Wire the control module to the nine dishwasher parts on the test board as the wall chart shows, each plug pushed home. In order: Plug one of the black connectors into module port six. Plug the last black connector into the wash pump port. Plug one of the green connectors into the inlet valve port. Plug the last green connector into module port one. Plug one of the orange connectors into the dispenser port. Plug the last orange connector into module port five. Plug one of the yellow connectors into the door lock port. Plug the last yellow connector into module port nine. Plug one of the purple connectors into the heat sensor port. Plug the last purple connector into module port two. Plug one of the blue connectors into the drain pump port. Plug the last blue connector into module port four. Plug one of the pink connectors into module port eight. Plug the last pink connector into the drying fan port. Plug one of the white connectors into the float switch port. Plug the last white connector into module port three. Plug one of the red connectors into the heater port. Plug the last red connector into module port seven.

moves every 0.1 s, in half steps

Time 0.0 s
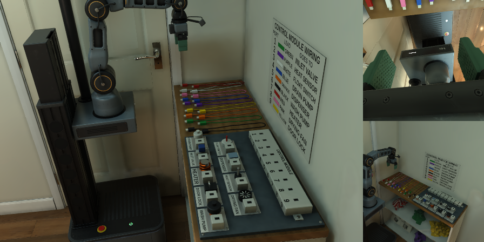C530 R491624628500600500515500401094e408571613

hold
B496500503
B486500509
B472500519
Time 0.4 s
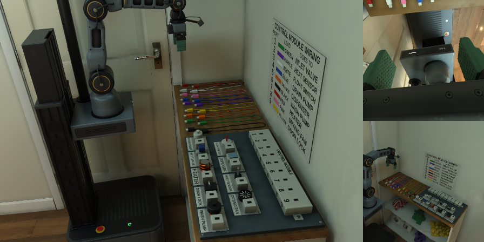C530 R488624629499600500517500401094e406571613

B459499529
R496498501 B449498536
B442498540
B437498541
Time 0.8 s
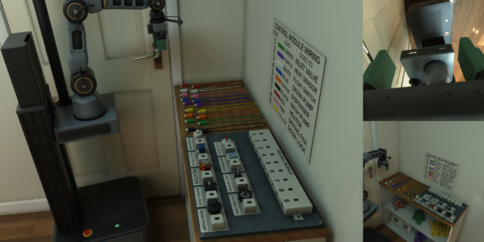C530 R463624635500600500527500404094e386571611

B437498542
R500500500 B440498541
B447498536
B458499528
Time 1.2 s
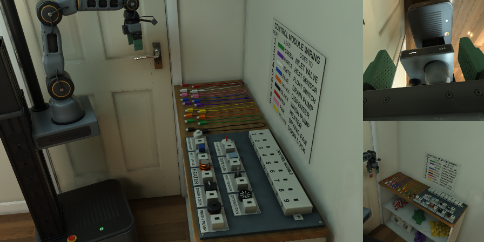C530 R435623639500600500538500408094e361571606

B470499519
B484500510
R504502499 B495500501
B502500492
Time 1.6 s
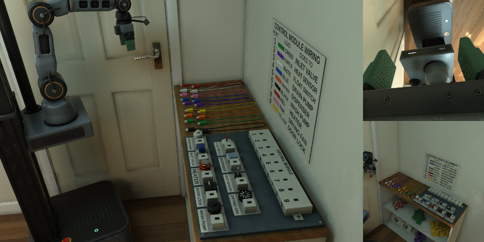C530 R429624639500600500540500409094e353571603

B504500486
B506500479
B508499473
B510499467
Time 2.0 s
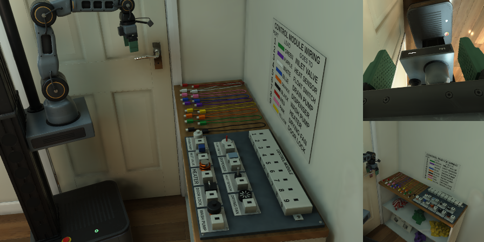C530 R435624633500600500534500406094e355571603

B512499462
R500500498 B513499457
B515499450
B517499444
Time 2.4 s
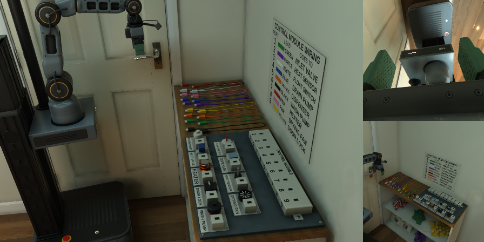C530 R444624621500600500521500402094e361571602

B519499439
R502500500 B520499435
B520498431
B521498427
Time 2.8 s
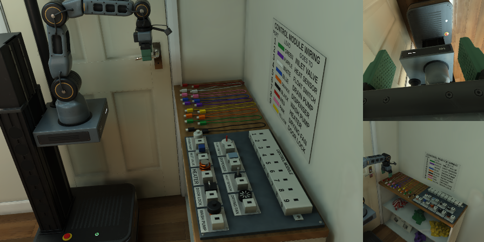C530 R456624601499600500502500400094e370571599

R500500498 B523498424
B524498422
B524498419
B525498417
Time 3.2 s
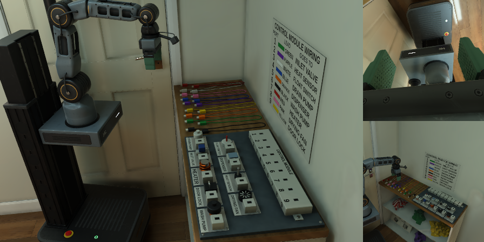C530 R463624574499600500478500402094e380571593

B525498416
B526498414
B526497412
B526497413
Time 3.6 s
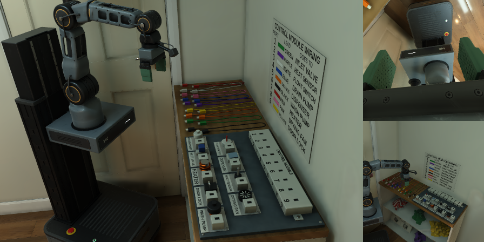C530 R465624545499600500454500411094e389571584

B526497415
B526497416
B525497417
B524497418
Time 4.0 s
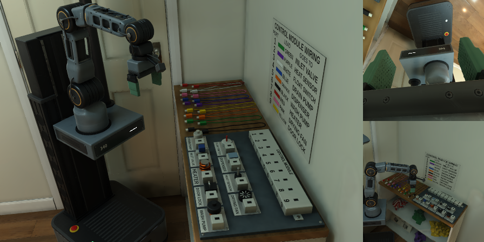C530 R459624516499600500433500426094e395571573

B523498422
B523498424
B522498426
B521498428
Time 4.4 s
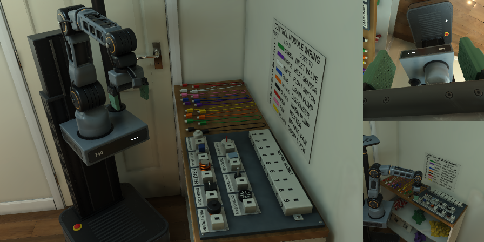C530 R447624493499600500418500443094e398571562

B520498434
B518498439
B516498444
B515498449
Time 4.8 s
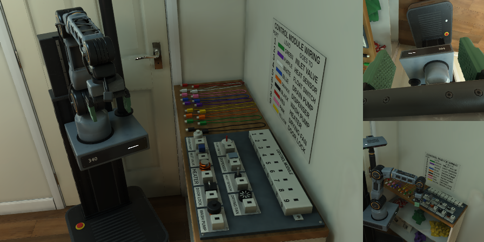C530 R435624476500600500409500458094e398571553

B514498453
R502500500 B512498459
B510498465
B508498472
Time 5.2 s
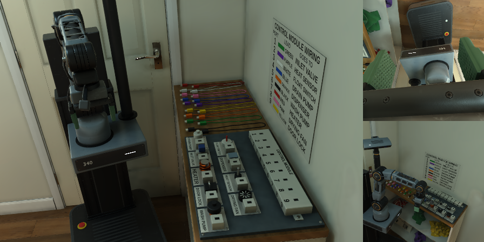C530 R425624467500600500405500469094e398571547

B506499478
B504499484
R502500502 B502499489
B503499494
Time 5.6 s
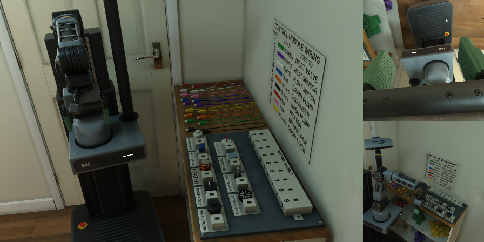C530 R422624464500600500404500472094e398571545

B514499497
R500500498 B529499499
B539499507
B539500512
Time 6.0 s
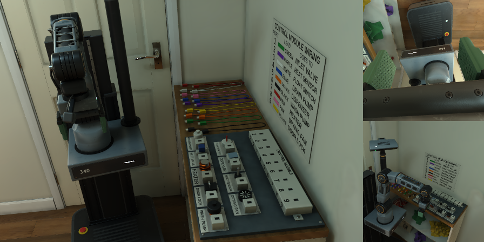C530 R423624451500600500403500475094e400571535

B528500512
B513500512
R499498504 B502500514
B499500514
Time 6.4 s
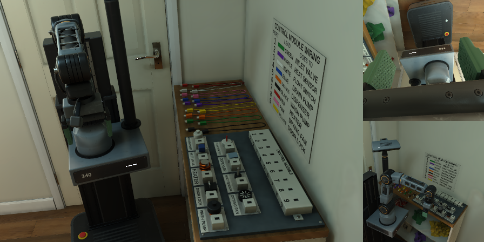C530 R428623448500600500404500471094e402571528

B499500518
B500500525
B500500535
B500500542
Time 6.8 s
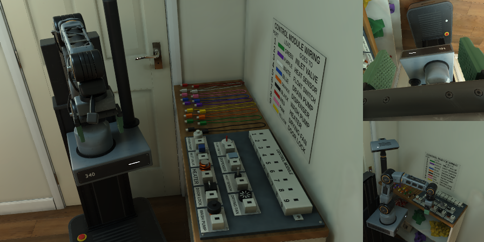C530 R436624451500600500407500463094e404571529

R502500500 B500500550
B500500555
B500500562
R500500502 B501500568
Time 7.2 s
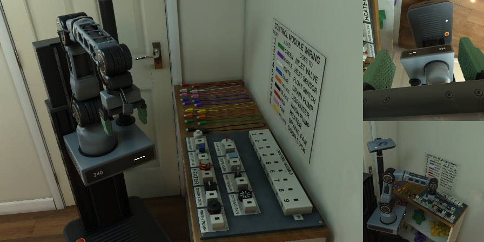C530 R453624460500600500415500448094e407571530

B501500571
B501500576
B500500580
B501500583
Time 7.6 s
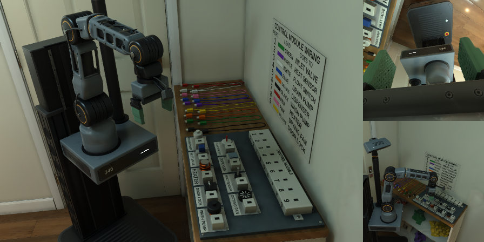C530 R471624475499600500428500430094e411571533

B501500584
B501500586
B500500587
B501499587
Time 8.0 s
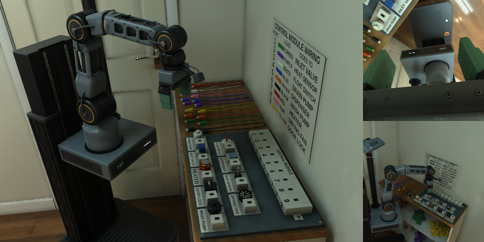C530 R488624496499600500448500415094e414571538

B501499586
B501499585
B501499582
B501499579
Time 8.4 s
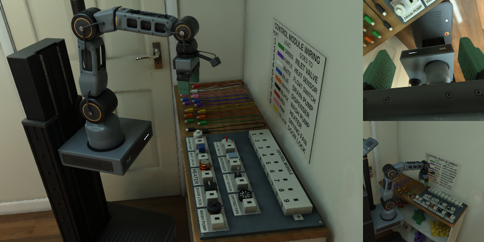C530 R498624520499600500470500405094e417571543

B501499576
B501499572
B501499566
B500499559
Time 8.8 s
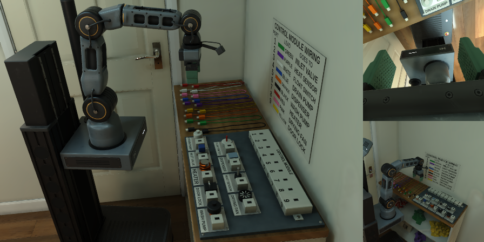C530 R502624541499600500490500400094e418571548

B500499554
B501499547
B501499540
B501499533
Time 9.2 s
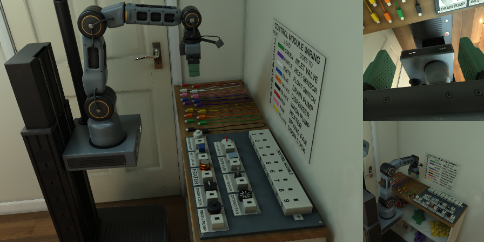C530 R502624556499600500504500400094e418571551

R500500498 B501499526
B501499518
R502500498 B501499510
hold
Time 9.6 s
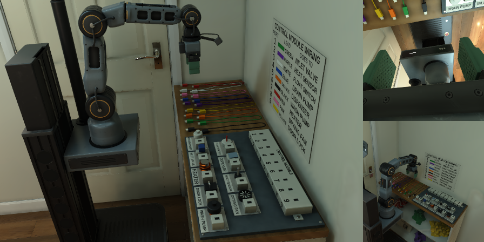C530 R502624560500600500508500400094e418571552

hold
hold
hold
B503500500
B515500500
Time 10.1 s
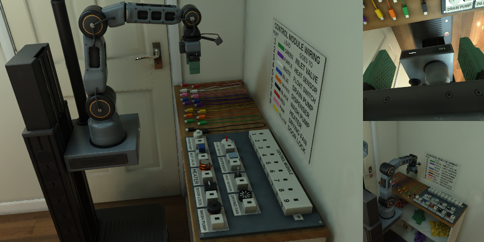C530 R502623560500600500508500400094e419571552

B531500501
B544501506
B548501510
B543501508
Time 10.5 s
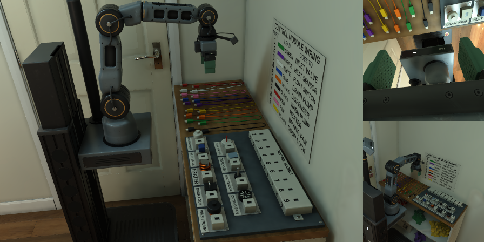C530 R519624560499600500507500400094e435571553

B532501507
hold
hold
hold
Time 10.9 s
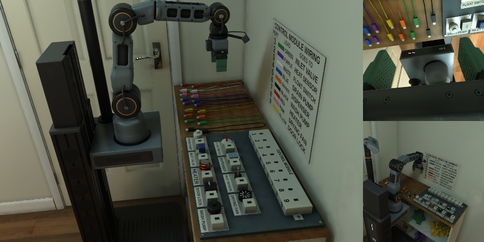C530 R526624563499600500509500400094e443571554

hold
hold
hold
hold
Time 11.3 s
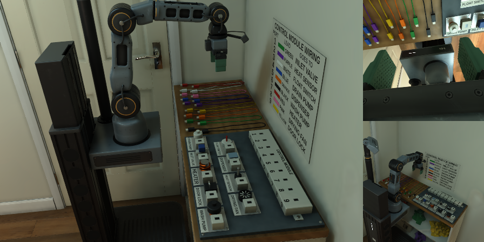C530 R526624562500600500508500400094e443571554

hold
hold
R500498500 B500500500
R500490500e500490500
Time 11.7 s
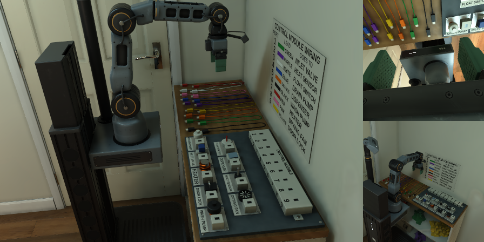C530 R526623562500600500508500400094e443571554

R500474500e500474500
R500462500e500460500
R500462500e500458500
R500472500e500470500
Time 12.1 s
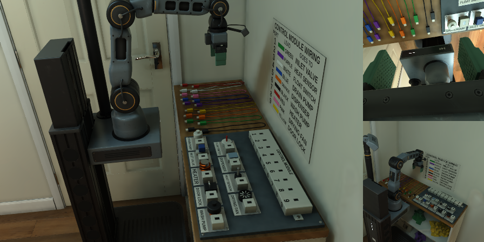C530 R526617562500600500508500400094e443564554

hold
hold
hold
hold
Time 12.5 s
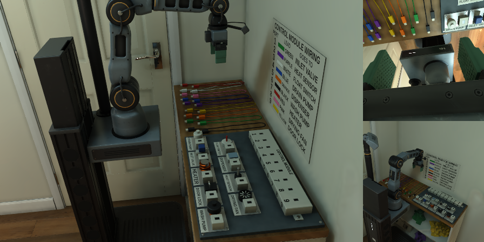C530 R526615562500600500508500400094e443562554

R495518497500500508460
R491538496500500518460
R486562493498500529460
R484574491497500533500
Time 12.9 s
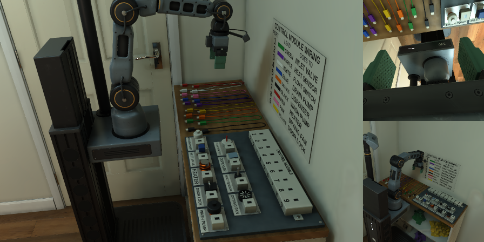C530 R525622561488599499508500400094e447563554

R482580491497500535500
R482582491497500537460
R482580491497500537463
R482582491497500537500
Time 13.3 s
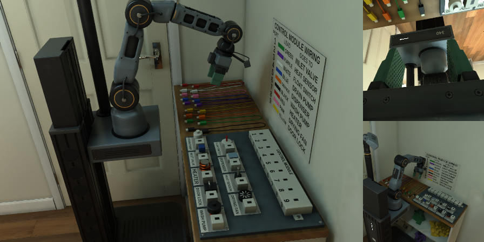C530 R521639559462592497508500400059e460566555

R482582491497500537500
R482582491497500537500
R484580491497500537500
R484582491495502538500
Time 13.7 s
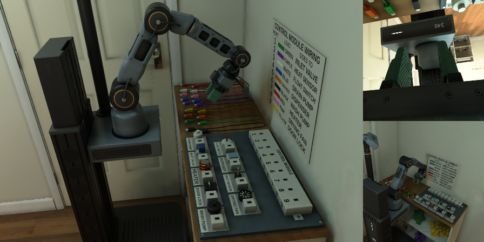C530 R517657558438578495508501400040e476573556

R484584491495502538500
R484582491497500537500
R486574493499500533500
R489560494499500525500
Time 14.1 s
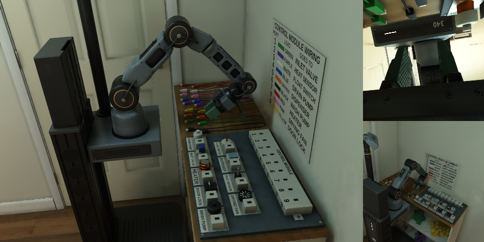C530 R514674556419559494507500400040e492587556

R491544496498500519500
R493530497498500513500
R498516498499500506500
hold
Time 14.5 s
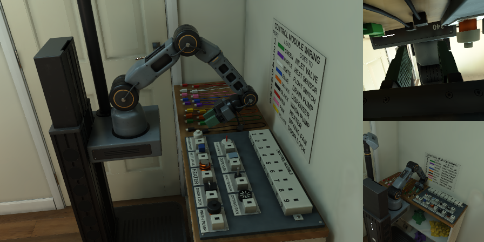C530 R512681555414550494507500400040e498594556

hold
R495518497500496500485
R491536494500494500500
R493538495
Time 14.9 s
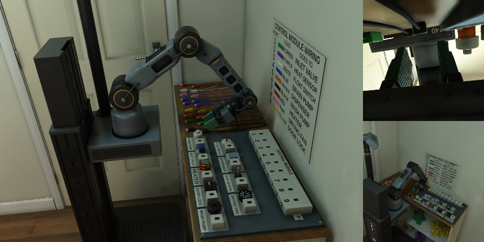C530 R511684555414550492509500400040e499596557

R497526496
R500514498
R500506500
hold
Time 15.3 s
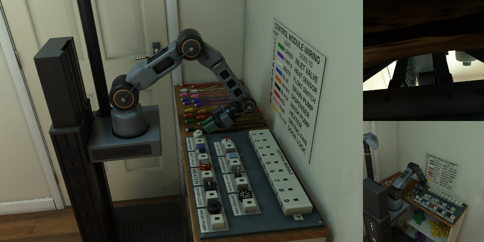C530 R511688554414550492510500400025e501598557

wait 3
R500502500
R500504500
R500508500
R500510500
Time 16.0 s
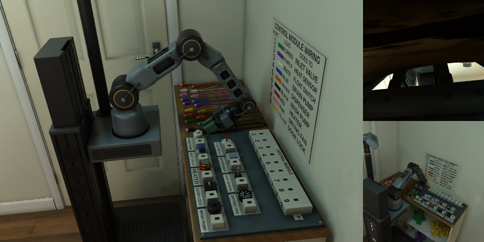C530 R511689554414550492510500400025e501598557

R500510500
R500500500
hold
hold
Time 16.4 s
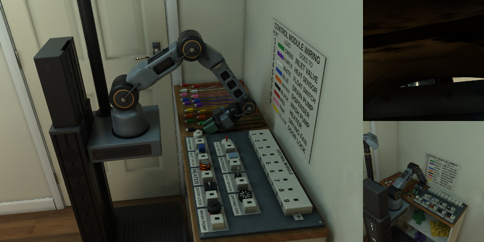C530 R511689554414550492510500400025e501599557

hold
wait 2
R500500500500500500475
hold
hold
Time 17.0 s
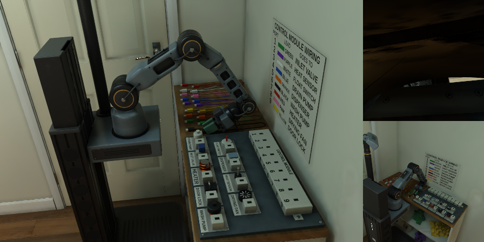C530 R511689554414550492510500400016e501599557

hold
hold
hold
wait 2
R500476500501504496500
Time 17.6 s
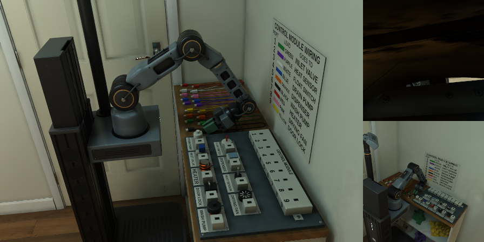C530 R511689554414550492510500400015e501599557

R500448500500508492500
R501422496501514485500
R507412493500518482500
R517424482500522478500
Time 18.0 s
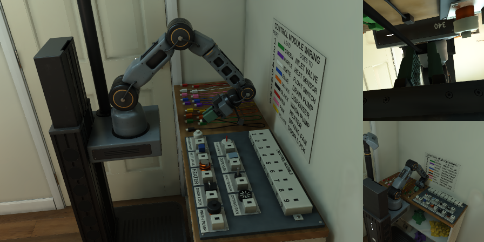C530 R512673553420560501499500400015e492587554

R525446472499526476500
R532464465497528476500
R534474465497528474500
R534478465495526475500
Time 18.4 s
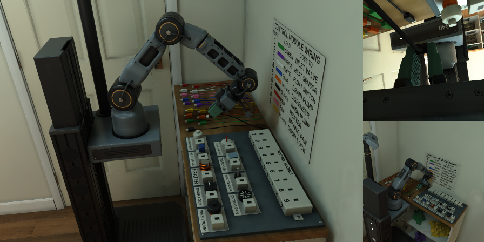C530 R519666546434574515479500402015e484580548

R534478465493526475500
R536478464491526475500
R536480466491526473500
R538480466491528473500
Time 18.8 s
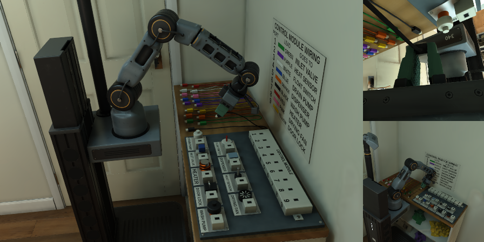C530 R526661539453586521460500408015e479576544

R538478466489528476500
R538478466487526476500
R536480464485526477500
R533482463485528478500
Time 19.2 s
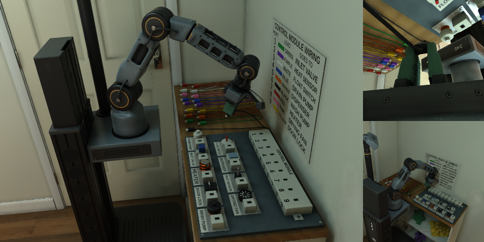C530 R534657532472594519443500418015e475574543

R532482459483528479500
R530486455483526479500
R525490450482526479500
R519494445480526482500
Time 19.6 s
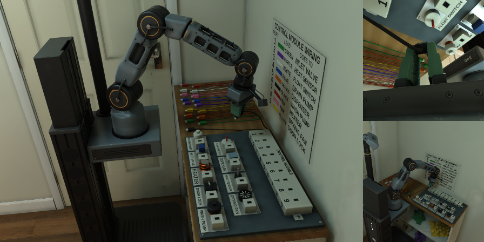C530 R540654522490599511428500431015e472572541

R514496440480528482500
R509498435478528484500
R508500431478526484500
R506504429476526484500
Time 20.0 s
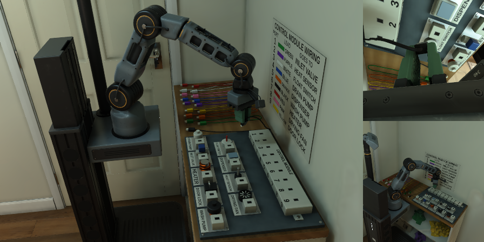C530 R542654508502600497416500446015e469571539

R504504428477526486500
R503504426475528487500
R503504426475528489500
R506504427476526491500
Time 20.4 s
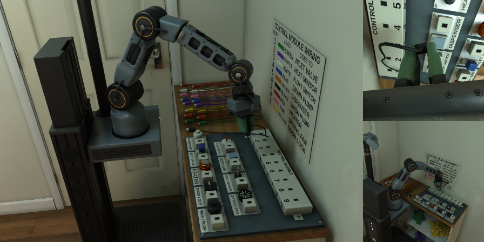C530 R543655492509597478407500464015e469571537

R510504427474526491500
R521508431472528493500
R536508438474526495500
R566512454477522497500
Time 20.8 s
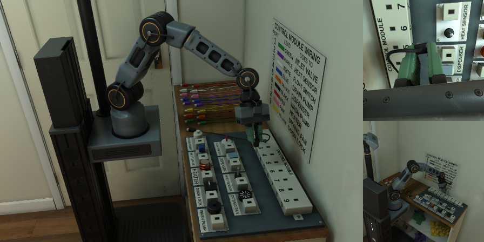C530 R548657478507591460401500483015e475575533

R591516473481518498500
R600532490485514497500
R590548500489510498500
R558562503
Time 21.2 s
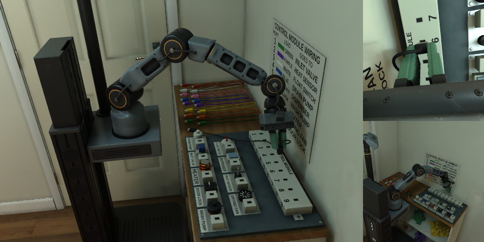C530 R567664476504587451400500493015e490590531

R527570503
R506558501
R500542502498500500500
R500522502
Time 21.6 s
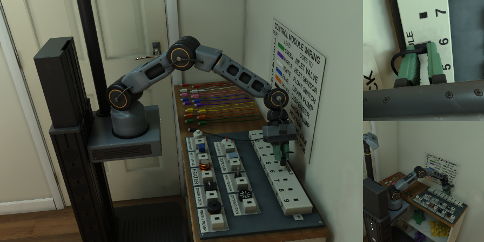C530 R569675476504586450400500493015e496596530

R500508502500500500500
hold
hold
hold
R494506499
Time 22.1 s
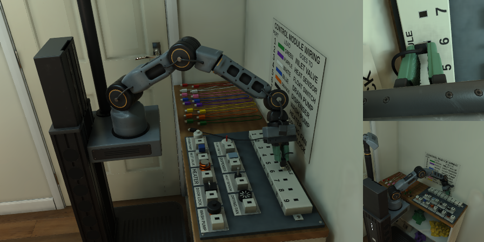C530 R569675476504587450400500493015e496597530

R490512500
R492514500
R496512499
R498510498
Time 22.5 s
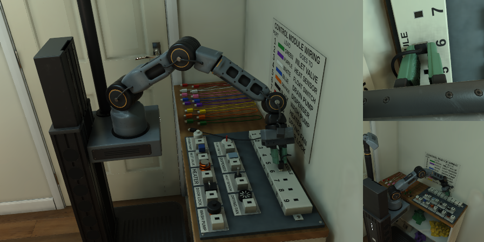C530 R568678476504586450400500493015e496597529

R498510500
R500510502
R502512502
hold
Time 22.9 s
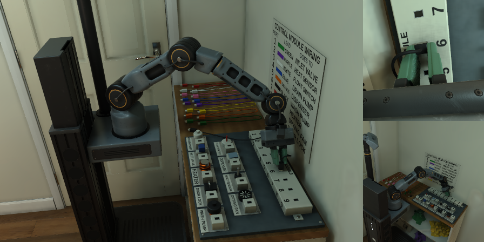C530 R568678476504586449400500493015e496597529

R500508500
hold
hold
hold
R498514500
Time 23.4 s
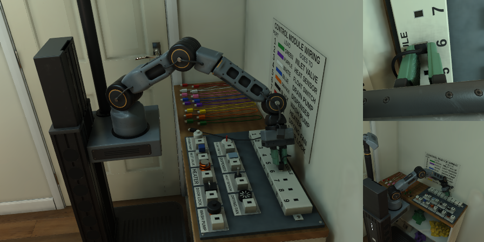C530 R568678476504586449400500493015e496597529

R500520500
R500524502
R500524502
hold
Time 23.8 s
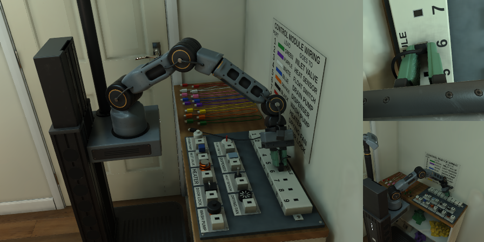C530 R568680476504586449400500493015e496598529

hold
R498506500
R498498500
R498496500
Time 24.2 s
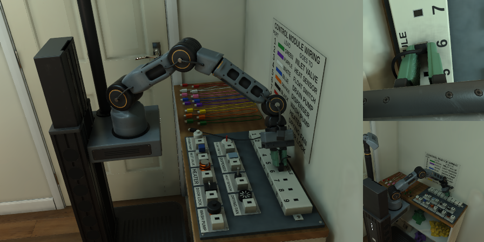C530 R568680476504586450400500492015e496598529

hold
hold
R500500500
hold
hold
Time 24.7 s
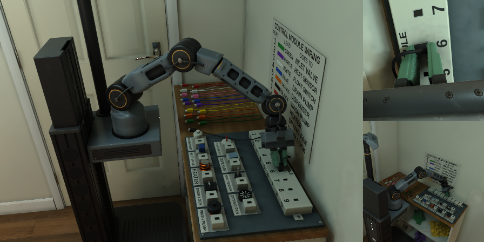C530 R568680476504587450400500493015e496598529

hold
R500500500500500500511
hold
hold
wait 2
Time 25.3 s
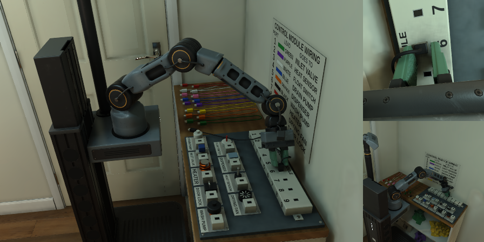C530 R568680476504587450400500493026e496598529

hold
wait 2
R499474515
R496450529500500500514
R486428550506496499500
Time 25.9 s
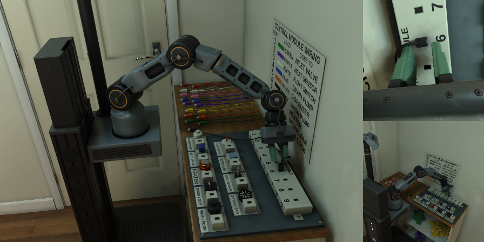C530 R567675478504586450400500492026e495594531

R470424563513492502500
R450432573521486504500
R435452581527480505500
R425474585532476506500
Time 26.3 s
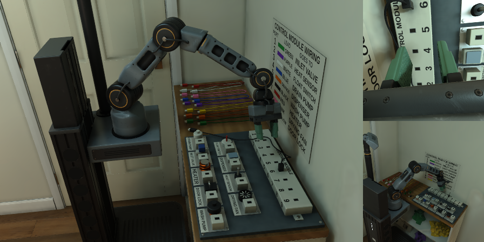C530 R558661493507592462401500483040e482580537

R421488585532476508500
R420496588533478510500
R420500590533478512500
R420502588533476514500
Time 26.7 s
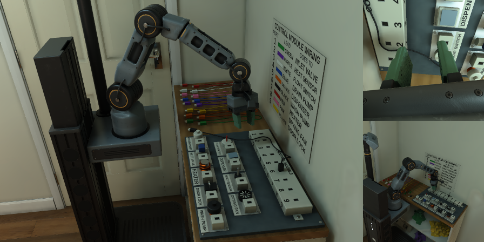C530 R541660511506599485406500467040e468570542

R418502588533476514500
R420500588531476514500
R420500588530476516500
R422502587530476518500
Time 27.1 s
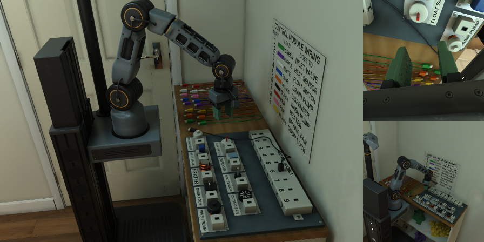C530 R524660530496600507413500451040e457565547

R422506587531476520500
R423516583529476521500
R426528578527478521500
R435548570527478521500
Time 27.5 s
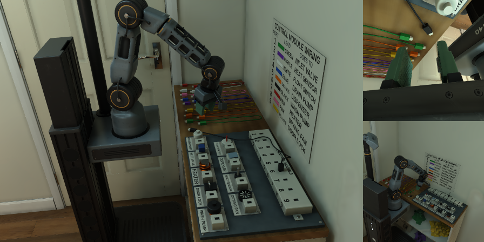C530 R508663547480595524422500437040e453564549

R442566565525478522500
R451572553520480520500
R463568540516484517500
R475552528513490512500
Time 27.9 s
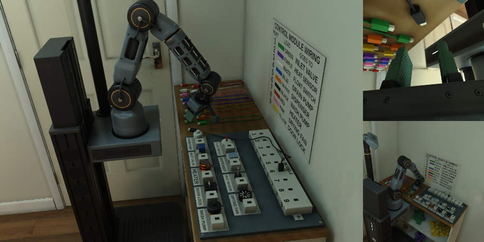C530 R498677558463586534432500427040e464568549

R483534518507494507500
R489518508
hold
hold
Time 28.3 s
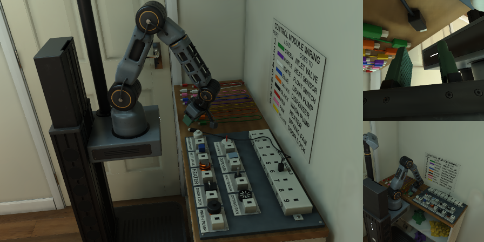C530 R496681561459584536434500425040e469570549

hold
R502498500505494505500
R506498499511488512500
R507498496514482520500
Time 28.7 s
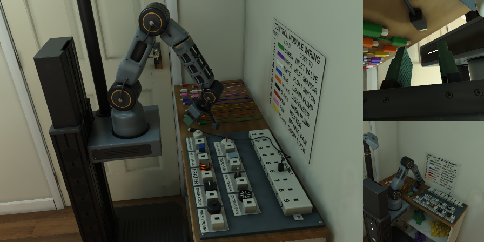C530 R496681561453580537438500421040e471571549

R507496496517478523500
R507496496517476525500
R509498496515476525500
R510498498513478524500
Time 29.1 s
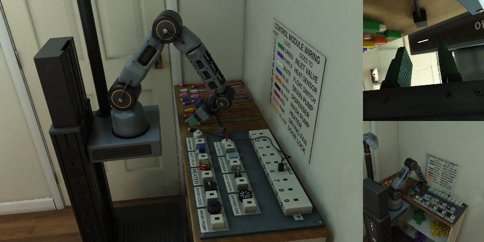C530 R498680560433565536453500412040e482578548

R508498498510482520500
R504498499507488515500
R502500500504492509500
R502500500503496505500
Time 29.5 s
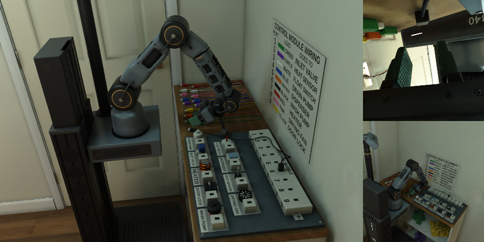C530 R499680560424556533460500408040e488583548

hold
hold
hold
R497512496500496500491
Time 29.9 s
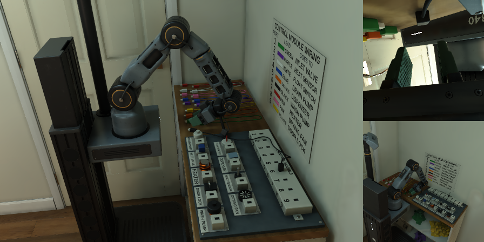C530 R499680559424556533461500408040e489583548

R494524493500494500500
R494538493500492500500
R496542493500492500500
R499534494
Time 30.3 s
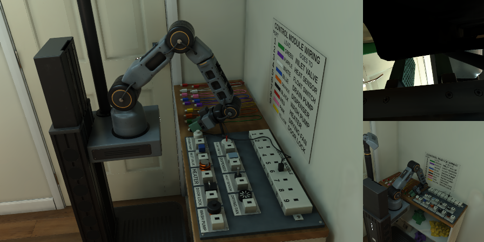C530 R498688558422555529466500406031e493587548

R500522498
R500510500
hold
hold
R500502500498500498469
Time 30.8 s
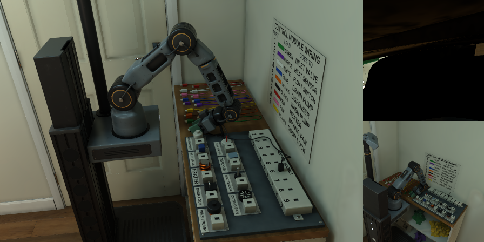C530 R498689558422555529466500406031e494589548

hold
hold
R500502500500500500500
hold
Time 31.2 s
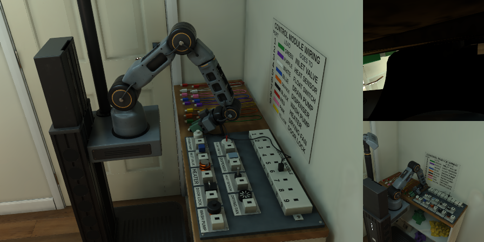C530 R499689558422556528466501406016e494589548

hold
hold
hold
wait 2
R498478500497504496500
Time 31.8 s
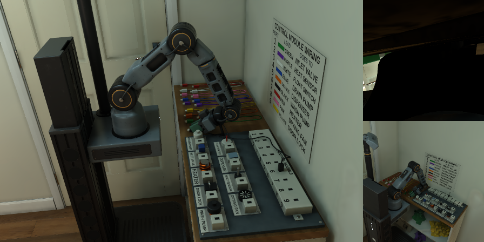C530 R498689558422556528466500406015e494589548

R498450498496506493500
R498420492495510487500
R500406482492516481500
R500420461489520478500
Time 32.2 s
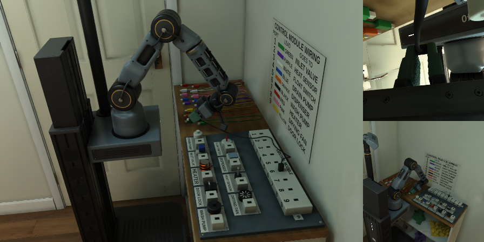C530 R498673555433566532457500410015e481577547

R501444443487522474500
R505464432485522475500
R506470427482522473500
R505474425481522475500
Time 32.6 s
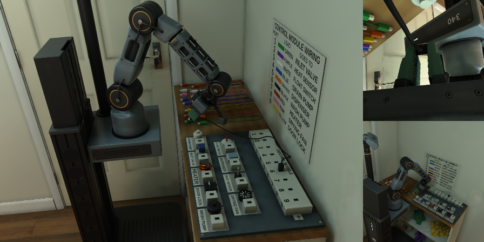C530 R499665541452581534443500418015e465568544

R506474427481522475500
R506476427479522476500
R506476427479522476500
R507476425477524476500
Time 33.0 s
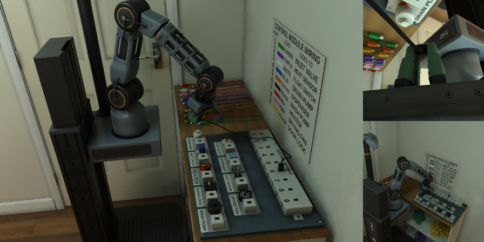C530 R500660526473592527430500429015e454565544

R509476423477524478500
R508478421476522480500
R510482416474522481500
R510486410474522481500
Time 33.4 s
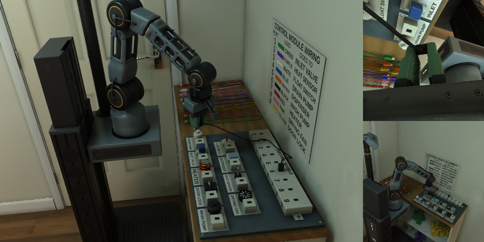C530 R502656508491599513419500442015e448563544

R511488402472524481500
R512494396472524483500
R512498389473522485500
R515502383471522486500
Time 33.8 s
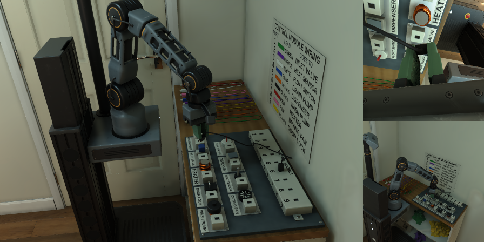C530 R504654486503600494410500456015e448564541

R515506381471522488500
R513506383471522489500
R515506381469522490500
R515506381469522490500
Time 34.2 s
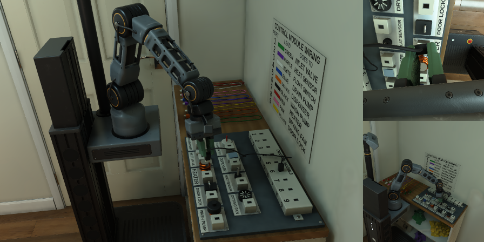C530 R507655461508596473404500471015e454567532

R515506381470522492500
R515506381470522494500
R515512383470520494500
R513530393473518495500
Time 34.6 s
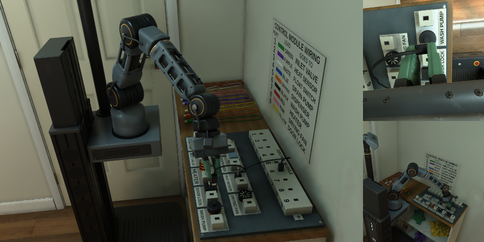C530 R510657436507588453401500486015e460573521

R510550410475516497500
R509568443484510499500
R505574476492504500500
R503562495
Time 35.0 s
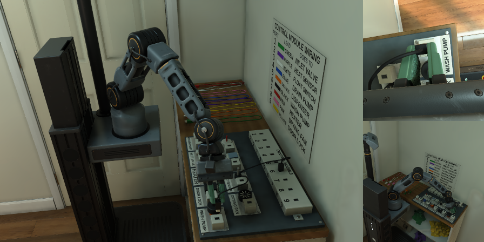C530 R511671426504583444400500492015e466582511

R502544502
R500522502
R500510502
hold
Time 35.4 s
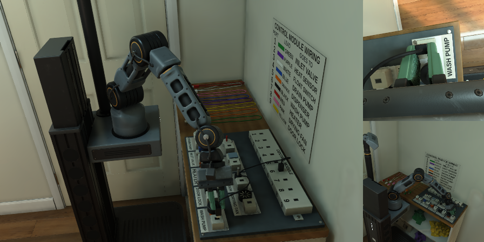C530 R511675426504583444400500492015e468584509

hold
R497506505
R494514509
R495516507
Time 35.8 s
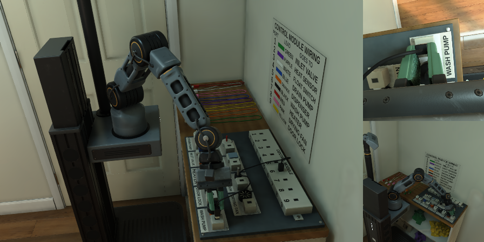C530 R510677427504583444400500492015e468584509

R498514502
R498512500
R496510501
R498510500
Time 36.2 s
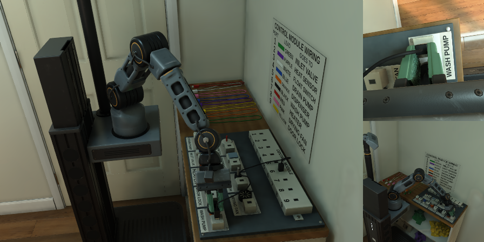C530 R510678427505582443400500492015e468585509

R502510502
hold
R500508502
hold
R498508500
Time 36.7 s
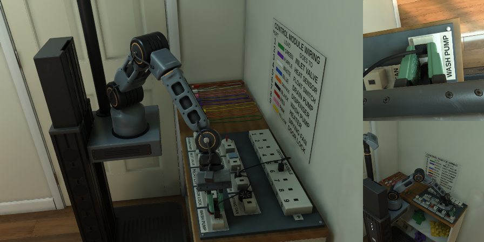C530 R510678427505582443400500492015e469585509

hold
hold
R500516500
R500522502
R500524502
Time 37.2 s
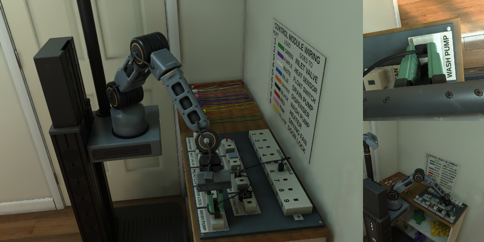C530 R510679427505582443400500492015e469585509

R500526500
hold
R500516500
R500508502
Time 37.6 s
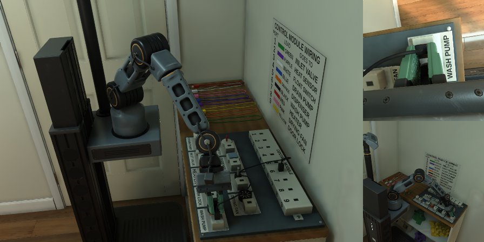C530 R510680427505582443400500492015e469586508

R500500502
R500498502
hold
hold
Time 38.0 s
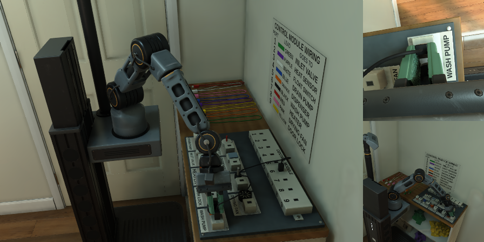C530 R510680427504583444400500492015e469585508

R500500500
hold
hold
hold
R500500502500500500511
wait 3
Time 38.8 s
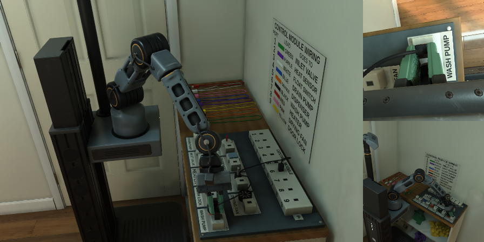C530 R510680427504583444400500492015e469585508

hold
hold
hold
hold
R499476515
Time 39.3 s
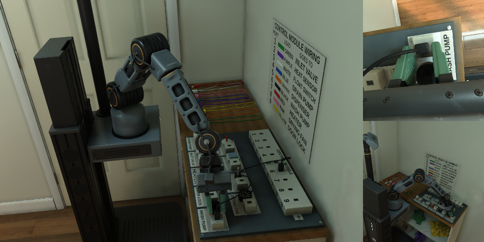C530 R510680427504583444400500492026e469585508

R498452531502500500514
R497432556506494501500
R497432574513488502500
R497442584521482502500
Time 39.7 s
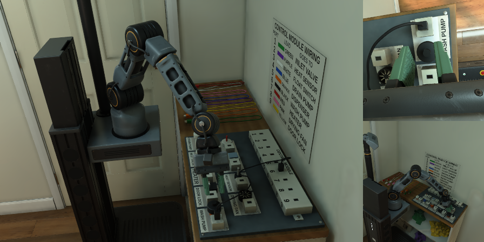C530 R510668438506585448401500488036e464576518

R497456588526476505500
R498470590528472507500
R498480592530472508500
R498488592530472508500
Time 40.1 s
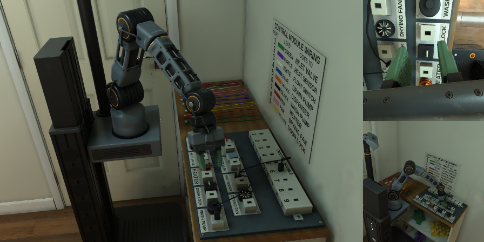C530 R509660457510594466405500470040e457569528

R498494590529472511500
R498498592527470513500
R499498594527470513500
R498500592527472515500
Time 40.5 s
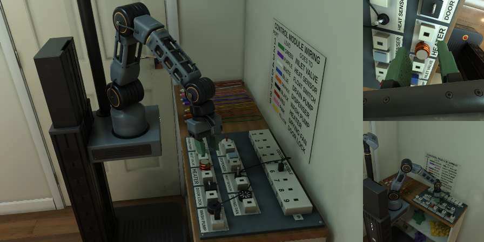C530 R508659476507599487413500451040e454566534

R498500590526472517500
R500500592524472518500
R500500592524472518500
R498500592524472520500
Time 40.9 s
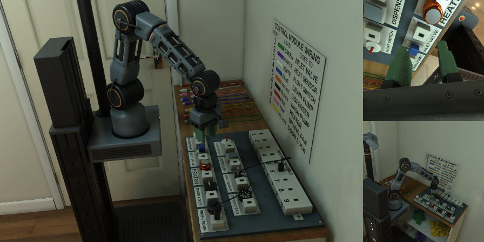C530 R508659495496600504424500435040e454566538

R498500592523472522500
R500498590521472522500
R502498589521472522500
R502500589519472525500
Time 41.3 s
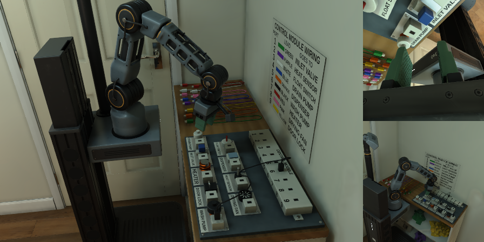C530 R508659514478596517439500421040e456566541

R502500591517472525500
R502500589515472525500
R502500589515472525500
R502502589514472528500
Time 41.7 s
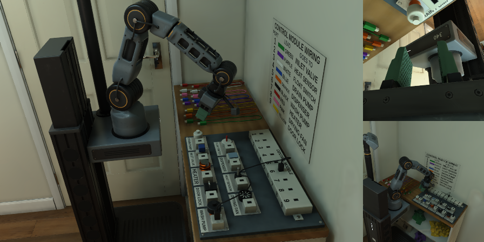C530 R508658533458588520456500410040e462567544

R504504589512472528500
R503512585510472529500
R504522581509474527500
R503534577508474529500
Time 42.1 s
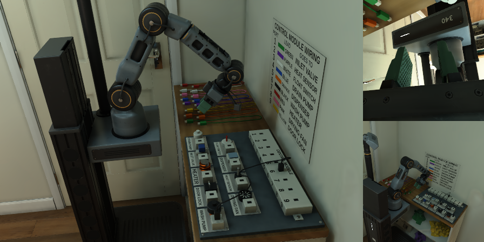C530 R509661550437576515475499403040e473572550

R504544573506474529500
R505554566506472529500
R504560562504474528500
R503558555501476524500
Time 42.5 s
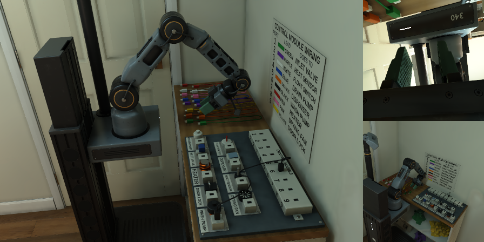C530 R510671565420560504495500400040e488583558

R503548546500480520500
R502536532501486514500
R500524522500490510500
R500512510
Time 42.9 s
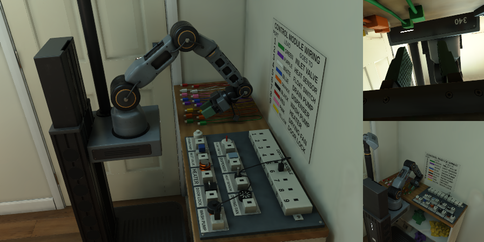C530 R510679572414551494507500400040e496593565

R501504504
R500500500
hold
R500502500500500500485
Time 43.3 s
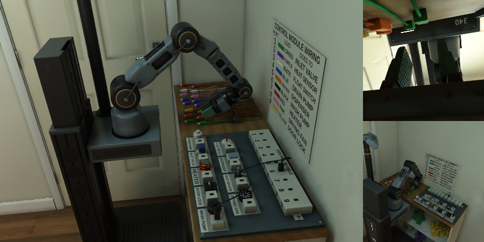C530 R510680573414550493508500400040e496593566

R502512498
R501524496
R501536494
R501542494
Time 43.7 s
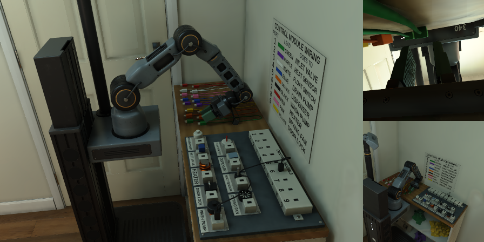C530 R510686572414550493508500400025e499596566

R501534496
R500522500
hold
R500502500
R500502500500500500475
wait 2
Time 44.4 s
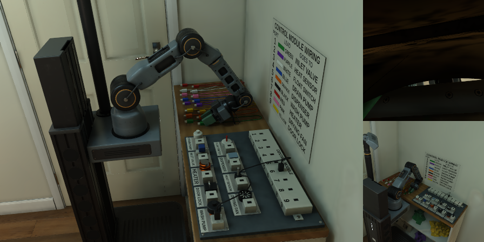C530 R511689572414550493508500400025e501599566

hold
hold
hold
hold
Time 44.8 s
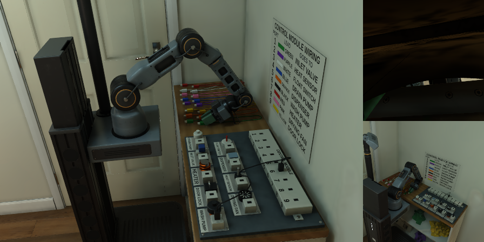C530 R511689572414550493508500400015e501599566

hold
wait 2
R500478498501504496500
R498450498500508492500
R497422496499514486500
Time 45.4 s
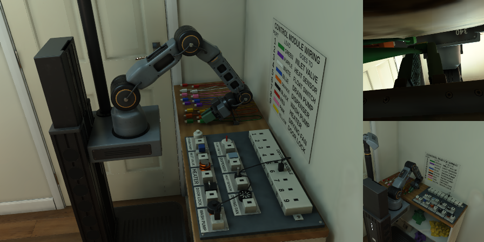C530 R511685572415553496505500400015e498595565

R496410493500518482500
R495424485500522478500
R493446475499526476500
R494466471497526476500
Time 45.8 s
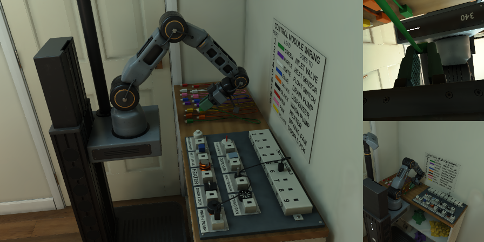C530 R509669569425565508489500401015e485580559

R496472468495526475500
R496476468493526475500
R495478466493528475500
R496478468493526475500
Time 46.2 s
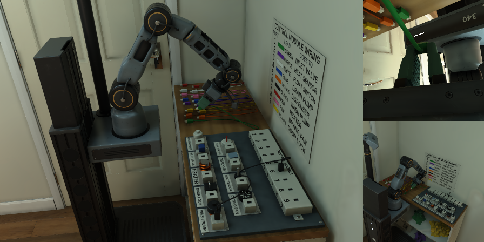C530 R508664562441579519470500405015e472571553

R496478468491526475500
R496478468489526474500
R498478468487526476500
R498478468487526478500
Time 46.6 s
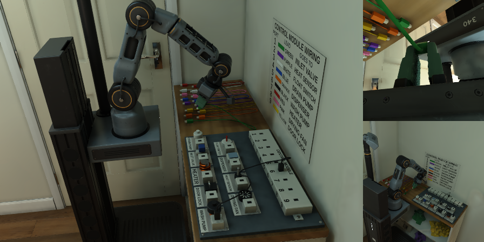C530 R507660555461589522452500412015e459566551

R498478468485526478500
R497480466483528477500
R497482466483526479500
R498486462484526481500
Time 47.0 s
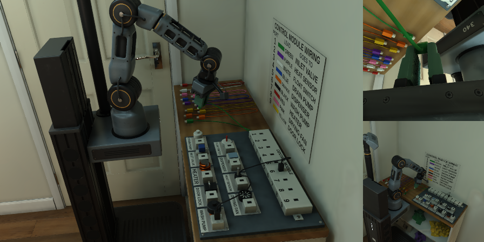C530 R507656548480596517436500424015e446563551

R498490460482526481500
R497494456480526482500
R498496451478526482500
R500498449478526484500
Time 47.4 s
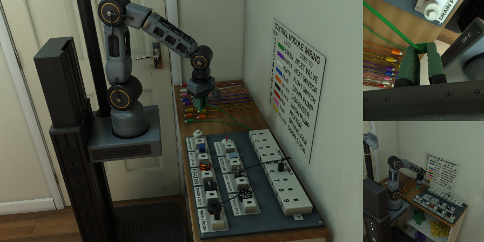C530 R506654539495600506422500437015e438562552

R498502447478528484500
R497502445476528484500
R499504443477526486500
R501504443475526489500
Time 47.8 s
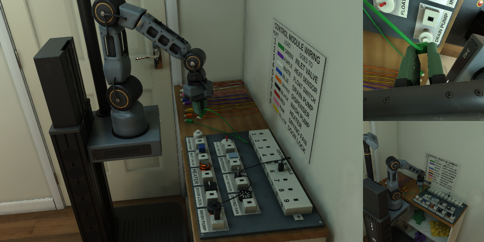C530 R506655527506599490411501454015e433562553

R499504443476526491500
R499504443474526491500
R498504441474528491500
R498506441474528493500
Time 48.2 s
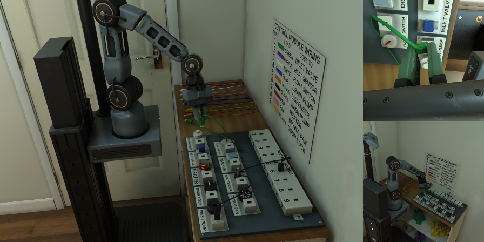C530 R506656515509595471404500472015e434562553

R498510441472526493500
R499532445473524495500
R500554451477522498500
R500570467485514499500
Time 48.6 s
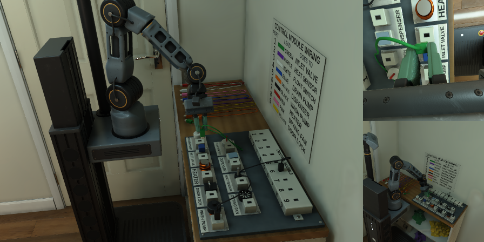C530 R505662504505588453401500490015e443562550

R500572488494506499500
R498558500
R500542502
R500522500
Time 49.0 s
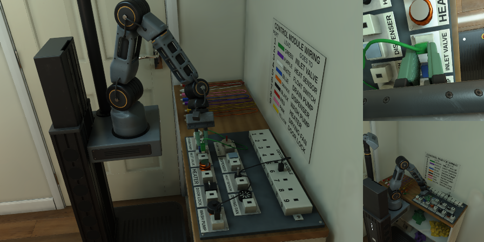C530 R505674502504587450400500492015e454565546

hold
hold
hold
R500506500
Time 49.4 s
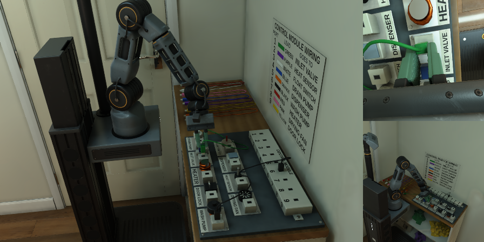C530 R505675502504587450400500492015e455565545

R498514500
R498516500
R498514500
R498510500
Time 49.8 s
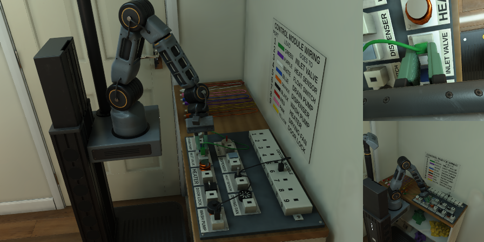C530 R505677502504586450400500492015e457565545

R498510500
R500510500
R502512500
R500508500
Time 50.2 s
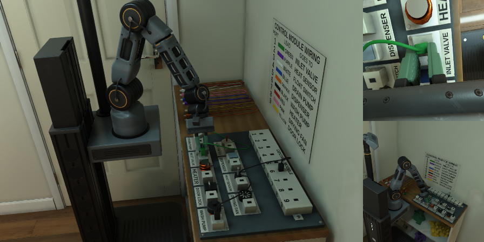C530 R505678502504586449400500492015e458566544

hold
R498508500
hold
hold
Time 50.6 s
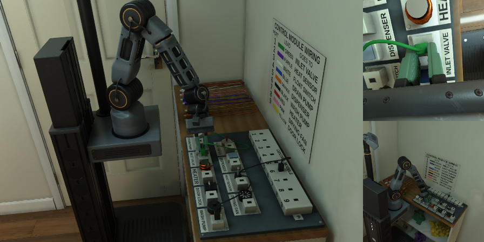C530 R505678502505586449400501492015e458566544

R500514500
R500520500
R500522500
R500518500
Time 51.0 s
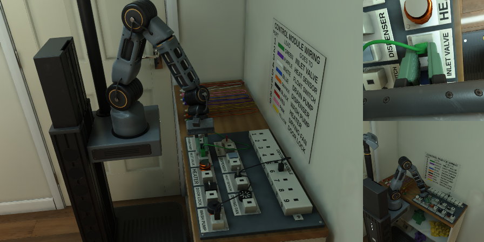C530 R505680502504586449400500492015e460566544

hold
R500516498
R498508498
R498500500
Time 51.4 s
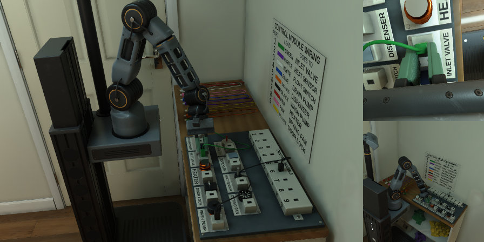C530 R505680502504586449400500492015e459566544

R498498500
hold
R498498500
hold
R498498500500500500511
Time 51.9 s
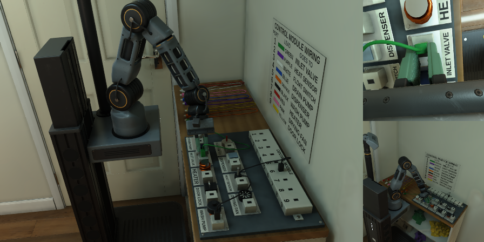C530 R505680502504587450400500492015e459566544

hold
hold
hold
hold
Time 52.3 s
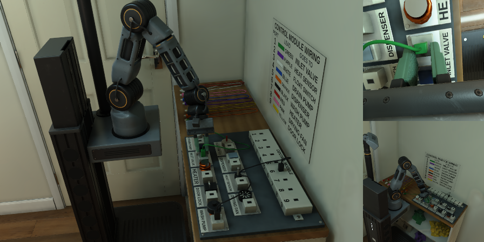C530 R505679502504587450400500492026e459566544

hold
hold
hold
R500478512
R499454527500500500514
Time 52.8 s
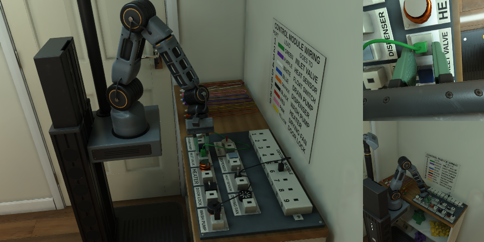C530 R505678503504587450400500492026e457565545

R495432544506498501500
R493426555515494503500
R494436560525488503500
R493454558531484504500
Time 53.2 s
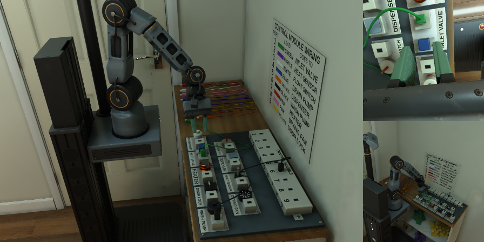C530 R504664514505591459401500488033e441562551

R493472556534484505500
R493482556536484507500
R493492556535484509500
R493496556535482509500
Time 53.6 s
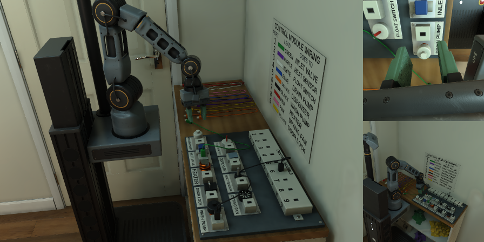C530 R502659525504598482403500476040e433562553

R493498558535482509500
R493498556535484511500
R493500556535484511500
R493500556533482514500
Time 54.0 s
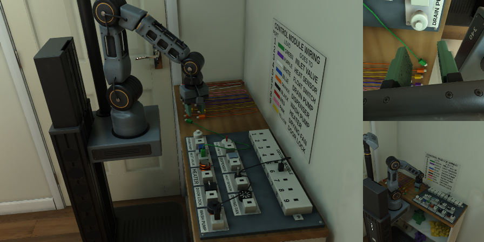C530 R501659537498600507406500465040e434562553

R493500556533482514500
R493500555533484514500
R493500555532484516500
R493500555530484518500
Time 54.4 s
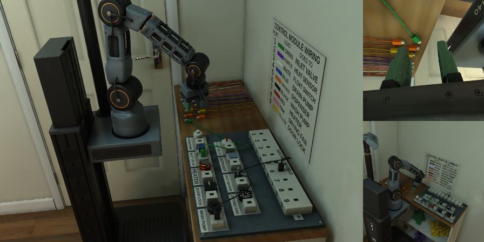C530 R499658549486595528411500454040e440562552

R495500554530482518500
R494502552530484518500
R494506552530484518500
R496512550529484521500
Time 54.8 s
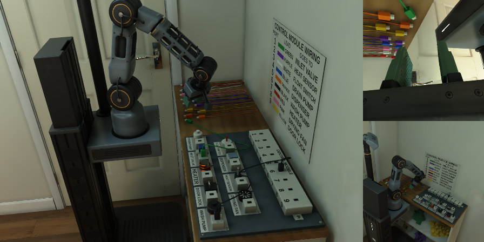C530 R498659560469584545418500443040e449563550

R495522548529484521500
R497536546527484521500
R496552542527484521500
R497562537525484523500
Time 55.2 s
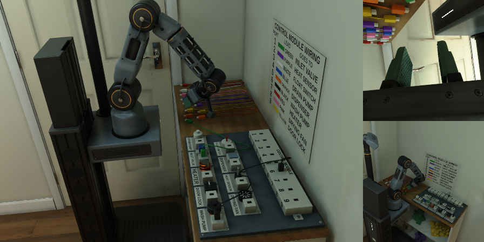C530 R497666570451568555425500433040e466569549

R499564533522486520500
R499560527518488517500
R498546519513492514500
R498530513508494509500
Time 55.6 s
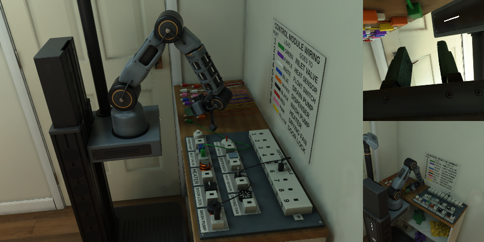C530 R497678576437552558432500427040e484580550

R499514506505498503500
hold
hold
hold
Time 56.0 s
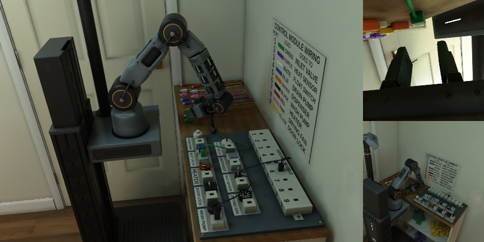C530 R497680577436550559433500426040e487581550

R498512502500498500485
R496524503
R497536505500498500500
R497542505500498500500
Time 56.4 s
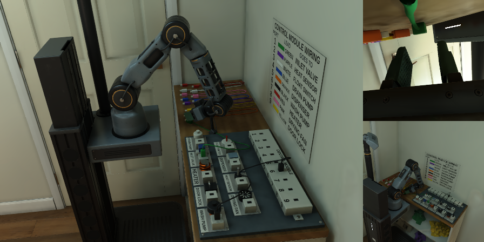C530 R496684577435550558433500425040e490584551

R496536503
R498522500
R500508498
hold
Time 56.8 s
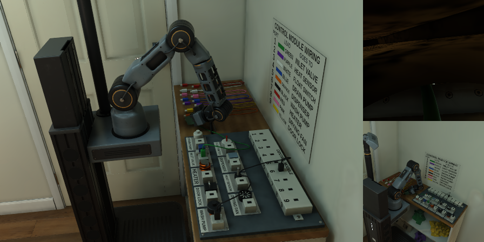C530 R496689578435549558434500425025e493588551

R502502500498500500475
hold
hold
R498502498
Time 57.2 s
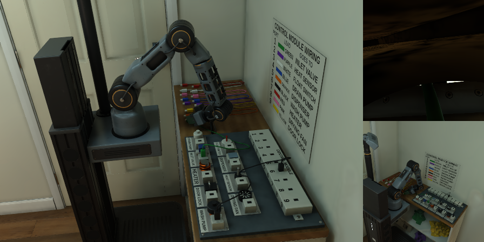C530 R496689578435550557434500425015e493588551

hold
hold
R498476498497502496500
R498448498494504493500
R502418498489508488500
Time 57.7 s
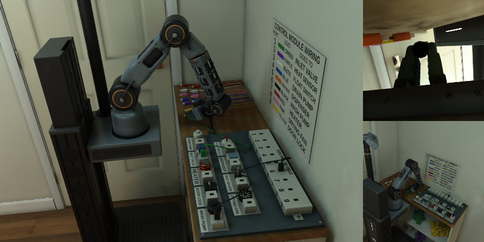C530 R496682578438554557432500426015e488583551

R507404494485510485500
R513418485480514480500
R520442478475516478500
R525460474473518479500
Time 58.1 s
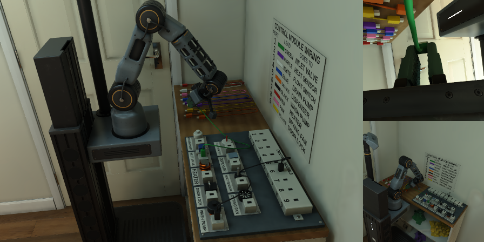C530 R499667574453571553425500434015e468569551

R527468474473518477500
R527470472473518477500
R529470472471518477500
R529472474469518480500
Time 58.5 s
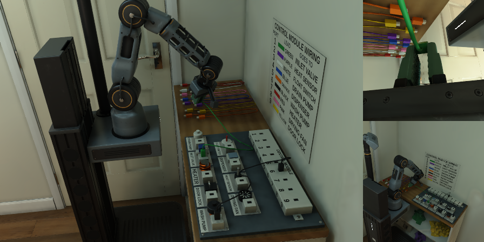C530 R505661568473587541417500445015e454564552

R529472474470518482500
R531474469470516482500
R532478467468516482500
R538482464468518484500
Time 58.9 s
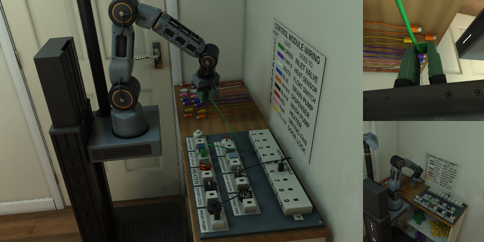C530 R511656562489597523410500456015e446563553

R541486461466518484500
R544492456467518486500
R546496454467518486500
R549502449465518489500
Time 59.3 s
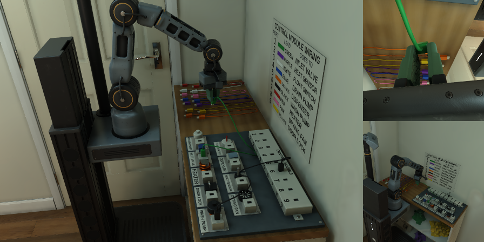C530 R521654552500600500405500468015e447563553

R552504445465518489500
R554508444465518489500
R554508444463516491500
R563508446464516493500
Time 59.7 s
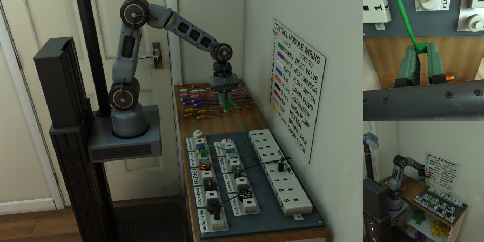C530 R532655541505596474402500480015e455564553

R573510448464518495500
R592514459469516496500
R605516473475512497500
R607528486481508498500
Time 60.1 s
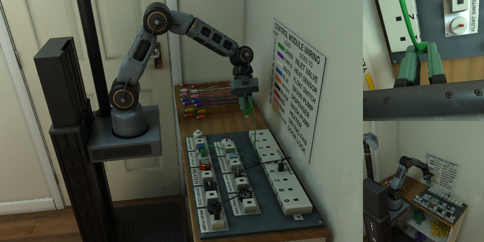C530 R552658533504589454400500491015e473572554

R597544497487504498500
R564562501494502499500
R531572502
R508562500
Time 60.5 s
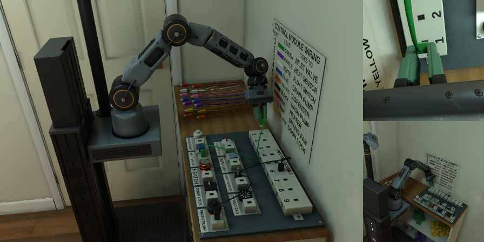C530 R564670533504587450400500493015e489583555

R502542500
R498522500500500500500
hold
hold
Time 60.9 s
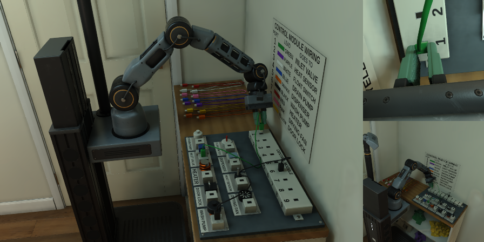C530 R564675533504587450400500493015e491586556

R500500500
hold
hold
R500508500
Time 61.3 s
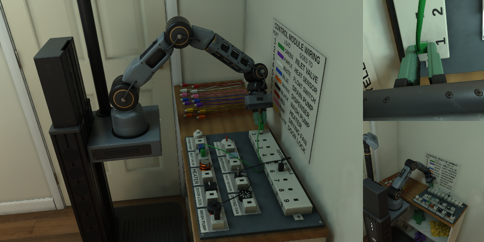C530 R564675533504587450400500493015e491586556

R502514498
R502516498
R500514498
R498510500
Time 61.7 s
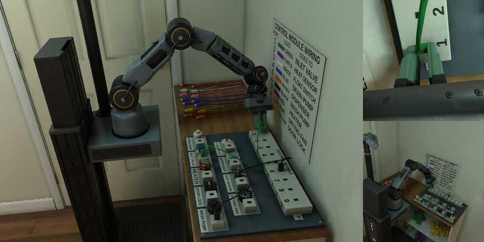C530 R564677533504587450400500493015e492587556

R496510501
R500510500
R502510500
hold
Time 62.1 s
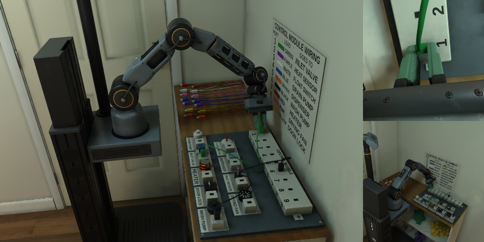C530 R564678533504586450400500493015e493587556

R500508500
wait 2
R500516500
R500522500
R500524500
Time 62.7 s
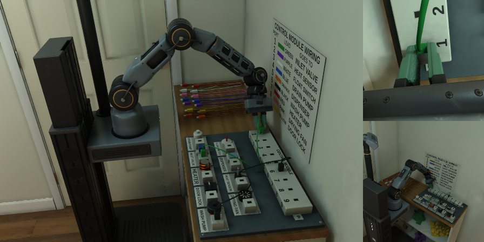C530 R564679533504586450400500493015e493588556

R500522500
hold
R500516500
R500508500
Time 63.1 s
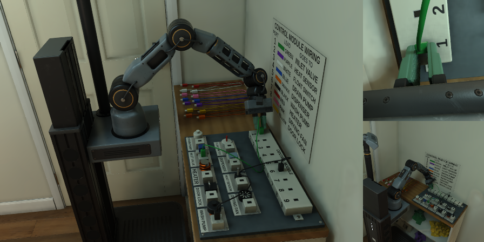C530 R564679533504586449400500493015e493588556

R500500500
R500498500
hold
hold
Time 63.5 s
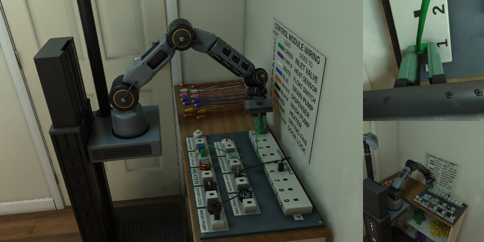C530 R564679533504587450400500493015e493588556

R500498500500500500511
hold
hold
hold
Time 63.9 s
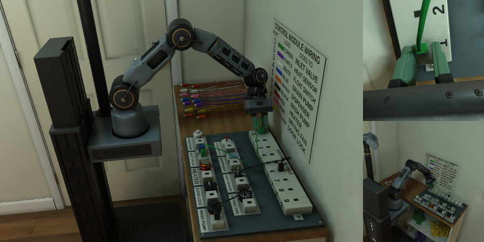C530 R564679533504587450400500493026e493588556

hold
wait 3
R498478513
R497454527500498500514
R490434541506494501500
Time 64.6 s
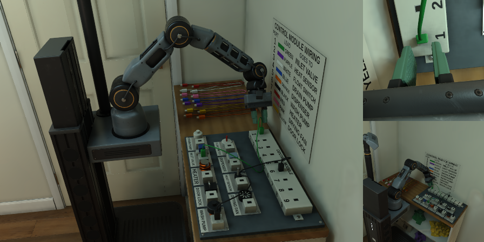C530 R564673537504587451400500491026e491585557

R481428547513488502500
R470438543519480502500
R465456538526474505500
R464474532528472507500
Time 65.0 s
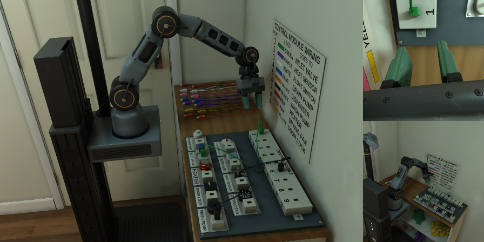C530 R558661545509593465403500476040e480576557

R463482530526472509500
R462490532526472509500
R464494532527474511500
R462498532525474511500
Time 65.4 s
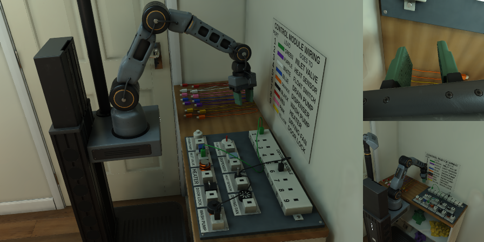C530 R550659552507599485409500458040e472571556

R461498530525472513500
R463500530526472515500
R465498530524472516500
R463500530522472516500
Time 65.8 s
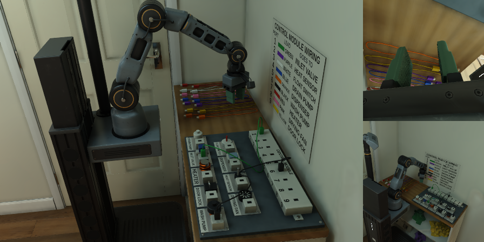C530 R542659559498600503420500440040e468569555

R461500530522474518500
R463500530520474520500
R465498530520472520500
R465498530518472521500
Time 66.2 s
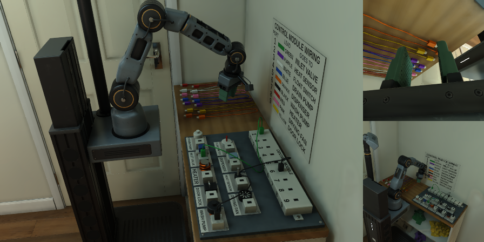C530 R534659565482597516434500425040e468569554

R465500528517474521500
R465500530517472523500
R465500530517472523500
R465500530515474523500
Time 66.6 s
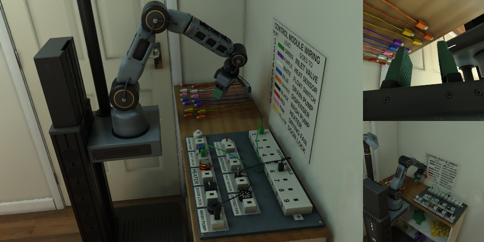C530 R526659571463590522450500413040e471571555

R465500528513474524500
R467502529511472526500
R469504529509472527500
R471512526509472527500
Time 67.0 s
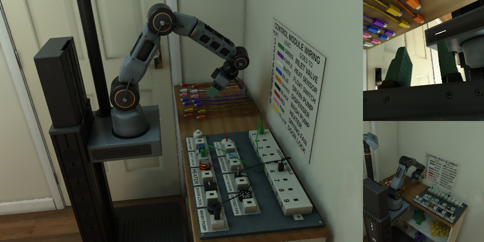C530 R520659577443580519468500405040e476574558

R470520524508472527500
R472534524506474527500
R476544523505474525500
R478554523505474525500
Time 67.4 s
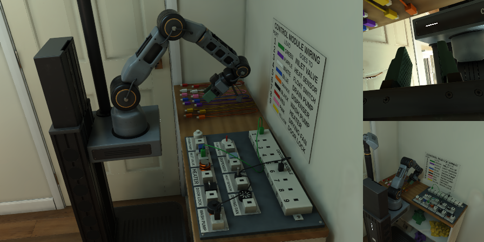C530 R514667582426566509488500401040e485580563

R480558520503474526500
R481556518501476524500
R485548515500480520500
R488536511499484515500
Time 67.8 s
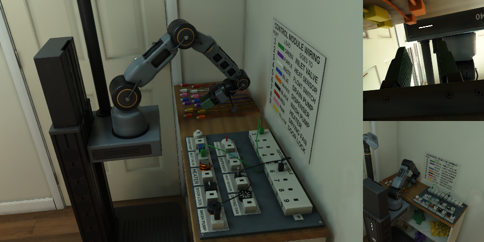C530 R510678586415553496504500400040e494591570

R493524507500490510500
R496512503
hold
hold
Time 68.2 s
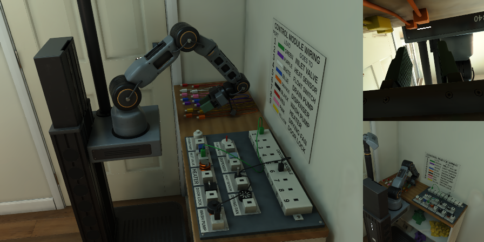C530 R510680586414550494507500400040e496595572

hold
R502512498500498500485
R501524496500496500500
R501538496500494500500
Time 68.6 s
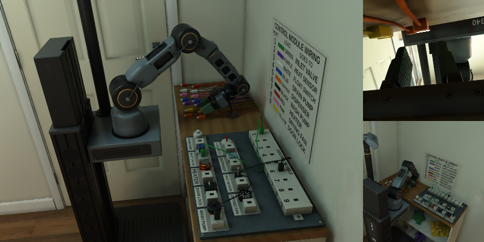C530 R510683586414550492509500400040e497596573

R501544494500494500500
R501534496
R502520498
R500508500
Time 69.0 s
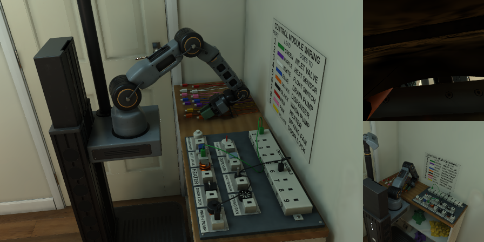C530 R510689585414550490511500401025e500601574

R500504500
R500502500500500498475
hold
hold
hold
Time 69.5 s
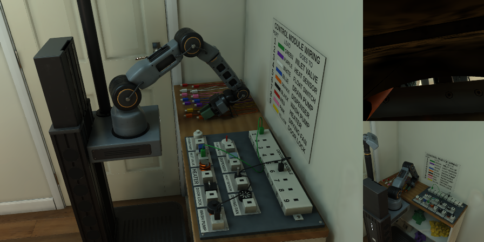C530 R510689585414550490511501401023e499601574

hold
hold
hold
hold
R500478498500504498500
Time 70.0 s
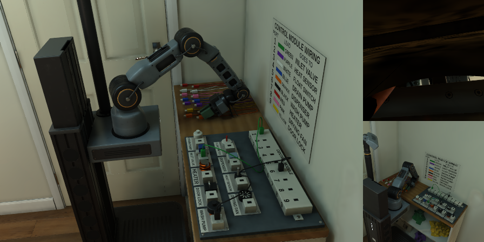C530 R510689585414550490511501401015e499601574

R498450498500508492500
R499422496501514485500
R500410490500520482500
R503422477500524478500
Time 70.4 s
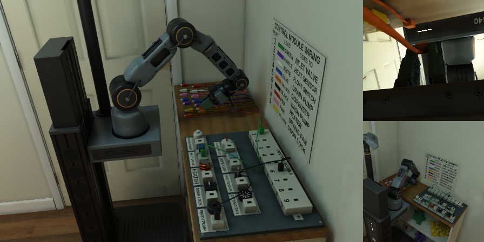C530 R510675584419559499502500400015e491588569

R503448465499526476500
R506466460497526476500
R508474458497526474500
R508478458495526475500
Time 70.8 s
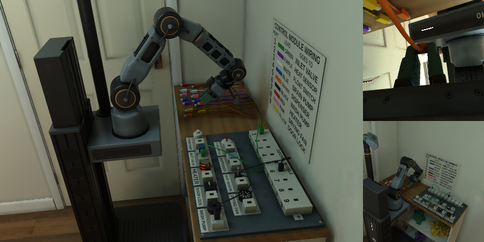C530 R511667576432572512482500402015e480577560

R507478456493528475500
R509478455493528475500
R509476455491526473500
R510478457489526476500
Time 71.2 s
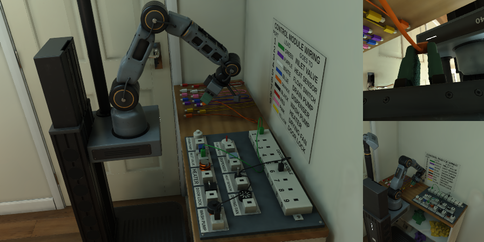C530 R513662567450585520463500407015e469570555

R510478457487526476500
R510478457487528476500
R510478457487528476500
R511482455485526478500
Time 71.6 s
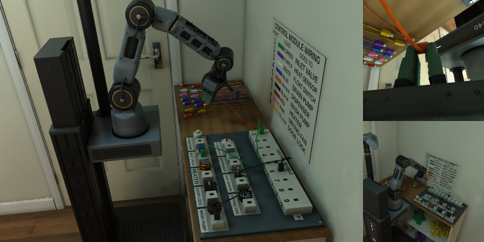C530 R515657558470593520445500417015e459565552

R513484453483526479500
R514486448482528479500
R515488444482528479500
R516492438480528482500
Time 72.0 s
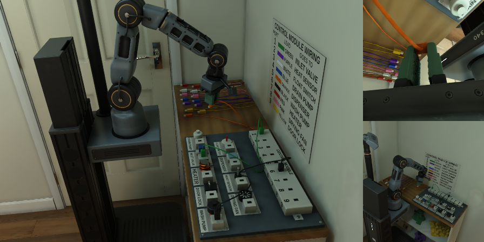C530 R518655547488599512429500429015e451564551

R517496435480526482500
R519500431478526484500
R518502429476528484500
R520504427476528484500
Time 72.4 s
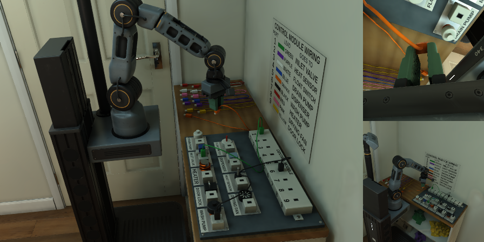C530 R522654533501600498417500445015e449563550

R519504425477528486500
R521504422475526489500
R521506422473526489500
R521504424473528489500
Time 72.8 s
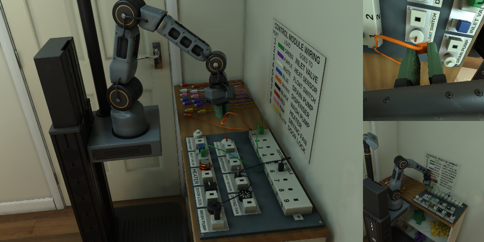C530 R526655517508598480407500462015e452564548

R521504424474528491500
R521506422474528493500
R521512422473526495500
R519530425474526495500
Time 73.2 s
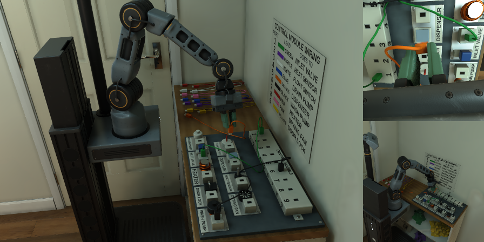C530 R530657500507591460402500481015e459566545

R517552435477522497500
R510568459485514499500
R505574485
R500560498
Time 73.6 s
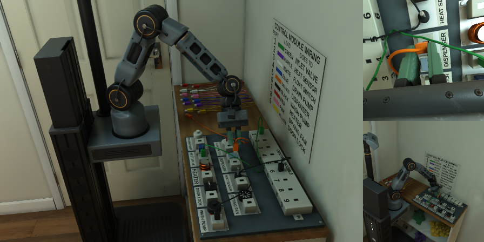C530 R533669491504587450400500493015e470572540

R500542502498500500500
R500522502
hold
hold
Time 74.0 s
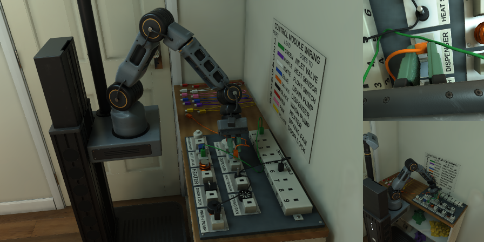C530 R533675491504586449400500493015e474574539

hold
R498508498
R498514498
R498516498
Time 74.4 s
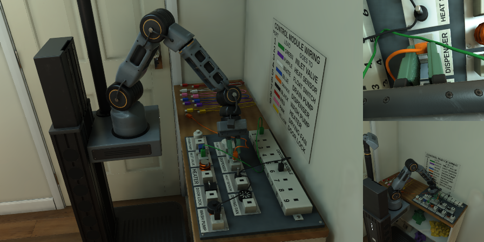C530 R532677491504586449400500493015e474574538

R500514500
R498512500
R498510498
R500510498
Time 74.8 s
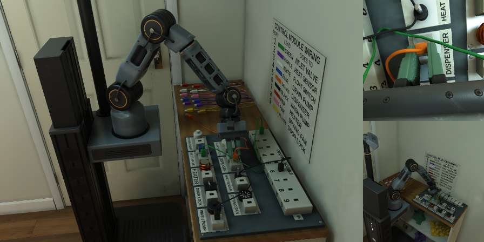C530 R532678491504586449400500492015e475575538

R502508500
R500508500
R500508498
hold
hold
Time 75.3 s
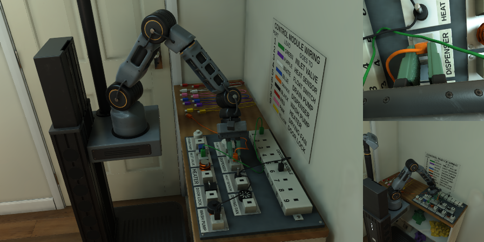C530 R532678491504586449400500492015e475575538

R500514498
R500522498
R500524498
R500520498
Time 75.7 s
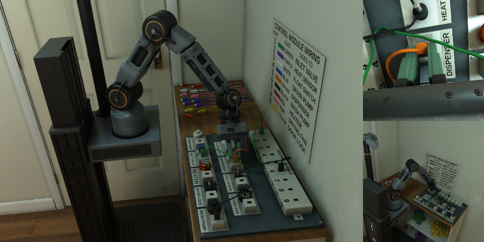C530 R532680491504586448400500493015e476575538

hold
hold
R500508498
R498500498
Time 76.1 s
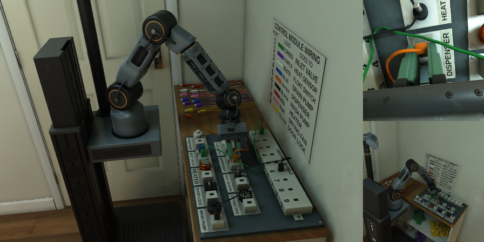C530 R532680491504586449400500492015e476575538

R498498498
hold
hold
R500498500500500500511
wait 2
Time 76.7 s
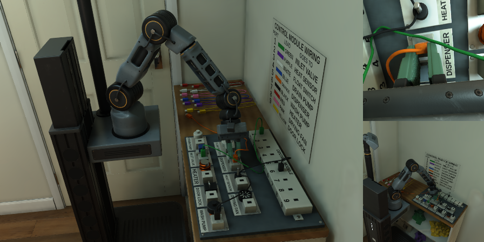C530 R532679491504586450400500492015e476575538

hold
hold
hold
R500500500
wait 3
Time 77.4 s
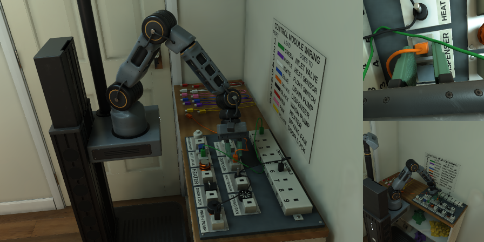C530 R532679491504586449400500492026e476575538

R498478513
R497454527500500500514
R492430542504500501500
R490414551511498502500
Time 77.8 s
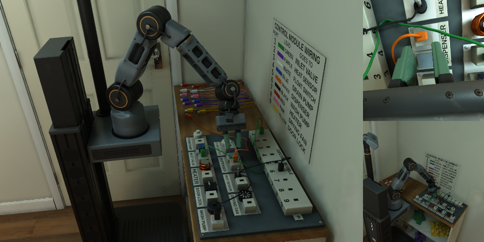C530 R532671496504587450400500492026e470571541

R485408556519494502500
R478412562525492503500
R473428569531490504500
R470448575536488505500
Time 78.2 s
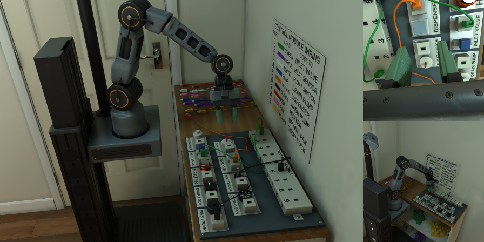C530 R527653509505594465401500487040e454564547

R469470580536486507500
R468486582537488509500
R468498582538488509500
R469502580538488509500
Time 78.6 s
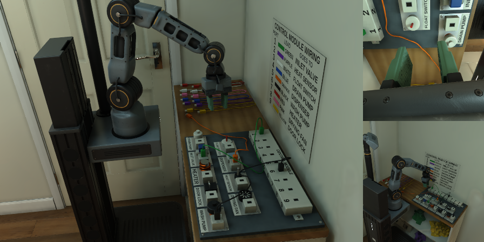C530 R521649526502600491402500478040e446563550

R469504580537488509500
R468504582537488511500
R467504580537488511500
R469504578537488511500
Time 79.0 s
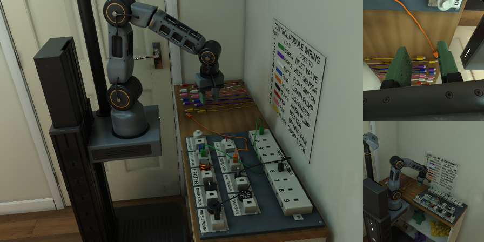C530 R514649543495598517405500470040e443562551

R469504580535488513500
R469504580536488515500
R469504578536488515500
R469506578536488515500
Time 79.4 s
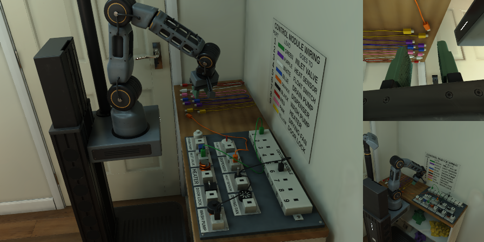C530 R507650559483590540408500461040e444562552

R470514575536488515500
R472524573534488518500
R473540569534488518500
R475558566534488518500
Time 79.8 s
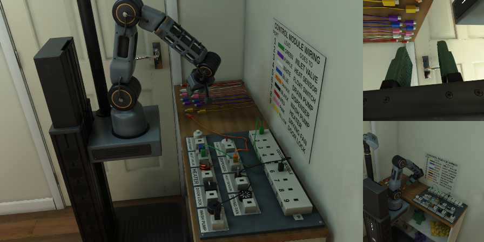C530 R501655575469576558412500453040e451564552

R477578558532488518500
R482590551528490517500
R484586542524492516500
R488574531521492512500
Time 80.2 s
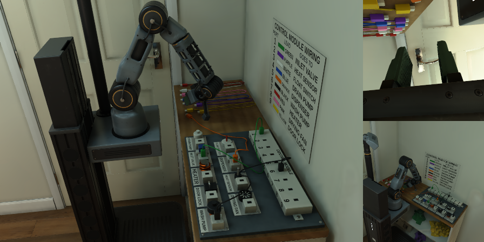C530 R497671586456558569416500447040e473572553

R490554522514494509500
R493538516509498506500
R497520507
R500506500502500500500
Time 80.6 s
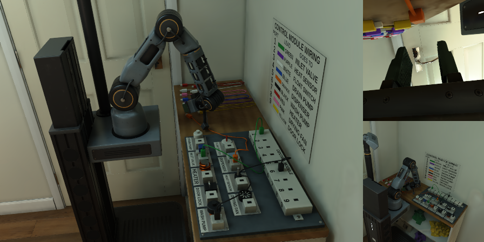C530 R496680589452550572417500444040e483579554

R500500500
hold
R500502500500500500485
R500512500
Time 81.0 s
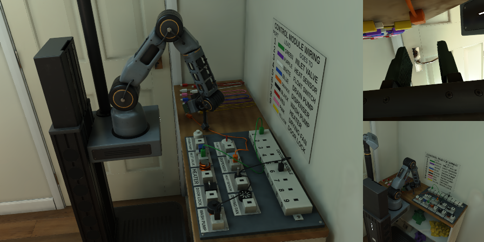C530 R496680589452550572417500444040e483579554

R500526500500498500500
R498538502
R498542500498498500500
R500534500
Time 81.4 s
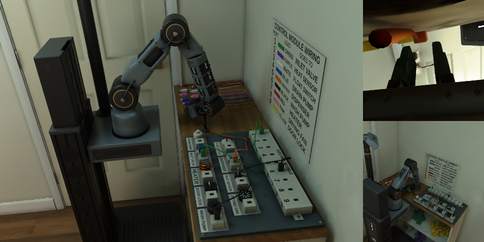C530 R496687589451550571418500443025e489583554

R500522500
R500510500
R500504500500500500500
R500504500500500500475
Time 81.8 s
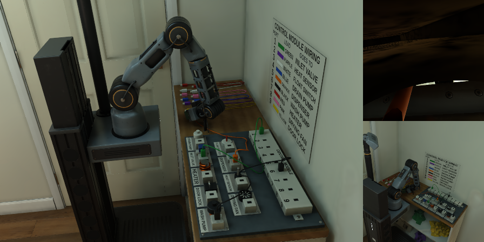C530 R496689589450550571418500443025e491585554

hold
hold
hold
hold
hold
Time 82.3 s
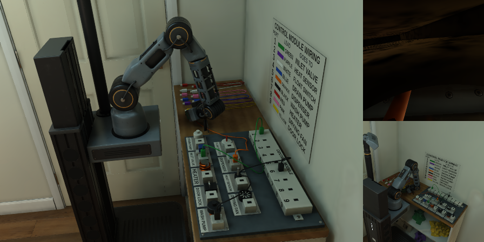C530 R496689589451549572418500443015e491585554

hold
hold
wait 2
R500480502496500499500
R500452500493502495500
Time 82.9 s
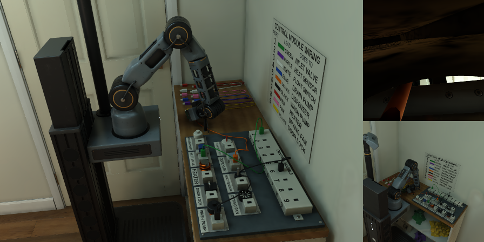C530 R496688589451551571418500443015e490584554

R501420496488506490500
R505408485483508489500
R514418467477510486500
R523440451472510483500
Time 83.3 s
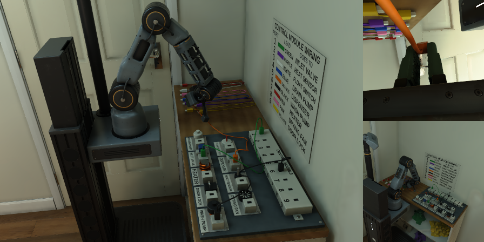C530 R497671586459563566415500448015e470570553

R528456439470512482500
R530466435468512484500
R530472435466512484500
R532472434466512484500
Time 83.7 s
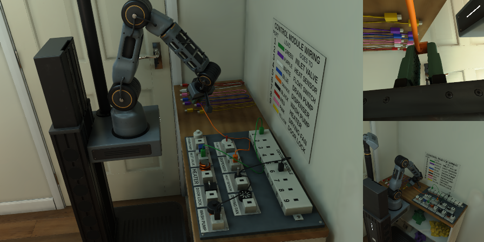C530 R503663573474581553411500455015e455565552

R532472434466512484500
R531472432467512486500
R534474428467512486500
R537476423465512487500
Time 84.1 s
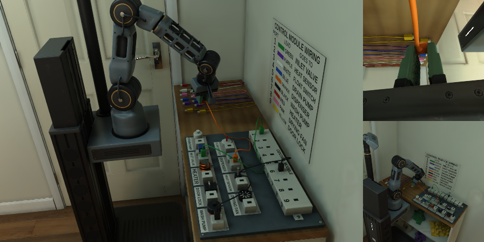C530 R510657559487593534407500463015e447563551

R540482416465512487500
R543486408465512489500
R547492401465512491500
R550498396465512491500
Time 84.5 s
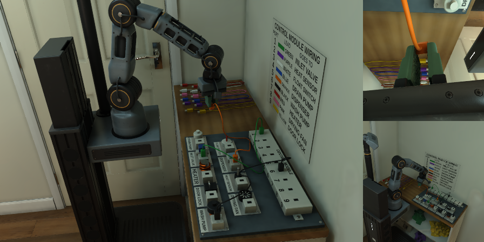C530 R519654540497599511404500472015e448563550

R550502394465510491500
R548504394468510492500
R548506394468510494500
R550508394468510494500
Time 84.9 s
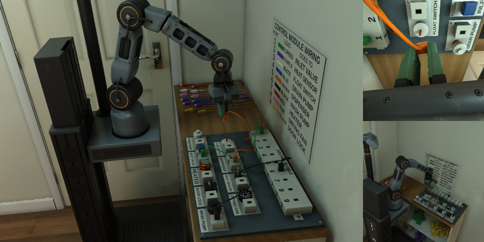C530 R529654518502599488402500479015e456565546

R552508394468510494500
R552508396470510494500
R560508402471510496500
R570510412471510496500
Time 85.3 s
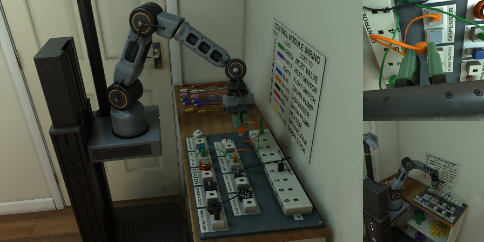C530 R540655497504594467401500487015e468570541

R587514435475508497500
R598518460479506498500
R601532484484504499500
R593548495489502498500
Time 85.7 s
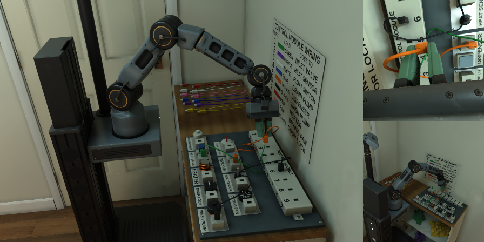C530 R559659487503588453400500492015e484581536

R562566502494500499500
R527572501
R506562501
R502542502
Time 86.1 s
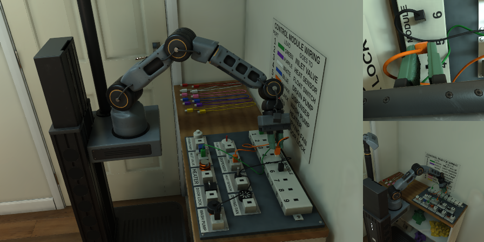C530 R567672487504587450400500492015e493591535

R500524502
hold
hold
hold
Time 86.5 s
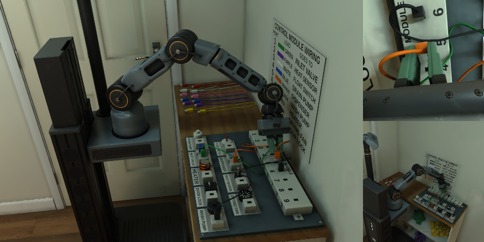C530 R567675487504587450400500492015e494592535

R500508498
R498514498
R498516498
R498514500
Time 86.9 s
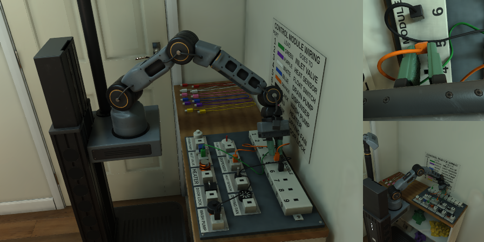C530 R567677487504587450400500492015e495593535

R498512500
R498510500
R500512500
R502512500
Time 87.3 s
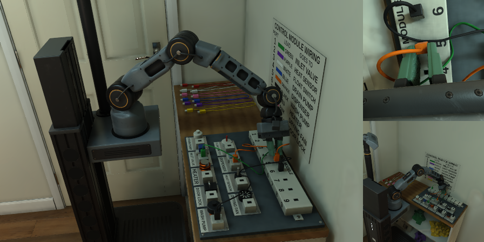C530 R567678487504586450400500492015e495593535

R502512500
R500508500
hold
hold
R500516500
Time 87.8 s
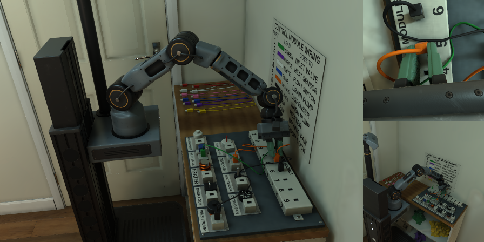C530 R567678487504586450400500492015e495593535

R500522500
R500524500
R500524500
R500518500
R500516500
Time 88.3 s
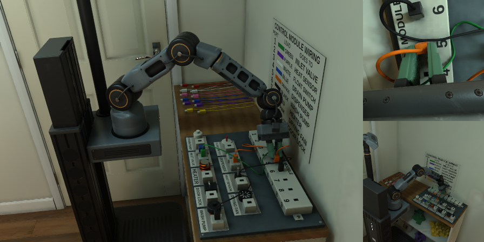C530 R567680487504586449400500492015e496594535

R500508500
R500500500
R500498500
hold
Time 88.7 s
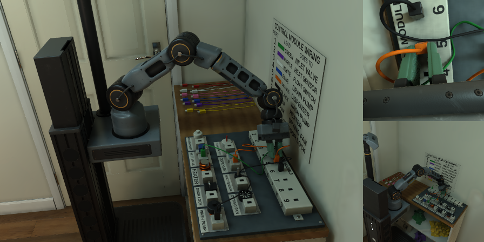C530 R567680487504587450400500492015e495594534

hold
R500498500500500500511
hold
hold
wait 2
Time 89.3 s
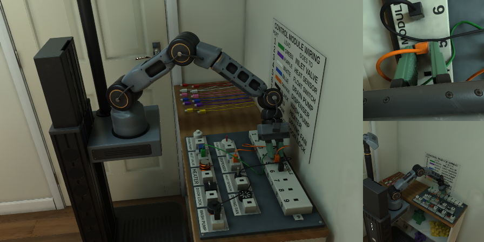C530 R567679487504587450400500492026e495594534

hold
hold
hold
R498478513
R497452527500500500514
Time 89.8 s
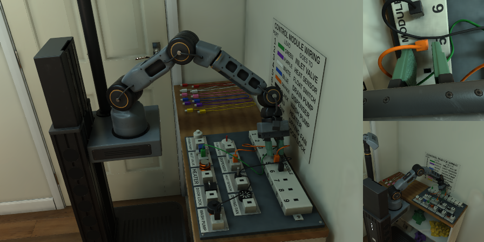C530 R567676489504587450400500492026e495593535

R491426545504496499500
R484414554510492500500
R475408560517484503500
R468414564522478506500
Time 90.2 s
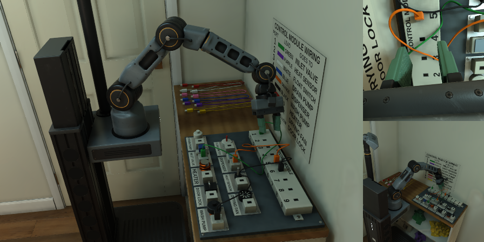C530 R563659500507591458401500484040e486582540

R464432566526474507500
R463450571528472507500
R462470573528470509500
R459484571529472511500
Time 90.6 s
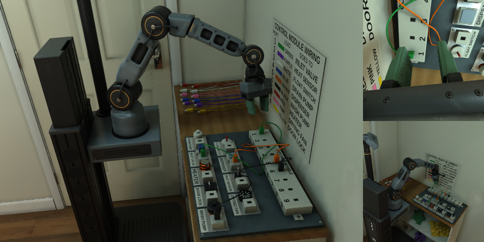C530 R555649515509597478407500464040e474573544

R459496571527472513500
R459502571527472513500
R460504573526472515500
R459504571526472515500
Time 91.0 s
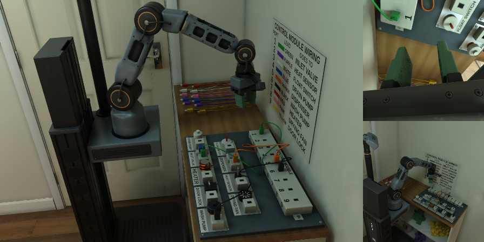C530 R547649530502600497416500446040e469570546

R461506571524472518500
R461506571524470518500
R461504571522470520500
R461504569522472520500
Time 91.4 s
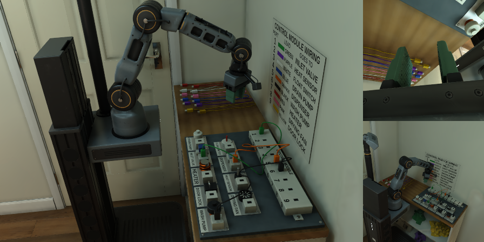C530 R538650545488599512429500430040e467569549

R463506569520472520500
R463506569519472523500
R463504571517472525500
R463504571517472525500
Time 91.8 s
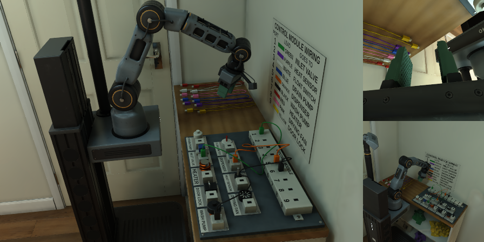C530 R531651559469593520445500417040e469569552

R465506568515472523500
R464506566515472523500
R465506568513472526500
R467510568512472528500
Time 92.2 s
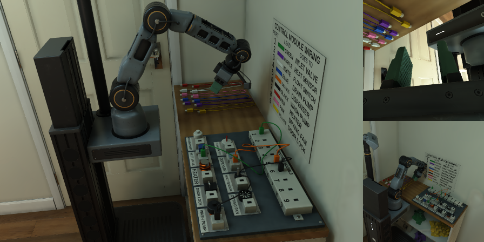C530 R523652573449583520463500407040e473572556

R468518566510472529500
R470530561508472527500
R471544559508472527500
R474556554506474527500
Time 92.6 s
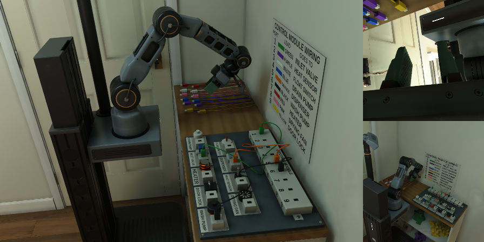C530 R517659586430570512483500402040e481578563

R478570551506474527500
R479578549504472528500
R480574543501476524500
R483562536500480520500
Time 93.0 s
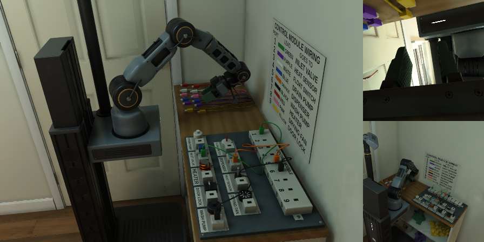C530 R513674596417555499501500400040e492591574

R487546525501486514500
R493532518500490510500
R498516509
hold
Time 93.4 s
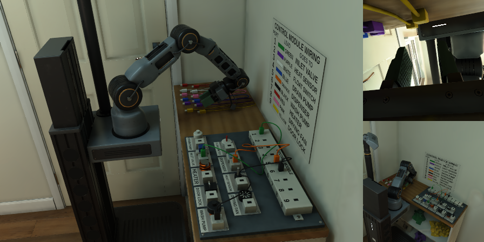C530 R511680599414550493508500400040e496599579

hold
hold
hold
R500512498500494500485
R501526496500490500500
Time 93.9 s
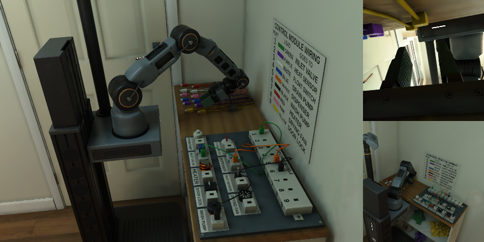C530 R511682599414550491510500401040e496599579

R503538495500488500500
R503542495500490500500
R502536498500494500500
R502522500
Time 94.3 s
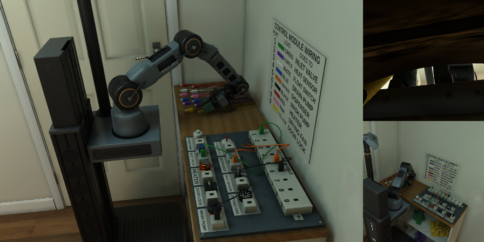C530 R512689598414550486516500401025e499605581

R500508500
hold
hold
R500502500500500500475
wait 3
R500502500500500498500
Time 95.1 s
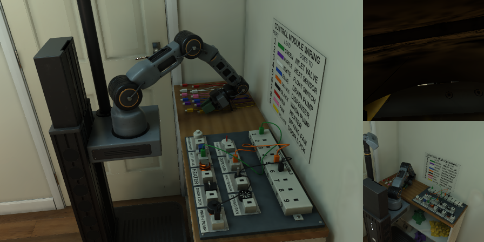C530 R512689598414550486516500401017e499606582

hold
hold
hold
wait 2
R498478498499504496500
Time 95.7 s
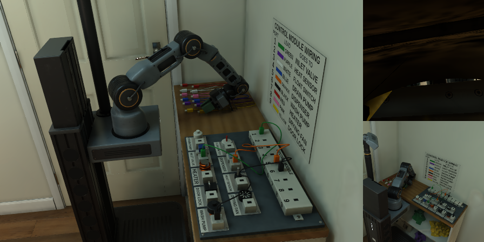C530 R512689598414550487516500401015e499605582

R498450498500508492500
R500420492501514485500
R507412482502520481500
R516424466502524477500
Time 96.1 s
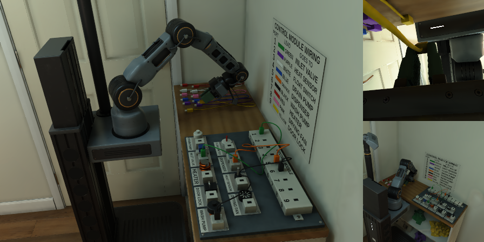C530 R513673596420560497504500400015e492592576

R523446451501526475500
R530464439499528476500
R532474434497528474500
R532478434495528475500
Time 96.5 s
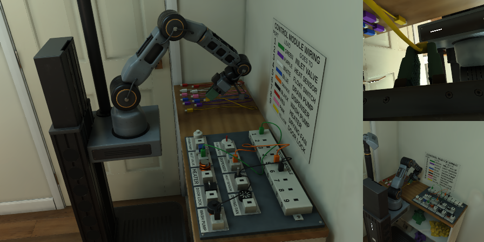C530 R519666583434574511483500401015e485581565

R532478434495526475500
R534478434493526475500
R534478434491528473500
R534478436491528475500
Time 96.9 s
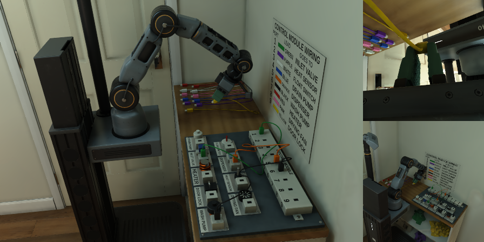C530 R526661569452586519464500407015e479575557

R534478436489528476500
R534480436487528476500
R534480436487528476500
R531480430485528477500
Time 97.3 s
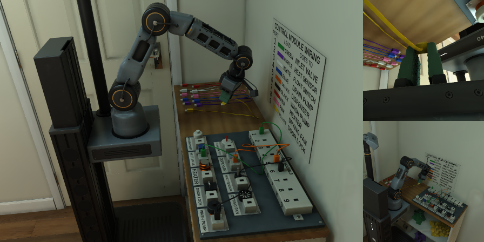C530 R533657556471594519445500416015e473572551

R528482425483528479500
R521484420483526479500
R514488416482526479500
R505492405480528480500
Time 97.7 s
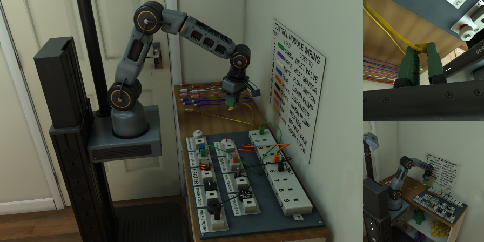C530 R537654538489599511430500429015e468569548

R498496398480528482500
R490500392480528484500
R483502387479528486500
R481504387479526486500
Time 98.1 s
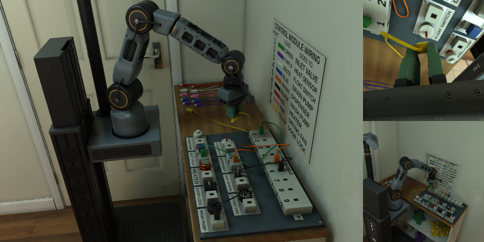C530 R534654515502600497417500445015e463568544

R481504387477526486500
R479504386477526488500
R479504386477526488500
R479504386476526491500
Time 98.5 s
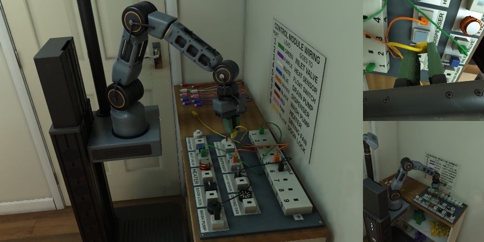C530 R530655491509598481408501461015e461567539

R475506385476526493500
R467504388476526493500
R456504393474526493500
R443506401476524495500
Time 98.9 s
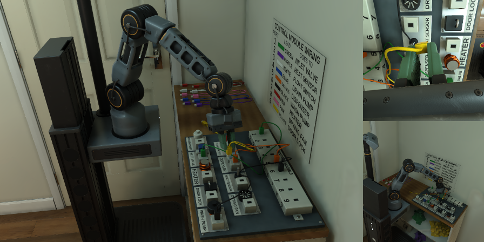C530 R522656468509592463402501479015e460569534

R434510407479522496500
R433528422481520498500
R440550437484516499500
R464568462490510502500
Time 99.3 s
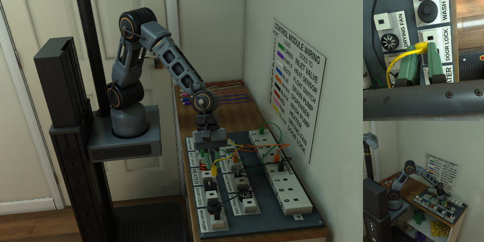C530 R509663453505587451400501492015e459570528

R485574485
R498562498498500500500
R500542502
R500522502
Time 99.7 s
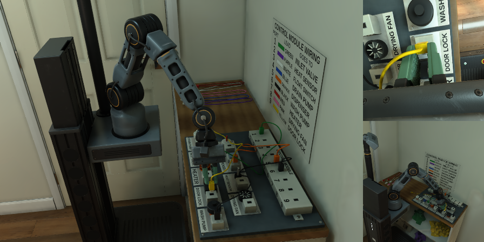C530 R509674452504586450400500492015e464574523

hold
hold
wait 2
R498508500
R498516500
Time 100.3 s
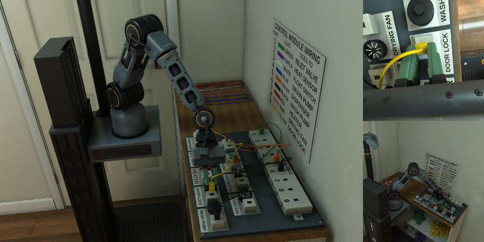C530 R509675452504586450400500492015e464574522

R498518500
R500514500
R498510500
R498510498
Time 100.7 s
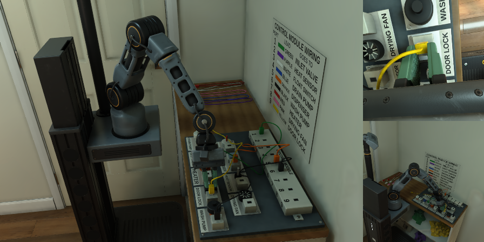C530 R508678452504586450400500492015e465575521

R500510500
hold
hold
R500510500
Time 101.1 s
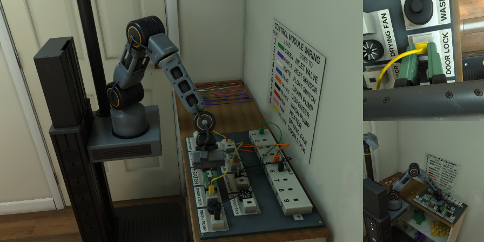C530 R508678452504586449400500492015e466575521

hold
hold
R500516498
R500522500
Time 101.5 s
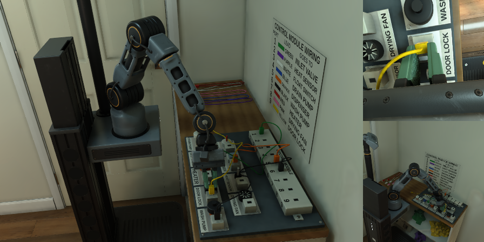C530 R509678452504586449400500492015e466576521

R500524498
R500520498
hold
hold
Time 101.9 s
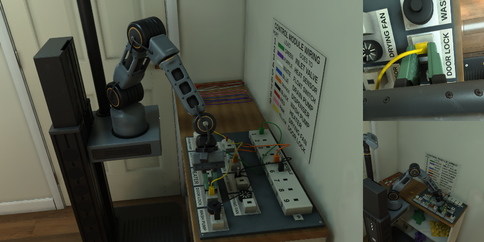C530 R509680452504586449400500492015e466576521

R500510500
R500500500
R498498500
hold
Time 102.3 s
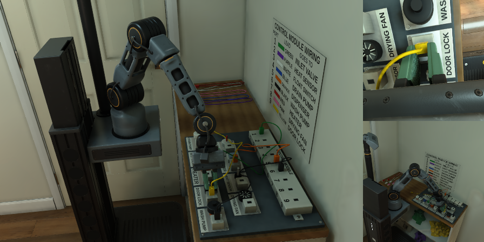C530 R509679452504586450400500492015e466576521

hold
R498498500500500500511
hold
hold
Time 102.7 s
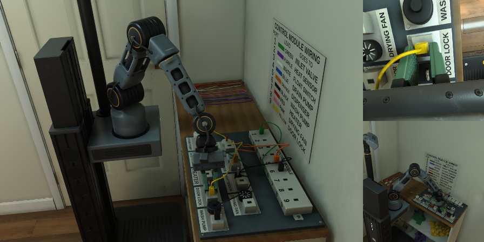C530 R508679452504586450400500492025e466576521

R500500500
hold
hold
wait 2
R498478513
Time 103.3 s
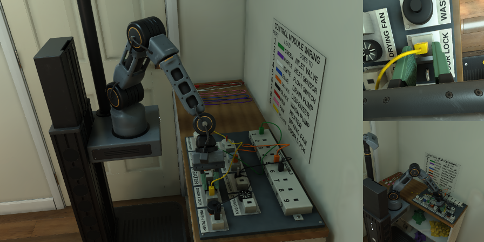C530 R508679452504586450400500492026e466576521

R499452527500500500540
R499426543504500501540
R498414551511502502540
R500408559519502502540
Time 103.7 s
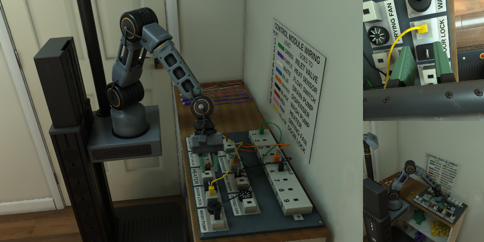C530 R508666460504588452400500493034e459569530

R503410565527500503536
R505424575535498501500
R506448582539500502500
R505468587540500504500
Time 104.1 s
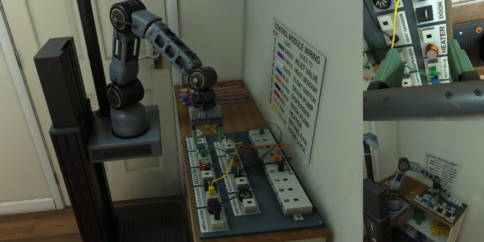C530 R509650476502596473400500493066e451565539

R505484587542500504500
R505494587541500502500
R505498587541500502500
R505498585540500504500
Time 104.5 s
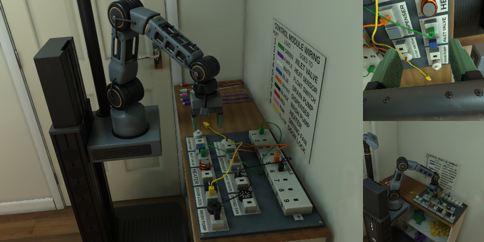C530 R510648494500600501400500493070e449564542

R507498584540500504500
R507500586541500502500
R505500587541502502500
R505500585542502504500
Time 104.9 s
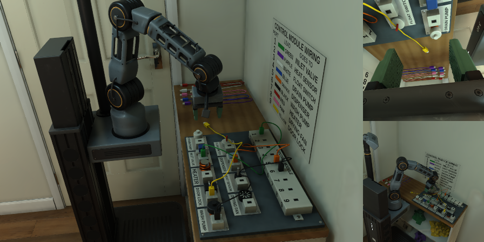C530 R511647512499596529400500494070e450564542

R505500583542500504500
R506502582541500502500
R504504581541500502500
R504514579541500502500
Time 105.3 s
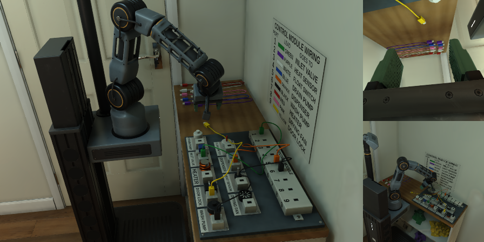C530 R512648529497584555400500494070e452564542

R505524575539502502500
R506540568539502502500
R504552562539500502500
R504556550535500503500
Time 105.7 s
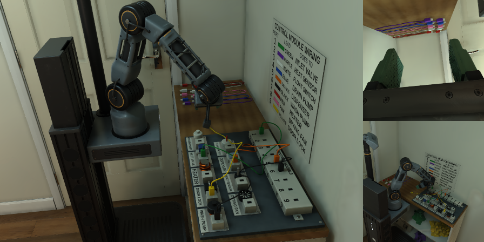C530 R513655544496565576400500494070e460567538

R502552542531500502500
R502542530523500502500
R502528518515502501500
R500514508
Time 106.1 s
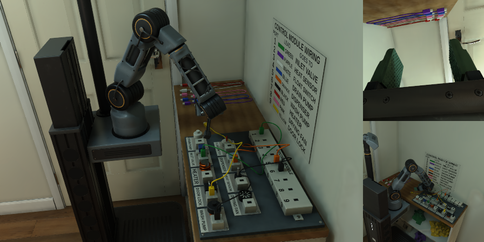C530 R513664550495551586400500495070e470573534

R498504502502500500500
hold
hold
R502512510498494500460
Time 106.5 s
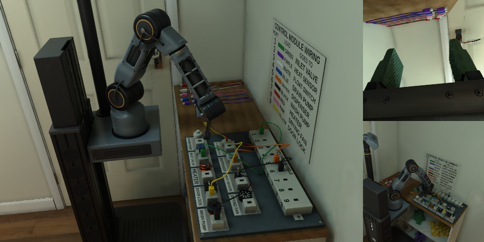C530 R513664551495550587400500495070e470573533

R502524522498486500500
R503536534496476501500
R502544540496472499500
R502548542495470497500
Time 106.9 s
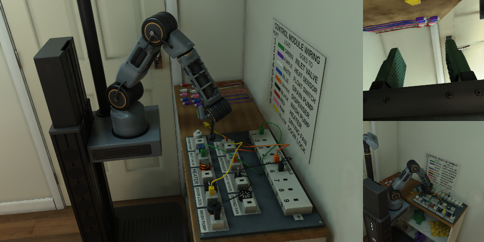C530 R514671557482552584402500479056e477577535

R502548542493470497500
R502550542494470499500
R502552540496472499500
R501550526498480498500
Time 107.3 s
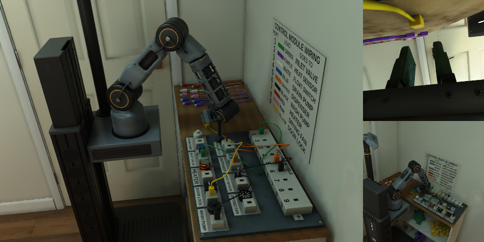C530 R514682566465555576409500459030e487583540

R500544512
R499534504
R500524500
hold
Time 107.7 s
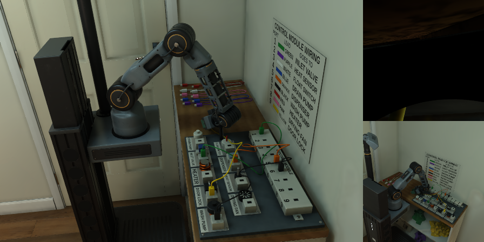C530 R514689568463556574411500455030e492588540

hold
R502504500498500500470
hold
hold
hold
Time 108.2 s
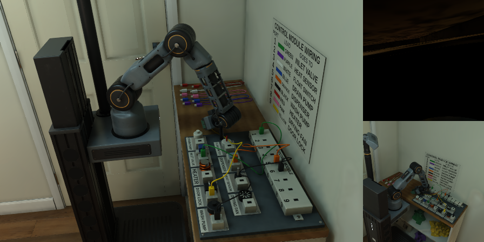C530 R514690568462555574411500455029e492588540

hold
hold
hold
hold
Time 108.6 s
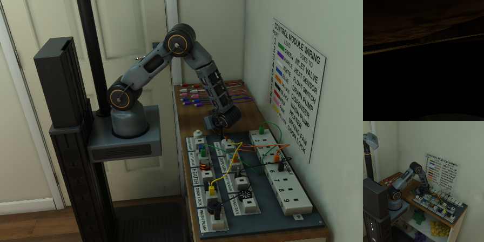C530 R515690568463556574411500455015e492588540

hold
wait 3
R496478499496500499500
R498450498491502496500
R500418492486504493500
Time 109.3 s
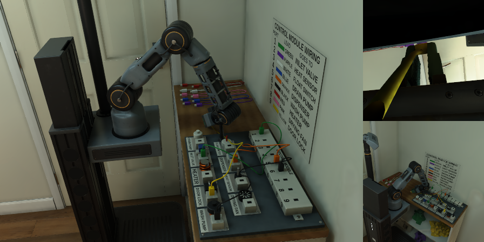C530 R514685567464559573410500456015e488584541

R504406479480506492500
R511418455473506489500
R517440433469508486500
R522458418466510484500
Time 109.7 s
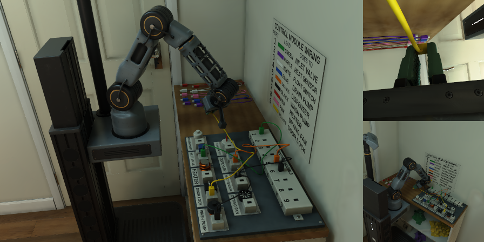C530 R516668559473574562408500460015e472572543

R521466414464510485500
R521468414463510487500
R523470414463510487500
R525472411463508487500
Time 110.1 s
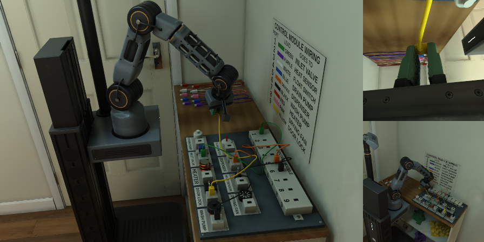C530 R521661541486590542406500467015e463568543

R524472409463508489500
R525474403463510489500
R528478396463510489500
R528484388463510491500
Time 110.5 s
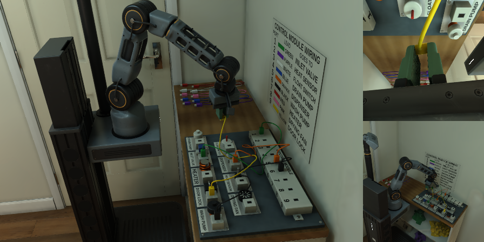C530 R526656521495598518404500474015e460567542

R530492384463508491500
R531498381466508493500
R531502381468508494500
R531504383470508494500
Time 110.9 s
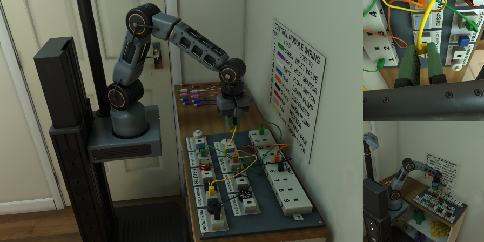C530 R532654496501600494402500480015e465570537

R531506381470506494500
R531508383473506495500
R531508381473506495500
R530508384473506495500
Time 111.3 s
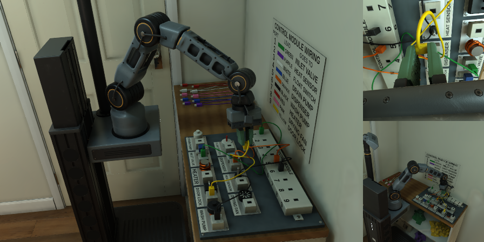C530 R539655472504597475401500484015e472576529

R531508383471506496500
R540510386471506496500
R552510396473506497500
R571512418475506497500
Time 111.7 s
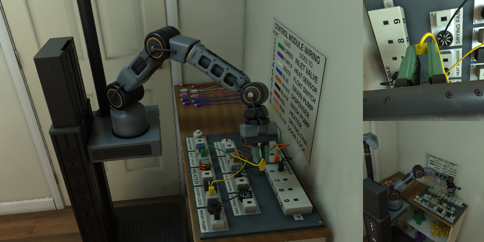C530 R547656448505590456401500489015e481586519

R591518445477506498500
R601532473484504499500
R596548493487502498500
R566566501
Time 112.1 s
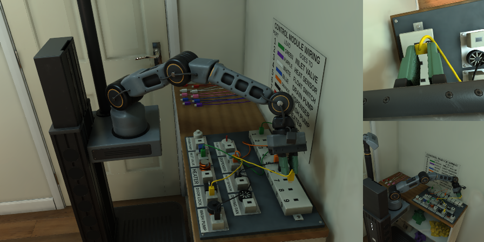C530 R566662441504584446400500493015e495607514

R531574502
R508562498
R502542500
R500522502
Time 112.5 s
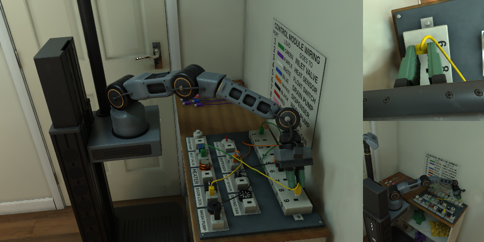C530 R570674441504583444400500493015e498616514

hold
R500502500
hold
R500502500
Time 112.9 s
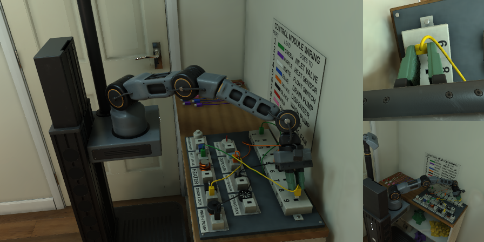C530 R570675441504583445400500493015e498617514

R498508500
R496514499
R498516498
R500514498
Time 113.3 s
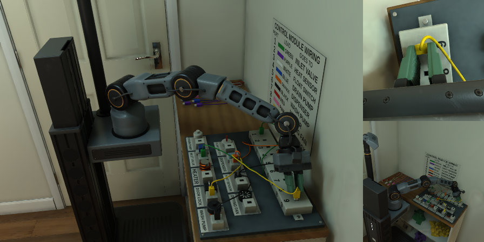C530 R570677441504583444400500493015e498617513

R498510500
R498510500
R500510500
R502510500
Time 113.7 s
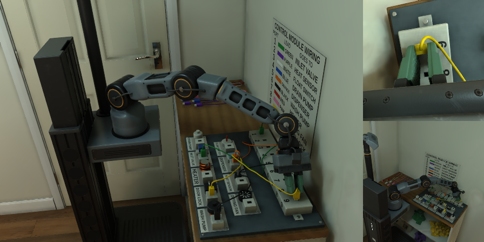C530 R570678441505583444400501493015e499617513

R502510500
R500510500
hold
hold
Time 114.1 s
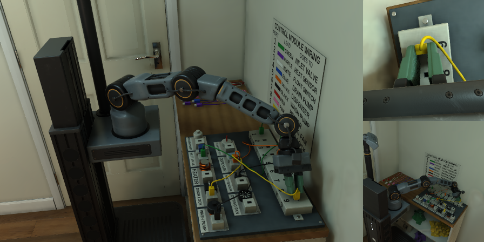C530 R570678441504583444400500493015e499617513

R500516500
R500522500
R500526500
R500528500
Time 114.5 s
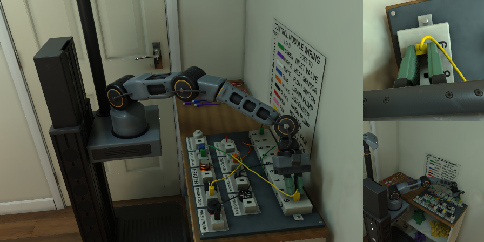C530 R570680441504582443400500493015e499618513

hold
R500518500
R500510500
R500500500
R500498500
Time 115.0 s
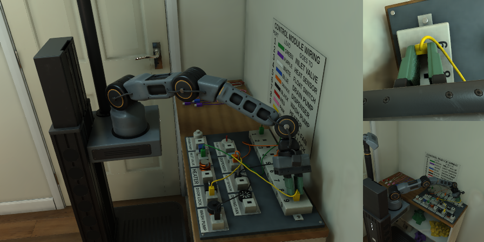C530 R570680441504583444400500492015e499618513

R500498500500500500500
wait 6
R500496500
hold
hold
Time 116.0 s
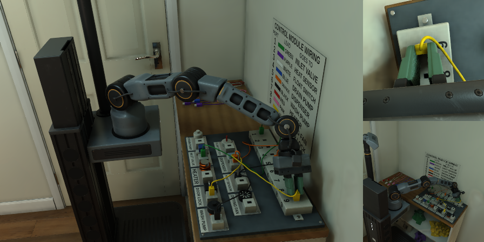C530 R570680441504583444400500492015e499618513

R500496500500500500511
hold
hold
hold
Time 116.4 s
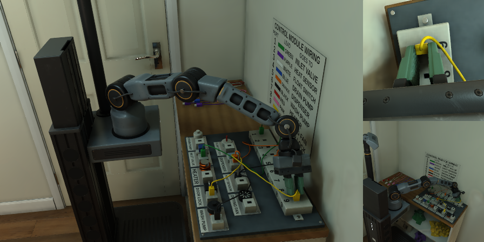C530 R570679441504583444400500492021e499618513

hold
hold
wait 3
R500502500
R498504500
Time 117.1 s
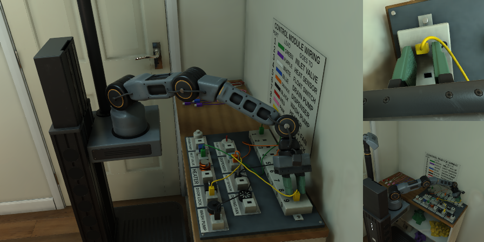C530 R570679441504583444400500492026e499618513

hold
hold
hold
R499480515
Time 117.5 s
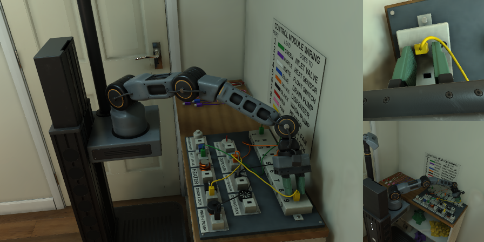C530 R570680441504583444400500492026e499618513

R498456531500500500514
R494430550504496499500
R486422564508492500500
R478418572513488502500
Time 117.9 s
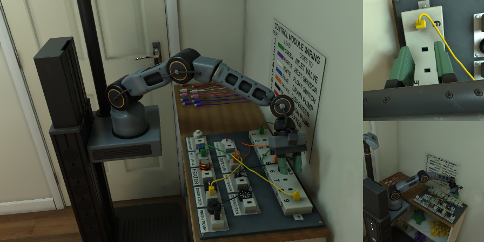C530 R568665452506585447401500488036e495603519

R473422579519482502500
R468432584524478505500
R466442593526476507500
R463458601526476507500
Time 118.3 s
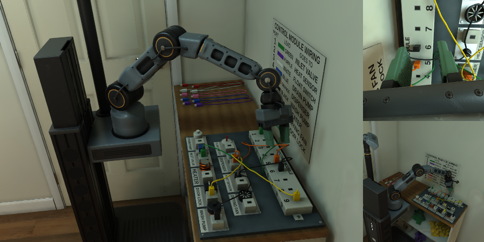C530 R561652471511592463404500473040e485586527

R460474606528474509500
R459488608529472511500
R459498608527472513500
R459504608525474513500
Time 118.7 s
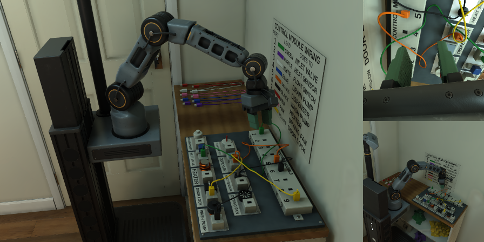C530 R552649493509598483411500455040e476576534

R459506608526474515500
R459504610526472517500
R459504610526472517500
R461506608524472518500
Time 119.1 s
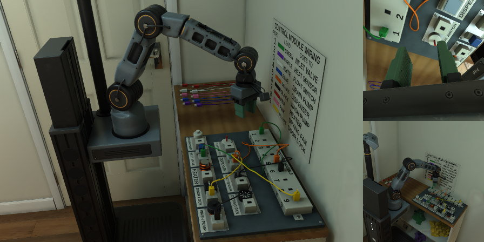C530 R544650516499600501421500438040e470571541

R460506606524472520500
R461506608523472522500
R459504608521472522500
R460504606521474522500
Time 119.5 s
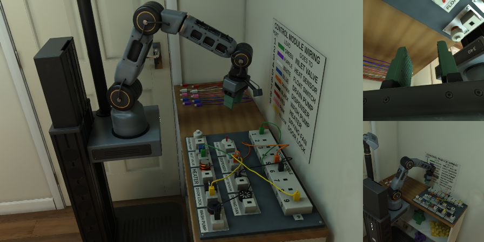C530 R535651538483598514435499424040e468569546

R461506608521474522500
R463506608519472523500
R463504608517472525500
R463504608515472525500
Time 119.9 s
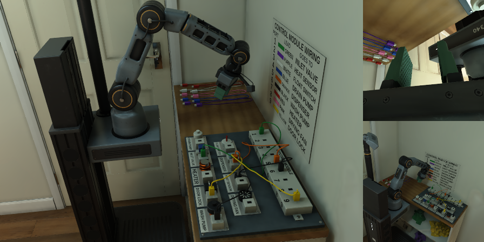C530 R527652560464591520451500413040e469570552

R463506608513472526500
R464508605512472528500
R466512603512474528500
R467522600512474528500
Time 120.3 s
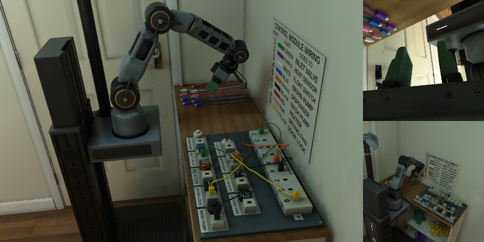C530 R519654582443580518469500405040e474573559

R469532598510472529500
R473546589508474527500
R474558585506474527500
R475566579504474528500
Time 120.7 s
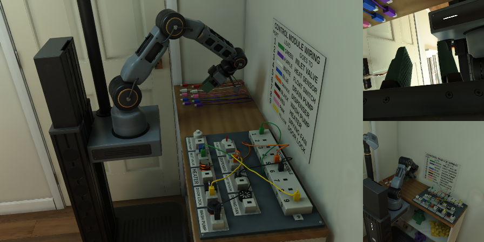C530 R514664600426566508489500401040e484582571

R476572574504474528500
R481568565503478524500
R482558555502480520500
R488542539501486514500
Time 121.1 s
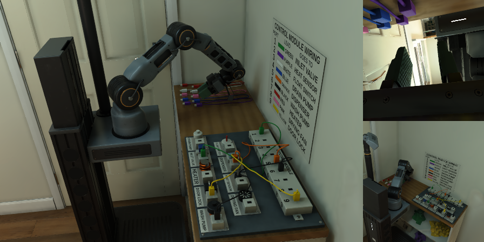C530 R510677613415553496505500400040e493597584

R491528526500492510500
R497514513499496506500
hold
hold
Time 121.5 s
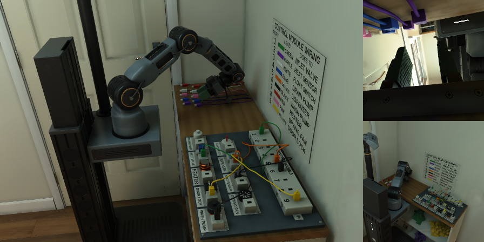C530 R509680616414550493508500400040e494602587

R500500498
hold
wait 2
R502498500
hold
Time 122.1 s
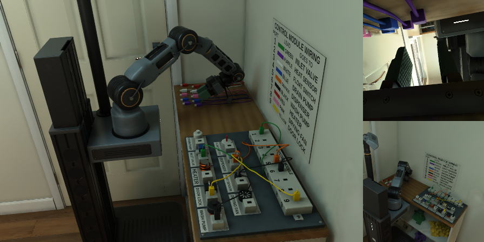C530 R509680616414550493508500400040e494602587

hold
hold
R500512498500500500485
R500526498
R500540498
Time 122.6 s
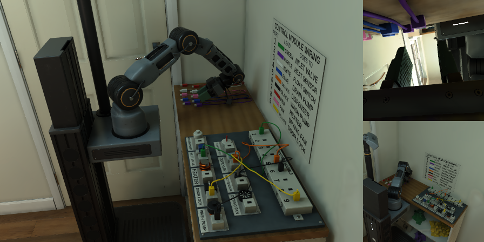C530 R509682615414550493508500400039e495604587

R500544498
R500534498
R500520500
R500510500
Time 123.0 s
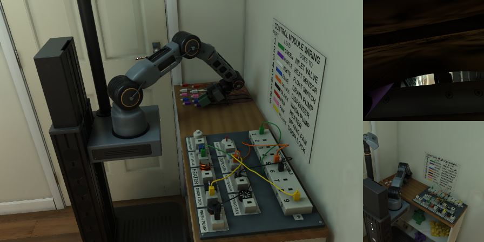C530 R509689615414550493508500400025e497608588

hold
hold
R500504500500502500475
hold
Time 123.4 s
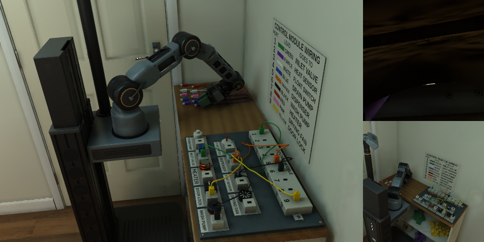C530 R509689615413549494507500400025e497608588

hold
R500504500500500498500
hold
hold
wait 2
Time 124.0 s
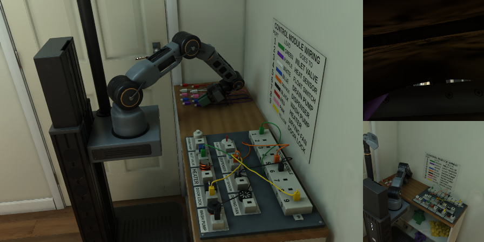C530 R509689615414550494507500400015e497608588

R498478498499502496500
R498450498500508492500
R502420491501514485500
R509410482500520480500
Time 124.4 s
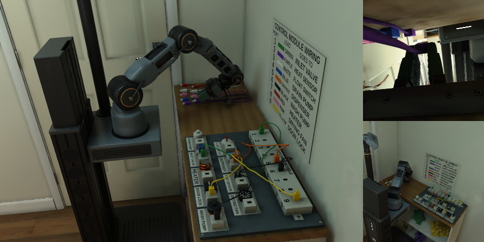C530 R509680615416555499502500400015e493599585

R517422464497524476500
R525444444497526474500
R533464432497528474500
R537474429494528473500
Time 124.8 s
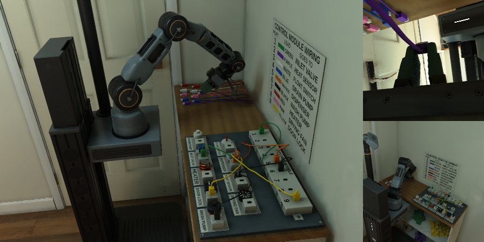C530 R514668604429570513482500402015e485584573

R537476429492526473500
R537476429492526473500
R537476429491526473500
R537478429489528476500
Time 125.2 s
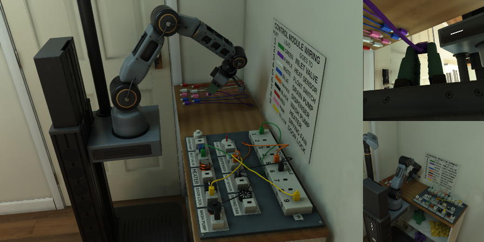C530 R522663589448583521463500407015e478576563

R539478431487528476500
R539478429487528476500
R539478429485526475500
R538478427485526477500
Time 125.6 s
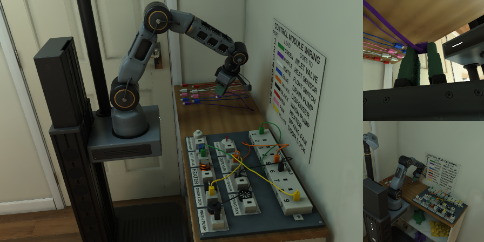C530 R530658574468592521445500416015e472571557

R534480424483526477500
R532484416481528477500
R526488409480528480500
R521492402480528482500
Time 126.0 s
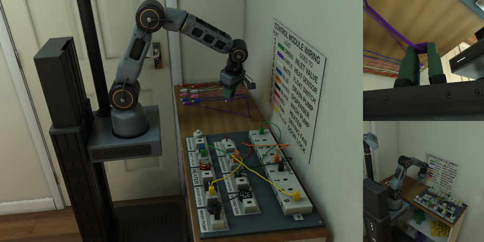C530 R536655557486598514430500429015e467569552

R515494393480528482500
R510498386478526482500
R505502385476526484500
R503504383477526486500
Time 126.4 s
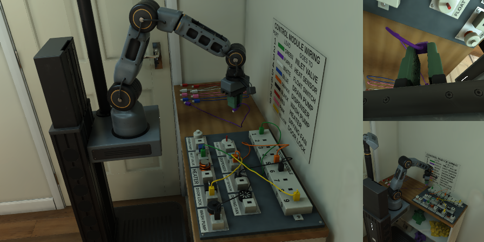C530 R539654534500600500417500444015e464568548

R500504382477524488500
R500506382477524488500
R502506381475524489500
R502506381476526491500
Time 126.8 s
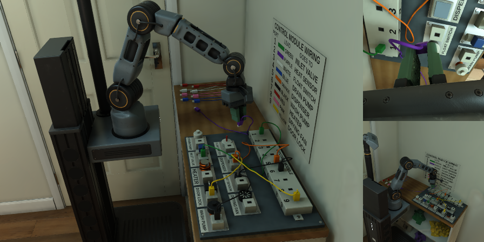C530 R539655509508598483408500460015e464568543

R499504382476526491500
R497506382474526493500
R491504384472526493500
R485510385473526495500
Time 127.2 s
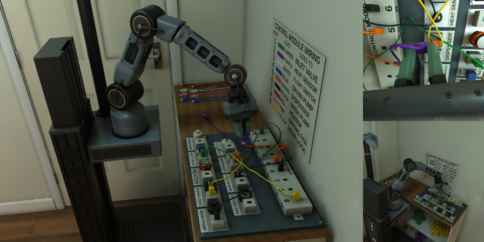C530 R538656484508593465402500478015e467571536

R479530396475524497500
R479554417479520498500
R488570451485512499500
R496574482
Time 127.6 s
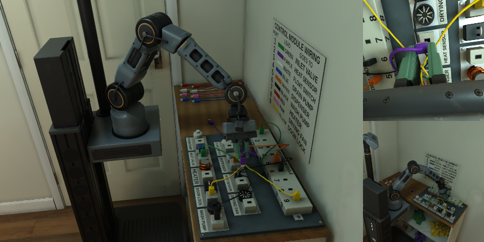C530 R534665466504587451400500492015e473576529

R500562498
R500544502
R500520502
hold
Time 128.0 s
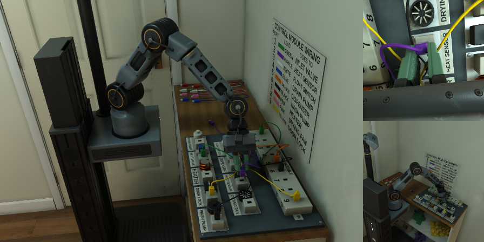C530 R534675466504587450400500492015e477579527

R500500500
hold
R500502500
R498508500
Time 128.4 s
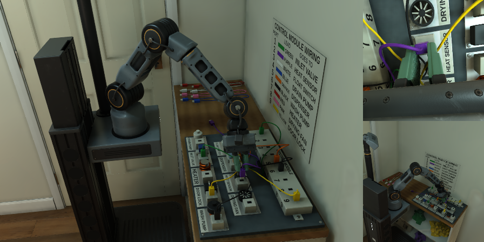C530 R534675466504587450400500492015e477579527

R496514501
R498516500
R500514500
R498510500
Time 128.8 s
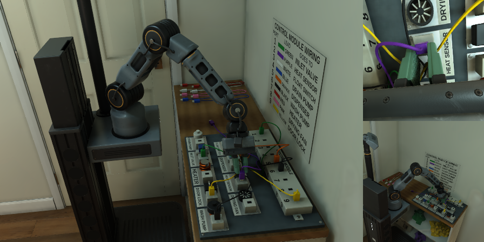C530 R534678466504586450400500492015e478580526

R498510498
R500510500
R502510500
hold
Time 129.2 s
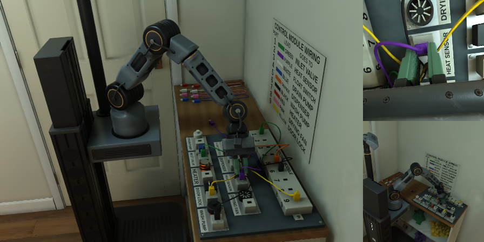C530 R534678466504586450400500492015e478580526

R500510500
hold
hold
R500516498
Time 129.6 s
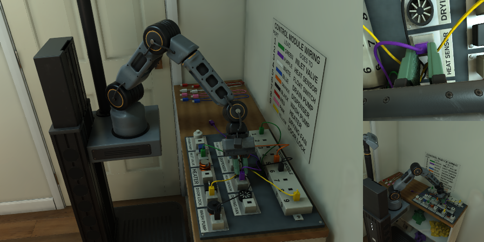C530 R534678466504586449400500492015e478580526

R500522500
R500524500
R500522498
hold
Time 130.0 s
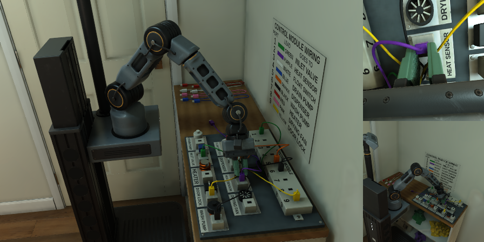C530 R534680466504586449400500492015e479581526

R500518500
R500508500
R500500500
R500498500
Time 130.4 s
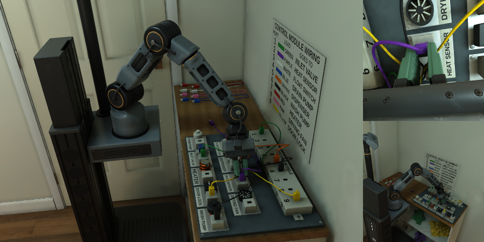C530 R534680466504586450400500492015e478581526

hold
hold
R500498500500500500511
hold
hold
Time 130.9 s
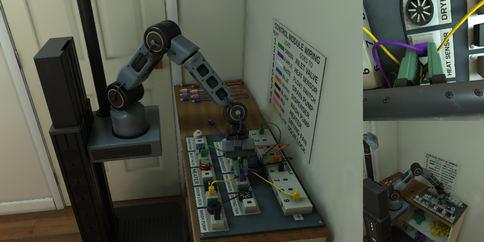C530 R534679466504587450400500492018e478581526

hold
hold
hold
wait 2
R498478513
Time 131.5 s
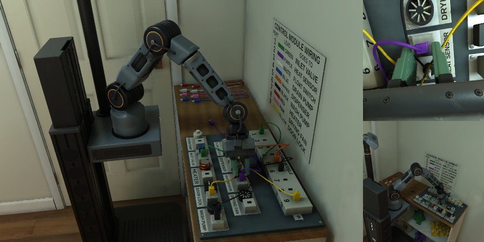C530 R534679466504587450400500492026e478581526

R497454527500500500540
R496428542504500499540
R494414550510500500540
R492406559519498502540
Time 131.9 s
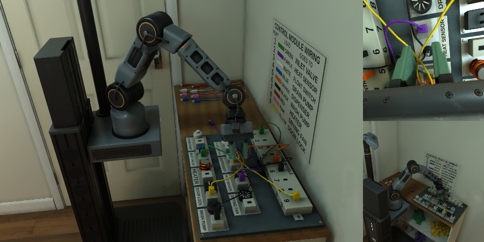C530 R533666474504588453400501492027e471574533

R493408565527496503540
R492426571533496503534
R489448578538496505500
R488470584540496506500
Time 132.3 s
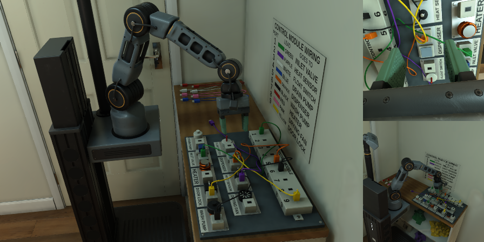C530 R531650489503596473401500490063e461568539

R488484584542496506500
R488494584540496504500
R488498584540496504500
R489500586540496506500
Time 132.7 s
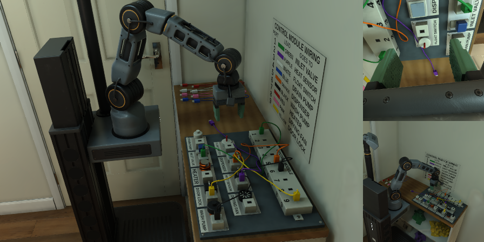C530 R529648507500600501401500487070e458566541

R490500584540496506500
R488498582540496506500
R488498582542496506500
R488500582540496506500
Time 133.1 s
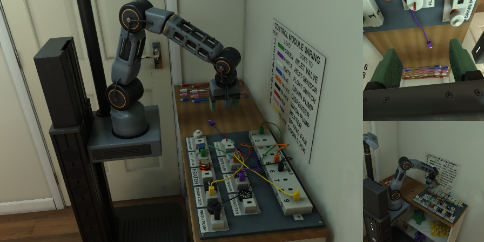C530 R526647524496596529401500484070e458566542

R488500582540496508500
R488500582540496508500
R490506580540496508500
R491514577540496508500
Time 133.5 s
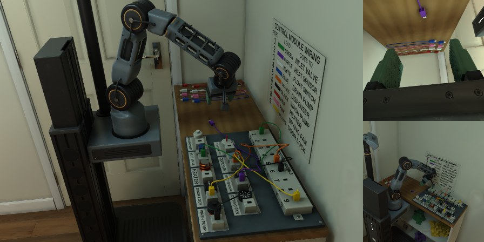C530 R524648541490584554402500481070e460567543

R490524571540496508500
R491540565540496508500
R492554559538498509500
R494558550534498507500
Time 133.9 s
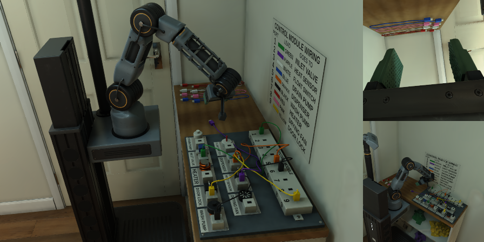C530 R522655555484564575402500479070e468570541

R496552540528498507500
R496540529521498504500
R498528519515498503500
R498514509
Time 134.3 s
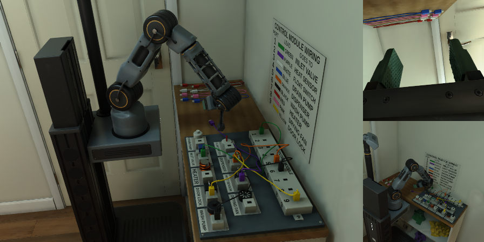C530 R521664562480551584403500477070e477576539

hold
hold
hold
R500516508500498500460
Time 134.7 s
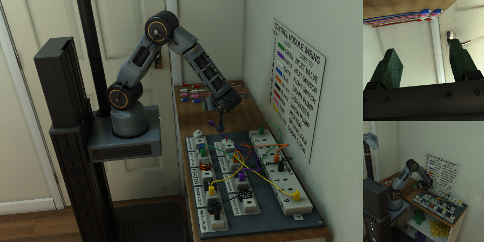C530 R521665562480550584403500477070e478576539

R499532516500496500460
R499550525500494500460
R496562529500494500500
R496568529500494500464
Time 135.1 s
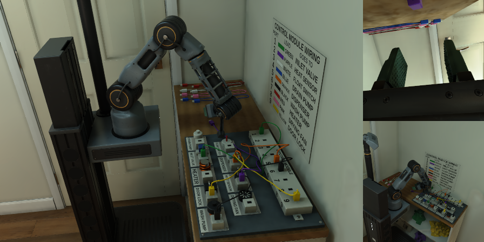C530 R520676568476550583404500473052e484581539

R495568527500494500500
R497560517500496500500
R500550508
R500534502
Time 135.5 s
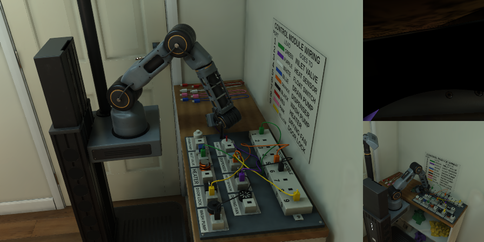C530 R520688571474550583405500470029e492588540

R500522500
R500510500
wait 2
R500502500500500500471
hold
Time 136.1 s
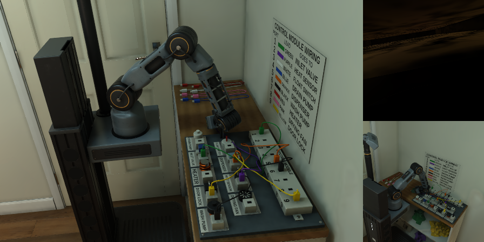C530 R520689571474550583405500470029e494590539

hold
hold
hold
hold
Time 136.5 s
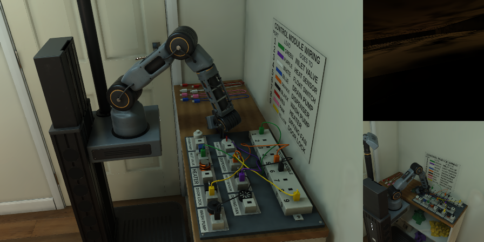C530 R520689571474550583405500470015e494590539

hold
hold
R500476500496500499500
R500448500491500498500
R500416498485502495500
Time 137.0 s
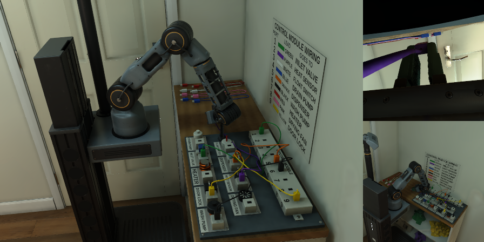C530 R520682571475554581404500470015e490586541

R503404493478504494500
R509416482470504492500
R511440475465504491500
R514458469463506489500
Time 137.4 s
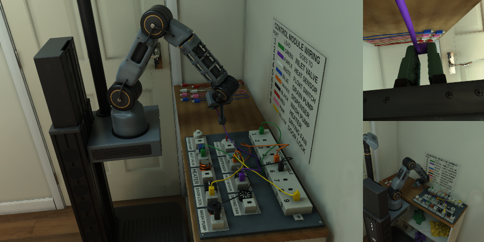C530 R522667567482572567404500474015e473572545

R514466467461506490500
R514468467462506491500
R516466466462506491500
R515468464462506491500
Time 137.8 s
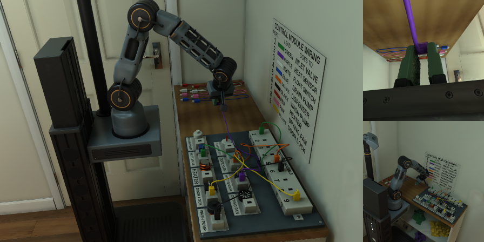C530 R525660560490589545402500478015e463567548

R517472462462506491500
R518478460462506491500
R519482455462506493500
R521486451460506494500
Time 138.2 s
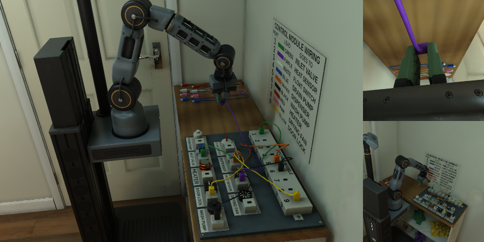C530 R529655550497598519402500483015e457565550

R522490447460506494500
R525496442460506494500
R526502438460506494500
R527506433460506494500
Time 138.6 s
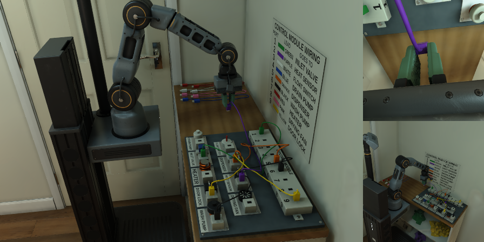C530 R534655538501599490401500487015e458565551

R529506433460506494500
R536508434460506496500
R548510435460504496500
R573514448465504497500
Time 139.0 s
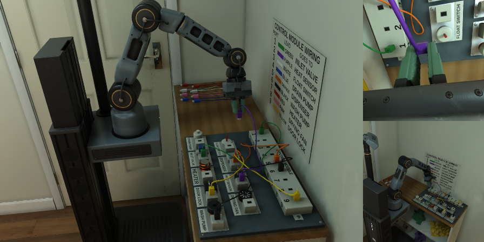C530 R543656524504593463400500490015e466568550

R595520464471504498500
R603532483480504500500
R595546497487502498500
R562562502494500499500
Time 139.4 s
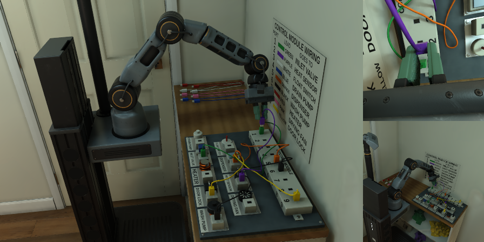C530 R563663521504587451400500493015e484579550

R529574502
R508564500
R500544502
R498524500500500500500
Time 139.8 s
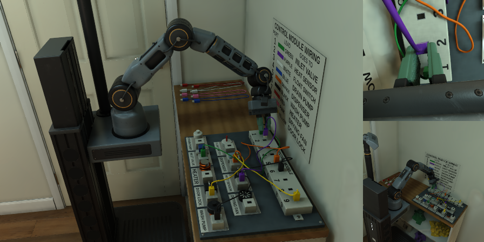C530 R565674521504587450400500493015e492586550

hold
hold
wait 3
R498502500
hold
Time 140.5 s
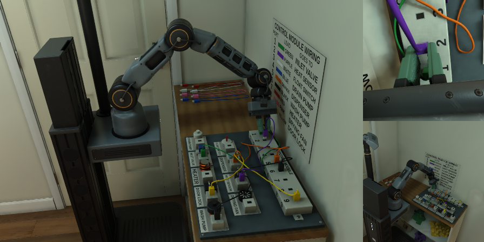C530 R565675521504587450400500493015e492586550

hold
hold
R500506500
R498512500
R498514500
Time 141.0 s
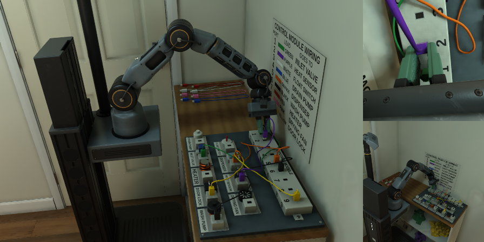C530 R565676521504587450400500493015e492587550

R498512500
hold
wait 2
R500504500
R500508500
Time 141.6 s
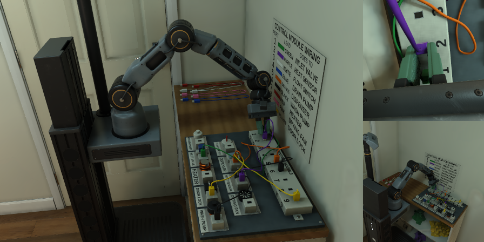C530 R565678521504587450400500493015e493587550

R498510500
R496510501
R498510500
R502510502
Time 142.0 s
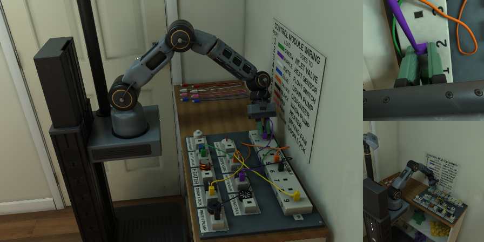C530 R565678521504587450400501493015e493587550

R500510502
hold
R498510500
hold
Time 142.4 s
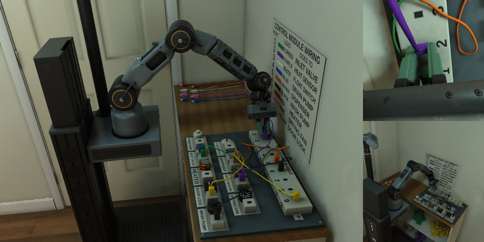C530 R565678521504586450400501493015e493588550

hold
R500516500
R500522500
R500524500
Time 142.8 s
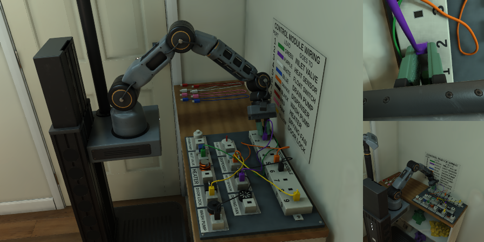C530 R565680521504586450400500493015e494588550

R500524500
hold
hold
R498508500
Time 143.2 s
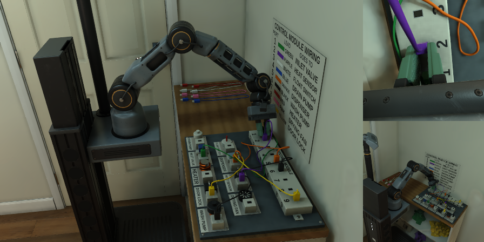C530 R565680521504586449400500493015e494589551

R498500500
R498498500
hold
hold
R500500500
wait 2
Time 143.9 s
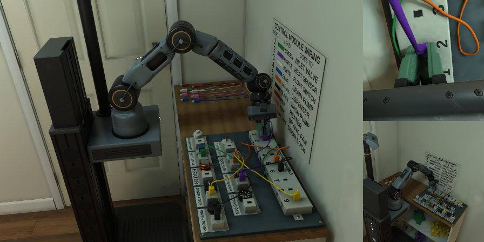C530 R565680521504587450400500493015e494588550

hold
R500500500500500500511
hold
hold
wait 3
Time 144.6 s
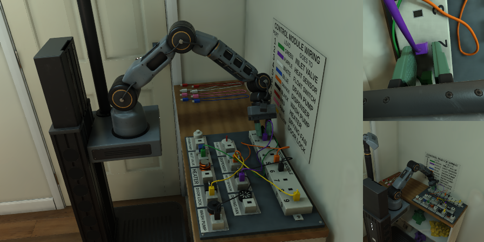C530 R565680521504587450400500493026e494588550

hold
hold
R498476513
R496452529500498500514
R489432547506494499500
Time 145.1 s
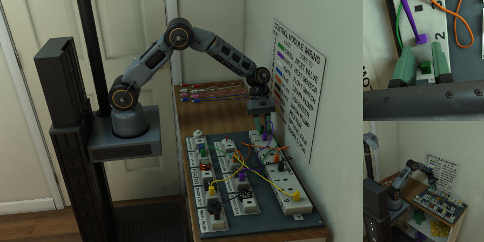C530 R564673525504587451400500492026e491586552

R479428559513488502500
R470436565519480504500
R464454566526476505500
R462472565528474507500
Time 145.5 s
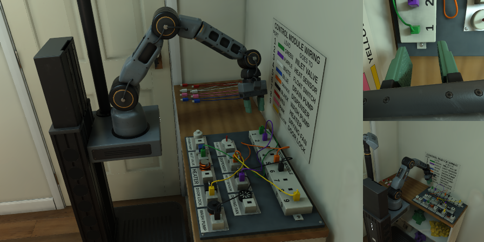C530 R558661539508593465403500477040e480576554

R462482565526472507500
R461488567526472509500
R459494568527472511500
R460498565527472513500
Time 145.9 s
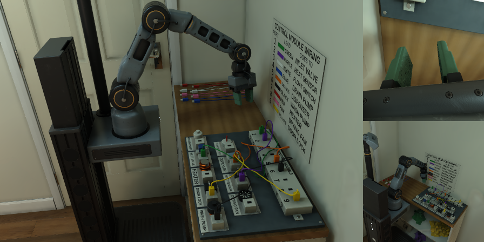C530 R549659553507599485409500458040e472571556

R460500565525472513500
R460500565525472513500
R460498565526472515500
R460500565524472518500
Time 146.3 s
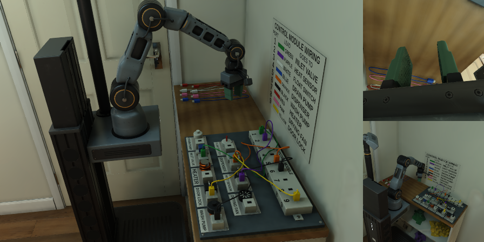C530 R541659566498600503420500440040e468569557

R460500565522472518500
R460500565522472518500
R460498565520472520500
R462500563519472523500
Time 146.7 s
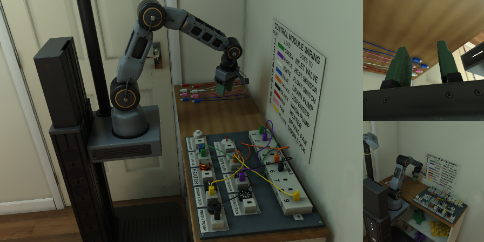C530 R533659580483597515433500425040e468569559

R462500563519472523500
R462500563519472523500
R462500563517472523500
R464500564515474525500
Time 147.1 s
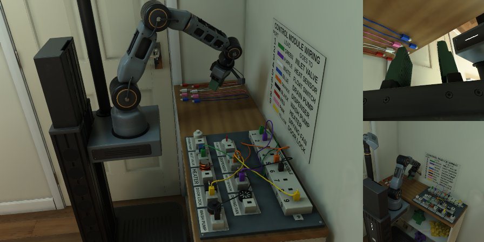C530 R525659593463591521450500413040e471571563

R466500562513474526500
R466502562511472526500
R465506560511472524500
R467512560509474525500
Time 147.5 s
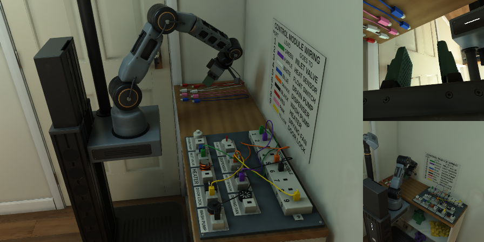C530 R517659606443580519468500405040e477576569

R468520555508474527500
R470534555508472527500
R473544550506472527500
R475554546504472528500
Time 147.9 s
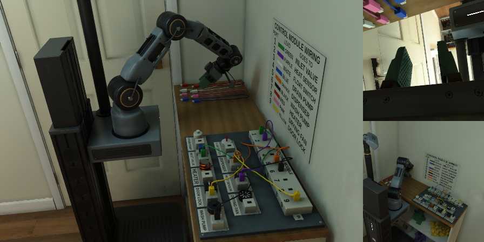C530 R511667617426566509488500401040e485585579

R476560544504474528500
R479558539503478524500
R484548532500482520500
R488536523499484515500
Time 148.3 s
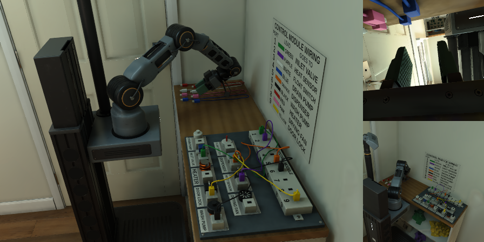C530 R507678625415553496504500400040e492600589

R493524516500490510500
R496512509
R498504502
hold
hold
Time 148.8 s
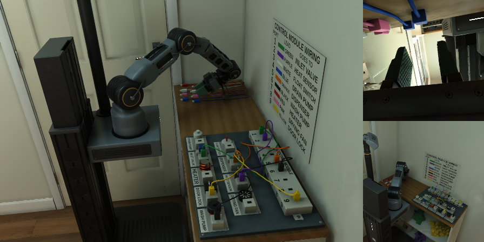C530 R507680627414550494507500400040e493605592

hold
hold
hold
R502498500
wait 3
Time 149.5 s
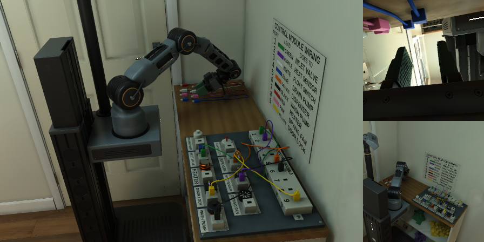C530 R507680627414550494507500400040e493605592

R500512498500498500485
R500526498
R500538498500500500500
R502542498
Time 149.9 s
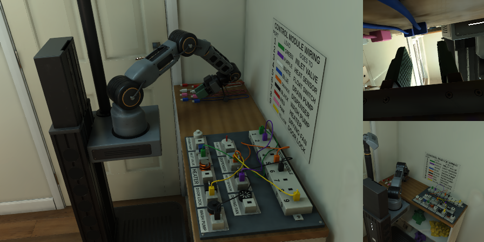C530 R507684626414550493508500400039e494608593

R502536498
R500522498
R500508498
hold
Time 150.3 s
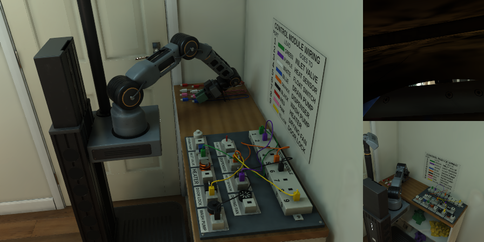C530 R507689626414550494508500400025e495611594

R500504500
R500504500500500500475
hold
hold
hold
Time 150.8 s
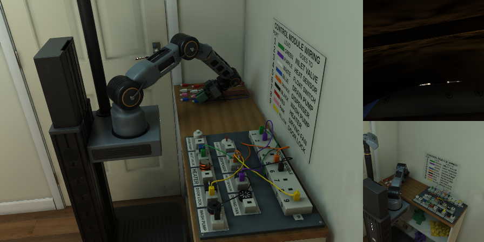C530 R507689626413550494508500400015e495611594

hold
hold
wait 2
R498480500499504496500
R498452498500508492500
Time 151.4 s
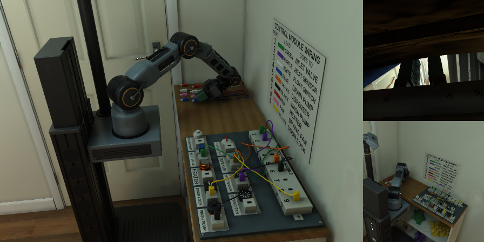C530 R507687626414551495506500400015e495610593

R497422495501514485500
R498410488500518482500
R498422478500522478500
R495446466497526476500
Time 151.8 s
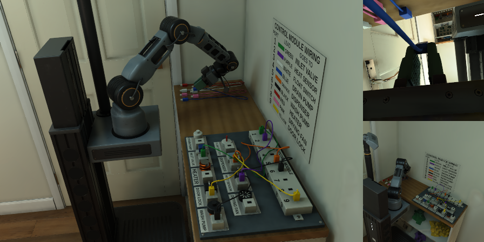C530 R506671623423563507491500400015e487592586

R496464458497526474500
R495472454495526475500
R495476454493526475500
R497478454492526473500
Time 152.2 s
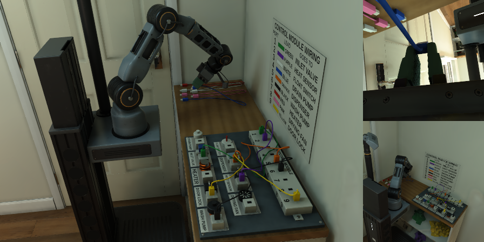C530 R505665613439577518472500404015e476577575

R497478454491526473500
R497478454491526475500
R497476454489526476500
R499476453487526476500
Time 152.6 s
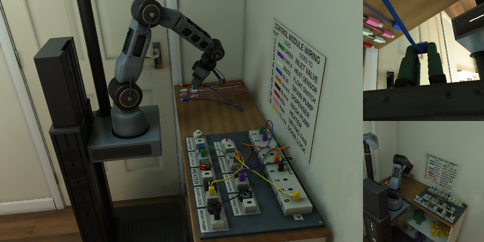C530 R504660603458588522454500411015e463568566

R499478453487526478500
R499480453485526478500
R499480453483528479500
R498482449483526479500
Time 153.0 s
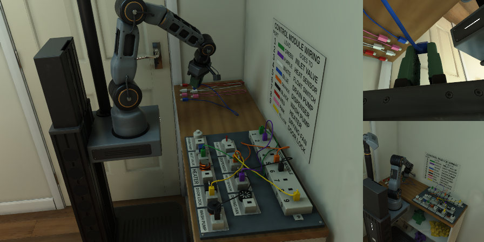C530 R504656593477596519437500422015e450564559

R499486445482526479500
R500488441482526481500
R499492437480528482500
R498496431478528482500
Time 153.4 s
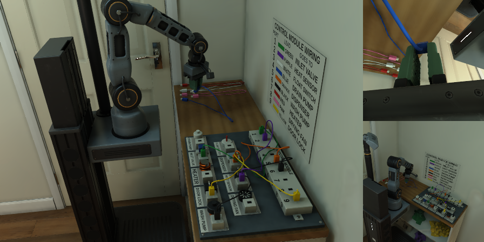C530 R504654580494599508423500436015e439562554

R500500429478526484500
R501502424476526484500
R501504422477526486500
R500504418475526487500
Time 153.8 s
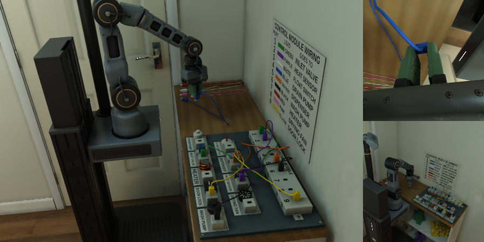C530 R504655564505600492412500452015e431562552

R500504418475526489500
R500504418473528489500
R502504418474528491500
R502504418474526491500
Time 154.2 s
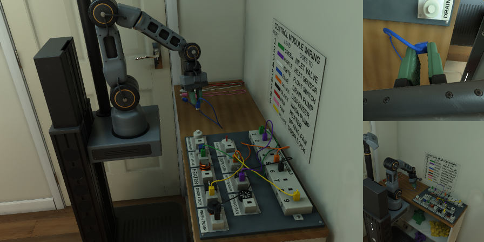C530 R504655547509596473405500470015e428562552

R500506418472526493500
R500510418473528495500
R501530422473526497500
R502554430477522498500
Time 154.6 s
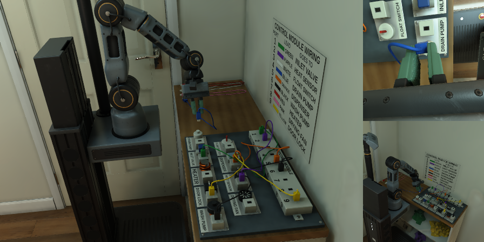C530 R504660531505589455401500488015e434562553

R501570457485514499500
R501572484
R500558498
R500542500
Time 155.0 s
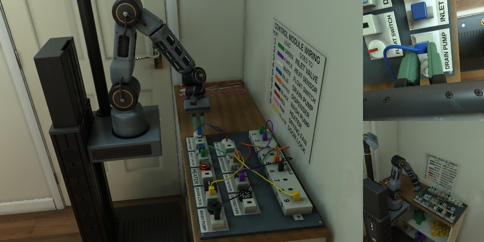C530 R504673527504587451400500493015e449563553

R500520500
hold
R500500500
hold
R500502500498500500500
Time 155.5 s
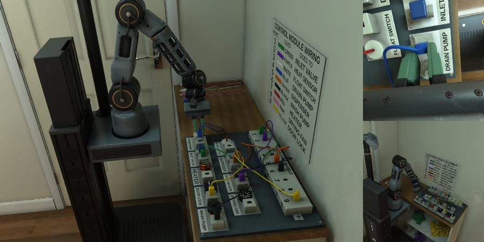C530 R504675527504587451400500493015e451564553

R498508500
R498514500
R498516500
R500514500
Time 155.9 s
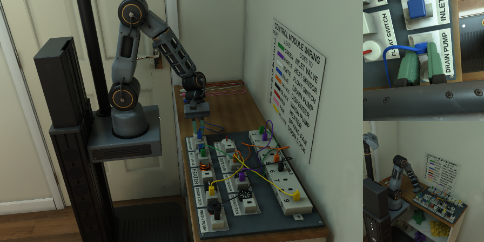C530 R504677527503586450400500493015e454564553

R498510500
R498510500502500500500
R500510500
R502508500
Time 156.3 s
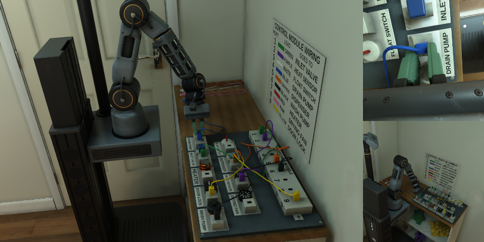C530 R504678527504586450400500492015e455564553

R500508500
R500508500
hold
hold
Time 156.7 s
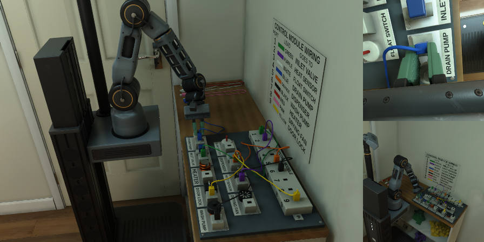C530 R504678527504586449400500493015e455565553

R500514500
R500520500
R500522500
R500518500
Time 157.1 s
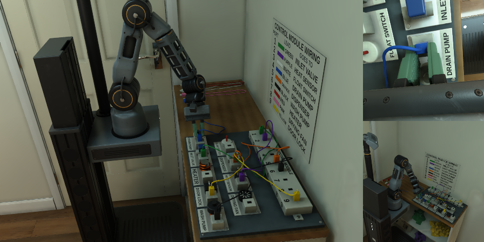C530 R504679527504586449400501493015e457565553

hold
hold
R500508500
R500500500
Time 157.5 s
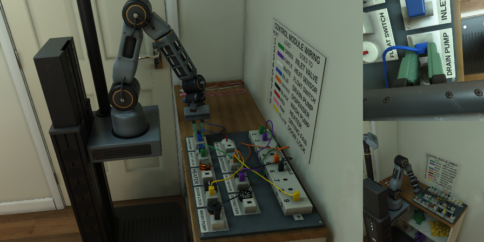C530 R504679527504586449400500493015e457565553

R498498500
hold
hold
R500498500500500500511
hold
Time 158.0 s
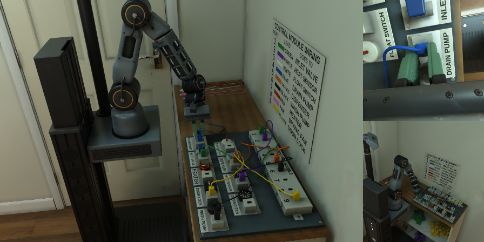C530 R504679527504587450400500492015e456565553

hold
hold
hold
hold
R498480513
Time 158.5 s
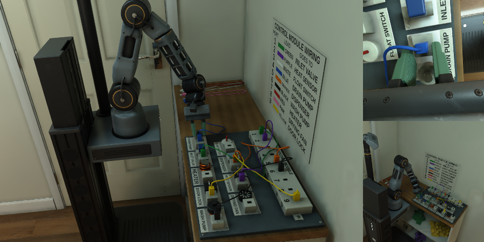C530 R504679527504587450400500492026e456565553

R497456527502500502514
R495434548506498501500
R495426564515498501500
R491434577525496503500
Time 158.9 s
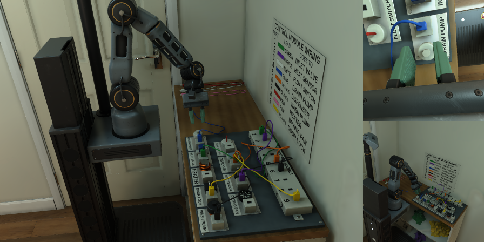C530 R503667536504589454400500491034e442562554

R490452584533494503500
R491470586538492505500
R491482587538492505500
R491492587538494507500
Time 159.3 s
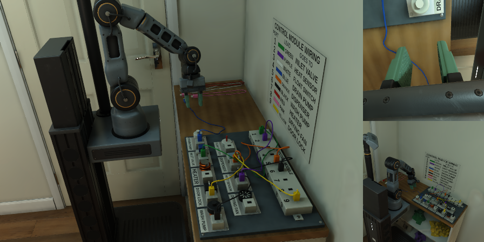C530 R501659554504597477401500487040e431562552

R492496589540494506500
R490498590540494506500
R490500590538494507500
R492500589538492509500
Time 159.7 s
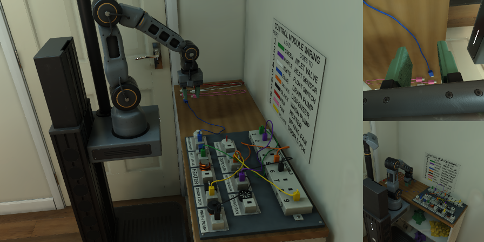C530 R499659572500600504402500482040e431562552

R491500587538492509500
R491498586538494509500
R489498588538494509500
R491498587538494509500
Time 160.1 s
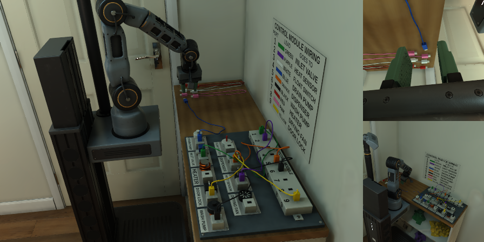C530 R496658591493595530403500477040e435562553

R493500585538494509500
R492504583538494509500
R492508583539492510500
R494518579539492510500
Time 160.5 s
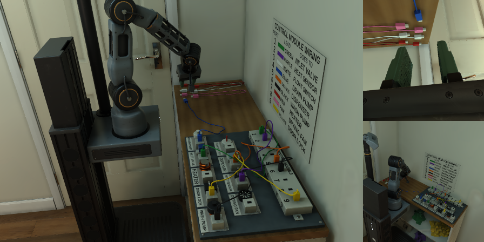C530 R495659608484583554404500472040e443562557

R493532575539494510500
R494550569537494513500
R494564562535494513500
R499570553533496510500
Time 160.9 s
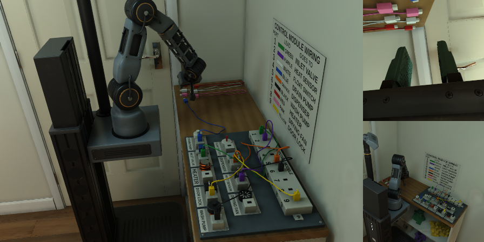C530 R493668623475564572405500467040e461567566

R496566542528496509500
R498552529520496506500
R500536518513498505500
R500518510
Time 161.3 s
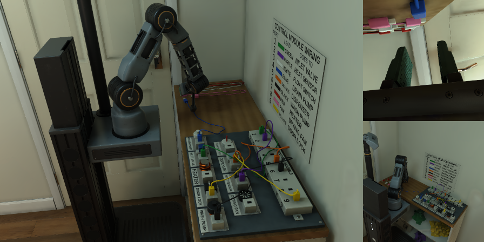C530 R493679630470551581406500465040e476577574

R498506502
hold
hold
R501512496500504500485
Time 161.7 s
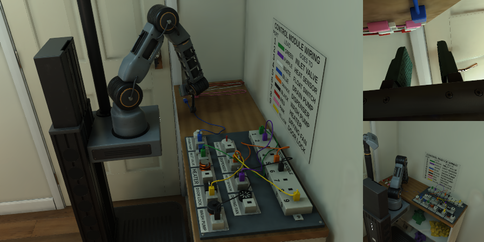C530 R493680630470550581406500465040e477578575

R500526490500508500500
R502538487500510500500
R502544487500510500500
R500536492
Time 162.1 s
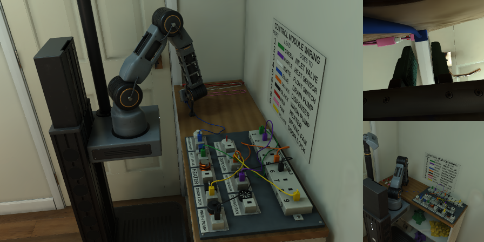C530 R493687628475550583404500471025e482581576

R500522498
R500510500
hold
hold
R500502500500500500475
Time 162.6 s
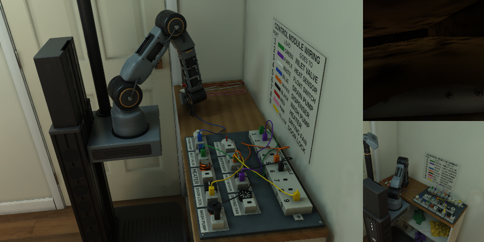C530 R493689628475550583404500472025e484583577

hold
hold
hold
hold
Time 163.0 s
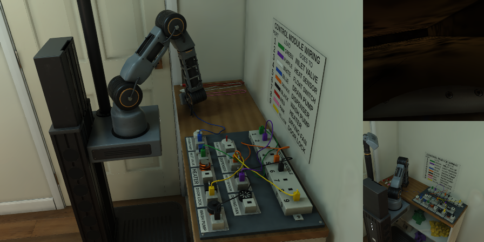C530 R493689628475549583404500472015e484584577

hold
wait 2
R500478502496502499500
R500452500491502498500
R501422494485502497500
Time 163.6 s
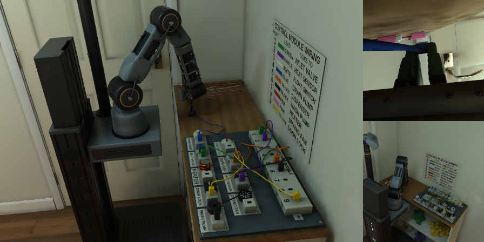C530 R493683628477553581404500473015e479579575

R507408482481502496500
R516418458472504491500
R525438434467504490500
R532456418463504491500
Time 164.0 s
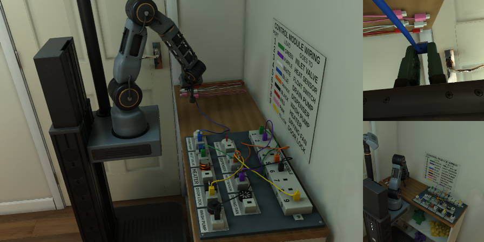C530 R497667617483570569403500475015e459566564

R535464413462504491500
R535468411462506491500
R535470411462506491500
R537470411462506491500
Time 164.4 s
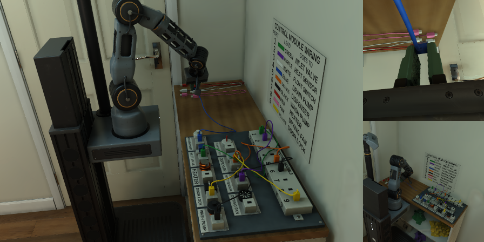C530 R504660599490587548402501479015e448563557

R537472409462504493500
R537474403462504493500
R539478398462506493500
R540484394462506493500
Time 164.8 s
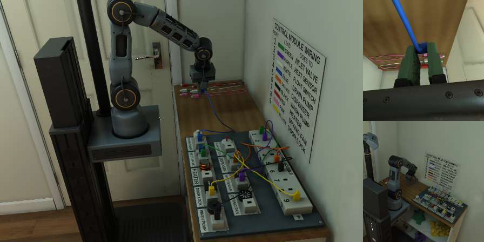C530 R512655579496597524401501483015e443562554

R541488392464504495500
R543494389467504497500
R543500389471504496500
R543504389473504495500
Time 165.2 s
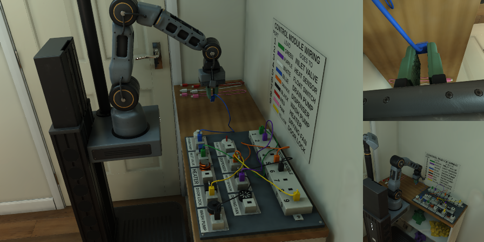C530 R520654556500600503401501486015e446563553

R541504392473502497500
R541506390473502497500
R541506390473504497500
R541506392475504497500
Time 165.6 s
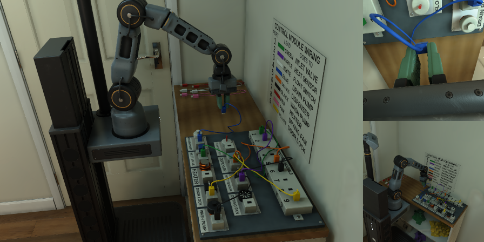C530 R529654533502599484401500488015e453564551

R541506392475502497500
R541506390473502497500
R543506391473504499500
R553508397475504499500
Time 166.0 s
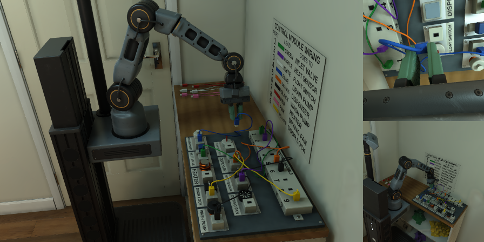C530 R538655511503594467400500491015e463567546

R565510409475502499500
R580514433477502498500
R594518459481502498500
R600532480485500499500
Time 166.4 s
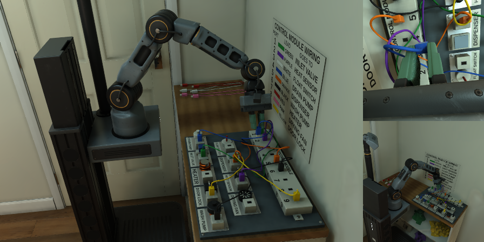C530 R556658499504589454400500492015e478576542

R593546493489500498500
R561564500494500499500
R529572502
R506562501
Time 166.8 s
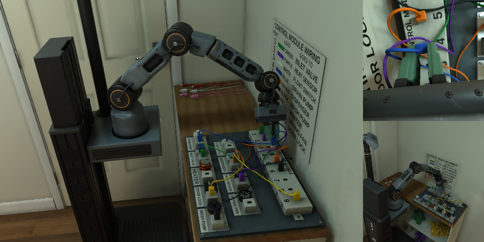C530 R567670498504587450400500493015e491587540

R500544500
R500522500
hold
hold
hold
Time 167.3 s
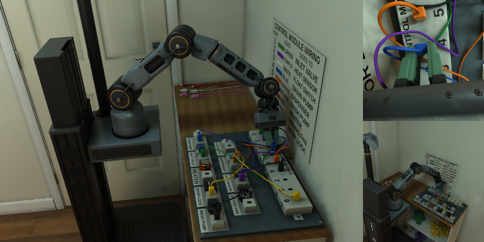C530 R567674498504587451400500492015e493589540

R500500490
R500502482
R499508484
R499514494
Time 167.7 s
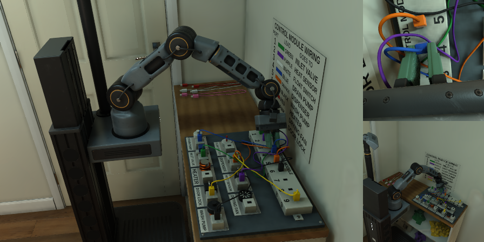C530 R567676496504587451400500492015e493590539

R499512504
R500504508
R498500513
R497500515
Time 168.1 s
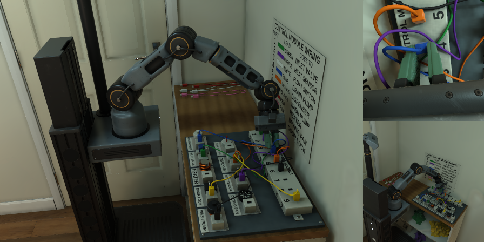C530 R566677498504587451400500492015e494590539

R497500517
R497500515
R498500502
R502500491
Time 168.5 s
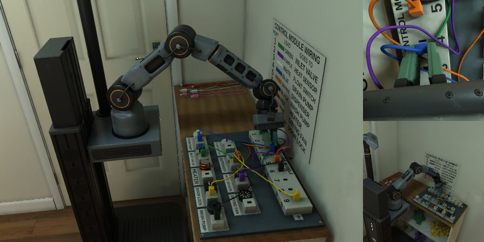C530 R566677499504587451400500492015e493590540

hold
hold
hold
R500500498
hold
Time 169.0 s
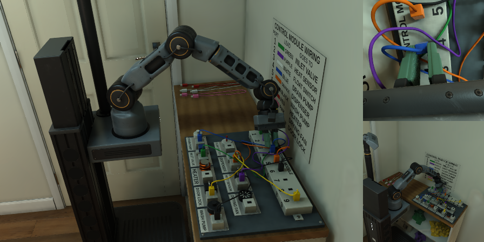C530 R566677498504587451400500492015e494590540

R500506498
R498510500
R498510498
R498512498
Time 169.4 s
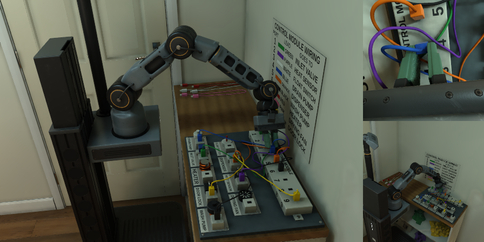C530 R566677498504587450400501492015e494590540

hold
R502514500
R500514500
R500512500
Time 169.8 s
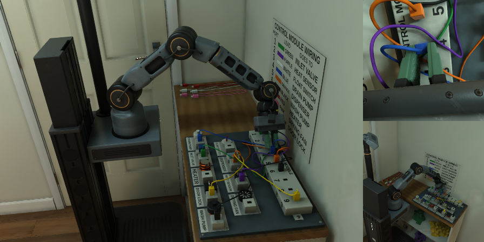C530 R566678498504587450400500492015e494591540

R498510498
hold
hold
R498516498
R498522498
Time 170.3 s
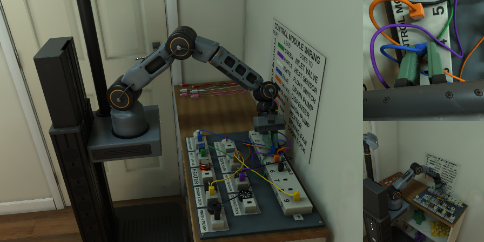C530 R566678498505586450400501492015e494591540

R500526498
R500526498
hold
hold
R500510498
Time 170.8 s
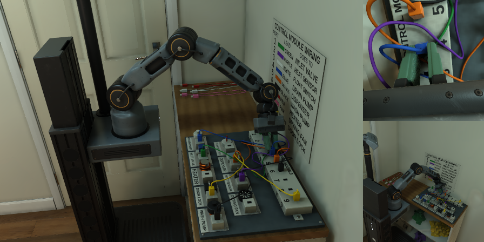C530 R566679498504586450400500492015e495591540

R498502498
R498500498
hold
hold
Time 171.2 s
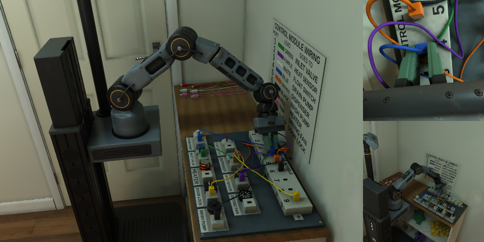C530 R566679498504587451400500492015e494591540

R500500500500500500511
hold
hold
hold
hold
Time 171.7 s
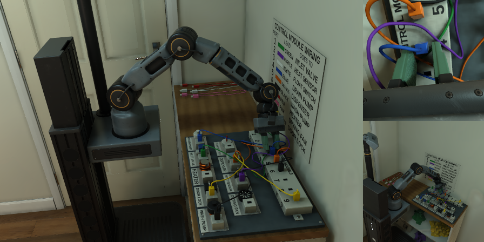C530 R566679498504587451400500492026e494591540

hold
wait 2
R498478511
R497454525500500500514
R493428544504498501500
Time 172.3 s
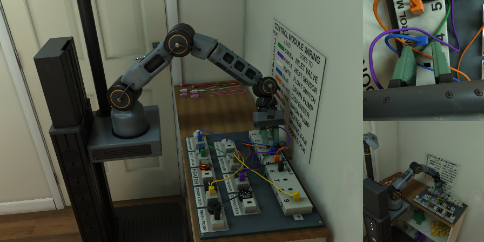C530 R566673502504587451400500492026e493588541

R485418558509492502500
R477414566515486501500
R470420571519480502500
R465434579522478506500
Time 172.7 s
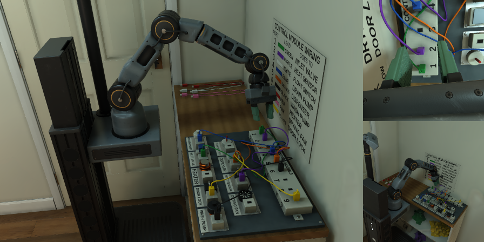C530 R561656516508592461402501481040e481577546

R461448588524476507500
R456468597524476507500
R454484603524476507500
R454500603522476510500
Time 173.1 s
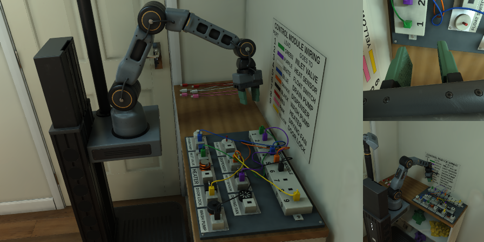C530 R551650536509597478407500464040e470570551

R452508606522476510500
R452512606523478512500
R452512606523478512500
R452514606521476512500
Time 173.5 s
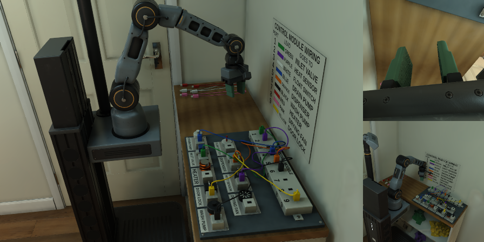C530 R542652558504600494414500449040e464567555

R452514606521476512500
R452512608519478514500
R452512606519478514500
R452514606520476516500
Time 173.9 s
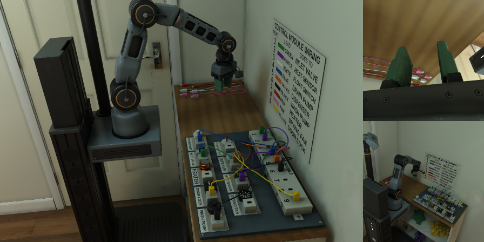C530 R531654580494600507423500436040e461567559

R452514606518476517500
R454514605518478517500
R454512605518478517500
R454514605518476519500
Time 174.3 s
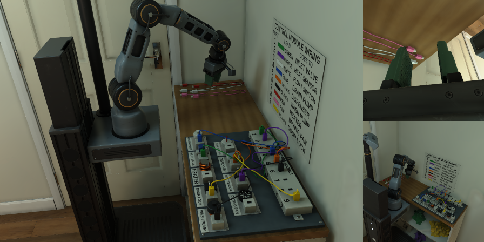C530 R522657602480597517435500424040e463568564

R454516603516476519500
R456518597517474521500
R462520583515474523500
R471526567515472523500
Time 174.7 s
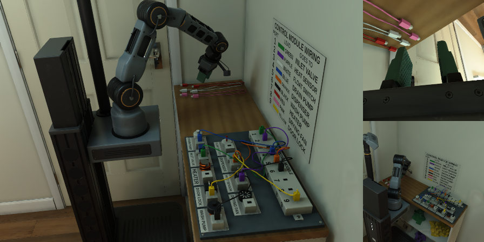C530 R513661621462590521450499413040e468572572

R478528553513472524500
R483530538513474526500
R486530531511474526500
R487532527509474527500
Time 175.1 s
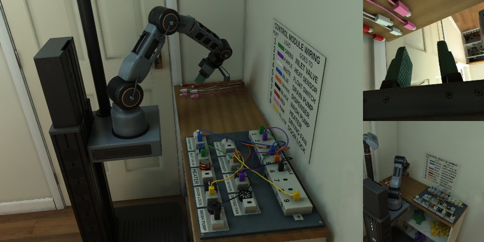C530 R510667629442580519469500405040e477580580

R489530527507472525500
R489532527508472527500
R489532529506474527500
R489532529503474526500
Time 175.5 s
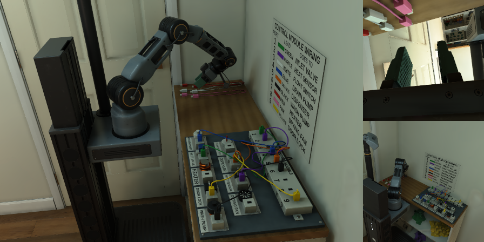C530 R508673635425566509488500401040e486593589

R489530527503474526500
R490528522503476524500
R492524520500480520500
R493516516499486515500
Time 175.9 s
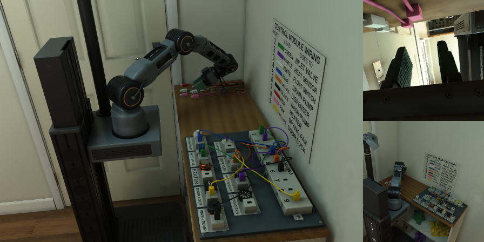C530 R506679639415553496505500400040e491607597

R496512511500492510500
R499506504501496504500
R500502502
hold
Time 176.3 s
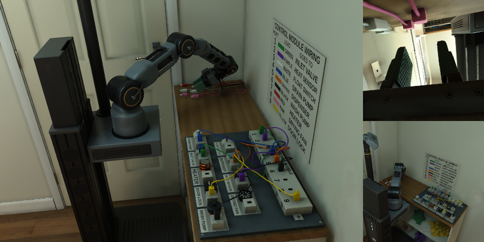C530 R506680640414550494508500400040e492611599

hold
R502512498500500500485
R502526498
R501540496
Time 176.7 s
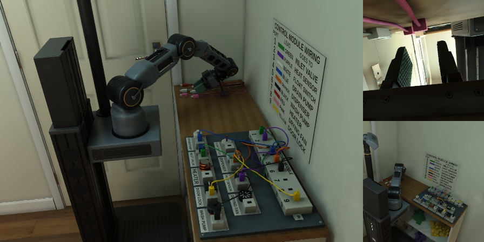C530 R506683640414550494508500400040e492613599

R501542496
R502534498
R502522500
hold
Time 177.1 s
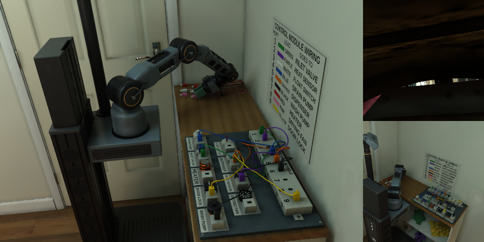C530 R506689640414550494508500400025e493617600

hold
hold
R500504500500500500475
hold
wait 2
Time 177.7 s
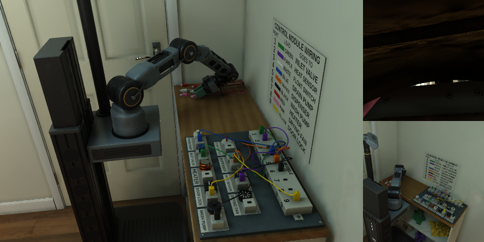C530 R506689640414550494508500400025e494618600

hold
hold
hold
hold
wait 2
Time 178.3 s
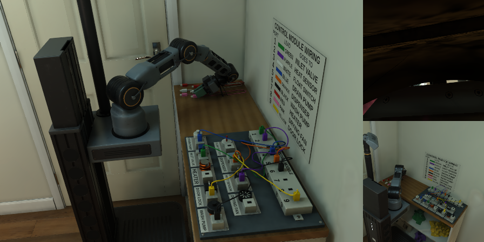C530 R506689640414550494508500400015e494618600

R498478500499504496500
R500450498500508492500
R502420489501514485500
R509408476500520480500
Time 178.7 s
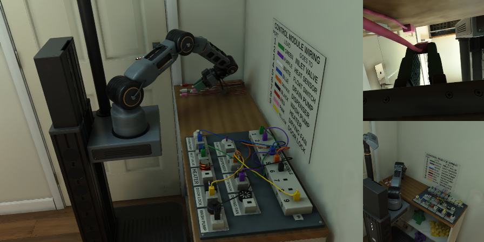C530 R506678638417556500500500400015e491608597

R521420451499524476500
R530446429497526474500
R537464413495528475500
R539472409494528473500
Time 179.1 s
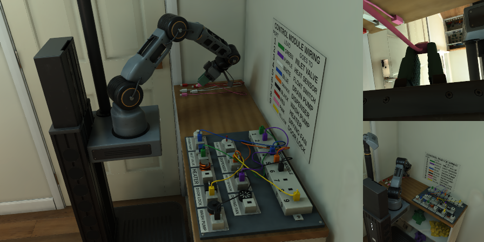C530 R513667623431571514480500402015e485588583

R540476406494526473500
R541476408492526473500
R541476408489528474500
R541476408489528474500
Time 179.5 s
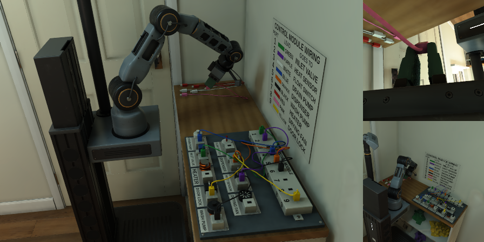C530 R521662604450584522461500408015e479578570

R543476408487528474500
R543478410485526475500
R543478408485528475500
R540478406485528477500
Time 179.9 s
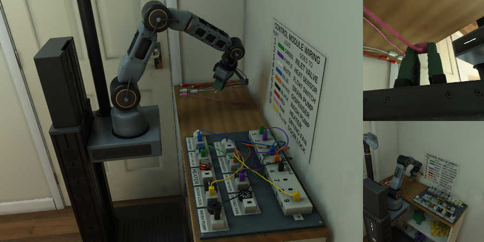C530 R530657584471593521443501418015e472572561

R541480400483528477500
R538484394482526479500
R533488389480526482500
R528490384480526484500
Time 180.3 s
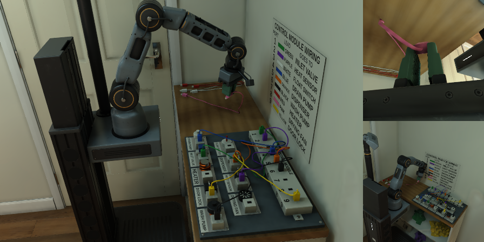C530 R537654562488598513428500431015e467569555

R521494383482522483500
R515498383483520485500
R511502382483520487500
R509504382483520489500
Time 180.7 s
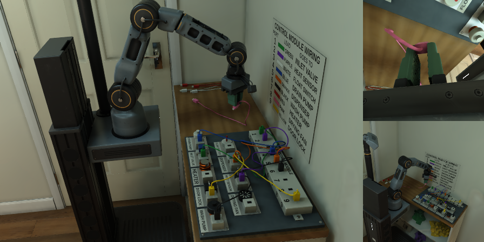C530 R540654537500600502418501442015e465568549

R509504382482518491500
R509504382482518491500
R509504382482518491500
R510504380482518491500
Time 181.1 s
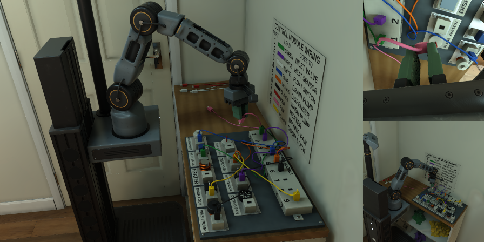C530 R541655512505599490411500454015e466569543

R511504382482518491500
R509504384482518491500
R509504382482518493500
R511504382482518493500
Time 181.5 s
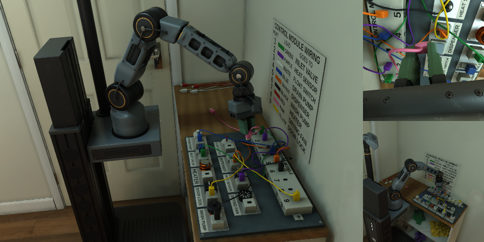C530 R543655488509597477406500466015e470572536

R511504382480518494500
R511504383481518496500
R520506386481520496500
R533508391481520496500
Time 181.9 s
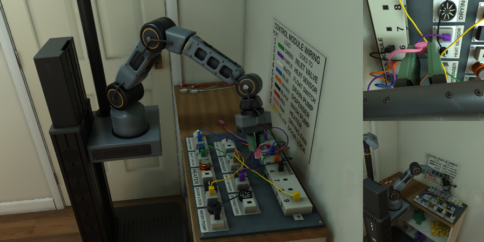C530 R546656463508593463402500480015e476578527

R560510414481518496500
R586516442481516498500
R601530473485514499500
R597546495487510498500
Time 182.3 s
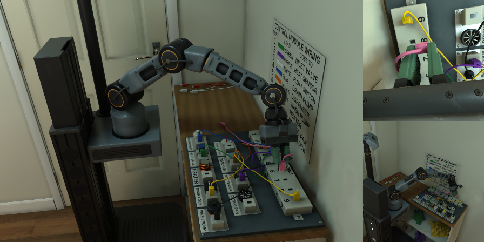C530 R563660452504588453400500491015e489595520

R566562503
R533572503496502499500
R511562504
R505544503
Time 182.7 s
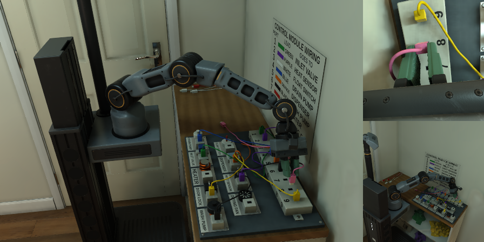C530 R570673453504586450400500493015e497607518

R502522502
hold
hold
hold
hold
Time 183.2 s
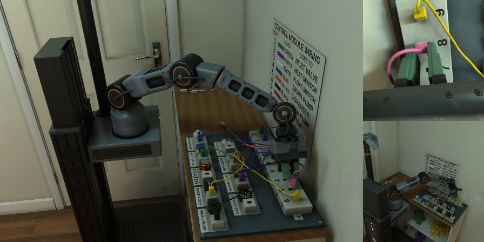C530 R570675453504586450400500492015e497608518

R496508501
R494516501
R496518501
R500514500
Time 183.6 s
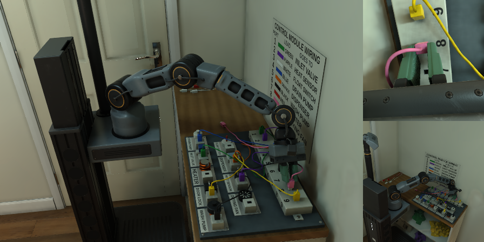C530 R569677453504586450400500492015e497608518

R498510500
R498512500
R500512500
R502514502
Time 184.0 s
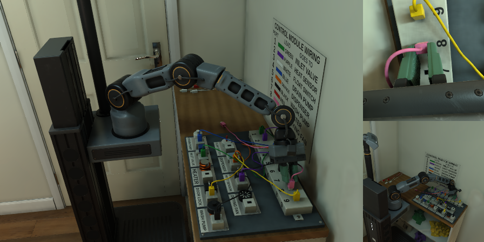C530 R569678453504586449400501492015e498608518

hold
R498510500
hold
hold
R498516500
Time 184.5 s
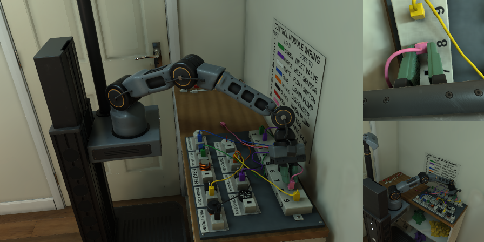C530 R569678453505586449400501492015e498609518

R498522500
R498526500
R498526500
R500520500
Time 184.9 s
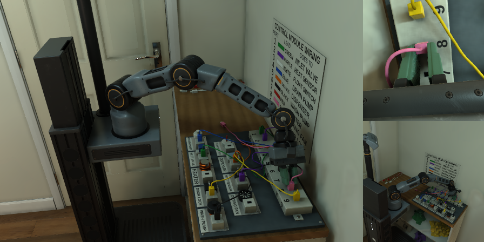C530 R569680453504586449400501492015e498609518

R500516500
R500508500
R498500500
R498498500
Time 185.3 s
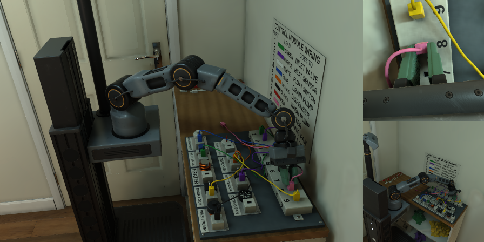C530 R569680453504586449400500492015e498609518

hold
hold
R498498502500500502511
hold
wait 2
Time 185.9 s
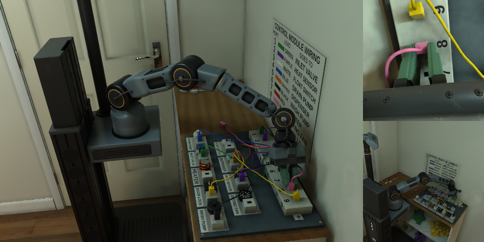C530 R569680453504586450400500492017e498609518

hold
hold
hold
hold
R500478512
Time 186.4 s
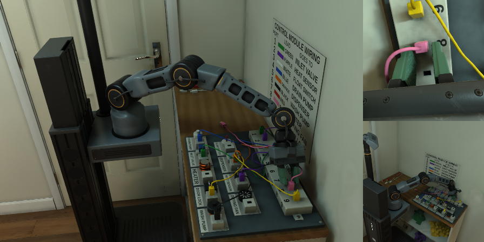C530 R569679453504586450400500492026e498609518

R499452527502500500540
R494424542504500499540
R490412551510498500540
R485404558519496502540
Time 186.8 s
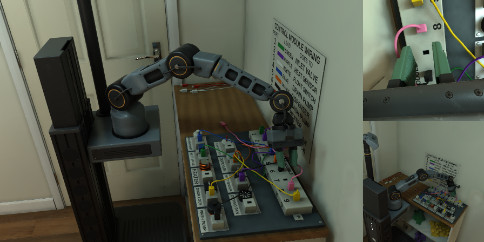C530 R568666461504588453400500492032e494599523

R480406561527494503538
R475426566535492503500
R472448573540492506500
R471470577540492506500
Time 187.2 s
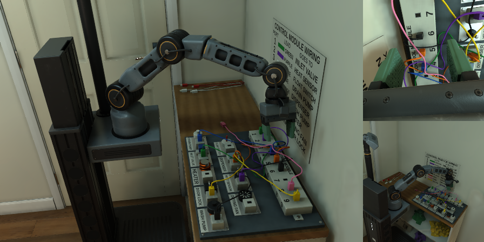C530 R563650475504597474401500487068e487588526

R471486579540490506500
R469494580538490509500
R469498578538492509500
R471500579540492508500
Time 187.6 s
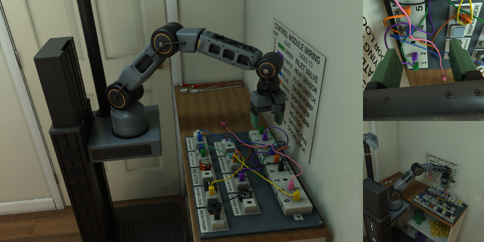C530 R557647491500600501402500481070e483583529

R471500577540490508500
R471498577541490510500
R471498577539492510500
R471500577539492510500
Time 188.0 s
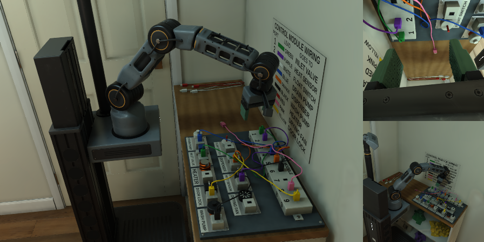C530 R551647507492596529403500474070e481581530

R471500577539492510500
R472502575539490512500
R472504573539490512500
R474514571539490512500
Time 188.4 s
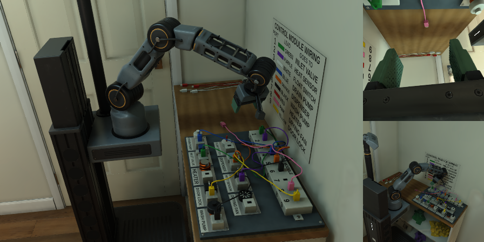C530 R545647523483583552405500468070e481580532

R475524568538492515500
R478542562538492515500
R479552555538492515500
R483556546533492514500
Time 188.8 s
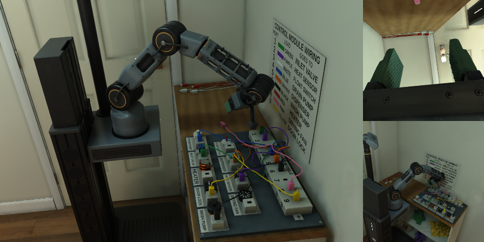C530 R540655536471564571407500463070e485584531

R485552538527494511500
R489540527520496508500
R493526518513496505500
R498514509
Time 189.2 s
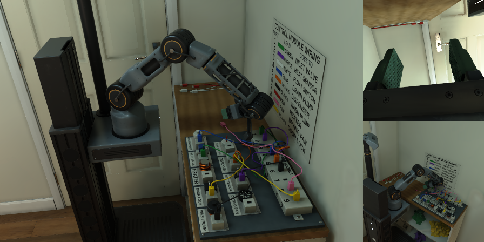C530 R537663542465550579409500459070e491590530

hold
hold
hold
R497512513500504500460
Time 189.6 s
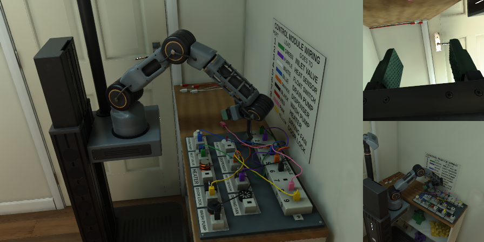C530 R537664543464550579409500459070e491591530

R494524530498506500460
R491536547496508499460
R489544555495508497462
R486548560495510497500
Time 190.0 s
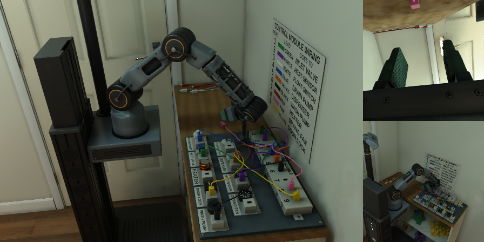C530 R535671551469552580407500463049e491589533

R486548560496510499500
R485548558496510499500
R486550554496508499500
R491550537496506499500
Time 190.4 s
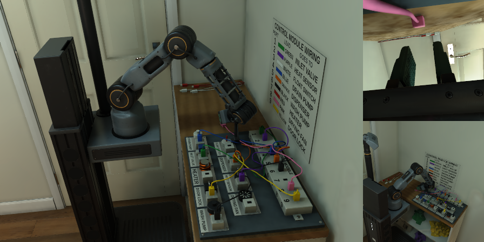C530 R532682564475555580405500470029e493589538

R495546517
R499536506
R500524502
hold
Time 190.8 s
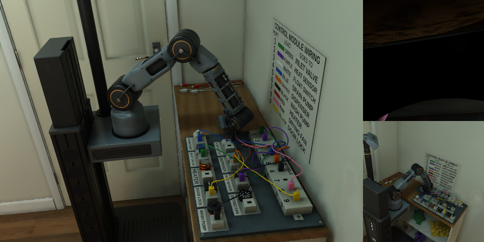C530 R532689566476555580404500471029e496593539

hold
hold
R500502498500500500471
hold
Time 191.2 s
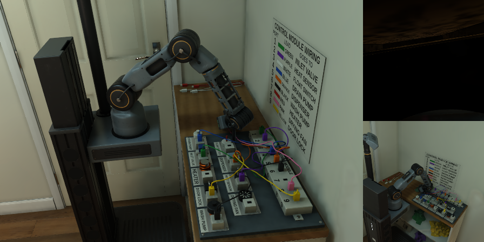C530 R532690566476556579404500471029e496593539

hold
hold
R500502500
hold
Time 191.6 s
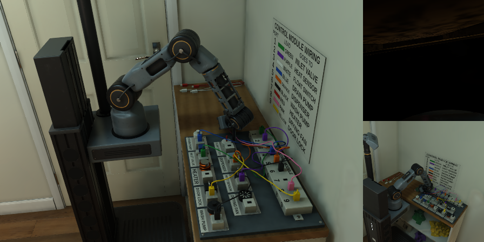C530 R532690566476556579404500471015e496593539

hold
hold
R500478500498502500500
R500450498494502499500
R498418492487502497500
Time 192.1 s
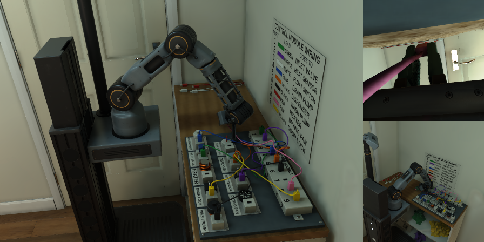C530 R532683566477559577404500472015e493589540

R500406480480502494500
R501416453472504491500
R502436428465506491500
R503452414463506491500
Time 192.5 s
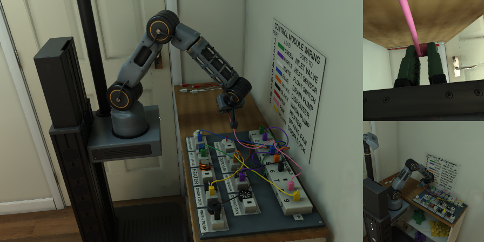C530 R532667555484575564403500476015e479576541

R502462408462504491500
R502466408462504491500
R503466405462506491500
R503470405462506491500
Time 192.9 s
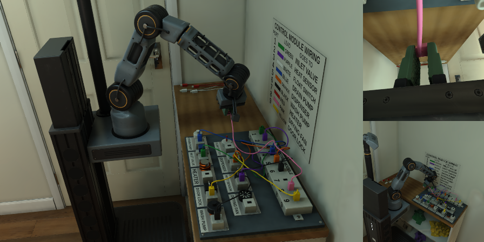C530 R532659535491590542402500479015e470571540

R504472399460506494500
R505476393460506494500
R506480387462506493500
R505488383464506493500
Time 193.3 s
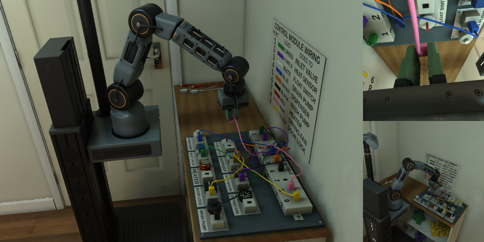C530 R533654513498599516401500484015e466569539

R504494379464504495500
R504500381466504495500
R504504381467504497500
R504506379469504496500
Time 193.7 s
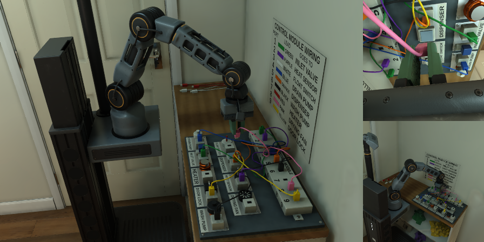C530 R534654488501600492401500487015e467571534

R504506379469504496500
R504508379469506496500
R504508381469504496500
R504510381469504498500
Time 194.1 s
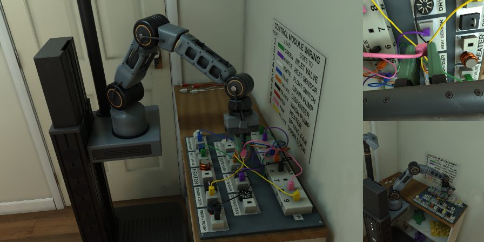C530 R535655463503596471401500490015e471576527

R503514383471504498500
R503534393473504497500
R504554409477504497500
R503572444485502499500
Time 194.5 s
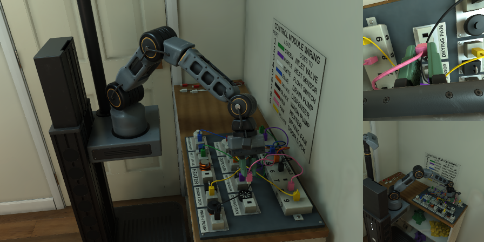C530 R535663442503589455400500493015e476583518

R502576477
R499564496
R500544500
R500522502
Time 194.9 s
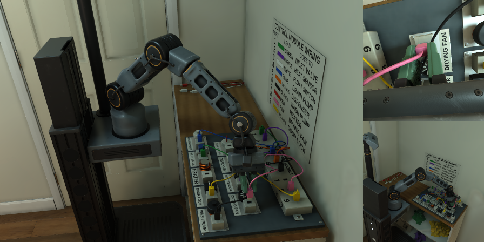C530 R535674441503589454400500493015e479589514

R500510502
hold
hold
R507500496
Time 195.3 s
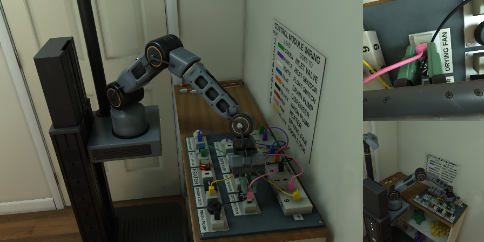C530 R536675441503589454400500493015e479589514

R513500493
R511506494
R504512497
R496510501
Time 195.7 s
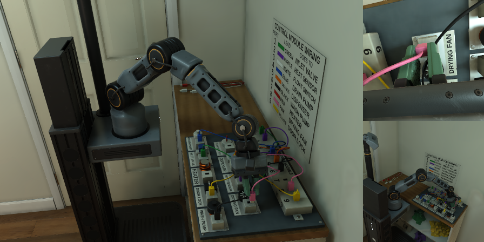C530 R537677440503589454400500493015e481591513

R495504503
R493500504
R489500506498500500500
R487500507
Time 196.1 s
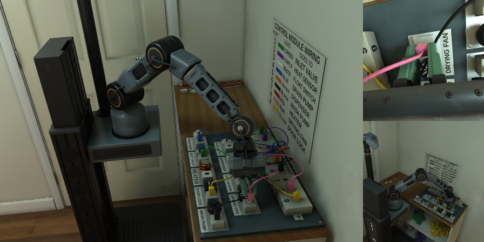C530 R535677441503588453400500493015e480590513

R489498506
R498500500
R507500496
hold
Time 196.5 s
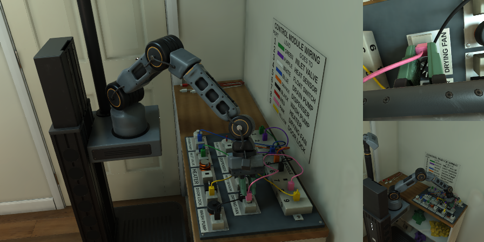C530 R535677441503588453400500493015e480589513

hold
R500500500
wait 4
R500506498
R500510498
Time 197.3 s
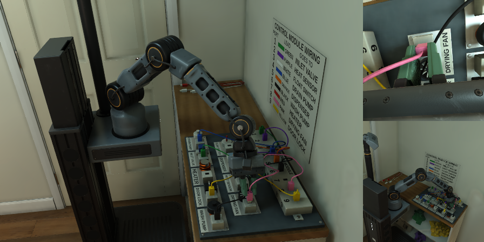C530 R535677441503588453400500493015e480590513

R500510500
R498510498
R500510498
R502510500
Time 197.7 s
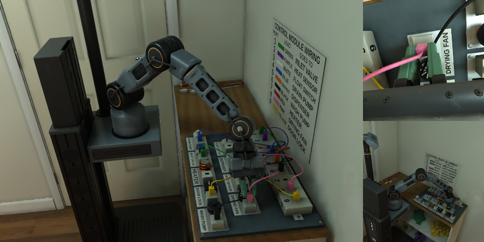C530 R535678441504588453400500493015e480590513

R502510500
R500510498
hold
R500510498502500500500
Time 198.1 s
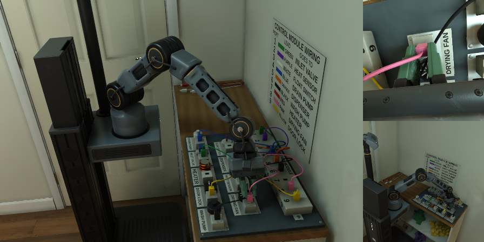C530 R536678441503588453400500493015e480590513

hold
hold
R500516498
R500522498
R500524498
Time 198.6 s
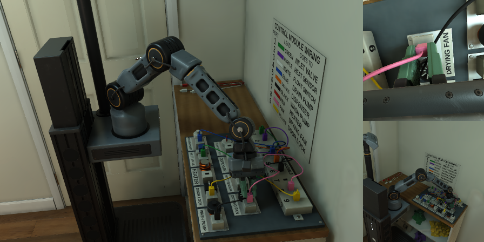C530 R536679441504588452400500493015e481591513

R500526498
hold
hold
R500508498
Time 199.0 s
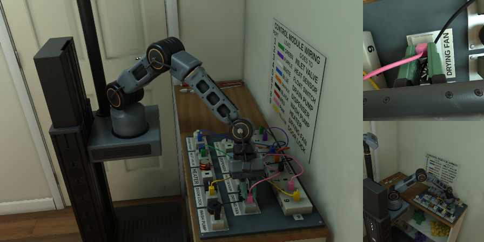C530 R536680441504588452400500493015e481591513

R500500498
R500498498
hold
hold
R500498500500500500511
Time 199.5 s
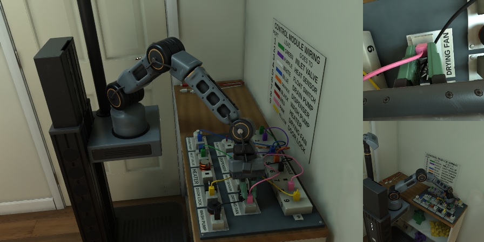C530 R536680441503589454400500493015e481591513

hold
hold
hold
hold
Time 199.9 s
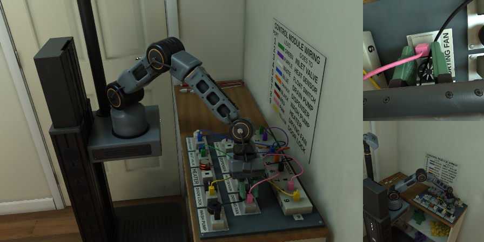C530 R536679441503589454400500493026e481591513

hold
hold
hold
R498478511
R497454525500500500514
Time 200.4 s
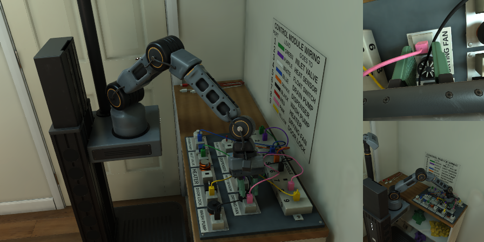C530 R535676442503589454400500493026e480590513

R497430546502496500500
R494422562506494501500
R491420577511488502500
R485428587517484503500
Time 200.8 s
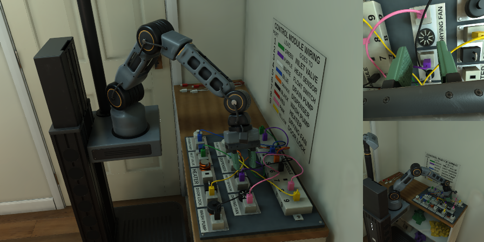C530 R534661456506591458401500486040e473579523

R484438593519480504500
R485446597519480504500
R485458605519480504500
R483470609519482504500
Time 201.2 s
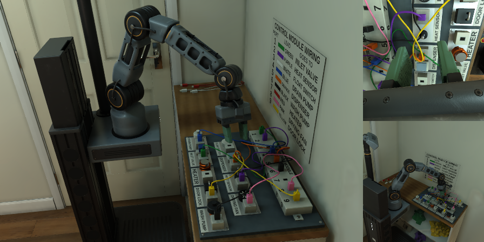C530 R530650477508596472404500473040e463570533

R484488611518482507500
R485498615518482507500
R483506616518482507500
R483508616516484507500
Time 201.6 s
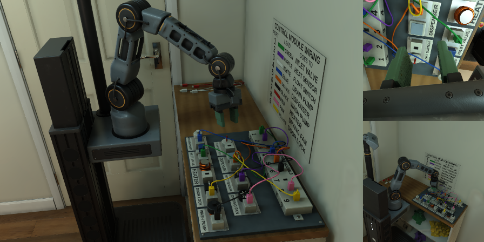C530 R527650501507598484408500460040e456565542

R484508613516484507500
R484508613516484507500
R482510614516484507500
R482510614516484509500
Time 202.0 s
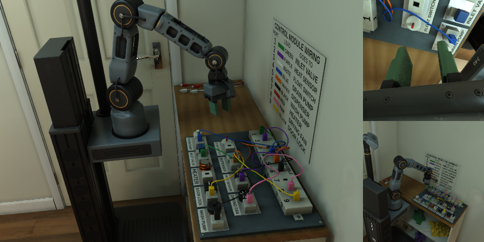C530 R523652524503600494413500450040e450563548

R482508614516482509500
R483508616514482509500
R483508616514484509500
R485510615514484509500
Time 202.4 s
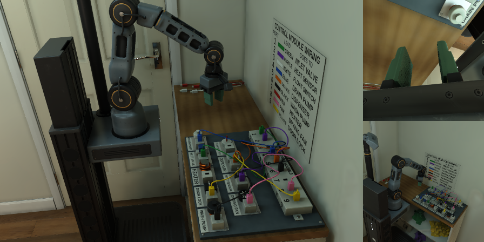C530 R519653548497600504420500440040e447563552

R484510613514484509500
R483510616515484511500
R483510616515482511500
R484508613513482512500
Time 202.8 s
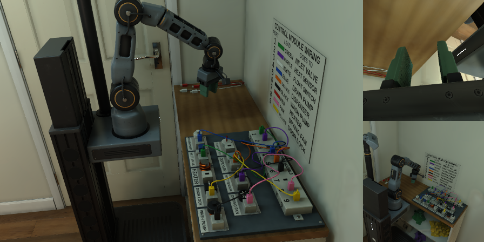C530 R516655572489599512428500431040e449563555

R484508613513484512500
R485508615513484512500
R484510613513484512500
R484508613513484514500
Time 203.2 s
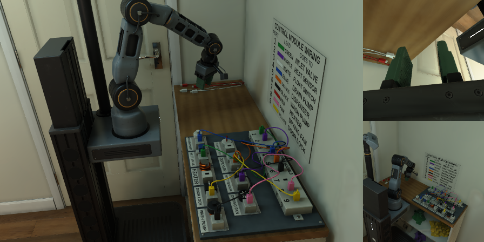C530 R512657595479596517437500423040e455565560

R485510615511484514500
R485510615511482514500
R484514613513480516500
R487518607514478520500
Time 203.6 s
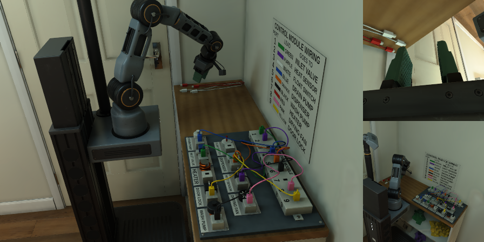C530 R509659618466592521448500415040e463569570

R488524592515474522500
R489528578513472524500
R492530561511472524500
R496532550511472526500
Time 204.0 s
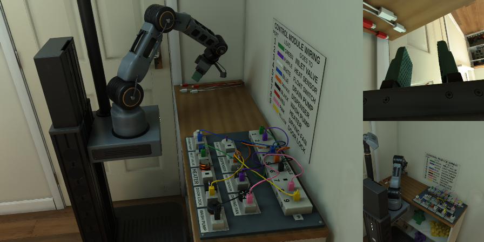C530 R507665634446582519466499406040e474578581

R497532544509472527500
R495532544507474525500
R495532544507474525500
R495532544506472527500
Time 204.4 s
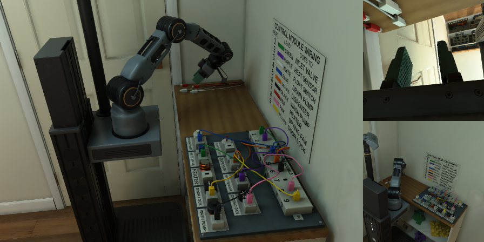C530 R507671643429569510485500401040e483592591

R497532544503472526500
R497530544501474526500
R498526539501476524500
R497524533500480520500
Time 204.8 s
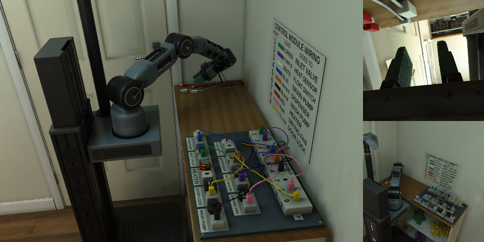C530 R506677652417555496505500400040e490613602

R497518523501486514500
R497512515500490508500
hold
R500502502500500502500
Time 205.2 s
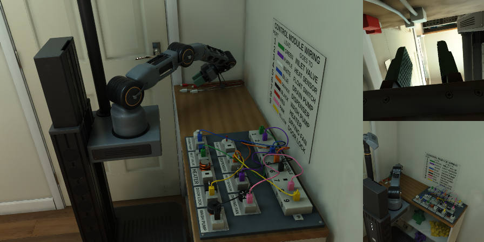C530 R506679655414550491511500401040e490624606

R500500500
hold
R500502500500500500489
R500512500500502500500
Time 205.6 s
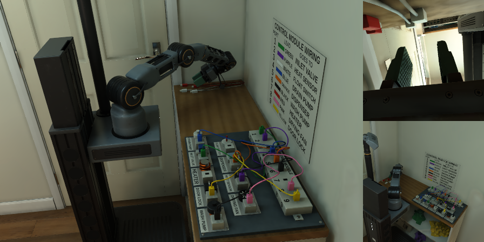C530 R506680655414550491510500401040e491624606

R498526498498504500500
R498540498498506500500
R498544498
R500536500
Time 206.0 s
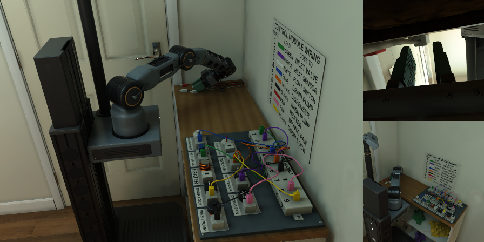C530 R505688654413550493507500400029e491628606

R500522500500502498500
R500510500
R500508500500500500471
R500508500500500500500
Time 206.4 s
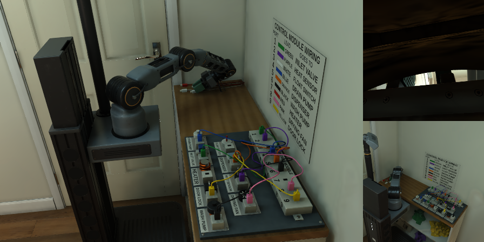C530 R505689655413550494507501400028e492629606

hold
hold
hold
hold
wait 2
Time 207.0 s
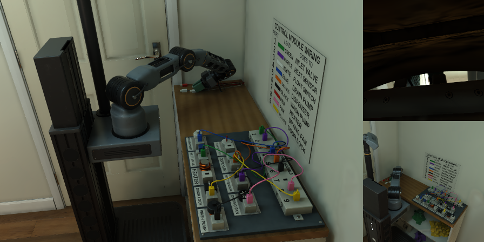C530 R505689655413550495507501400015e492629606

R499482496497504496500
R499456494496508493500
R500424492499512486500
R501410485500518480500
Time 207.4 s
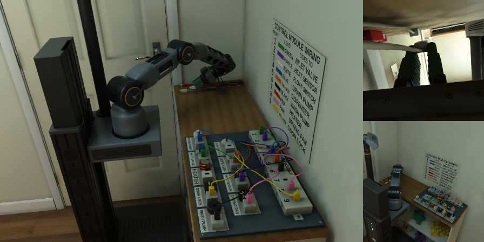C530 R505681654416554499501500400015e490618604

R504420469499522476500
R506444450497526474500
R508464437497526474500
R509472433495526475500
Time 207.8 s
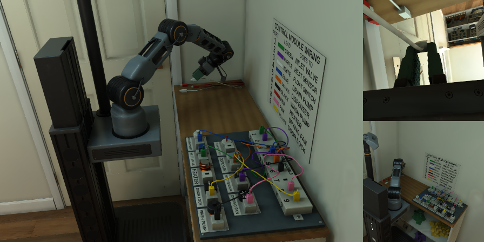C530 R506668645428569512483500401015e484593593

R511476434492526473500
R512476436492526473500
R511476434491526473500
R511476434489526476500
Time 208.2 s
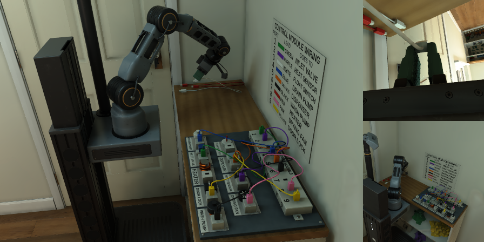C530 R508663631447582520464500407015e475579580

R511478434489526476500
R511478434487526476500
R512478436485526477500
R514478436485528477500
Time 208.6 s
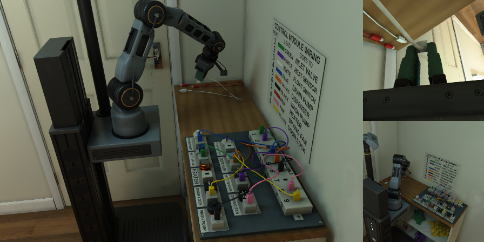C530 R511659617466592521447500415015e465570570

R512480430485528478500
R514482426483526479500
R517486421482526479500
R518490417480526482500
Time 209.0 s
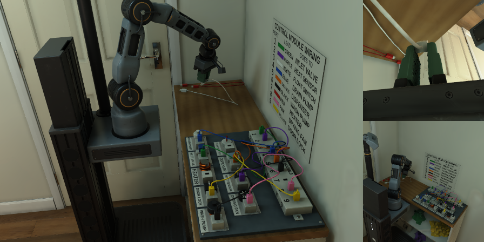C530 R514655602485598515431500428015e455565563

R518492409478526482500
R519496404478526482500
R522500398478526484500
R523502391476528484500
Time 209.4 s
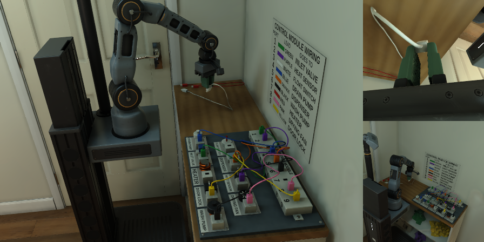C530 R518654581499600502418501442015e448563557

R522504389475528487500
R522504389475526487500
R524504387473526489500
R524504387473528489500
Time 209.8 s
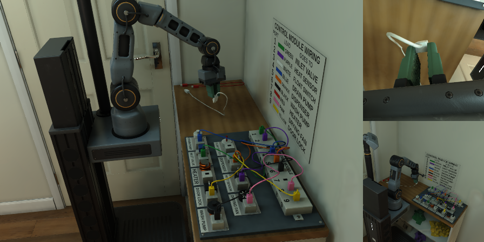C530 R522655558507598484409500459015e447563555

R526504387474528491500
R524504387472526491500
R524506385472526493500
R524512387473526495500
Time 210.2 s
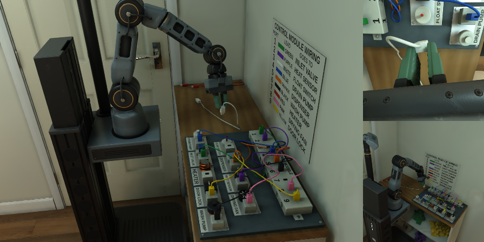C530 R527656534508593465402500478015e452564553

R522530400475524497500
R519552414477520497500
R512568447485512499500
R506572478
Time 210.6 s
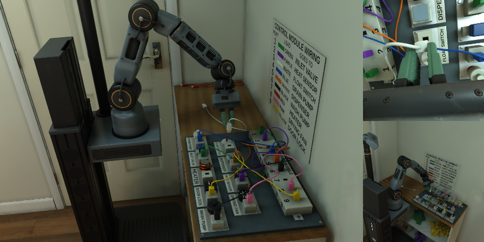C530 R531665517504587451400500492015e464568550

R502560498
R500544502
R500522500
hold
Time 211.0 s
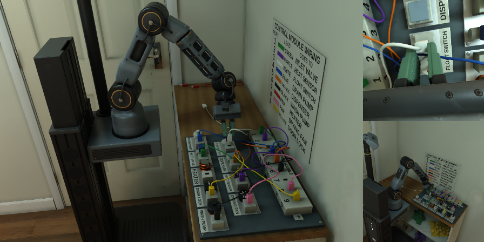C530 R531675516504587450400500492015e471571549

hold
hold
R498510502
R498518500
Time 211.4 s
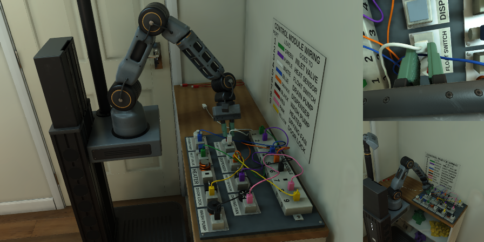C530 R531676517503587450400500492015e471571549

R498518500
R500512500
R498510500
R498510500
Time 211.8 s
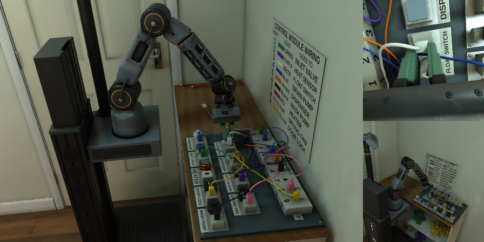C530 R531678516504586449400500492015e473572549

R500512500
R502512500
R500510500
R500508500502500500500
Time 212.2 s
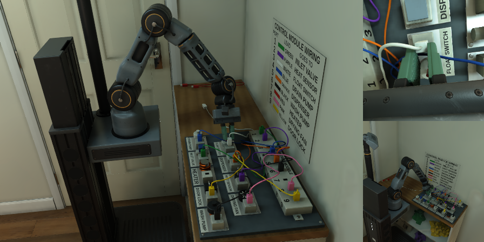C530 R531678516504586449400500492015e473572549

hold
hold
R500514500
R500520500
R500524500
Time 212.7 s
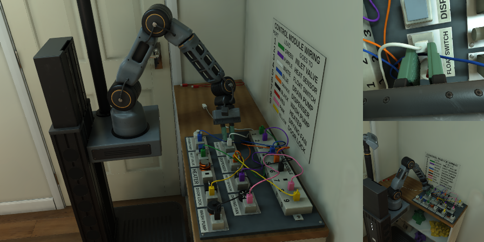C530 R531680517504586449400500492015e474573549

R500518500
R500518500
hold
R500508500
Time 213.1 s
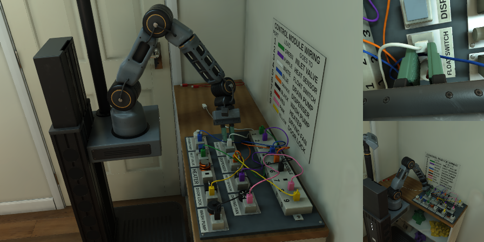C530 R531680517504586448400500493015e475573549

R500500500
R498498500
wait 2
R500500500
hold
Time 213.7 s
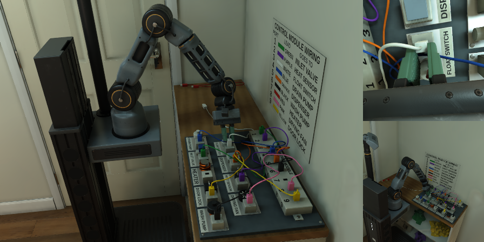C530 R531680516504587450400500492015e474572548

hold
hold
R500500500500500500511
hold
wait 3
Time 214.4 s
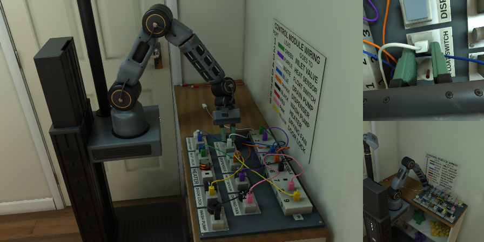C530 R531680516504587450400500492026e474572548

hold
hold
hold
R498478513
R498454529502500500540
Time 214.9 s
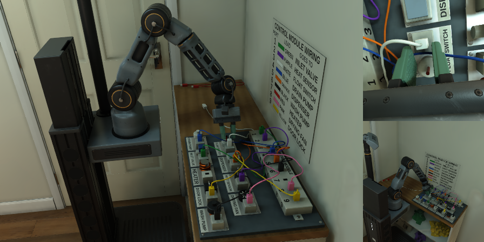C530 R531677518504587450400500492026e473572549

R493432548506500501540
R492426561515498501540
R490434571525496501540
R487450576533496503532
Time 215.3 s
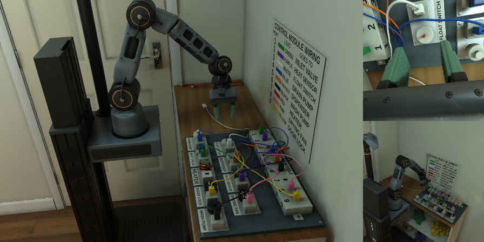C530 R529663531504592462400501491052e460566552

R487468578538496505500
R486482580538496505500
R484492583538496505500
R484498581538494507500
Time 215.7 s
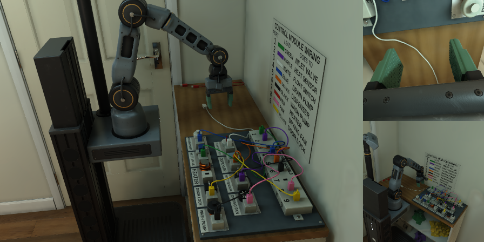C530 R525659548502599487401500488070e454564553

R486498580540494506500
R486498580540496506500
R486500580538496507500
R486500580538496507500
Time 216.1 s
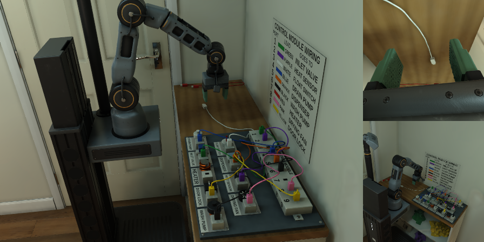C530 R522659565498599514401500484070e452564554

R486500580538496507500
R485500578540494506500
R485502578540494506500
R485500577538496509500
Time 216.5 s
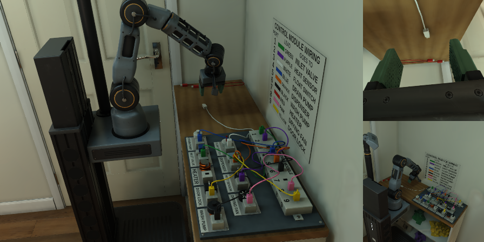C530 R519658582492591541402500481070e454564555

R485500577538496509500
R487504576538496509500
R488506572538496509500
R487510568538496509500
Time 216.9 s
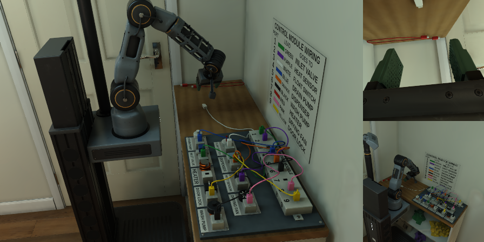C530 R516659597486576563403500478070e459566557

R488516562537496509500
R489520557537496509500
R491520549534496507500
R493520538528496507500
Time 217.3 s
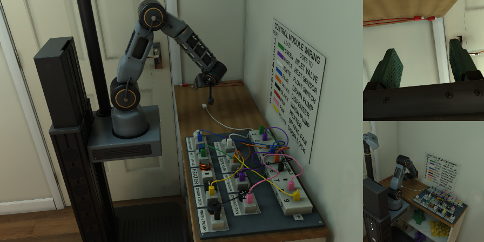C530 R514662609479558579403501475070e468570559

R495516526520498506500
R497510517515498505500
R498504509
hold
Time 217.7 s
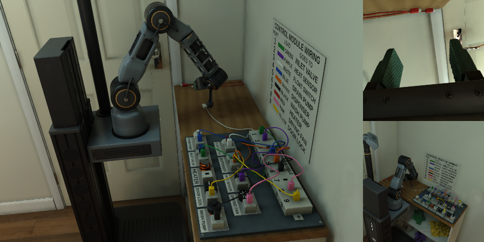C530 R514664612477550583404500473070e474573561

R500502500
hold
R502504500500500500460
R502516498500500500460
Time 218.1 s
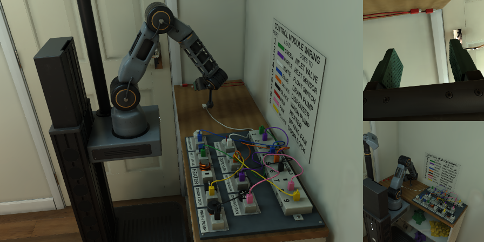C530 R514665612477550583404500473070e474573561

R502532498500500500460
R503552495
R505564495
R507570493500500500466
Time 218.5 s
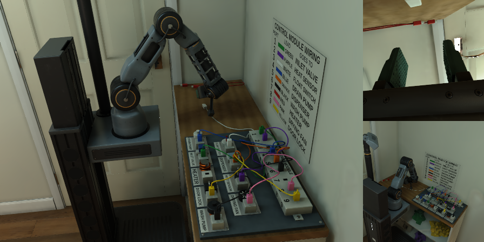C530 R515676611477550583404500473050e482578562

R505570493
R503560495
R500548498
R500532500
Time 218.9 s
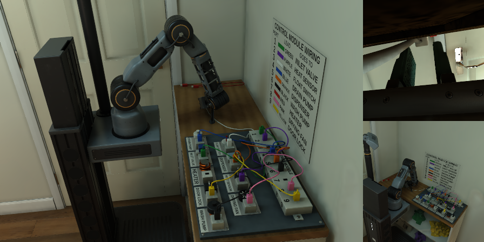C530 R515688610477550584404500473029e491586563

R500522500
hold
R500504500
R500504500498500500471
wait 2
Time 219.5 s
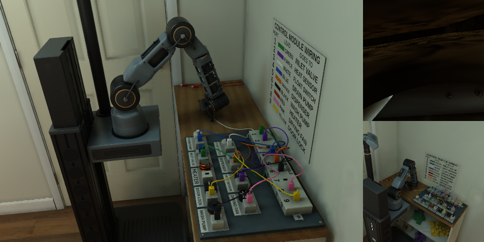C530 R515689610477550584404500473029e492588563

hold
hold
hold
hold
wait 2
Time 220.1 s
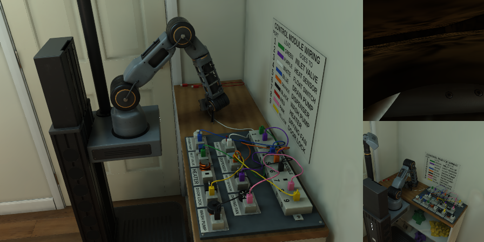C530 R515689610477550584404500473015e492588563

hold
hold
hold
R498480500496500499500
R498452500491502498500
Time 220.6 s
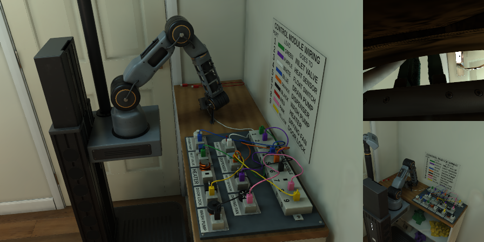C530 R515687610477552583404500473015e491586563

R501420496485502497500
R503406485479502496500
R509416465472504493500
R512438449465504491500
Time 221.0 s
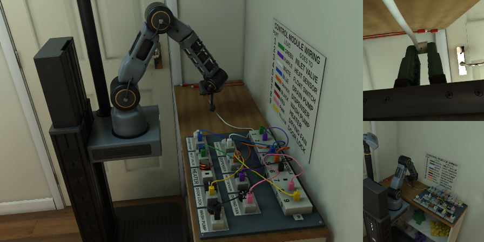C530 R516670605482566573403500476015e474573560

R518456437463504491500
R519464433463504491500
R519468431462504491500
R519470431462504491500
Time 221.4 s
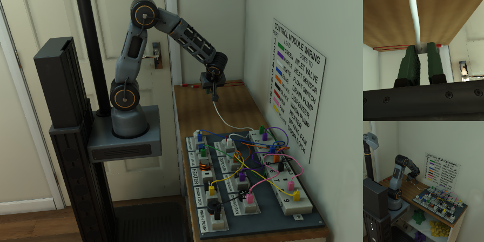C530 R520662591489584553402500479015e462567557

R519470431462506493500
R520472429462506493500
R521474422462504493500
R522478416460504494500
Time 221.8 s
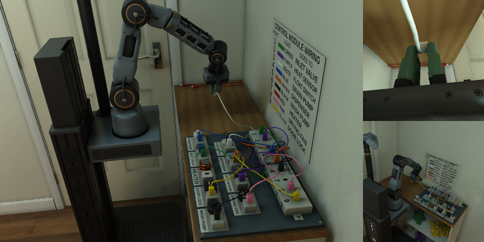C530 R524656575495596529402500483015e455565555

R524484407460504494500
R527490401460504494500
R530496394462504495500
R530500386462504495500
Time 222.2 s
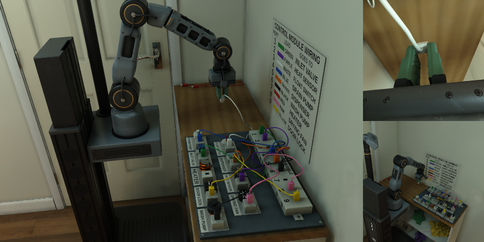C530 R530654554500600502401500486015e455564553

R530504384464504495500
R531506383464504495500
R532508385465504497500
R532508387465504497500
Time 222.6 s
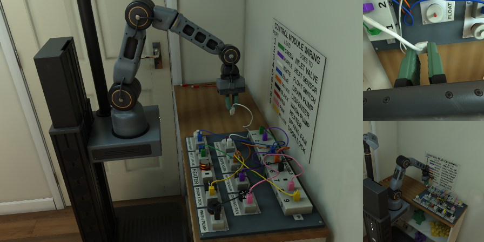C530 R536655530503597477401500489015e460566551

R539510390465504497500
R553510397467504497500
R576514423471504498500
R592518451477502498500
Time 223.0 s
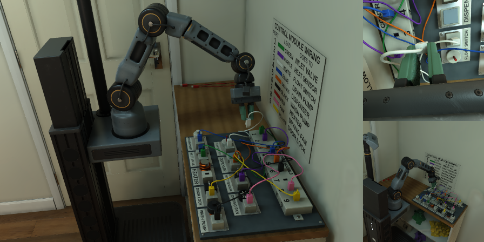C530 R549657512504590457400500492015e471571547

R600532478484502499500
R593546493488500500500
R561564500492500500500
R529572502
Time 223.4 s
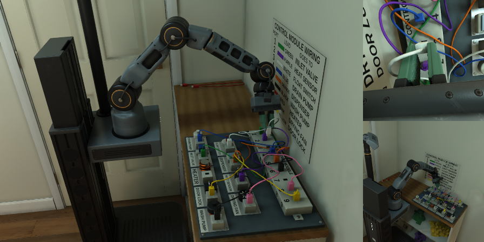C530 R565667510503586450400500493015e488583546

R508562500
R502544500
R498524500
hold
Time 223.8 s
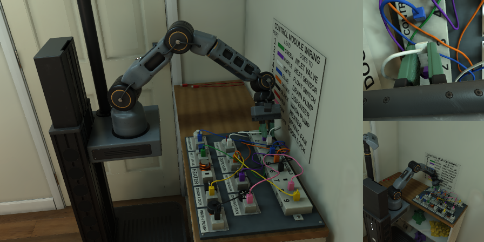C530 R566674510504586450400500493015e492587545

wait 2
R500502500
hold
R500502500
R500502500
hold
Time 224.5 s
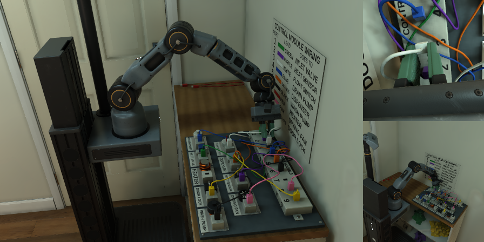C530 R566674510504587450400500493015e492587545

hold
hold
R495500495
R492502489
R492508491
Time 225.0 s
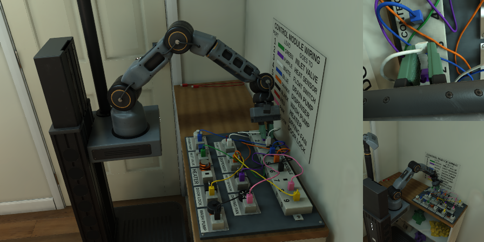C530 R564675509504587450400500493015e492587545

R498512498
R502510502
R505504503
R506500507
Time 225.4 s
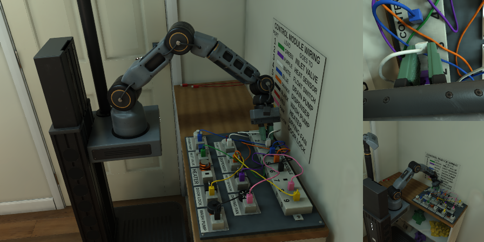C530 R565676509504587450400500493015e493588545

R506500509
R506500511
R506500509
R500500502
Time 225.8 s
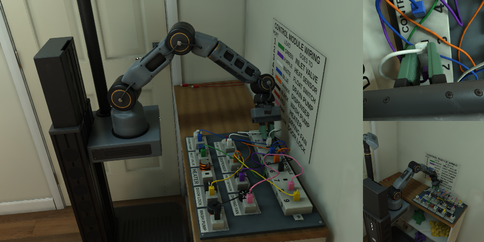C530 R566676511504586450400500493015e493588546

R496500493
R496500493
R497500496
hold
hold
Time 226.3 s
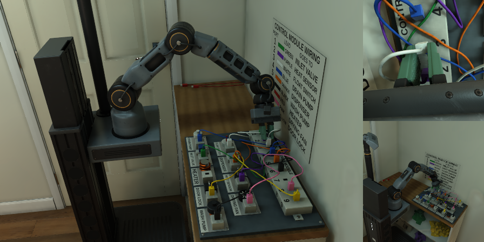C530 R565676510504587450400500493015e493588545

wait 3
R500502500
R500506500
R500510500
R498512500
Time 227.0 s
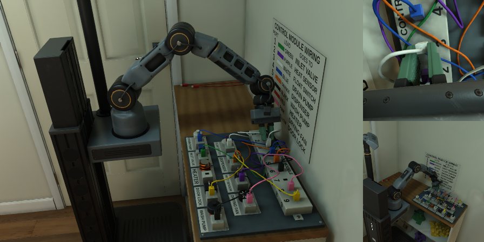C530 R565677510504586450400500493015e493588545

R498512500
R500510500
R502510500
R502510500
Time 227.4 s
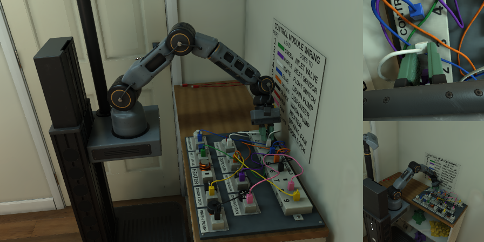C530 R566678510504586450400500493015e494589545

R500510500
hold
hold
R500516500
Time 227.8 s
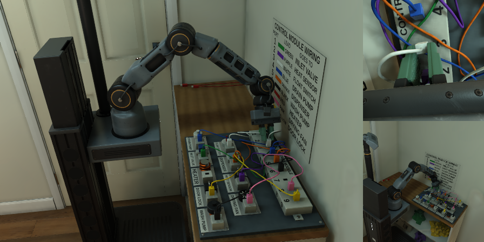C530 R566678510504586449400500493015e494589545

R500522500
R500526500
R500526498
hold
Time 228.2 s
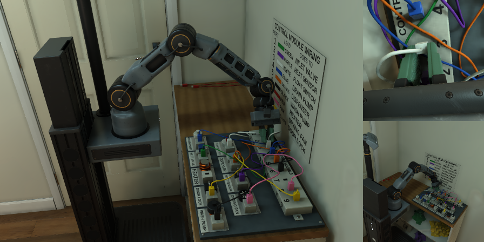C530 R566679510504586449400500493015e494590545

hold
R500508498
R500500500
R498498500
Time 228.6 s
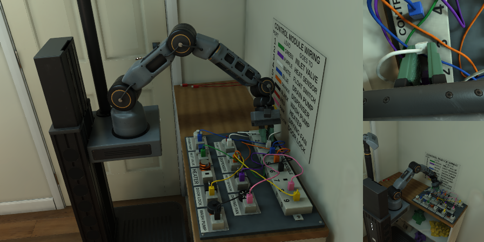C530 R566679510503587450400500493015e494589545

hold
hold
R500500500
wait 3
R500500500500500500511
hold
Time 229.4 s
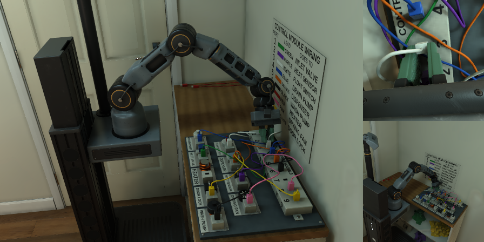C530 R566679510503587450400500493015e494589545

hold
hold
R500500500
hold
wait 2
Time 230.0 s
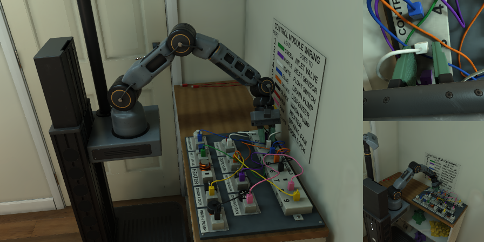C530 R565679510504587450400500493026e494589545

R498478513
R497452527500498500514
R491428547504496499500
R486418560508494500500
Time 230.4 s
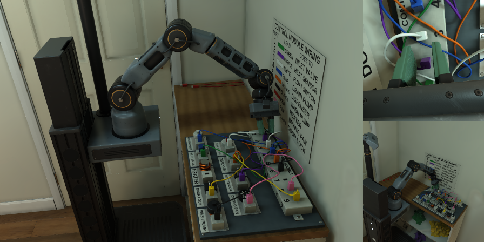C530 R565671515505587451400500491029e490584548

R480416571515488503500
R473422579519482504500
R468436586521480504500
R463448597524480505500
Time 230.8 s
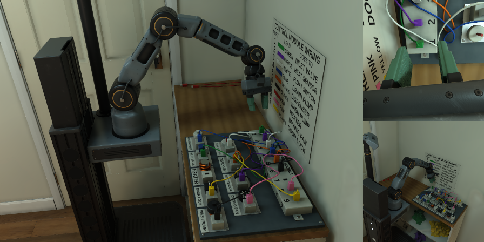C530 R559654531508592463402500480040e478575552

R460468604524480507500
R459484608524480507500
R459500610522482508500
R459508610520482508500
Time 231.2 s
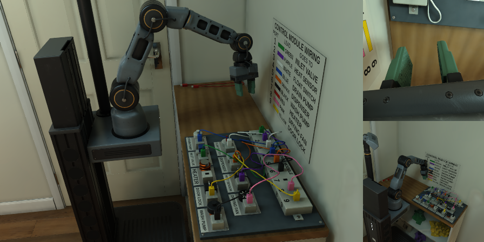C530 R551650554508598479406500467040e469570557

R459512610520482508500
R459512610520482510500
R459512612520482510500
R458512613520482510500
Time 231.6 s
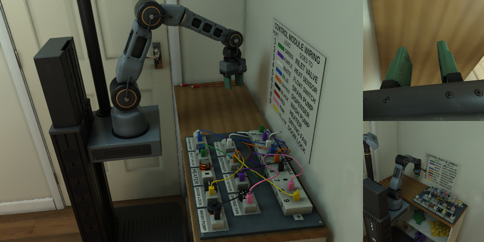C530 R542652577503600493411500455040e466569561

R459512610520482510500
R457512611521480512500
R459514612519480514500
R459514610519482513500
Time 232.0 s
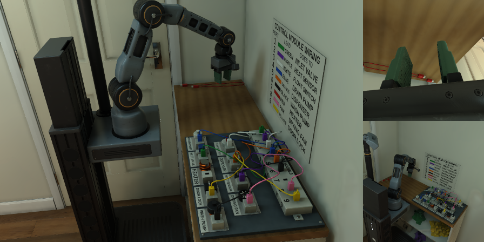C530 R534655600495600507418500443040e465569566

R459514612519482513500
R458512613517482515500
R459512610517482515500
R459512610517482515500
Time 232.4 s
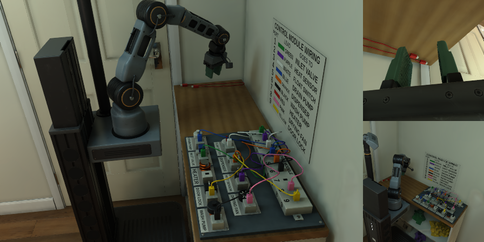C530 R525657623484597517426500433040e468572574

R459514610518480517500
R461518608518478519500
R465524597518476521500
R470526582519476523500
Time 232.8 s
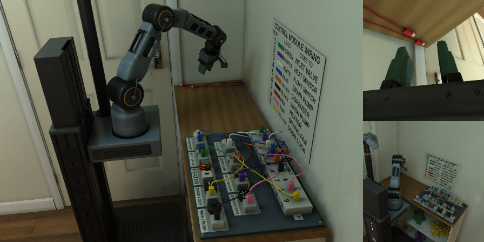C530 R517660645468592525438500422040e473579584

R477530566519474525500
R482534551518474527500
R486536540516474527500
R489536535516474527500
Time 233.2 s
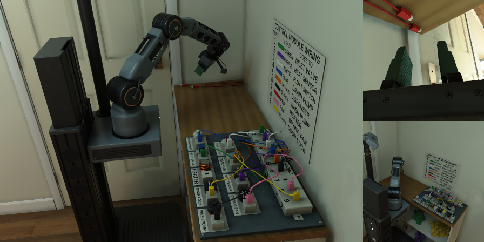C530 R512667656447580527453499412040e481591593

R489534535514474528500
R489534535512476528500
R489534535510476529500
R488534533508476527500
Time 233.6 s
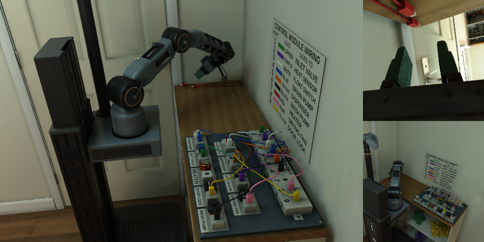C530 R510674664428565522471500404040e488608601

R490532531507478525500
R491526526506482521500
R494520520503486516500
R496514511502490512500
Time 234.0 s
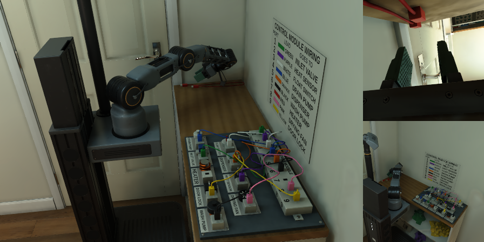C530 R509680669416553513484500401040e491631607

R497506505
hold
R500500500500500500500
hold
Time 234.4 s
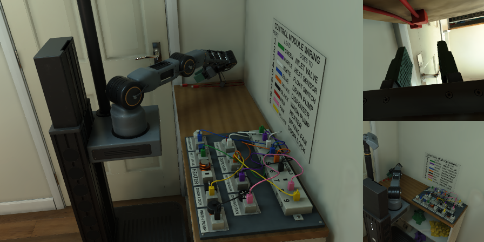C530 R508680670414550512487500401040e491636608

R500500500
hold
hold
hold
hold
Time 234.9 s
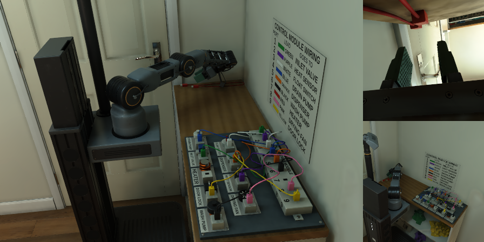C530 R508680670414550512487500401040e491636608

hold
R500498500
hold
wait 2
R500512500500502500489
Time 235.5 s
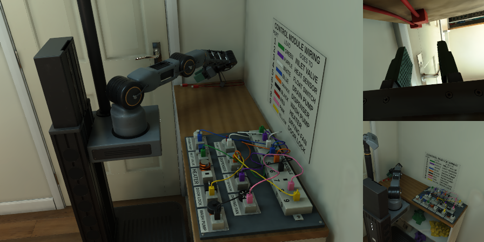C530 R508680670414550512487500401040e491636608

R500526498500506500500
R499538496500506500500
R499542496500506500500
R500536498
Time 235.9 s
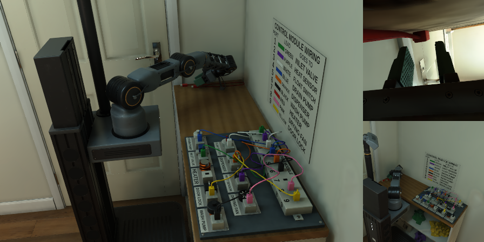C530 R508687670415550515483500401030e491637607

R500522500
hold
hold
hold
R500506500498502500472
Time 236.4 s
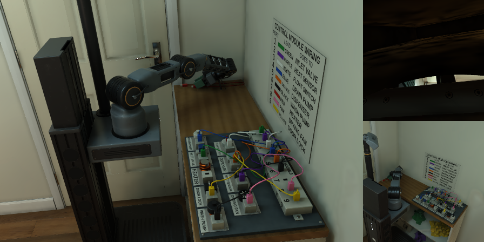C530 R508689670415550516482501402029e492638607

hold
hold
hold
hold
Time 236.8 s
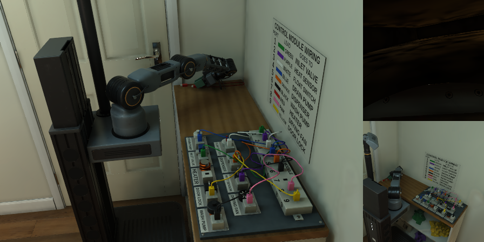C530 R508690670415550516482500402015e492638607

hold
hold
hold
R498478500499502496500
R500450500498506490500
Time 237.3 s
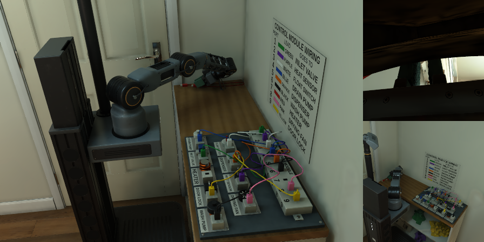C530 R508687670416551517480500402015e492636607

R504418491497512484500
R509408476494516481500
R520420447493520477500
R529444421491524473500
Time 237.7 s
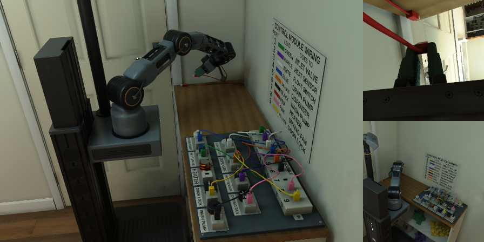C530 R511670662427564525468500405015e488609601

R534462405488526472500
R537470401486524472500
R539474398486524472500
R541476398484524473500
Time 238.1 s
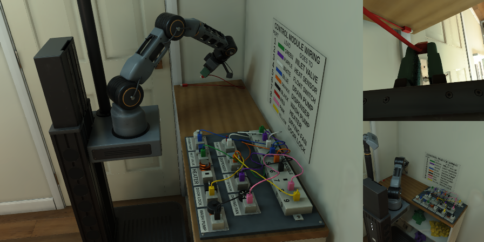C530 R518664641447579530451500413015e483588587

R539474398482524473500
R539476400481524475500
R541476400481526475500
R541476402481526477500
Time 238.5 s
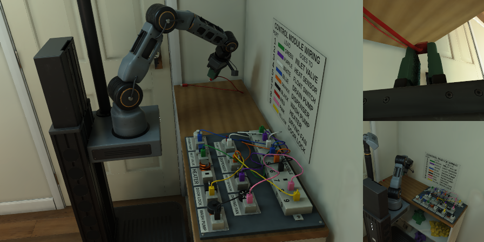C530 R527659620468591527436500424015e476577575

R540476396479526478500
R535480393477524478500
R528482388478524480500
R522486387478522482500
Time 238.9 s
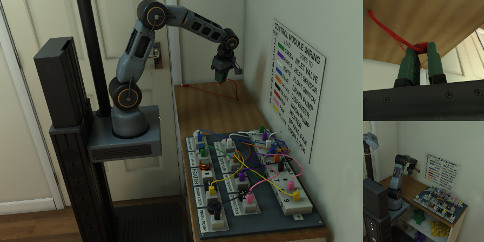C530 R533655597486598517423501436015e468570565

R513490385479522486500
R505494383479520488500
R497498382481518487500
R493502383482516489500
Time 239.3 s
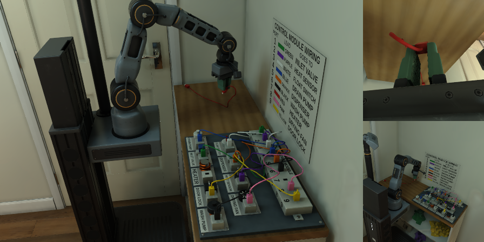C530 R533654573498600505415501447015e461566558

R491504384482516491500
R489504384482516491500
R488502382482516491500
R488502380482516493500
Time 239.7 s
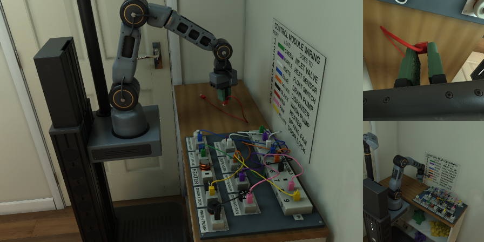C530 R531654548504600493410501457015e455564553

R490504380482516493500
R490504382480516494500
R488502382480516494500
R488502380480516494500
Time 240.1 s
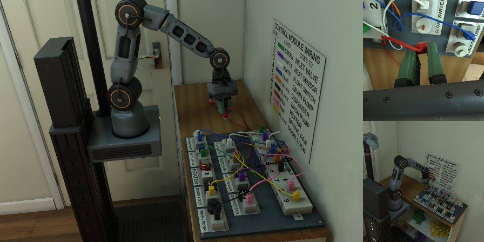C530 R528655524508598480405501468015e453564550

R486504382481516496500
R484504383481516496500
R476502382481516496500
R463502389479516496500
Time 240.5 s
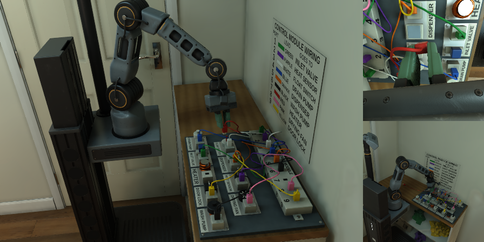C530 R523655500508594467402501478015e453564546

R446504397479518496500
R435510403479518498500
R434528415481516498500
R441550432484514499500
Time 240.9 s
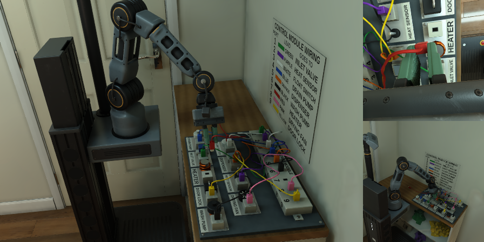C530 R510660481505588453401501490015e451564542

R463568459488510500500
R486574482
R499564496
R502544500
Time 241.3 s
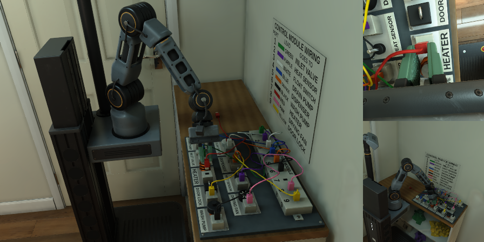C530 R507673477504586450400500493015e458567536

R500522500
hold
hold
hold
R500508500
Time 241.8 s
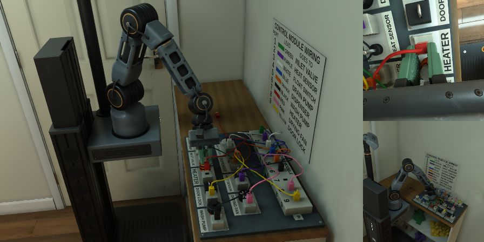C530 R507675477504586450400500493015e460568535

R498516500
R498518500
R500514500
R500510500
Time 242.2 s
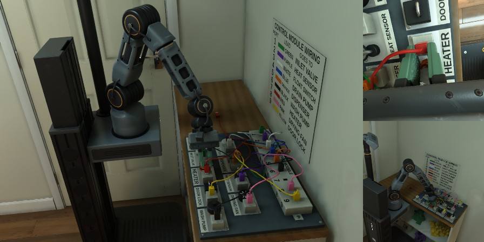C530 R507678477504586449400500493015e462569534

R498510498
R500510498
R502508500
R502508500
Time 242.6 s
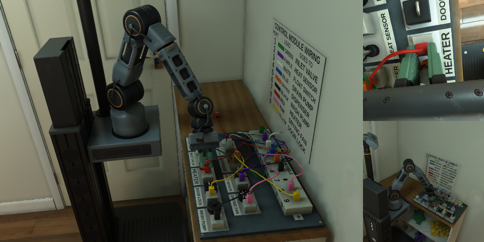C530 R507678477504586449400500493015e462569534

R500508498
hold
hold
R500516498
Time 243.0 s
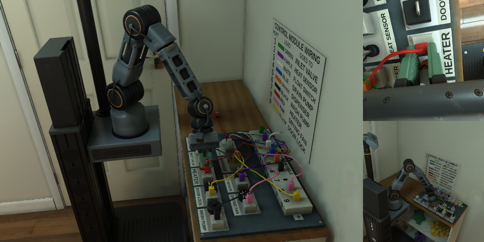C530 R507678477504586449400500493015e462569534

R500522498
R500524498
R500518498
hold
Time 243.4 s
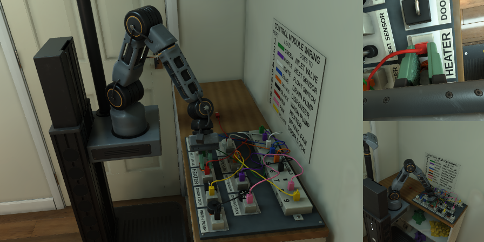C530 R507680477504586448400500493015e464570533

R500516498
R500508498
R500500498
R500498500
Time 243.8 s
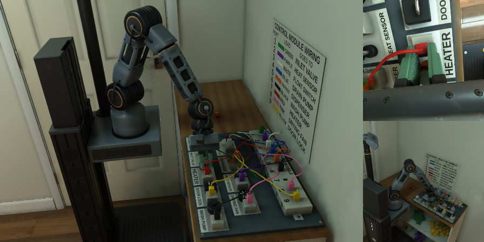C530 R507680477504586450400500493015e463570533

hold
hold
R498498500500500500511
hold
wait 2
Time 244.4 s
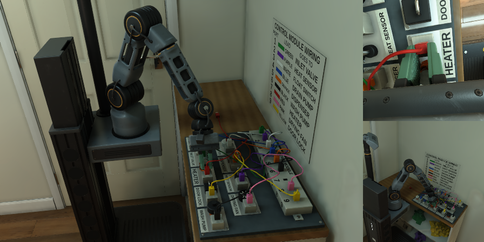C530 R507680477504586450400500493019e463570533

hold
hold
hold
hold
R500478512
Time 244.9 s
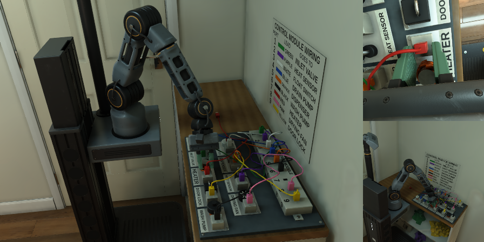C530 R507679477504586450400500493026e463570533

R499454527502500500540
R499426543504500499540
R500412551508500500540
R503406556519502502540
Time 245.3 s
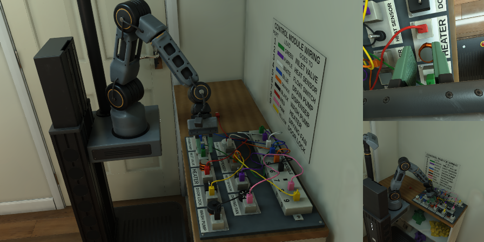C530 R507666485504588452400500493028e452564542

R506410562527502503540
R509428574533500503533
R511446584539500502500
R512468587541502502500
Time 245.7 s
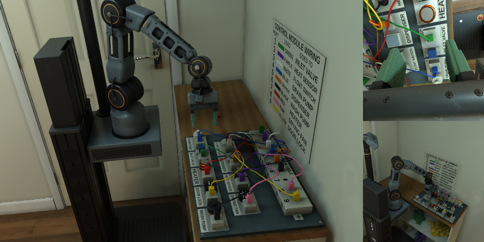C530 R508650500502596473400500494064e441562549

R514486587541502502500
R514496587539502502500
R512498587541502502500
R511500585541502502500
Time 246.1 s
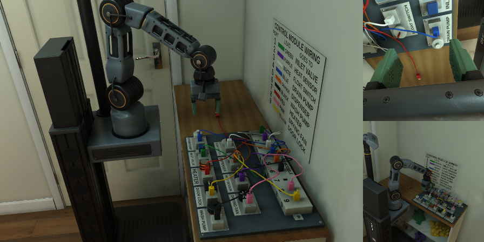C530 R511648519500600501400500495070e441562550

R511500585541502502500
R512502587541502502500
R511502585541502502500
R513502585541502502500
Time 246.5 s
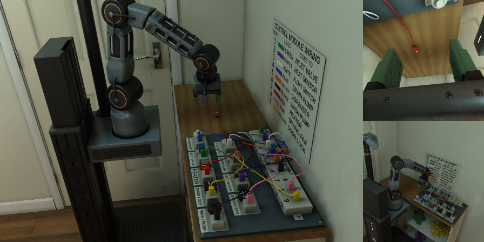C530 R513648537500596529400501497070e443562550

R513502583539502502500
R511502584539502502500
R510506582541504502500
R512514577541504500500
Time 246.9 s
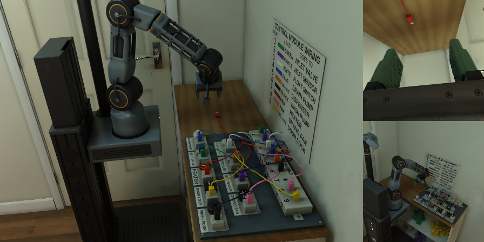C530 R515648554499584555400500498070e447563549

R511524573541502500500
R510538569541502500500
R508550562539502500500
R506556552535504501500
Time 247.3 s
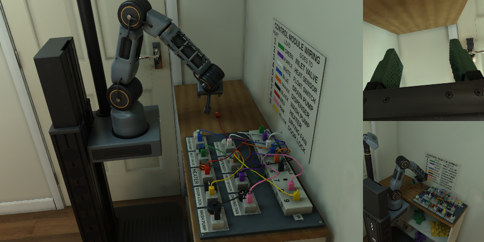C530 R517655569500565576400500500070e458565547

R506552540531502500500
R504540530522502500500
R504528520515502501500
R500514510
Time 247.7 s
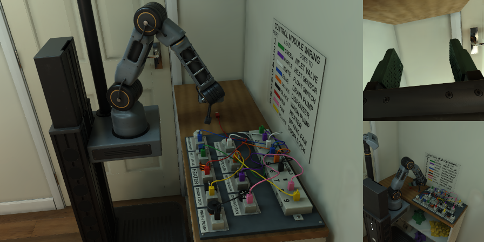C530 R518664576501551586400500501070e469570545

hold
hold
hold
R508516509502498500460
R516532519502496500460
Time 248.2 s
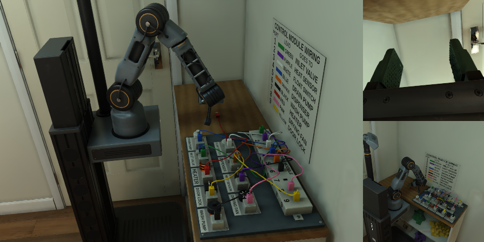C530 R519665577501550587400500501070e471571545

R526550529500494500460
R530560535500494500500
R532566536500494500464
R531566534500496500500
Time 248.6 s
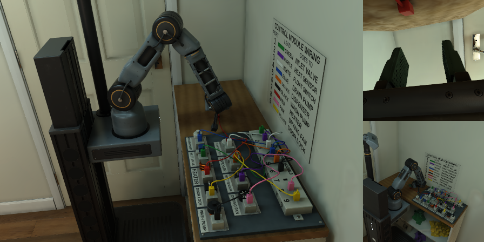C530 R525677584496550587400500496047e484580546

R521560524500498498500
R511552512500498498500
R503538504
R500526500
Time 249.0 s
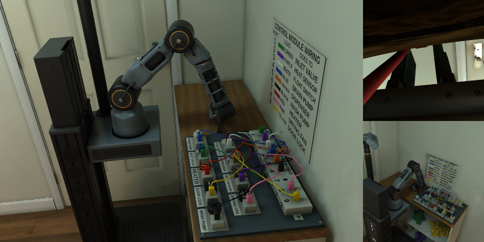C530 R528688587495550587400500494029e493588548

R500512500
hold
hold
R500504500498500500471
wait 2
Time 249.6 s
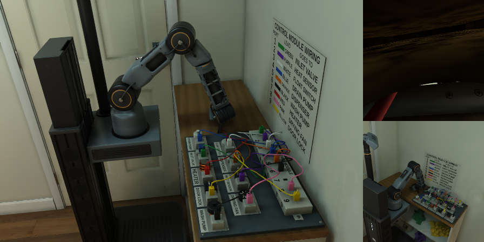C530 R528689587495550587400500494029e494588548

hold
hold
hold
hold
hold
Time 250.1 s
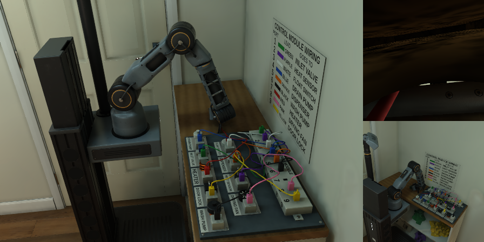C530 R528689587495550586400500494015e494588548

R498480500496500501500
R500452500492500500500
R501420494485500499500
R501408484480500500500
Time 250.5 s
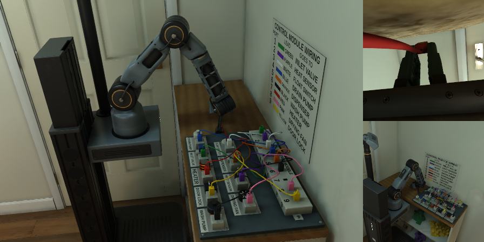C530 R528681586496555583400500495015e486581549

R506418460471500498500
R510438437465500499500
R513454422463500499500
R512464418461498498500
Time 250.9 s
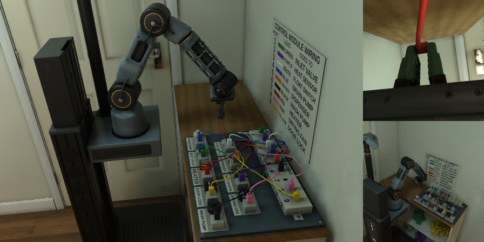C530 R529666575496573568400500495015e471571549

R512470418461498498500
R514470416461500498500
R513470414461500498500
R513472412461500498500
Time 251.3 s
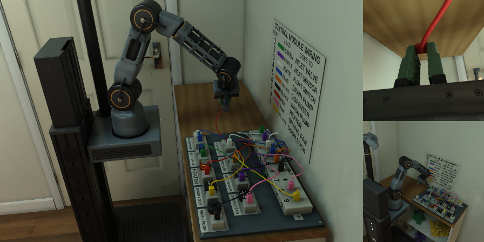C530 R532660557498589545400500494015e464568548

R514474407461500498500
R514478399461500500500
R515484393461498500500
R515488385463498497500
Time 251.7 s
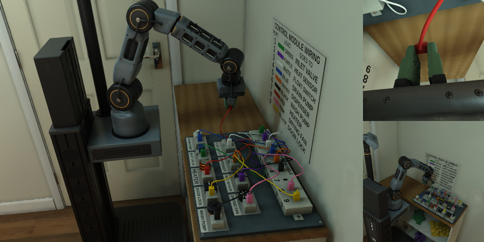C530 R535655537499598519400500494015e463567546

R515494383465500497500
R515500385467500499500
R517506384469500500500
R517506382471500500500
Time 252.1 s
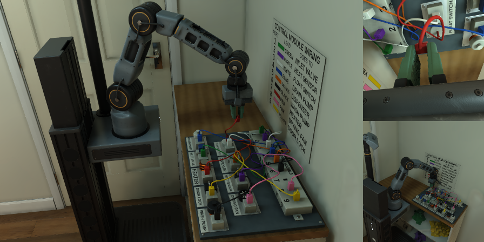C530 R538654513500600496400500493015e466569542

R517506382471500498500
R515506383471498498500
R515508385471498498500
R517508384471500498500
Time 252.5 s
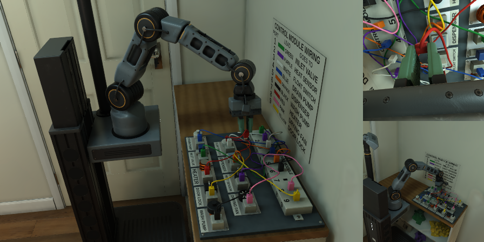C530 R542655488502597477400500493015e471573535

R528510386469500498500
R540510394471500500500
R563514420475500499500
R585518446479500498500
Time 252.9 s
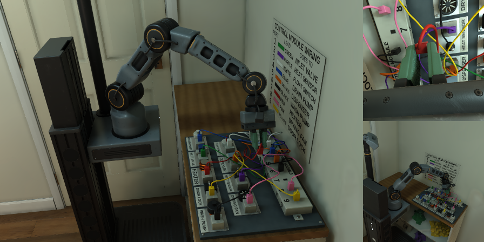C530 R550656467503591458400500493015e480581528

R597534474484498499500
R592548492488498500500
R559564500492498500500
R527572503
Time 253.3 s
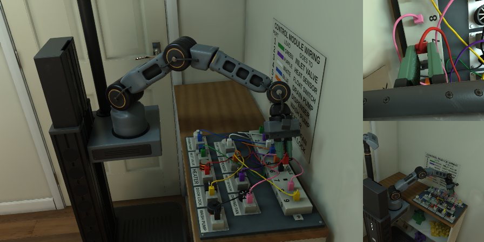C530 R568665464503586450400500493015e493596525

R506562501
R502544500
R500522500
hold
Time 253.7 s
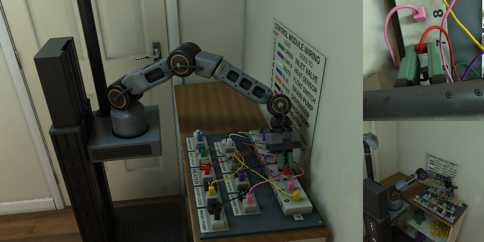C530 R569674464504586449400500492015e496600524

hold
hold
R500502500
R500504500
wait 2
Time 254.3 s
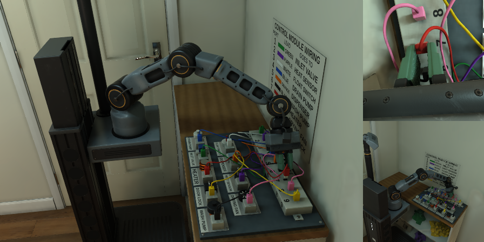C530 R569675464504586450400500492015e496600524

hold
R498508500
R498516500
R498518500
R498516500
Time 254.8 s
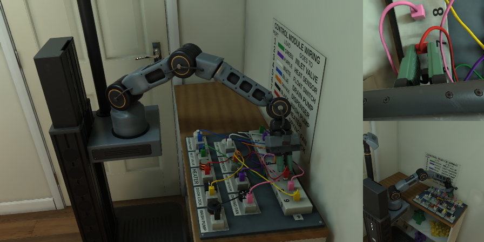C530 R568677464504586450400500492015e496601524

R496514501
R496512501
R498512500
R502512500
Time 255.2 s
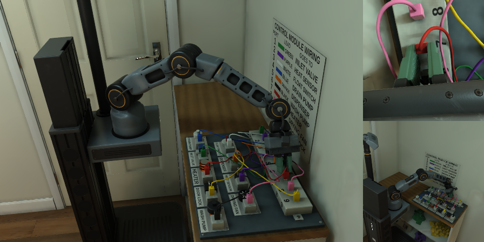C530 R568678464505586449400501492015e496601524

R500512500
hold
hold
R498518500
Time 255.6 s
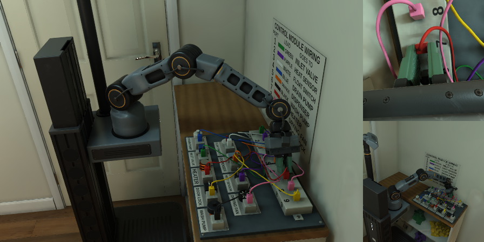C530 R568678464504586449400500492015e497602524

R498524500
R500526500
R500528500
hold
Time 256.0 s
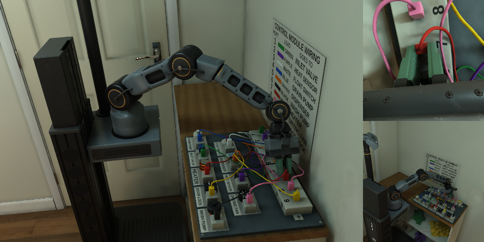C530 R568679464504586449400500492015e497602524

R498518500
R498510500
R498502500
R498500500
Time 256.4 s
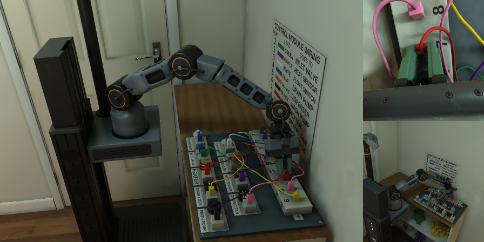C530 R568679464504586449400500492015e497602524

hold
hold
R500500500
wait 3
R500500500500500500511
hold
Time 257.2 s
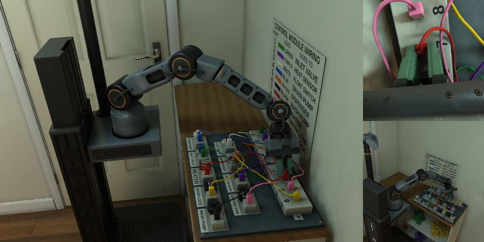C530 R568679464504586450400500492015e497602524

hold
hold
hold
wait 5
R500498500
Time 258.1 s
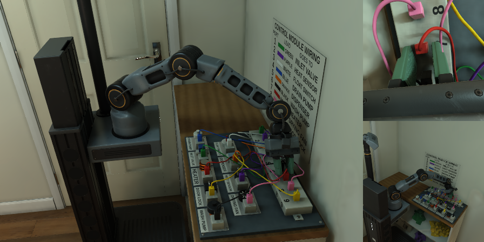C530 R568679464504586450400500492026e497602524

hold
hold
hold
R497478513
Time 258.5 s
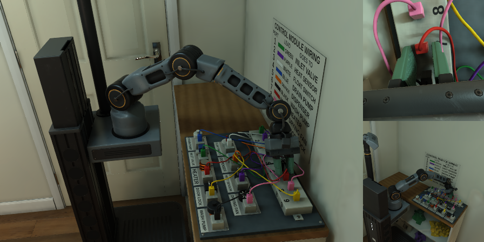C530 R568679464504586450400500492026e497602524

R495452527500500500534
R490422539502496500500
R482408542504490501500
R469398537508480500500
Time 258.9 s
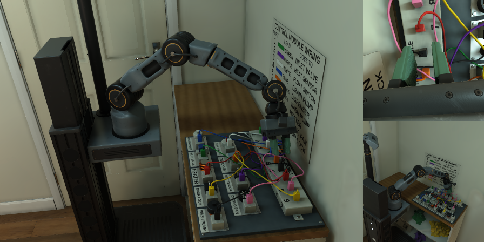C530 R566662472506587452401500487029e491592528

R457404527511472502540
R444422515511466504540
R436442509511464504540
R430458506509462504540
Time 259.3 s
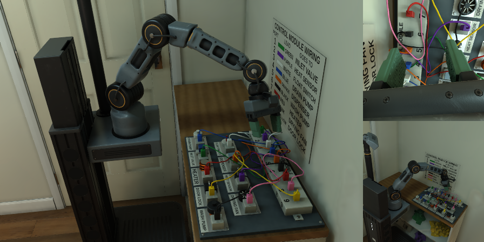C530 R553647476516591461407500463065e476577532

R429470502509462504533
R428476498509462506500
R428478496509462506500
R428480498507462507500
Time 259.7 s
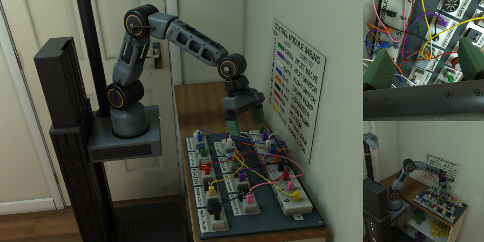C530 R538642476522594472421500439094e463569535

R428480498507462507500
R430480498508462509500
R430478498506462509500
R430478498506462509500
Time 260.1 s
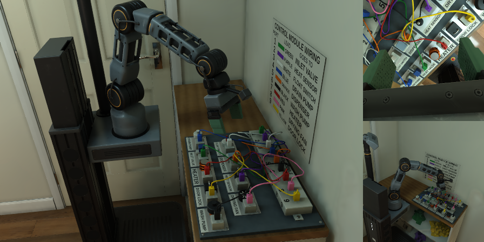C530 R523637475523596483441500419094e453565538

R430478496506462509500
R430480496504462509500
R432480495504462509500
R432480495502460512500
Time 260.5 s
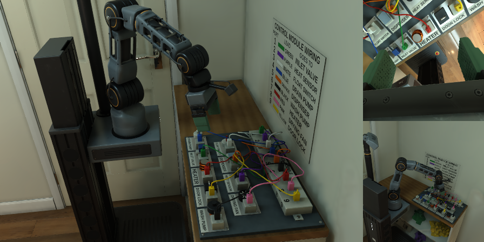C530 R509633475521598493466500406094e446564540

R432480495502460512500
R432480495502462512500
R432478495502462510500
R434478495500462510500
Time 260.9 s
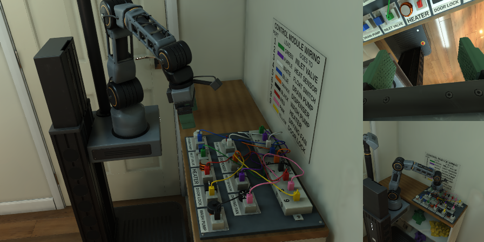C530 R494628474515599499494500400094e442563543

R436480495498464513500
R442482495498466511500
R450486496500472508500
R465490497499480506500
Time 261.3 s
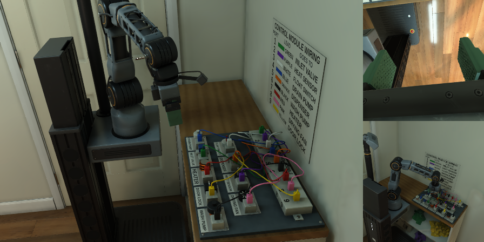C530 R483625473509600501517500401094e439562546

R477492498499486504500
R487496498
R496498499500498502500
hold
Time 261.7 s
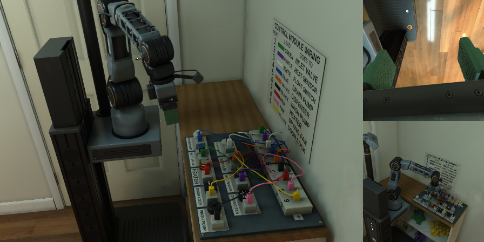C530 R480624473507600501521500402094e438562546

hold
hold
hold
hold
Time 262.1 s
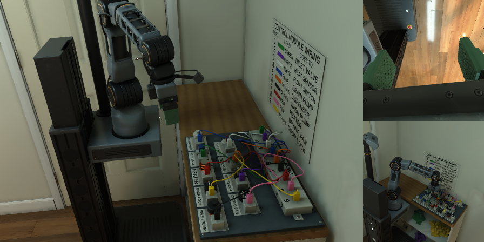C530 R481624473507600501521500402094e438562546

hold
hold
hold
hold
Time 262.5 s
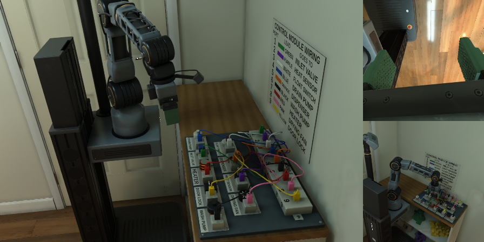C530 R481624473507600501521500402094e438562546

done
